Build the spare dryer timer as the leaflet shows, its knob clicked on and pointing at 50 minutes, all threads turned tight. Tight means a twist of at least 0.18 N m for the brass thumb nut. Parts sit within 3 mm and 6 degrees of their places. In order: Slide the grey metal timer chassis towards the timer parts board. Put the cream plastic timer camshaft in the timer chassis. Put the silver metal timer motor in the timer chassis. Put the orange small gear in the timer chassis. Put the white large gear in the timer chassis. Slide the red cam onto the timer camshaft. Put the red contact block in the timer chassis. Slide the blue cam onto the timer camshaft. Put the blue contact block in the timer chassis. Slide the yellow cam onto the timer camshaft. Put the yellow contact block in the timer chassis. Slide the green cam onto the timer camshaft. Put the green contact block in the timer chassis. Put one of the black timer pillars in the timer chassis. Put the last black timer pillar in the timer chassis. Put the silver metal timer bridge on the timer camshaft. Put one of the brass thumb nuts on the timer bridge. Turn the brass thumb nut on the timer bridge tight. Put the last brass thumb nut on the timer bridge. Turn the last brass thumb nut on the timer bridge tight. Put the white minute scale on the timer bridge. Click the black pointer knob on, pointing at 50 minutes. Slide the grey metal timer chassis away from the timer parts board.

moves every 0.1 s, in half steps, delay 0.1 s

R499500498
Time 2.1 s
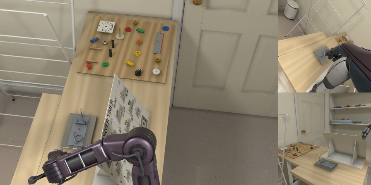C553 R427811409500600500477500597080t513490603i518589604m503590605r489590602l476588586e497744393

E491502
E469508
E436516
E403525
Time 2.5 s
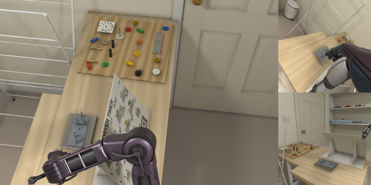C553 R427811409500600500477500597080t513490603i518589604m503590605r489590602l476588586e497744393

E377531
E363535
E362535
E374532
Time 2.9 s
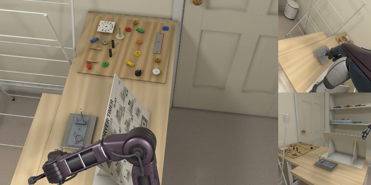C553 R427811409500600500477500597080t513490603i518589604m503590605r489590602l476588586e497744393

E397526
E432517
hold
hold
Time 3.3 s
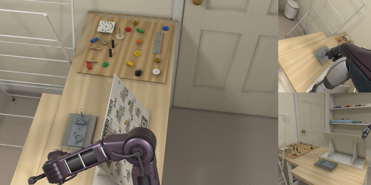C553 R427811409500600500477500597080t513490603i518589604m503590605r489590602l476588586e497744393

hold
hold
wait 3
B499499502
B498496506
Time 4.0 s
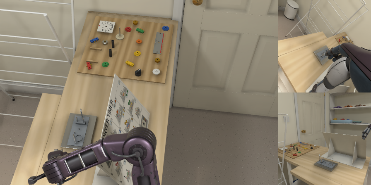C553 R427811409500600500477500597080t513490603i518589604m503590605r489590602l476588586e497744393

B495493512
B492489519
B490485526
B488481532
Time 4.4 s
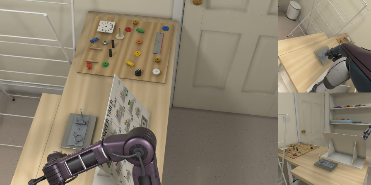C553 R427811405500600500472500596080t513490603i518589604m503590605r489590602l476588586e498744392

B486478537
B484475543
B482472548
B480469554
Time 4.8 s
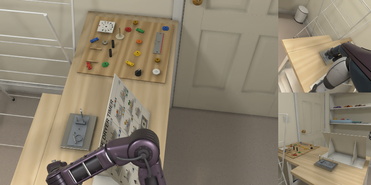C553 R429811397500600500463500593080t513490603i518589604m503590605r489590602l476588586e500744391

B479465560
B477462563
R501500502 B475459568
B475459571
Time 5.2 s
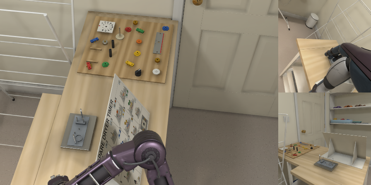C553 R434811381500600500445500583080t513490603i518589604m503590605r489590602l476588586e505744390

B474456575
B473453578
B472452580
B471452582
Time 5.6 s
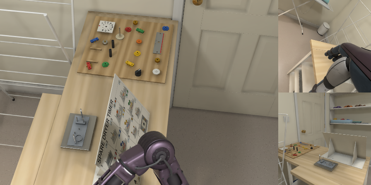C553 R443811365500600500427500569080t513490603i518589604m503590605r489590602l476588586e511744390

B471451583
B471450583
B470450584
B470450584
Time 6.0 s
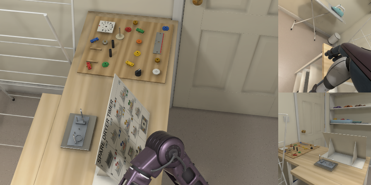C553 R457811350500600500412500548080t513490603i518589604m503590605r489590602l476588586e517744391

B471450584
B471450583
B471452581
B472453579
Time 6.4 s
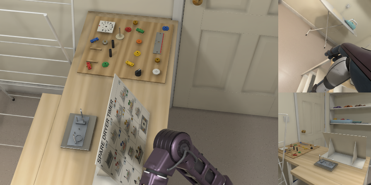C553 R475811339500600500403500524080t513490603i518589604m503590605r489590602l476588586e522744394

B473453578
B474456574
B474457572
B475459569
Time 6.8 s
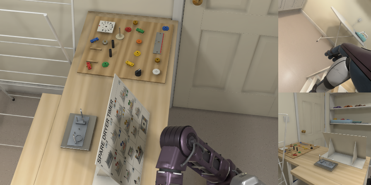C553 R493811334500600500400500501080t513490603i518589604m503590605r489590602l476588586e526744398

B477462564
B479466558
B480468555
B482472549
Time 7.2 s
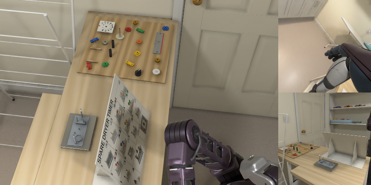C553 R508811332500600500402500482080t513490603i518589604m503590605r489590602l476588586e528744401

B484474544
B486478538
B488482532
B490485527
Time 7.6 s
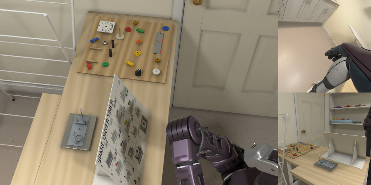C553 R518811333500600500405500470080t513490603i518589604m503590605r489590602l476588586e529744404

B492488520
B494492513
B497496507
B499498503
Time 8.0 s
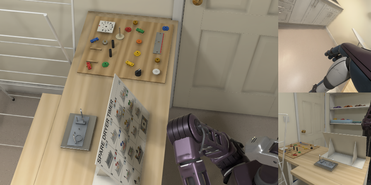C553 R523811334500600500406500465080t513490603i518589604m503590605r489590602l476588586e530744405

B497495502
B493489503
B490482505
B486476507
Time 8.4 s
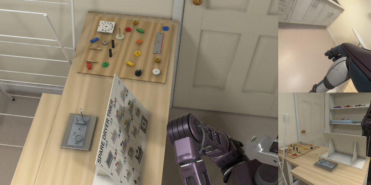C553 R524811336500600500407501464080t513490603i518589604m503590605r489590602l476588586e531744409

B483470509
B480465511
B478460513
B475455514
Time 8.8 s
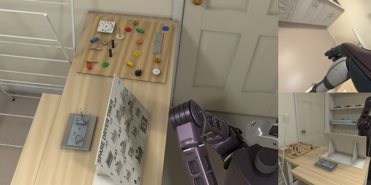C553 R528811350500600500408500461080t513490603i518589604m503590605r489590602l476588586e532744424

B473451515
B471448516
B469445517
B467441518
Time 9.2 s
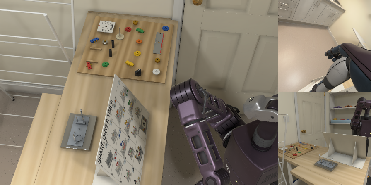C553 R533811371500600500410500457080t513490603i518589604m503590605r489590602l476588586e534744445

B466439519
B465438520
B464436520
B465437519
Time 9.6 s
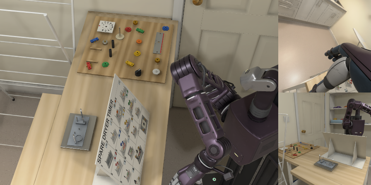C553 R539811397500600500413500452080t513490603i518589604m503590605r489590602l476588586e535744472

B466438519
B466439519
B466440519
B468442518
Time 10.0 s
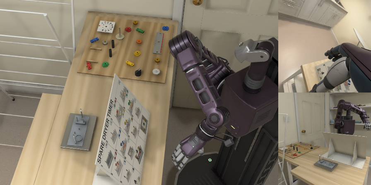C553 R542811424500600500415500447080t513490603i518589604m503590605r489590602l476588586e535744499

B470446517
B471449516
B474453514
B476456513
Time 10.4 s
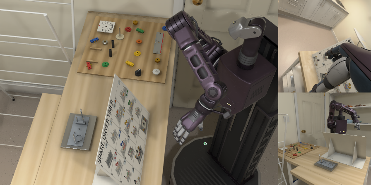C553 R544811448500600500418500442080t513490603i518589604m503590605r489590602l476588586e533744521

B478462512
B481468511
B485473509
B488478506
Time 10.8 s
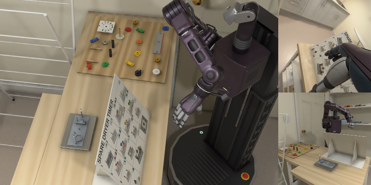C553 R545811464500600500420500439080t513490603i518589604m503590605r489590602l476588586e531744535

B491484504
B494491503
hold
hold
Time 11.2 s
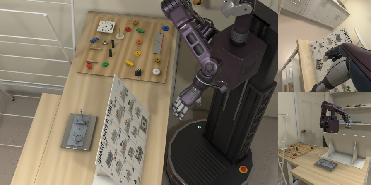C553 R545811470500600500421500439080t513490603i518589604m503590605r489590602l476588586e531744539

hold
hold
hold
hold
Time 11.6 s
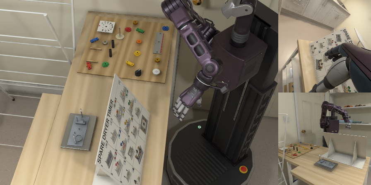C553 R545811469500600500421500439080t513490603i518589604m503590605r489590602l476588586e531744539

hold
hold
E508495
E525483
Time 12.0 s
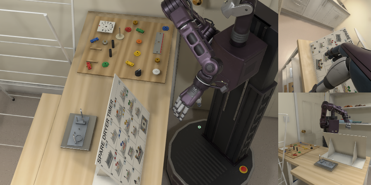C553 R545811469500600500421500439080t513490603i518589604m503590605r489590602l476588586e531744539

E540472
E540472
hold
hold
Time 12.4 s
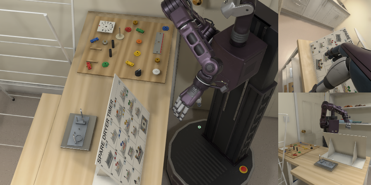C553 R545811469500600500421500439080t513490603i518589604m503590605r489590602l476588586e531744539

hold
hold
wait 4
Rr500495501l500499500
Ri501500500m501500500r500472498l501485506
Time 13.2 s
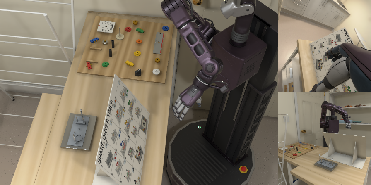C553 R545811469500600500421500439080t513490603i518589604m503590605r489590602l476588586e531744539

Ri502500500m502500500r501448478l504459500
Rr502454460l506448478
Rr501476459l504464462
Rr501494478l502487467
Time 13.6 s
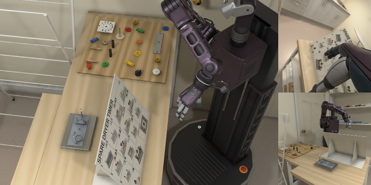C553 R545811469500600500421500439080t513490603i520589604m505590605r491535572l482537576e531744539

Rl500499486
Rr500500498
Rr500500498l501500498
R504502501499502494500l501500498
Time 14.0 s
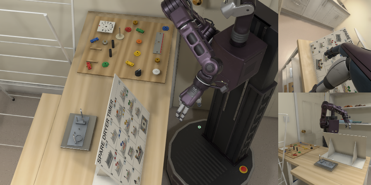C553 R545811469500600500421500439080t513489603i520589604m505590605r492533558l482532553e531744539

R507504505499506484500r500500498
R512504508498512474500l500500499e483504514
R516504509496516462500e480504521
R522500509493522450500e471510527
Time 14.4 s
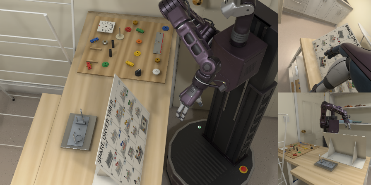C553 R547811470511599499419509442080t513489603i520589604m505590605r492533556l483532551e528745541

R527494511493528438500l500501499e460516533
R528484508490536426500e453520541
R529472504490542416500e450526545
R525456501491548408500e448532552
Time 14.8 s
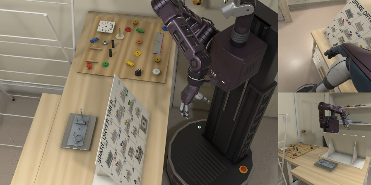C553 R554809472557581484421548460080t513489603i520589604m505590605r492533556l482533550e518749550

R513438495488556398500e445538559
R494420489489562390500e446544565
R464406485491568381500e448552571
R432398486492572375500e451558576
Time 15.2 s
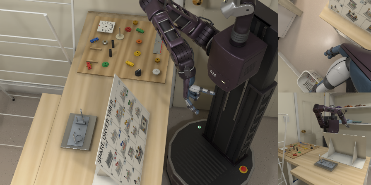C553 R556792469582520447465592481080t513489603i520589604m505590605r492533556l482533550e507757564

R394402492493576373500e458562579
R357416502496580368500e465568583
R326438519497580364500e473572585
R304470540499578361500e482572588
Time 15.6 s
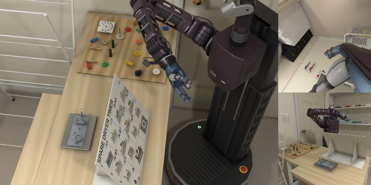C553 R528771468526459412545585474080t513489603i520589604m505590605r492533556l482533550e500771581

R291508563500580359500
R290540580499578363500
R292556588497578372500
R299564594497578380500e510532545
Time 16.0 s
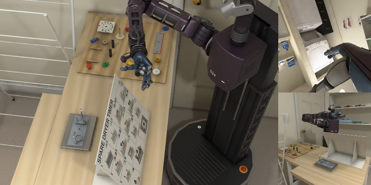C553 R480775482438480424574517435080t513489603i520589604m505590605r492533556l482533550e500784597

R320574604494574387500e507530533
R352588613493570391500
R386592616490564396500
R418590612489558402500
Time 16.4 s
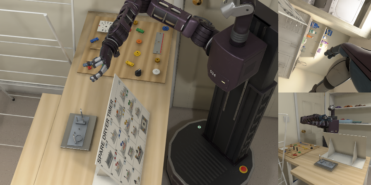C553 R444794506417543465523469408080t513489603i520589604m505590605r492533556l482533550e501789604

R448584599487550413500
R470576588487544419500
R486564577487536429500
R497550562487530441500
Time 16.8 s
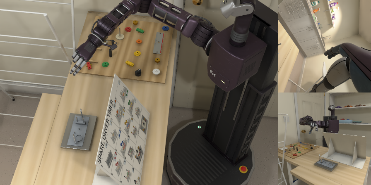C553 R434813528450585482468463413080t513489603i520589604m505590605r492533556l482533550e503793608

R502540549490524451500
R506528536492518461500
R507518525492514471500
R507510515494508483500
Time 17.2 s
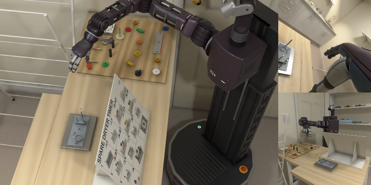C553 R436822538479596481443472423080t513489603i520589604m505590605r492533556l482533550e504795611

hold
R502500500
hold
hold
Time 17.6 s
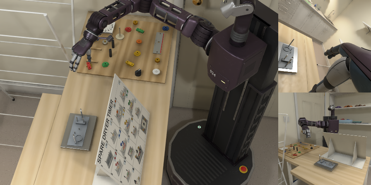C553 R436823539483596480439474425080t513489603i520589604m505590605r492533556l482533550e505796611

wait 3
R505498497
hold
hold
R502500498t500501500i500499500m500499500
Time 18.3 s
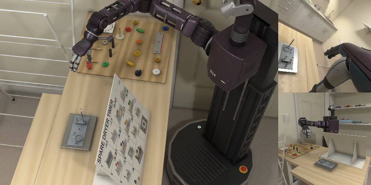C553 R436823539483596480440474425080t513489603i520589604m505590605r492533556l482533550e505796611

R502506489500498500500t500512501i500485501m500488500
R502514481500496500500t500512501e494492489
R500522471500494500500t500514501i500488500m500488500
R500528463500492500500t500512500i500489500m500488500
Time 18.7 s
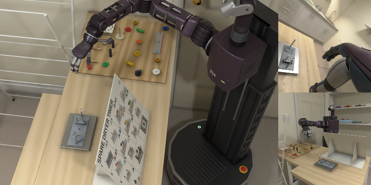C553 R436825536484596479441474424064t513500604i520575605m505579605r492533556l482533550e504795610

R500542451502488500500t500511500i500495500m500488500
R498552443500486500500t500506500i500495500m500495500
R498562435500484500500t500501500i500499500
R499566431500482500500t500510499i500494500m500496499r500501498l500500499
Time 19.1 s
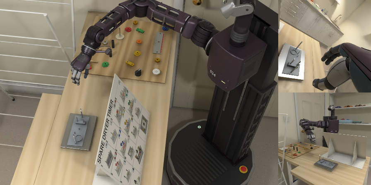C553 R436836524487597478450474418043t513512605i520567605m505568605r492533556l482533550e498796600

R500566434500482500500t500501500i500499500m500498500r500500499l500499500
R500562445500482500500t501510498i500494499m500494499r500500499l500500499
R501552457498486500500t500497500i500501500m500500501r500500501l500500501
R502542469498488500500m500501500
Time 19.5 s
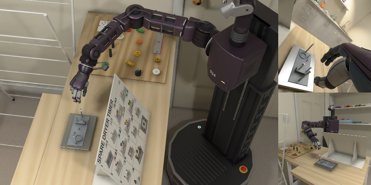C553 R435850512490597477460475412032t513519604i520563605m505564605r492534555l482533550e493803589

R502532479500490502500
R503524485500494502500
R502512491
Rt500499500
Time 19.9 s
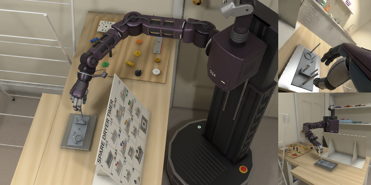C553 R435855508491597476465474410039t513514604i520565605m505566605r492534556l482533550e493807585

R504498499500500500500
hold
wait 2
R502506500t500505500i500495500m500495500
R502516500
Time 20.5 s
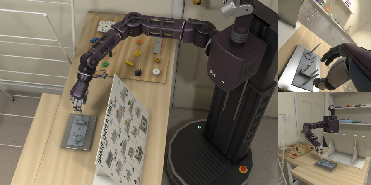C553 R435856508491597476465474410038t513514604i520564605m505565605r492534556l482533550e492807585

R502520500t500505500i500495500m500495500e499508496
R502520500t500504500i500495500m500495500e496506493
R502518500t500504500i500495500m500495500
R502518500t500504500i500495500m500495500
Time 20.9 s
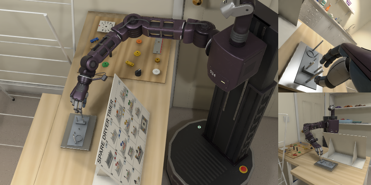C553 R435860508491597476465474410027t513519604i520558605m505559605r492534556l482533550e492808584

R502516500500498500500t500504500i500495500m500495500
R502514500t500504500i500495500m500495500
R502512502t500504500i500494500m500495500
R502508500t500504500i500494500m500495500
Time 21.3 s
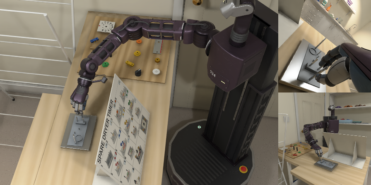C553 R435864508491597476466474410014t513524604i520551606m505551605r492534556l482533550e492811583

Rt500504500i500494500m500495500
Rt500504500i500494500m500495500
Rt500505500i500494500m500495500
Rt500505500m500499500
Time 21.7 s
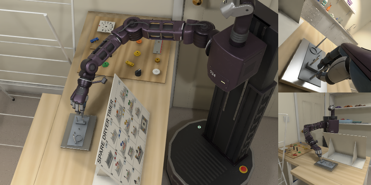C553 R434865508491597476466474410003t513529605i520544606m505546606r492534556l482533550e492812583

Rt500505500
Rt500505500m500501499
Rt500503500i500499500m500499500
Rt501516494i498492497m499491496r500500499l501500499
Rt504529483i495484492m499483491r500500497l501500498
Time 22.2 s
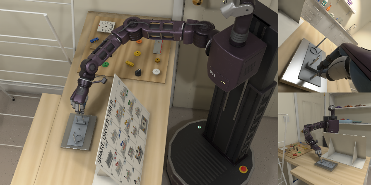C553 R434865508491597476466474410000t513533605i520541605m505547606r492534556l482533550e492812583

R503498503t505534478i493482490m499482488
R505496503t506534477i493483490l501500498
R505496505t507533476i493482489m499489492r500500498l501500498
R504498509t507534476r500500498
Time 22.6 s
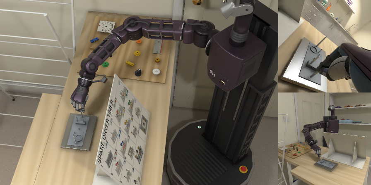C553 R435865509491597476466475410000t512538603i519536604m504538601r492534553l483533548e492812584

R505498515t506531479i493485491m499488494r500500498l500500498
R508498519t505526485i496490494m499491496r500500498l500500498
R507496521t505530481i495488493m499489494r500500498l500500498
R505498522t506533478i495487492m499488493r500500498l500500498
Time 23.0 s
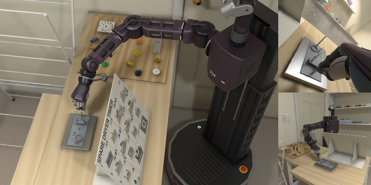C553 R435865513491597476466474410000t513538603i519537604m505538601r492533550l482533546e493812588

R506498517t506535475i494485491m499487492r500501498
R505498515m499487492l500501499
Rl500501499
R502498502t506532478i495487492m499488493r500501498l500501499
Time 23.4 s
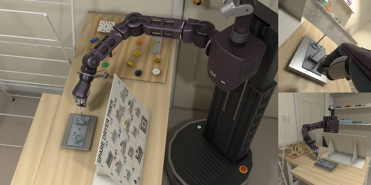C553 R436865516491597476466474410000t512539603i519536603m504538601r492534548l482534544e494812590

R502498500t504525484i497491495m499492496l500501498
Rt502517491i499495498m499496499r500501498
R502496500t500509495i501499500m499500501r499501498l500501498
R502486500500498502500t499500499i502503501m500504503
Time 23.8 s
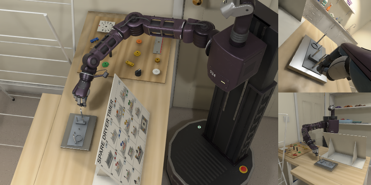C553 R436865516491597476466474410000t512541602i521538604m503538602r492535546l482535542e494812590

R504474499500494502500t498496500i500503501r499501500l500500501
R504466499500490500500i500503501m500504502r500500503l501499503
R502462502500488500500i501502501r500499504l501499503
R502464500500490500500l501499503
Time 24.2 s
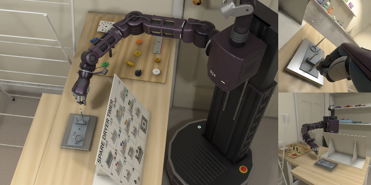C553 R436859517492597475472474408000t513539601i521540605m504540603r491535548l482534544e494810590

R502472500500492500500r500500502
R502484500t498497501m500503502
R502494500500498500500r500500501l500500501
hold
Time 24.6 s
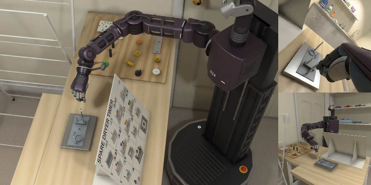C553 R436855517493597475475474407000t513539601i522541605m504540603r491535550l482534545e494809590

hold
Rt498496501i500502501m499503502
Rt498488503i502512503m499509504r500500502l501499501
Rt497469504i501530503m500526506r500498521l502495510
Rt499461502i499540500m500537503r498519547l501504533
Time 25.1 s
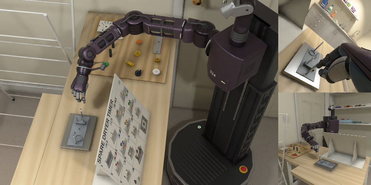C553 R436855517494597475475474407014t511526604i524555608m503552608r492533556l483531549e494809590

Rt501463498i498533496m500535499r497548547l496531543
Ri496519496m499521497r498556527l494557527
Ri496511497m500510498l495546508
Ri497506498m500507498l496525495
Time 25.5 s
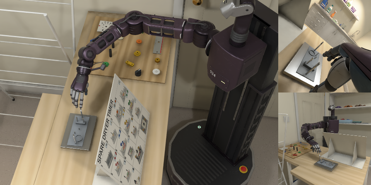C553 R436855517494597475475474407080t512490603i520587605m502586607r489585603l478579590e494809590

Rm500504498r500505499l499509496
hold
Rt501501501i499500500m501500499
hold
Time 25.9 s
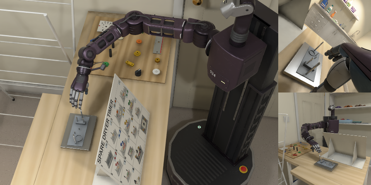C553 R436855517494597475475474407080t512489603i518589604m503590605r489590602l477587586e494809590

Rt501500500
R503500493504500499500t500509501i500491501m500491500r500490500l500493504
R504506481512498499500t500506501i500495501m500496500r500491500l500494503
R505512466518496498500t500519503i500490502m500492500r500492500l500494503e486484452
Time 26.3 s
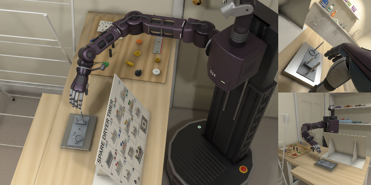C553 R436856515494598479476478406075t513496604i517583605m503584605r489582602l477582589e493809587

R506514460522496495500t500504501i500497500m500499500
R505516458523496495500t501518500i500491501m500495500
R506518460525496495500t500495499i500502499m500497500
R505522466522496495500t500505500i500497500m500496500
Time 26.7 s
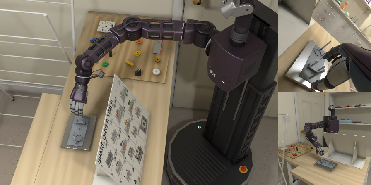C553 R437860507499600495478495402057t513509606i517576606m504579605r489580602l477580590e491806573

R504530481t500491499i500502499m500499500
R505540495
R504542501t500494499m500501500
R502538500i500501500
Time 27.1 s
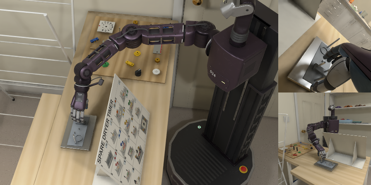C553 R437868505500600500479500402065t513501605i517578605m504578605r489580602l477580590e491810568

R502530498
R504522499
R502514502
R502508502
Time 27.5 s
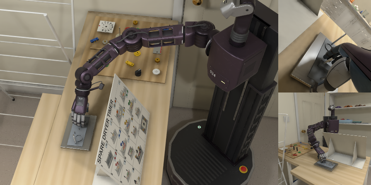C553 R437873505500600500479500402066t513500605i517579605m504579605r489580602l477580590e491813567

hold
hold
R504502499
R502506502
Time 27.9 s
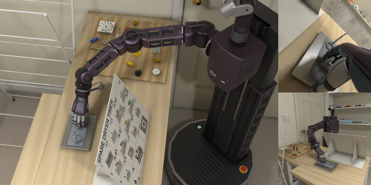C553 R437874505500600500479500402066t513500605i517579605m504579605r489580602l477580590e491814567

R503504505500498500500
R504500511500496500500
R503500516502496500500
R504500518502496500500
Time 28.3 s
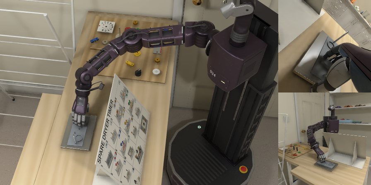C553 R437875507500600500482500402068t513500605i518580605m504580605r489581602l477580590e491814568

R505500522500496500500m500498500
R503500526500496500500r500496500
R504498530i500495501m500494501r501494500
R505498532i500492501m500492501r501492500
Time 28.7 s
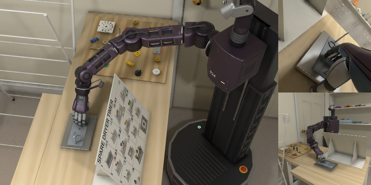C553 R437875509500600500485500401073t513500605i518585604m503585605r489585601l477580590e491815570

R505500532i500490502m500490501r501490501
R504500530i500489502m500488500r501489501
R503500526i500488502m501487500r501488501
Ri500487502m501486500r501487501
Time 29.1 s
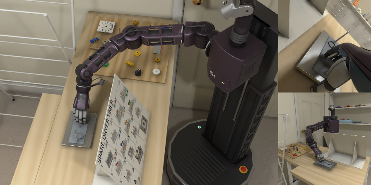C553 R438875512500600500485500401071t513500605i518584605m503584605r489585601l477580590e491814573

Ri500487501m501486500r501486501
Ri500487501m500486499r501487501
Ri499488501m500487499r501487501
hold
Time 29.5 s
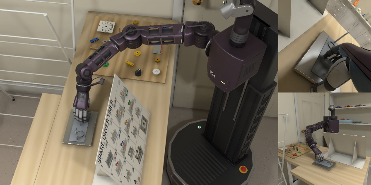C553 R438875512500600499485499401066t513500605i518578605m503579605r490579602l477580590e491814574

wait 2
Ri500493500
Rr500492500
R501500516i499494500m500492499r500493500
R503500524m500493500
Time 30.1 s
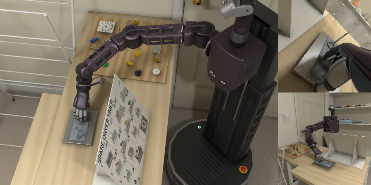C553 R438875513500600499485499401064t513500605i518577605m503577605r490577602l477580590e491814574

R505500532i499495501e500490520
R504500538r501493500
R506500546
R505500554m500490499
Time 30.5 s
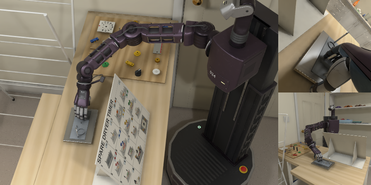C553 R438875517500600499485499401068t513500605i517580605m503581605r490581602l477580590e492813579

R507500562
R506500568m500489499r500489500
R508500578
R509500582i500491500m500488499
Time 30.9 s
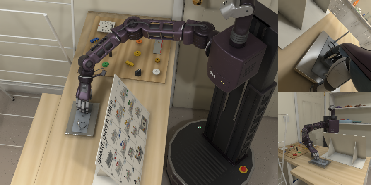C553 R440875528500600499485499401068t513500605i517580605m503581605r489581602l477580590e493812588

R510500586502504500500i500490500r500488500
R511500588
R511500592m500488499
R511500588m500488499
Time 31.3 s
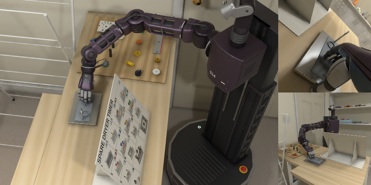C553 R442875543500600500485500401067t513500605i518579605m503580605r489580602l477580590e497812599

R510500584r501488500
R508500578502504500500m500487499
R509500570i500491501r501487501
R509500561
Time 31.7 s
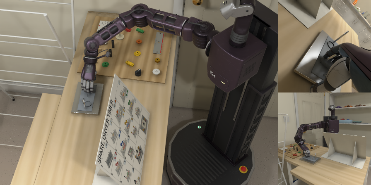C553 R443875555500600499484500401066t513500605i518579605m503579605r490580602l477580590e501812607

R508500556r500487501
R506500548
R507500541i499492501
R506500536i499493501
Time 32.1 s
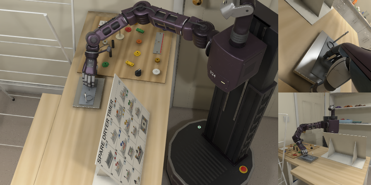C553 R444874563500600500484500401065t513500605i518577605m503578605r490579602l477580590e504811610

R504500528m501489500r500489500
hold
Ri500494501
Rm500490499
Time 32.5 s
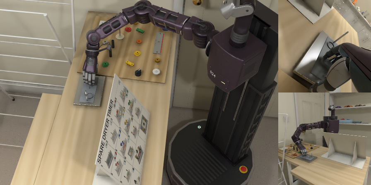C553 R444874564500600500484500401064t513500605i518576606m504577606r490578602l477580590e504811611

Ri500495500m500491499r500491500
Ri500496500
R502500508m500492499
R502500502i499497500r500492500
R502498498i499498500m500493499
R501496496m500495500r500494500
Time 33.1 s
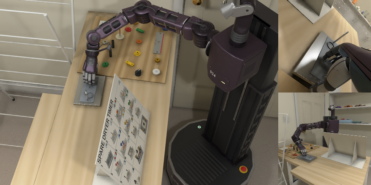C553 R444875564500600500484500401062t513500605i517575606m504575605r489576602l477580590e504811611

R501484496i500501500
R502468500500502502500i501503500m500498500r500497500e504486507
R503450503i501504500m500500499r500499500e507478513
R503436505i500503499m500504500r500505500
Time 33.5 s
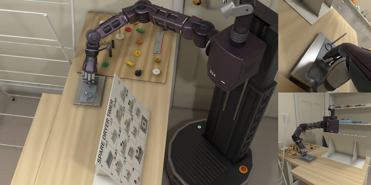C553 R444870564500600500483500402062t513500605i518576606m504572605r490572602l477580590e505809612

R504432511500508500500m500506500r500507500
R505432523500520500500
R505448525500522500500m500503500
R505474513500512500500
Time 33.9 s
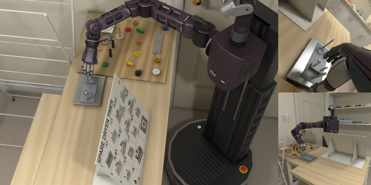C553 R444856567499600500474500404065t513500605i517579605m504578605r490578602l477580590e509806618

R502494502r500501500
hold
hold
hold
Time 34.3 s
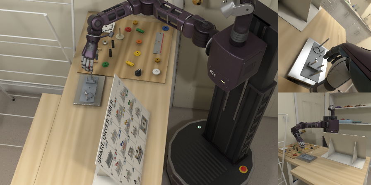C553 R444855568499600500471500404066t513500605i517579605m504579605r489579602l477580590e509806618

hold
Rt500499500i501502500m500501500r500499500
Rt500496500i501505500m500504500r500485497l501493502
Rt500492499i502506500m501507500r501464485l503472501
Rt500491499i502506500m502509500r502459464l506455484
Ri501505499m502507500r502472461l505463463
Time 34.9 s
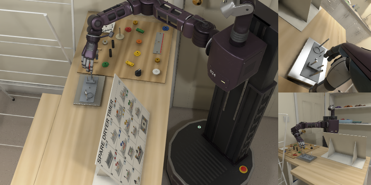C553 R444855568500600500471500404075t513496604i518584605m504582605r490561598l478569592e509806618

Ri501503499m501504500l502483461
Rr501499490
Rr500500497l500501495
Ri500501500r500501496l500500498
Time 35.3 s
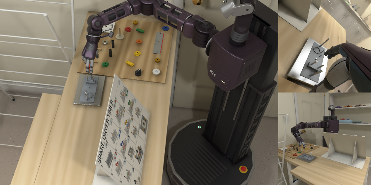C553 R444855568499600500471500404080t513490603i520589604m506589605r492533559l482532551e509806618

hold
Rr500500498
Rr500500499
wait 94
R502496500
R502484500e500486498
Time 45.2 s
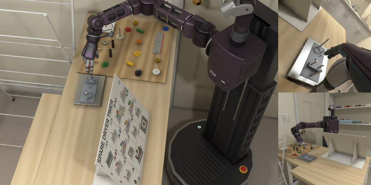C553 R444855568500600500471500404080t513489603i520590604m506589605r492534556l482532550e509806618

R502470498e500470498
R502462498e498460498
R502464498e500464498
R502478500e500478500
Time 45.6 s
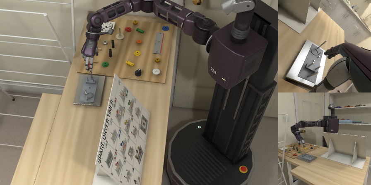C553 R444848568499600500471500404080t513489603i520590604m506589605r492534556l482532550e509798618

hold
hold
hold
hold
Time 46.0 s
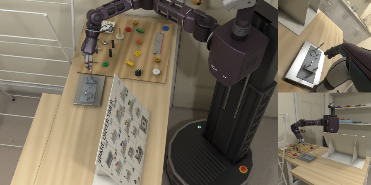C553 R444847569500600500471500404080t513489603i520590604m506589605r492534556l482532550e509798618

B500500499
B501502491
B504506475
B508510458
B510513446
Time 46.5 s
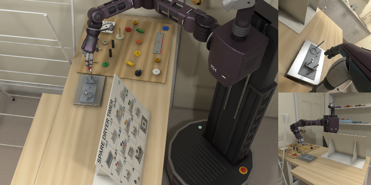C553 R446847575500600500466500406080t513489603i520590604m506589605r492534556l482532550e514797622

B510514439
B510514441
B509512450
B506508464
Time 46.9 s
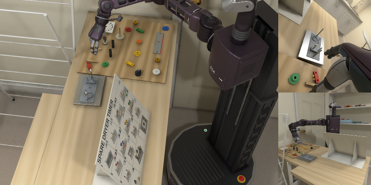C553 R452847593499600500452500412080t513489603i520590604m506589605r492534556l482532550e526797628

B503504483
hold
hold
hold
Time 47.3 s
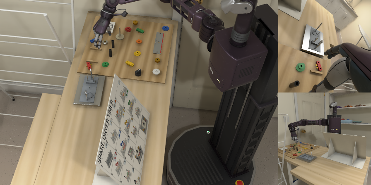C553 R455847600500600500446500416080t513489603i520589604m506589605r492534556l482532550e531798630

hold
E496501
E480507
E463514
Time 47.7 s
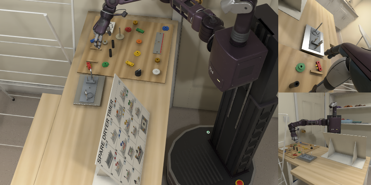C553 R455847600500600500446500416080t513489603i520589604m506589605r492534556l482532550e531797630

E458516
hold
hold
hold
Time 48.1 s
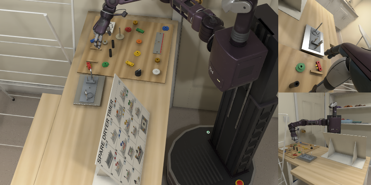C553 R455847600500600500446500416080t513489603i520589604m506589605r492534556l482532550e531797630

hold
hold
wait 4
R510502507500506500500t500511501i500491501m500493500
R523504517500514500500t500516501i500485501m500488500
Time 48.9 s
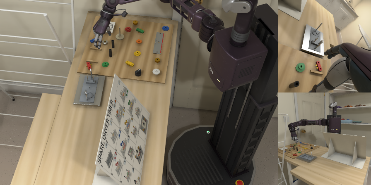C553 R456847601500600500445500417080t513492604i520587605m505588605r492534556l482532550e532798631

R535506529500522500500t500514501i500486501m500488500
R541508537500528500500t500512500i500488500m500488500
R544512544500532500500t500513500i500488500m500488500
R543514550500536500500t500513500i500489500m500488500
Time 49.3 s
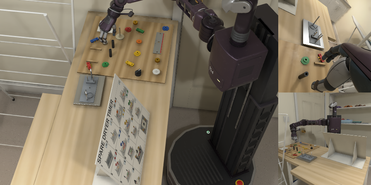C553 R464849609500600500430500429047t513510605i520568605m505571605r492534556l482532550e544798637

R538514554500538500500t500510500m500488500
R534514555500538500500t500503500i500495500m500495500
R527512555500538500500t500502500i500496500m500495500
R522510556500538500500t501508498i499494499m500496499r500500499
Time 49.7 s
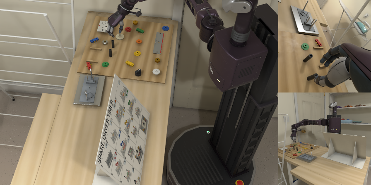C553 R471852621500600500412500452029t513519605i520560606m505561605r492534556l482532550e556798641

R515510556500538500500t500501500i500499500m500499500r499500500
R510512556500536500500m500499500r499500500
R504512555500536500500r500500501e511502504
R502512552500532500500e504504502
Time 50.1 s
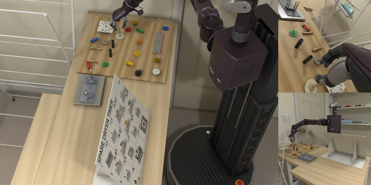C553 R474855633500600500403500478026t513520605i520559605m505559605r491534555l482532550e561797642

R499516538500524500500e498502501
R499518521502514499500e493500500
R498512507502506499500e494502499
hold
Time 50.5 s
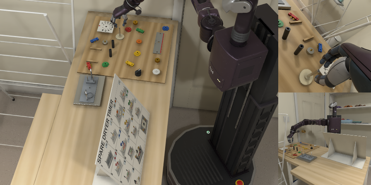C553 R473858639500600500401500490026t513520605i520559605m505558605r492534556l482532550e561797642

R500500497
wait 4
R498500497
hold
hold
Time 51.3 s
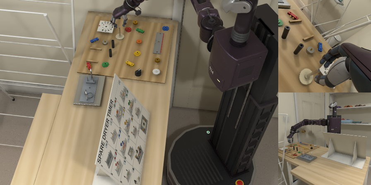C553 R473858639500600500401500490026t513520605i520559605m505558605r492534556l482532550e560797642

R500498497
hold
R502506496t500506500i500494500m500495500
R504520495
R504528495t500506500i500494500m500495500
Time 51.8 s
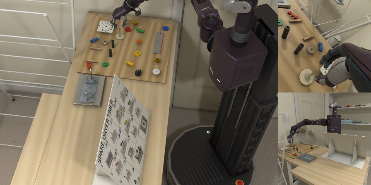C553 R473860639500600500401500490018t513524605i520555606m505555605r492534556l482532550e560797642

R505530496501502502500t500505500i500494500m500495500
R502526496t500505500i500494500m500495500
R502520496t500505500i500494500m500495500
R500514497t500505500i500493500m500495500
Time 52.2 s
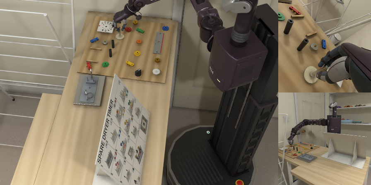C553 R474866639500600500400500491006t513530605i520548606m505549605r492534556l482532550e559798642

Rt500505500i500494500m500495500
Rt500506500m500495500
Rt500504499i499497499m500499499r500500499
Rt500505498i499497499m500498498r500500498l501501498
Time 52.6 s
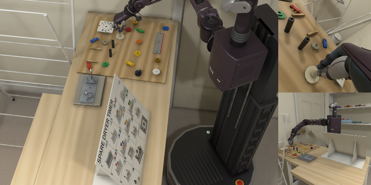C553 R474867639499600501400500491000t513533606i520543606m506546606r492534556l482532550e559798642

Rr500500497
Rt500506498i499495498m499495498l501500498
Ri499496499r500500498l500500498
hold
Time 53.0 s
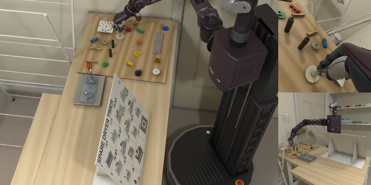C553 R474867639500600501400500491000t513534605i520540605m505545605r492534553l482533547e559798642

R500492497
R500480497t500506498i500498499m500496499r500501499l500501499
R498468491
R495458481500498500500
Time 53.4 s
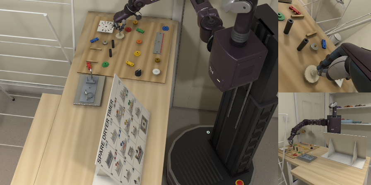C553 R474864639500600500400500491000t513534605i520540605m505545606r492534552l482534546e559797642

R490446467500494500500
R482434451500492500500
R475438434500492500500
R470454417500490500500
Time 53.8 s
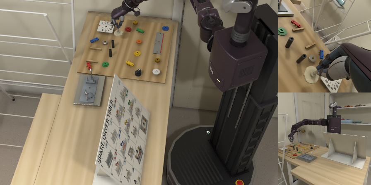C553 R470851629499600501401499486000t513534605i521540605m505545606r492535551l482534546e558796642

R466468405499486498500
R462482401499486498500
R462490401500486500500
R462492398500484500500
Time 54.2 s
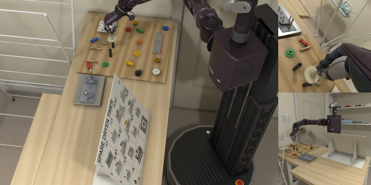C553 R462846609500600500403500476000t513534605i521540605m505545606r492535551l482534546e547797639

R464490400500486500500
R464488400500486503500
R464486400500486503500
R465486401500486500500
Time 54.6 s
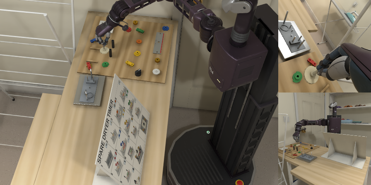C553 R454844588499600500406499466000t513534605i521540605m505545606r492535551l482534546e533799631

R465486401500486500500
R464486400500486500500
R465496401500486500500e438490445
R466510403500486503500e441488439
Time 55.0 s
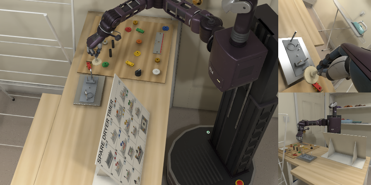C553 R447842569500600500410500457000t513534605i521540605m505545606r492535551l482534546e522800623

R470528412500488503500e449502440
R475550428500490500500e458518444
R484560452500492500500e471524459
R495560476i499500500r500500499e491526482
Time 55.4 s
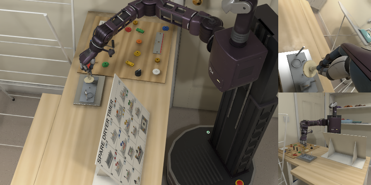C553 R440852551500600501414500449000t512537604i520540605m505542605r492535551l482534546e509801608

R502550493
R503538500
R503524500
R503510500i499496498
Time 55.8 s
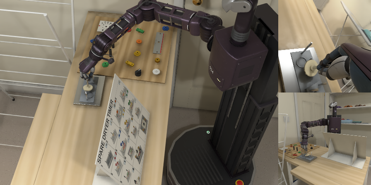C553 R440860550500600500414500449000t512537604i520542605m505543605r492534551l482534546e509804607

Ri499498499
hold
hold
Ri499496499
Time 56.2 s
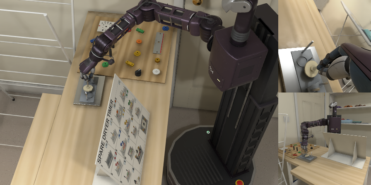C553 R440861551500600500414500449000t512537604i520542605m505543605r492534551l482534546e509805607

hold
R504496499
Ri499498499
hold
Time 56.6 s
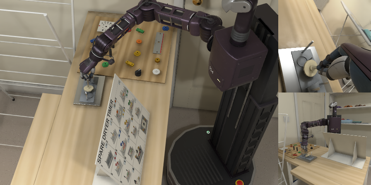C553 R440861551500600500414500449000t512537604i520541605m505543605r492534551l482534546e509805607

hold
Ri499497499
Ri499496499
hold
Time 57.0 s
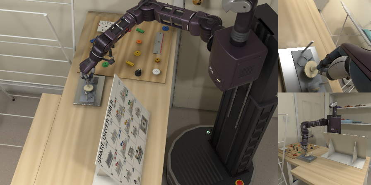C553 R440861551500600500414500449000t512537604i521541605m505543605r492534551l482534546e509805607

Ri499499499m500499499
hold
hold
R503498500506500501500i499499500
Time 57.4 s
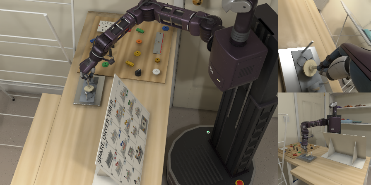C553 R440861551500600500414500449000t511537604i520540605m505542604r492534551l482534546e509805607

R503496500511500502500
R504492499517500502500i500498499
R504492499520500503500
R504496499520500503500i499497499
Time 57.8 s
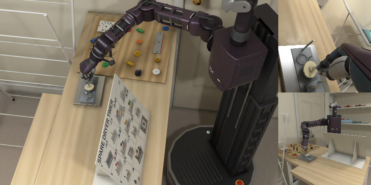C553 R440860551498599511414504449000t512537604i520540605m505544605r492534551l482534546e508803605

R504498499518500501500i499497499
R504502499516500501500
R503504498511500502500
R503504498508500501500
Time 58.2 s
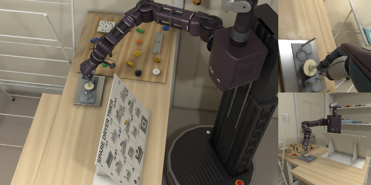C553 R441860552498597522414509450000t512537604i520540605m505544605r492534551l482534546e506803603

R502502499
hold
Ri499499499
hold
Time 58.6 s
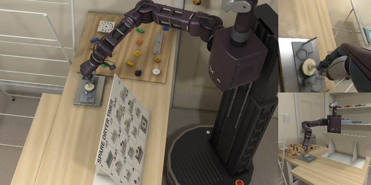C553 R441861552497597524414510450000t512537604i520540605m505543605r492534551l482534546e506803602

Rt501503499i499500500
R504500499501500502500i499497499
R504498499504500502500
R504496502505500504500
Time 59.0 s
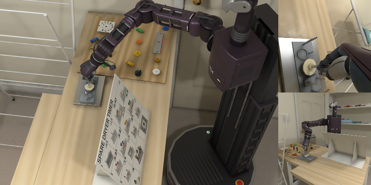C553 R441861552497597525414510450000t512537604i520541605m505544605r492534551l482534546e506803602

R503496500506500505500
R503498500506502505500i500499500
hold
hold
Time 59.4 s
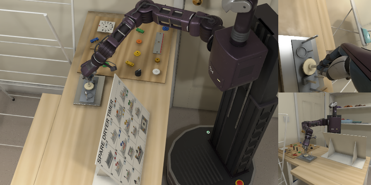C553 R441860552494596529413510451000t512537604i521541605m505543605r492534551l482534546e506803602

R503498500t500502499i499499499
hold
hold
hold
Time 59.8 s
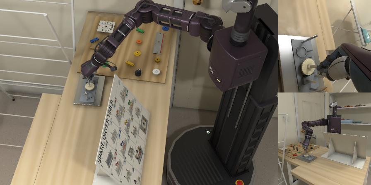C553 R441860552494596529413510451000t511536604i520540605m505543605r492534551l482534546e506803602

hold
hold
R500498500
hold
hold
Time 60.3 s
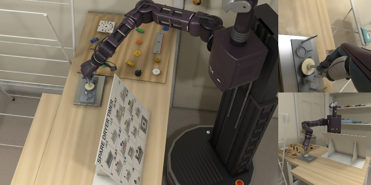C553 R441860553494596529413510451000t511536604i520540605m505543605r492534551l482534546e506803602

R502502499
R502504499
R503506498
R505506496
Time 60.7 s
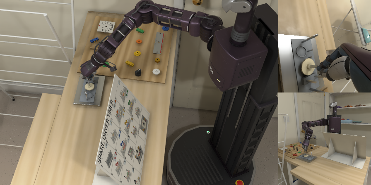C553 R441861553494596529413510451000t511536604i520540605m505543605r492534551l482534546e506803602

R504506495i501501500
R502504496
R502500499
hold
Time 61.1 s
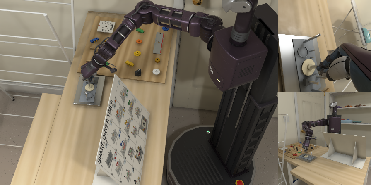C553 R441863552494596529413510451000t511536604i520539605m505543605r492534551l482534546e506804601

hold
R500498497t500501499i501502501
R498500497t500494500i502509502m501505500r500500502l500500501
R498500497t500484501i502520503m501515501r500500503
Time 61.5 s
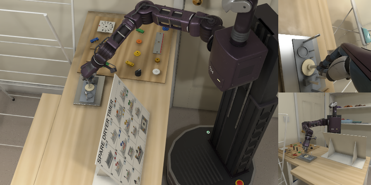C553 R440863552494596529413510451000t512535603i521541605m505544605r492534551l482534546e506804601

R498500497t499479501i501522501m500516501l500500501
R498500497t500484500i500521499m500517500l500500501
R498500497i499515497m500511499r500500502l500500501
R498498497t501497500i499517497m500507499l500500501
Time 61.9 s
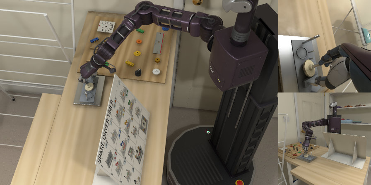C553 R440863551494596529413510451034t511515604i521557605m505567605r492534554l482534547e505804600

R499494498i498515497m500502499l500500501
R502488499i497509498m500499500l501499502
R503484500497500500500
R503482500489500498500t501501500i498501501m501496500r500499500
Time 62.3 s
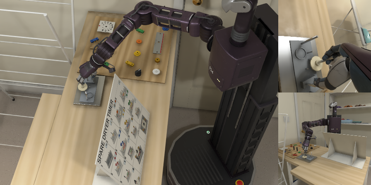C553 R439861551494596528413509451043t512514604i519571602m504569605r492534555l482533549e505804601

R503482500479500496500i499499502m501495500
R501482502474500495500i499498502m502494500
R501484504475500497500i500497501
R501484504475502497500i500497501m502496499
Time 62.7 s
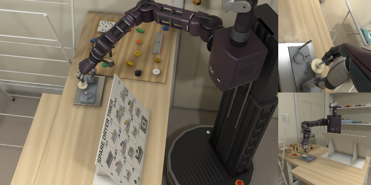C553 R439858551497599512414504450038t513515604i519568604m505565605r492533555l482533550e508803605

R501484502476502495500i500497501m501497499
R503490500485502497500
Ri499498501m501498500
hold
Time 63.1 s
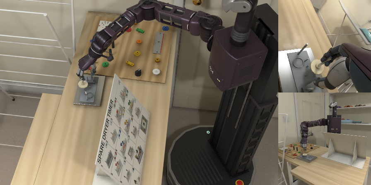C553 R439856552500600500413500451036t513515604i520565606m505562605r492533555l482533550e509804607

hold
R505498504500488497500i499499500m501500500
R512502509500476493500m501501500
R514506512498468491500i499499499e500498503
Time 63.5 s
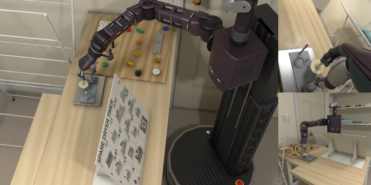C553 R440856552502600500418502443035t513515604i520564606m505562605r492533555l482533550e510804608

R515510513500466490500m501502500
R511512512498470491500
R512514509498474491500
R509514506499482496500
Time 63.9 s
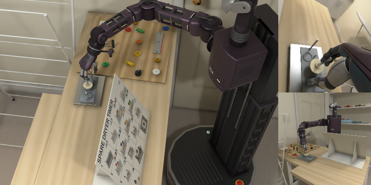C553 R443859555509600500433507426035t513515604i520564605m506563605r492533555l482533550e509805607

R506510501499490498500m500501501
hold
hold
Rm501501500
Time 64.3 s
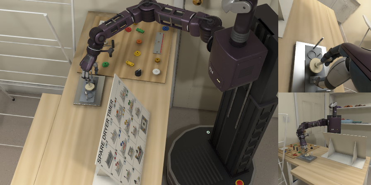C553 R443861555510599500436507423036t513515604i520564605m505564606r492533555l482533550e509806607

hold
R502498499503500500500
R504498499506500505500
R504498499510500510500
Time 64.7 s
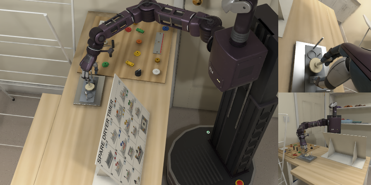C553 R443861555509600502436507424036t513515604i520564605m505564606r492533555l482533550e509806607

R504498499511500512500
R503500498510500510500m501501499
R503500498506500505500
hold
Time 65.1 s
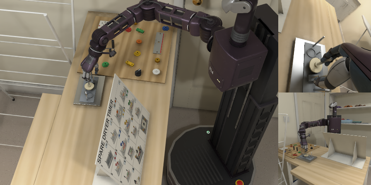C553 R443861556503600509435508424036t513515604i520564605m505564605r492533555l482533550e510805608

hold
hold
R504502499
R504506499
R503508500m500500501
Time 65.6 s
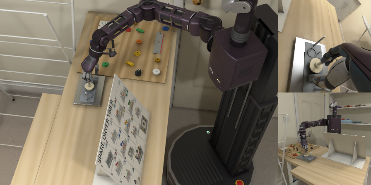C553 R444862556503600509435509424036t513515604i520564605m505564605r492533555l482533550e510805608

R502510499i499498501
R502510499
R502508499m501500500
R503504498
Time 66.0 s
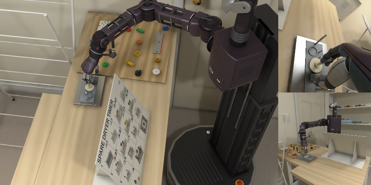C553 R443864556503600509435509424035t513515604i520563606m505564606r492533555l482533550e510806608

Ri500499499
hold
R503500500
Ri499500500
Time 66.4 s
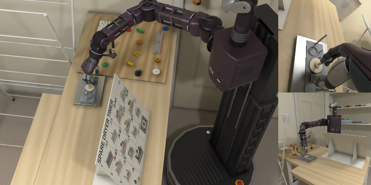C553 R444864556502600509435508424035t513515604i520563605m505564605r492533555l482533550e510806608

Ri500503500
Ri499503500
hold
Ri499503500
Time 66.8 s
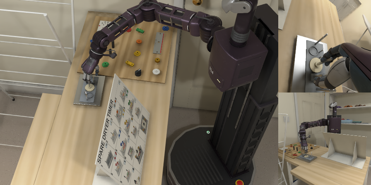C553 R444864556502600509435508424036t513515604i520565605m505564605r492533555l482533550e510806608

hold
hold
Ri500503500
hold
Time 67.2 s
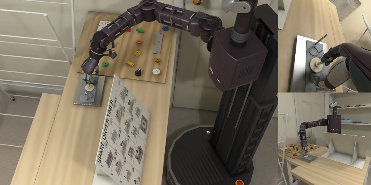C553 R444864556502600509435508424037t513515604i520566605m505564605r492533555l482533550e510806608

hold
Ri499503500
hold
hold
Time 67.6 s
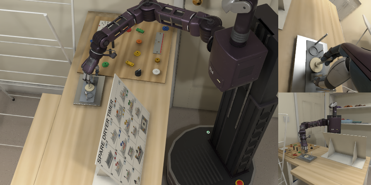C553 R444864556502600509435508424038t513515604i520567605m505565605r492533555l482533550e510806608

R500502497i500517499
R499504496i500518498
R499504496i500518497
Ri501504500
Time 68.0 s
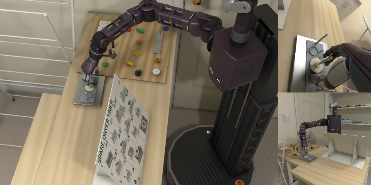C553 R443865555503600509435509424045t513515604i520582604m506564605r492533555l482533550e509806607

Ri501495502
Ri500491502
Ri500493501
R502490499
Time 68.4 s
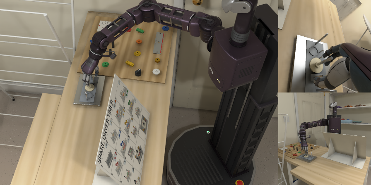C553 R443865555503600509435509424043t513515604i521578605m506564605r492533555l482533550e509806607

R500482500
R500474500
R501468502498500501500
R503460500490500503500i499500500
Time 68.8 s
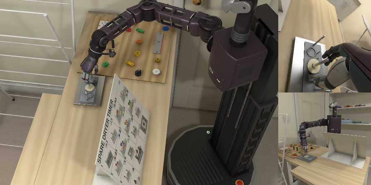C553 R443861555502600509435508424043t513515604i521577605m506564605r492533555l482533550e509805608

R504458502484500505500i498500500
R504472502488500504500i497500500
hold
R500498497
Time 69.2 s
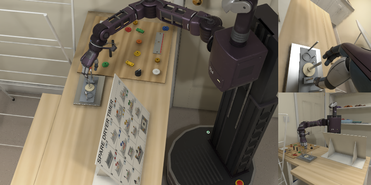C553 R443854556500600501435500424043t513515604i518577605m506564605r492533555l482533550e512804611

hold
hold
Rt500497501i499502500m499497498
Rt500489501i498506500m498485490
Rt500481500i496509499m499474474
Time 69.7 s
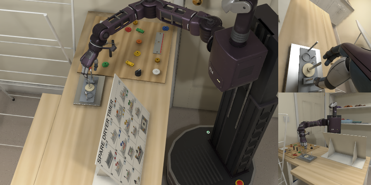C553 R443854556500600501435500424044t513513605i518579605m505562604r492533555l482533550e512804611

Rt500479498i496509498m500478465
Rt500485498m501489472
hold
Rm500499495
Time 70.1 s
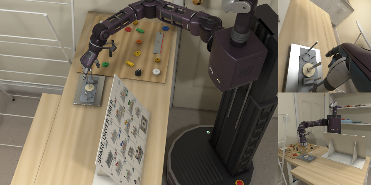C553 R443854556500600501435500424059t513491604i513589604m505536567r492533555l482533550e511804611

Rt500499500m500500496
R503498500t500509501i499491502
R504496512497502500500t500511501i499482502
R507494525497504500500t500512501
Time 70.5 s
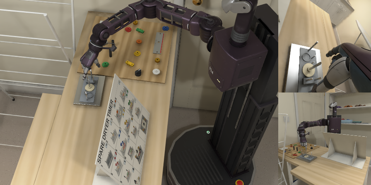C553 R443854556500600500435500424054t512493604i513584605m505536563r492533555l482533550e512804612

R509492541499506498500i500490500
R511490557498508497500t500505499i500497500e524486532
R514492577498510497500t500504499i500498500
R516496593498512497500t500501500i501495500
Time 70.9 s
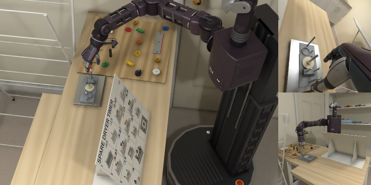C553 R444853567501600498431500427036t513504605i512570606m505536562r492533555l482533550e517802618

R519506604496514495500t501515499i502481497m500500498r500501499l500500499
R519514607496514495500t500502500i500501500m501500500r500500501l500500501
R517516605496514495500t500499499i500505500m500500501r500500501l500500501
R517516605495514496500t499496500i499510501m500500501
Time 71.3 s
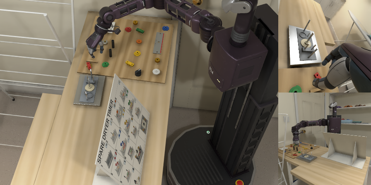C553 R448854586504600496425500434022t513513605i514559605m505536561r492534555l482533549e524802625

R518516609495514496500
R518518609496514495500
R517528598498514497500i500501500
R515542589498512497500
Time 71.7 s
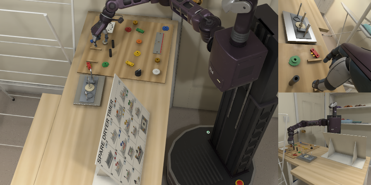C553 R451858609506599491419500442031t512509605i513569606m505536562r492534556l482533550e531802630

R512544569498510497500
R509542548499508498500
R506536528
R504528515500502500500
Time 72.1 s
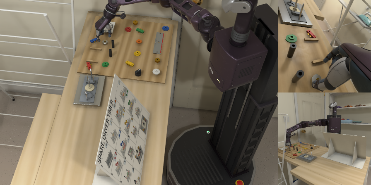C553 R454868626507599488414500448031t512509605i513570606m505536562r492534556l482533550e531805630

R502514506
hold
hold
hold
hold
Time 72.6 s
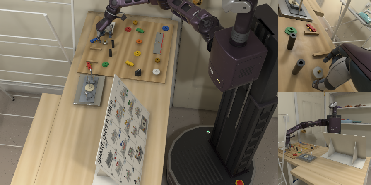C553 R454871627507599488414500449031t512509605i513570606m505536562r492534556l482533550e530806629

hold
R502500496
hold
R500498497
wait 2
R502506496t500504500i500496500
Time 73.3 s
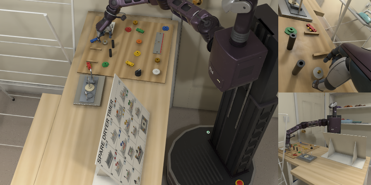C553 R454871627507599488414500449031t512509605i513570606m505536562r492534556l482533550e530806629

R502514496
R502518499t500504500i500495500
R502516499t500504500i500495500
R502512499t500504500i500494500
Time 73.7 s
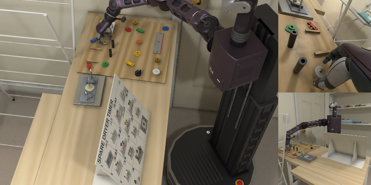C553 R454874627507599488414500449025t512513605i513565606m505536562r492534556l482533550e529808628

R502510499t500504500i500494500
Rt500505500i500494500
Rt500505500i500494500
Rt500506500i500494500
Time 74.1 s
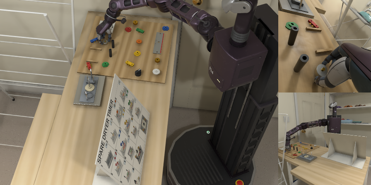C553 R454876627507599488414500449016t513519605i513557606m505536562r492534556l482533550e528809627

Rt500502499i500498499
Rt501506498i501494498m500500499r500500499l500500499
Rt501509498i501491497m500500497r500500497l500500498
hold
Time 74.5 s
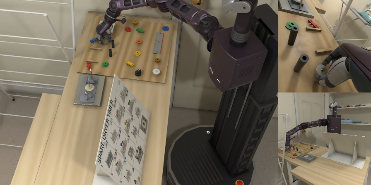C553 R454876627507599488414500449014t513520604i513556605m505536562r492534555l482533550e528809627

R502498496m500500497r500500497l501500498
Rm500500497l501500498
Rr500500498
R502496499m500500497r500500498l500500498
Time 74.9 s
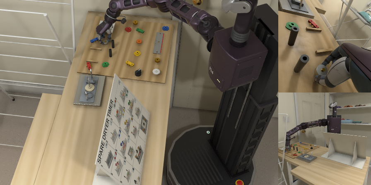C553 R454876627507599488414500449014t513520605i513556605m505537558r492534552l483533547e528809627

R502484499
R501472494
R500462480t500508498m500501498r500501498l500501499
R496458462
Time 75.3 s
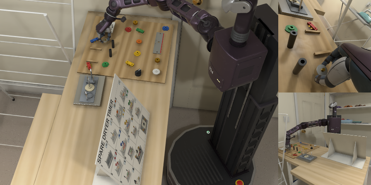C553 R454871626507599488414500449014t513520605i513556605m505537555r492534550l482533545e530806629

R493456438
R490456417
R489460403
R485466395r499501499l500501499e484490492
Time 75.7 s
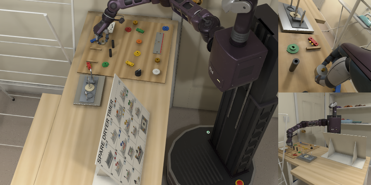C553 R451863610507599489414500449014t512520604i513556605m505538554r492534549l482534545e531803630

R486470393e476492485
R486470393e473496481
R487470394e470498477
R485468395
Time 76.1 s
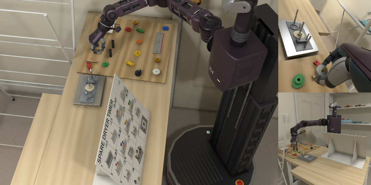C553 R448856587507599489414500449014t512520604i513556605m505538554r491535548l482535544e526802626

R487468394
R486468393
R487476394
R486486393498500501500
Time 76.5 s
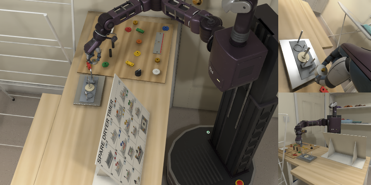C553 R445851568507599488414500449014t512520604i513556605m505538554r491535548l482535544e519801621

R486502393e455498444
R487520397
R490546414
R494570436
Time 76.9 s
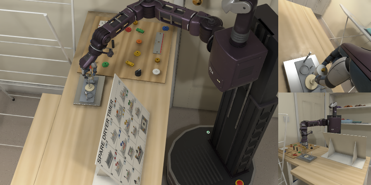C553 R441855543507599488414500449014t512520604i513556605m505538554r491535548l482535544e508803605

R497570467
R501562484
R502546496
R503532498
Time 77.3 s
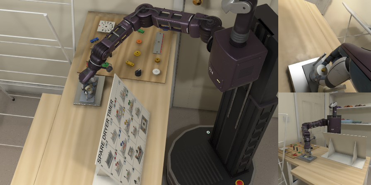C553 R441868539507599488414500449014t512520604i513556605m505538554r491535548l482535544e506809600

R503518500
hold
hold
hold
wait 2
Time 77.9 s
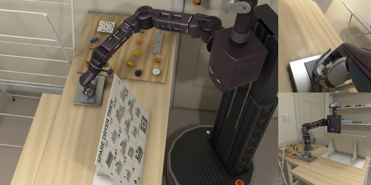C553 R441871539507599488414500449014t512520604i513556605m505538554r491535548l482535544e506810600

R503498500
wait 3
R502500499502500499500
R502504499504500499500
R500508497
R500508497503500500500
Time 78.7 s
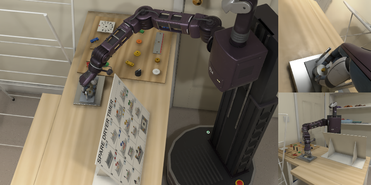C553 R440872539507599490414501449014t512520604i513556605m505538554r491535548l482535544e505811599

R500506497
R502504499
R502504499
hold
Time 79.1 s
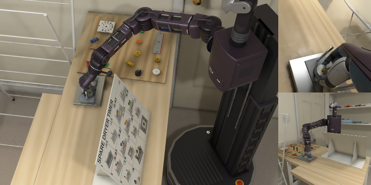C553 R440873539507599490414502449014t512520604i513556605m505538554r491535548l482535544e505811598

hold
R503500500
hold
Rt501506499i501494499
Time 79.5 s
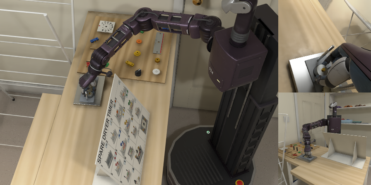C553 R440874539507599490414502449014t512520604i513556605m505538554r491535548l482535544e505811598

R504496499t500502500i500498500
R504494499t500499500i500501500
R502486499t500497500i500502500
R502474499t500496500i500502500
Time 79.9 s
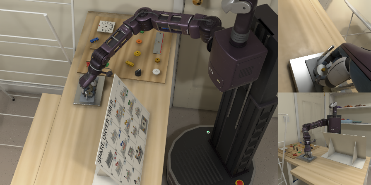C553 R440873539508599490414502449016t512519604i512558606m505538554r491535548l482535544e505811598

R503458498t500498500
R506446501i500503500m500499504r500499503l500500501
R521438517501502502500m500499506l500498504e514468535
R538434536t501500500m500499506l500499503e528464557
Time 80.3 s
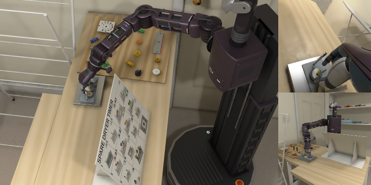C553 R441864539507599490414501449019t512517604i512560606m505537556r491534550l482535545e506806602

R557448558501504502500m500500504r500500502e540468572
R567468572503506500500l500500501
R574492580503508500500m500500502r500500502l500500501
R572508581503508500500l500500501
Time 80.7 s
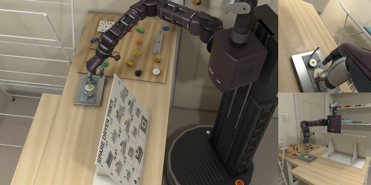C553 R451856551505599492412501452020t513517604i512562606m505536561r491534552l481534547e514802614

R570520582503506500500r500500502l500500501
R569522583503506500500
R566522583503506500500r500500502
R564522584503508500500l501500501
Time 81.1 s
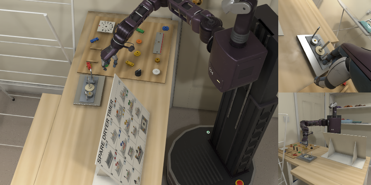C553 R467859571503600493410500457020t513517604i512562606m505536562r491534554l481534549e534801632

R562522588503508500500
R560520588504506499500
R556520590504506499500l500499501
R554518590504508502500
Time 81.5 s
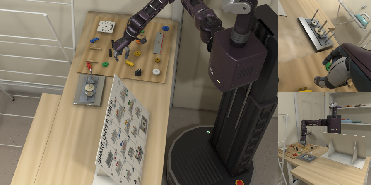C553 R480863590502600495407501462020t513517604i512562606m505536562r491534555l482534549e553797640

R552518591504508502500
R550518592503508500500
R545518592503508500500
R541518590504508502500
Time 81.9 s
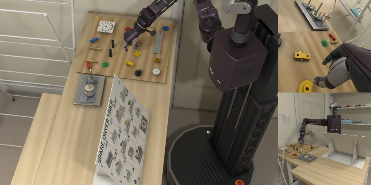C553 R491867610501600497405500468020t513517604i512562606m505536562r491534555l482533550e568792643

R531516574504506502500
R524512557503506500500
R517510542
R512508529502502499500
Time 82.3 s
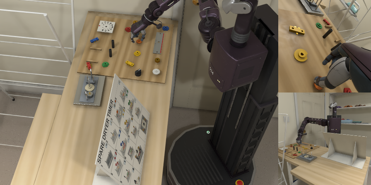C553 R497870625499600499404499472020t513517604i512562606m505536562r491534555l482533550e572788643

R507504515
hold
hold
hold
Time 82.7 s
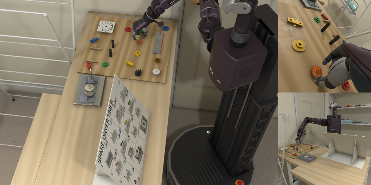C553 R499871629500600500404500473020t513517604i512562606m505536562r491534555l482533550e574789643

hold
hold
R498500494e498504501
R497500492e498504501
R496500495e498504501
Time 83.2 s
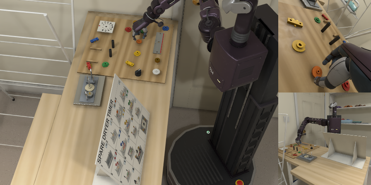C553 R498871629500600500404500473020t513517604i512562606m505536562r491534555l482533550e574789643

Re498504501
hold
Rt500498500i500502500
R502500496t500497500i500504500
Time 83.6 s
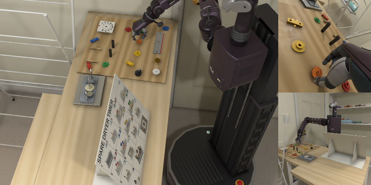C553 R498872629500600500404500473020t513516604i512562606m505536562r491534555l482533550e574789643

R503500498i500503500
R503504498
R500512497
R499518496502502499500
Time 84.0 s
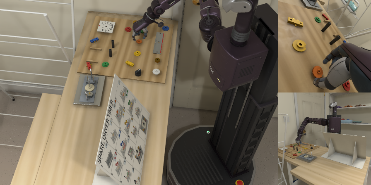C553 R499873629500600500404500473024t512514604i512565606m505536562r491534555l482533550e574789643

R499518496
R499514496
R500510497501500502500
R500506497
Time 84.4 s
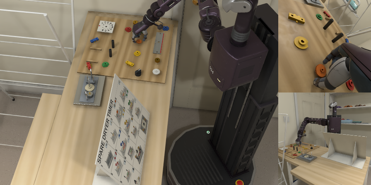C553 R499876629500600500404500474024t512514604i512565606m505536562r491534555l482533550e571790643

hold
R499500496
hold
Rt500503500i500497500
Rt500506500i500494500
hold
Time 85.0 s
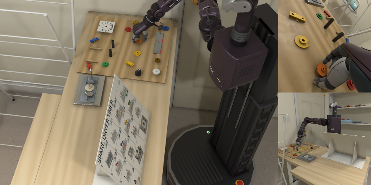C553 R499877629500600501404500474020t513516604i513562606m505536562r491534555l482533550e571790643

Rt500504500i500494500
Rt500504500i500494500
Ri500494500
Rt500499500i500497500
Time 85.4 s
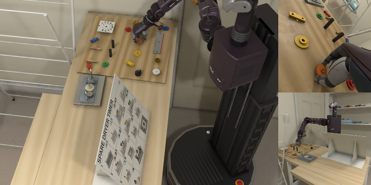C553 R499877629500600501404500474013t513520605i512557606m505536562r491534555l482533550e571790643

Rt500504499i501494498m500500499r500500499l501500499
Rt500506499i501493498m500500498r500500497l501500498
Rt501509498m500500497
Rm500500497l500500498
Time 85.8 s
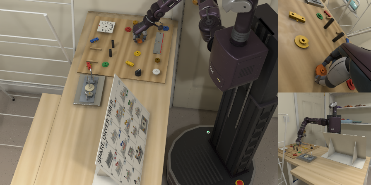C553 R499877629500600501404500474013t512520604i513555605m506536560r492534553l482533548e571790643

Rt501507499m500500497r500500498l500500498
Rr500500498
hold
R499490496m500501498r500501498l500501499
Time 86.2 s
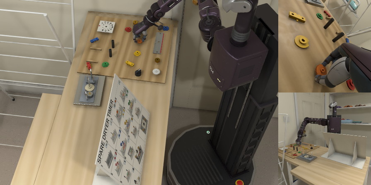C553 R499877629500600501404500474013t513521605i513555605m506536557r492534551l482533547e571790643

R498478494
R492470483
R481470469
R463474448
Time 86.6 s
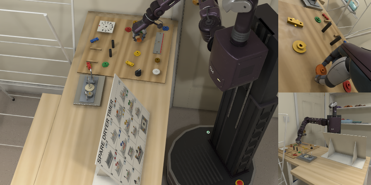C553 R497871626500600501404500474013t513521605i513555605m506537556r492535550l482534546e572788643

R447478427
R437478415
R434478410e438534495
R434478410
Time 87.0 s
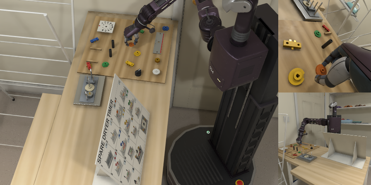C553 R484866610500600501404500474013t513521605i513555605m506537556r492535550l482534546e561794642

R435478411
R435478409
R436478410
R438476412
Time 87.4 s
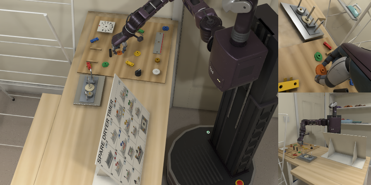C553 R472863593500600501404500474013t513521605i513555605m506537556r492535550l482534546e548797639

R435474411
R436472413
R438472412
R438472412
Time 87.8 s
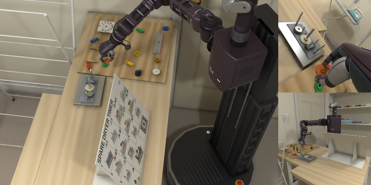C553 R456856572500600501404501474013t513521605i513555605m506537556r492535550l482534546e525801626

R436472413e427496430
R438480412
R438488412
R445514421
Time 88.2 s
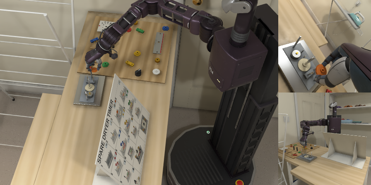C553 R442852554501600501404501474013t513521605i513555605m506537556r492535550l482534546e510801609

R453540435
R472556461500498503500
R491560484
R502554499
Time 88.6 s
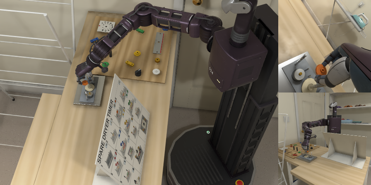C553 R435863544500600501404500473013t513521605i513555605m506537556r492535550l482534546e504806598

R504540502
R504524502
R503508500
hold
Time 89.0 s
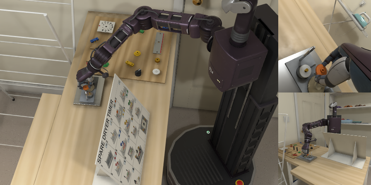C553 R435869545500600501404500473013t513521605i513555605m506537556r492535550l482534546e505809598

hold
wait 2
R504498502
hold
R504498502
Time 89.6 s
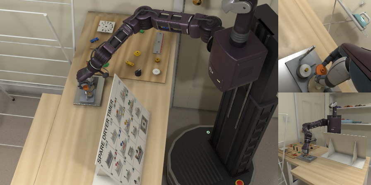C553 R435868545500600501404500473013t513521605i513555605m506537556r492535550l482534546e505809598

hold
hold
hold
R502500496
R499504496502502499500
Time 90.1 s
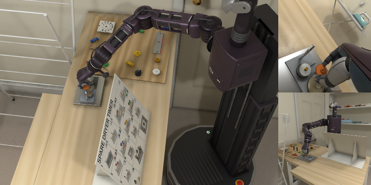C553 R436869545500600501404500473013t513521605i513555605m506537556r492535550l482534546e505809598

R498508497
R500508497
R503506498
R502506499
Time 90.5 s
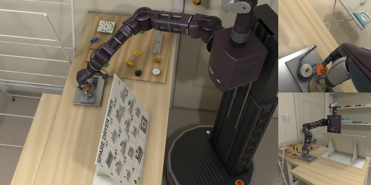C553 R435870545500600501404501474013t513521605i513555605m506537556r492535550l482534546e504810597

R502508499
R502510499
R503510500
R504508499
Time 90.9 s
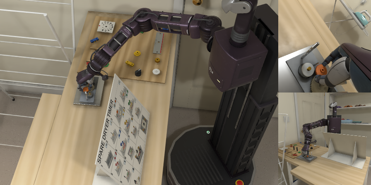C553 R435873545500600501404501474013t513521605i513555605m506537556r492535550l482534546e504811596

hold
R503500498
hold
hold
Rt500504499i501496499
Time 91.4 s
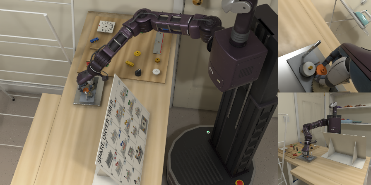C553 R435873545500600501404501474013t513521605i513556605m506537556r492535550l482534546e504811596

R502494499t500501500i500499500
R502484499t500498500i500502500
R502474499t500496500i500504500e498482504
R504460499t500496500i500504500
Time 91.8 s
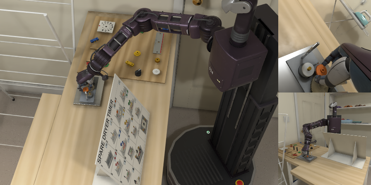C553 R435872545500600501404501474015t512519605i513557606m506537556r492535550l482534546e504811596

R504446499t500498500i500504500m500500501r500500501l500500501
R510430503500496500500i500502500m500499504r500500502
R522420509500492500500m500500505
R551430517500480500500t500501500m500500504r500500502l500500501
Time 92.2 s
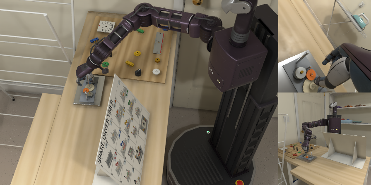C553 R437857545500600501404500471020t512517605i513562606m506537559r492535552l482534547e505804601

R577456525502470499500m500500503l500500501
R587484529500464500500r500500502l500500501
R589510530500462500500l500500501
R590522529499462498500r500500502l500500501
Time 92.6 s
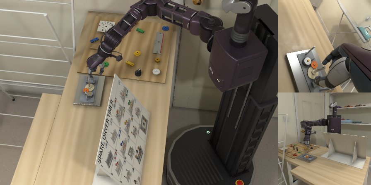C553 R454853551499600501414500449019t512518605i513562606m506537562r492535554l481534548e515802616

R590524529500462497500
R591526531500462497500l501500501
R591526531499464498500r500499501
R590524529499464498500
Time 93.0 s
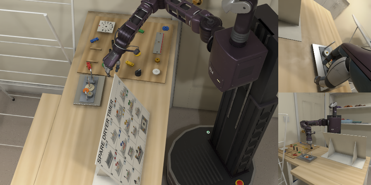C553 R472858558499600501431500428019t512518605i513562606m506537562r492534555l482534549e527802628

R590524529500462497500l500499501
R587522529500462497500
R589522530499462498500
R589522530499464498500
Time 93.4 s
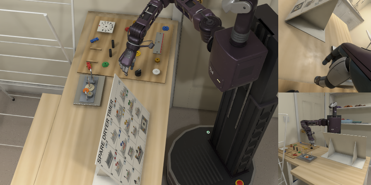C553 R491862565499600501453500412019t512518605i513562606m506537562r492534556l482533550e540799636

R587522529500464500500
R586522527502464499500
R583522527500466497500
R570518522500470497500
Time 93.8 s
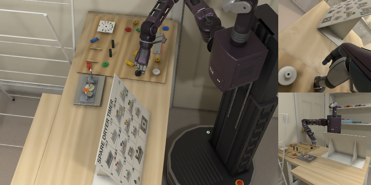C553 R509866571499600500477500403019t512518605i513562606m506537562r492534556l482533550e551796640

R556514518499476498500e537502512
R543512513499482498500
R529510508502488499500
R515508503502494499500
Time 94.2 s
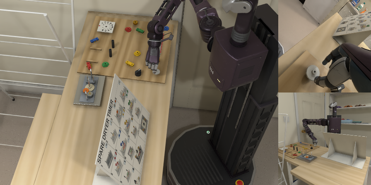C553 R518869574499600499490499400019t512518605i513562606m506537562r492534556l482533550e557796642

R504502499
hold
hold
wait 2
R498502497
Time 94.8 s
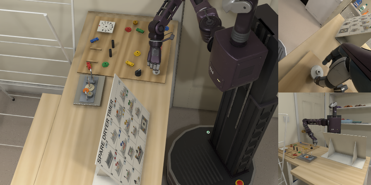C553 R519869575500600500492500400019t512518605i513562606m506537562r492534556l482533550e558795642

hold
R499500496
hold
hold
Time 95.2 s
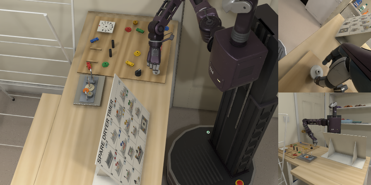C553 R519869574500600500492500400019t512518605i513562606m506537562r492534556l482533550e557795642

R503500500t500495500i500505500
Rt500493500i500507500
R504500499
hold
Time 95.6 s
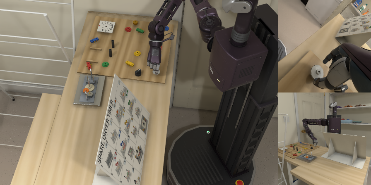C553 R520870575500600500492500400028t512512605i513568606m506537562r492534556l482533550e558795642

R500508497
R499516498
R499518498502498499500
R500516497
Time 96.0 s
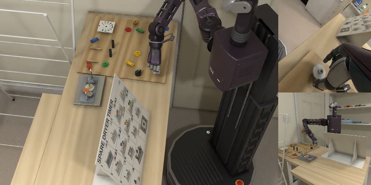C553 R520872575500600500492500400029t512511605i513568606m506537562r492534556l482533550e556796641

R500514497
R500510497
hold
R500502497
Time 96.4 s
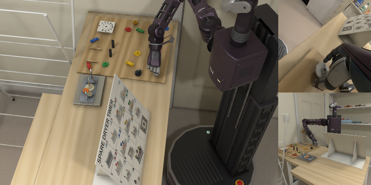C553 R520874575500600500493500400029t512511605i513568606m506537562r492534556l482533550e555796641

hold
hold
Rt500506500i500495500
hold
Ri500495500
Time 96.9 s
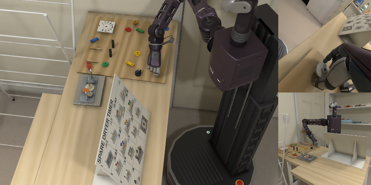C553 R520875575500600500493500400023t512515605i513565606m506537562r492534556l482533550e555796641

Rt500504500i500494500
Rt500504500i500494500
Rt500504500i500494500
Rt500503499i500496499
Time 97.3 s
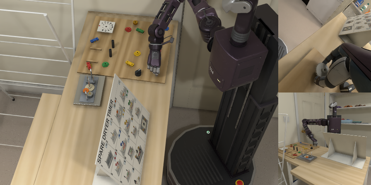C553 R520875575500600500493500400019t512517605i513561606m506537562r492534556l482533550e555796641

Rt501506499i501493498m500500498r500500498l501500498
Rm500500497
Rt501507499i501492499r500500497l501500498
Rt500507499m500500497l500500498
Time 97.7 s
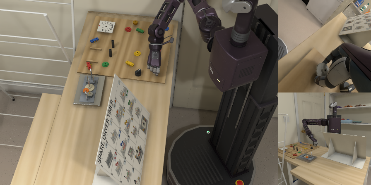C553 R520875575500600500493500400017t513518605i513559605m506537560r492534554l483533548e555796641

Rr500500498l500500498
Ri500495499m500500498r500500498
R500496497t500506499r500501498l500501499
R500486497
R499474498
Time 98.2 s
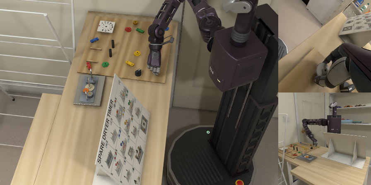C553 R520874575500600500493501400017t513518605i513558605m506537557r492534551l482534546e555796641

R496462495500502500500i501496499
R488456491500504500500i500495499
R460464480500510500500i500497500
R433476471500516500500t500502501i500499501m499500506r500499505l500499504
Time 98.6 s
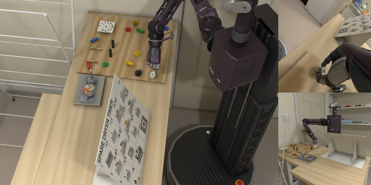C553 R518866574500600500490500400009t513524604i513554604m506537557r492534551l482534546e556795641

R446488476i500498501
R479496489500504500500t500503500i500496500
R500500497t500505500i501495500
Rt500505500i501495500
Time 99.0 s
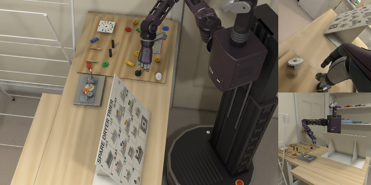C553 R509864570500600500484500401005t513526604i513551605m505536563r492533555l482533549e551797640

Ri500495500
Rt500504500i500495500
Rt499505500i500495500
hold
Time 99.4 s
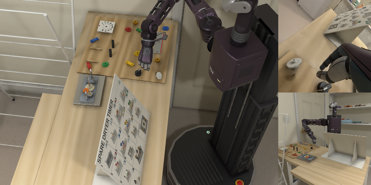C553 R509864570500600500484500401000t513531605i514545606m505537563r492533555l482533550e551797640

Rt500505500
Rt501505498i501494498m500500499r500500499
Rt501506498m501500497r500500498l500500499
Rt501505498i501496498l500500498
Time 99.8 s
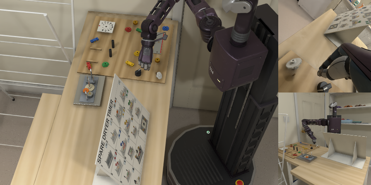C553 R509864570500600500484500401000t512533605i514542605m505537563r492533555l482533550e551797640

Rt500505499m500500498r500501498
Ri500498500r500501499
Rt500504499i500501500m500500501r500500501l501500501
Rt500505499i500500499
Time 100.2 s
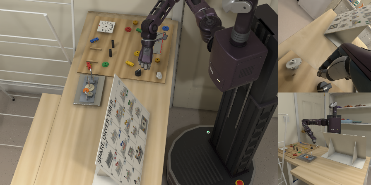C553 R509864570500600500484500401000t512533605i514542605m505537560r492534553l482533548e551797640

Rt501507498i501495498r499500500
R509500496499502498500t500500499i500501500
R521500494499506496500t500485501i499515502m500500501r500500501
R534500495501510494500t500473500i498527500l500500501
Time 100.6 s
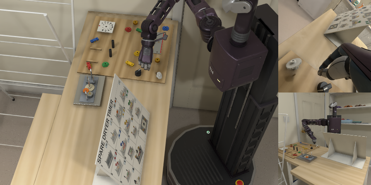C553 R510864570501600500483500401000t512534605i514545605m505537561r491534554l482533549e552796640

R544500494500512493500t501474500i499526500m500500501r500500502
R547502492497512492500t500484499m500500501
R548506491497512492500i500506499
R535512493498510494500
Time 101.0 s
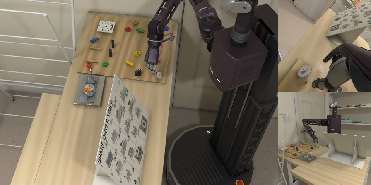C553 R520864569506600498474500403035t512507605i513572606m505536562r491534556l482533550e557794642

R519518495t500499500
R506514498
hold
hold
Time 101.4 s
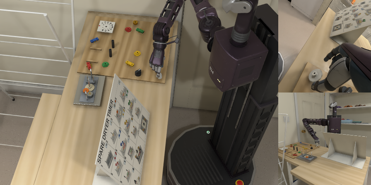C553 R523867569508600497471500404036t512506605i513573605m505537562r491534556l482533550e557794642

hold
R500502497i500498500
R500506497t500505500i500494500m500500499r500500499l500500499
R499510498t501500500i500499500m499500500r501500500l500500501
R499512498t500505500i500495500m500500499r500500499l500500499
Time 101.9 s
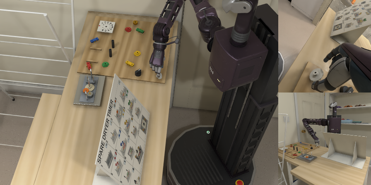C553 R523868569508600497471500404032t512508605i513569605m505537562r492534555l482533550e557794641

R500512497t500500499i500499500m500500501r500500501l500500501
R500512497t500505500i500494500m500500499r500500499l500500499
R500512497t500499500i500502500m500500501r500500501l500500501
R499510498t500499500
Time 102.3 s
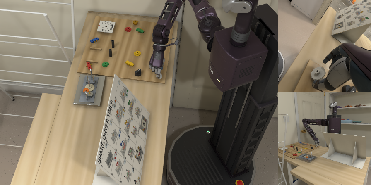C553 R523871569508600497471500404028t513510605i513566605m505537562r492534555l482533550e555795641

R499510498502500499500
R500512497
R500512497
R500510497
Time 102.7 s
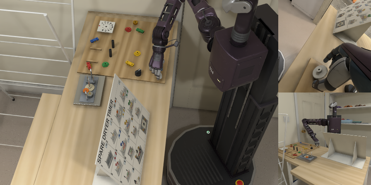C553 R523874569509600498471500404032t513509604i513569605m505536563r492534556l482533550e554795641

R500508497
R500506497
hold
hold
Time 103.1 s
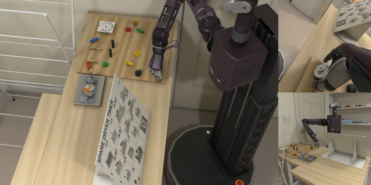C553 R523875569509600498471500404032t512509604i513569605m505537563r492534556l482533550e553796640

hold
Rt500506500i500495500
hold
Ri500495500
Rt500504500i500495500
Rt500504500i500495500
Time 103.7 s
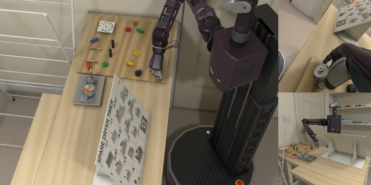C553 R523875569509600498471500404024t513514604i513564605m505536563r492534556l482533550e553796640

Rt500504500i500495500
Rt500504500i500495500
Rt500500499i500499500
Rt500505499i500495499m500500499r500500499l501500499
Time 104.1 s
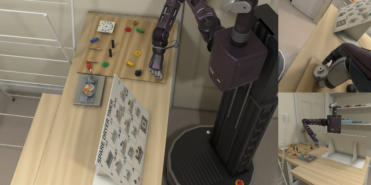C553 R523875569509600498471500404019t513517605i513560606m505536563r492534556l482533550e553796640

Rt500509498i501490497m500500497r500500497l501500498
Rt501510498
Rt501511498i501490498m500500497r500500497l501500498
Rm500500497l501500498
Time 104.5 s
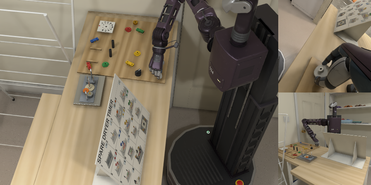C553 R523875569509600498471500404017t513518604i513559605m505537560r492534553l482533549e553796640

Rr500500498
Rm500500497r500500498l500500498
R500494497
R500482497m500500497r500500498l500500498
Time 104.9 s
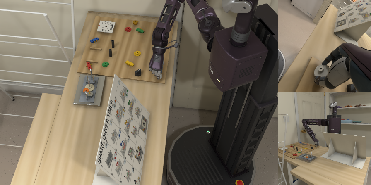C553 R523875569509600498471500404017t513518604i512559605m505537557r492534551l483533547e553796640

R497470502499504496500
R492464509496514488500m500500498r500500498l500501498
R485468517494522482500
R480480523489528476500
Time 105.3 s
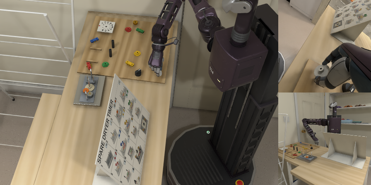C553 R522868571514599495465500406017t513518604i512559605m505537554r492533549l482534544e557793642

R477490525485532474500m500501499r500501499l500501499e522508506
R475496527485534474500e519508505
R476500528485534474500
R479504529483534475500
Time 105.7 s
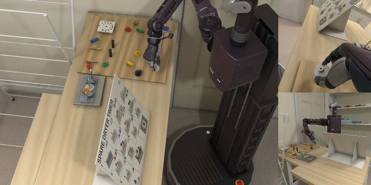C553 R518866576530593480444500417018t513518604i512559605m505538553r492534548l482535543e561795642

R479508529480534477500r499501499
R479514529479534479500
R479516529477534480500
R479514529475534481500
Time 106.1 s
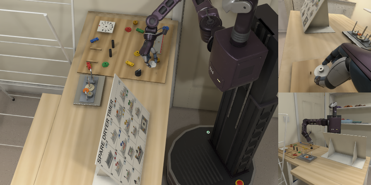C553 R514868581537584461427500432018t513518604i512559605m505538553r491535547l482535543e562796643

R479514529477534483500
R480516530475534484500
R484516525475532487500e516532501
R486516521480528490500e520540500
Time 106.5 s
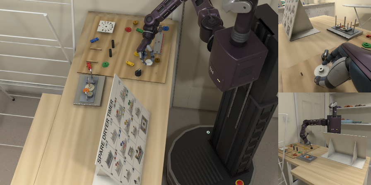C553 R509871588533568434411500455018t513518604i512559605m505538553r491535547l482535543e564803643

R491512514485518494500e519538498
R496506505e509520498
Re504506499
hold
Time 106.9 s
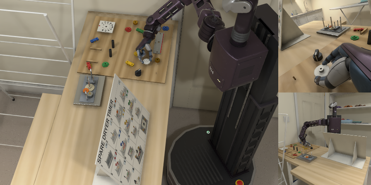C553 R507873591528560425406500465018t513518604i512559605m505538553r491535547l482535543e567807642

hold
hold
R500502497
R500504497499500498500
R499506498
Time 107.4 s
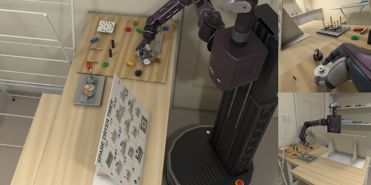C553 R507873590528560425406500465018t513518604i512559605m505538553r491535547l482535543e567808642

R499506498499500498500e502512499
R500506497t500510499i502489498r500501500e506518498
R500506497e506516498
hold
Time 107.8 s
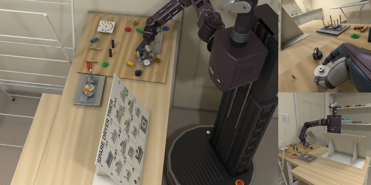C553 R507875590529559425406500465018t513518604i513559605m505538553r491536547l482535543e567811642

R500498497
hold
hold
hold
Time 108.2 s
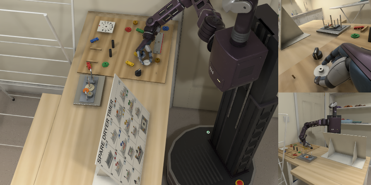C553 R507875590529559425406500465018t512517605i513558605m505538553r491536547l482535543e568811642

hold
hold
R500498500t501509498i501492498
Rt500503499i500497499
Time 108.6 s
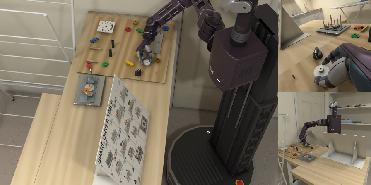C553 R507875590529559425406500465018t512517605i513558605m505538553r491536547l482535543e568811642

Rt500499500i500501500
R500496497t500497500i500503500
R500488497t500495500i500505500e510504500
R500478497t500490500i500511500m500499504r500499503l500499502e518502501
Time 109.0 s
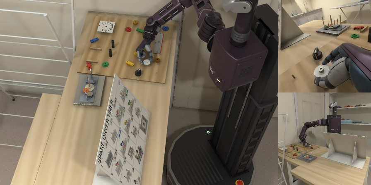C553 R507874591529559425406501465021t512515605i513561605m505538553r491536547l482535543e569811642

R500472497507500502500t501494500i500508500m500498506l500498504e521498501
R500470497514502505500m500499507r500498504l500498504e522486503
R499472496519502508500m500500505r500499504l500500502e518476504
R501478494523500510500m500501504r500499504l501500501
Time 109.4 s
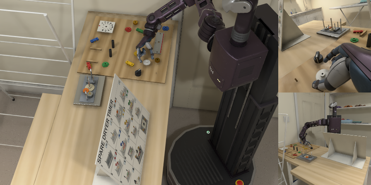C553 R507868591527565429406501466032t513508605i513570605m505536559r492534551l482533547e573808643

R501482494524500509500r500500504l501500501
R500484497524500509500r500500502
R501486494524500509500l500500501
R501488494526500511500l500500501
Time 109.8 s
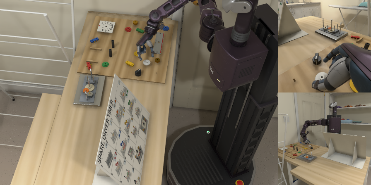C553 R507865591521578442406500466032t513508605i513570605m505537562r492534555l482533548e574799643

R501490494524500509500l500500502
R501490494524500509500
R501490494524500509500
R501488494524498509500e473438491
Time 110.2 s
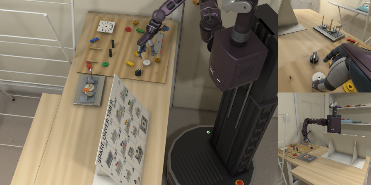C553 R507863591516589457406500466032t513508605i513570605m505537562r492534555l482533550e572789643

R500492493515498506500
hold
hold
hold
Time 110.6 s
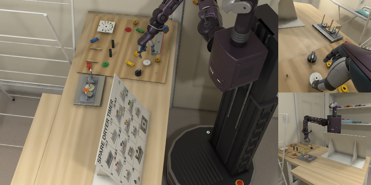C553 R507862590512593465406499465032t513508605i513570605m505537562r492534555l482533550e569783642

R503504498510498503500t500499500i500501500
R505506494519496505500e477472493
R504506489520494507500i500501500e494498499
R503504490520494510500e512524506
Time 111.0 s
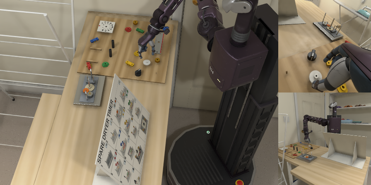C553 R508863591511595472407500463033t513508605i513570605m505537562r492534555l482533550e567780641

R504508495523494510500e516534508
R504512495524496512500e510534507
R502516493523496510500e505532506
R502514493522494509500
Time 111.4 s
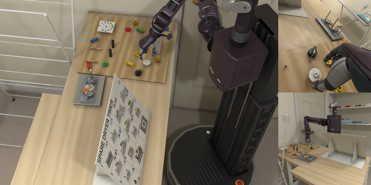C553 R508865590504599490409499460033t513508605i513571605m505537562r492534555l482533550e570788643

R501518494515496506500
R500520497508498504500
R500514497
hold
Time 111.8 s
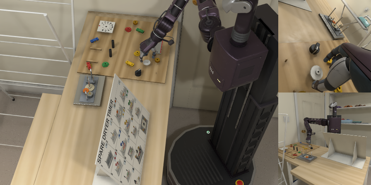C553 R508869590500600499410499457033t513508605i513571605m505537562r492534555l482533550e568791643

hold
hold
R500508497503500500500t500505500i500495500
R500516497
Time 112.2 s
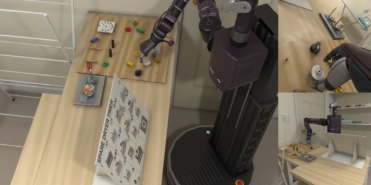C553 R508869590500600499410500457033t513508605i513571605m505537562r492534555l482533550e568791643

R499520498t500505500i500495500
R500518500t500504500i500495500
R500514497t500504500i500495500
R500510497t500504500i500495500
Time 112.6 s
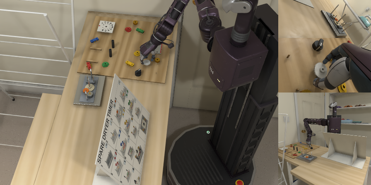C553 R508874590500600500410500457023t513514605i513563605m505537562r492534555l482533550e566794643

Rt500504500i500495500
Rt500504500i500495500
Rt500501500i500499500
Rt500505499i500495499m500500499r500500499l500500499
Rt500506499i500494499m500500497r500500498l501500498
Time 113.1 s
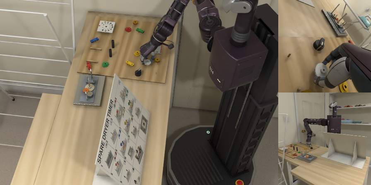C553 R508874590500600500410500457019t513516605i513560606m505537562r492534555l482533550e566794643

Rt500507499i500492499r500500497
Rm500500497l501500498
Ri501493498m500500497r500500498l500500498
R500498497r500500498
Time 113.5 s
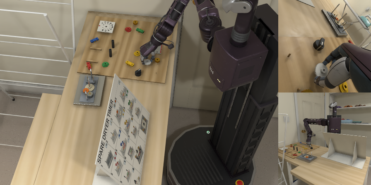C553 R508874590500600500410500457018t513517605i512559606m505537559r492534552l483533547e566794643

R498488497m500500498r500501498l500501499
R496476495500498500500
R485468487
R469464476502496499500
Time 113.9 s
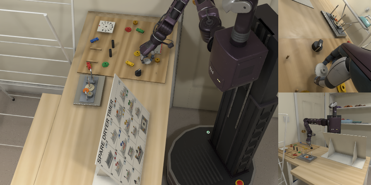C553 R508871590500600500410500457018t513517605i512558605m506537556r492534550l482534546e566792643

R446466463502492499500
R428470452500490500500
R415474442498488501500
R413478438498488501500
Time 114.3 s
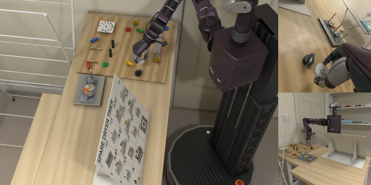C553 R498865583500600500412501452018t513517605i512558605m506537556r492534550l482534546e556793641

R413480438501488502500
R411480437501488502500
R411480437500488500500
R413478438498490501500
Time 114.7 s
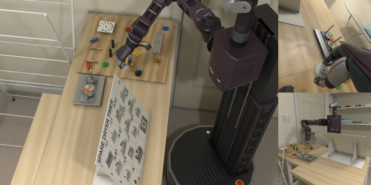C553 R476860568500600500418501443018t513517605i512558605m506537556r492534550l482534546e533801631

R413476438500490503500e423510443
R413476438501488502500
R411476440501488502500
R414480440500488503500
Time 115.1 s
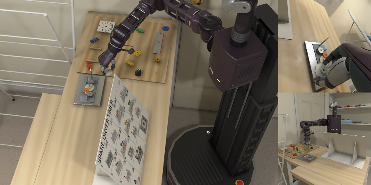C553 R459856557501600500422500437018t513517605i512558605m506537556r492534550l482534546e521803622

R418496442500490503500
R426518449500490503500
R442536461500492503500
R463542475
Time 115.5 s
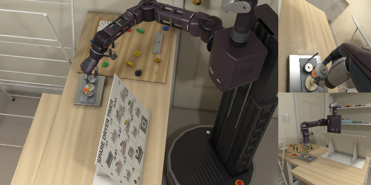C553 R440856543501600499428500430018t513517605i512558605m506537556r492534550l482534546e506807601

R479538486501498502500
R487528493
R494514495
hold
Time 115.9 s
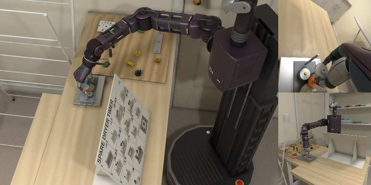C553 R435863540500600500430500429018t513517605i512558605m506537556r492534550l482534546e504810596

hold
hold
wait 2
R504498502
hold
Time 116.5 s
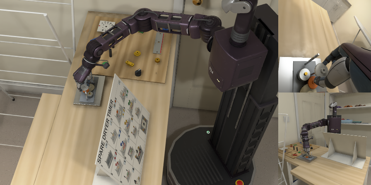C553 R435864540500600500430500429018t513517605i512558605m506537556r492534550l482534546e504810596

hold
R503498498
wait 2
R502502496501498502500
R501506492503498500500
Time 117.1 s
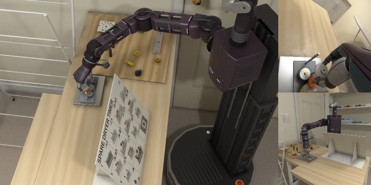C553 R435864541500600500430500429018t513517605i512558605m506537556r492534550l482534546e504811596

R501508492504500499500
R501506494
R502506496
R503508498
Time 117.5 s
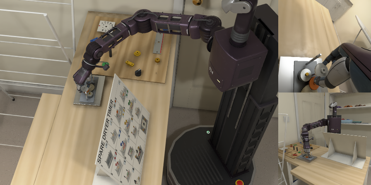C553 R435865539500600502430501429018t513517605i512558605m506537556r492534550l482534546e503811594

R503508500
R503510500
R502510499
R502510499
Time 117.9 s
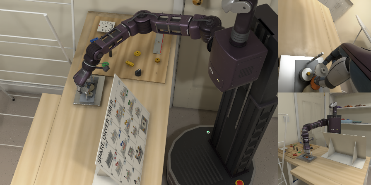C553 R435868539500600502430501429018t513517605i512558605m506537556r492534550l482534546e504812594

R504510499
R504510499
R502510499
R502510499
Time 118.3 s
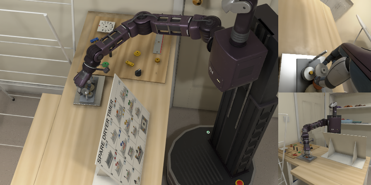C553 R435870540500600502430501429018t512517605i512559605m506537556r492534550l482534546e504814593

R503508498
hold
hold
hold
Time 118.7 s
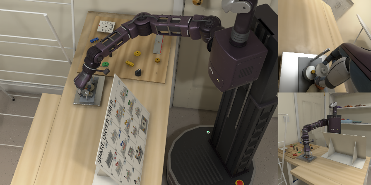C553 R435872539500600502430501429018t512517605i512558605m506537556r492534550l482534546e504814593

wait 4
Rt500504500i500497500l500500499
R503494498t500501500i500500501l500500501e497492500
R503484498t500498500i500502500l500500501
R502474499t500496500i500503500l500500501
R502460499i500503499
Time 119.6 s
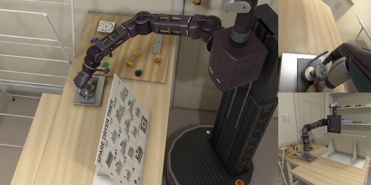C553 R435869539500600502430501429021t512515605i512561605m506537556r492534550l482534546e503812593

R503444500t500499500m500500501r500500501
R505424504i500502500m500500503r500500502l500500501
R508414511500504500500m500500504r500499504
R520434543500516500500t501501499m500500504l500500501
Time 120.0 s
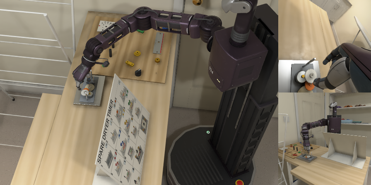C553 R435855540500600502429501430024t512513605i512564605m506537559r492534552l482534547e504806597

R533462573499530498500t501501500m500500503r500500502l500500501
R541484590499536498500r500500502l501499502
R544496590499536498500l501499502e551486577
R544504590499536498500e555486572
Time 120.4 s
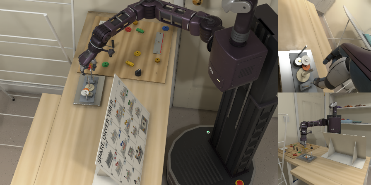C553 R443850558501600501414501449023t513514605i512564605m506537562r492534555l482533549e513802613

R541506587497536500500
R540508588499536498500m500500501
R540512588499536498500
R541514590499538498500
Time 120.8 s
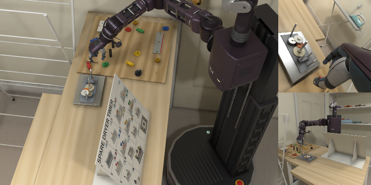C553 R451852577501600499404501474023t513514605i512564605m506537562r492533556l482533550e525801626

R541514590499538498500
R541514590499536498500
R541516590498536501500
R542514588498536501500
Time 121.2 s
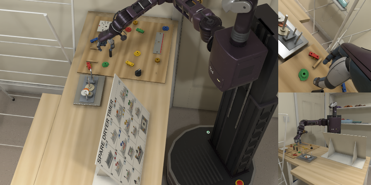C553 R460855597500600497400500501023t513514605i512564605m506537563r492533556l482533550e539799635

R541512590499536498500
R540510588499536498500
R540512588500536500500e550490520
R540518588500538500500e548494516
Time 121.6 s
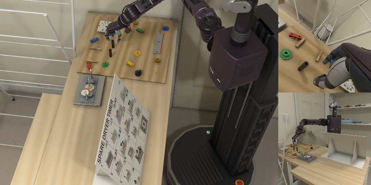C553 R467858614500600496403501525023t513514605i512564605m506537563r492533556l482533550e547796639

R540524588500536500500e543498513
R540532588498536501500e534496509
R540538588498536501500
R538538586500536500500
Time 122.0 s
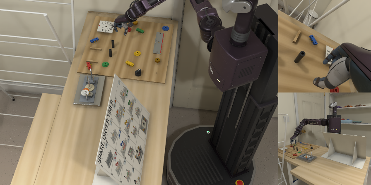C553 R477865636498600495415501553023t513514605i512564605m506537563r492534556l482533550e559794642

R536536580500534500500
R529530564501528502500
R524526547501520502500
R515524529500514500500
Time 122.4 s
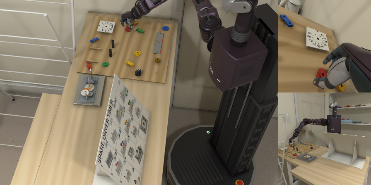C553 R483872651496600496428500569023t513514605i512564605m506537563r492534556l482533550e561794642

R507522515
R501514504502502499500
hold
hold
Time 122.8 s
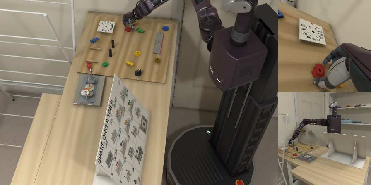C553 R484875653496600496430500572023t513514605i512564605m506537563r492533556l482533550e560795642

R500498497
hold
hold
hold
R498500497
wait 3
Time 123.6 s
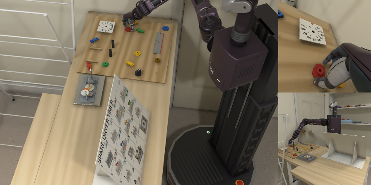C553 R484875653496600496430500572023t513514605i512564605m506537563r492534556l482533550e560795642

Rt500499500i500502500
Rt500494501i500508501
Rt500485501i500516501
Rt500479499i500520499
Rt500482497i501516497
hold
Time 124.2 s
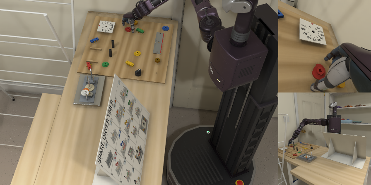C553 R484875653496600496430500572050t512497605i512583606m506537563r492534556l482533550e559795642

hold
hold
Rt500499500
R500500497t500506501i499492500
R499504498t501513497i500483491
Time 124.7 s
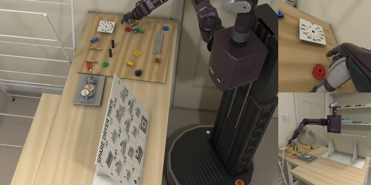C553 R484875653496600496430500572061t512489603i513589604m506537563r492534556l482533550e559795642

R499508498t500516490i500484488
R499508498t500513487i501489488
R500508497t500508491i500497495
R500508497t500504495i500498498
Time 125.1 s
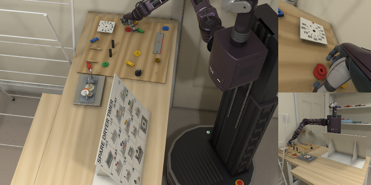C553 R484877653496600496430500572032t513508594i513569592m506537563r492534556l482533550e558795642

R500508497t500501500i500498500
R499506498t500501501i501495499m500500498r500500498l500500499
R499506498t500501499i500499500m499500500r500501500l500500501
R499506498i500501500l500500501
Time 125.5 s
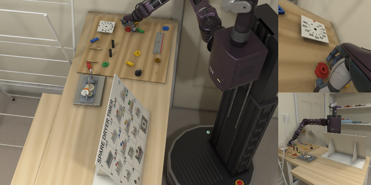C553 R483878653496600496430500572028t513510592i513565591m505537562r492534555l482533549e557796642

R500506497m500500501r500500501
R500506497
R500506497
hold
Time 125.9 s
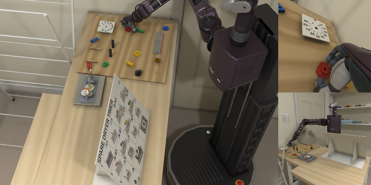C553 R483880653496600496430500572028t513511590i513567591m505537563r492534556l482533550e556796641

R499502498
hold
R502500499
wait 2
Rt500505500i500495500
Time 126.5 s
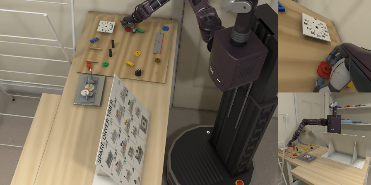C553 R483880653496600496430500572028t513511590i513567591m505537563r492534556l482533550e556796641

hold
hold
Ri501495500
Rt501501500
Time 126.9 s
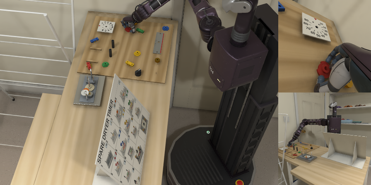C553 R483881653496600496430500572020t513516590i514562591m505537563r492534556l482533550e556796641

Rt500498500i500500501
Rt500501500i500499500m500500499r500500499l500500499
Rt500503499i500498499m500500497r500500497l500500498
Rl501500498
Rt500504499i500495499m500500497r500500497l501500498
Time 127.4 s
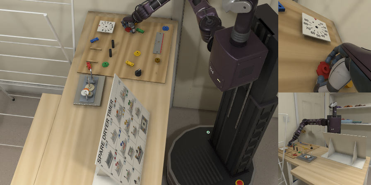C553 R483880653496600496430500572020t514516590i514560591m505537561r492534554l482533549e556796641

Ri501495499m500500497l501500498
Rr500500498l500500498
Rm500500497r500500498l500500498
R500496497
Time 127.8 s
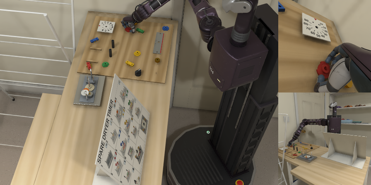C553 R483880653496600496430500572019t514517590i514561591m505537557r492534551l483533547e556796641

R500484497m500500498r500501498l500501498
R498470491
R496462478501496502500t500502499i500496499
R491462459500488503500t500501499r499501500
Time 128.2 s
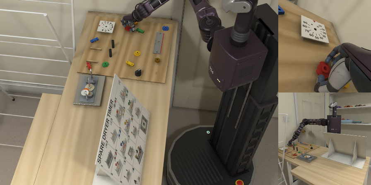C553 R483876652496600496430500571019t513517591i514561591m505537555r492534549l482534544e559795642

R486464433497480502500m500500501l500500501
R480466412497476502500m500500502r500500501
R477466404497474502500e494504499
R474466399497472502500e486512498
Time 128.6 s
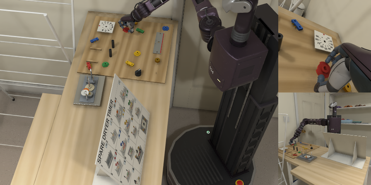C553 R480869637495600494420500560019t514517590i514560592m505537556r492535550l482534545e559794642

R471466399496472501500
R468470399496472501500
R465480398494470502500
R461486396494470502500
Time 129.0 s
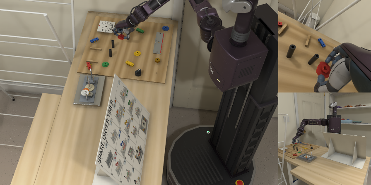C553 R474863619496599491411500545019t514517590i514560592m505537557r492535550l482534545e555796641

R460488398496470501500
R458486399497470502500
R456486400494472502500
R455484401496472501500
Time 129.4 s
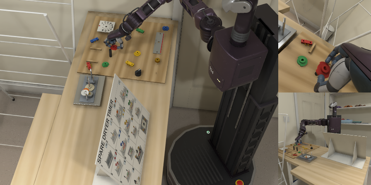C553 R466860597497599487403500524019t514517590i514560592m505537557r492535550l482534545e543798637

R453484402496472501500
R451484406496472501500
R450484408496472501500
R448486409496474501500
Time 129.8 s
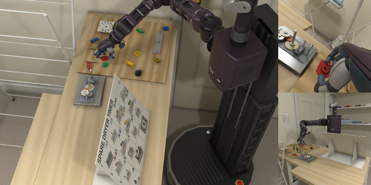C553 R454856574500599483400500500019t514517590i514560592m505537557r492535550l482534545e525802625

R446492410496474501500e441506442
R450496418496476501500e444502440
R460500435497482502500
R471506452498486501500t500502500
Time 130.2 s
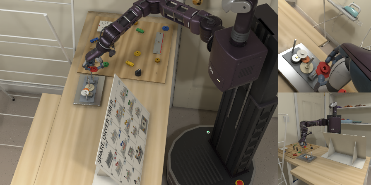C553 R444855558504598480401501484019t514517590i514560592m505537557r492535550l482534545e515802616

R484512472498492501500i501495499
R492514486498496501500t500501500i501496499
R498508494
Ri500497499
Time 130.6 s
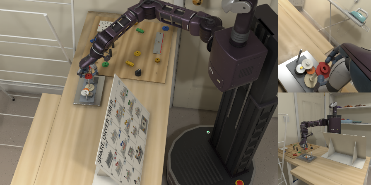C553 R439858550505598479403500476019t514517591i514560592m505537557r492535550l482534545e510804609

hold
hold
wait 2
R504498499
R506498501
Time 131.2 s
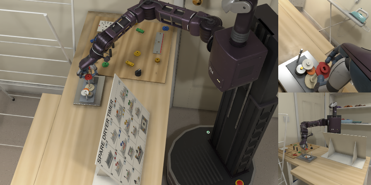C553 R439858550505598479403500476019t514517591i514560592m505537557r492535550l482534545e510804609

hold
hold
hold
R502500499
R499504498
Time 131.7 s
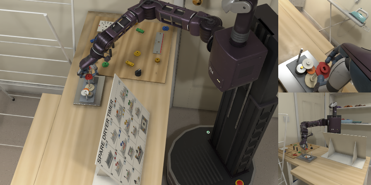C553 R440858551505598479403500476019t514517591i514560592m505537557r492535550l482534545e510804609

R498508497
R499508496
R500506497
hold
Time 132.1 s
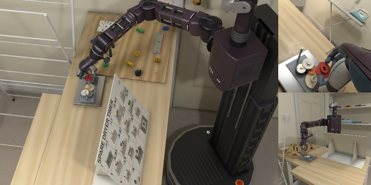C553 R439860550505598479403500476019t514517591i514560592m505537557r492535550l482534545e510805608

R500500500
R501500502
hold
R506500501
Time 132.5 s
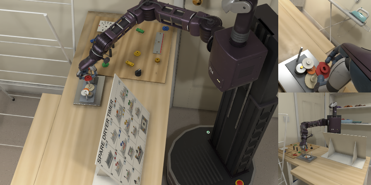C553 R439860551505598479403500476019t514517591i514560592m505537557r492535550l482534545e510805608

hold
R503500498t499502499r500500501l500500501
R502504496
hold
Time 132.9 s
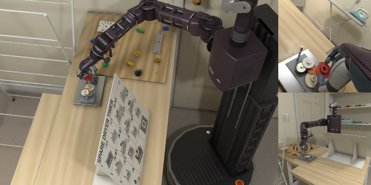C553 R439860550505598479403500476019t514517591i514560592m505537557r492535551l482534546e510805609

R502500499
hold
hold
R502504499500496500500
R502508499499490498500
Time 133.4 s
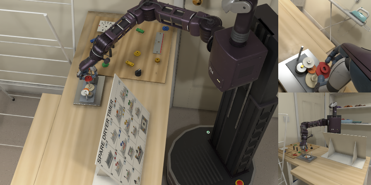C553 R439861550505598479403500475019t513517591i514560592m505537557r492535551l482534546e510806608

R503508498499480498500
R502504499500470500500
R502504499500458500500
R502504499500452500500
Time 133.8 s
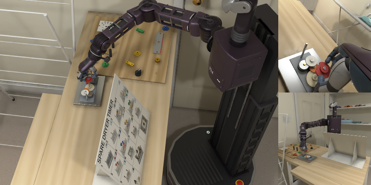C553 R439863550510598481411501455019t513517591i514560592m505537557r492535551l482534546e509807607

R503504498501448502500
R502504496501452502500
R502504496500468500500
R503504498t500502499i501496499r500500499l500500499
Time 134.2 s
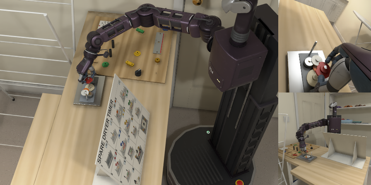C553 R439864550516598485429500430019t513517591i514560592m505537557r492535551l482534546e507811602

R504504499m500500499
Rt500501499i501497499
Rm500500501
R502498499m500500501l501500501
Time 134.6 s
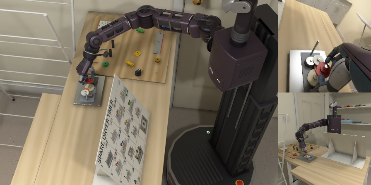C553 R439864550516598485430500429019t513517591i514560592m505537556r492535550l482534545e507811602

R502500499
R502514499501506502500
R502528499501512502500
R503532500500514500500
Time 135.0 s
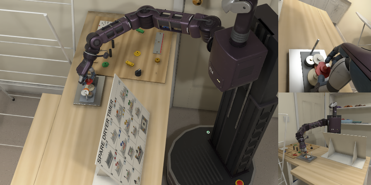C553 R439868550515598485427500432019t513517591i514560592m505537557r492535550l482534546e507812602

R503530500500512500500
R502522499500510500500e504502502
R503516498500508500500e501496502
R502508499e504500502
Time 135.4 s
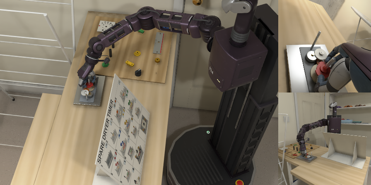C553 R439873550514598483422501438019t514517591i514560592m505537557r492535550l482534546e508813602

R502502499
Rt500502499i500496499
Rm500500499l500500499
Ri500497499
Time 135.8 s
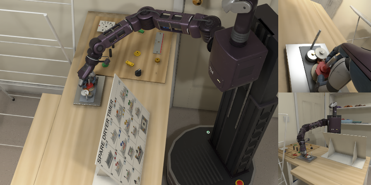C553 R439873550514598483421501438019t514517591i514560592m505537557r492535550l482534546e508813602

R502498499t500501500i501499500m500500499l500501500
R502496499t499499500i500501500m500500501l500500501
R502490499t499496500i500503500m500500501
R502484499t498494500i500505500
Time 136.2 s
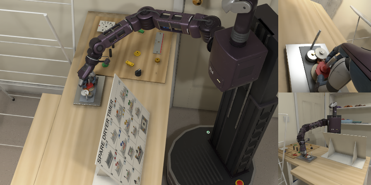C553 R439873550514598483421501438020t514516591i514561592m505537557r492535550l482534546e508813602

R502474499
R503464498t500499500i499503500m500500502r500500502l500500501
R504456499m500500503
R503454500m500500504l500500501
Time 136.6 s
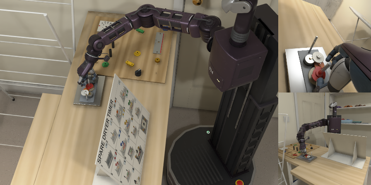C553 R439866550514598483421501438026t513512591i513566592m505537559r492535552l482534547e508810604

R502468499r500500502l500500501
R502486499m500500502l500500501
Rl500500501
Rr500500502l500500501
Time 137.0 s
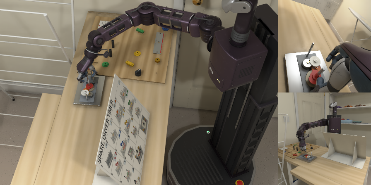C553 R439862550514598483421501438026t513512591i513566592m505537562r492535554l482534549e508808604

Rl501499502
Rt500499503i499503504
Rt501493509i499510510
Rt502485512i499518511
Rt500480509i501518507r500499500
Rt500486504
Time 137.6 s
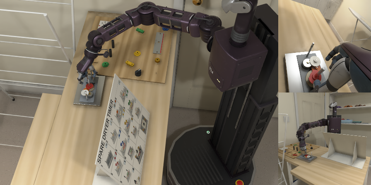C553 R439862550514598483421501438045t514501602i512582603m505537562r492534555l483533550e508808604

Rt499493500
Rt499497499
hold
R503496498t499508501i499495501
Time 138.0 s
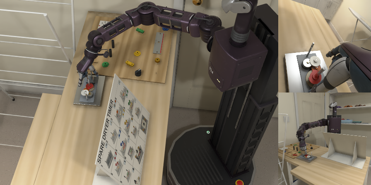C553 R439862550514598483421501438060t513490603i513589604m505537562r492534555l483533550e508808604

R503486500t500517501i500488501
R502476503501502502500t500515501i500488501
R502468516502506503500t500512500i500491499
R501466532505510504500i500491500
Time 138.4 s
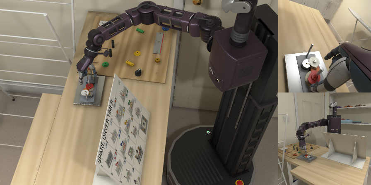C553 R439859551513598484421500439038t513505605i513576606m505537562r492534555l483533550e509806606

R500468553508518507500t500505500i500498500
R498474570512524509500t500509499i500494500m500500498r500500498l500500498
R497502578513526507500t500501500i500499500m500500501r499500500l499500500e525484536
R497534575512526506500t500504500i500493500m500500499r500500499l500500499
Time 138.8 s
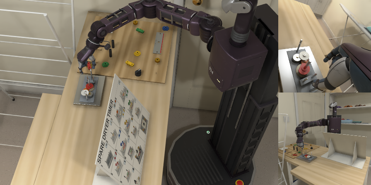C553 R438853564506599489413500451026t513514604i513569606m505537561r492534554l482533549e514803614

R497554572512524506500t500497500i500499500m500500501r500500501l500500501
R499560564512520506500
R499552551511516504500
R500542536507514502500
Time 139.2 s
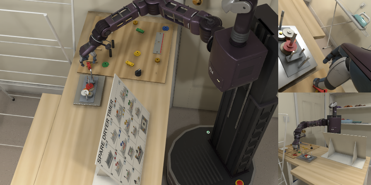C553 R437865579501600497406500466027t513512604i513567606m505537562r492534555l482533550e517805617

R500534520504508502500
R502526509504504502500
R502514503
hold
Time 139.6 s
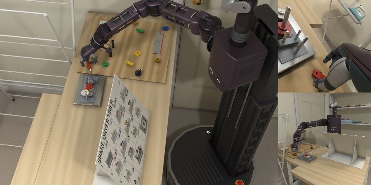C553 R437872583500600500404500471028t513511604i513567606m505537562r492534555l482533550e517807617

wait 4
R500498497
hold
hold
hold
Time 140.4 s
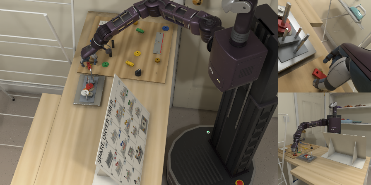C553 R436872583500600500404500471028t513511604i513567606m505537562r492534555l482533550e517807617

R502506496500498500500t500505500i500495500
R504514495
R505518496500498500500t500505500i500495500
R503518498500498500500t500504500i500494500
R502514499500498500500t500504500i500494500
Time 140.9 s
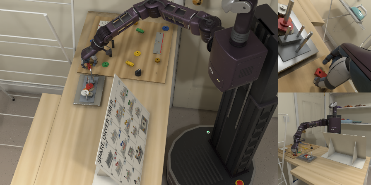C553 R437875583500600500405500470020t513516604i513562606m505537562r492534555l482533550e516808616

R502510499i500494500
Rt500503500i500494500
Rt500503500i500494500
Rt499504500i500493499
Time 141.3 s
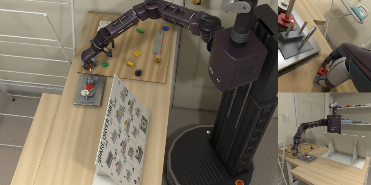C553 R437877583500600500405500469013t513520604i513555606m505537562r492534555l482533550e516809616

Rt500504500i501493499
Rt500504500i501494500
Rt500499500i500498500
Rt500504499i500496498l500500499
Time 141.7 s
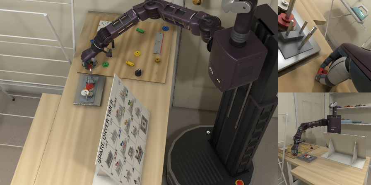C553 R437877583500600500405500469007t513523605i513549606m505537562r492534555l482533550e516809616

Rt501508498i501494497m500500497r500500498l500500498
Rl501500498
Rt501509498i501494498r500500497l501500498
Rm500500497l501500498
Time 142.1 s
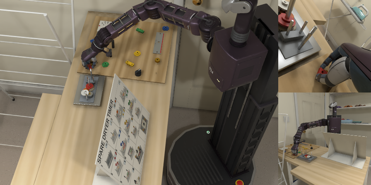C553 R437877583500600500405500469006t513524604i513548605m505537560r492534554l482533548e516809616

Rt500507498r500500498l500500498
Ri501493498m500500497r500500498l500500498
R503488498
R503474498m500500498r500501498l500501499
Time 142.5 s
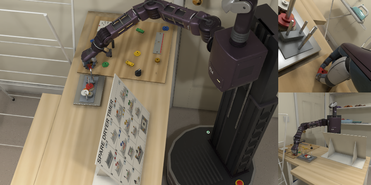C553 R437877583500600500405500469006t512524604i513549605m505537557r492533551l482533546e516809616

R507462500500498500500
R516458498500496500500
R542468496500490500500
R568480493500482500500t501507499m500500499r499501499l500501499
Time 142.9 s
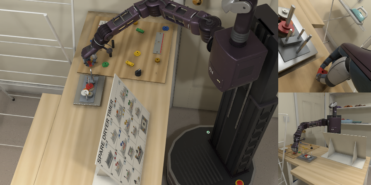C553 R439869582500600500406500467006t512524604i513548605m505537555r492534549l482534545e520806620

R588492490500478500500
R597498489500476500500
R594504488499476498500
R586510490499476498500
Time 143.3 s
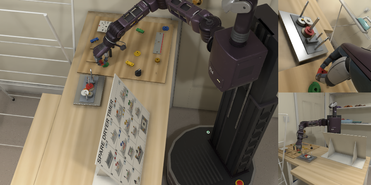C553 R457868581499600500412499452006t513524604i513548605m506537554r491535549l482535544e531803630

R565518493499482498500
R545524493499488498500
R524528495
R509526496
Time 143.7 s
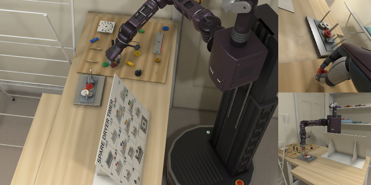C553 R470872580500600499418499443006t513524604i513548605m506537554r491535549l482535544e535802633

R503516498
hold
hold
hold
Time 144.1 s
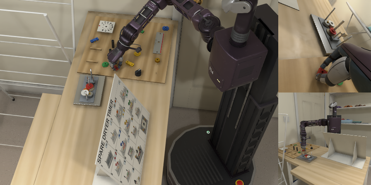C553 R470875580500600499418500443006t513524604i513548605m506537554r491535549l482535544e535803633

R499502496503502500500
R498506494507506500500
R497508492511510502500
R495506494
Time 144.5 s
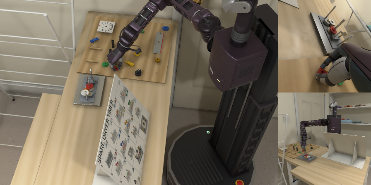C553 R469876579500600504416502446006t513524604i513548605m506537554r491535549l482535544e533803632

R499506496504504502500
R502506499
R502502499500500500500
R502498499500500500500
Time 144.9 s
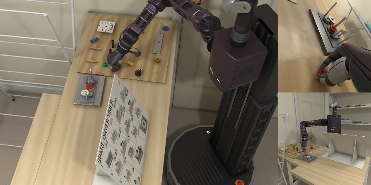C553 R469877579499600505415502447006t513524605i513548605m506537554r491535549l482535544e533804631

hold
hold
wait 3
Rt501506499i501495499
R502496499t500502500i500498500
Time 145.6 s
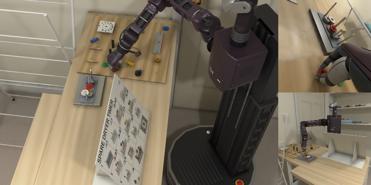C553 R469877579499600505415502447006t513524605i513549605m506537554r491535549l482535544e533804631

R502488499t500499500i500501500
R500482500t500497500i500503500
R496476505497498500500t500495499i500505499
R493474510497496500500t500485499i499518499m500500504r500500502l500499502
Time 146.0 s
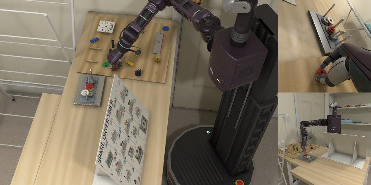C553 R469873580499600505415502447011t513521605i513552605m506537554r491535549l482535544e534803632

R489484521496494498500t500490500i499516500l500499503
R483498528494492499500m500500505r500499505
R483504528494492499500i500503500m500500504l500500502
R487502523496494498500m500500504r500499504
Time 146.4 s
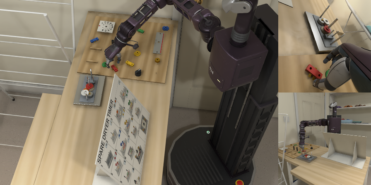C553 R466872585500600501418501442028t512511604i512567605m506537560r491534553l482534547e535802633

Rr500500502l500500501
R498498501l500500501
Rr500500501
Rl501500501
R502502496t500505500i500495500l501499502
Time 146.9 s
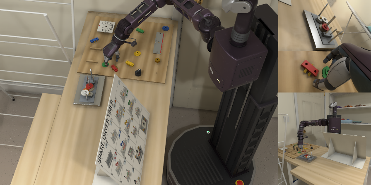C553 R465872587501600500419501442028t512511605i512567605m506537562r491534555l481534549e535802633

R505508496498502501500
R505514496500504503500t500505500i500495500
R505518496501506502500t500504500i500495500
R505516496t500504500i500495500
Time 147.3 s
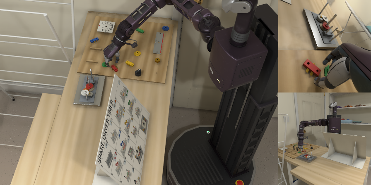C553 R465875586500600500417500444020t513516605i513561605m506537562r491534556l482533550e535803632

R503514498500502500500t500504500i500495500
R502510499t500505500i500495500
Rt500505500i500495500
Rt500505500i500495500
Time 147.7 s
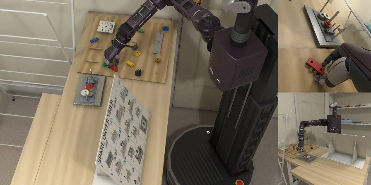C553 R465877586500600500417500444013t513520605i513556605m506537562r491534556l482533550e534803632

Rt500505500i501495500
Rt500505500i501495500
Rt500506500i501495500
Rt500503499i500498499
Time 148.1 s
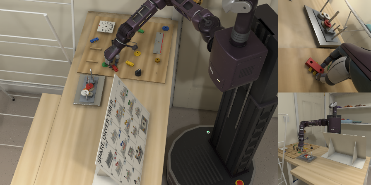C553 R466877586500600500417500444006t513525605i513550606m506537562r491534556l482533550e534803632

Rt500507498i500494498m500500499r500500498l500500499
Rt501509497i501493497m500500497l501500498
Ri501492498r500500497
Rm500500497l501500498
R500500497m500500497r500500498l500500498
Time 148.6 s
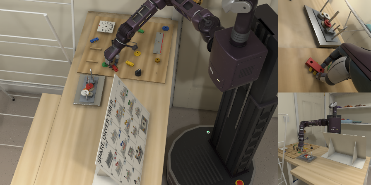C553 R465877586500600500417500444005t513526605i513550605m506537560r491534553l483533548e534803632

Rr500500498l500500498
hold
Rm500500497r500500498l500500498
R500502497
hold
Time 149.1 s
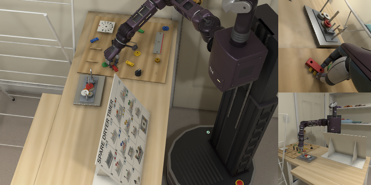C553 R465877586500600500417499444005t513525605i513550606m506537556r492533551l482533545e534803632

Rr500501499l500501499
hold
hold
R502490499
R500478497r500501499l500501499
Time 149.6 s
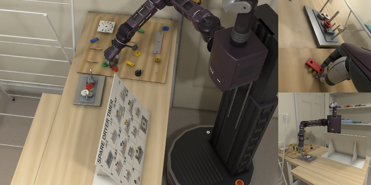C553 R465876586500600500417500444005t513525605i513550606m506537555r492534549l482534544e534803632

R494464492500494500500
R486456485500488500500
R475456474500478500500
R465460464500470500500
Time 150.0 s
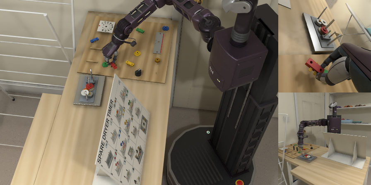C553 R463869584500600500420499439005t513525605i513550606m506537555r492535548l482535543e534802632

R458460459500464500500
R460462460500464500500
R460460460500464500500
R460460460500464500500
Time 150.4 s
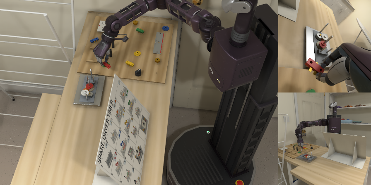C553 R453860575500600499441500419005t513526604i513550606m506537555r492535548l482535543e523804624

R462460461501464502500
R461462459501464502500e446496443
R460472460500464500500
R461484462500466500500
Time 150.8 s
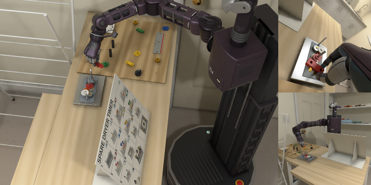C553 R444852567500600499465499406005t513526604i513550606m506537555r492535548l482535543e512804612

R462496461501466502500
R464506462501466502500
R473524471501474502500
R485538481501484502500
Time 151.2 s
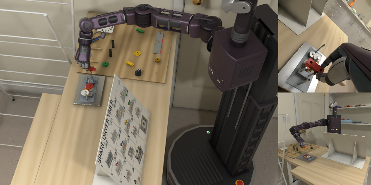C553 R437854559500600499488499401005t513526604i513550606m506537555r492535548l482535543e502806592

R495536494
R502528499
R503516500
hold
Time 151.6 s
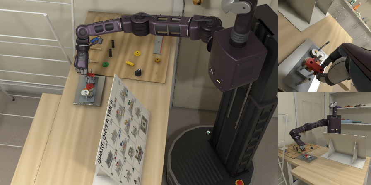C553 R436861559500600499491499400005t513526604i513550606m506537555r492535548l482535543e500809586

R503500500502500499500
hold
hold
hold
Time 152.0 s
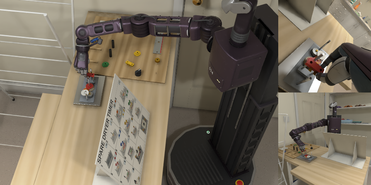C553 R436861559501600500491500400005t513526604i513550606m506537555r492535548l482535543e500809585

R504498502 B500500501
R505498506500502500500 B499499504
R504498512500504500500 B498498508
R506498518500504500500t500508498i502492497 B498497510
R507498522500506500500 B498496512
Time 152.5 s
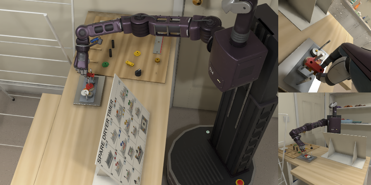C553 R436861559501600500491500400005t513526604i513550606m506537555r492535548l482535543e500809587

R506498525500506500500 B497496515
R507498530498506501500 B496496518
R506496533498508501500 B496495520
R507496536500510500500 B496494520
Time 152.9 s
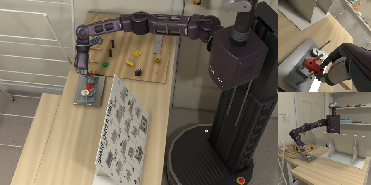C553 R436861559500600499491499400005t512526604i514550605m506537555r492535548l482535543e500809590

R508500538500510500500 B496494521
R507500541500508500500 B496494522
R507498538500508500500 B495494523
R508496537500510500500 B495494523
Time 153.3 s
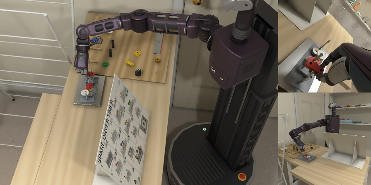C553 R436861559501600499491499400005t512526604i514550605m506537555r492535548l482535543e500809594

R508496539501510502500t502508498i500492497e514494538 B496494522
R507498537500508500500e513490529 B496495521
R506500533500508500500 B496495520
R508498530500508500500 B496495518
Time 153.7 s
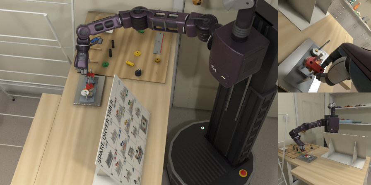C553 R436861559500600499491499400005t513525605i513550605m506537555r492535548l482535543e499808597

R507498528500506500500 B497495516
R505498524500506500500 B497496514
R504498518 B498497511
R506498513500502500500 B498498508
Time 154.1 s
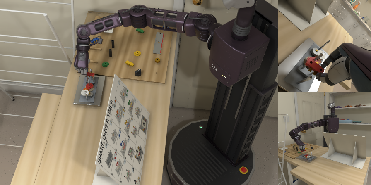C553 R436861559500600499490499400005t513525605i513550605m506537555r492535548l482535543e499808598

R504498509500502500500 B499499506
hold
hold
hold
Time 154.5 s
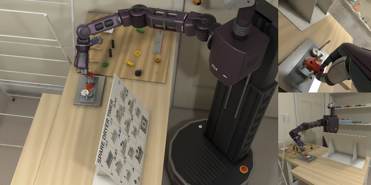C553 R436861559500600499491499400005t513525605i513550605m506537555r492535548l482535543e499808599

R504502498
R503506497499498498500
R503508497
R503508497
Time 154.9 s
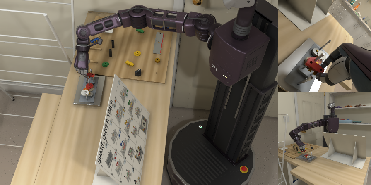C553 R436862559501600499492499400005t513525605i513550605m506537555r492535548l482535543e498808598

R504508498500498500500
R502508499
R502506499
hold
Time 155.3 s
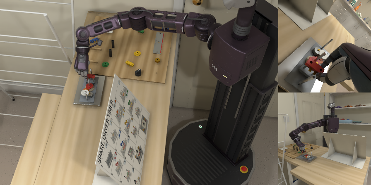C553 R436864559502600499492499400005t513525605i513550605m506537555r492535548l482535543e498809596

hold
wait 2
R504496500
hold
R504496500
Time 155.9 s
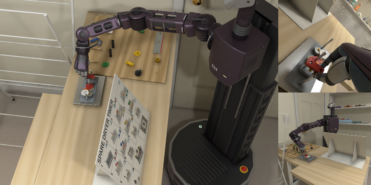C553 R436864559501600499492499400005t513525605i513550605m506537555r492535548l482535543e498809597

hold
hold
R502512499
R502524499502500499500
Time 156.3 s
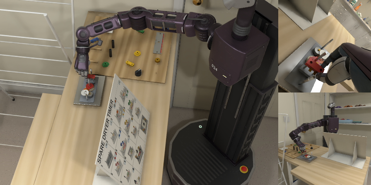C553 R436864559501600498492499400005t513526605i513550605m506537555r492535548l482535543e498810597

R502528499
R504524500
R504518500
R503514501
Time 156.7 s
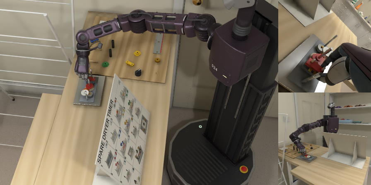C553 R436870559502600499492499400005t513526605i513550605m506537555r492535548l482535543e498812594

R502508499
hold
hold
hold
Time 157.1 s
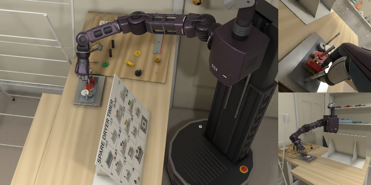C553 R436871559502600499492499400005t513526604i513550605m506537555r492535548l482535543e497813594

R504496498t500504499i500496499
R504492498t500501500i500500501
R503484501t500498500i500502500
R503472501t500496500i500503499
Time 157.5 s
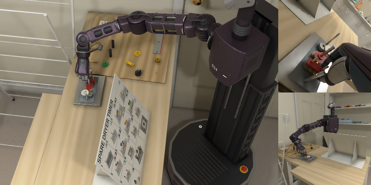C553 R436871559502600499492500400006t513525605i513551606m506537555r492535548l482535543e498813594

R504456498t500497500i500502499
R503444503500504500500t500499500i500503500m500500501r500500501l500500501
R502442530500518500500m500501503r500499504l501498502
R499448559500534500500m500500504l500499502
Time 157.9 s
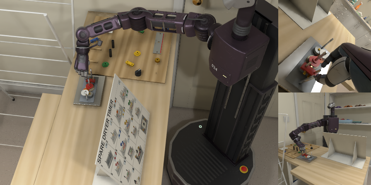C553 R436863559502600499491500400010t513522605i513554605m506537555r492535549l481535544e498809597

R502468577500546500500r500500503l501498503
R508490586500554500500r500500503l500499504
R515502589500556500500m500500502r500500502
R521502587497556499500r500500502
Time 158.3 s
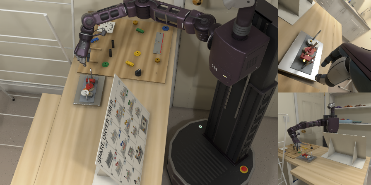C553 R436856577502600499455500411011t513523605i513555605m506537559r492534554l482532548e509803617

R531502585497556499500l500500501
R539504583500556500500m499500502
R546504580500556500500
R553504580499554498500e569468551
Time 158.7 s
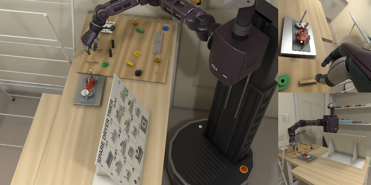C553 R443857596501600498423500436011t513523605i513555605m505537561r492534555l482532549e523796631

R564504580499556498500m500500501
R570504575497556499500
R579504575500556500500
R583502569500554500500
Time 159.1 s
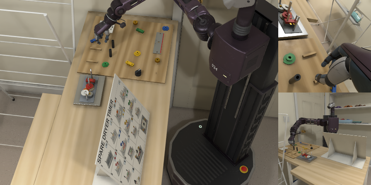C553 R455858611501600497405500468011t513523605i513555605m505537562r492534555l482532549e535789638

R588504565497552499500e576466520
R589510563497550499500e583490522
R590518560497548499500e585512521
R592522555499546498500
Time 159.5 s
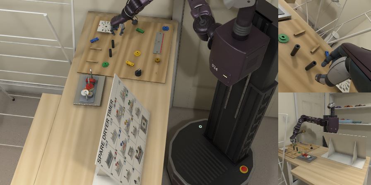C553 R473859626499600496400499506011t513523605i513555605m505537562r492534555l482532549e552781643

R595524551500544500500
R596522549500542500500
R598520548499540498500
R597520546499540498500e581510492
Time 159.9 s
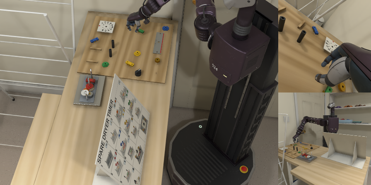C553 R493864638497600496407499538011t513523605i513555605m505537562r492534555l482532549e573786646

R598522544499538498500e571494488
R597520540500536500500e543464484
R598518537502536499500e513430484
R594516532499532498500e489426485
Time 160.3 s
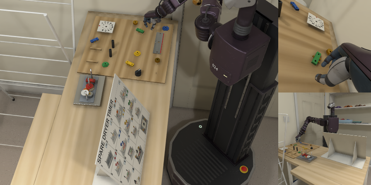C553 R517869649496600496424499565011t513523605i513555605m505537562r492534555l482532549e588780642

R579514528499528498500e480444489
R561514522500522500500e484468494
R540516514500514500500e493492499
R522516506500508500500e499506503
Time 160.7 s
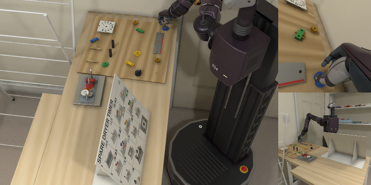C553 R533872655495600497437500578011t513523605i513555605m505537562r492534555l482532549e586773640

R509510501
hold
hold
hold
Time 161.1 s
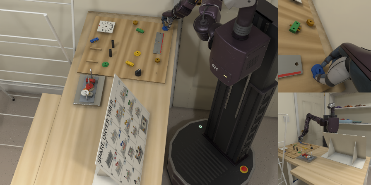C553 R535874656495600497439500579011t513523605i513555605m505537562r492534555l482532549e586773641

hold
hold
R498500496
R497500497
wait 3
Rt500499500i499502500
Rt500492502i499510502
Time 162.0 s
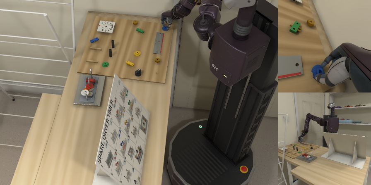C553 R534874655495600497439500579011t513522605i513556605m505537562r492534555l482532549e586774641

Rt500481501i499522501
Rt500473499i500528498
Rt500475497i501523497
hold
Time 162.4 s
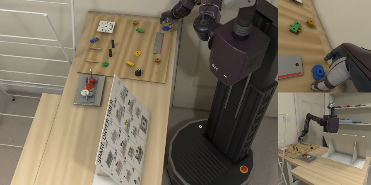C553 R534874655495600497439500579046t513501606i512581606m505537562r492534555l482532549e586774641

hold
Ri500501500
hold
R501502497t500508500i499491499
R500506496t500513496i499488497
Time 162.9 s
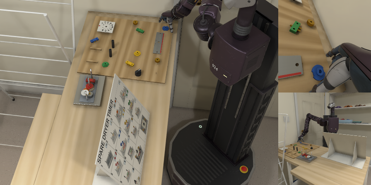C553 R534875655495600497439500579057t513492604i513586605m505537562r492534555l482532549e586774641

R498508496t500515489i500488492e483502505
R499508498t500513487i501488488e474500504
R499508498499500498500t500507495i500495497
R498508496i500496499m500500498r500500499l501501499
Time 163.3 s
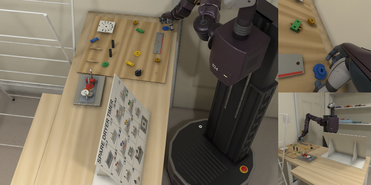C553 R534876656495600497439500579032t513508593i513570595m505537562r492534555l482532549e583774642

R498508496t500501499i500501499m500499500r500499500l501500501e486506504
R499508498t500502498i500498497m500499500l501500500e484504504
R499508498t500503498i500497498m500500497r500500498l500500498e486504504
R499506498t500499499i500502500m500500501r500500501l500500501
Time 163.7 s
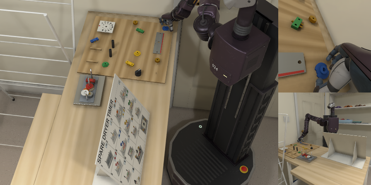C553 R534879655496600496439500579028t513511592i513568593m505536561r492534554l482533549e580775642

R501506497t500501500i500499500m500500501r499500500l500500501
R501504497t500500499i500500498m500500502r500500502
R498504496t500499500i500500499r500500501
R498504496t500500499i500500499
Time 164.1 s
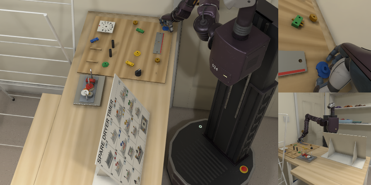C553 R534880655496600496439500579028t513511591i513568592m505536562r492534556l482533550e580776643

Ri500499499
hold
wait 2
R499500498t501505500i501495500
R499502498
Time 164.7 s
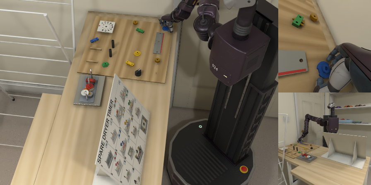C553 R534880655496600496439500579027t513512591i513567591m505536562r492534556l482533550e580777643

Ri500495500
Rt500503500i500495500
Ri500495500
Rt499497500i500500501
Rt499500500i500498500m500500499r500500499l500500499
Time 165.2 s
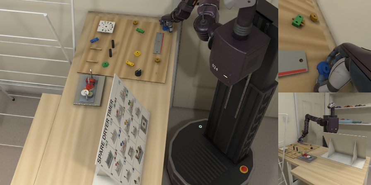C553 R534880655496600497439500579020t514516591i514560591m505536562r492534556l482533550e580777643

Rt500502499i500497499m500500497r500500497l500500498
Rt501504499i501496499
Rt501505499i501496499m500500497r500500497l501500498
Rm500500497l501501498
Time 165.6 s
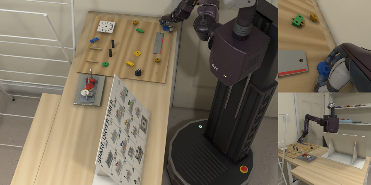C553 R534880655496600497439500579019t514516590i514560591m505536559r492534553l482533548e580777643

Rt500504499r500500498
Ri500495499m500500497r500500498l500500498
R499496498
R499484498
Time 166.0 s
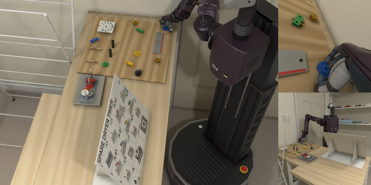C553 R534880655496600496439500579019t514517591i514560591m505536556r492534551l482533546e580776643

R495470493m500501499r500501498l500501499
R485462485
R465466473499500503500
R442476459496500506500
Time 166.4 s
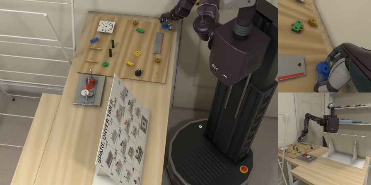C553 R532874654496600496439500579019t514517591i514561592m505537554r492534549l482534544e578770641

R426488446496500506500
R416498440494500507500r499501499l500501499e431514507
R414504438495500509500e427524507
R412504439495500509500e431530505
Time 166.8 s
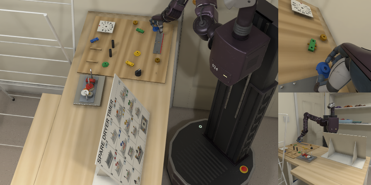C553 R516872643491599493439501579019t514517591i514561592m505537554r491535548l482535544e564773642

R414504438495500509500
R417508441495500509500
R426510446496500506500
R441512457498500505500
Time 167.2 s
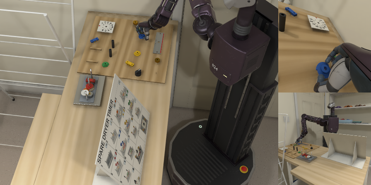C553 R500874632486598489439500579019t514517591i514561592m505537554r491535548l482535544e554778643

R459514469497500503500
R476518480499500503500
R489516489
hold
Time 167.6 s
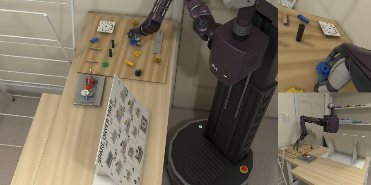C553 R490878625484598488439500580019t514517591i514561592m505537554r491535548l482535544e544785641

hold
R501498497
hold
R501502497499500503500
R501508497495500509500
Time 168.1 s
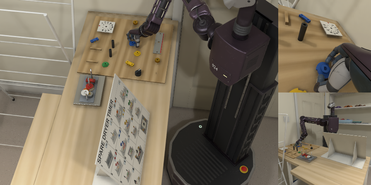C553 R489878625483598488439500580019t514517591i514561592m505537554r491535548l482535544e544785641

R502510499494500511500
R502510499497500508500
R500508500500500504500
hold
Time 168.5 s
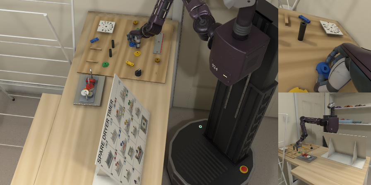C553 R489880625477596485439498579019t514517590i514561592m505537554r491535548l482535544e545787642

R499498498
hold
hold
hold
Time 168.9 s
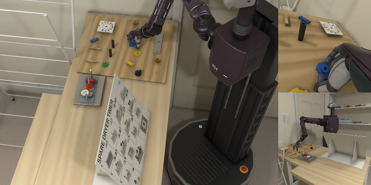C553 R489880625477596485439498579019t514517591i514561592m505537554r491535548l482535544e545787642

hold
hold
Rt500501500i501497499
R501496497t501500500i500499500
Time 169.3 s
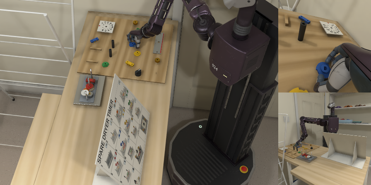C553 R489880625477596485439498579019t514517591i514561592m505537554r491535548l482535544e545787642

R501486497t500498500i500502500
R501476497500498500500t499495500i499505500
R499468498501490497500t498495500i499507500m500500502r500500501l500500501
R499466498503480497500m500499504r500500503l500498502
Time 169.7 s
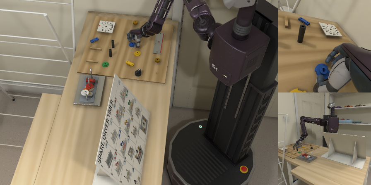C553 R489876625477596484438498579024t514514591i513564592m505537554r491535548l482535544e548784642

R499476498503466497500m500499506r500499503l500499502
R499490498505456496500m500500505r501497503l501499504
R499500498507450495500r501498503
R499504498507448495500m500500502l501499503
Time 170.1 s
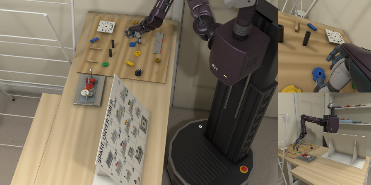C553 R489873625484597482423498563028t513512591i513567592m505536560r491534551l482534546e551780642

R499504498507450495500r500500502l500499502
R499502498505450496500
R500502496506450498500l500500501
R501502497508450499500r500501501
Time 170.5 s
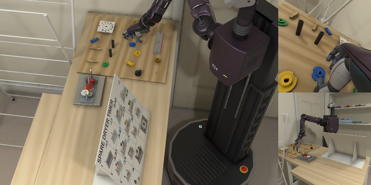C553 R489874625495598483403500526028t513512591i513568592m505536562r492533554l482532550e552778642

R498500496508450499500
R498498496508452499500
R500498496506450500500
R500498496507450501500
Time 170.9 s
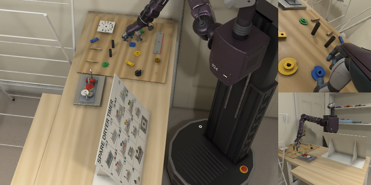C553 R490874625501599488401500489028t513512591i513568592m505536562r492533555l482533550e553779642

R501500497507450501500
R501504497507452501500
R501508497505460502500
R498512496505472502500
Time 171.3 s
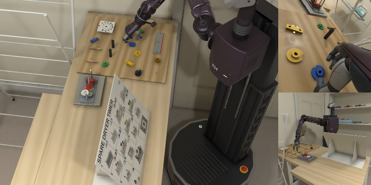C553 R490874625503600494411500454028t513512591i513568592m505536562r492534555l482533550e553783643

R498508496503486501500
hold
R501500497
hold
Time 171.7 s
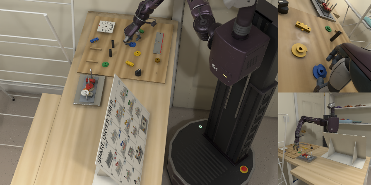C553 R490876625503600495416500446028t513512591i513568592m505536562r492534555l482533550e552784644

hold
R501506497
R501514497
R501516497
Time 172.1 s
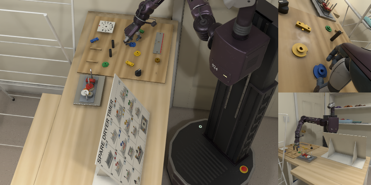C553 R490877625503600495416500446028t513512591i513568592m505536562r492534555l482533550e552786644

R500514496
R503512497
R501508497
hold
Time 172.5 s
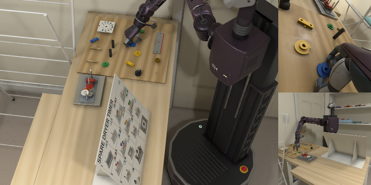C553 R490880624503600495416500446028t513512591i513568592m505536562r492534555l482533550e552788644

hold
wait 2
Rt501505500i501495500
R499502498
Ri501495500
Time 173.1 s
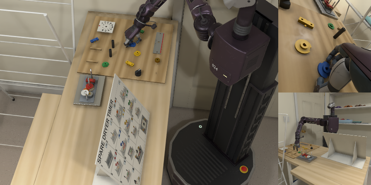C553 R490880625503600495416500446023t513515591i514564591m505536562r492534555l482533550e552788644

Ri500495500
Ri500495500
Ri500495500
Rt499499500i500499500
Rt500502499i501498499m500500498r500500498l500500498
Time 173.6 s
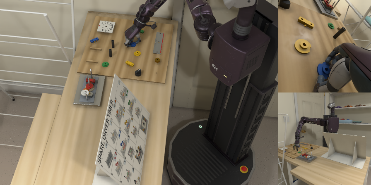C553 R490880625503600495416500446020t514516591i514560591m505536562r492534555l482533550e552788644

Rm500500497l501500498
Rt500505499i500495499r500500497l501500498
Ri500495499m500500497l501500498
Rr500500498l500500498
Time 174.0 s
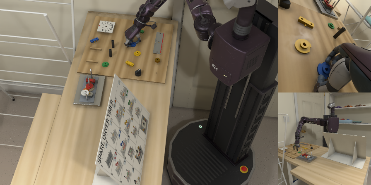C553 R490880625503600495416500446019t514517591i514560591m505536559r492533552l483533548e552788644

Rm500500497r500500498l500500498
R498494496
R498480496
R495468493500502500500m500501498r499501499l500501499
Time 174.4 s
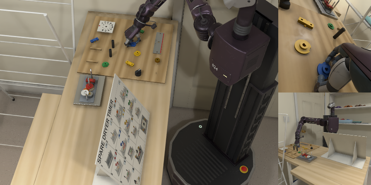C553 R490879625503600495416500446019t514517591i514561592m505537556r492533550l483533546e552786644

R485458485500506500500
R466454471500514500500
R444450454499524498500
R432452442497530497500r500501499l500501499
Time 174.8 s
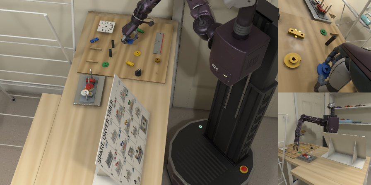C553 R483869619503600495411500455019t514517591i514561592m505538554r491534549l482534545e546776640

R427454435496532500500
R427460429496534500500
R427470424496536500500
R430480421496536500500
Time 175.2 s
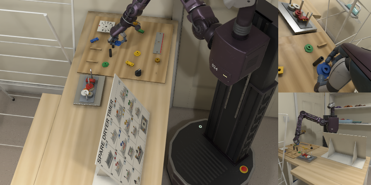C553 R468861605503600491402501479019t514517591i514560592m505538554r492535549l482535544e529765627

R435486421496538500500e420472412
R439486421494538502500e426476405
R445486421494536502500e438480402
R452484420494536502500e448486407
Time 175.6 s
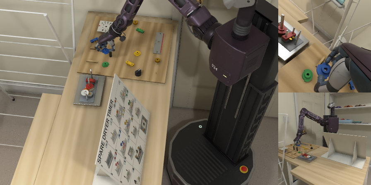C553 R455859590500599487400500503019t514517591i514560592m505538554r492535549l482535544e516761612

R455482419496536502500e459490411
R460482419496536502500e468494418
R464484418494538502500e472500423
R470490417494538502500e474510433
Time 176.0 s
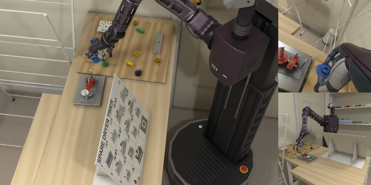C553 R445855571495599485406500534019t514517591i514560592m505538554r492535549l482535544e505758587

R475496419494538502500e476518443
R481502423496534502500e476528454
R487506432497530503500e479534470
R494510448497522503500e482534482
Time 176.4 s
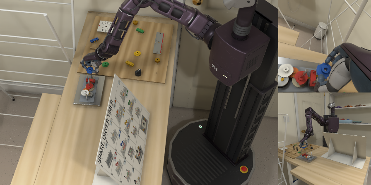C553 R440855555489598484417500556019t514517591i514560592m505538554r492535549l482535544e500763577

R498516468496514502500e485530489
R500514485498506501500e490520496
hold
hold
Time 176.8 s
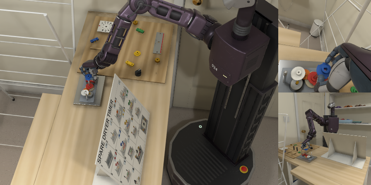C553 R439858550488598484421500562019t514517591i514560592m505538554r492535549l482535544e498767575

hold
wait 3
R504498500500502500500
hold
R504498500
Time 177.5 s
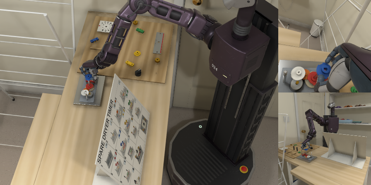C553 R439858550488598484422500562019t514517591i514560592m505538554r492535549l482535544e498767575

hold
hold
R502488499
R502476499e505496522
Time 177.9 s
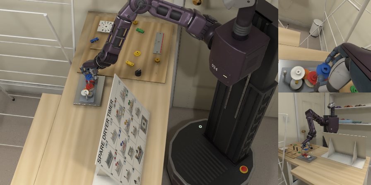C553 R439857550488598484422500562019t514517591i514560592m505538554r492535549l482535544e498766576

R504464500e508494534
R503456501e509492537
R502448499e511490537
R504444498e514484529
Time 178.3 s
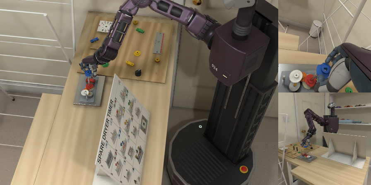C553 R439850551487598484422500562019t514517591i514560592m505538554r492535549l482535544e500765581

R504438498
R502438499e516480522
R502460499e508492518
R502486499
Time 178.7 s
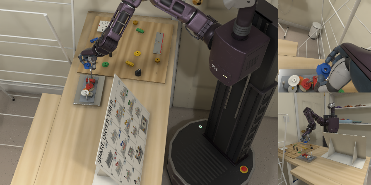C553 R440837551488598483422501562019t514517591i514560592m505538554r492535549l482535544e503761587

hold
hold
hold
hold
R501496502
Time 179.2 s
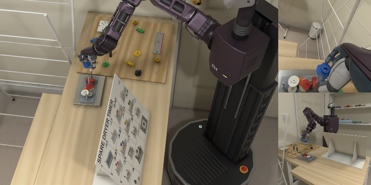C553 R439837550488598484422501562019t514517591i514560592m505538554r492535549l482535544e503761587

R497492514
R493482535501500502500
R491474562502500504500e518506558
R491470582502500506500e523516577
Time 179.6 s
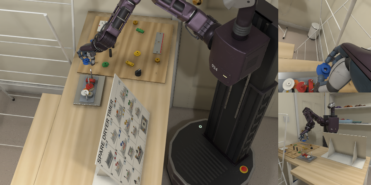C553 R438835556487598484422500562019t514517591i514560592m505538554r492535549l482535544e504761590

R494476596502498504500e529528590
R500486600501496502500e534542596
R505502595500494500500e536562598
R511522578499488498500e534580588
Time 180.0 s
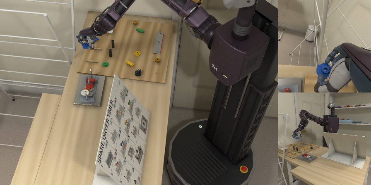C553 R437831576485598484420498560019t514517591i514560592m505538554r492535549l482535544e511766609

R515540552498484496500e527596571
R516552517497478497500e520610552
R514556486497472497500e511616532
R510552457497470499500
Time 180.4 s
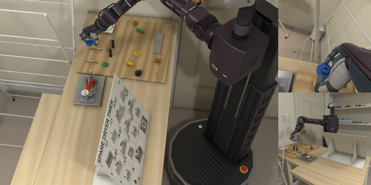C553 R440841585491597479411502546019t514517591i514560592m505538554r492535549l482535544e517792626

R507544434496468502500e491604489
R505534424496468502500e486586478
R503520423497472503500
R503510434498476505500
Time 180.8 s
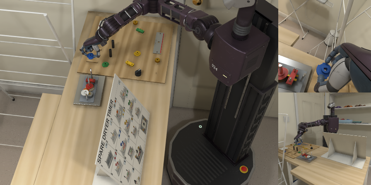C553 R441849569495597475403502524019t514517591i514560592m505538554r492535549l482535544e515812622

R504506453499484503500
R504502472499492503500
hold
hold
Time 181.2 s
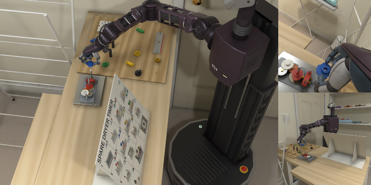C553 R441850563496597475401500517019t514517591i514560592m505538554r492535549l482535544e513816619

hold
hold
R499502487498514501500
R497506477496528502500e486526471
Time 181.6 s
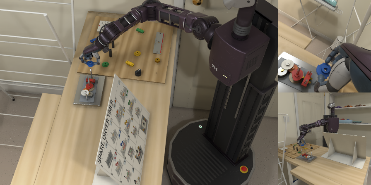C553 R441850562494596474402500520019t514517591i514560592m505538554r492535549l482535544e513817618

R496508469496534502500e481524465
R497508467497534503500e476510464
R497506467497534503500e473482472
R498504470497530503500e469452478
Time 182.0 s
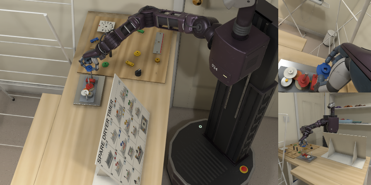C553 R440852555486596474410499544019t514517591i514560592m505538554r492535549l482535544e508819611

R499506477497528503500e470440480
R500510478497528503500e470438474
R498514479497528503500e470444465
R499518487499520503500e480466472
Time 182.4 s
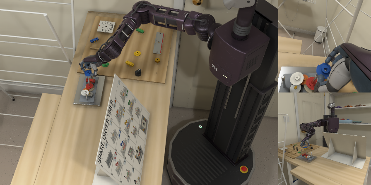C553 R439854551478594476422498562019t514517591i514560592m505538554r492535549l482535544e501806605

R501524493501510502500
R503518497500504500500
hold
R502500499
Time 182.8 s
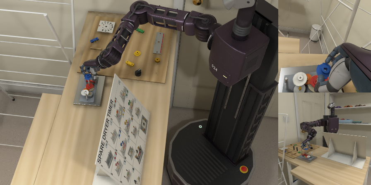C553 R438857550476594477425498566019t514517591i514560592m505538554r492535549l482535544e500806603

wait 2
R502502499
R504508498502500499500
R504510498
R504508498
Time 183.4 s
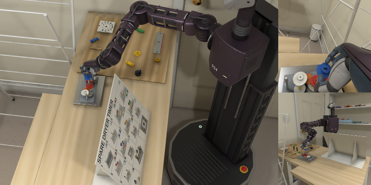C553 R438859550477595477425497566019t514517591i514560592m505538554r492535549l482535544e500806602

R502506499
hold
R503502501
hold
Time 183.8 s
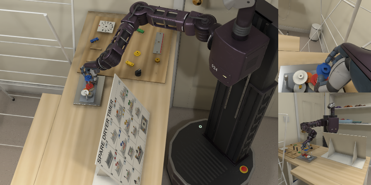C553 R438860550477595477425497566019t514517591i514560592m505538554r492535549l482535544e500807602

R504500500
hold
R503500497
R501500497
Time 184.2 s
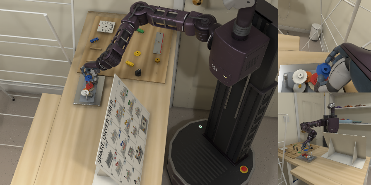C553 R439860550477595477425497566019t514517591i514560592m505538554r492535549l482535544e500807602

R502502499t500503499i501494497
R502502499
hold
hold
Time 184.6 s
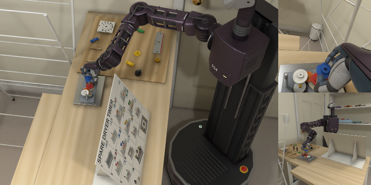C553 R439861550477595477425497566019t514517591i514560591m505538554r492535549l482535544e500807602

R502504499497492499500
R500508500495484498500
R501506502497476497500
R503504501499468498500
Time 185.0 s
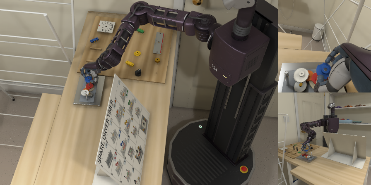C553 R438862550480594474420500560019t514517591i514560591m505538554r492535549l482535544e501807605

R502504499500458500500
R502502499500452500500
R502502499500450500500
R502502499500450500500
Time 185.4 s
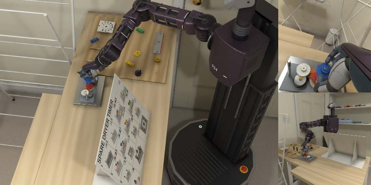C553 R439863550490595469405500532019t514517591i514560591m505538554r492535549l482535544e504806611

R502504499500450500500
R502504499500450500500
R502504499500450500500
R502502499500450500500
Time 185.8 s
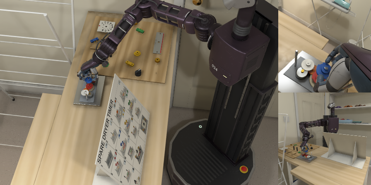C553 R439864550502595467400501495019t515517591i514560591m505538554r492535549l482535544e506805613

R502500499501450502500
R502498499501450502500
R501498497500450500500
R501498497500448500500
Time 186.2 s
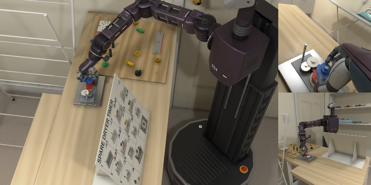C553 R439864550513595470408500460019t514517591i514560591m505538554r492535549l482535544e505806612

R503498497500448500500e484508472
R504498498501452502500
R503500497501468502500
R504502498500488500500
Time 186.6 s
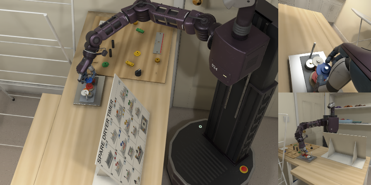C553 R440864550523595477428500431019t514517591i514560591m505538554r492535549l482535544e502807607

R502502499
Rt499503498i501495499
hold
R504498498
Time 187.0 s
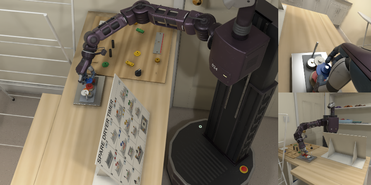C553 R439864550523595477430500429019t514517591i514560591m505538554r492535549l482535544e502808606

hold
R502500499
R502510499500506500500
R504524498500512500500
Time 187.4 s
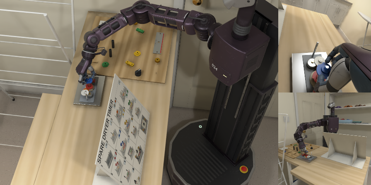C553 R439865550523595477429500429019t514517591i514561591m505538554r492535549l482535544e502808606

R504528498500514500500
R504526498500512500500
R502520499500510500500
R502514499500508500500
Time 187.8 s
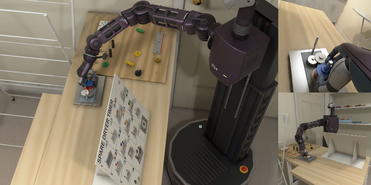C553 R440870550522594475423501436019t514517591i514561591m505538554r492535549l482535544e503810607

R504508498
hold
R502498499
hold
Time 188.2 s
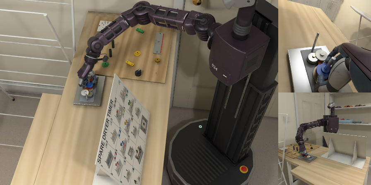C553 R440872550521594474421501438019t514517591i514561591m505538554r492535549l482535544e503810607

Rt499502499i500495499
Rt500501500i500498500
R502496499t500499500i500501500
R502490499t500497500i500503500
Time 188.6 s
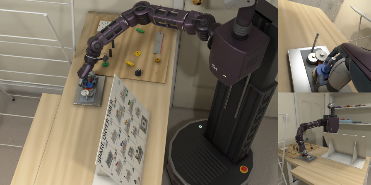C553 R440872550521594475421501438019t514517591i514561592m505538554r492535549l482535544e503810607

R502484499t499495500i500505500
R504478498m500499503r500500502l500500501
R504470498m500500505r500499504
R502462499i499501500m500500505l501498503
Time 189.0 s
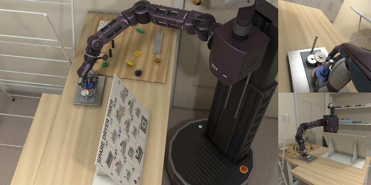C553 R440869550521594474421501438026t513512591i514565592m505537556r492535550l482535545e503808608

R502458499i499501500m500500504r500500503l500499503
R502472499m500499503r500500502
R502488499r500500502l500500501
Rl500500501
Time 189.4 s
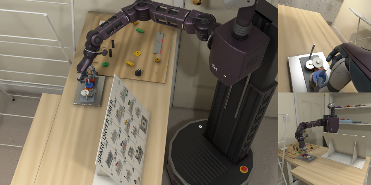C553 R440862550521594475421501438027t513512591i513566592m505536561r492534554l482534548e504806609

Rm500500501r500500502l500500501
Rl500500501
Rt501499502i500502503
Rt501494509i499509510
Rt503486512i499517512
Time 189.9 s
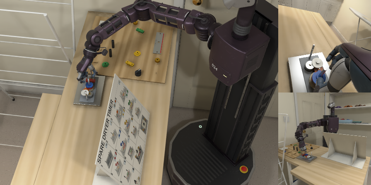C553 R440862550521594475421501438030t514510594i513570597m505536562r492534556l482533549e504806609

Rt500481510i500518508l501500501
Rt499485504i501509503
Rt498492500i501505500
Rt499497499l500499500
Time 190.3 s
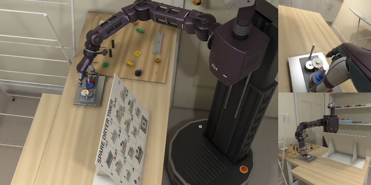C553 R440862550521594475421501438059t513491604i513588604m505536562r492534556l482533550e504806609

hold
Rt500504501i500494501
R502488499t500516501i500483501
R503474501501502502500
R504464514501508502500t500511500i500487500
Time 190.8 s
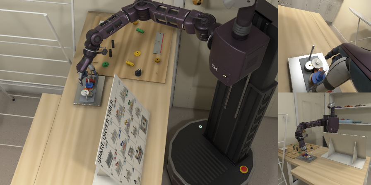C553 R440860550520595475421500438040t513503605i513574605m505536562r492534556l482532550e504805610

R504462531503518503500
R507472558506532504500t500506500
R508486581508544503500i500496500m500500499r500500499
R510504591508550503500t500502500i500499500m500501500
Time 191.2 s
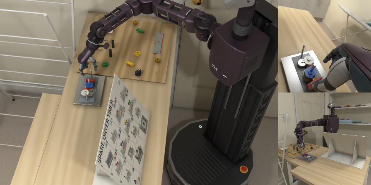C553 R440854562512596475409501458029t513510605i513567605m505536562r492534556l482532550e511801619

R508516592510552504500t499502500i500497500
R507522590512554502500i500501500
R507524590512554502500
R506526593511554500500
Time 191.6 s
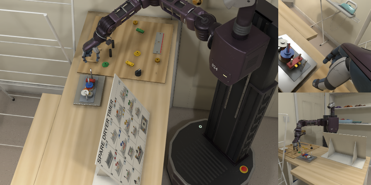C553 R441859582501598480400500496028t512511605i513567605m505537562r492534555l482532550e519798628

R506524593511554500500
R506524593510554498500
R505522591510554498500
R504522594511554495500
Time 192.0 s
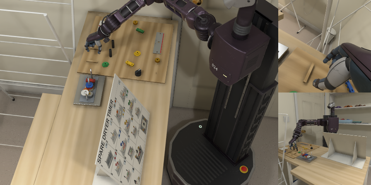C553 R442864603496599487406500535028t512511605i513567605m505537562r492534555l482532550e522797631

R504520592511554495500
R505520589510552494500
R504520587510552494500
R504518576508546494500
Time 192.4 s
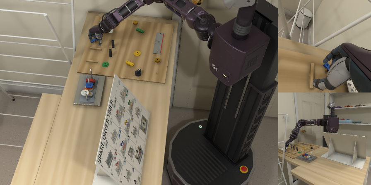C553 R443868623497600496427500568028t512511605i513567605m505537562r492534555l482532550e521798630

R502514562506536493500
R503512544504526494500
R502510530503518497500
R502506514502510499500
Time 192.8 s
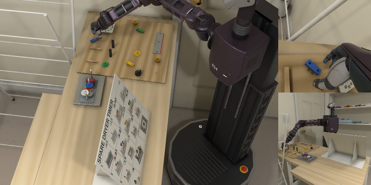C553 R443872634500600499443501582028t512511605i513567605m505537562r492534555l482532550e518800627

hold
hold
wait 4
R498498496
hold
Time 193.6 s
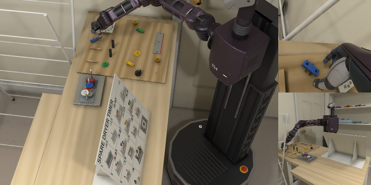C553 R443872635500600500444500583028t512511605i513567605m505537562r492534555l482532550e518800627

R501498497
hold
R502500499t500505500i500495500
R502506499500502500500
R502514499500504500500t500505500i500495500
R502518499t500504500i500495500
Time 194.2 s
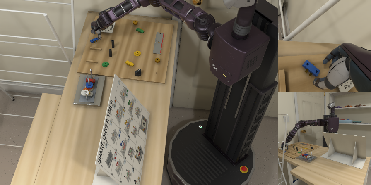C553 R443873635500600500445500583022t512515605i513563605m505537562r492534555l482532550e517801626

R502516499503502501500t500504500i500495500
R502512499t500504500i500495500
R502510499500502500500t500505500i500495500
Rt500505500i500495500
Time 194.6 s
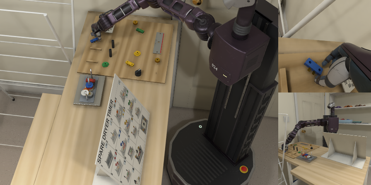C553 R443876635500600501446499584015t513520605i513557605m505537562r492534555l482532550e516802625

Rt500505500i500495500
Rt500505500i500495500
Rt500505500i500495500
Rt500506500i500495500
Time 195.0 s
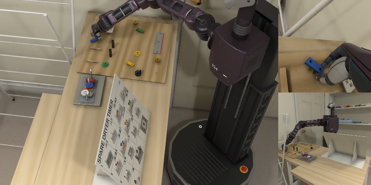C553 R443877635500600500447500585007t513525605i513552606m505537562r492534555l482532550e516802625

Rt500504499i500496499
Rt501508497i502492497m500499498r500500498l500501499
Rt501508497m500500497l501500498
Rt501511497i502491497r500500498l501500498
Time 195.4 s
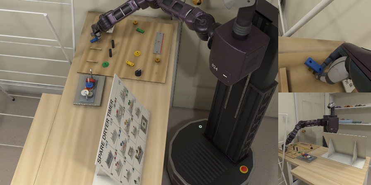C553 R443877635500600500447500585005t513526605i513550605m505537561r492534554l482533549e516802625

Ri501491498m500500497r500500498l501500498
hold
Rm500500497r500500498l500500498
R502498499
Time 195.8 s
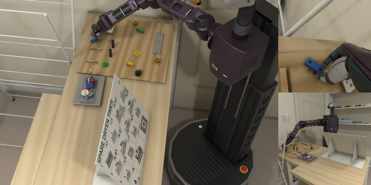C553 R443877635500600500446500584004t513527605i514550606m505537558r492534552l483533547e516802625

R502488499m500500497r500500498l500500498
R501474497500498500500
R505464485500488500500
R507460471500476500500t501509498r500501499l500501499
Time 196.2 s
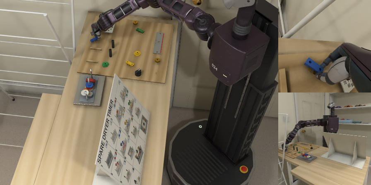C553 R443873635500600500445500584004t513527605i514551606m505537555r492534550l482533545e518800627

R509464455500462500500
R511472443500450500500
R511478437500444500500
R509482438500444500500r499501499l500501500
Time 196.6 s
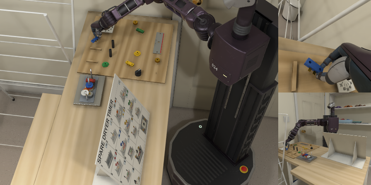C553 R445867626500600500426500567005t513527605i514551606m505537555r492535549l482534544e522797631

R506484437500444500500
R504484438498446501500
R504484438498444501500
R502484438500444500500
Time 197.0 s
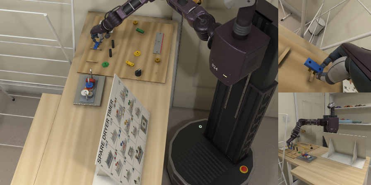C553 R446863612500600500404499527004t513527605i514551606m505537555r491536548l482535544e526794633

R500484437500444500500
R498484438499446498500
R496484439499444498500
R494482440498444501500
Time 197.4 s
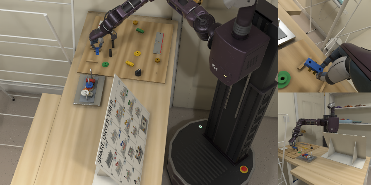C553 R446860598500600500401500485004t513527605i514551606m505537555r491536548l482535544e524794632

R494480440498444501500
R494480440500444500500
R491480441500444500500
R488480440500444500500
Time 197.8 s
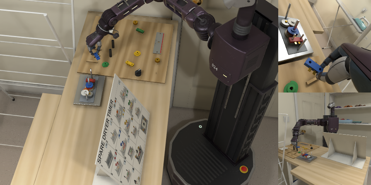C553 R444856586500600500415500447004t513527605i514551606m505537555r491536548l482535544e520797628

R488480440501444502500t502510497
R486480441501444502500
R484482442500444500500
R482488442500446500500e449514439
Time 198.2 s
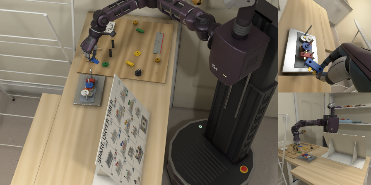C553 R441852573500600499444499417004t513527605i514551606m505537555r491536548l482535544e511801619

R482498442501444502500
R481504443501446502500
R485524454502458499500
R491538469502472499500
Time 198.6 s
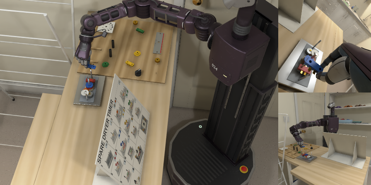C553 R436852562500600499480499402004t513527605i514551606m505537555r491536548l482535544e500805603

R498540486501486502500
R500532496501494502500
R503518501
hold
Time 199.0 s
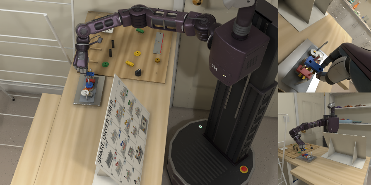C553 R435860559500600500490500400004t513527605i514551606m505537555r491536548l482535544e498808598

hold
hold
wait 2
R504498500
hold
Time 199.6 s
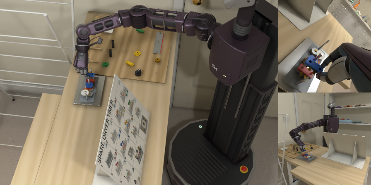C553 R435860559500600500490500401004t513527605i514551606m505537555r491536548l482535544e498808598

hold
hold
R502500499497500499500t501509498i501490496
R503506501491500499500
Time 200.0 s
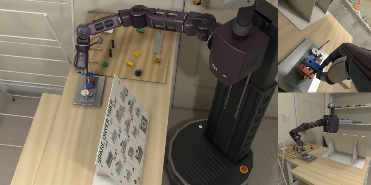C553 R435860559500600500490500401004t513527605i514551606m505537555r491536548l482535544e499808599

R503508501488500498500
R503508501
R502506499
R502508499
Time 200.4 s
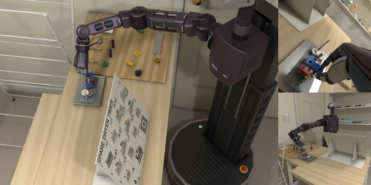C553 R435862559501600494490494401005t513526605i513550605m505537555r491536548l482535544e499810598

R504510498
R504510498
R503510501
R503510501
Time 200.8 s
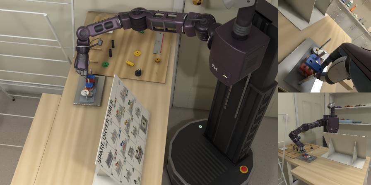C553 R435864559501600494490494401005t513526605i513550605m505537555r491536548l482535544e499811597

R504510500
R502496499
R502490499
hold
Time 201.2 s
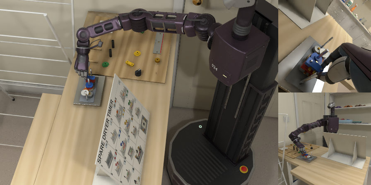C553 R435865559501600494490494401005t513526605i513550605m505537555r491536548l482535544e498811597

hold
hold
hold
R503508501504500494500
R501516502506498489500
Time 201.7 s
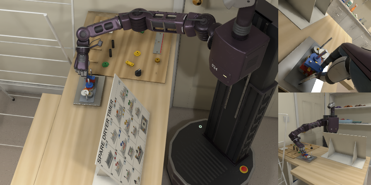C553 R435865559502600494490495401004t513527605i513551606m505537555r491536548l482535544e498812595

R500518500508498488500
R502514499507500491500
R504508500504500494500
hold
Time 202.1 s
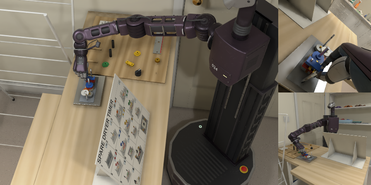C553 R435868559510600499490500400004t513527605i513551606m505537555r491536548l482535544e495813585

hold
Rt500508498
R504498500501500502500
R504498498500500506500
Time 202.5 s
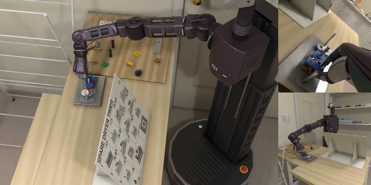C553 R435869559510599499490500400004t513527605i513551606m505537555r491536548l482535544e495813585

R506498498499500509500
R506498498499500509500
R506500498501500508500
R504498498
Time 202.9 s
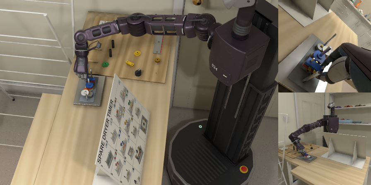C553 R435869559505600500491500400004t513527605i513551605m505537555r491536548l482535544e497813593

hold
hold
hold
Rt500505499i501495499
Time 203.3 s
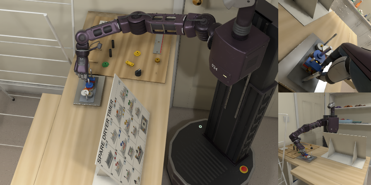C553 R435869559503600500491500400004t513527605i513551605m505537555r491536548l482535544e497813593

R504494498t501500500i500499500
R504484498t500498500i500502500
R504472500t500496500i499504500
R504456500t500495499i500505499m500500502r500500501l500500501
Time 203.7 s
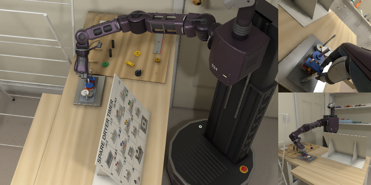C553 R435866559503600500491500400008t513524605i513553606m505537555r491536548l482535544e498811595

R505442502t500497499i500503499m500500504r500500503l500499503
R514434507500508500500t500499500i500501500r500500503
R527436519500518500500t500501500m500501503r500499505l501498504
R542456532498528501500m500500502r500498503
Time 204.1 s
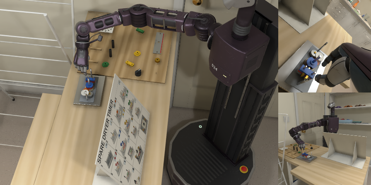C553 R437855560503600500486501401012t513521605i513556605m505537558r491535551l482534547e499807600

R553482543498534501500m500500502r500499503
R558502545499536498500m500500502l500500501
R557514543499538498500m500500502
R556520542497538499500l500500501
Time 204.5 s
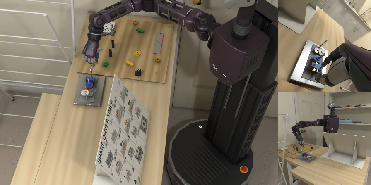C553 R449853571503600499458500409011t513522605i513556606m505537561r491534555l482533549e514800623

R556522542499536498500m500500501
R557524543499536498500m500500501
R555524544500538500500e559470543
R554522542500538500500
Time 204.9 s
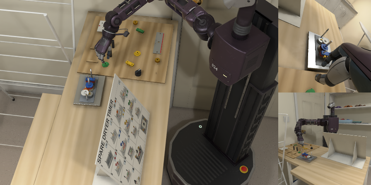C553 R461858580502600498435500424011t513522605i513556606m505537562r491534555l482532550e527793634

R556520542497538499500
R557520543499538498500
R556520542499538498500
R556518540499538498500
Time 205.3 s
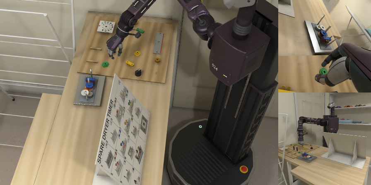C553 R473862590502600496416500445011t513522605i513556606m505537562r491534555l482532550e537785639

R556518542499538498500
R554518542500538500500
R555518544500540500500e571530525
R554518542500538500500
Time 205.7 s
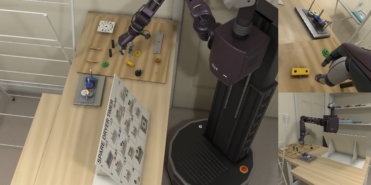C553 R485866600501600495404500471011t513522605i513556606m505537562r491534555l482532550e551786644

R554518540500536500500
R548522536499534498500
R539526531499530498500
R525528518500518500500
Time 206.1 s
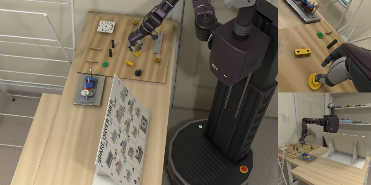C553 R495871608500600494400500496011t513522605i513556606m505537562r491534555l482532550e565793646

R511526506
R502518499
hold
hold
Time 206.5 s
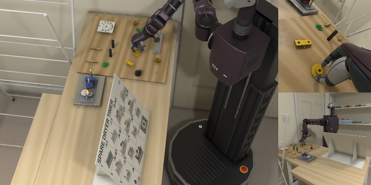C553 R496875609499600494400499499011t513522605i513556606m505537562r491534555l482532550e566796646

hold
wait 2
R497500497500502500500
hold
R498500496
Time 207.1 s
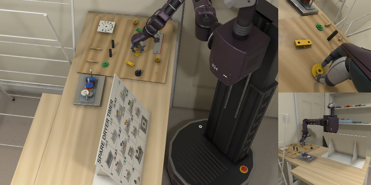C553 R496875609499600494400499500011t513522605i513556606m505537562r491534555l482532550e566796646

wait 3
Rt499497501i499505501
Rt499487502i499516502
Rt500476500i500526500
Rt501473498i501526497
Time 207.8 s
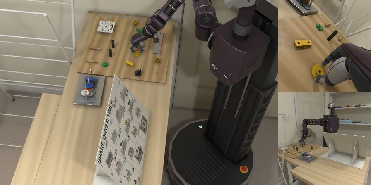C553 R496875609499600494400499500025t512514606i512567608m505537562r491534555l482532550e566797646

Rt501479496
hold
Rt500496499
hold
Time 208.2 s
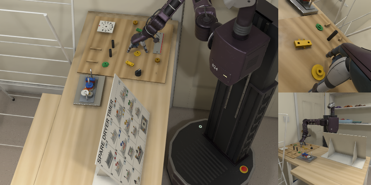C553 R496875609499600494400499500059t513490603i513588604m505537562r491534555l482532550e566797646

Rt500506501i500495501
R501504497t500512498i500489496
R501508497t500514492i500488493
R498508496t500513488i500488487
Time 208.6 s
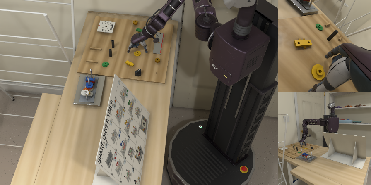C553 R496875609499600494400499500046t513499603i513578603m505537562r491534555l482532550e566797646

R498510496t500510490i500491492
R500510496501500497500t500503499i500497499m500500499l501500499
R500508496t500500498i500498498m500499500l501500500
R501508497t499500500i500500499m500499500
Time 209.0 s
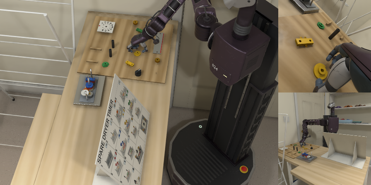C553 R496877609500600495400500500031t513509594i513569595m505537562r491534555l482532550e565798646

R501508497t499503498i500497498m500500498r500500498l500501499
R500506496t500502498i500499499m500501500r500500501l500501500
R500506496t500501499i500500499r501500500
R500506496t500500498r500500501l500500501
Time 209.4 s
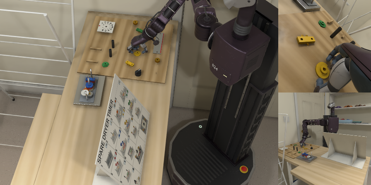C553 R496879608500600495400500500028t513511592i513567592m505537561r491534555l482533549e564800646

R499506498t500500499m500500501
R499504498
R499504498
hold
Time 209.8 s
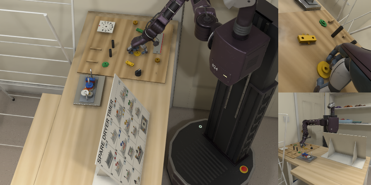C553 R496880608500600495400500500028t513511591i513568592m505537563r491534555l482533550e564800646

hold
Rt501504500i501495500
Rt501505500
Ri500495500
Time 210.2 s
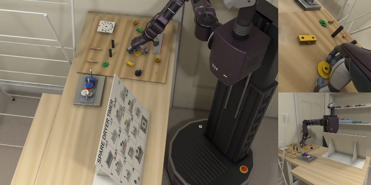C553 R496880608500600495400500500025t513513590i514565591m505537563r491534555l482533550e564800646

R501500497i500495500
Rt500502500i500495500
Ri501495500
Rt499499500i500499500m500500499
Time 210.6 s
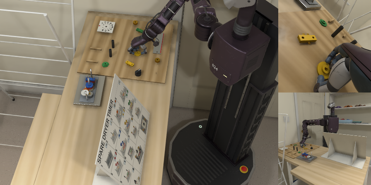C553 R496880608500600495400500500020t514516591i514560592m505537563r491534555l482533550e564800646

Rt500502499i501497499m500500497r500500498l500500498
Ri500498499l501500498
Rt501505499i501495499m500500497r500500498
Rt500504499m500500497r500500498l501500498
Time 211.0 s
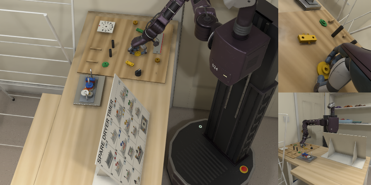C553 R496880608500600495400500500019t514517591i514560591m505537559r491534553l482533548e564800646

Rr500500498
Rm500500497r500500498l500500498
R499498498
R498490496m500500498r500500498l500500498
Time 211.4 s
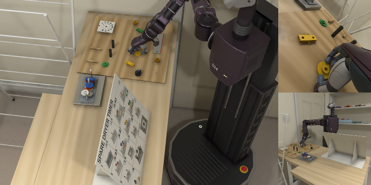C553 R496880608500600495400500500019t514517591i514560592m505537556r492534551l482533546e564800646

R498478494
R494466490500496500500
R485460480500490500500t500502499i500496498r500501499l500501499
R465464463498482501500m500500501l500501500
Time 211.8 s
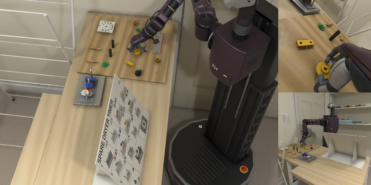C553 R495874607501600495400500496019t514517591i514560592m505537555r492534550l482534545e563795646

R447472446496476500500r500501500
R436476434495470498500r500500501l500500501e420490484
R433478428496466500500m500500501e417494478
R432476426494466500500
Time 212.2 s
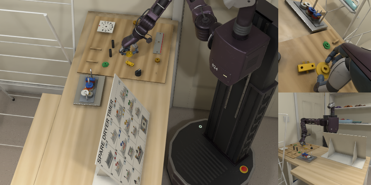C553 R482868594503600492403501475019t514517591i514560592m505537556r492534550l482534545e547792643

R433476428494466500500
R431476429496466500500
R431474429495466498500
R431472427495466498500
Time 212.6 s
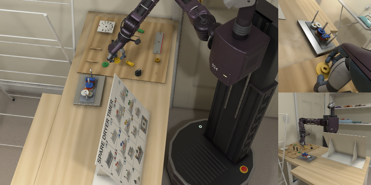C553 R467863579507599489413500452019t514517591i514560592m505537557r492534550l482534545e530793636

R433470428495468498500
R433470428497468497500i501495499
R436470429497466497500t500503499r500501500
R436476429495466498500m500500499r500501499
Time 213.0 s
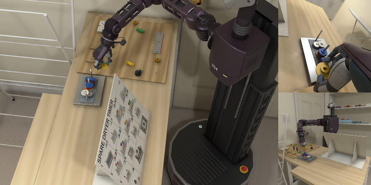C553 R453857564513598488427501432019t514517591i514560592m505537557r492535550l482534545e515800625

R441484436496470500500i501494498m500500498l500500499
R452494446497476499500r500500499e444516428
R463500459499482498500r500500499
R478508474500488500500
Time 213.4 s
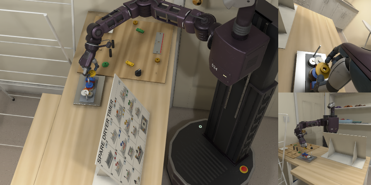C553 R442855552517598487441500419019t514517591i514560592m505537555r492535549l482534544e504804610

R490516487501492502500
R496510495i500495498
R499502498t499502499i500496499
Rm500500501r500500501l501500501
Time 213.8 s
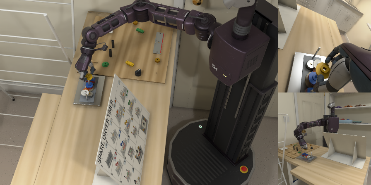C553 R440858550517598488444500417019t514517591i514560592m505537555r492535549l482534544e502805606

R504500498m500500502
R502500499499500498500
R500502500493500494500
R500504500486500488500
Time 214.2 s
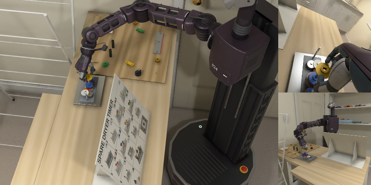C553 R440858550519597486444499417019t514517591i514560592m505537557r492535550l482534545e502806605

R500506500486502486500
R499506498486502486500
R501506497492500490500
R504504498
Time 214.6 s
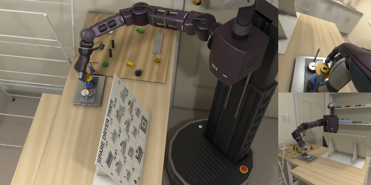C553 R440859550528593477443497418019t514517591i514560592m505537557r492535550l482534545e500809602

R504502498
R502500499
R500500500
R501500502
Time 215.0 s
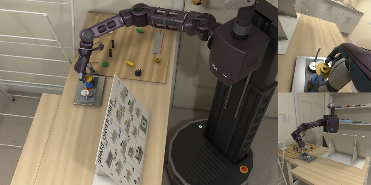C553 R440860550528593477443497418019t514517591i514560592m505537557r492535550l482534545e500809602

hold
R504500500
hold
R504502498
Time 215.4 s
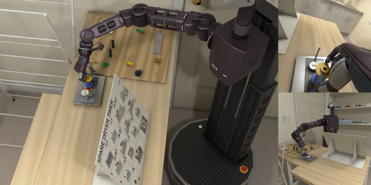C553 R440860550528593477443497418019t514517591i514560592m505537557r492535550l482534545e500809602

hold
hold
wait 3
R504498500
hold
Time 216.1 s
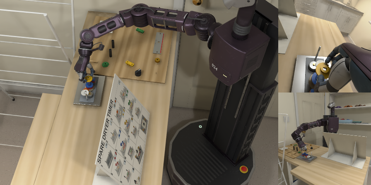C553 R440861550528593477443497418019t514517591i514560592m505537557r492535550l482534545e500809602

hold
hold
R501504497500506500500
R501508497500514500500
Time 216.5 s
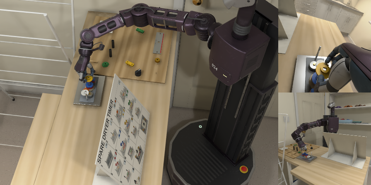C553 R440861550528593477443497418019t514517591i514560592m505537557r492535550l482534545e501809603

R502506499500524500500
R503504501500534500500
R503504501500542500500
R504504500498544501500
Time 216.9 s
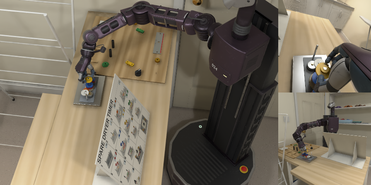C553 R439863550523593472428497431019t514517591i514560592m505537557r492535550l482534545e504808609

R504504498498528501500
R504508498
hold
hold
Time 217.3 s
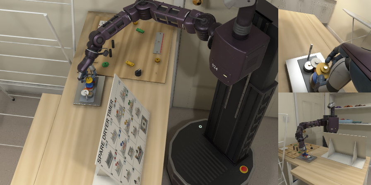C553 R440864550518593468417496444019t514517591i514560592m505537557r492535550l482534545e505807611

hold
hold
R502514499501492502500
R501528497501484502500
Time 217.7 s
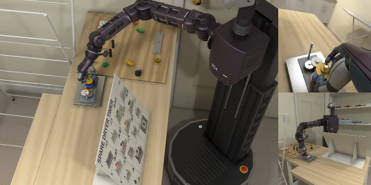C553 R440864550518593468418496443019t514517591i514560592m505537557r492535550l482534545e505808611

R501528497500484500500
R501518497500488500500
R502510499
hold
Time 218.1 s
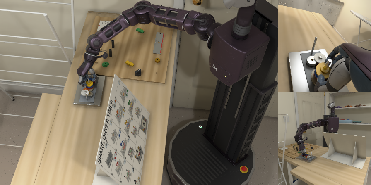C553 R439870550521593470424496435019t514517591i514560592m505537557r492535550l482534545e504811608

hold
R502498499500498500500
hold
Rt500501500i500498499
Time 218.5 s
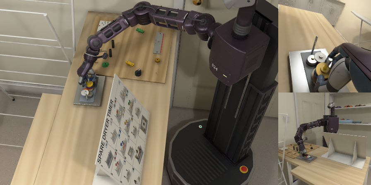C553 R439870550521593470425496434019t514517591i514560592m505537557r492535550l482534545e504811608

Rt499500500i500500501
R502494499t500498500i500502500
R502488499t499495500i499505500
R502484499t499494500i499506499m500500501r500500501l500500501
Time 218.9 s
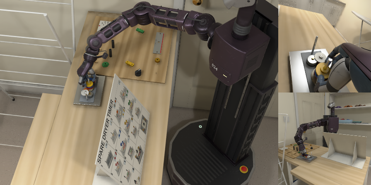C553 R439869550521593470425496435021t514516591i514561593m505537557r492535550l482534545e504811608

R502478499t500497499m500500503r500500502l500499502
R504470498m500500504r500500503l500498502e498482505
R504464498t500501500m500500504r500500502l500499502
R502468499r500500502l500499502
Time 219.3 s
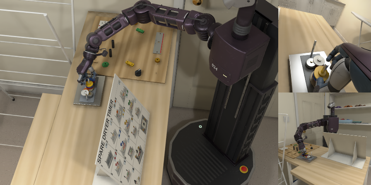C553 R439864550521593470425496435027t514512590i513567592m505537560r492535552l482533547e504807609

hold
Rm500500501r500500501
Rr500500501l500501501
hold
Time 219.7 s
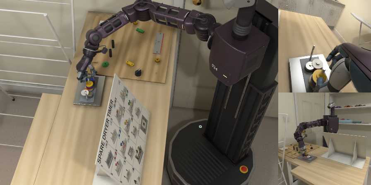C553 R439862550521593470425496434027t513512591i513567592m505537562r492535554l482533550e504807609

Ri500500501
Rt501497506i499505507r500499501
Rt501489512i499514512
Rt500481512i500518510
Rt501482506
Rt499489500i501507500
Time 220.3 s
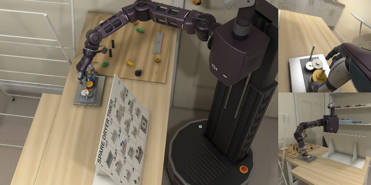C553 R439862550521593470425496434051t514497604i512584604m505537562r492534555l482533550e504807609

Rt499495499
hold
Ri500501500
R502492499t500515501i500484501
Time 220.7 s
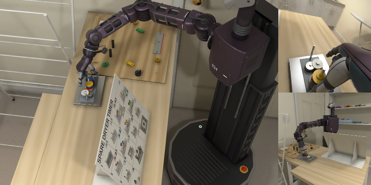C553 R439862550521593470425496434061t513489603i513589604m505537562r492534555l482533550e504807609

R502480499t500512501
R504466500503500501500t500513500i500486500
R510454504t500511500i500495500
R528454516503496503500t500506500i500495500
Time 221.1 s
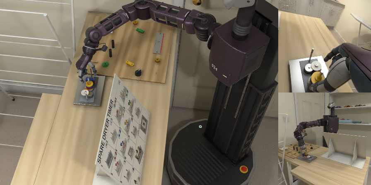C553 R440857551521594471425497434038t513504604i513572605m505537562r492534555l482533550e504805610

R557466537508492508500i500498500
R576484553513490510500t500505500i500494500m500500499r500500499l501500499
R585510558513488510500t499500500i500498500m500499500r499500500l501500500
R585530558513488510500t500505500i500494500m500500499r500500499
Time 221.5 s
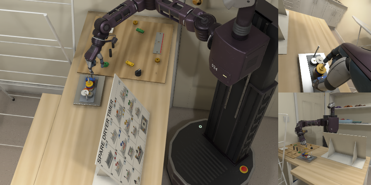C553 R454852561516597480429497429028t513511605i513566605m505537562r492534555l482533549e516799625

R583542559513488510500t500501500i500501500m500500501r500500501l500500501
R583544559513488510500
R583542559513488510500t500499500
R584540556513488510500e560478536
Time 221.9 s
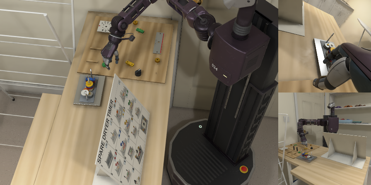C553 R471861574509599490436498424027t513512605i513567605m505537563r492534556l482533550e529793635

R581540555511488511500
R572534548508490510500
R558528541509492507500
R542522528507494506500
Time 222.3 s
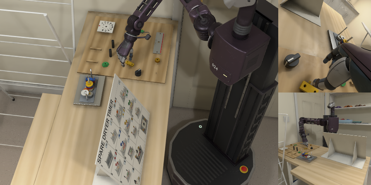C553 R485868584502600497441499419027t513512605i513567605m505537563r492534556l482533550e539790640

R531520517504494505500
R520514511
R508506503
R501502497502500499500
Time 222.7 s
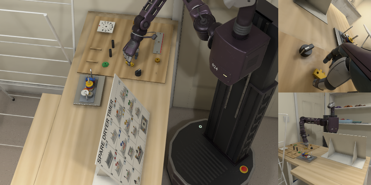C553 R490872589499600499444499417027t513512605i513567605m505537563r492534556l482533550e544788642

R500500496
hold
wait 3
R498500496
R498500494
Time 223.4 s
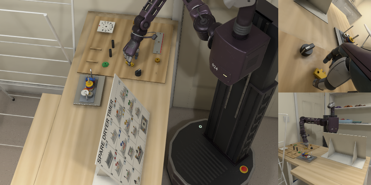C553 R490872589500600500444500417027t513512605i513567605m505537563r492534556l482533550e543787641

hold
hold
hold
R503508497t500505500i500495500
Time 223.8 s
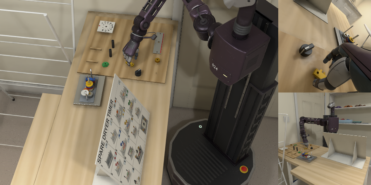C553 R490872589500600500444500417027t513512605i513567605m505537563r492534556l482533550e543788641

R502518495500502500500
R500520496t500505500i500495500
R501516497t500505500i500495500
R501514497t500504500
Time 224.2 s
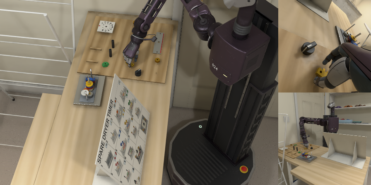C553 R490876588500600500443499418019t513517605i513561605m505537563r492534556l482533550e541788641

R501512497t500504500i500496500
Rt500504500i500496500
Rt500505500i500496500
R500502496t500505500i500496500
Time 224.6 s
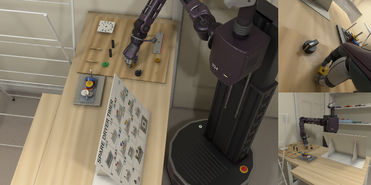C553 R490877588500600500443500418014t513520605i513557605m505537563r492534556l482533550e540789640

Rt500506500i500495500
Rt500507499i500495500
Rt500508499i501495500
Rt500508499i501495500
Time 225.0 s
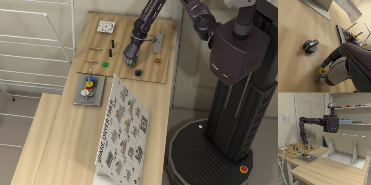C553 R490877589500600500443500418007t513523605i513551605m505537563r492534556l482533550e540789640

Rt500503500i500499500
Rt500507498i500495498m500500499r500500499l500500499
Rt501509497i501493497m500500497r500500497l500500498
hold
Rt501510498i501492498m500500497l501500498
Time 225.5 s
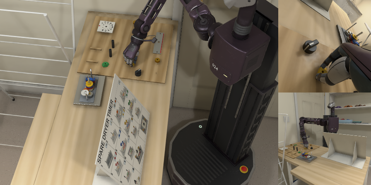C553 R490877589500600500443500418006t513524605i513549605m505537561r492534554l482533549e540789640

Rt501510498m500500497r500500498l501501498
Rr500500498
hold
Rm500500497r500500498l500500498
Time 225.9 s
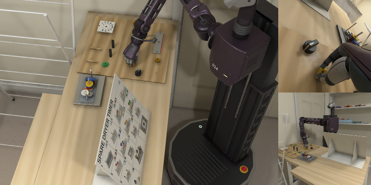C553 R490877588500600500443500418006t513524605i513549605m506537558r492534551l483534546e540789640

hold
R500500496
R500490496m500500498r500501498l500501499
R498478494500502500500
R493466494500512500500
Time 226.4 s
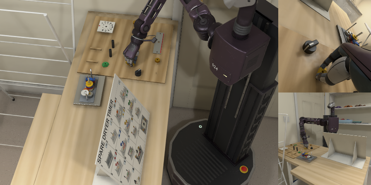C553 R490875588500600500443500418005t513525605i513549606m506537554r492535549l482534545e541788641

R487464490500524500500e506484500
R481478486500534500500e509506505
R474492485500542500500e508536508
R468498485500550500500
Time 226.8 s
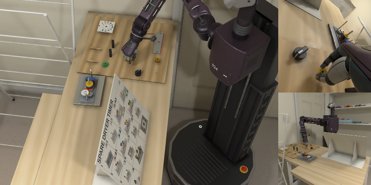C553 R488870587500600500431500428005t513525605i513549606m506537554r492535548l482535544e542787641

R466500486500554500500
R465502484500554500500
R465502484500554500500
R465500484501552502500
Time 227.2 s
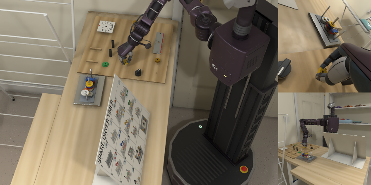C553 R480870584500600500407500463005t513525605i513549606m506537554r492535548l482535544e538798640

R465498484501552502500
R468500485500552500500
R468500485500554500500
R468506485500552500500
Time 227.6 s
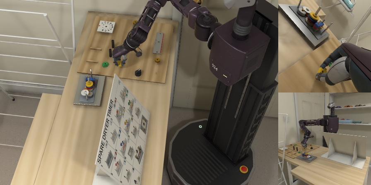C553 R473870582500600500400500496005t513525605i513549606m506537554r492535548l482535544e530799636

R468510485501548502500
R478518488501536502500
R491522493500520500500
R499516498
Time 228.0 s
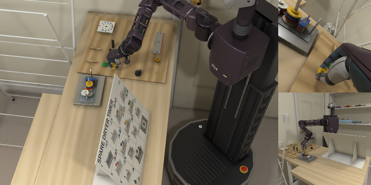C553 R466873579499600500405500531005t513525605i513549606m506537554r492535548l482535544e517801626

R502506499
hold
hold
R499500498503502501500
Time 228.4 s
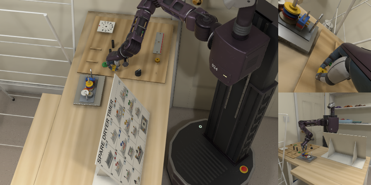C553 R466875579500600500405500532005t513525605i513549606m506537554r492535548l482535544e517801626

R497504497503508503500
R496508495504512505500
R498508496504508505500
R501508497
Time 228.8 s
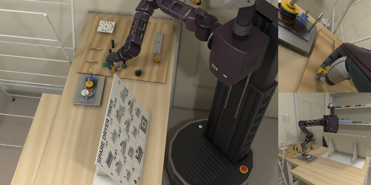C553 R465876579497600502408497538005t513525605i513549606m506537554r492535548l482535544e515801624

hold
hold
hold
hold
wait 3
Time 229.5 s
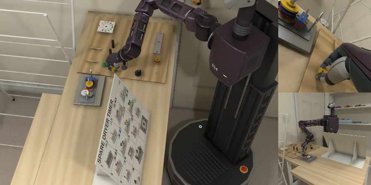C553 R465877579497600503408496538005t513525605i513549606m506537554r492535548l482535544e514801623

hold
R502498499t501504499i501496499
R500494500t499500500i500499500
R499486498t500498500i500502500
R501476497t500496500i499504500
R502464499500496500500t500490499i499512499m500500502r500500502l500500501
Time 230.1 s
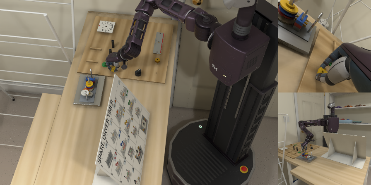C553 R465875579497600503408496538007t512524605i513551606m506537554r492535548l482535544e514801624

R502458499500488500500t500481499i500522499m500500503r500498503l500500502
R503468501500472500500t500486500i500518500r500499505l500498504
R503484503500458500500i500510500m500500505
R504494505500450500500t500498500m500500505r500501503l500500501
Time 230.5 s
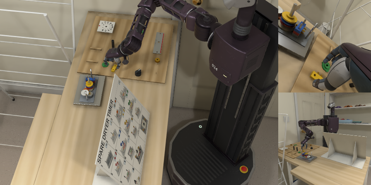C553 R465868579497600502403496524034t513507605i513572606m506537557r492533553l482533547e521800629

R504500505500448500500m500500505r500500502l500500501
R504504505500448500500l500500501
R503504503499450498500l501499502
R505504502499448498500
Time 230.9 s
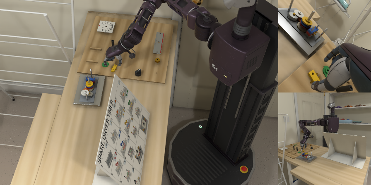C553 R466868580496600501400496491035t513506605i512572606m506537562r492534555l482533549e527799634

R503502503499448498500l500500501
R504500505500448500500
R503498503498448501500e511494506
R503498503500448500500
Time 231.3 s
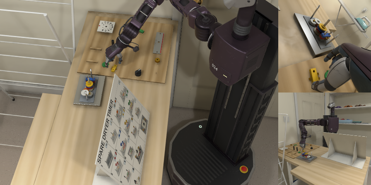C553 R467869581497600499413498450036t513506604i512572606m506537562r492534555l482533550e531797637

R503498503500448500500
R503498503500450500500
R503498501500448500500
R504502500500446500500
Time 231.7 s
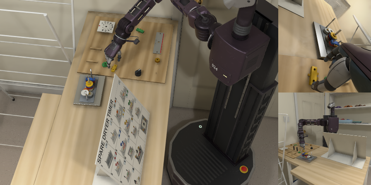C553 R467868582498600498437497422036t513506604i512572606m506537562r492534555l482533550e530797636

R504506500499450498500
R502514499499464498500
R501518497500478500500
R502512499501490502500
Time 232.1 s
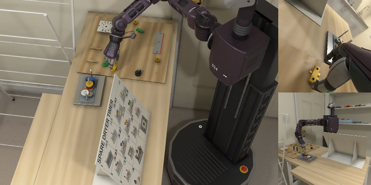C553 R468870583499600497464497407036t513506604i512572606m506537562r492534555l482533550e526799634

R502504499
hold
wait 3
R504500498
hold
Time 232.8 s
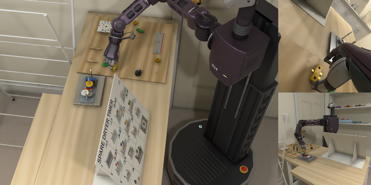C553 R468872583499600497467497406036t513506604i512572606m506537562r492534555l482533550e526799633

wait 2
Ri500501500
Rt500496500i501505500m499500509r500499505l501500501
Rt500490500i503511500m498508527r499502522l501498512
Rt500486499i505513499m498533539r498524543l499509532
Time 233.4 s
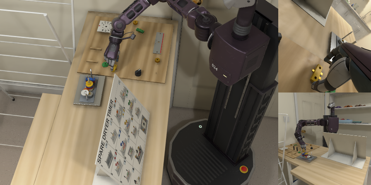C553 R468872583499600497467497406037t513506605i513574606m505536565r492533556l482533550e526799634

Rt500487499i504510499m499550531r497548540l494535538
Ri502506499m500537515r499548523l493552523
Rm500521501r500533504l496542504
Rm500510499r500516498l499521495
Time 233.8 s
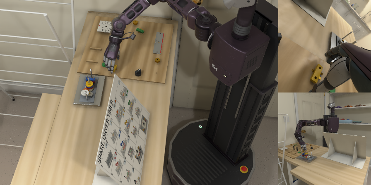C553 R468872583499600497467497406080t512490603i517588604m503580606r489574604l477564592e526799634

Rl500509496
R501504497t500516501i500489501m500488500r500490499l500489503
R503512497i500488501m500488500r500488500l500490504
R504516498t500514500i501488500m500488500r500489500l500493503
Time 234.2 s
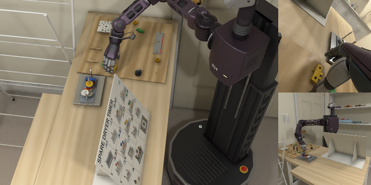C553 R468873583499600497467497406071t513498605i517581606m503581605r490582602l476578590e526799633

R503516497t500511500i501491500m500488500r500488500l500493501
R501514497t500507500i500489500m500488500r500488500l500494500
R501512497t500507500i500490500m500493500r500490500
R501508497i500496500m500495500l500496500
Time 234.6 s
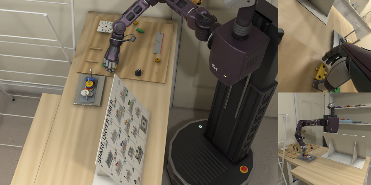C553 R468876583499600497466497406043t513511604i518567606m503567605r490567602l477569592e525799632

Rt500501500m500499500r500495500l500494500
Rt500505500i500498500m500499500
Ri500497499
Rt501507499i500496499m500497499r500497500l500497500
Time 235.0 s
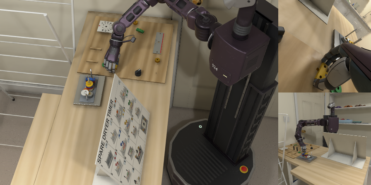C553 R468877583499600497467497406041t512512605i518566606m503566606r490562602l476563592e525799632

R501500497499502498500
hold
R501500497500500500500
hold
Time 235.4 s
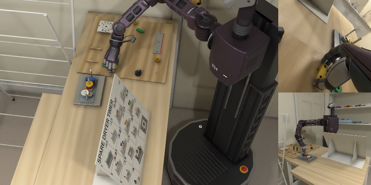C553 R468877583500600497466497406040t513512604i518565605m503565605r490559602l476561592e524799632

hold
hold
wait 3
R501486497
R501472497500502500500
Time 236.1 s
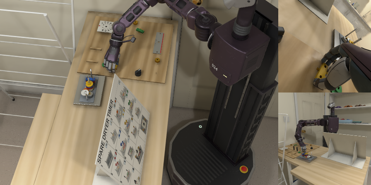C553 R468877583499600497466497406040t513513604i518565605m503566605r490559602l476561592e524799632

R500462489500510500500
R499458481500520500500
R494462476500530500500
R493472473500536500500t499505500i499497500m500495500r500499500
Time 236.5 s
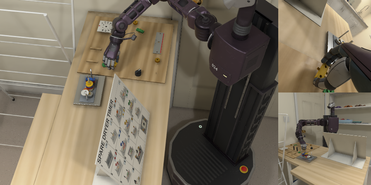C553 R468868580499600498454497411038t513514604i518562605m503566605r490559602l476561592e528797634

R490478470500538500500
R488478470500538500500
R485478469500538500500t499506499i500499500m501494498r500499500l501498500
R483478470500538500500
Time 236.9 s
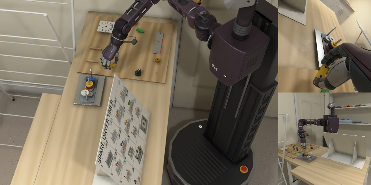C553 R465864575499600498434498425036t513514604i517561605m503565606r490558602l476561592e527796634

R480476472500540500500t499505499m501496499r500499500
R476476473500540500500i500501500l500499500
R472474475500538500500
R470474474498538501500t500505500
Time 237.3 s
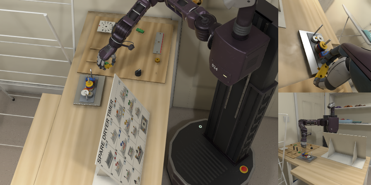C553 R459858569498600499413498450036t512514604i518561605m504566606r490557602l477559592e522797631

R470474474500538500500t500504500
R468476474500538500500
R464482476501538502500i500499500
R460490478501538502500
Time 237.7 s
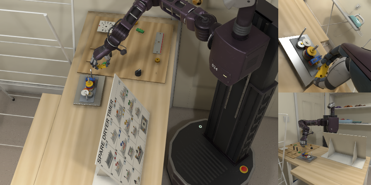C553 R452854564498600499403498477036t512515604i518561605m504565606r490557602l477559592e515799624

R458496476500538500500e457504455
R458502476500538500500t500502500i500501500e458504450
R463514479501532502500e463504453
R470526484501524502500
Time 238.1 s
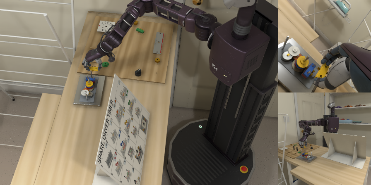C553 R443855559498600500400498503036t512514605i518561605m504565605r490557602l477559592e506800614

R482530492500514500500t500502500
R497530499
R502518499t500502500m500498500
R504506498501500502500
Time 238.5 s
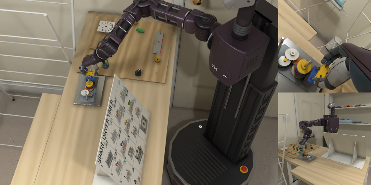C553 R440860559498600500400498509037t512514605i518562605m504564605r490557602l477559592e504802610

hold
R502498499
R502498499502498499500
R501502497504490500500
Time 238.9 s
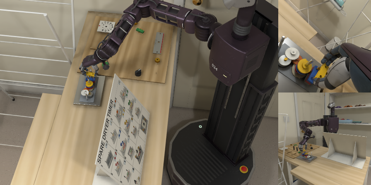C553 R440861559498600500400498509037t513513605i518562605m504565606r490557602l477559592e504802610

R501506493507482501500
R501508493507480501500
R502506495
R501506497
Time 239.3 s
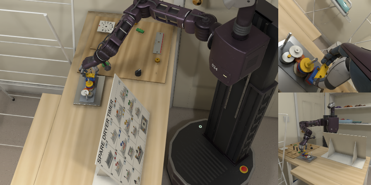C553 R440862558497600504400497498038t513513605i518562605m504565606r490557602l477559592e504802610

R502508499t500504499i500499500m500496499
R502510499t500506499i500498500
R502512499t500507499m500495499
R502512499
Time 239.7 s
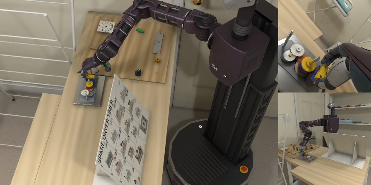C553 R440864558497600504400497498037t513513604i518561605m503566606r490557602l477559592e504803610

R502510499
R504510498t500505500
R504508498t500504500i500501500
R502502499t500503500m500496499
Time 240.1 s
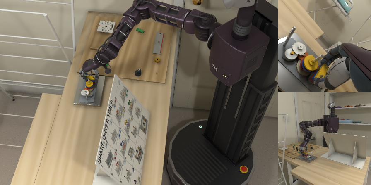C553 R440867557497600504400497498037t513514605i518560605m503566606r490557602l477559592e503804609

hold
Rt499502500
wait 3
R503498501t499504499
Rt500505499i500499500m500495499
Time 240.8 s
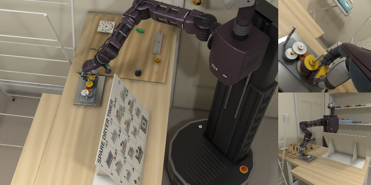C553 R440867557497600504400497498038t513513605i518561605m503566606r490557602l477559592e503804609

hold
Rt500505500
Rt499505500
Rt499504500m500496499
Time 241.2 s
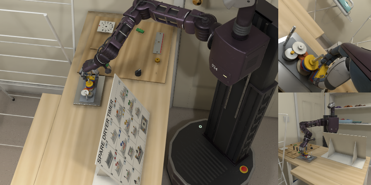C553 R440867558497600504400497498037t513513605i518561605m503566606r490557602l477559592e504804609

R502496499t500501500m500499500
R502492499t500499500i500501500m500501500r500501500l500501500
R503482501t500496500i500504500m500504500r500504500l500504500
R503472501t500495500i500507500m500505500r500507500l500507500
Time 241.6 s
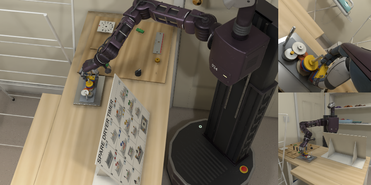C553 R440866558497600504400497498039t513512605i518561605m503567606r490558602l477559592e504803610

R504458498i500509500r500511500l500510500
R500448500502496499500t500498499i500505500m500501499r500509500
R496446512499482498500r500506500l500505500
R490452524497468499500t500501500l500503500
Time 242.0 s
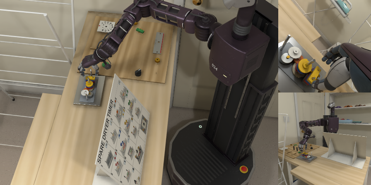C553 R440858558497600504400497497049t513508605i518570605m503571606r490568602l477569592e504802611

R489470535497456499500
R490488539499450498500
R495500539499448498500
R497504540497446497500
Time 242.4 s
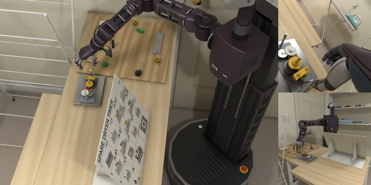C553 R438852566498600502407499463048t513509605i518570605m503570605r490570602l477572592e510799619

R504506540497446497500
R507508538497446499500
R515508537499446498500
R519508535499444498500
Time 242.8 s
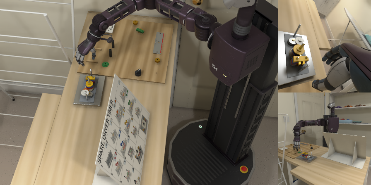C553 R438853574500600499429499430048t513509605i518570605m503570605r490570602l477572592e512799622

R525512533498444496500
R530522531498444496500
R536534528499446498500
R540542529501446497500
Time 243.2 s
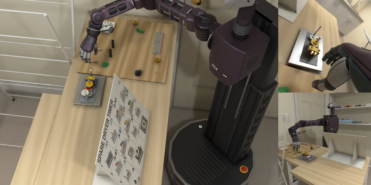C553 R444857582502600498462499408048t513509605i518570605m503570605r490570602l477572592e512801621

R545546531501446497500
R549548529500448496500
R544546523501456497500
R535540516501466497500
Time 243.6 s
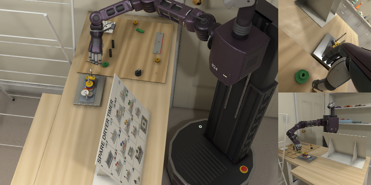C553 R452866588504600499495499400048t513509605i518570605m503570605r490570602l477572592e511803619

R524534510502480499500
R512528504502490499500
Re492502490
R501504497
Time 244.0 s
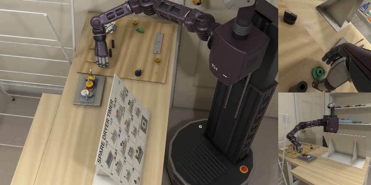C553 R457874590506600501513500401048t513509605i518570605m503570605r490570602l477572592e509806617

R501498497
hold
Rm500499500
Rt500497501i499504501m500494499r500499499
Rt500491501i498510501m501479489r500485495l501494500
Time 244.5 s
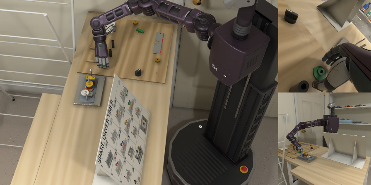C553 R457874590505600501513500401048t513509605i518570605m503570605r490570602l477572592e509805617

Rt500485499i496515499m501471474r501468479l504474494
Rt500485498i496514498m501477466r502468464l506461474
Rt500489498i497509498m501488474r501481462l504471463
Rr500494477l501489468
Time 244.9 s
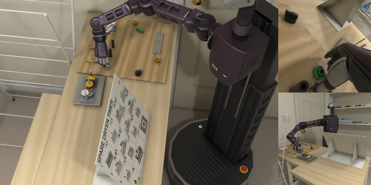C553 R457874590505600501513500401057t513493604i514587604m504539574r491535573l482536576e509805617

Rm501498494r500500490l500501485
Rm500499495r500501497l500500496
Rt500506501i500494501m500500496r501501498l501500497
R502502499t500510499i500489497
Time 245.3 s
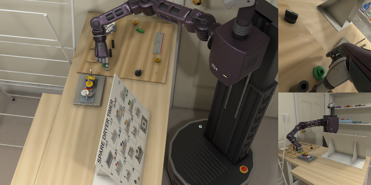C553 R457874590505600501513500401060t513490603i513589604m505536564r491534557l482533553e509805617

R502506499t500512494i500488493
R503508497t500513488i500487487l500500499
R503508497t500511488i500489490
R502506499t500506496i500499499
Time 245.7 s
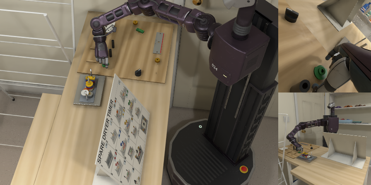C553 R457876590506600501513500401034t513506596i513570595m505537562r492534556l482533550e509806617

R502506499t500503499i500499500m500500498r500500498l500500499
R501506497t500502498i500498498m500499500r500499500l500501500
R501506497t500503497i500498497m500500501
R502506499t500502498i500498498m500500501r500500501l500500501
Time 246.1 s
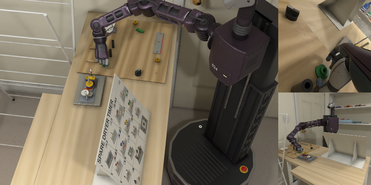C553 R457877590506600501513500401028t513511593i513568593m505537561r492534555l482533550e509807616

R502506499
R502504499i500499500
R504504498
R503504497
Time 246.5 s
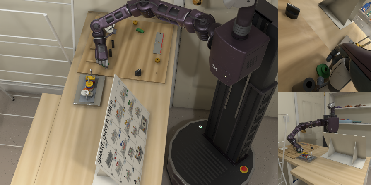C553 R457879590506600501513500401025t513513591i513566591m505537562r492534556l482533550e508808616

R501504497
R502504499
R502502499
R502502499
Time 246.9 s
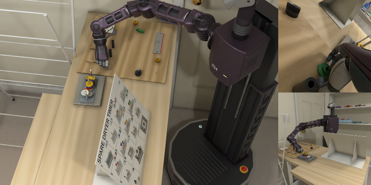C553 R457880590505600501513500401025t513513591i513566591m505537562r492534556l482533550e508808615

hold
R503500497
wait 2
R502500499
hold
Rt501504500i501495500
hold
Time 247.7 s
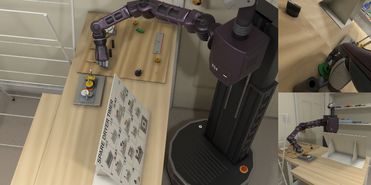C553 R457880590505600501513500401024t513514590i513565591m505537562r492534556l482533550e508808615

hold
Rt500502500i500495500
hold
Rt500502500i500495500
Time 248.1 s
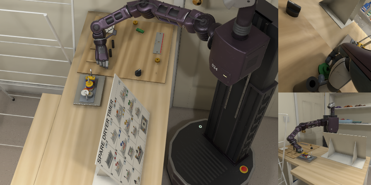C553 R457880590506600501513500401018t514517591i514558591m505537562r492534556l482533550e508808615

Rt500499500i500499500
Rt500502499i501497499m500500498r500500498l500500498
Rt500503499m500500497l501500498
Rt500505499i500495499r500500497l501500498
Ri500495499m500500497l501500498
Rr500500498l500500498
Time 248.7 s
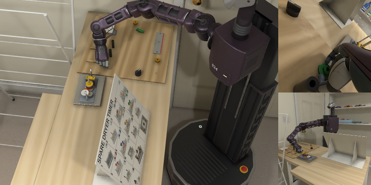C553 R457880590505600501513500401017t514518591i514558592m505537560r492534553l483533548e508808615

Rm500500497r500500498l500500498
R501498497r500500498l500500498
R501488497
R501474497m500500498r499501498l500501498
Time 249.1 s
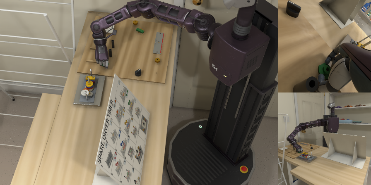C553 R457880590506600501513500401017t514518591i514559592m505537556r492534551l482533546e508808615

R497458497500506500500
R490448491500516500500
R478450483499532498500
R468456476501546497500i501494498m500501499r500501499l500501499
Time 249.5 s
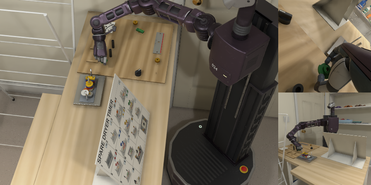C553 R454870588506600500500500400017t514518591i514559592m505537555r491534549l482534544e510804619

R465460473501552497500
R467460473499554498500
R470462474497554497500
R471464473497554497500
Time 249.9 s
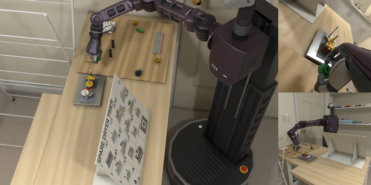C553 R447862583508600497462500407017t514518591i514559592m505538554r491535548l482535543e512801621

R473470472499554498500
R477476471499554498500
R481482471497552497500
R481484471497554497500
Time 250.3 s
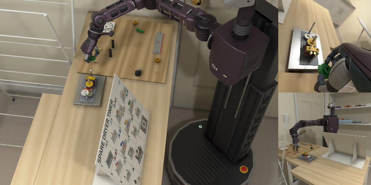C553 R442857578508599494433501426017t514518591i514559592m505538554r491535548l482535543e513800622

R483486470497554499500
R487488469497554499500
R491490467497554499500
R491494469496554500500
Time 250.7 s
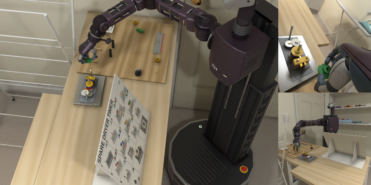C553 R438855571506599489408501461017t514518591i514558592m505538554r491535548l482535543e512800621

R493496468496554500500e486496486
R496498469497554499500e483498481
R499498466496554502500e479500476
R501500467496554502500e478502472
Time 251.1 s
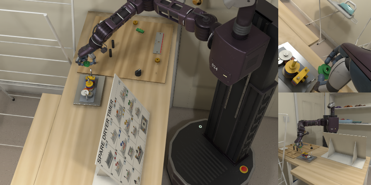C553 R436854564501599484400501500017t514518591i514558592m505538554r491535548l482535543e509800617

R503498466496554502500
R506498467496554502500
R508500466496554502500
R510500466498554501500
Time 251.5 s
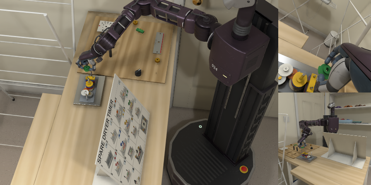C553 R437854557493598483408500539017t514518591i514558592m505538554r491535548l482535543e503800609

R512502467498548501500
R515506468498542501500e473484451
R512510476498534501500e477470455
R507514486499524503500e484480468
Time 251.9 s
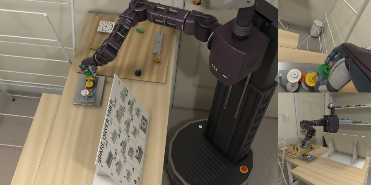C553 R439856551487598485424500565017t514518591i514558592m505538554r491535548l482535543e498798599

R506516493500512500500
R504508498
hold
hold
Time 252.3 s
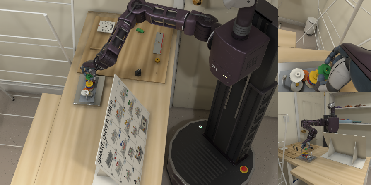C553 R439858550486598485428500569017t514518591i514558592m505538554r491535548l482535543e497797597

hold
R501500497500502500500
R498504494502504499500
R497508493502506499500e493496483
R498506494502506499500e494492485
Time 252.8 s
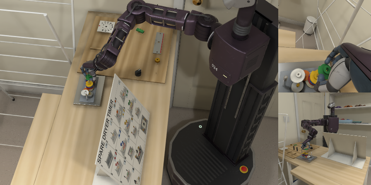C553 R438859550486598487430500571017t514518591i514558592m505538554r491535548l482535543e496797594

R498504496e495492489
R499504498
hold
R503500501
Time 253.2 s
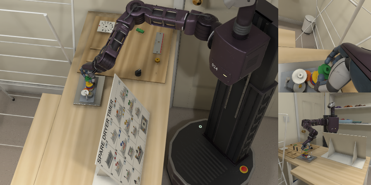C553 R438860549486598487431500572017t514518591i514558592m505538554r491535548l482535543e495796593

R504498500
R506498500
R504498498
R501500497
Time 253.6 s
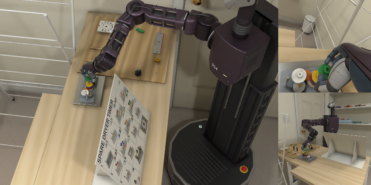C553 R438860549486598487431500572017t514518591i514558592m505538554r491535548l482535543e496797593

R502504499
hold
hold
hold
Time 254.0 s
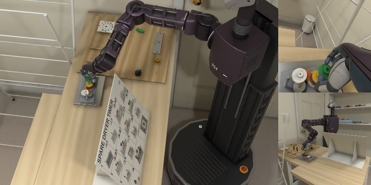C553 R438861549486598487431500572017t514518591i514558592m505538554r491535548l482535543e495797593

R502504499497494503500
R503508501494488507500
R504508500496478506500
R504504498497470503500
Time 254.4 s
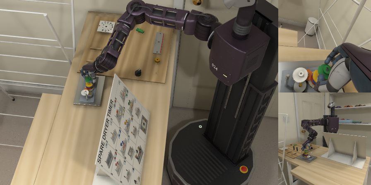C553 R438862549484597484427499568017t514518591i514558592m505538554r491535548l482535543e496797595

R504502498498462501500
R504502498500456500500
R504504498500454500500
R504504500500454500500
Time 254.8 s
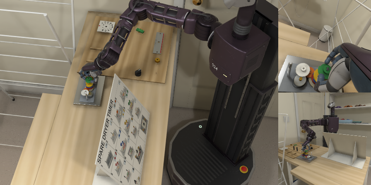C553 R439863549489597480410499544017t514518591i514558592m505538554r491535548l482535543e499798601

R504504500500454500500t500504499i501495498
R503502501501454502500
R503500501501452502500t500504499i501495499
R503500501500452500500e510494520
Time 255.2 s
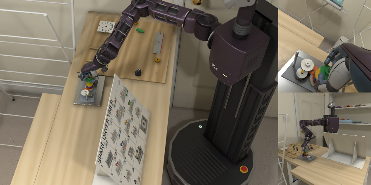C553 R439864549497597478400499506014t515520591i515555591m505538554r491535548l482535543e503798608

R503500501500454500500
R503500503500454500500
R503500503500454500500
R503500503500454500500
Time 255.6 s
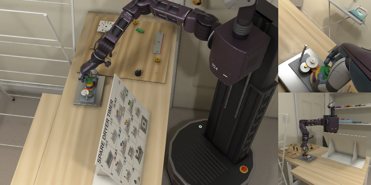C553 R440864549505597478404499471013t516521591i515555592m505538554r491535548l482535543e504798611

R502500504502454499500t498504498i500495498
R502500504502458499500
R502500504500474500500
R502502504
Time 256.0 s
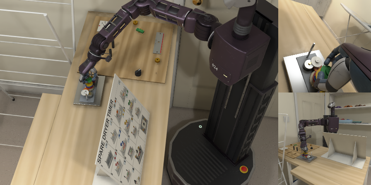C553 R440864549511598481415499447011t516522590i515554591m505538554r491535548l482535543e503798610

R502502504500498500500
hold
hold
R500512506499510498500
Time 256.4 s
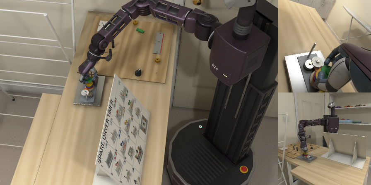C553 R440864549511598481417498445011t517523590i515554591m505538554r491535548l482535543e503799610

R500522506498518496500t497503499i501495498
R501524508500518496500
R502524510503514497500
Rt496502499
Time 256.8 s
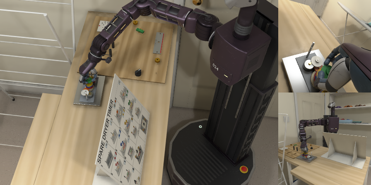C553 R440865548510597479412499453010t517523590i515553591m505539552r491535548l482535543e503798609

R500522511501504497500t497502499
hold
R502522510
hold
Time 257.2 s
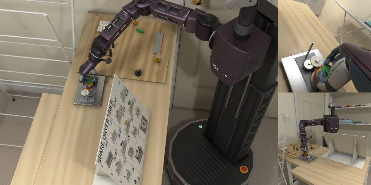C553 R440865548509597479411499455010t518523590i515552591m505539551r491535548l482535543e503798609

hold
R502512506t497502499i500497499m500500502
R502502504500500500500t499501500i500499500m500500501e499492503
R501498502500500500500t500499500i500501500
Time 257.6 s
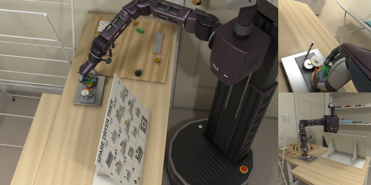C553 R440865549509597480411499455010t518523590i515553591m505539552r491535548l482535543e503798609

R503498501t500496501i500503500
R504496500t499494501i499505500
Rt496488500i498513499m500499504r500499502l500500502
Rt496493499i498513499m500498506r500498503l500498504
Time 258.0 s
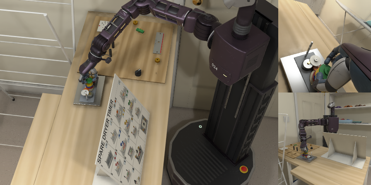C553 R440865549509597480411499455020t517516591i514560591m505538553r492535549l482535544e503797610

R502498499i499507500m500499505r500499505l500499503
Rt498500500i500501501m500500505
Rm500500504r500501503l501499502
Ri500499500m500499504r500500502l501499503
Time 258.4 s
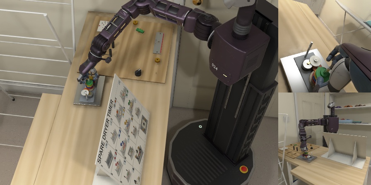C553 R440864549509597479411499455027t514513590i513567591m505537559r492534553l481534547e503797610

Rm500500502
R503500497m500500502r500500501
hold
hold
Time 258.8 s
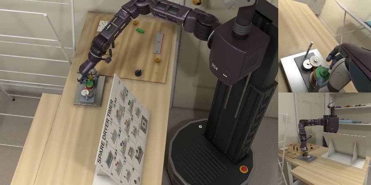C553 R440865549509597479411499455026t513513591i513566591m505537563r492534555l482533550e503797610

R504500498
hold
hold
hold
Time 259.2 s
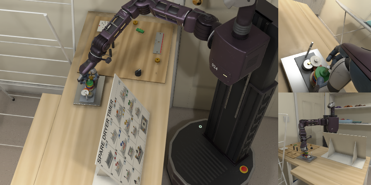C553 R440865549509597479411499455026t513513591i513566591m505537563r492534555l482533550e503797610

hold
R502494499t500503500i500497500m500500498r500500499l500500499
R502486499t500505499i501495499m500500497r500500497l500500498
R504476498t500501500i500499500m500499500r500500501l500500501
R504462500500502500500i500502500m500500501r500500501l500500501
R509454507500504500500t500498500
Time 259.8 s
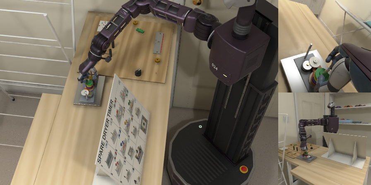C553 R440861549509597479411499455021t513516590i514563591m505536562r492534555l482533549e504796611

R525462535503510501500
R541478563505518502500t500499500
R551492581505522502500
R555500585505524502500
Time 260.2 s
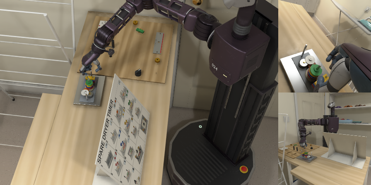C553 R446855558506598481407499464024t513514590i514565591m505537562r492534555l482533550e514797623

R556508587505526502500
R555516585505526502500
R554518584506524500500e580526551
R554518584506524500500
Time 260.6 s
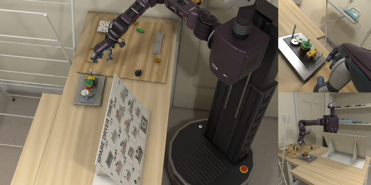C553 R457857578501599484402498483024t513514590i514565591m505537562r492534555l482533550e530802636

R552520584506524500500
R553520586506526500500
R552518584506526500500e583514528
R552516584506524500500e583516522
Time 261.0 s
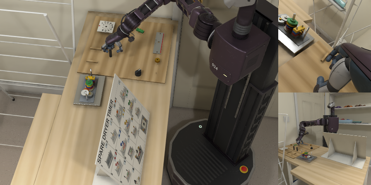C553 R468861596498599488400498501024t513514590i514565591m505537562r492534555l482533550e548806643

R552516584506524500500e580512516
R552516584506526500500e576504512
R553518586506526498500e577506507
R553518586507524497500
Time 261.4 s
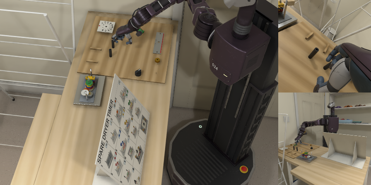C553 R480864615496600492402497520024t513514590i514565591m505537562r492534555l482533550e565808646

R553516586508526499500
R550514583506526500500
R548516580506524498500e541472500
R546516574506522498500e525448503
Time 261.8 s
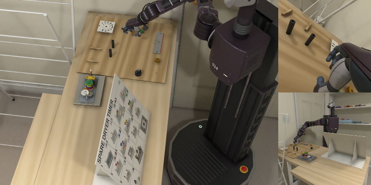C553 R490868632496600497407497536024t513514590i514565591m505537562r492534555l482533550e576807645

R538512560506518498500e516452502
R529508549504514498500e509464501
R521506535504512498500e504478500
R514506524502508499500e500486500
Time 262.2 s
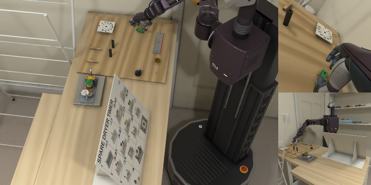C553 R499871647497600501413497549024t513514590i514565591m505537562r492534555l482533550e581797646

R506504510502504499500
hold
hold
hold
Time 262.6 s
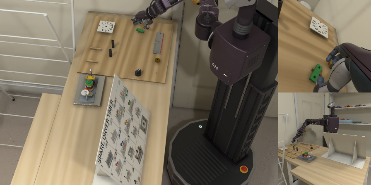C553 R500871650498600502414497552024t513514590i514565591m505537562r492534555l482533550e581796646

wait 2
R497498497
hold
R498500496
hold
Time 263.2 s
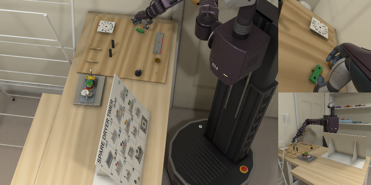C553 R500871650498600502414497552024t513514590i514565591m505537562r492534555l482533550e580796646

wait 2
Rt500499503i500502504m500500504r500500501
Rt501493510i500510512m499503518r500499512l501498504
Rt501484513i501519513m498521536r499508533l501501522
Rt498480509i504523506m498541536r497533544l498521538
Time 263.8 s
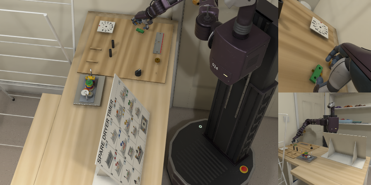C553 R500871650498600502414497551033t514509598i513573601m505537575r492532563l483531553e580797646

Rt501484503i504509501m499548522r498554532l493550532
Rt499491500r499547513l494550514
Ri501500500r500521501l497534497
Rm500505500r500509498l500511496
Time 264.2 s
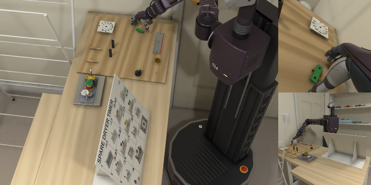C553 R500871650498600502414497552080t513490603i517587604m503586605r489585603l477580590e580796646

Rt499506501i500493501m500494500r500497499l501492503
R499508498500502500500t500516501i500484501m500488500r500490499
R499516498498504501500t500515501r500489500l500492503e487506501
R497518499498504501500i500495500m500490500r500490500e486502502
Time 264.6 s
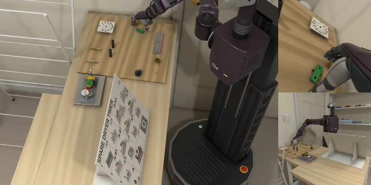C553 R500873650498600502415497552065t513501605i517577605m503580605r489580602l477576591e580797646

R499516498i500498500m500495500r500495500e487502501
R501514497t500502500i500497500m500500499e492502501
R499510498t500507500i500495500m500501500
R499506498t499500500i501500500m500499500
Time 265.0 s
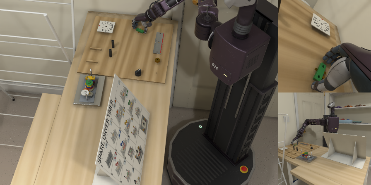C553 R500876650497600501416497553054t513507605i517572605m503574605r489573602l477575592e578798646

Rt500498500
Ri500502500m500498500
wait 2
Rt500498499
Rt500503500i500495500m500495500r500495500l500495500
Rt500505500
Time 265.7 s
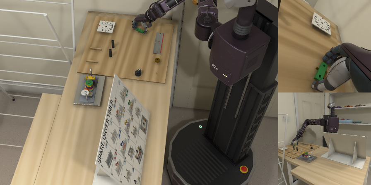C553 R500877650498600501416497553053t513506604i517572605m503572605r489573602l477574592e578798646

Ri500495500m500495500r500495500l500495500
Rt500505500i500495500m500495500r500495500l500495500
Rt500504500m500496500r500495500
Rt500504500i500497500m500497500
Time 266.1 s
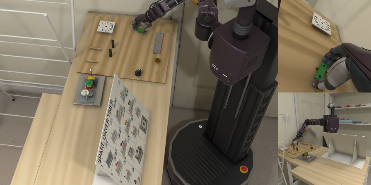C553 R500877650497600501416497553042t513511605i517566605m503566605r489566602l477567592e578798646

Ri500499500m500500499r500495500l500496500
Rt500506500i500498500
Rm500499500
Rt500507499i500497499m500497500l500498500
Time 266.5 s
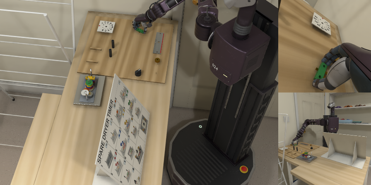C553 R500877650497600501416497553041t513512605i517565605m503566605r489561602l477562592e578798646

Ri500496499r500499500
hold
Ri500496500r500499500
R500492496
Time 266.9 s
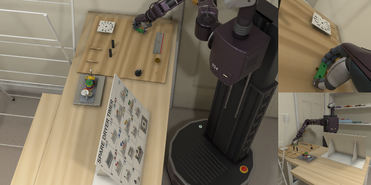C553 R500877650498600501416497553041t513512604i517565605m503565605r489560602l477561592e578798646

R500480496
R496470491
R486464478500498500500
R473464457500494500500
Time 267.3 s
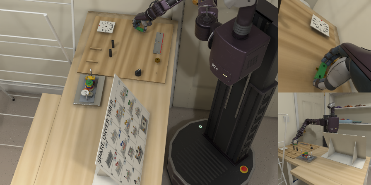C553 R499872649497600501415497553040t513512604i518565605m503565605r489559602l477561592e577794646

R457470433500490500500
R446474418502488499500
R443474411502488499500
R443472409500488500500
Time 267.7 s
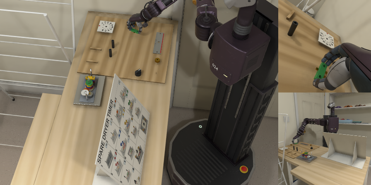C553 R490866635498600501412497547040t513512604i518565605m503565605r489559602l477561592e567793646

R443472409500486500500e429508495
R442474407500486500500e426514490
R442478407500486500500
R442482407500486500500
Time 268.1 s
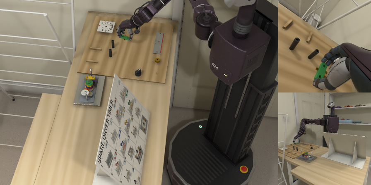C553 R477860616497600501408497538040t513512604i518565605m503565605r489559602l477561592e550795644

R442482407500486500500
R442482407498486501500
R443482409500486500500
R443480409500486500500
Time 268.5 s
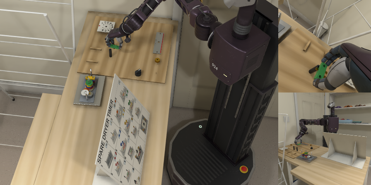C553 R465857596498600500404498529040t513512604i518565605m503565605r489559602l477561592e531797637

R442480407500486500500
R442482407501488502500
R442482407501486502500
R444488408498486501500
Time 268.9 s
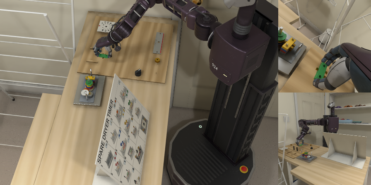C553 R452853577498600501402498519040t513512604i518565605m503565605r489559602l477561592e515798624

R447496414498488501500
R456510430501490502500e451502440
R472528453501492502500e469502457
R487536475
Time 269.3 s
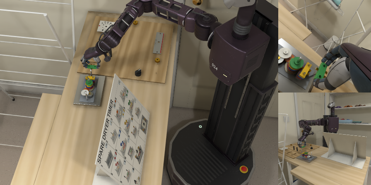C553 R441854560498600500401498510040t513512604i518565605m503565605r489559602l477561592e505798612

R496536491
R502524499
hold
hold
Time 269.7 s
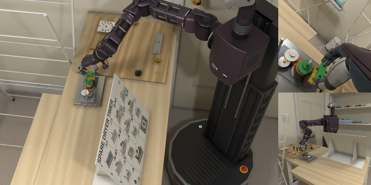C553 R440860558498600500400498509040t513512604i518565605m503565605r489559602l477561592e504800610

R502500499
Rt501506500
R502502499
R504504498
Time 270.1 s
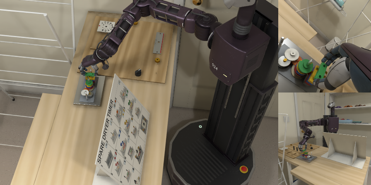C553 R440860558498600500400498509040t513512604i518565605m503565605r489559602l477561592e504800610

R503508497499500503500
R503508497
R502506499
R502508499
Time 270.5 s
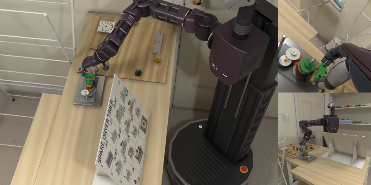C553 R440862558497600499400497509040t513512605i518565605m503565605r489559602l477561592e503801610

R502510499
R502510499
hold
hold
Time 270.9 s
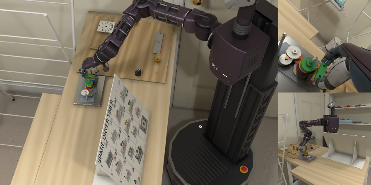C553 R440864558497600500400497509040t513512605i518565605m503565605r489559602l477561592e503801609

R504498498
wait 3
Rt500503500i500498500m500498500
R502496499t500499500i500499500m500499500
R502492499t500498500i500502500m500502500r500502500l500502500
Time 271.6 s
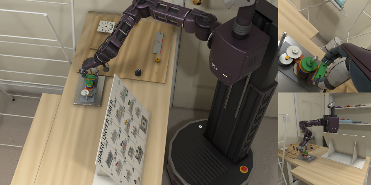C553 R440864558497600500400497509041t513512605i518565605m503566605r489559602l477561592e503801609

R502488499t500496500i500504500m500504500r500505500l500505500
R504482498
R502480499r500509500l500509500
R502488499
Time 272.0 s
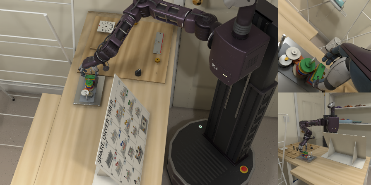C553 R440862558497600499400497509048t513508605i518569605m503569605r489564602l477566592e504800610

Rt500500499
R502498499t500501500
hold
hold
hold
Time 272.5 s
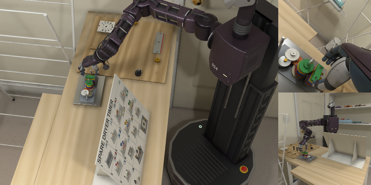C553 R440861558497600499400497509048t513509605i518570605m503570605r489570602l477572592e504800610

hold
R504498500
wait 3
Rt500499500i500501500m500499500
Rt500495500i499506500m500490496r500495499l500499500
Rt500489500i497513500m501475483r501478490l502485499
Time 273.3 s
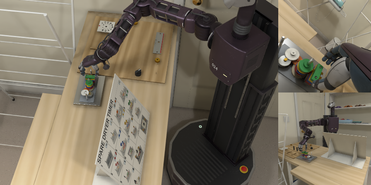C553 R440861558497600499401497509049t513508605i517571606m503567605r489569602l477572592e504800610

Rt500484499i496516499m502471468r501468474l505468488
Rt500486498i497513498m502479466r502471462l506463467
Rt500491498i498506498r501486466l503478463
Rr501496484l500495475
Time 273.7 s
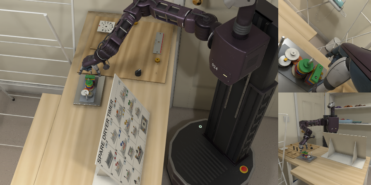C553 R440861558497600499401497509058t513492604i514588604m505537570r491534569l482533569e504800610

Rm500500495r500500495
Rr500500498l501500497
R504494505t500517502i500483502r500501496l501500497
R507486512i500482502
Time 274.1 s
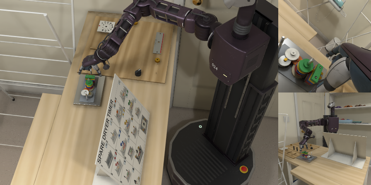C553 R440860559497600500400497509055t513493604i513584605m505536563r491533557l482532552e504800611

R514476524498500501500t500514501i500485501
R520470537497500499500t500509500i500489500
R528474556495500498500t500511500i500491500
R538488575493498499500t500504500i500495500
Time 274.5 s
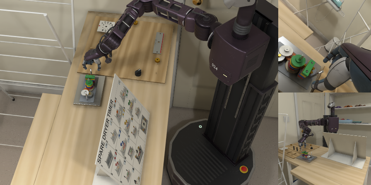C553 R444855567497600497400497510028t513510605i513565606m505536563r492534555l482533550e510798619

R545504587493498499500t500502500i500497500
R549516597493500499500t500502500
R546522596493500499500e579494560
R546524596492498497500t500503499i500497499m500500499e580496556
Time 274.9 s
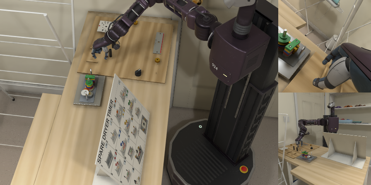C553 R454858587498600492400498509023t513514605i513563606m505536563r492534555l482533550e526797633

R541522583492498497500i499500500e569494541
R535518568i500501500e554494530
R525514550497500499500e541496520
R516510534497500499500m500500501
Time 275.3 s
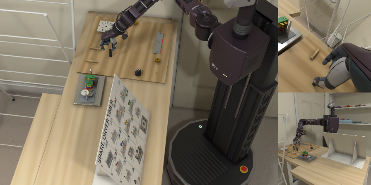C553 R461862602499599487400500508021t513516604i513563605m505536562r492534555l482533550e539796640

R511508521
R506504508
hold
hold
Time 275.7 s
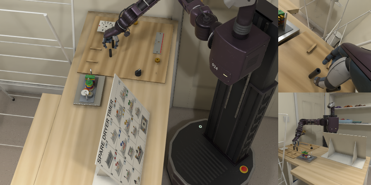C553 R463863605499599487400500508021t513516604i513563605m505536563r492534555l482533550e541796641

hold
hold
R498500496
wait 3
R501508497498500501500t500504501i500495500
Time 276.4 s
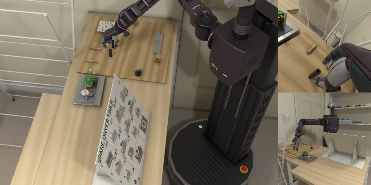C553 R462863605499599487400500508021t513516604i513563605m505536563r491534555l482533550e541796641

R500516496
R500518496t500504500i500495500
R498516496t500506500i500494500
R500514496t500506500i500495500
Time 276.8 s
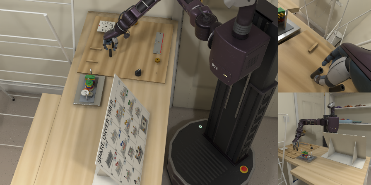C553 R462867605499599486400500508013t513521605i513557606m505536563r492534555l482533550e539796641

R501510497i500494500
R501506497t499505500i500494500
Rt499505500i500494500
Rt500506500i501494500
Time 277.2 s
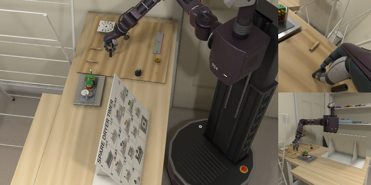C553 R462868604499599486400500508004t512527605i513550606m505536563r492534555l482533550e539796640

Rt501504499i501496499m500500499
Rt501506497i501493497m500500498r500500498l500500498
Rm500500497
Rt500509498i501491498m500500497r500500497l500500498
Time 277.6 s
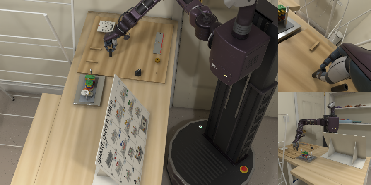C553 R462868604499599486400500508002t513528604i513548605m505537561r492534554l482533549e539796640

Rt500508499i501493499m500500497l500500498
R501496497t500507499r500500498
R502486499m500500498r500501498l500501498
R499474498
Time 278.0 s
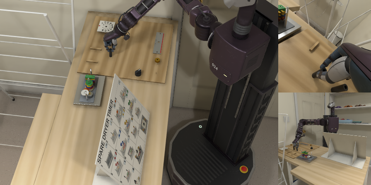C553 R462867604499599486400500508001t512528605i513548606m505537558r492534551l482533547e539796640

R500458496
R498448486
R487452458
R476460426
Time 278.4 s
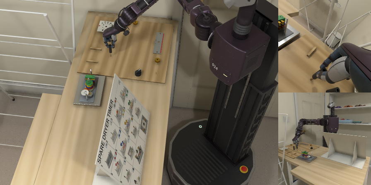C553 R462859603499599486400500508001t512528605i513548606m506537557r492535551l482534546e541795641

R466468404
R464472398
R467474399
R468472398
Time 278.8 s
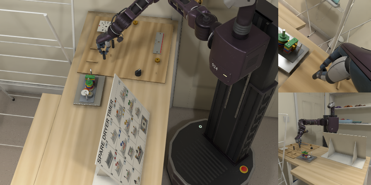C553 R454851580499599486400500508001t512528605i513548606m506537557r492535551l482534546e525796632

R468472398
R466470397
R467468399
R468472398
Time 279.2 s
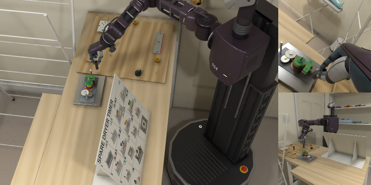C553 R446845559499599486400501508001t512528605i513548606m506537557r492535551l482534546e510798619

R470488402t502507498
R470502406e450494421
R475510424e463492431
R482510440
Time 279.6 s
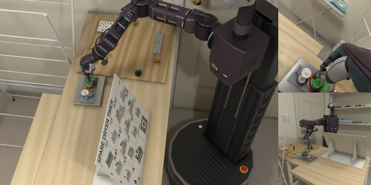C553 R439845539500599486400501508001t513529605i513548606m506537557r492535551l482534546e499797602

R489512457
R492510471
R498506486
hold
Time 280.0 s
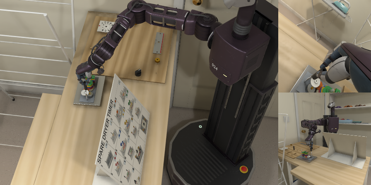C553 R437847533499599486400500508001t513529605i513548606m506537557r492535551l482534546e496798595

R504498498
hold
R502498499
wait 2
R503496501e498504501
Re503512503
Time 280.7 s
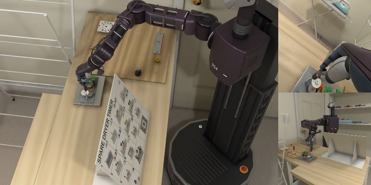C553 R437847533499599486400500508001t513529605i513548606m506537557r492535551l482534546e496798595

Re501520502
Re499522503
Rt500506498i501492497e500522500
R503498497e499520498
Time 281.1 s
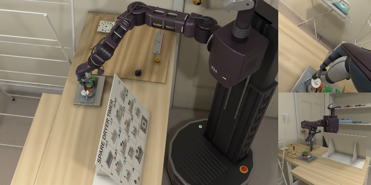C553 R437847533499599486400500508001t513529605i513548606m506537557r492535551l482534546e497803596

R504500498e500514500
hold
R502498499
hold
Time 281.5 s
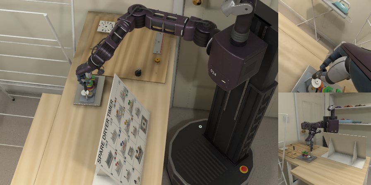C553 R437847533499599486400500508002t513528605i513547606m506537557r492535551l482534546e497805596

hold
hold
R503502497503500501500
R502506495506500500500
R501508493506500500500
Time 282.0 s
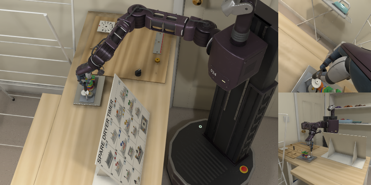C553 R437848532499599488400500508002t513528605i513547606m506537557r492535551l482534546e496805594

R502506495504500500500
R504506498
R503508501
R502508499
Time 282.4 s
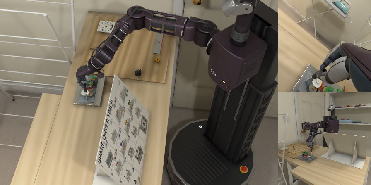C553 R437849532499600490400500508002t513528605i513547606m506537557r492535551l482534546e496805593

R502504499
hold
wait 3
R504498500
R505498502
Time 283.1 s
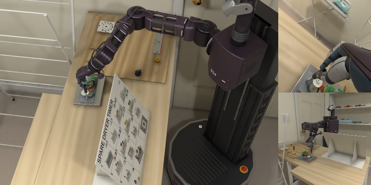C553 R437850532499600490400500508002t513528605i513547606m506537557r492535551l482534546e496805594

hold
hold
hold
R503520497
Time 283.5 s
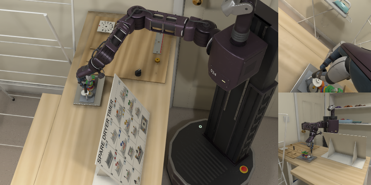C553 R437850532499599490400500508002t513528605i513547606m506537557r492535551l482534546e496805594

R503540497
R501546497
R502544499
R502538499
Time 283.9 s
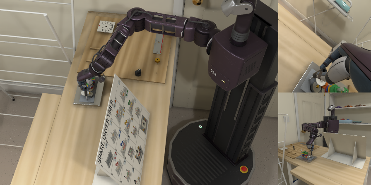C553 R437858532499600490400500508001t513528605i513548606m506537557r492535551l482534546e496809593

R502532499
R504524498
R504518498501500502500
R502510499
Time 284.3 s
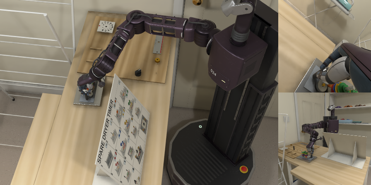C553 R437865532499600490400500508001t512528605i513548606m506537557r492535551l482534546e496811592

hold
hold
hold
R504496498t501503499i500497499
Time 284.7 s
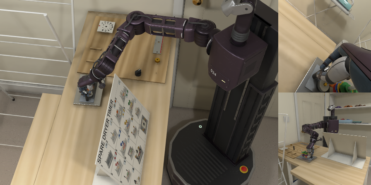C553 R437866532499600490400499508001t512528605i513547606m506537557r492535551l482534546e496812592

R504494498t500499500i500499500
R502484499t500498500i500502500
R502472499t500496500i500504500
R503460501t500492500i499510499m500500501r500500501l500500501
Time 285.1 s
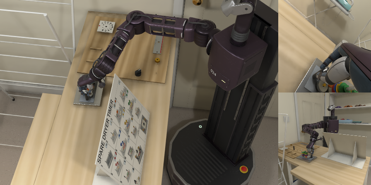C553 R437863531499600490400499508005t512526605i513550606m506537557r492535551l482534546e496811593

R502450506t500495500i499508500m500499503r500500502e503478512
R499448533t500498500m500500504r500500503l500500501e509474531
R497454566i500501500r500500502l500500501
R499466591497500499500r500500502l500500501
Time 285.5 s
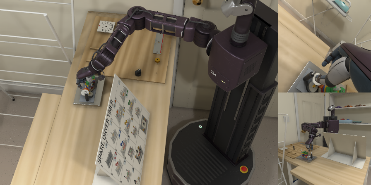C553 R437853538498600490400499508013t512521605i513557606m506536561r492534553l482534547e498806599

R504478602m500500502l500500501
R509492605r500500501l500500501
R513504603r500500501
R517512603500500500500
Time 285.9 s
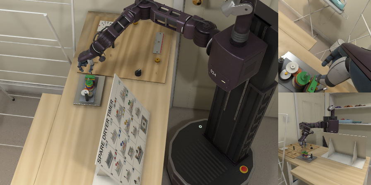C553 R438851561499599489400500508013t512521605i513557605m506536562r492534555l481534548e507806615

R523514601498500501500r500499501l501499502
R530518602
R533518601l501500501
R538518597499500498500l500499500
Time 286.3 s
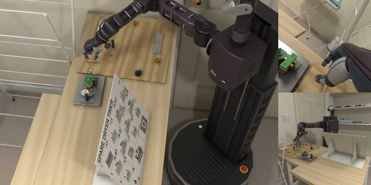C553 R443855583498599488400499508013t512521605i513557605m506536562r492534556l482533550e520807629

R542518595
R547518593
R551518591
R553518586497500499500l500501500
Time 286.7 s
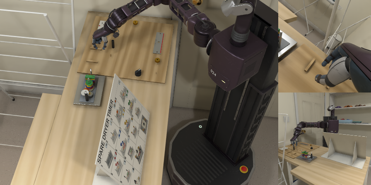C553 R452858601499599487400500508013t512521605i513557605m506536562r492533556l482532550e532806637

R552516578e571510531
R547512565e561514522
R537510547e547506515
R526510532
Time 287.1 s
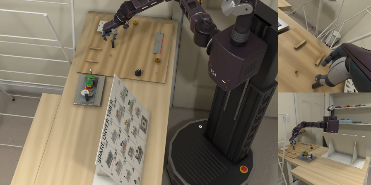C553 R463862618499599486400500508013t512521605i513557605m506536562r492533556l482533550e549806644

R519508520
R511504511
hold
hold
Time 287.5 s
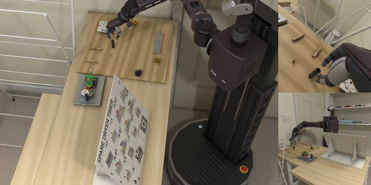C553 R465863621499599486400500508013t512521605i513557605m506536562r492533556l482533550e553806645

hold
hold
hold
R498500494
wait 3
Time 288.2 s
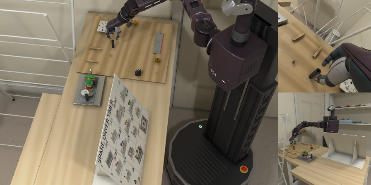C553 R465863621499599486400500508013t512521605i513557605m506536562r492533556l482533550e552806645

R498508496t500499500i500501500
R498516494
R498518494
R498516496
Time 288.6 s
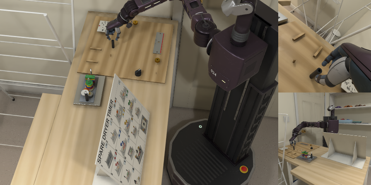C553 R465865621499599486400500508014t512521605i513558605m506536563r492533556l482533550e551806644

R499514498
R499510498
R501506497
hold
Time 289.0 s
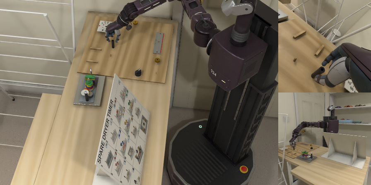C553 R465868621499599486400500508014t512521605i513558605m506536563r492533556l482533550e550806644

hold
hold
Rt500506500i500494500
hold
Rt500506500i500494500
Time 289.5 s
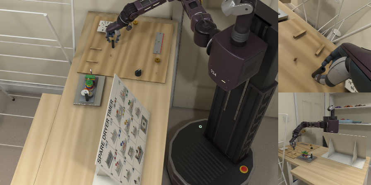C553 R465868621499599486400500508010t512523605i513555606m506536563r492533556l482533550e550806644

Rt500505500i500494500
Rt500505500i501494500
Rt500501499i500497499
Rt501506498i501494498m500500499r500500499l501500499
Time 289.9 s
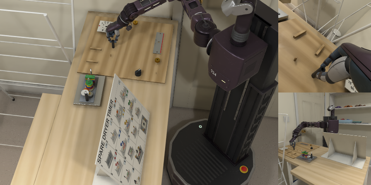C553 R465868621499599486400500508003t512527605i513551606m506536563r492533556l482533550e550806644

Rt501507497i501493497m500500497r500500497l501500498
Rt501508498
Rm500500497r500500497l500500498
Rm500500497l500500498
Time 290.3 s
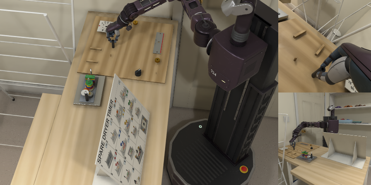C553 R465868621499599486400500508002t513528604i513550605m506536560r492533553l482533548e550806644

Rt500506498r500500498l500500498
hold
R499494498m500500498r500501499l500501499
R499482498
R500468496
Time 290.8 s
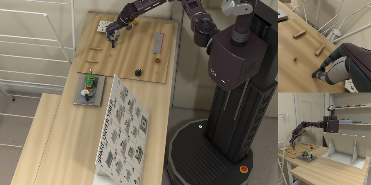C553 R465868621499599486400500508002t513528604i513550605m506537557r492533551l482534546e550806644

R500456496
R493454479r500501499
R480460452e474504494
R467470427
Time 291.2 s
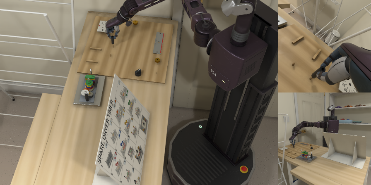C553 R464858618499599486400500508002t513528604i513550605m506537556r492535550l482534545e549805644

R461476412
R460480404
R461482406
R462480408
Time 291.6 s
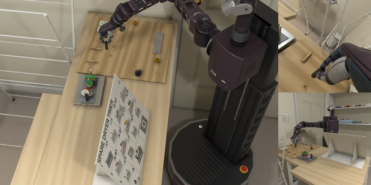C553 R455853599499599486400501508002t513528604i513550605m506537556r492535550l482534545e535805638

R462478408
R462478410
R464478413
R470480424
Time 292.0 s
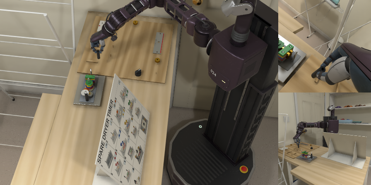C553 R447849580500599486400501508002t513528604i513550605m506537556r492535550l482534545e520806629

R476484438
R483490455
R489496468
R493500479
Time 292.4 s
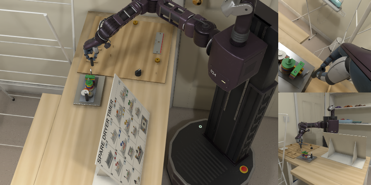C553 R442847569500599486400501508002t513528604i513550605m506537556r492535550l482534545e513806623

R498500490
hold
hold
hold
hold
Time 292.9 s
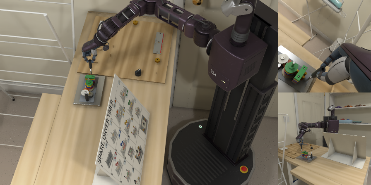C553 R441847567499599486400500508002t513528604i513550605m506537556r492535550l482534545e511806621

R503498501
hold
hold
R502500499
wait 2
R501502497
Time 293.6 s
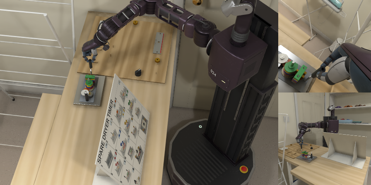C553 R441847567499599486400500508002t513528604i513550605m506537556r492535550l482534545e512806621

R501506497
R500508496503500501500
R500508496
R501506497501500502500
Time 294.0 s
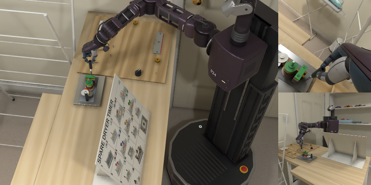C553 R441848567499599487400500508002t513528604i513550605m506537556r492535550l482534545e511807620

R502506499
R502508499
R502508499
hold
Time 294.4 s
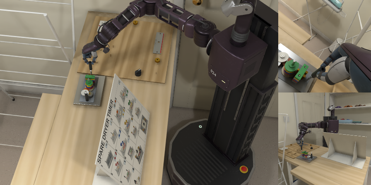C553 R441850567498599487400499508002t513528604i513550605m506537556r492535550l482534545e511807621

hold
R501502497
R501520497
R502540499
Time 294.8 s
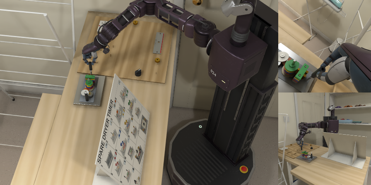C553 R441852566498599487400500508002t513528604i513550605m506537556r492535550l482534545e511807620

R502546499
R502542499
R503538497
R503534497
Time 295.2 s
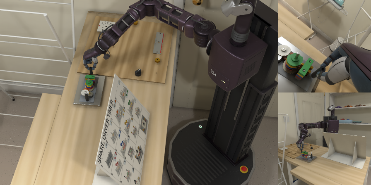C553 R441861567498599487400499508002t513528604i513550605m506537556r492535550l482534545e511809620

R502526499
R502518499
hold
R502502499
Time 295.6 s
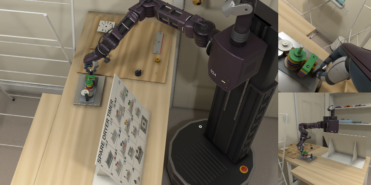C553 R441866567498599487400499508002t513528604i513550605m506537556r492535550l482534545e511810620

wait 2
Rt501505499i501495499
R501494497t500502500i500498500
R501490497t500499500i500501500
R502484499t500497500i500503500
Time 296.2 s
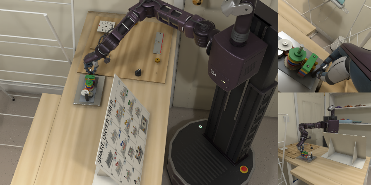C553 R441865566498599487400499508003t513528604i513551606m506537556r492535550l482534545e511810619

R502478499t500495500i500505500
R502470499i500504500
R502460499i500503500m500500502r500500502l500500501
R502450499m500501503r500499504l500500502
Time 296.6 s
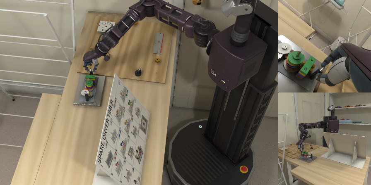C553 R441860567498599487400499508010t513523604i513555606m506537556r492535550l482534545e511809620

R503446497m500501503
R502448499m499501503r500499503
R502466499l500500501
Rm500500502r500500502l500499503
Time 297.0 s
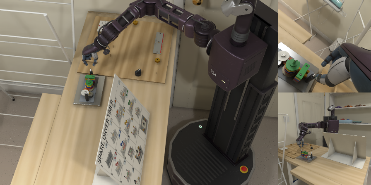C553 R441850567498599487400499508012t513523604i513556606m505537560r492534554l482534547e511807621

hold
hold
Rm500500501
B500500499
Rm500499501 B504504489
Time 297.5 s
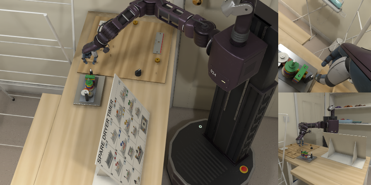C553 R441849567498599487400499508012t513523604i513556606m505537561r492534556l482533550e511807621

B509511471
B514516456
B517518451
B515517455
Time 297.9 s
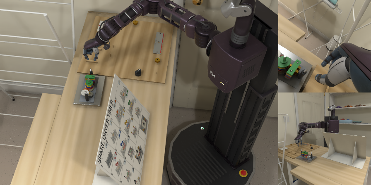C553 R443849576497599488402499518011t513523604i513556606m506536562r492534556l482533550e520807623

B510511469
hold
hold
hold
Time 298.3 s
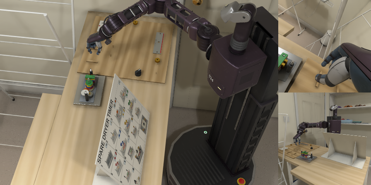C553 R445849583496599488403499525011t513523604i513556606m506536562r492534556l482533550e524807624

hold
hold
hold
hold
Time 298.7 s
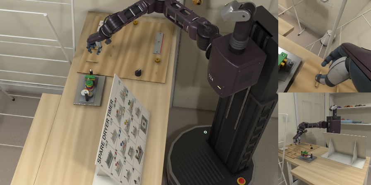C553 R445849583496599488403499525011t513523604i513556606m506536562r492534556l482533550e523807624

R510504508
R518508517502498499500
R527512528
R537516536503498501500
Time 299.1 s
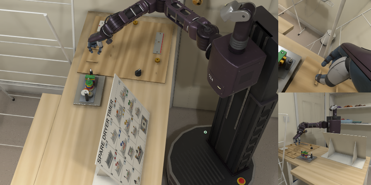C553 R446850585497599488403500524011t513523604i513556606m506536562r492534556l482533550e525807625

R551522546504498500500
R565526554503496498500
R576528556503496498500
R581528557506496498500
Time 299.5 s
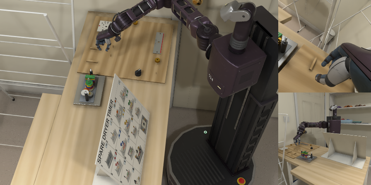C553 R459856596497600491402499522011t513523604i513556606m506536562r492534556l482533550e541804635

R584528554e585484529
R588528549503496498500e589484524
R591524546503496498500e592480518
R593522545503498498500e589480510
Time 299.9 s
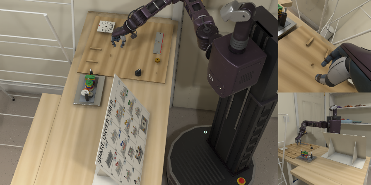C553 R475861607498600494402499520011t513523604i513556606m506536562r492534556l482533550e555802639

R593522543503498498500e590480504
R591522539503496498500e589482498
R596522539505496497500
R595520534
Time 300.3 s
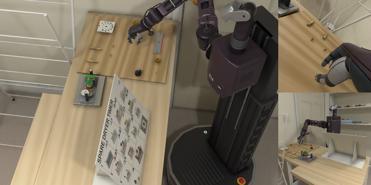C553 R497867617499600497401499517011t513523604i513556606m506536562r492534556l482533550e581796640

R593518531503498498500
R588518530503498498500
R572516523
R556516517502498499500
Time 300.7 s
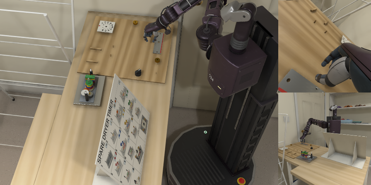C553 R517871625500600499401500516011t513523604i513556606m506536562r492534556l482533550e597792635

R534518509
R518518505
R507512500
hold
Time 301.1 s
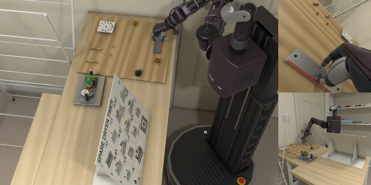C553 R524874627500600500401500515011t513523604i513556606m506536562r492534556l482533550e601793634

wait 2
R499500498
hold
Rt500497501i499504501
Rt500487502i499515502
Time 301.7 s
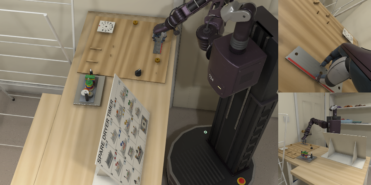C553 R524875627500600500401500515012t513522605i513557606m506536562r492534556l482533550e601793634

Rt500476501i499526500
Rt500472498i500526497
Rt500480496i501517496
Rt500489497
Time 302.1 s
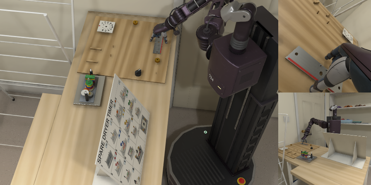C553 R524875627500600500401500515054t513494605i512586605m506536562r492534556l482533550e601793634

hold
hold
R498504497t500504501i499496501
R500508496t500511499i499489495
R501510497t501515493i500488491e495504503
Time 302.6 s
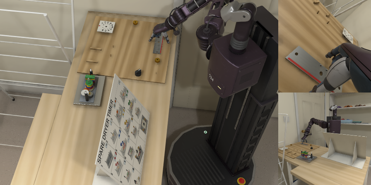C553 R524875627500600500401500515058t512490603i513585605m506536562r492534556l482533550e601793634

R501510497t500513488i500491487e490502504
R500510496t500508496i501500500r500500499e495508503
R500508496t499504498i500497500m500500498r500500498l501500498e501510502
R501508497502502499500t500500499i501499499m499500500r499500500l501500500e497508502
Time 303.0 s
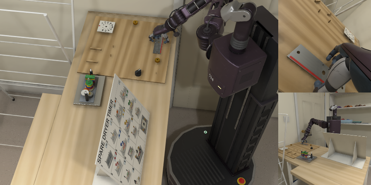C553 R524878627500600500401500515035t513508596i513573599m506536562r492534555l482533550e601795635

R501508497t500502498i500495496m500500499r500500499l500500499
R498508497i500498498m500500498r500500498l500500498
R498506497
R500504496t500499497i500502497m500500502r500500502l500500501e492496503
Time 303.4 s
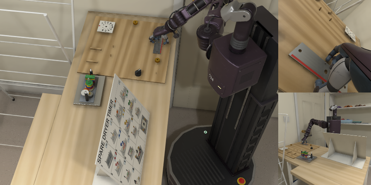C553 R524879627500600500401500516030t513510595i513568595m505536560r492534553l482533548e600797635

R501506497t500499500i500501499m500500502r500500502e488494503
Rt500501500i500499499m500500499r500501500l501500500
Rt500499499i500502499m500500501r500500501l500500501
R499502498t500498499
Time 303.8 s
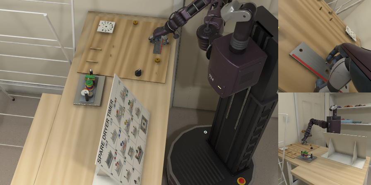C553 R524880627500600500401500516031t513509593i513569593m505536561r492534554l482533549e599795635

hold
Rt500503499i500496499
Rt500505498i500495499
Rt500504499
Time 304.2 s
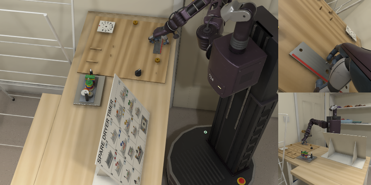C553 R524880627501600500401500516030t513510591i513568592m505536562r492534556l482533550e599796635

Rt501505499i501495500
Rt501504500i501495500
Ri500498500
Rt499500500
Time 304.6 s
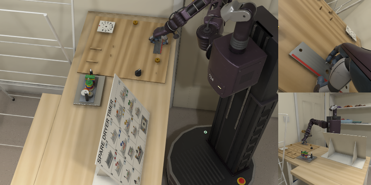C553 R524880627500600500401500516023t513514591i514564591m505536562r492534556l482533550e599796635

Rt500503499i500496499m500500498r500500498l501500499
R499502498m500500497l501500498
Rt501504499i501495499r500500497
Ri501494499m500500497l500500498
Rt500505499r500500498l500500498
Rm500500497r500500498l500500498
R501498497
R501488497m500500497r500500498l500500498
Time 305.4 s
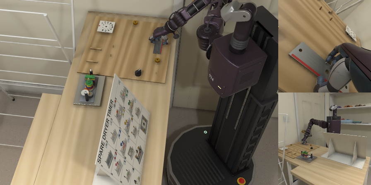C553 R524880627500600500401500516023t513514590i514564591m505536557r492533551l482533546e599795635

R497476495
R484466486m500500498r500500498l500501498
R467464478
R443472465500498500500
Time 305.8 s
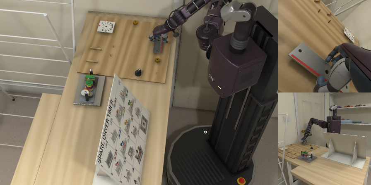C553 R522875625500600500401500516023t513514591i514563592m505536554r492533549l482534544e596791635

R422480452m500501499r500501499l500501499
R411482442498498501500
R408480437
R410480436
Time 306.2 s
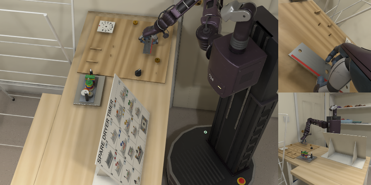C553 R505870615500600499401500515023t513514591i514564592m505537553r492534548l482535543e579795640

R412480435r499501499
R413480434498498501500
R413480430
R417480429
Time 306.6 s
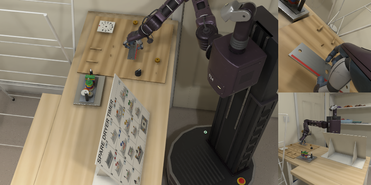C553 R489867603500600499401501514023t513514591i514564592m505537553r491535547l482535543e562799640

R419478428501498502500
R422476426
R423476423498498501500
R425474422498498501500
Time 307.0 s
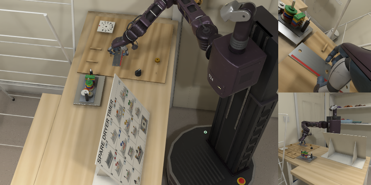C553 R469862586500600499401500513023t513514591i514564592m505537553r491535547l482535543e535806632

R428472420
R431472418499498503500e418512441
R435474416
R440482417498498501500
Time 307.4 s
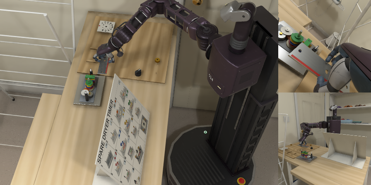C553 R453856569500600497401500511023t513514591i514564592m505537553r491535547l482535543e518809619

R445494417498498501500
R455504429
R468512447
R480514461
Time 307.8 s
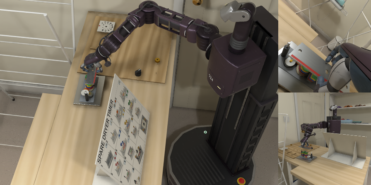C553 R442856553500600497401501510023t513514591i514564592m505537553r491535547l482535543e507811605

R487512473
R496506486498498501500
hold
hold
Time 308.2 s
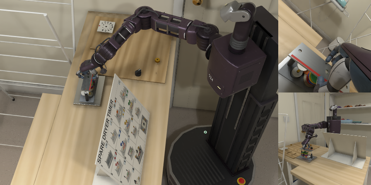C553 R439858548500600496400500509023t513514591i514564592m505537553r491535547l482535543e505812602

R502498499
hold
R502500499501502502500
R502504499502504503500
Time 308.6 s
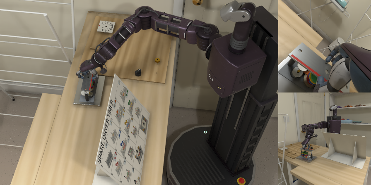C553 R439858548500600496400500510023t513514591i514564592m505537553r491535547l482535543e505813602

R502506496505502504500
R502506496
R502504499
R501502502
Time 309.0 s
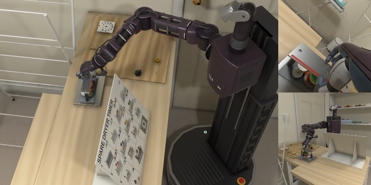C553 R439860548498600498401498511023t513514591i514564592m505537553r491535547l482535543e504813601

hold
R504500500
hold
R503502498
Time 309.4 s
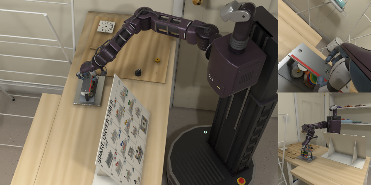C553 R439860548498600498401498511023t513514591i514564592m505537553r491535547l482535543e505813601

R502506499
R502508499
R502508499
R502510499
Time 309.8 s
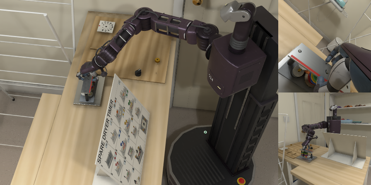C553 R439862548498600498401498511023t513514591i514564592m505537553r491535547l482535543e505814601

R502510499
R503510498
R503508498
hold
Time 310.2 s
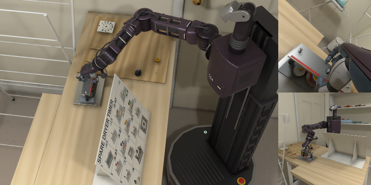C553 R439864548498600498401498511023t513514591i514564592m505537553r491535547l482535543e505815601

hold
hold
R502496499t500503500i500496499r500501500
R502494499t500501500i500499500r500501500
R502490499t499498500i500502500r500499500
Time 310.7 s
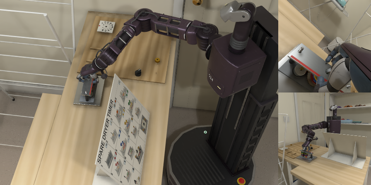C553 R439864548498600498401498511023t513514591i513563592m505537553r491536547l482535543e505815601

R503488501t500496500i500504500r500499500
R503482501t499494501i499507501m500500502r500499501l500500501
R502478499t500495501m500500505r500498502l500498502e498484501
R503484498m500499506r500499505l500499502e498486501
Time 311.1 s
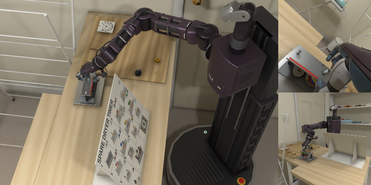C553 R439861548498600498401498511032t512509592i513570593m505537555r492534548l482535544e504813601

Rm500499506r500500504l501499504e501498502
Rr500500503
Rr500500502l500500503
Rm500500501l500500501
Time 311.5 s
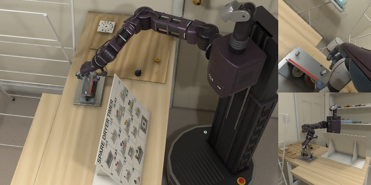C553 R439860548498600498401498511033t513508592i513570593m505536561r492533553l482534548e504813601

Rt500499503i500503504m500500504r500500501l500499501
R502498499t502494509i502509510m499504520r500500501
Rt501488511i503514510m499524537
Rt501485507i506513506m500544536r500500501l500500501
Rt501489503i505506503m501547522
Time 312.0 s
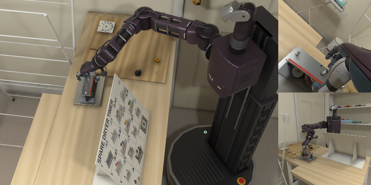C553 R439860548498600498401498511055t514499602i515584603m504548593r492533554l482533549e504813601

Rt499495501i504502501m501529506r500501501
Rt498497500i502501500m501514500
hold
R502496499t499505501i500494501m500494500
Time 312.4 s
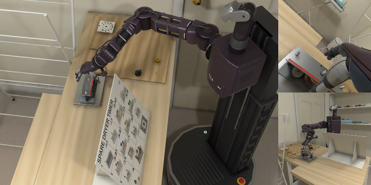C553 R439860548498600498401498511080t513490603i520588605m505588605r492534555l482533550e504813601

R502488503t500514501i500488501m500488500
R504476510500496500500t500515501i500490500m500488500
R508470523500488500500t500512500i500494499m500488500
R514470541500480500500t500504500i500493499m500495500
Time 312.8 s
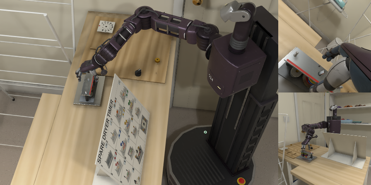C553 R439857550498600498400498508060t513504605i520576606m505576605r492534555l482533550e506811604

R525474558500472500500t500505500i500497500m500495500
R537476566500466500500i500497500m500497500
R553482568502464499500t500502500i501500500m500499500
R566492567502464499500t500506500i500497500m500497500r500500499l501500499
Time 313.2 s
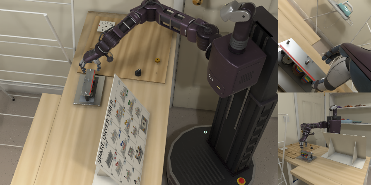C553 R445852562498600498401498487049t513509605i520571606m505570605r492534555l482533550e517809618

R577510562502464499500t500501500i500501500m500499500r500499500l501500500
R583524556501466497500t500505499i500498499m500496499r500500499l500500499
R589530550501468497500t500498500i500499500m500500499r500500501l500500501
R593532545501470497500i500498500m500501500
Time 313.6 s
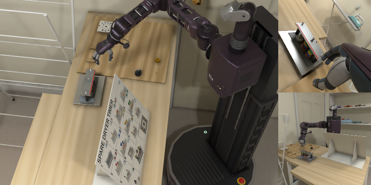C553 R461855576499600499408499462043t513513604i520570605m505567605r492534555l482533549e535806632

R598532542502472499500e590488540
R597530538500474500500
R600528534499476498500
R601528533501476497500
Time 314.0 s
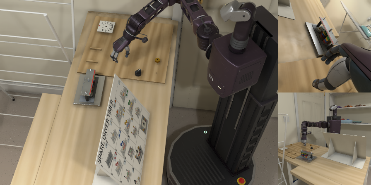C553 R482861585499600499417498444046t513510605i520569605m505569605r492534556l482533550e555802639

R601526528501478497500
R602526526501478497500e586484505
R600526524501480497500
R594522521502482499500
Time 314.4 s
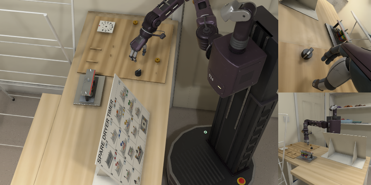C553 R503866591499600499427499431046t513510605i520569605m505569605r492534556l482533550e574798640

R579518516502484499500
R562516513501488497500
R545514507501492497500
R528512503501494497500
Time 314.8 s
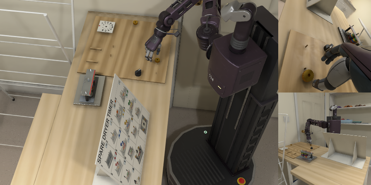C553 R519870595499600500435499424046t513510605i520569605m505569605r492534556l482533550e587796639

R514508500
R503502498
hold
hold
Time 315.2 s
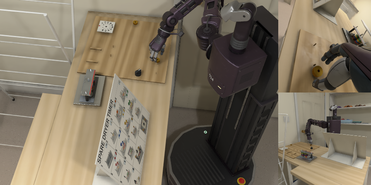C553 R522871596500600500436500423046t513510605i520569605m505569605r492534556l482533550e588796639

hold
hold
R498500497
R496502498
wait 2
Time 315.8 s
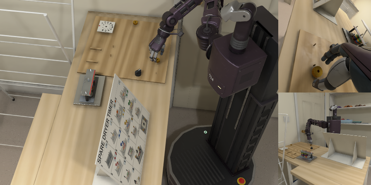C553 R522871596500600500436500423046t513510605i520569605m505569605r492534556l482533550e587796639

hold
R500506496t500505500i500495500m500495500
R501514494e497512502
R501518494i500495500m500495500
R501516497t500504500i500495500m500495500
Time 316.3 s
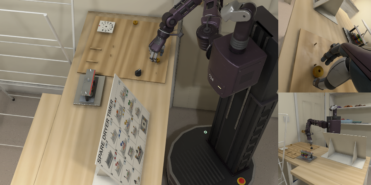C553 R522873595500600500436500423038t513514605i520564605m505565605r492534556l482533550e587797639

R501514497t500504500i500494500m500495500
R500510496t500504500i500494500m500495500
R498506497t500505500i500494500m500495500
Rt500505500i500499500m500495500
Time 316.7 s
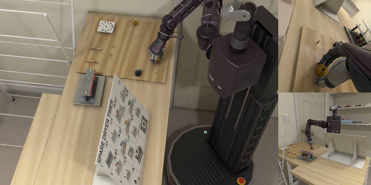C553 R522876595500600500436500423029t513518605i520559606m505559605r492534556l482533550e586798639

Rt500505500i500501500m500495500
Rt500505500m500497500
Rt500504499i500495499m500498499r500500499
Rt500506498i500493498m500497498r500500497l500500498
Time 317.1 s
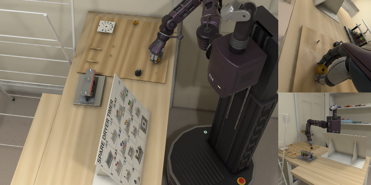C553 R522876595500600500436500423023t513522605i520559606m505556606r492534556l482533550e586798639

hold
Ri500496499m500496498l501500498
R502496496t500507498m500495498r500500498l501500498
R502486496t500508498i499496500r500500498
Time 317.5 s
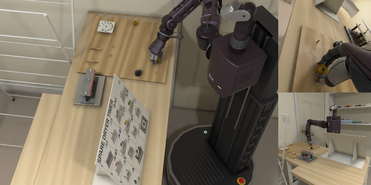C553 R522876595500600500436500423020t513522604i520555605m505556605r492534553l482533548e586798639

R497474495r500500498l500500498
R484468489t500506499r500500498l500500498
R464466480t500505499i500498499m500496499r500500498
R437466469500502500500r500501498l500501499
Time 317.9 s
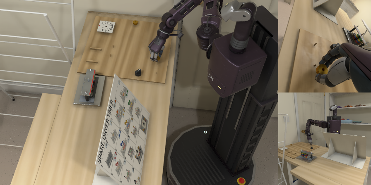C553 R520871594500600500436500423020t513522604i519555605m506556605r492534550l482533546e584796639

R418470460e414510507
R407474450m499497499e404518506
R405476447501502502500e400520499
R405480444501504502500t500507499m500496499r500501500l500501499e396526490
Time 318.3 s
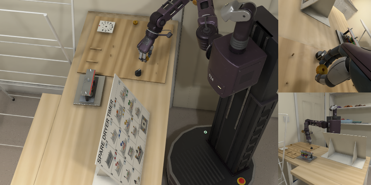C553 R502865586501600500436500424020t513522604i520555605m505556605r492535549l482534545e564799640

R406486441t500508498i500497500r499501499
R406488441498504501500l500501499
R408488440t500509498i499496499m500494498r500501498
R410486436501504502500l500500499
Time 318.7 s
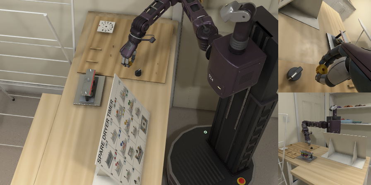C553 R482862574501600500433500425020t513523604i520555606m506556605r491535548l482535544e541805635

R411486434501504502500t501509498
R412484433
R416482430501502502500e415516438
R418482427501504502500e421510432
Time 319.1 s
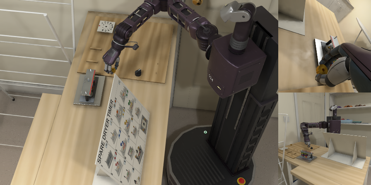C553 R465859562501600500432500427020t513522604i520554605m506555605r492536547l482535543e526809626

R421482424501504502500e428506427
R426482424499504503500e431504421
R434482426499504503500
R448488436
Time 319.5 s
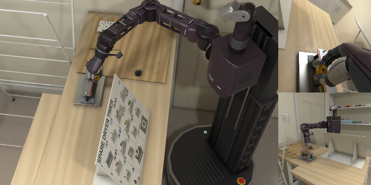C553 R446855544501600499430500429020t513522604i520554605m506555605r492536547l482535543e507810606

R461496446501502502500
R474502462
R483504473501502502500
R493502488t500508498i500498500m499495498
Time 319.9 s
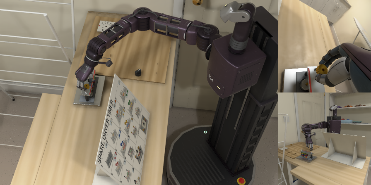C553 R438854533501600500429501430020t513522604i520554605m506555605r492536547l482535543e501811596

R500500496t500507499r500500501
Rl501500501
hold
Rr500499501
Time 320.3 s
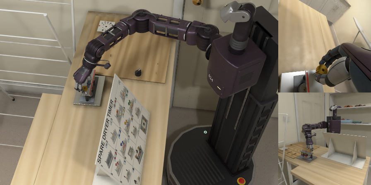C553 R437855532501600500429500430020t513522605i520555606m505555605r492536548l482535543e501811595

hold
R503496501
R506496501
hold
hold
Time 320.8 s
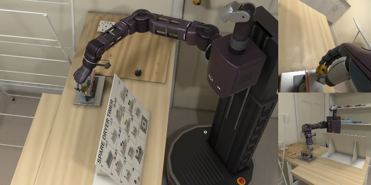C553 R437855533500600500429500430020t513522605i520555606m505555605r492535549l482535544e501811595

hold
R502500499499500498500
R503506498496500498500
R503508498495500496500
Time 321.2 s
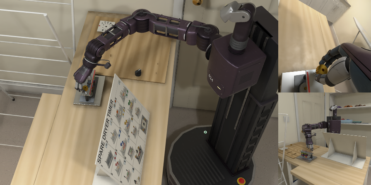C553 R437855533501600499429500430020t513522605i520555606m505555605r492535549l482535544e501811595

R503508498
R503506498499500498500
R502508499
R502508499
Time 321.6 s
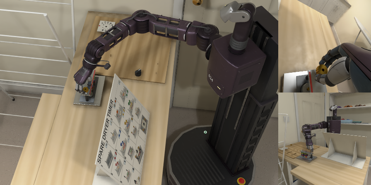C553 R438857532503600497429500430020t513522605i520555606m505555605r492535549l482535544e501813595

R502510499
R503510501
R504508500
R503504498
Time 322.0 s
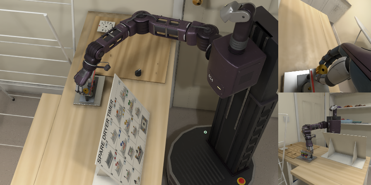C553 R438860532503600497429500430020t513522605i520555606m505555605r492535549l482535544e501814595

hold
hold
R507498503502500503500t500505498m500497499
R509498506506500506500t500502500i500499500m500499500
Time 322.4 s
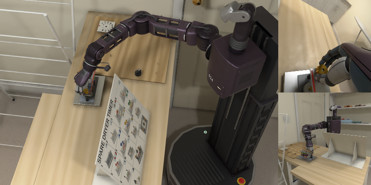C553 R438860532502600498429500430020t513523605i520555606m505556605r492535549l482535544e502814596

R510498512t500498500i500501500m500501500
R508498516502500503500t500495500i500502499m500502499
R503500519501500502500t500493500i499503499m500502499
R497500521t500494500i499503499m500503499r500500502l500499502
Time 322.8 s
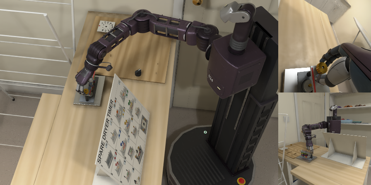C553 R438860534500600500429499430029t513520605i521562606m505561606r492535549l482535544e502813597

R494500525m500503499l500498503
R498500527m500502500r500499505l501498503
R503500531i498494499l500498503
R507498529i499492499m500499501r500499504l500500501
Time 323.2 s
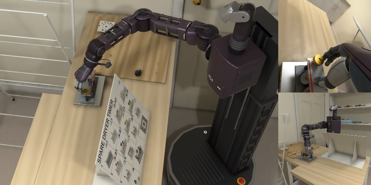C553 R437860540500600500429500430037t513516605i519567605m505564605r492534553l483532548e504813600

R506498517i500493499m500499500l500500501
Ri501499500l500500501
hold
Rl500500501
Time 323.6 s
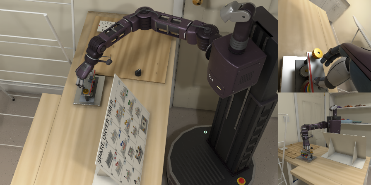C553 R438860543500600500429500430034t513515605i520561605m505563605r492534555l482532549e505813602

R504498500
R512498497
R520498494l500501501
R532498501
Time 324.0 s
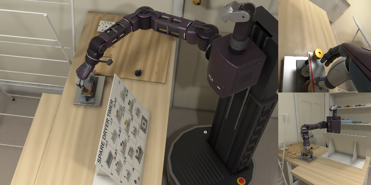C553 R439860542500600500429500430034t513515605i520562605m505563605r492534555l482532549e505813602

R544500505i501501501
R551500494
R544498477e508492512
R527498457
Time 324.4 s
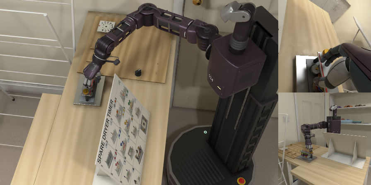C553 R448860541500600500429500430035t513515605i520563606m505563605r492534555l482533550e508812608

R506498446
R487500456
R474500474
R472500489
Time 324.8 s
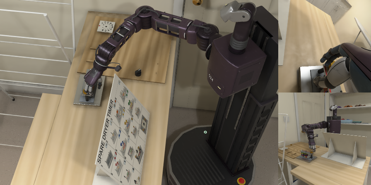C553 R446860532500600500429500430035t513515605i520563606m505563605r492534555l482533550e504813601

R473498498500500500500
R473498510
R472500520
R476500525
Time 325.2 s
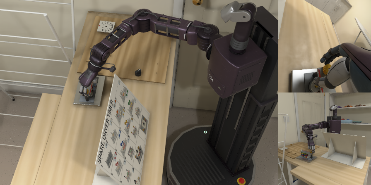C553 R442860532501600500429500429037t513515605i520563606m506567606r492534555l482533550e503813598

R483500525
R491498527m499495500
R499498529i498495499m500498500
R509500530i498492499
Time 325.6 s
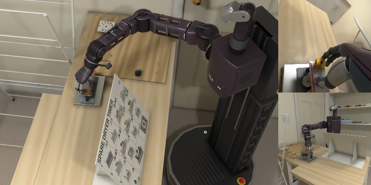C553 R438860538500600500429500430038t513515605i521571606m505562605r492534555l482533550e503814599

R521500529i498489499m501501500
R536498527i499486498
R548498517i500485498
R551496494i501495499
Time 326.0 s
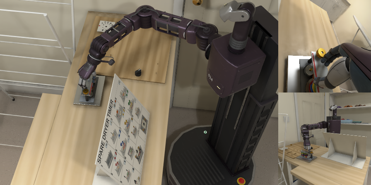C553 R444860543500600500428500430033t513515605i519559604m506563605r492534555l482533550e508813606

R545500474i501503501
R527502457i501505501e490494488
R506500449
R487496456
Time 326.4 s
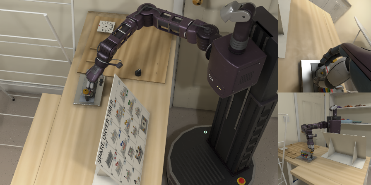C553 R449860537500600500429500430034t513515605i520561605m506562605r492534555l482533550e508812607

R474498474
R472500489
R474500500
R473498510m499501500
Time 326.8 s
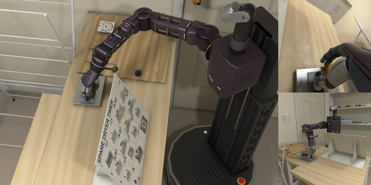C553 R444860532501600500429500430034t513515605i520562605m506562605r492534555l482533550e504813600

R474500519
R477500524
R483500525m498495499
R491498527m499495499
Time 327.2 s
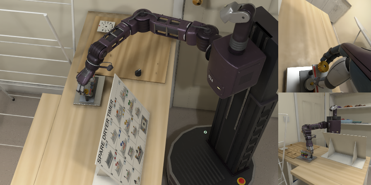C553 R439860535501600500429500430037t513515605i521565605m505565606r492534555l482533550e503813598

R498500530
R509500530i498492500m501500500
R521500529i498489500
R538500526i499487500
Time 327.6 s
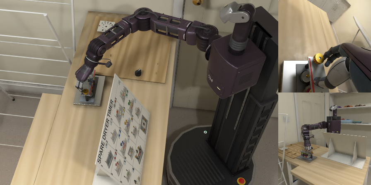C553 R438860541500600500428500430038t513515605i519571606m505562605r492534555l482533550e505813602

R548498517t500501500i500486499
R552498496i501494499
R545500474i501502500
R527500457i501505500
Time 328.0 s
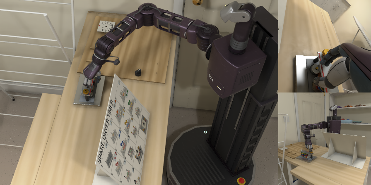C553 R448860541500600500429500430032t513516605i519558605m506562605r492534555l482533550e508813608

R507500448
R487500456i500502500
R474500474
R472498489
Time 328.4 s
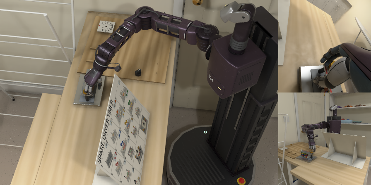C553 R447860533501600500429500430034t513516605i520563605m506562605r492534555l482533550e505814603

R473498498
R473498510e493494488
R474498519
R477500524m498498500
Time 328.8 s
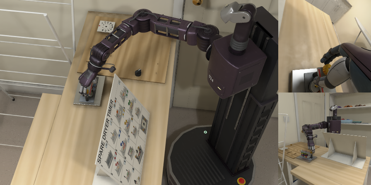C553 R441860533501600500429500430036t513516605i520563605m507567606r492534555l482533550e503813598

R483500525m498495499
R491500527m498495499
R496500531i499496500m499497500
R503500534i498493500m501500500
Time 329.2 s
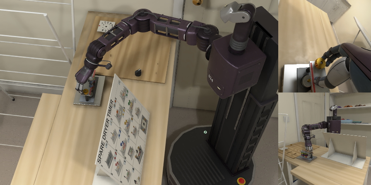C553 R437860538500600500429500430037t513516605i521570606m504562605r492534555l482533550e503813599

R507500533i499490499m501501500
R508498521i499488499
Ri500495499
Ri500501500
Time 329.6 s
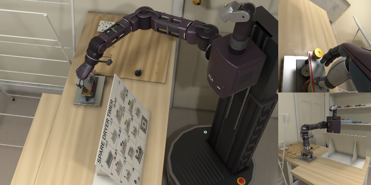C553 R438860543500600500429500430032t513516605i519559605m505563605r492534555l482533550e505813602

Ri501503500
hold
R510500496i500502500
R518500495
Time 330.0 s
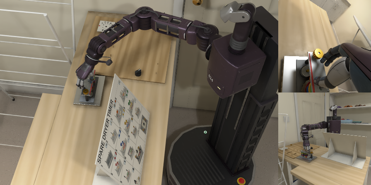C553 R438860542500600500429500430033t513516605i520562605m505563605r492534555l482533550e505813602

R530500502
R544498505i501500501
R551498494
R546500476i501500500
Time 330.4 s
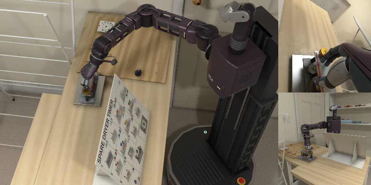C553 R445860543500600500428500430034t513516605i520563605m505563605r492534555l482533550e507813606

R527502457
R507500448
R487500456
R474500474
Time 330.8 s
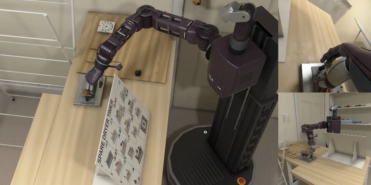C553 R448861534500600500429500430034t513516605i520563605m505562605r492534555l482533550e505814603

R471498488
R473498498501500502500
R473498510e493492488
R472498520
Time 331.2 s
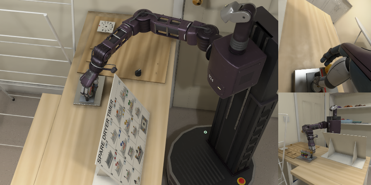C553 R443861532500600500429500429034t513516605i520563605m506564605r492534555l482533550e503814599

R477500524m498498500
R483500525m498496499
R491498527i499498500m499496499
R499498529m500498500
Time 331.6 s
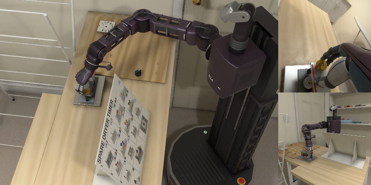C553 R438860536500600500429500430037t513516605i521568606m505563605r492534555l482533550e503813598

R510500531i498493500
R521500529i498490499m501500500
R535500525i499486499
R548498517i500486499
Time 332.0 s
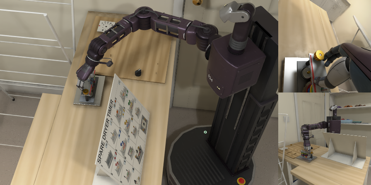C553 R439861542500600500428500430036t513516605i518567606m505562605r492534555l482533550e505813602

R552498496i501494499
R545500474i501502500
R527500457i501505501
R507500448
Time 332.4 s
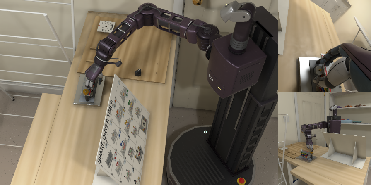C553 R449861539500600500429500430032t513516605i520560605m506562605r492534555l482533550e508813606

R487500456
R474500474i500501500
R472498489
R473498498
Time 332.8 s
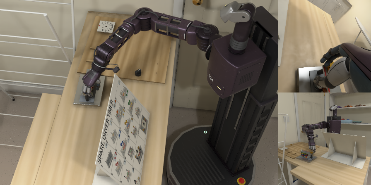C553 R445861532500600501429501430033t513516605i520563606m506561605r492534555l482533550e504814600

R473498510m499502501
R472498520
R476500525
R483500525m498495499
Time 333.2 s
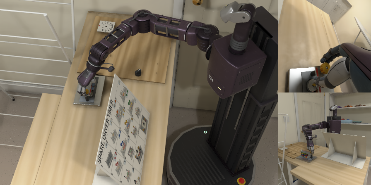C553 R440861534500600500429500430036t513516605i520563606m506567606r492534555l482533550e503814598

R491500527m499496499
R499500529i499495499
R509500530i498492499m501500500
R523498528i498489499e517492530
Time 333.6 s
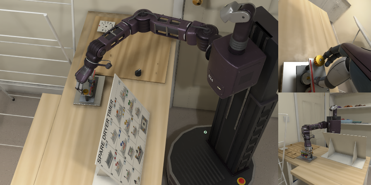C553 R438861539500600500429500430038t513516605i520571606m505562605r492534555l482533550e504814600

R538498526i499487499e522486538
R548498517i500487499e520490535
R549498495i501495500
R543500475i501502501
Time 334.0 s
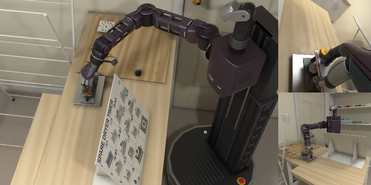C553 R446860543499600500429500430031t513516605i519558605m506562605r492534555l482533550e508812607

R527502457i501505501
R507500448
R488498458
R474500474
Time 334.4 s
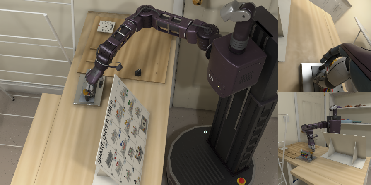C553 R448861534500600501429500430033t513516605i520562606m506562605r492534555l482533550e505813603

R471500488
R473498498
R473498510
R474498519
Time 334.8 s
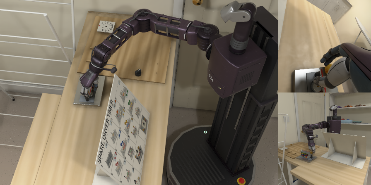C553 R443861532500600500429500429034t513516605i520563606m507564606r492534555l482533550e503814599

R477500524m498498499
R483500525m498496499
R491498527m499496499
R496498531i499496499
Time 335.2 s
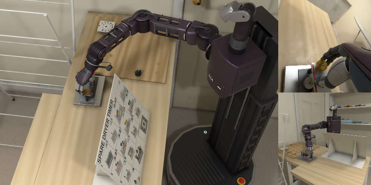C553 R438861536500600500429500430037t513516605i521568606m505563605r492534555l482533550e503814598

R503500534i499493499
R507500533i499490499m500500501
R508498521i499489499
Rm500501500
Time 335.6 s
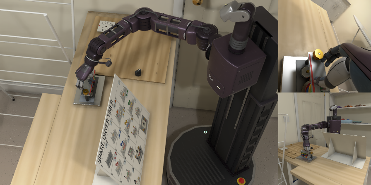C553 R438861543500600500429500430033t513516605i520561605m505562606r492534555l482533550e505814602

Ri500501500
hold
Ri501503501
R508498497i500502500
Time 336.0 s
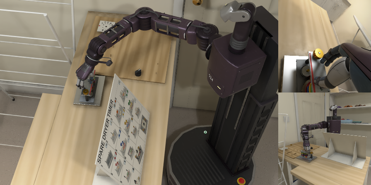C553 R438861542500600500429500430033t513516605i520562605m505563605r492534555l482533550e505814602

R518496495i500501500
R530498502
R544498505
R550498492i502500500
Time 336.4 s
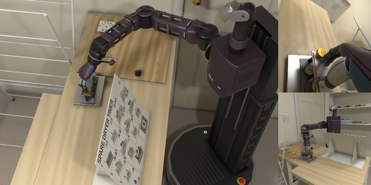C553 R443861543500600500428500430034t513516605i519562605m505563605r492534555l482533550e507813606

R546498476i501500500
R528500458499500498500
R507502448
R487500456e478498465
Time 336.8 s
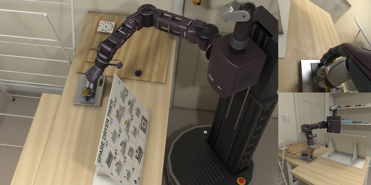C553 R449861537500600500429500430033t513516605i520562605m505562605r492534555l482533550e508814606

R473500472
R471498488
R474498500
R474498512
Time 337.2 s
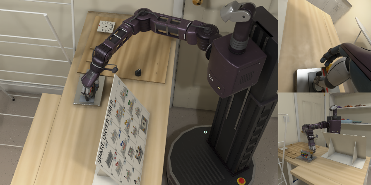C553 R444861531501600500429500430034t513516605i520562605m506563605r492534555l482533550e503814599

R474500519
R477500524m499497500
R483500525m499495499
R491498527i499499500m500495499
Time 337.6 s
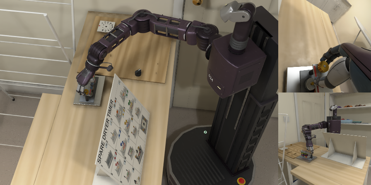C553 R438861535501600500429500430036t513516605i522566606m505564606r492534555l482533550e503814598

R498500530i498496500
R503500534i497493500m501500500
R504500533i498489499m500501500
R507498522i499488499
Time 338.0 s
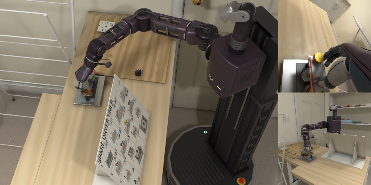C553 R438861542500600500428500430034t513516605i519564606m506562605r492534555l482533550e505814601

Ri500495499
Ri501501500
Ri501503500
hold
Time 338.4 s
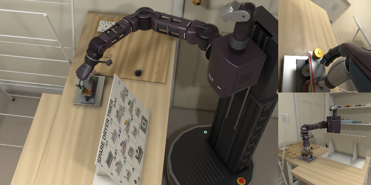C553 R438861542500600500429500430033t513516605i520561605m505563605r492534555l482533550e505814602

Ri500502500
R494498490500486500500
R478498473501462502500
R479498459501446502500
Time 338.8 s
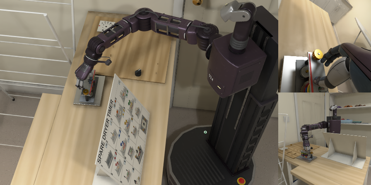C553 R436861540500600500438500422033t513516605i520562605m505563605r492534555l482533550e503815598

R493498452500440500500
R510500460500440500500
R523500476501440502500
R522498493501442502500
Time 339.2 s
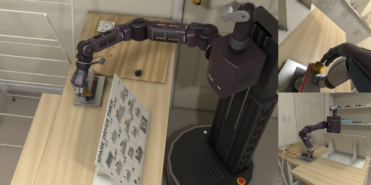C553 R436861532500600500478500403034t513516605i520563605m505563605r492534555l482533550e498817585

R512498500501440502500
R505498497500452500500e486484433
R502498496502478499500
R503496501
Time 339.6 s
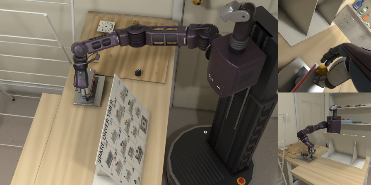C553 R437861532500600500510500400034t513516605i520563605m505563605r492534555l482533550e496815574

R504498502501500502500
hold
hold
Rt500512500i500489501m500489501
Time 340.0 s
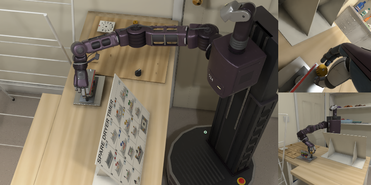C553 R438861532500600500510500400034t513516605i520563605m505563605r492534555l482533550e496815575

Ri500489500m500489500
Rt500508500i500491500
Rt500508497i500499499m500498498l500500499
Rt502519493i499495497m500493496r500500498l500500498
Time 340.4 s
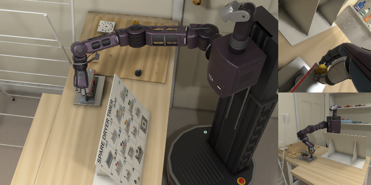C553 R438861532500600500510500400020t513522605i520555606m505555606r492534555l482533550e496815575

Rt503529487i498489495m499489494l501500498
Rm499488494r500500497l501500498
Rt502528488i498486496m500486494l501500498
Rr500500498l500500498
Rr500500498l500500498
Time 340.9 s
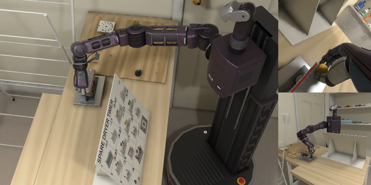C553 R437861533500600500510500400017t513525604i520554605m505555605r492534552l483533547e496815575

Rr500500498l500500498
R503496498500514500500
R503496498500540500500r500500498l500501498
R503496498500558500500
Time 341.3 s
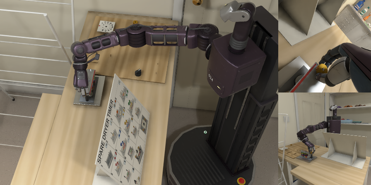C553 R437861533500600501501501400017t513524604i520554605m506555605r492533550l482533545e497816580

R504496500498564501500
R503496498498566501500t504528488r499501499l500501499
R503496498498566501500e514482545
R504496500498566501500
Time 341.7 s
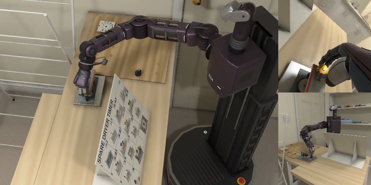C553 R438861532500600501461501408017t511524604i520554605m506555605r492534548l482534544e500815591

R504496500499566498500
R503496501499560498500t506528488r500501499
R503496501498546501500
R503496501498538501500
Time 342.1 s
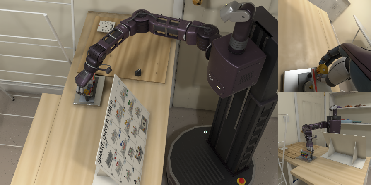C553 R438861532500600501424501435017t510525604i521554605m506556605r491535548l482535543e502812596

R503496501500534500500
R504496500502532499500t508528488r500501500
R504496500500532500500
R504496500500534500500
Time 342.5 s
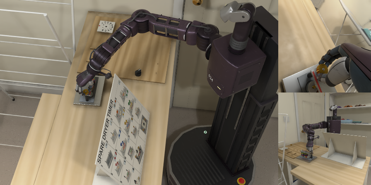C553 R438861532500600500408500460017t511525604i521554605m506556605r492536547l482535543e501812595

R504496500500534500500
R504496500500526500500
hold
hold
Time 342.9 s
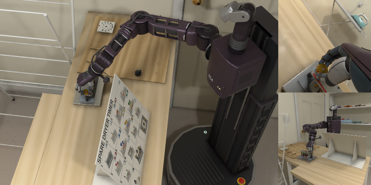C553 R438861532500600500402500478017t512525604i521554605m506556605r492536547l482535543e500812593

hold
Rt504515495i498493497m499492497
Rt500499500i500499500m500499500
Rt500498500i500502500m500502500
Rt500496500i500504500m500504500
Rt500491500i500508500m500507500r500500501l500500501
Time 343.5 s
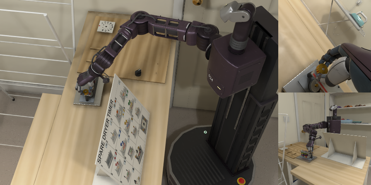C553 R438861532500600500402500480022t512523604i521557606m506559606r492536547l482535543e500812593

Rt501492500i499507499m500507499r500499504l500499503
Rt501495500i499504500m500502500r500499503l500499502
Ri499500500r500499505l500498504
Rr500499504l500500503
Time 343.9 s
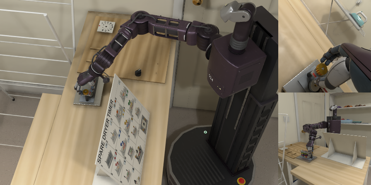C553 R438861533500600500402500480036t513515604i520564605m506564605r492535551l482534545e500812593

Rr500499504
Rt500501500r500500502l500500501
Rl500500501
hold
R502498499500488500500
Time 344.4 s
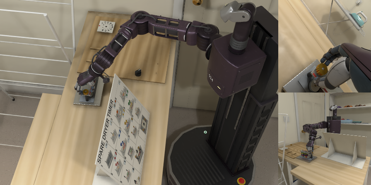C553 R438861533500600500402500480034t513516604i520563605m506563606r492534555l481534549e500812593

R502500499500466500500l501499501e507494515
R500500500500448500500
R502498499500444500500
R502498499500444500500
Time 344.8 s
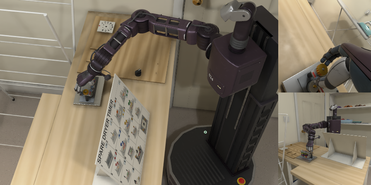C553 R438861532501600500411501454034t513516604i520563605m506563606r492534555l482533550e501811595

R502498499500442500500
R502498499501442502500
R502498499501442502500
R503500501500444500500
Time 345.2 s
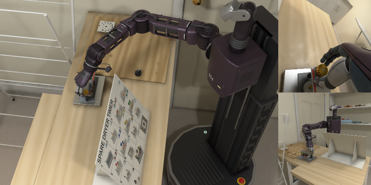C553 R438861532500600501438501422034t513516604i520563605m506563606r492534555l482533550e501813594

R502500499500442500500
R503500498500454500500
R503498498
hold
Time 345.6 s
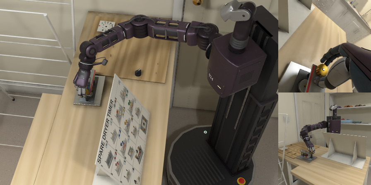C553 R438861532500600500468500405034t513516604i520563605m506563606r492534555l482533550e499815589

hold
hold
Rt500505500i500494500m500493499
Rt500511500i500488500m500487499
Rt500511500i500488500
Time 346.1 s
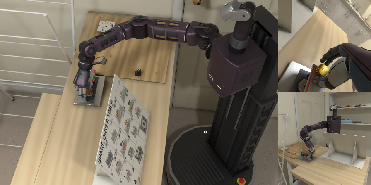C553 R438861532500600500469500405028t513519604i520559605m506559605r492534555l482533550e499815589

Rt500502500i500499500m499499500
Rt501512496i499497498m499495497r500500499l500500499
Rt502519493i498493497m499492496r500500497l500500498
Rl501500498
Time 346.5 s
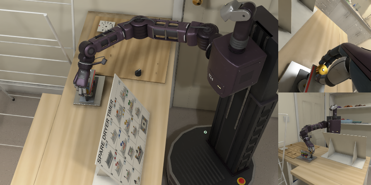C553 R438861532500600500469500405019t513523604i520555605m505556605r492534555l482533549e499815589

Rt502519494i499490497m500489496l501500498
Rr500500498l501500498
Rr500500498l500500498
Rr500500498l500500498
hold
R503498498500512500500i498491497r500500498l500500498
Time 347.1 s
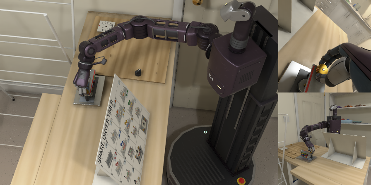C553 R438861532500600500469500405018t513524604i521554605m505555605r492534550l482533545e499815589

R503498498500526500500
R503498501498532501500
R503498501498532501500r500501499l500501499
R502498499500534500500t505521492i498491497m499488495e507486519
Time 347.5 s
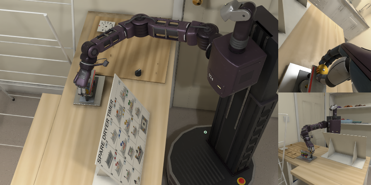C553 R438861532500600500453500412018t510524604i520553605m506555605r492534549l482533544e501814593

R502498499500534500500t506524491i498489496m499486494
R503498501500534500500t507527489i498488496m499485493r499501499l500501500
R503498501500534500500t508528489m499484493
R503496501500534500500
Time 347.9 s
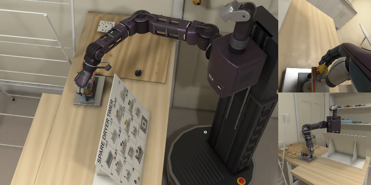C553 R438861532500600500433500426017t509524604i521553605m506556605r492535548l482534543e501812595

R503496501500532500500i497488496r500501499
R501498502500524500500
R499498503501516502500
R500498504501512502500
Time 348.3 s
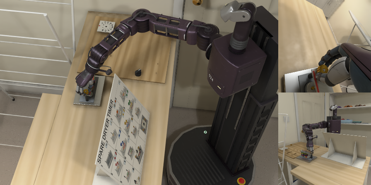C553 R438861532500600500420500441016t513525604i521552605m505556606r491536547l482535543e502811596

R500498504500512500500
R500498504500512500500
R500498504502512499500
R500498504502512499500
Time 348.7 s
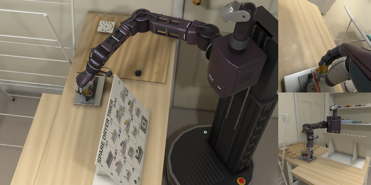C553 R438861532500600499416500446016t513525604i521552605m505556606r491536547l482535543e502811596

R500498504500514500500
R500498504500514500500m499482492
R500498504500512500500
R502498506502512499500
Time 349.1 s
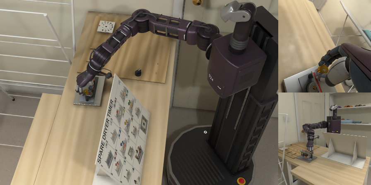C553 R438861532500600499411500454016t513525604i520551605m505556606r491536547l482535543e501811595

R502498506503512501500e500494500
hold
R502498506500504500500
hold
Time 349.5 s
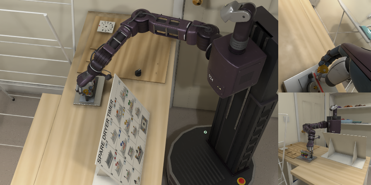C553 R438861532500600500409500459016t512525604i520551605m506557606r491536547l482535543e501811595

hold
R502496506t503514495i498495498m499490496
Rt501500500i500499500m500499500
R500490507498502494500t500498500i500502500m500502500
R500482507494502490500t500496500i500504500m500504500
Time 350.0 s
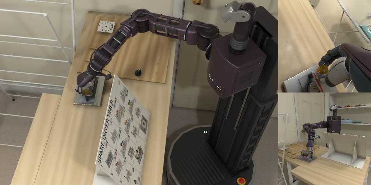C553 R438860532502600499408501460020t512523604i521554606m506559606r491536547l482535543e501810595

R499476506488500484500t500491500i500509500m500508499r500500501l500500501
R500472504487500482500t500491500i499509499m500507499r500497503l500499503
R505474508490502488500t501494500m500502499r500499504l500499502
R511480517497506495500t501498500i499502500r500499503l501499504
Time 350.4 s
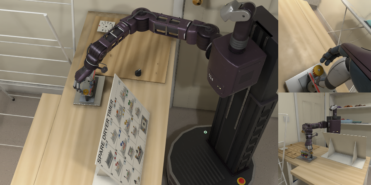C553 R438855534512599490408507461037t512515604i520564605m506565605r492534550l481534545e501809596

R519484533500508500500r500501504
R524484549501510502500l501499503
R531482568501514502500l500499502
R538482582504518502500r500500501
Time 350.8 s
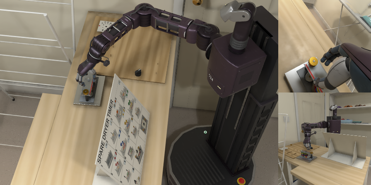C553 R442852544511599490406507468037t513514604i520564605m506564605r492535554l482533549e506808605

R543492594504520502500l500500501
R544506595503520501500r500499501
R545514597503520501500
R545516597503520501500
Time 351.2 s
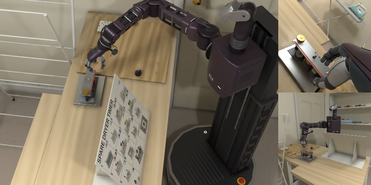C553 R451853565507599491402506483037t513514604i520564605m506564605r492534555l482533550e519807621

R545516597503520501500r500500501
R542518596504520502500
R543518598504520502500
R544518595503520501500e573498541
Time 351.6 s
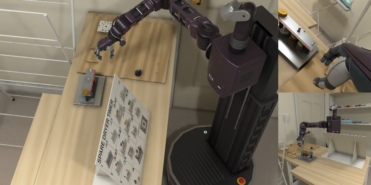C553 R459856583505600491400504496037t513514604i520564605m506564605r492534555l482533550e531806629

R542516596503520501500e572502535
R542516596504520500500e571500530
R542518596504520500500e573496525
R542518596503520501500
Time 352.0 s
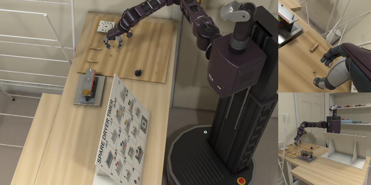C553 R469860607503600493401503513037t513514604i520564605m506564605r492534555l482533550e551806638

R543518598504520502500
R542516596506520501500
R541518595504522500500
R541518595504522500500e545500504
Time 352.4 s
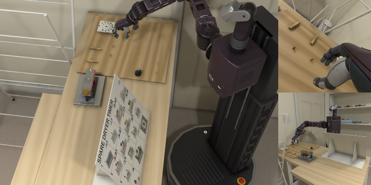C553 R478864628501600495404502528037t513514604i520564605m506564605r492534555l482533550e564804641

R543518598504520500500e547504503
R542516596503520501500
R540516593503520501500
R537516588504520500500
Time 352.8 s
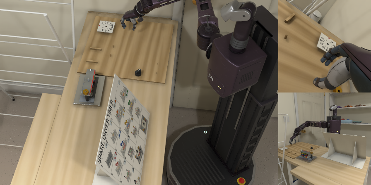C553 R487868649500600497409501542037t513514604i520564605m506564605r492534555l482533550e573804641

R531512575504516500500
R525510558504512500500
R517508539503510501500
R512508526
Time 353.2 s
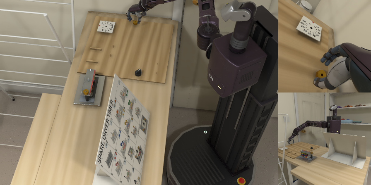C553 R493871663500600499414500551037t513514604i520564605m506564605r492534555l482533550e576804641

R506504513502504499500
hold
hold
hold
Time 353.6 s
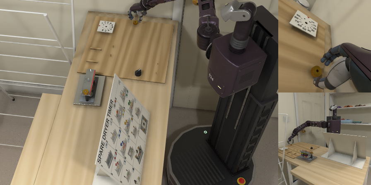C553 R494871665500600500415500553037t513514604i520564605m506564605r492534555l482533550e576804641

hold
hold
R497500495
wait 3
R500506496
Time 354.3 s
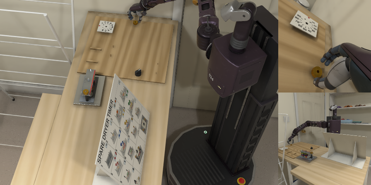C553 R493871665500600500415500552037t513514604i520564605m506564605r492534555l482533550e576804641

R500514496
R500518496
R500516496501498502500
R499512498
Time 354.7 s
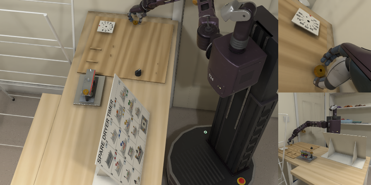C553 R493875664500600500415500552037t513514604i520564605m506564605r492534555l482533550e575805641

R501510497500500500500
hold
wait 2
Rt500505500i500495500m500495500
hold
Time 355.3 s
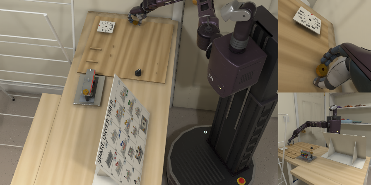C553 R494876664500600500415500552037t513515604i520564605m506564605r492534555l482533550e575805641

Ri500495500m500495500
Rt500504500i500495500m500495500
Ri500495500m500495500
Rt500504500i500495500m500495500
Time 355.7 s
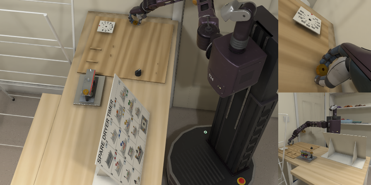C553 R494876664500600500415500552024t513520604i520557605m506557605r492534555l482533550e575805641

Rt500504500i500495500m500498500
Rt500501500i500499500
R499500498t500506499i499498499m500497499r500500499l500500499
Rt500509497i499497498m499496498r500500497l501500498e498508501
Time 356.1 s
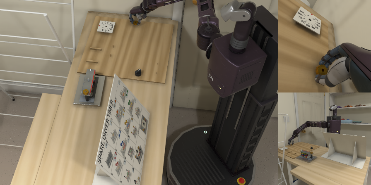C553 R493876664500600500415500552022t513520605i520554606m506555605r492534555l482533550e575805641

Ri499496499
Rt501510498i500495499m500495499r500500498l501500498
Rm500495499r500500498l501500498
Rr500500498
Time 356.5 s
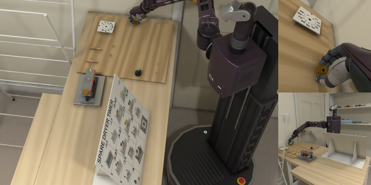C553 R493876665500600500415500552020t513522604i520554605m505555605r492534553l483533548e575806641

Ri499495499r500500498l500500498
R500492496
R500480496r500500498l500500498
R495472489500496500500
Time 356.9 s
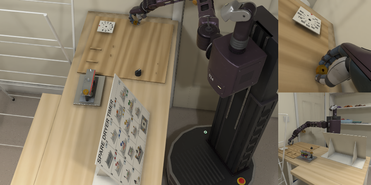C553 R493875664500600500415500552020t513522604i520554606m505555605r492534550l483533545e575805641

R488470474500492500500
R476474454500484500500m500495498r500501498l500501499
R463480431500474500500
R455484415500468500500
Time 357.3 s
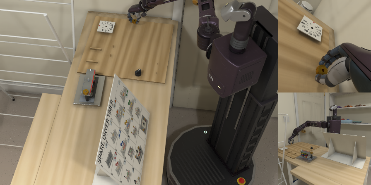C553 R490870658500600500410500544019t513522605i520553606m505555605r492534548l482533544e574803641

R451484408500464500500e467502500
R451484408500464500500e464506499
R453484407500464500500
R452484405500464500500
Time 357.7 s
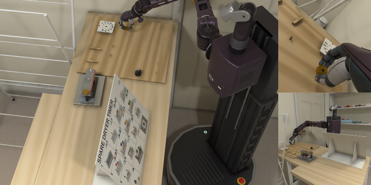C553 R480866639500600500402500519019t513522605i520553606m505554605r492535548l482534543e566804641

R451484403500464500500
R451484408500466500500
R452484405498464501500
R453482407498464501500
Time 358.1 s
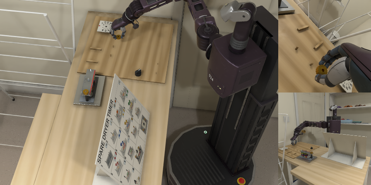C553 R469863619500600500400500493019t513522605i520553606m505554605r492535548l482534543e553804639

R453480407500464500500
R450480406500464500500
R450480406500464500500
R453480407500464500500
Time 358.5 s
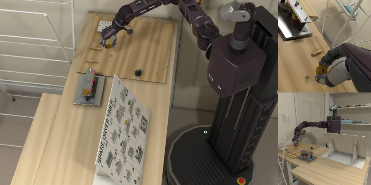C553 R460860602500600500405500470019t513522605i520553606m505554605r492535548l482534543e543805635

R453480407500464500500
R453480407498466501500
R456482412500468500500
R462486425501472502500e442500454
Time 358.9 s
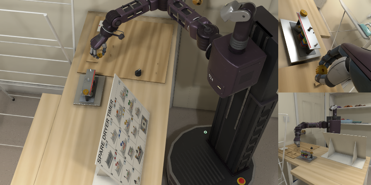C553 R448855580501600499418500443019t513522605i520553606m505554605r492535548l482534543e523808624

R469492437499476503500e453498459
R480498453500482500500e465498468
R486502466500488500500r499501499l500501499
R492502479501492502500
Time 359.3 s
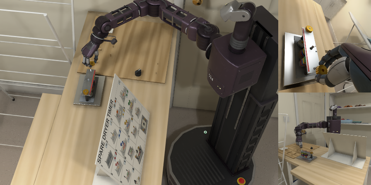C553 R442854568501600500428500430019t513522605i520553606m505554605r492535548l482534543e515808616

hold
hold
hold
R502498499
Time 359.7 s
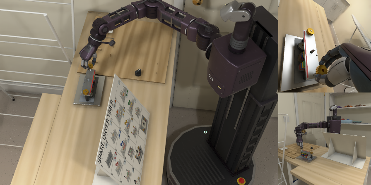C553 R441855566500600500430500429019t513522605i520553606m505554605r491536547l482535543e514808615

R502500499
R502504499
R503508498
R503508498
R502506499
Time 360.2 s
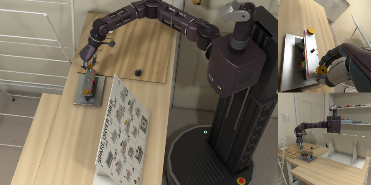C553 R441856566500600500430500429019t513522605i520553606m505554605r491536547l482535543e514808615

R502506499
R502508499
R503510498
R503510498
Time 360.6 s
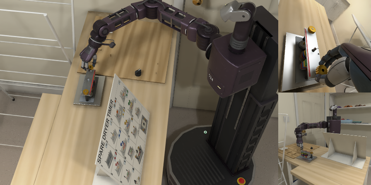C553 R441858566500600500430500429019t513522605i520553606m505554605r491536547l482535543e514809615

R502510499
hold
hold
hold
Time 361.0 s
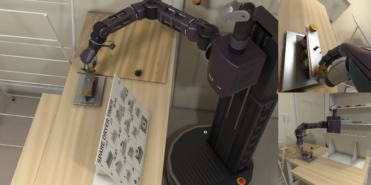C553 R441860566500600500430500429019t513522605i520554606m505555605r491536547l482535543e514809615

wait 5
R507500503t500506499i499497499m500497499
R511500507499500498500t500501500i500499500m500499500
R513500513t500498500i500501500m500501500
R511500517t500495500i500502499m500502499
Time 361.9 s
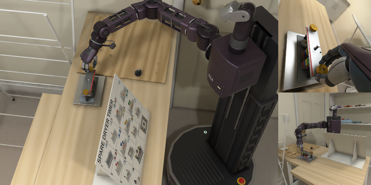C553 R442860567500600499430500429023t513523604i521557606m505559606r491536547l482535543e515809616

R503500519t500492500i499505499m500503499r500500501l500500501
R497502521t500495500i499504499m500502499r500500503l500499503
R496502524i498501499m500501499r500499503
R498500527i498496499m500501499r500499505l501499504
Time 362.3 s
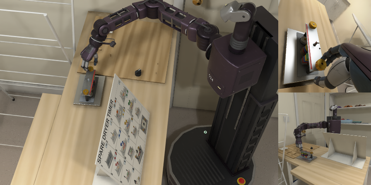C553 R441860570501600499430500429037t513516604i521568606m505563606r491535549l482534544e515809616

R500498531i498493499l500500503
R505498530i499490499m500499500r500500503
R507498519i499490499l500500501
Ri500496500r500500502l500500501
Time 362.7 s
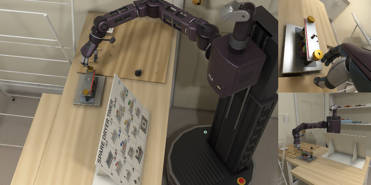C553 R441860577501600500430500429034t513516604i519561604m505563605r491535553l481534548e517809618

Ri501501501
Rl501500501
Rr500499501
Ri500501500
R503498498l500499501
R504498500
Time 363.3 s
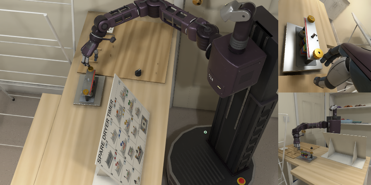C553 R441860576501600500430500429034t513516604i520562605m505563605r491534556l482533549e517809618

hold
hold
hold
R508498495501500502500
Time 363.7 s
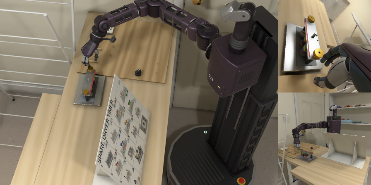C553 R441860577501600500430500429034t513516604i520563605m505563605r491533556l482532550e517809619

R516498492
R530500502
R542500507
R548498493i502500500
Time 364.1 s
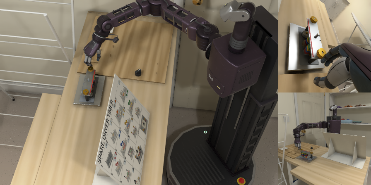C553 R447860577500600500430500429034t513516604i519563605m505563605r491533556l482532550e522809622

R546498476i501500500
R528500458
R507500448
R486500455
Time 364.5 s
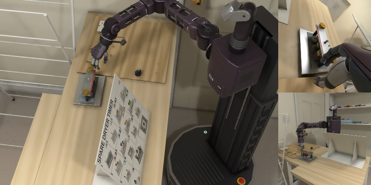C553 R453860570500600500430500429034t513516604i520563605m505563605r491533556l482532550e523809623

R473500472
R471500488
R473498498
R474498507
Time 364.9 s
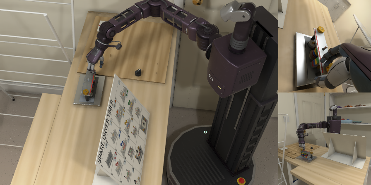C553 R447860566501600500430500428034t513516604i520563605m507562605r491533556l482532550e518810619

R473498517m499501500
R474500523m498498500
R480500525501502502500m498495499
R491498527i499499500
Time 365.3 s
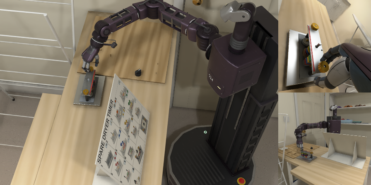C553 R442860569500600500430500429036t513516604i522566606m505564605r491533556l482532550e516810617

R499498529i498496500
R509500530i498493499
R521500529i498489499m500501500
R536500527i499486499
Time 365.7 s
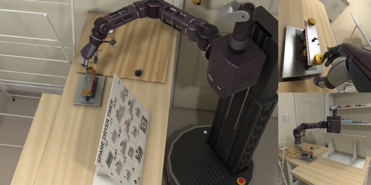C553 R442860575499600500429500429039t513516604i519572606m505562605r491533556l482532550e518810619

R548498519i500484499
R554496496i501491499
R546498475i501502500
R527502457i501505500
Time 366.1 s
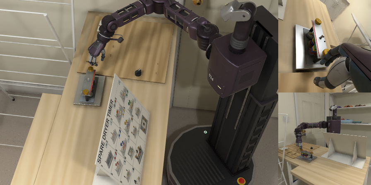C553 R452860575499600500430500429032t513516604i519558605m505563605r491533556l482532550e524809625

R507500448i501505501
R487500456
R473500472
R470500486e474500478
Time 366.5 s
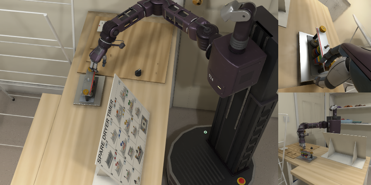C553 R450860566500600500430500429034t513516604i520563606m505563605r491533556l482532550e520810621

R473498498e479494482
R472498508m500501501e487496487
R473500517e488502489
R477500524
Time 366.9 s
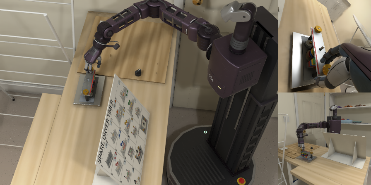C553 R444860567500600500430500429036t513516604i520563606m506567606r491533556l482532550e516809617

R483500525m499495499
R490498525m499495499
R499498529i498495499
R509500530i498493499m500501500
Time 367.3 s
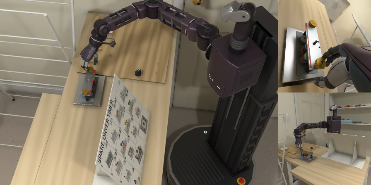C553 R441860572500600500430500429037t513516604i521570606m505562605r491533556l482532550e516810617

R521500529i498489499m500501500
R536498527i499487499
R548498517i500486498
R552498496i501495499
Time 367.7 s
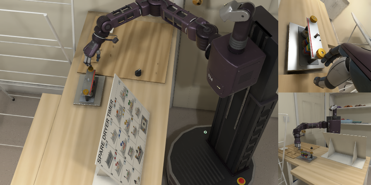C553 R447860577499600500429500429032t513516604i519559605m505563605r491533556l482532550e522809623

R546500475i501502501
R527500457i501504501
R506500449i501504501
R487500456
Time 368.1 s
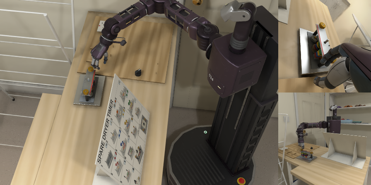C553 R452860570500600500430500429033t513516604i520562605m505562605r491533556l482532550e523809623

R473500472
R471498488
R473498498
R472498508
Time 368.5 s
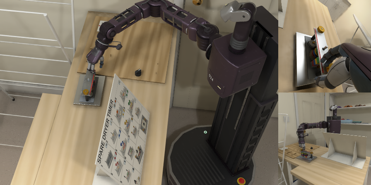C553 R447860565500600500430500429034t513516604i520563606m506562605r491533556l482532550e518810619

R471500518m499501500
R476500522
R483500525m499495499
R491498527
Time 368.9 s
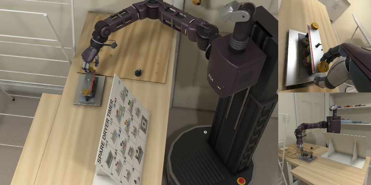C553 R441860569500600500430500429037t513516604i521567606m505564605r491533556l482532550e516810617

R498498527i499495499
R503500531i498492499
R507500533i498489499
R508498523i499488499m500501500
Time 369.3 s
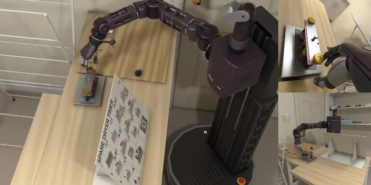C553 R441861575500600500430500429035t513516604i519565605m505562605r491533556l482532550e517810618

Ri500492499
Ri500501500
Ri500504500
hold
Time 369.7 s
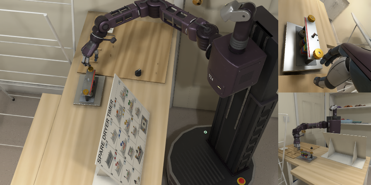C553 R441860576500600500430500429033t513516604i519560605m505563605r491533556l482532550e518810619

R508500495
R517500494
R530498502i501501501
R542498506501498497500
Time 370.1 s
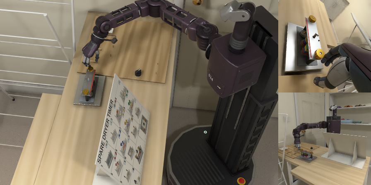C553 R444860577500600500429500429034t513516604i518563605m505563605r491533556l482532550e520810621

R550498492
R545500474
R527500457500500500500
R507500451
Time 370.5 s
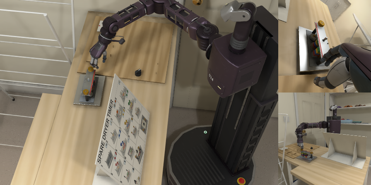C553 R452860573500600501430501429034t513516604i520563606m505563605r491533556l482532550e524809624

R487500456
R474502469
R471500488
R473498498e483496485
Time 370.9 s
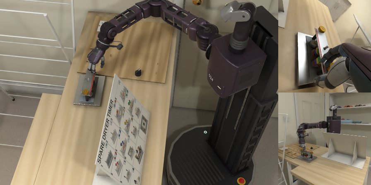C553 R449861566501600501430501429034t513516604i520563606m505563605r491533556l482532550e519810620

R474498507
R473498517
R476500522m499497500
R482500523m499495500
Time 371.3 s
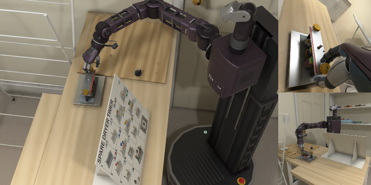C553 R442861568501600500430501428036t513516604i520564606m505566606r491533556l482532550e515810617

R492498524
R498498527i499495499m500499500
R509498530
R521500529i498490499m500501500
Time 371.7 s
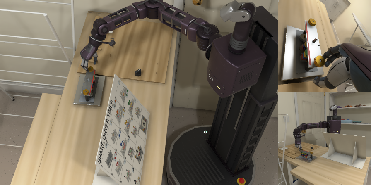C553 R441860573500600500430500429038t513516604i520571606m505562606r491533556l482532550e516810617

R536500527i499487499
R550498518i500485499
R553496495i501491499
R545498474i501501500
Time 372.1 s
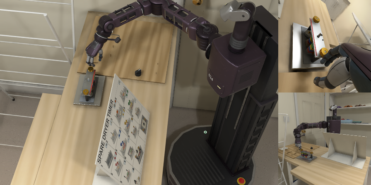C553 R449860576500600500430500429032t513516604i519557605m505563606r491533556l482532550e523809623

R527500457i501505501
R506500449
R487500456
R475500471i500501500
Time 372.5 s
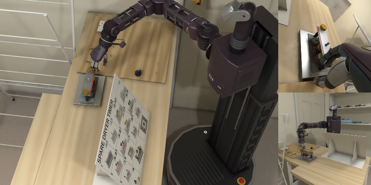C553 R452861568500600500430501429033t513516604i520562606m505562605r491533556l482532550e522809623

R471500488
R473498498
R472498508
R473500517
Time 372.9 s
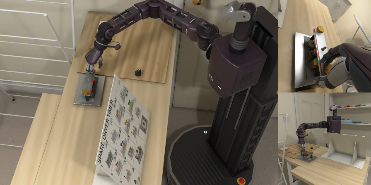C553 R445860566501600500430501428035t513516604i520563606m506565606r491533556l482532550e516810617

R476500522
R482500523m499496499
R492498524m500496499
R499498529
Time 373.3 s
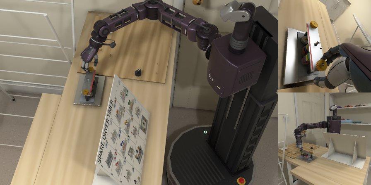C553 R441861570501600500430501428036t513516604i521567606m505563605r491533556l482532550e515811616

R509500530i499494499m501500500
R521500529i498490499m500501500
R536498527i499487499
R548498519i500485499
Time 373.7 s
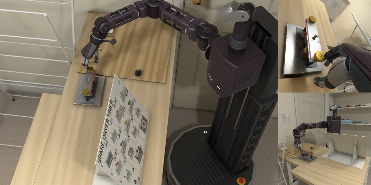C553 R443861576500600500429500429036t513516604i518566605m505563605r491533556l482532550e519810620

R553496495i501490498
R545498474i501501500
R527502457i501505501
R508502450
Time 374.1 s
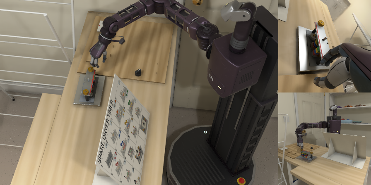C553 R452860574500600501430500429032t513516604i519559604m505563605r491533556l482532550e524809624

R487500456
R472500471
R470500486e474498478
R473498498
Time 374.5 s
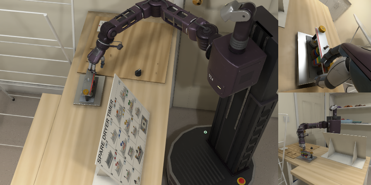C553 R448861566501600501430501428033t513516604i520562605m506562605r491533556l482532550e518810619

R475496509
R475500516
R476500522m499497500
R482500523m499495499
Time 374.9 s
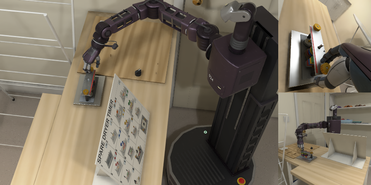C553 R442861568501600500430501428036t513516604i520564606m506566606r491533556l482532550e515810616

R490498525m499495499
R497498528m500499500
R503500534i498494499
R506500532i498491499
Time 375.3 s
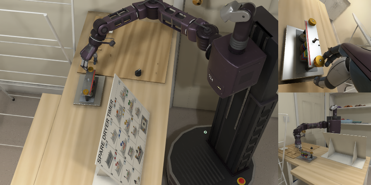C553 R440861572500600500430500429037t513516604i521569606m505562605r491533556l482532550e515810617

R508498521i499490499
hold
R502498499i501500500
Ri501503501
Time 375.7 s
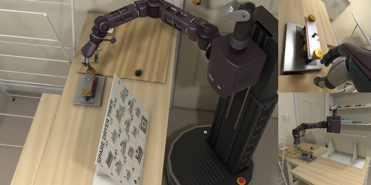C553 R441861576500600500430501429033t513516604i519560605m505562605r491533556l482532550e517810618

R503500498
R510498496
R517496496498500501500
R530498502
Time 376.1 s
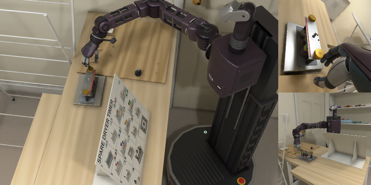C553 R442861576500600500430500429034t513516604i519563606m505562605r491533556l482532550e518810619

R542498506i501500499
R550498492
R546498476
R528500458
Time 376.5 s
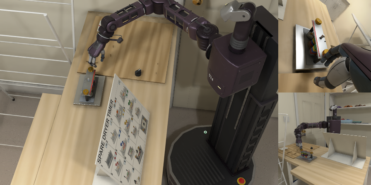C553 R451861575500600500430500429034t513516604i520563605m505562605r491533556l482532550e524809624

R507500448
R487500456i500500501
R473500472
R471500488
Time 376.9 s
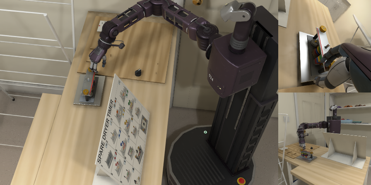C553 R449861566500600500430500429034t513516604i520563606m506562605r491533556l482532550e520810621

R472498497
R472498508m499502500
R473500517
R479502523
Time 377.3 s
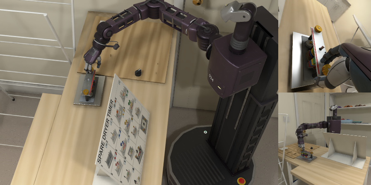C553 R443861567500600500430500428036t513516604i520563606m506566606r491533556l482532550e516811617

R483500522m499496499
R492498524m499496499
R498498527i499495499m500499500
R508498531
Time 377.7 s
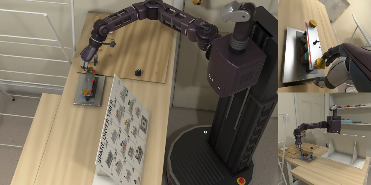C553 R441861571500600499430500428037t513516604i521570606m505562605r491533556l482532550e516811617

R521500529i498490498
R536498527i499488498
R550498518i500486498
R553496495i501493500
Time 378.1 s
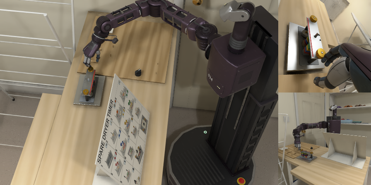C553 R446861577500600500430500429033t513516604i519560604m505563605r491533556l482532550e522810622

R545498474i501502501
R527500457i501505501
R506500449
R487500456
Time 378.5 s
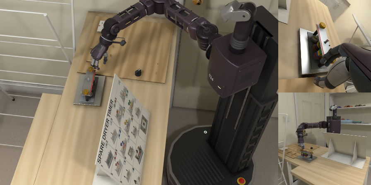C553 R452861571500600500430500429033t513516604i520561605m505562605r491533556l482532550e524809624

R473500472
R471500488e474500478
R473498498
R472498508
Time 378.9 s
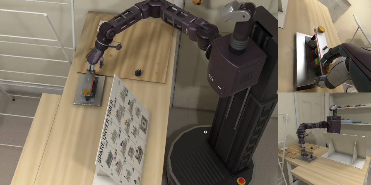C553 R447861565500600500430500428034t513516604i520562605m506563605r491533556l482532550e517810618

R473500517m499500500
R476500522
R483500522m499496499
R492498524m499496499
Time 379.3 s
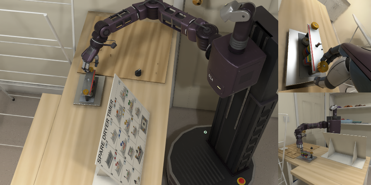C553 R441861569500600499430500428036t513516604i521566605m505564605r491533556l482532550e515811616

R498498530i499496500m500499500
R501500532i499494500
R506500532i498491500
R508500521i499490499
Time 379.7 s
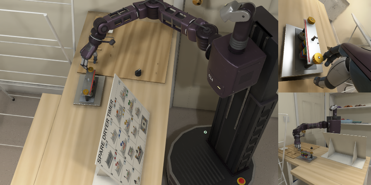C553 R440861575500600500430500429035t513516604i520565606m505563605r491533556l482532550e517811618

Ri499493499
Ri501500500
Ri501503500
R498498497500496500500
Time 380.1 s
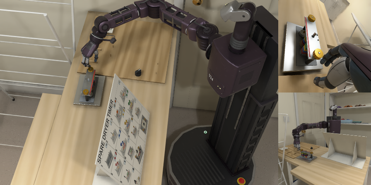C553 R441861576500600500430500429033t513516604i520560605m505563605r491533556l482532550e517811618

R485498484503478501500i500502500
R474498467503458501500
R484500453502448499500
R503500453500448500500
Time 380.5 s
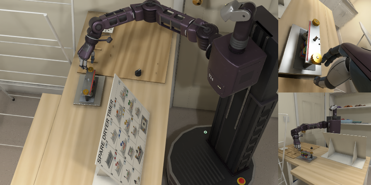C553 R437861570500600501451501413034t513516604i520562605m505563605r491533556l482532550e510813610

R518498469500448500500
R524498485500446500500
R516498495500448500500
R508500497500452500500e472496452
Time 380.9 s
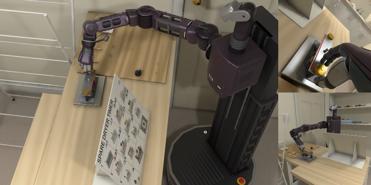C553 R440861566500600500483500401034t513516604i520562605m505563605r491533556l482532550e507814604

R502498496500468500500
hold
hold
hold
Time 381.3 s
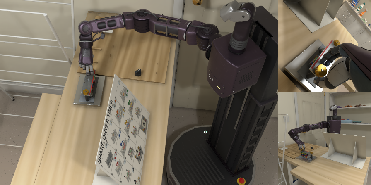C553 R440861566500600500502500400034t513516604i520562605m505563605r491533556l482532550e503813597

hold
Rt500506500i500495500m500494500
Rt500512500i500489500m500488500
Rt500512500i500489500m500488500
Rt500503499i499500500m500500499
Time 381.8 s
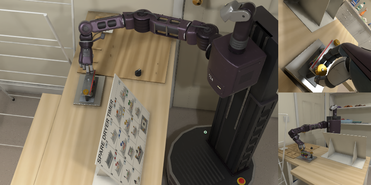C553 R440861566500600500501500400024t513520605i520558605m505557606r491533556l482532550e503813597

Rt501512496i499498498m500498497r500501498l501501498
Rt502523491i498493497m500493495r500500497
R503498498t503527489i499489496m499489495l501500498
Rr500500498l500500498
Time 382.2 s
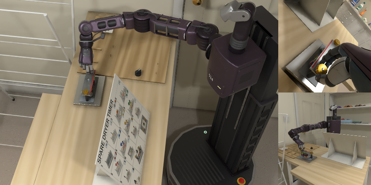C553 R440861566500600500501500400018t513524604i519555605m505555604r492534554l482533548e503813598

Rt503527489i498486496m499487495r500500498l500500498
Rm500487495r500500498l500500498
Rr500500498l500501498
R502498496501504502500
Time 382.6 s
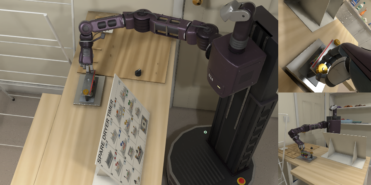C553 R441861566500600500501500400017t512524604i519555605m504554604r492533551l482533546e503813598

R502498496501528502500r500500498l500501498
R503498498500552500500
R503498498500564500500
R503498498500566500500m500489495r500501499l500501499
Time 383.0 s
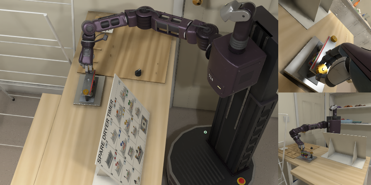C553 R441861566500600501482501402017t512524604i519554605m504553604r492533549l482534544e506813604

R503498498498564501500
R503498498498564501500
R503496498500566500500
R503498498500568500500r500501499
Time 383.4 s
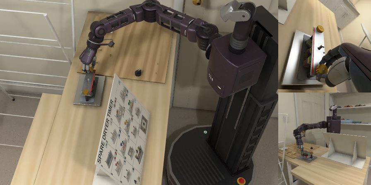C553 R441861566500600501434501425017t512524604i519554605m504554605r492534548l482535543e514811615

R503498498500568500500
R503496498500566500500
R503498498500566500500e495494496
R503498498500568500500
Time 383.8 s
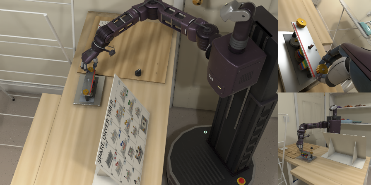C553 R441861566501600501406501465017t511524604i519555605m504554605r492535547l482535543e515810616

R504498500502568499500
R504498500502566499500
R504498500502566499500
R504498500502564499500
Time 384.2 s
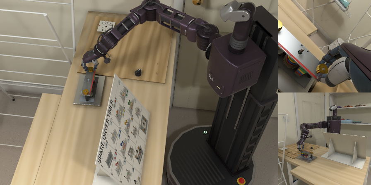C553 R441861566501600500401501513017t511525604i519555605m504555605r492535547l482535543e511810611

R504498500502554499500e474490467
R504498500502542499500e481480474
R505498497502536499500
R505498497502534499500t506526489i498485494m500486494r500501499
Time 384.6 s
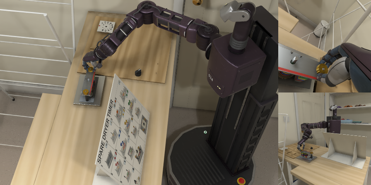C553 R441861566501600500412501548017t511525604i520555605m504555605r492535547l482535543e506808605

R506498498501534497500
R504498500501534497500e484442463
R504498500502534499500e482448457
R504496500502532499500e488460463
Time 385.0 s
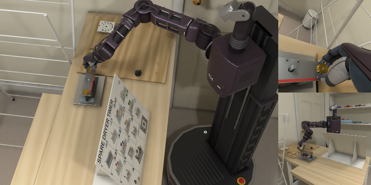C553 R441861566501600499426501567017t512526604i520556605m504555605r492536547l482535543e503797598

R504496500502522499500
hold
hold
Rt504519493i498488496m500489496
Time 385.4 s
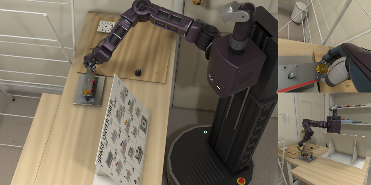C553 R441861566501600500435500576017t512525604i520556605m504555605r492536547l482535543e502795595

Rt501507498i499496499m500496499
Rt500499500i500501500m500501500
Rt500497500i500503500m500503500
Rt500495500i500504500m500504500
Rt501491500i500507500m501507500r500499504l501498502
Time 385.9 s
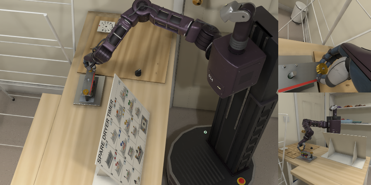C553 R441861566501600500435501576024t511522604i520560605m504559605r492536547l482535543e502795594

Rt501493500i500507500m501505500r500499503l500499502
Ri500501500m501502500r500498506l500499504
Rr500500503l500499503
Rr500500503
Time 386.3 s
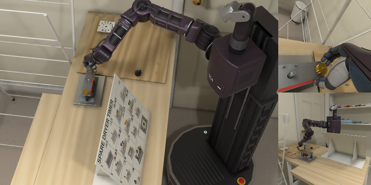C553 R441861566501600500435501576035t512516604i520564605m505563605r492534552l482534547e502795594

Rt500500501r500500502l500500501
Rl500500501
Rr500500502l500500501
R502498499500496500500r500500502l501500502
R503498501500478500500
R503498501499458503500
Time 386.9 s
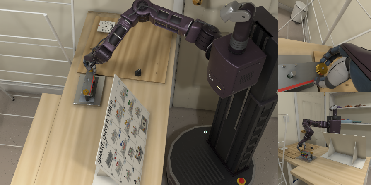C553 R441861566501600500434501575035t512516605i520563605m505563605r492534555l482533549e502795595

R503498501499450503500
R503498501498448501500
R502498499500448500500
R502498499500448500500
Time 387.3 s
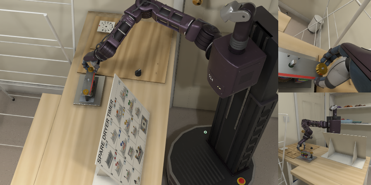C553 R441861566501600500410500545035t512516605i520563605m505563605r492534556l482533550e507797605

R502498499500448500500e526520541
R500498500498448501500
R503500501498448501500
R502498499500448500500
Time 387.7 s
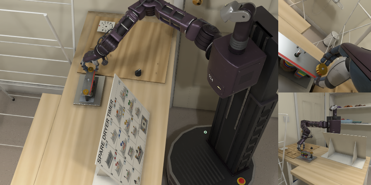C553 R441861566500600500400500507035t512516605i520563605m505563605r492534556l482533550e512800612

R502498499500448500500
R500498500499452503500
R502498499499470503500
hold
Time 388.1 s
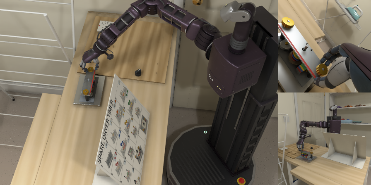C553 R441861566500600500404500472035t512516605i520563605m505563605r492534556l482533550e514801615

hold
hold
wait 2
R502500499502498499500
R503500498
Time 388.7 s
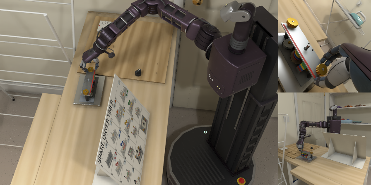C553 R441861566500600500405500470035t512516605i520563605m505563605r492534556l482533550e514801615

R503500498500500500500
hold
hold
Rt500507500i500495500m500494500
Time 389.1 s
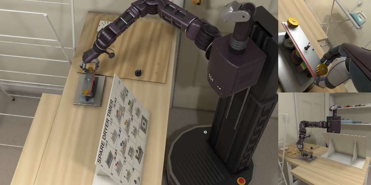C553 R441861566500600500405500470035t512516605i520563605m505563605r492534556l482533550e514801615

Rt500513500i500488500m500488500
Ri500488500m500488500
Rt501503499i500500499m500499499r500500499
Rt502513495i499497498m500495496r500500498l500500499
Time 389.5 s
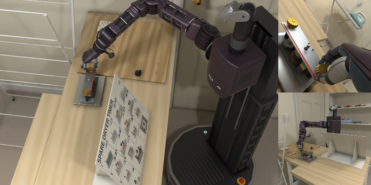C553 R441861566500600500405500470020t512523605i521556606m505556606r492534556l482533550e514801615

R504500500t503524489i498492496m500490494r500500497l500500498
Rt503526488i498488496m499487494
Rt503526489i498486496m499485495r500500498l500500498
Rt502522491i498487496m500487495r500500498l500500498
Rt502517494i498490497m500490496r500500498
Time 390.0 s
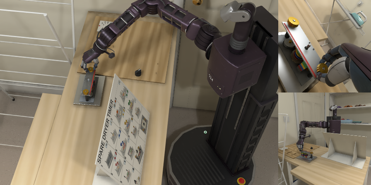C553 R441861566500600500405500470018t512526604i520556605m505556605r492534552l482533547e514801615

Rr500500498l500500498
Ri499491498r499500498
Rm500490497r499500498l500501498
hold
R502496499r500501498l500501498
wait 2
R502496499500514500500
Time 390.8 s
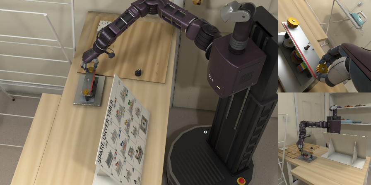C553 R441861566500600500405500470018t513525604i520556605m505556605r491535548l482535543e514801615

R502496499500528500500t501518494i498491497r500501499
R502496499500532500500
R503496501500532500500t503520493i498490497m500490496
R503496501500534500500t505523491i498490497m500488495
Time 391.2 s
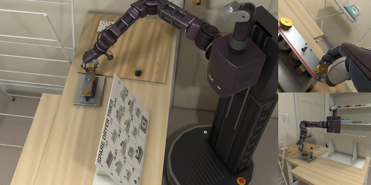C553 R441861566500600500401500485018t510525604i520555605m505556605r492536547l482535543e513801614

R503496501500534500500t506526490i498488496m500487494
R503496501500534500500t506527489m500486494
R504496500502534499500
R504496500503532501500t507526489i497488496
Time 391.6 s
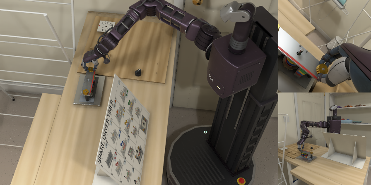C553 R441861566500600500401500513017t509526604i521555605m506556605r492536547l482535543e511801610

R504498502500532500500e489488483
R504496502500524500500t509526489m498485493
R504496502500516500500
R506498501502512499500
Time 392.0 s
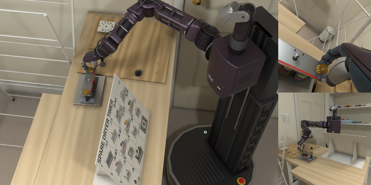C553 R441861566500600500405500532017t509526604i521555605m506557605r492536547l482535543e509799607

R506496501502512499500t510526488
R506496501500512500500
R504496502500512500500
R504496502500512500500
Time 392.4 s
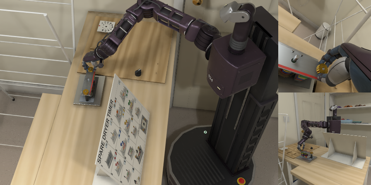C553 R441861566500600500408500539017t510526604i521555605m505557605r492536547l482535543e507799606

R506496501500512500500t509526489i497486495
R506496501500512500500
R506496501502512499500
R506496501502512499500
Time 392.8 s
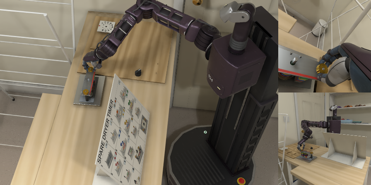C553 R441861566500600500411500546017t510526604i521555605m505556605r492536547l482535543e507799605

R506496501500512500500
R504498500500498500500t510526489
hold
R504496500500496500500
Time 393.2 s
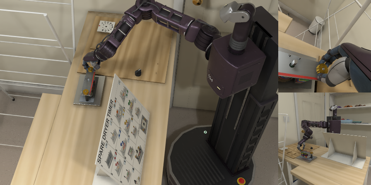C553 R441861566500600500413500549017t511526604i521555605m505556605r492536547l482535543e506799604

hold
hold
Rt507518494i498491497m500490496
R504492500t502504499i499498499m500498499
R504482500t500499500i500502500m500501500
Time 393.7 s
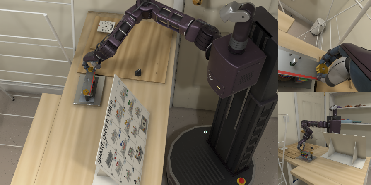C553 R441861566500600500412500548018t511525604i521555605m505557605r492536547l482535543e506799604

R504472502t500497500i500503500m500503500
R506464513500500500500t500492500i500506500m500506500r500500501l500500501
R508468531500496500500t501480500i500518500m500518500r500500503l500500502
R511486559499492498500t501472500i500527500m500528500r500499503l500499502
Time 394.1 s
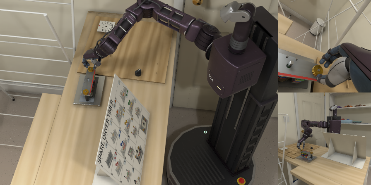C553 R442856567500600500412500548025t511522604i521559605m505560605r492536547l482535543e507798606

R515506587499490498500t501474499i499521500m500524500r500498505l501498505
R518516600499490498500r500499504l500500503
R519520604499490498500t501493499i499505499l500500503
R520522606499488498500r500500502
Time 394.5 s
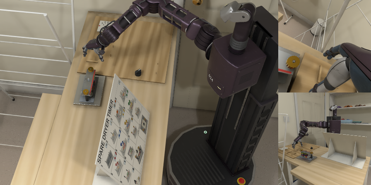C553 R445857587501600499409502541080t512491604i520586605m505589606r492534553l482534548e520803621

R520522606501488497500
R519518604501488497500i500501500r500500502l500500501
R519518604500488500500r500500501
R519518604500488500500
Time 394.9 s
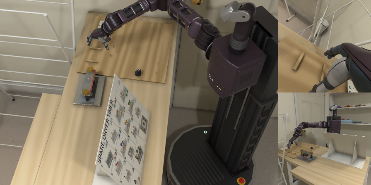C553 R448861610503600499405503532080t513490603i520589605m505589605r492534555l482533549e533809631

R519514604501490497500l501499501e542522518
R519514604501490497500e533522515
R519514604499488498500
R519516604501488497500
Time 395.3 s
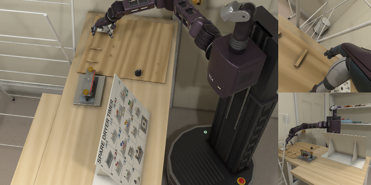C553 R452865632505600499403505525080t513490603i520588605m505589605r492534555l482533550e540813634

R517514598502488499500
R514514581502490499500
R510514557502494499500
R507518533502496499500
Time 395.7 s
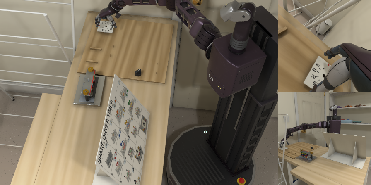C553 R455868652506600498402506517080t513490603i520588605m505589605r492534555l482532550e540813634

R504520517
R500512504
R502504499
hold
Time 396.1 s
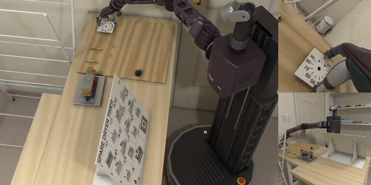C553 R456872656506600499401506516080t513490603i520588605m505589605r492534555l482532550e538813633

hold
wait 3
R501498494
hold
hold
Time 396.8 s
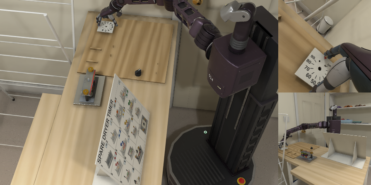C553 R456872656506600499401506516080t513490603i520588605m505589605r492534555l482532550e538813633

hold
Rt500499500i500502499m500501500
Rt500494498i500508497m500504498r500499504l500500501
Rt500487493i499516491m499511494r499507525l500500513
Rt499484489i498518488m498513491r497538541l497518534
Rt499486489i498515489m498514490r498571528l493553532
Rt499492492i499510491m499511491r499563509l491570505
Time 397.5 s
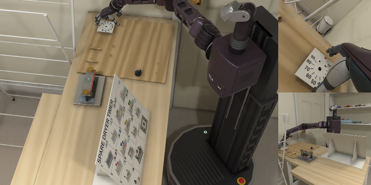C553 R456872656506600499401506516080t512475595i518603597m504601598r491554592l481539577e538813633

Rt500496496i500505495m500508494r500537493l493553486
Rt501498498m500504497r500516492l499524483
Rr500508495l501507492
R502504496t501506506i500487509m500488509r500496503l503496504
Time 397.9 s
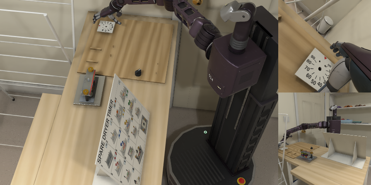C553 R456872656506600499401506516080t512469589i518610590m503611591r490608590l474604571e538813633

R502512496t500511509r500488509l502491509
R502516496t500511508i500492506m500492506l501495505
R501514494i500496503m500496503r500495503l500497503
R501514494t500499500i500501500m500499500r500498501
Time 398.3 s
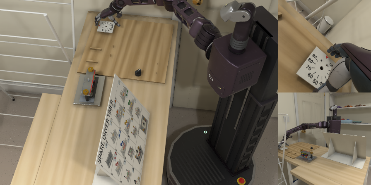C553 R456875655507600499401507516080t513479598i518599598m504600599r490599597l477595580e537812633

R502512496t500494496i500499501m500498501
R503506498t500499499
Rt500503502
Rt500504502
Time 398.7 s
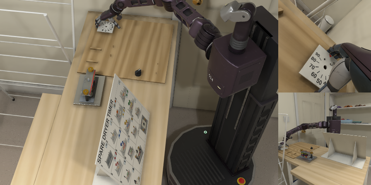C553 R456877655506600499401506516080t513477596i518598599m504598600r490598597l476595581e537812632

R502498496t500502501i500499500
Rt500503500i500497501m500498500
Rt502501501i500497501
Rt502507504
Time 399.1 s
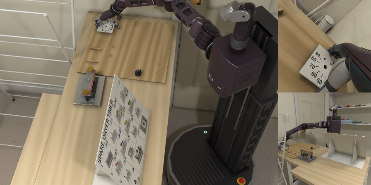C553 R456877655506600499401506516080t513482599i518596600m504597601r490598598l476595581e537812632

Rt502507504
Rt496506502
Rt494511503
Rt494511503
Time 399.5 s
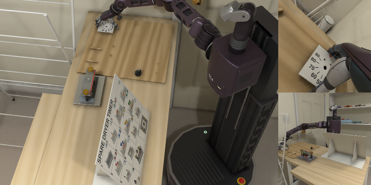C553 R456877655506600499401506516080t514488602i518595600m504596601r490598598l476595581e537812632

Rt497511503
Rt500510502
Rt501510502
Rt501510502
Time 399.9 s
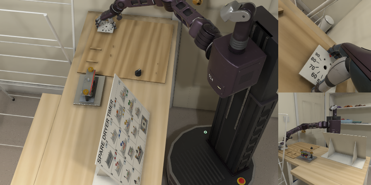C553 R456877655506600499401506516080t508501605i518595600m504596601r490598598l476595581e537812632

Rt500509501i500498501
Ri500497502m500500501
Rt499507501i500496502
R501492497i500494503m500498501
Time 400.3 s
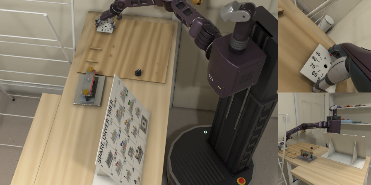C553 R456877655506600499401506516080t508504606i518598599m504597601r490598597l476595581e537812632

R501478497t498506500i499494502e507492503
R501470487e510490505
R500464469
R495464444
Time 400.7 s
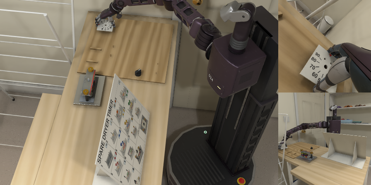C553 R456874654506600499401506516080t506503606i518596600m504596601r490598597l476595581e538811633

R491472418
R488476399500498500500
R487478390
R487478390498498501500
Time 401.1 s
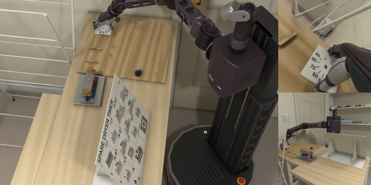C553 R453867636506600500401506515080t506503605i517596600m504596601r490598597l476595581e540810634

R487478390498498501500
R486476388499496498500
R486476388
R486476388500498500500
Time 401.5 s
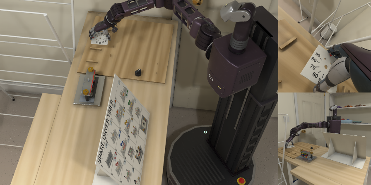C553 R450862613506600499401506513080t506503605i517596600m504596601r490598597l476595581e533808631

R487476390500498500500
R487474390
R488474392499498498500
R488478392500496500500
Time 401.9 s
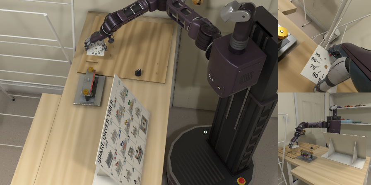C553 R447857590506600500401506512080t506503605i517596600m504596601r490598597l476595581e523806624

R487484390500496500500e444476445
R487492390e443474439
R487496394e449476438
R489502405500498500500
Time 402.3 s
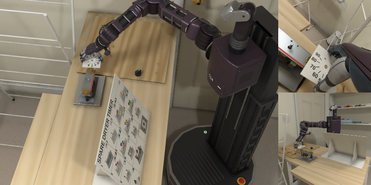C553 R444854567507600500401507511080t506503605i517596600m504596601r490598597l476595581e511801611

R491506423
R495508444498498501500
R498508459
R500504474
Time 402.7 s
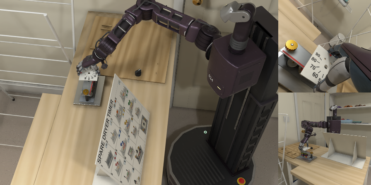C553 R442856553507600500401507510080t506503605i517596600m504596601r490598597l476595581e506800603

hold
hold
hold
R502500499
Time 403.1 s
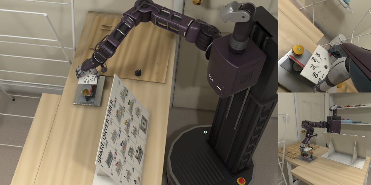C553 R442857549507600499401507509080t506503605i517596600m504596601r490598597l476595581e504800601

hold
R502504499499504498500
R502508499496508498500
R502508499493508497500
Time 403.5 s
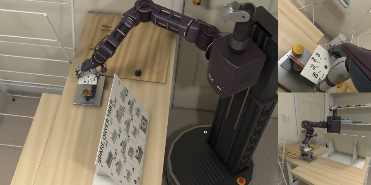C553 R442858549507600498401508511080t506503605i517596600m504596601r490598597l476595581e504801600

R501506497
R502504499
R500502500
R501500502
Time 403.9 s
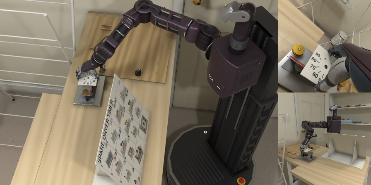C553 R442859549508600496401509514080t506503605i517596600m504596601r490598597l476595581e504801600

R504500502
R506500501
R503502498
R501504497
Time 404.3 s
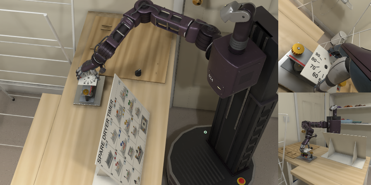C553 R442859550508600496401509514080t506503605i517596600m504596601r490598597l476595581e504801601

R501506497
R502510499
R502510499
R503510498
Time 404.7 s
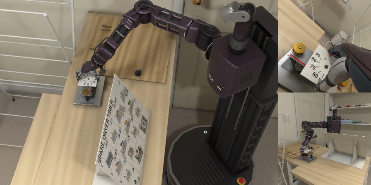C553 R442861549508600496401509514080t506503605i517596600m504596601r490598597l476595581e504802600

R504510500
R503510501
hold
hold
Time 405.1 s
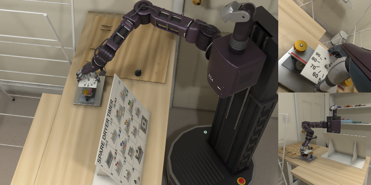C553 R442864549508600496401509514080t506503606i517596600m504596601r490598597l476595581e504803600

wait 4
R503498501
hold
hold
Rt502506501
R503496501t501503500i500498501m500499500
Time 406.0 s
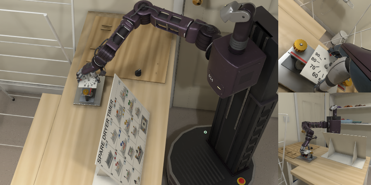C553 R442864550508600496401509514080t506503606i517596600m504596601r490598597l476595581e504803600

R503494501t499500500i500501500m500501500
R502488499t499497498i500502498m500503498r500503498l500502498
R502480499t499495498i500504497m500505497r500505497l500504496
R503470498t500487496i500512491m500511492r500508494l499510489
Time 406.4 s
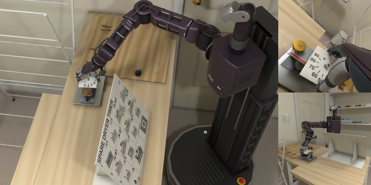C553 R442862550508600496401509514080t506501604i518599598m504599600r490601596l476596580e504802600

R503466498t502477491m500511491r500508494
R503476498t504475488r500508494l498507492
R502490499t505481489m500504497r500505496
Rt507490493i500501499l499503497
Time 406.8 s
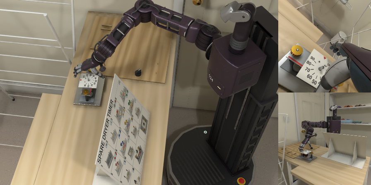C553 R442857550508600496401509514080t510473594i518609590m504610591r490610589l475604572e504801601

Rt505496495
Rt500498497
Rt498501501i500498503m500499501r500499501
Rt499506506i501491508m500494505r500479508l501494507
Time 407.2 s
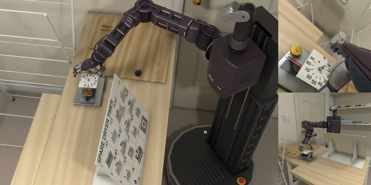C553 R442857550508600496401509514080t512470590i518610590m504611591r490611588l474606569e504801601

Rt501514510i502485511m501487510r500443503l503466519
Rt501517511i502485510m502483512r501432480l507437507
Rt501514508i501487507m502485509r502449460l507437476
Rm501491505l504464465
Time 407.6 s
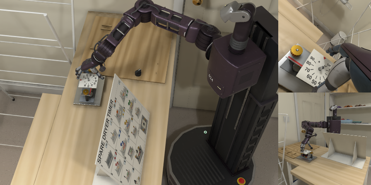C553 R442857550508600496401509514080t513484601i520595602m505596602r490545582l479554585e504801601

Rt500503501r501495486l501491475
Rl501499493
R502496499t499505501i500493501m500493500r500500497l501500496
R502486499t499516501i500485501m500488500r500500497
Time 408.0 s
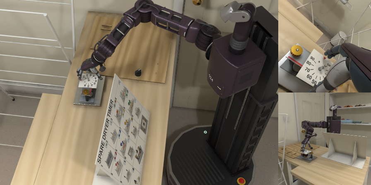C553 R442857550508600496401509514080t513491604i520587605m506588605r491534558l482533553e504801601

R504474500t499516501i500486501m500488500
R514464503501490502500t500512500i500488500m500488500
R521460508501476502500t500511500i500488500m500488500
R532470513501462502500t500512500i500489500m500488500e530490543
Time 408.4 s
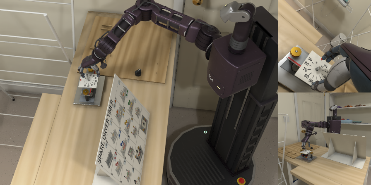C553 R444850551508600497400508505049t512508605i520569605m505572605r491533555l482533550e506799604

R541486516501452502500t500506500i500495500m500489500
R547496518501446502500t500504500i500496500m500495500
R547502518500446500500t500499500i500498500m500499500
R545510519498446501500t500505499i500495499m500498499r500500499l500500499
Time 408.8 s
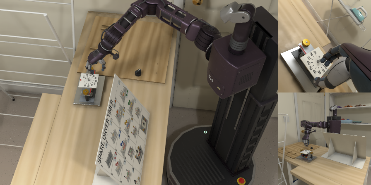C553 R453849554507600500405507468034t512515605i520562606m505563605r491533555l482533550e514801615

R545514519498446501500t500502500i500499500m500498500r500501500
R545518519499446503500t500504500i500498500m500497500
R545520519501446502500t500500501i500501500m500499500r500500501
R547520518500446500500
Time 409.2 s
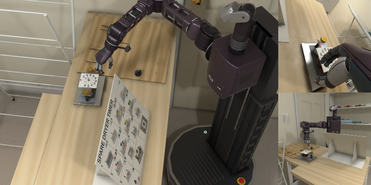C553 R462853559505600502425505434029t513519605i520560605m505560605r492534555l482533550e522805623

R547520518498446501500t500499500m500501500
R544518517498446501500l500500501
R545516519498444501500
R545516519498444501500
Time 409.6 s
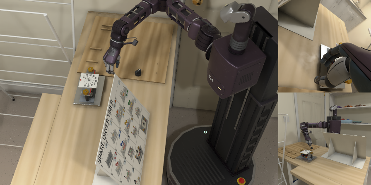C553 R472857563503600502457503410030t512518605i520560605m505561605r492534556l482533550e528807627

R545516519500446500500
R544516517500446500500
R545516519498444501500
R545514519498446501500
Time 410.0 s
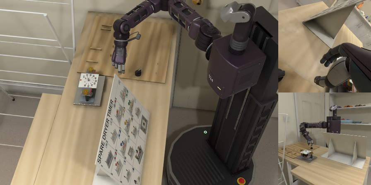C553 R481860567501600502497502400030t512518605i520561605m505561605r492534556l482533550e531808629

R545514519500446500500
R545516519499446498500
R545516519499446498500
R542516518500448500500
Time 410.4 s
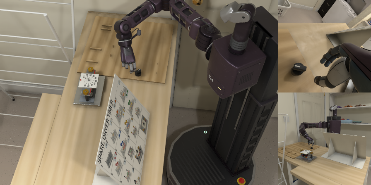C553 R491863572500600501536501407030t512518605i520561605m505561605r492534556l482533550e532809630

R541516516500450500500
R531518511499462498500
R520520506499474498500
hold
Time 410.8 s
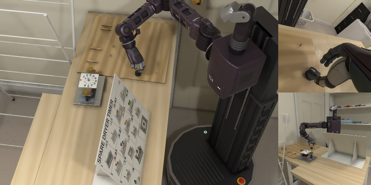C553 R497867575500600500561500421030t512518605i520561605m505561605r492534556l482533550e532809630

R503504501
R502500499
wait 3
R499500498
hold
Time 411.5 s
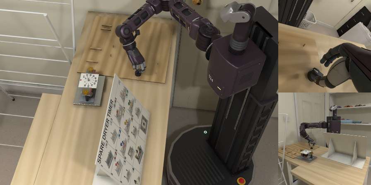C553 R497868575500600500562500421030t512518605i520561605m505561605r492534556l482533550e531809630

hold
R501500497
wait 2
R502508499t500506500i500496500m500495500
R502516499501502502500
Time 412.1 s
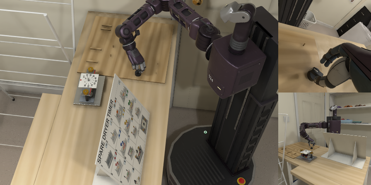C553 R497869575500600500562500421028t512519605i520560605m505560605r492534556l482533550e531809629

R502518499t500506500i500496500m500495500
R500516500500502500500t500505500i500496500m500495500
R500514500t500504500i500496500m500495500
R501510497t500505500i500496500m500495500
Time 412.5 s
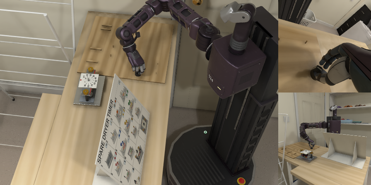C553 R497873575500600500561500420015t513526605i520554605m505553605r492534556l482533550e531810629

Rt500505500i500496500m500495500
R502500499t500505500i500496500m500495500
R502500499t500500499i500496500m500500499
Rt500503499i500499500m500498499
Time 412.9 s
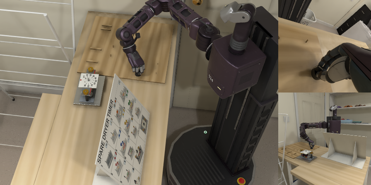C553 R497873575500600500561500420009t513528605i520550606m506550606r492534556l482533550e531810629

Rt501508497i500498499m500496498r500500499l500500499
Rt501513496i499497498m499494498r500500497l501500498
Rt501515495i499495498m499493497
Rt501514496r500500497l501500498
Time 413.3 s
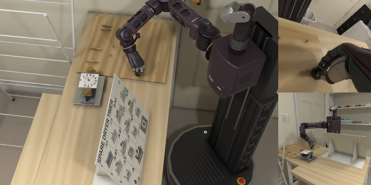C553 R497873575500600500561500420008t513529604i520550605m505550605r492534554l482533549e531810629

R501498497t501513496l501500498
R501486497i499494498r500500498
R498472497500504500500r500500498l500500498
R490466492500518500500
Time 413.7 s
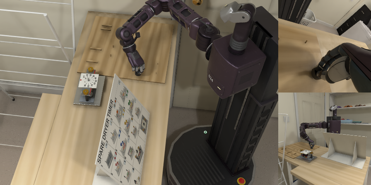C553 R497870575500600500560500420007t513530605i520551605m505550605r492533551l483533546e531809629

R482464483500534500500r500500498l500500498
R472470475500546500500
R466476472500552500500r500501498l500501498
R461480472500556500500
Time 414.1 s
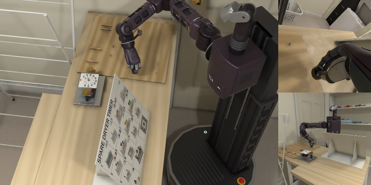C553 R491864570500600500532500405007t513530605i520551605m505550605r492533549l482533544e533809630

R460482474500556500500
R458482475500556500500
R455482474498556501500t500512496r500501499l500501499
R452482473498556501500
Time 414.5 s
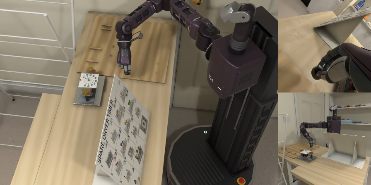C553 R482860565501600500491500400007t513530605i520550605m505550605r492534548l482534543e532809630

R450480473500556500500
R447478477501556502500
R445476476501556502500r499501499
R442476475501556502500
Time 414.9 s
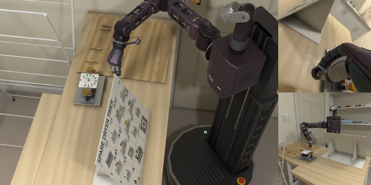C553 R470856560501600500451500413007t513530605i520550605m505550605r492535547l482535543e527808627

R440476476501556502500
R438476478499556503500
R436478477501556502500
R431480477501558502500e454482453
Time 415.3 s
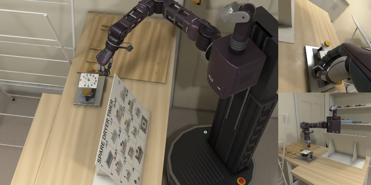C553 R457851555501600500420500440007t513530605i520550605m505550605r491536547l482535543e519806620

R431484477501556502500e455476451
R435490480501552502500
R443498484501544502500
R460506490501532502500
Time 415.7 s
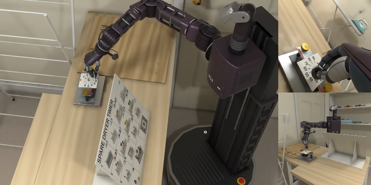C553 R444849551500600499405500469007t513530605i520550605m505550605r491536547l482535543e511803612

R477512493501520502500
R492510498
hold
hold
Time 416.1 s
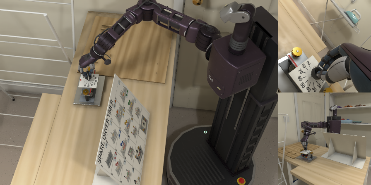C553 R439851550500600500402500481007t513530605i520550605m505550605r491536547l482535543e507803606

hold
R502498499
hold
R503502498500498500500
R502508496503494501500
R502508496503492501500
R502506496500496500500
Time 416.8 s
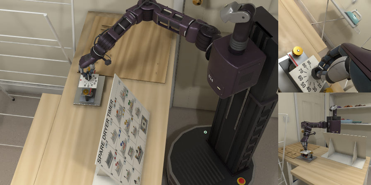C553 R439852550500600501402500479007t513530605i520550605m505550605r491536547l482535543e507804606

hold
R502500499
R501500502
hold
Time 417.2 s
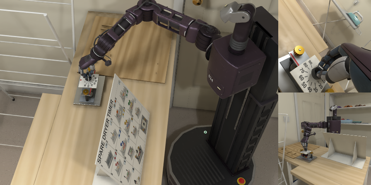C553 R439853550500600500402500478007t513530605i520550605m505550605r491536547l482535543e507804606

R504500500
hold
R503500498
R502502499
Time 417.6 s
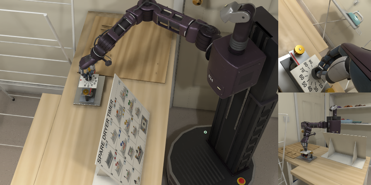C553 R440853550500600500402500478007t513530605i520550605m505550605r491536547l482535543e507804606

R502506499
R502510499
R502510499
hold
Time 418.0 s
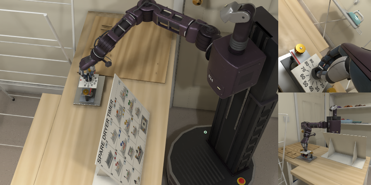C553 R439855550500600501402500478007t513530605i520550605m505550605r491536547l482535543e507805606

hold
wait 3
R504496500
hold
hold
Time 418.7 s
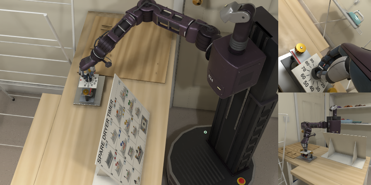C553 R440855550500600501402500478007t513530605i520550605m505550605r491536547l482535543e507805606

hold
R501506497501500502500
R501512497
R501512497
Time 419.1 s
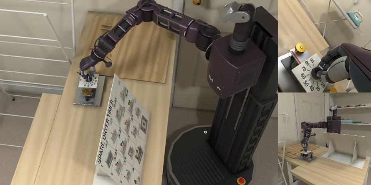C553 R439856550499600501402499478007t512530605i520550605m505550605r491536547l482535543e507805606

R502514499
R502516499
R502518499
R502518499502500499500t500512496i499494498m500495498
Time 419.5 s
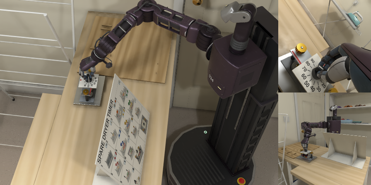C553 R440856550498600501403498478007t512530604i520550605m505549605r491536547l482535543e507805606

hold
R500512500
R500506500t502513496i499495499m500494498
R500498500
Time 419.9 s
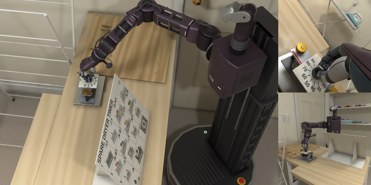C553 R440856550498600501403499478007t512530604i520550605m505550605r491536547l482535543e507805606

R502492499
hold
hold
R504494500498474501500
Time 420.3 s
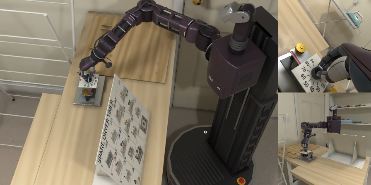C553 R439856550499600501403499478007t513530605i519551606m506550605r491536547l482535543e507805606

R504494500498448501500
R504494502498440501500
R503494501500440500500
R503494498501442502500t499512496i500493498m499493497
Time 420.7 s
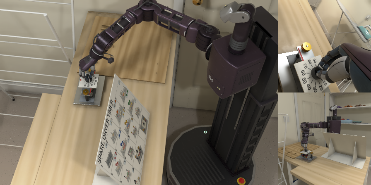C553 R440856550499600500413499450007t513530605i519551606m506550605r491536547l482535543e509806608

R503494498501444502500
R504494500500446500500
R504494500498450501500e488504484
R503494498499452503500
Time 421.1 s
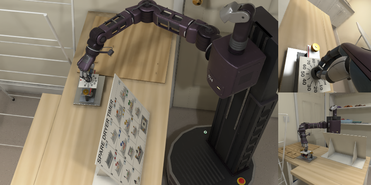C553 R440855550499600499444499417007t513530605i520551606m505549605r491536547l482535543e507808606

R503494498501454502500
R504494500500456500500
R504496500500458500500
R504496500501460502500
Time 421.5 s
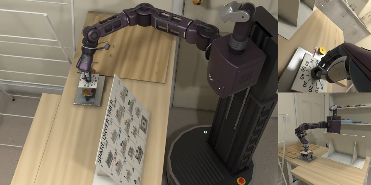C553 R440855550499600498475498403007t513530605i520551606m505549605r491536547l482535543e504809600

R504498500503464501500
R503498498502478499500
hold
hold
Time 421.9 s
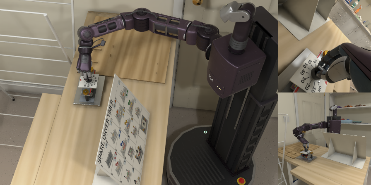C553 R440856550499600499496499400007t513530605i520550606m505549605r491536547l482535543e501810595

hold
R503496501t500507498i499497499m500497499
R503492501t501500500i500499500m500499500
R504484500t500498500i500502500m500502500
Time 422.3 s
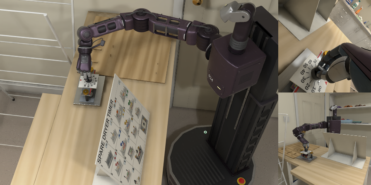C553 R440855550499600499495499400009t513529605i520551606m505550606r491536547l482535543e501810595

R504474500t500496500i500504500m500504500
R509464506501500502500t500490499i500511499m500511499r500500501l500500501
R517460515503500501500t500480499i500520499m500520499r501497503l501498503
R532470539509502499500i500516500m500516500r500498505l500499503
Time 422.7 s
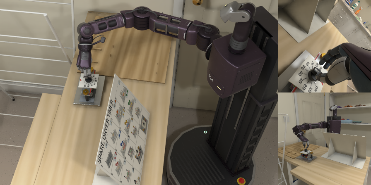C553 R441848552499600500495500400031t513518605i520562605m505561605r491535548l482534544e502807598

R543486565513504499500r500499503l501498503e535484558
R540504581515504498500t500496500r500500502l500499504e537492559
R528518589517504496500r500500502e531502545
R509526596518504495500e521498525
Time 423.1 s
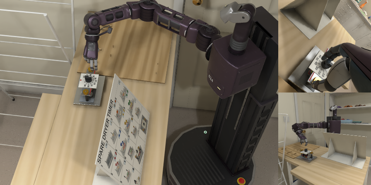C553 R449849569500599510492510401051t513507604i520571605m505571605r492534552l482533548e509806609

R494530599517504496500r500500502l501500501e509496511
R485542581513504499500r500500502l501500501e498502497
R486556556509502499500
R492560529r500500502
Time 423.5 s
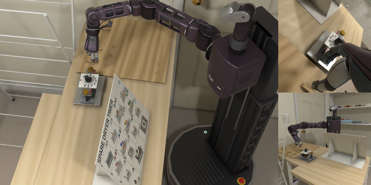C553 R446858587502598520490520402051t513507604i520571605m505571605r492533554l482533550e510806610

R500552507503500501500r500500501
R502538499
R502524496
R502510496
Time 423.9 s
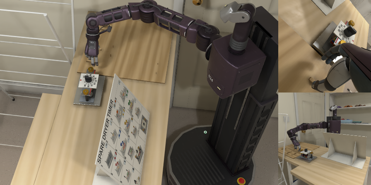C553 R446867588502598521490521403051t513507604i520571605m505571605r492533555l482533550e509810609

R502502499
hold
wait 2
Rt500499500i499502500m500501500r500500501
Rt500493501i499508501m500506501r500498510l500499503
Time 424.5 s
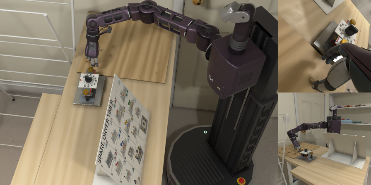C553 R446867588502598521490521403051t513507604i520572605m505571605r492533556l482533550e509810609

Rt500487500i498513500m499513500r498511534l500501522
Rt500485499i498512499m498516500r496534545l497520539
Rt500489498i498509498m499513499r497555533l493550533
Rm499507499r499541513l494552513
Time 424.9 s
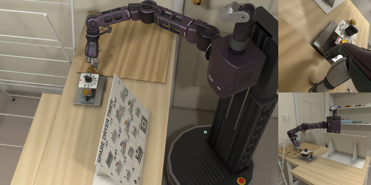C553 R446867588502598521490521403080t513491604i518586605m504587606r488564603l479553591e509810609

Ri500503499r501525499l496533496
Rr501510498l500513494
R503500498
R502504496
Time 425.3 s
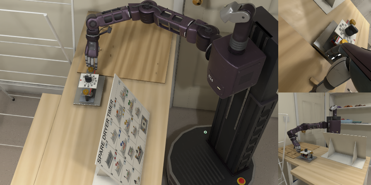C553 R446868588502598521490521403080t513489603i518589604m503590605r489589602l477585587e509810609

R502508496
R501508494
R501510494
R501510494
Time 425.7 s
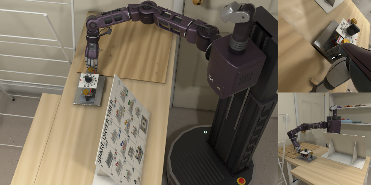C553 R446870587502598521490521403080t513489603i518589604m503590605r489590602l477586587e509811608

R502510496
R502508496
R501508494
R501510494
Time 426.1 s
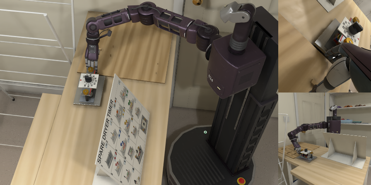C553 R445872586502598521490521403080t513489603i518589604m503590605r489590602l477586587e508812608

R501510494
R503510493
R503508493
R501508494
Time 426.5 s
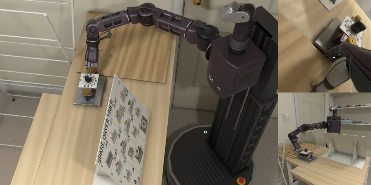C553 R445874585502598521490521403080t513489603i518589604m503590605r489590602l477586587e508813607

R502508496
R502508496
hold
R502498499
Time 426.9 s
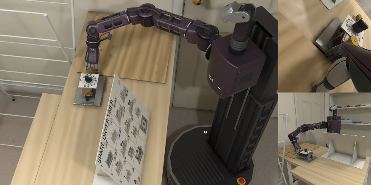C553 R445875585502598520490520403080t513489603i518589604m503588605r489590602l477586587e508813607

Rm501503500
hold
hold
Rm500503500
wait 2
R502504496
R503506493m501503499
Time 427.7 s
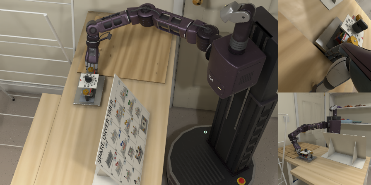C553 R445875585502598520490520403080t513489603i518589604m503589606r489590602l477586587e508813607

R501506490
R499506484m501505499
R499506477m501506499
R500506469m501508499r500503499
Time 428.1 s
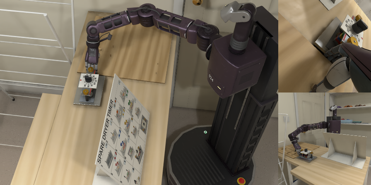C553 R445875584502598520489520403080t513489603i518587605m503585606r490587603l477586587e508813607

R498508459i500504499m501511498r500505499
R494508447i500507498m501514498r500508498
R493508433i500510497m501518497r500511497
R492508424i500511496m501520496r500513496
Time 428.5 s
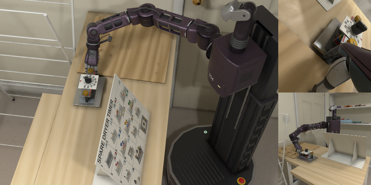C553 R445875578502598519488519403079t513489603i518583606m504580607r490583604l477587586e506814605

R494508431i500512495m501521495r499514496
R494508435i500512495m500522494r499514496
R494508438i500511495m500521494r499514496
R493508436m500521494r499513495
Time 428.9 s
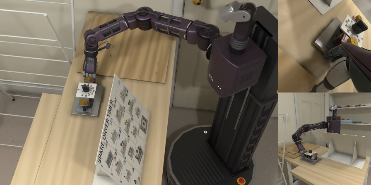C553 R443875567501598520489520403080t513489603i518588605m504585606r490588603l477587586e504814600

R494506435i500510496m500521494r498513495
R496506441m500520494
R496506448m500520494
R498506459i501505497
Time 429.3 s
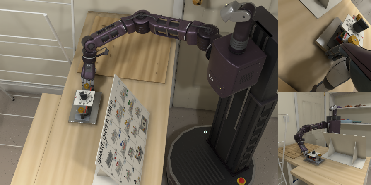C553 R442876558502598520489520403080t513489603i517593603m504591605r490593601l477587586e501814595

R499506472i501503498
Ri501502499m500515495r499506497
Ri500501500r499506498
Ri500498501m500515495r499505498
R499506479i500497501m500515495
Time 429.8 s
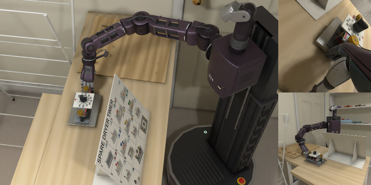C553 R442876557502598520489520403080t513489603i518593603m503591605r489593601l477587586e501814594

R499506468i500496501m500514495r499504498
R497506454i500498501e489498471
R494506442e484496460
R494506431m500522494
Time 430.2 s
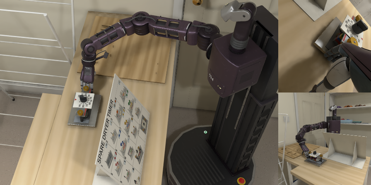C553 R442875554502598520488520403080t513489603i518585606m503583606r490585603l477587586e500814591

R492508424i500506498m500525493r499513496
R493508433m500524493r499512497
R496508438i500504498r499512497
R496508438m500523493
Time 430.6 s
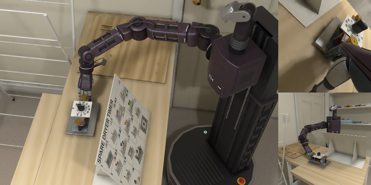C553 R440875542502598520489520403080t513489603i518589604m503588605r489590603l477587586e497814583

R494508435i500502499r499510496
R494508435i500501500
R497508440m500522492
R498508449i500501500r499509496
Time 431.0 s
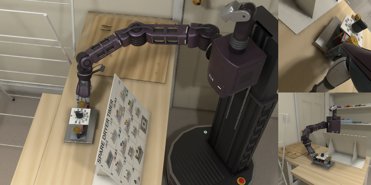C553 R439875532502598520489520403080t513489603i518589604m503589606r489591602l477587586e496815575

R499508458m501522492r499508496
R500508467
R501508476
Rr500507497
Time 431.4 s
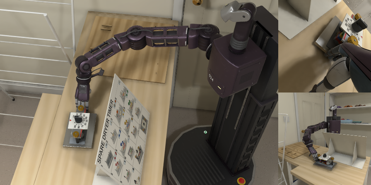C553 R438875529502598520489520403080t513489603i518588605m503590605r489592601l477587586e495815571

Rr500506497
hold
R503506486r500506498
R504504500
R505498516r500505499
R508486531m501518493r500502499
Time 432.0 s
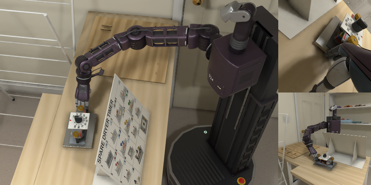C553 R439876530502598520489520403080t513489603i518588605m503595604r489596600l477587586e495815574

R510466541m502512495r500495502
R510442553m501501500r500494502e510462553
R509426558m500485506r500495502
R509418558m499482506
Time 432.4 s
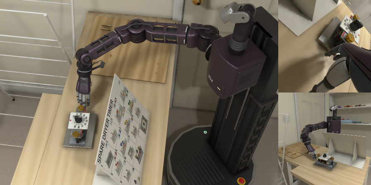C553 R440867539502598521490521403080t513489603i518588605m504607600r489592601l477587586e497808585

R508418554m499486504
R509426544
R508438531
R504454521e505472508
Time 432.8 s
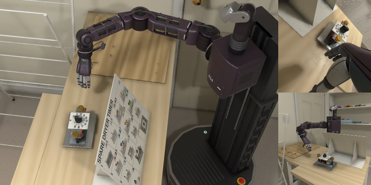C553 R441851550502598520490521403080t513489603i518588605m503590605r489590602l477587586e500802592

R503472512e501476502
R503486505
R503496501
hold
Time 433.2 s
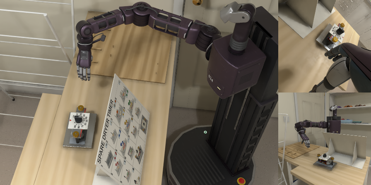C553 R441846553502598521490521403080t513489603i518588605m503590605r489590602l477587586e501799593

hold
hold
hold
hold
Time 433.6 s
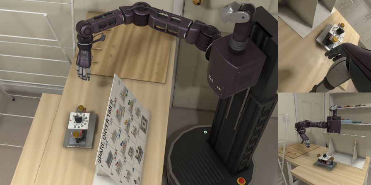C553 R441846553502598521490521403080t513489603i518588605m503590605r489590602l477587586e501799593

hold
hold
hold
hold
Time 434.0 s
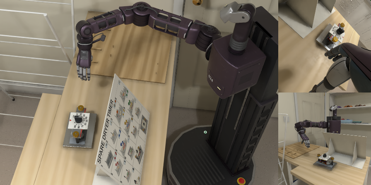C553 R441846553502598521490521403080t513489603i518588605m503590605r489590602l477587586e501799593

hold
hold
hold
hold
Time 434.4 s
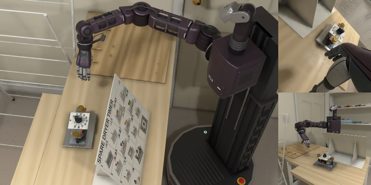C553 R441846553502598521490521403080t513489603i518588605m503590605r489590602l477587586e501799593

hold
hold
hold
hold
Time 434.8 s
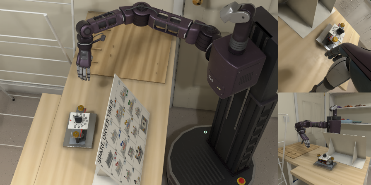C553 R441846553502598521490521403080t513489603i518588605m503590605r489590602l477587586e501799593

done
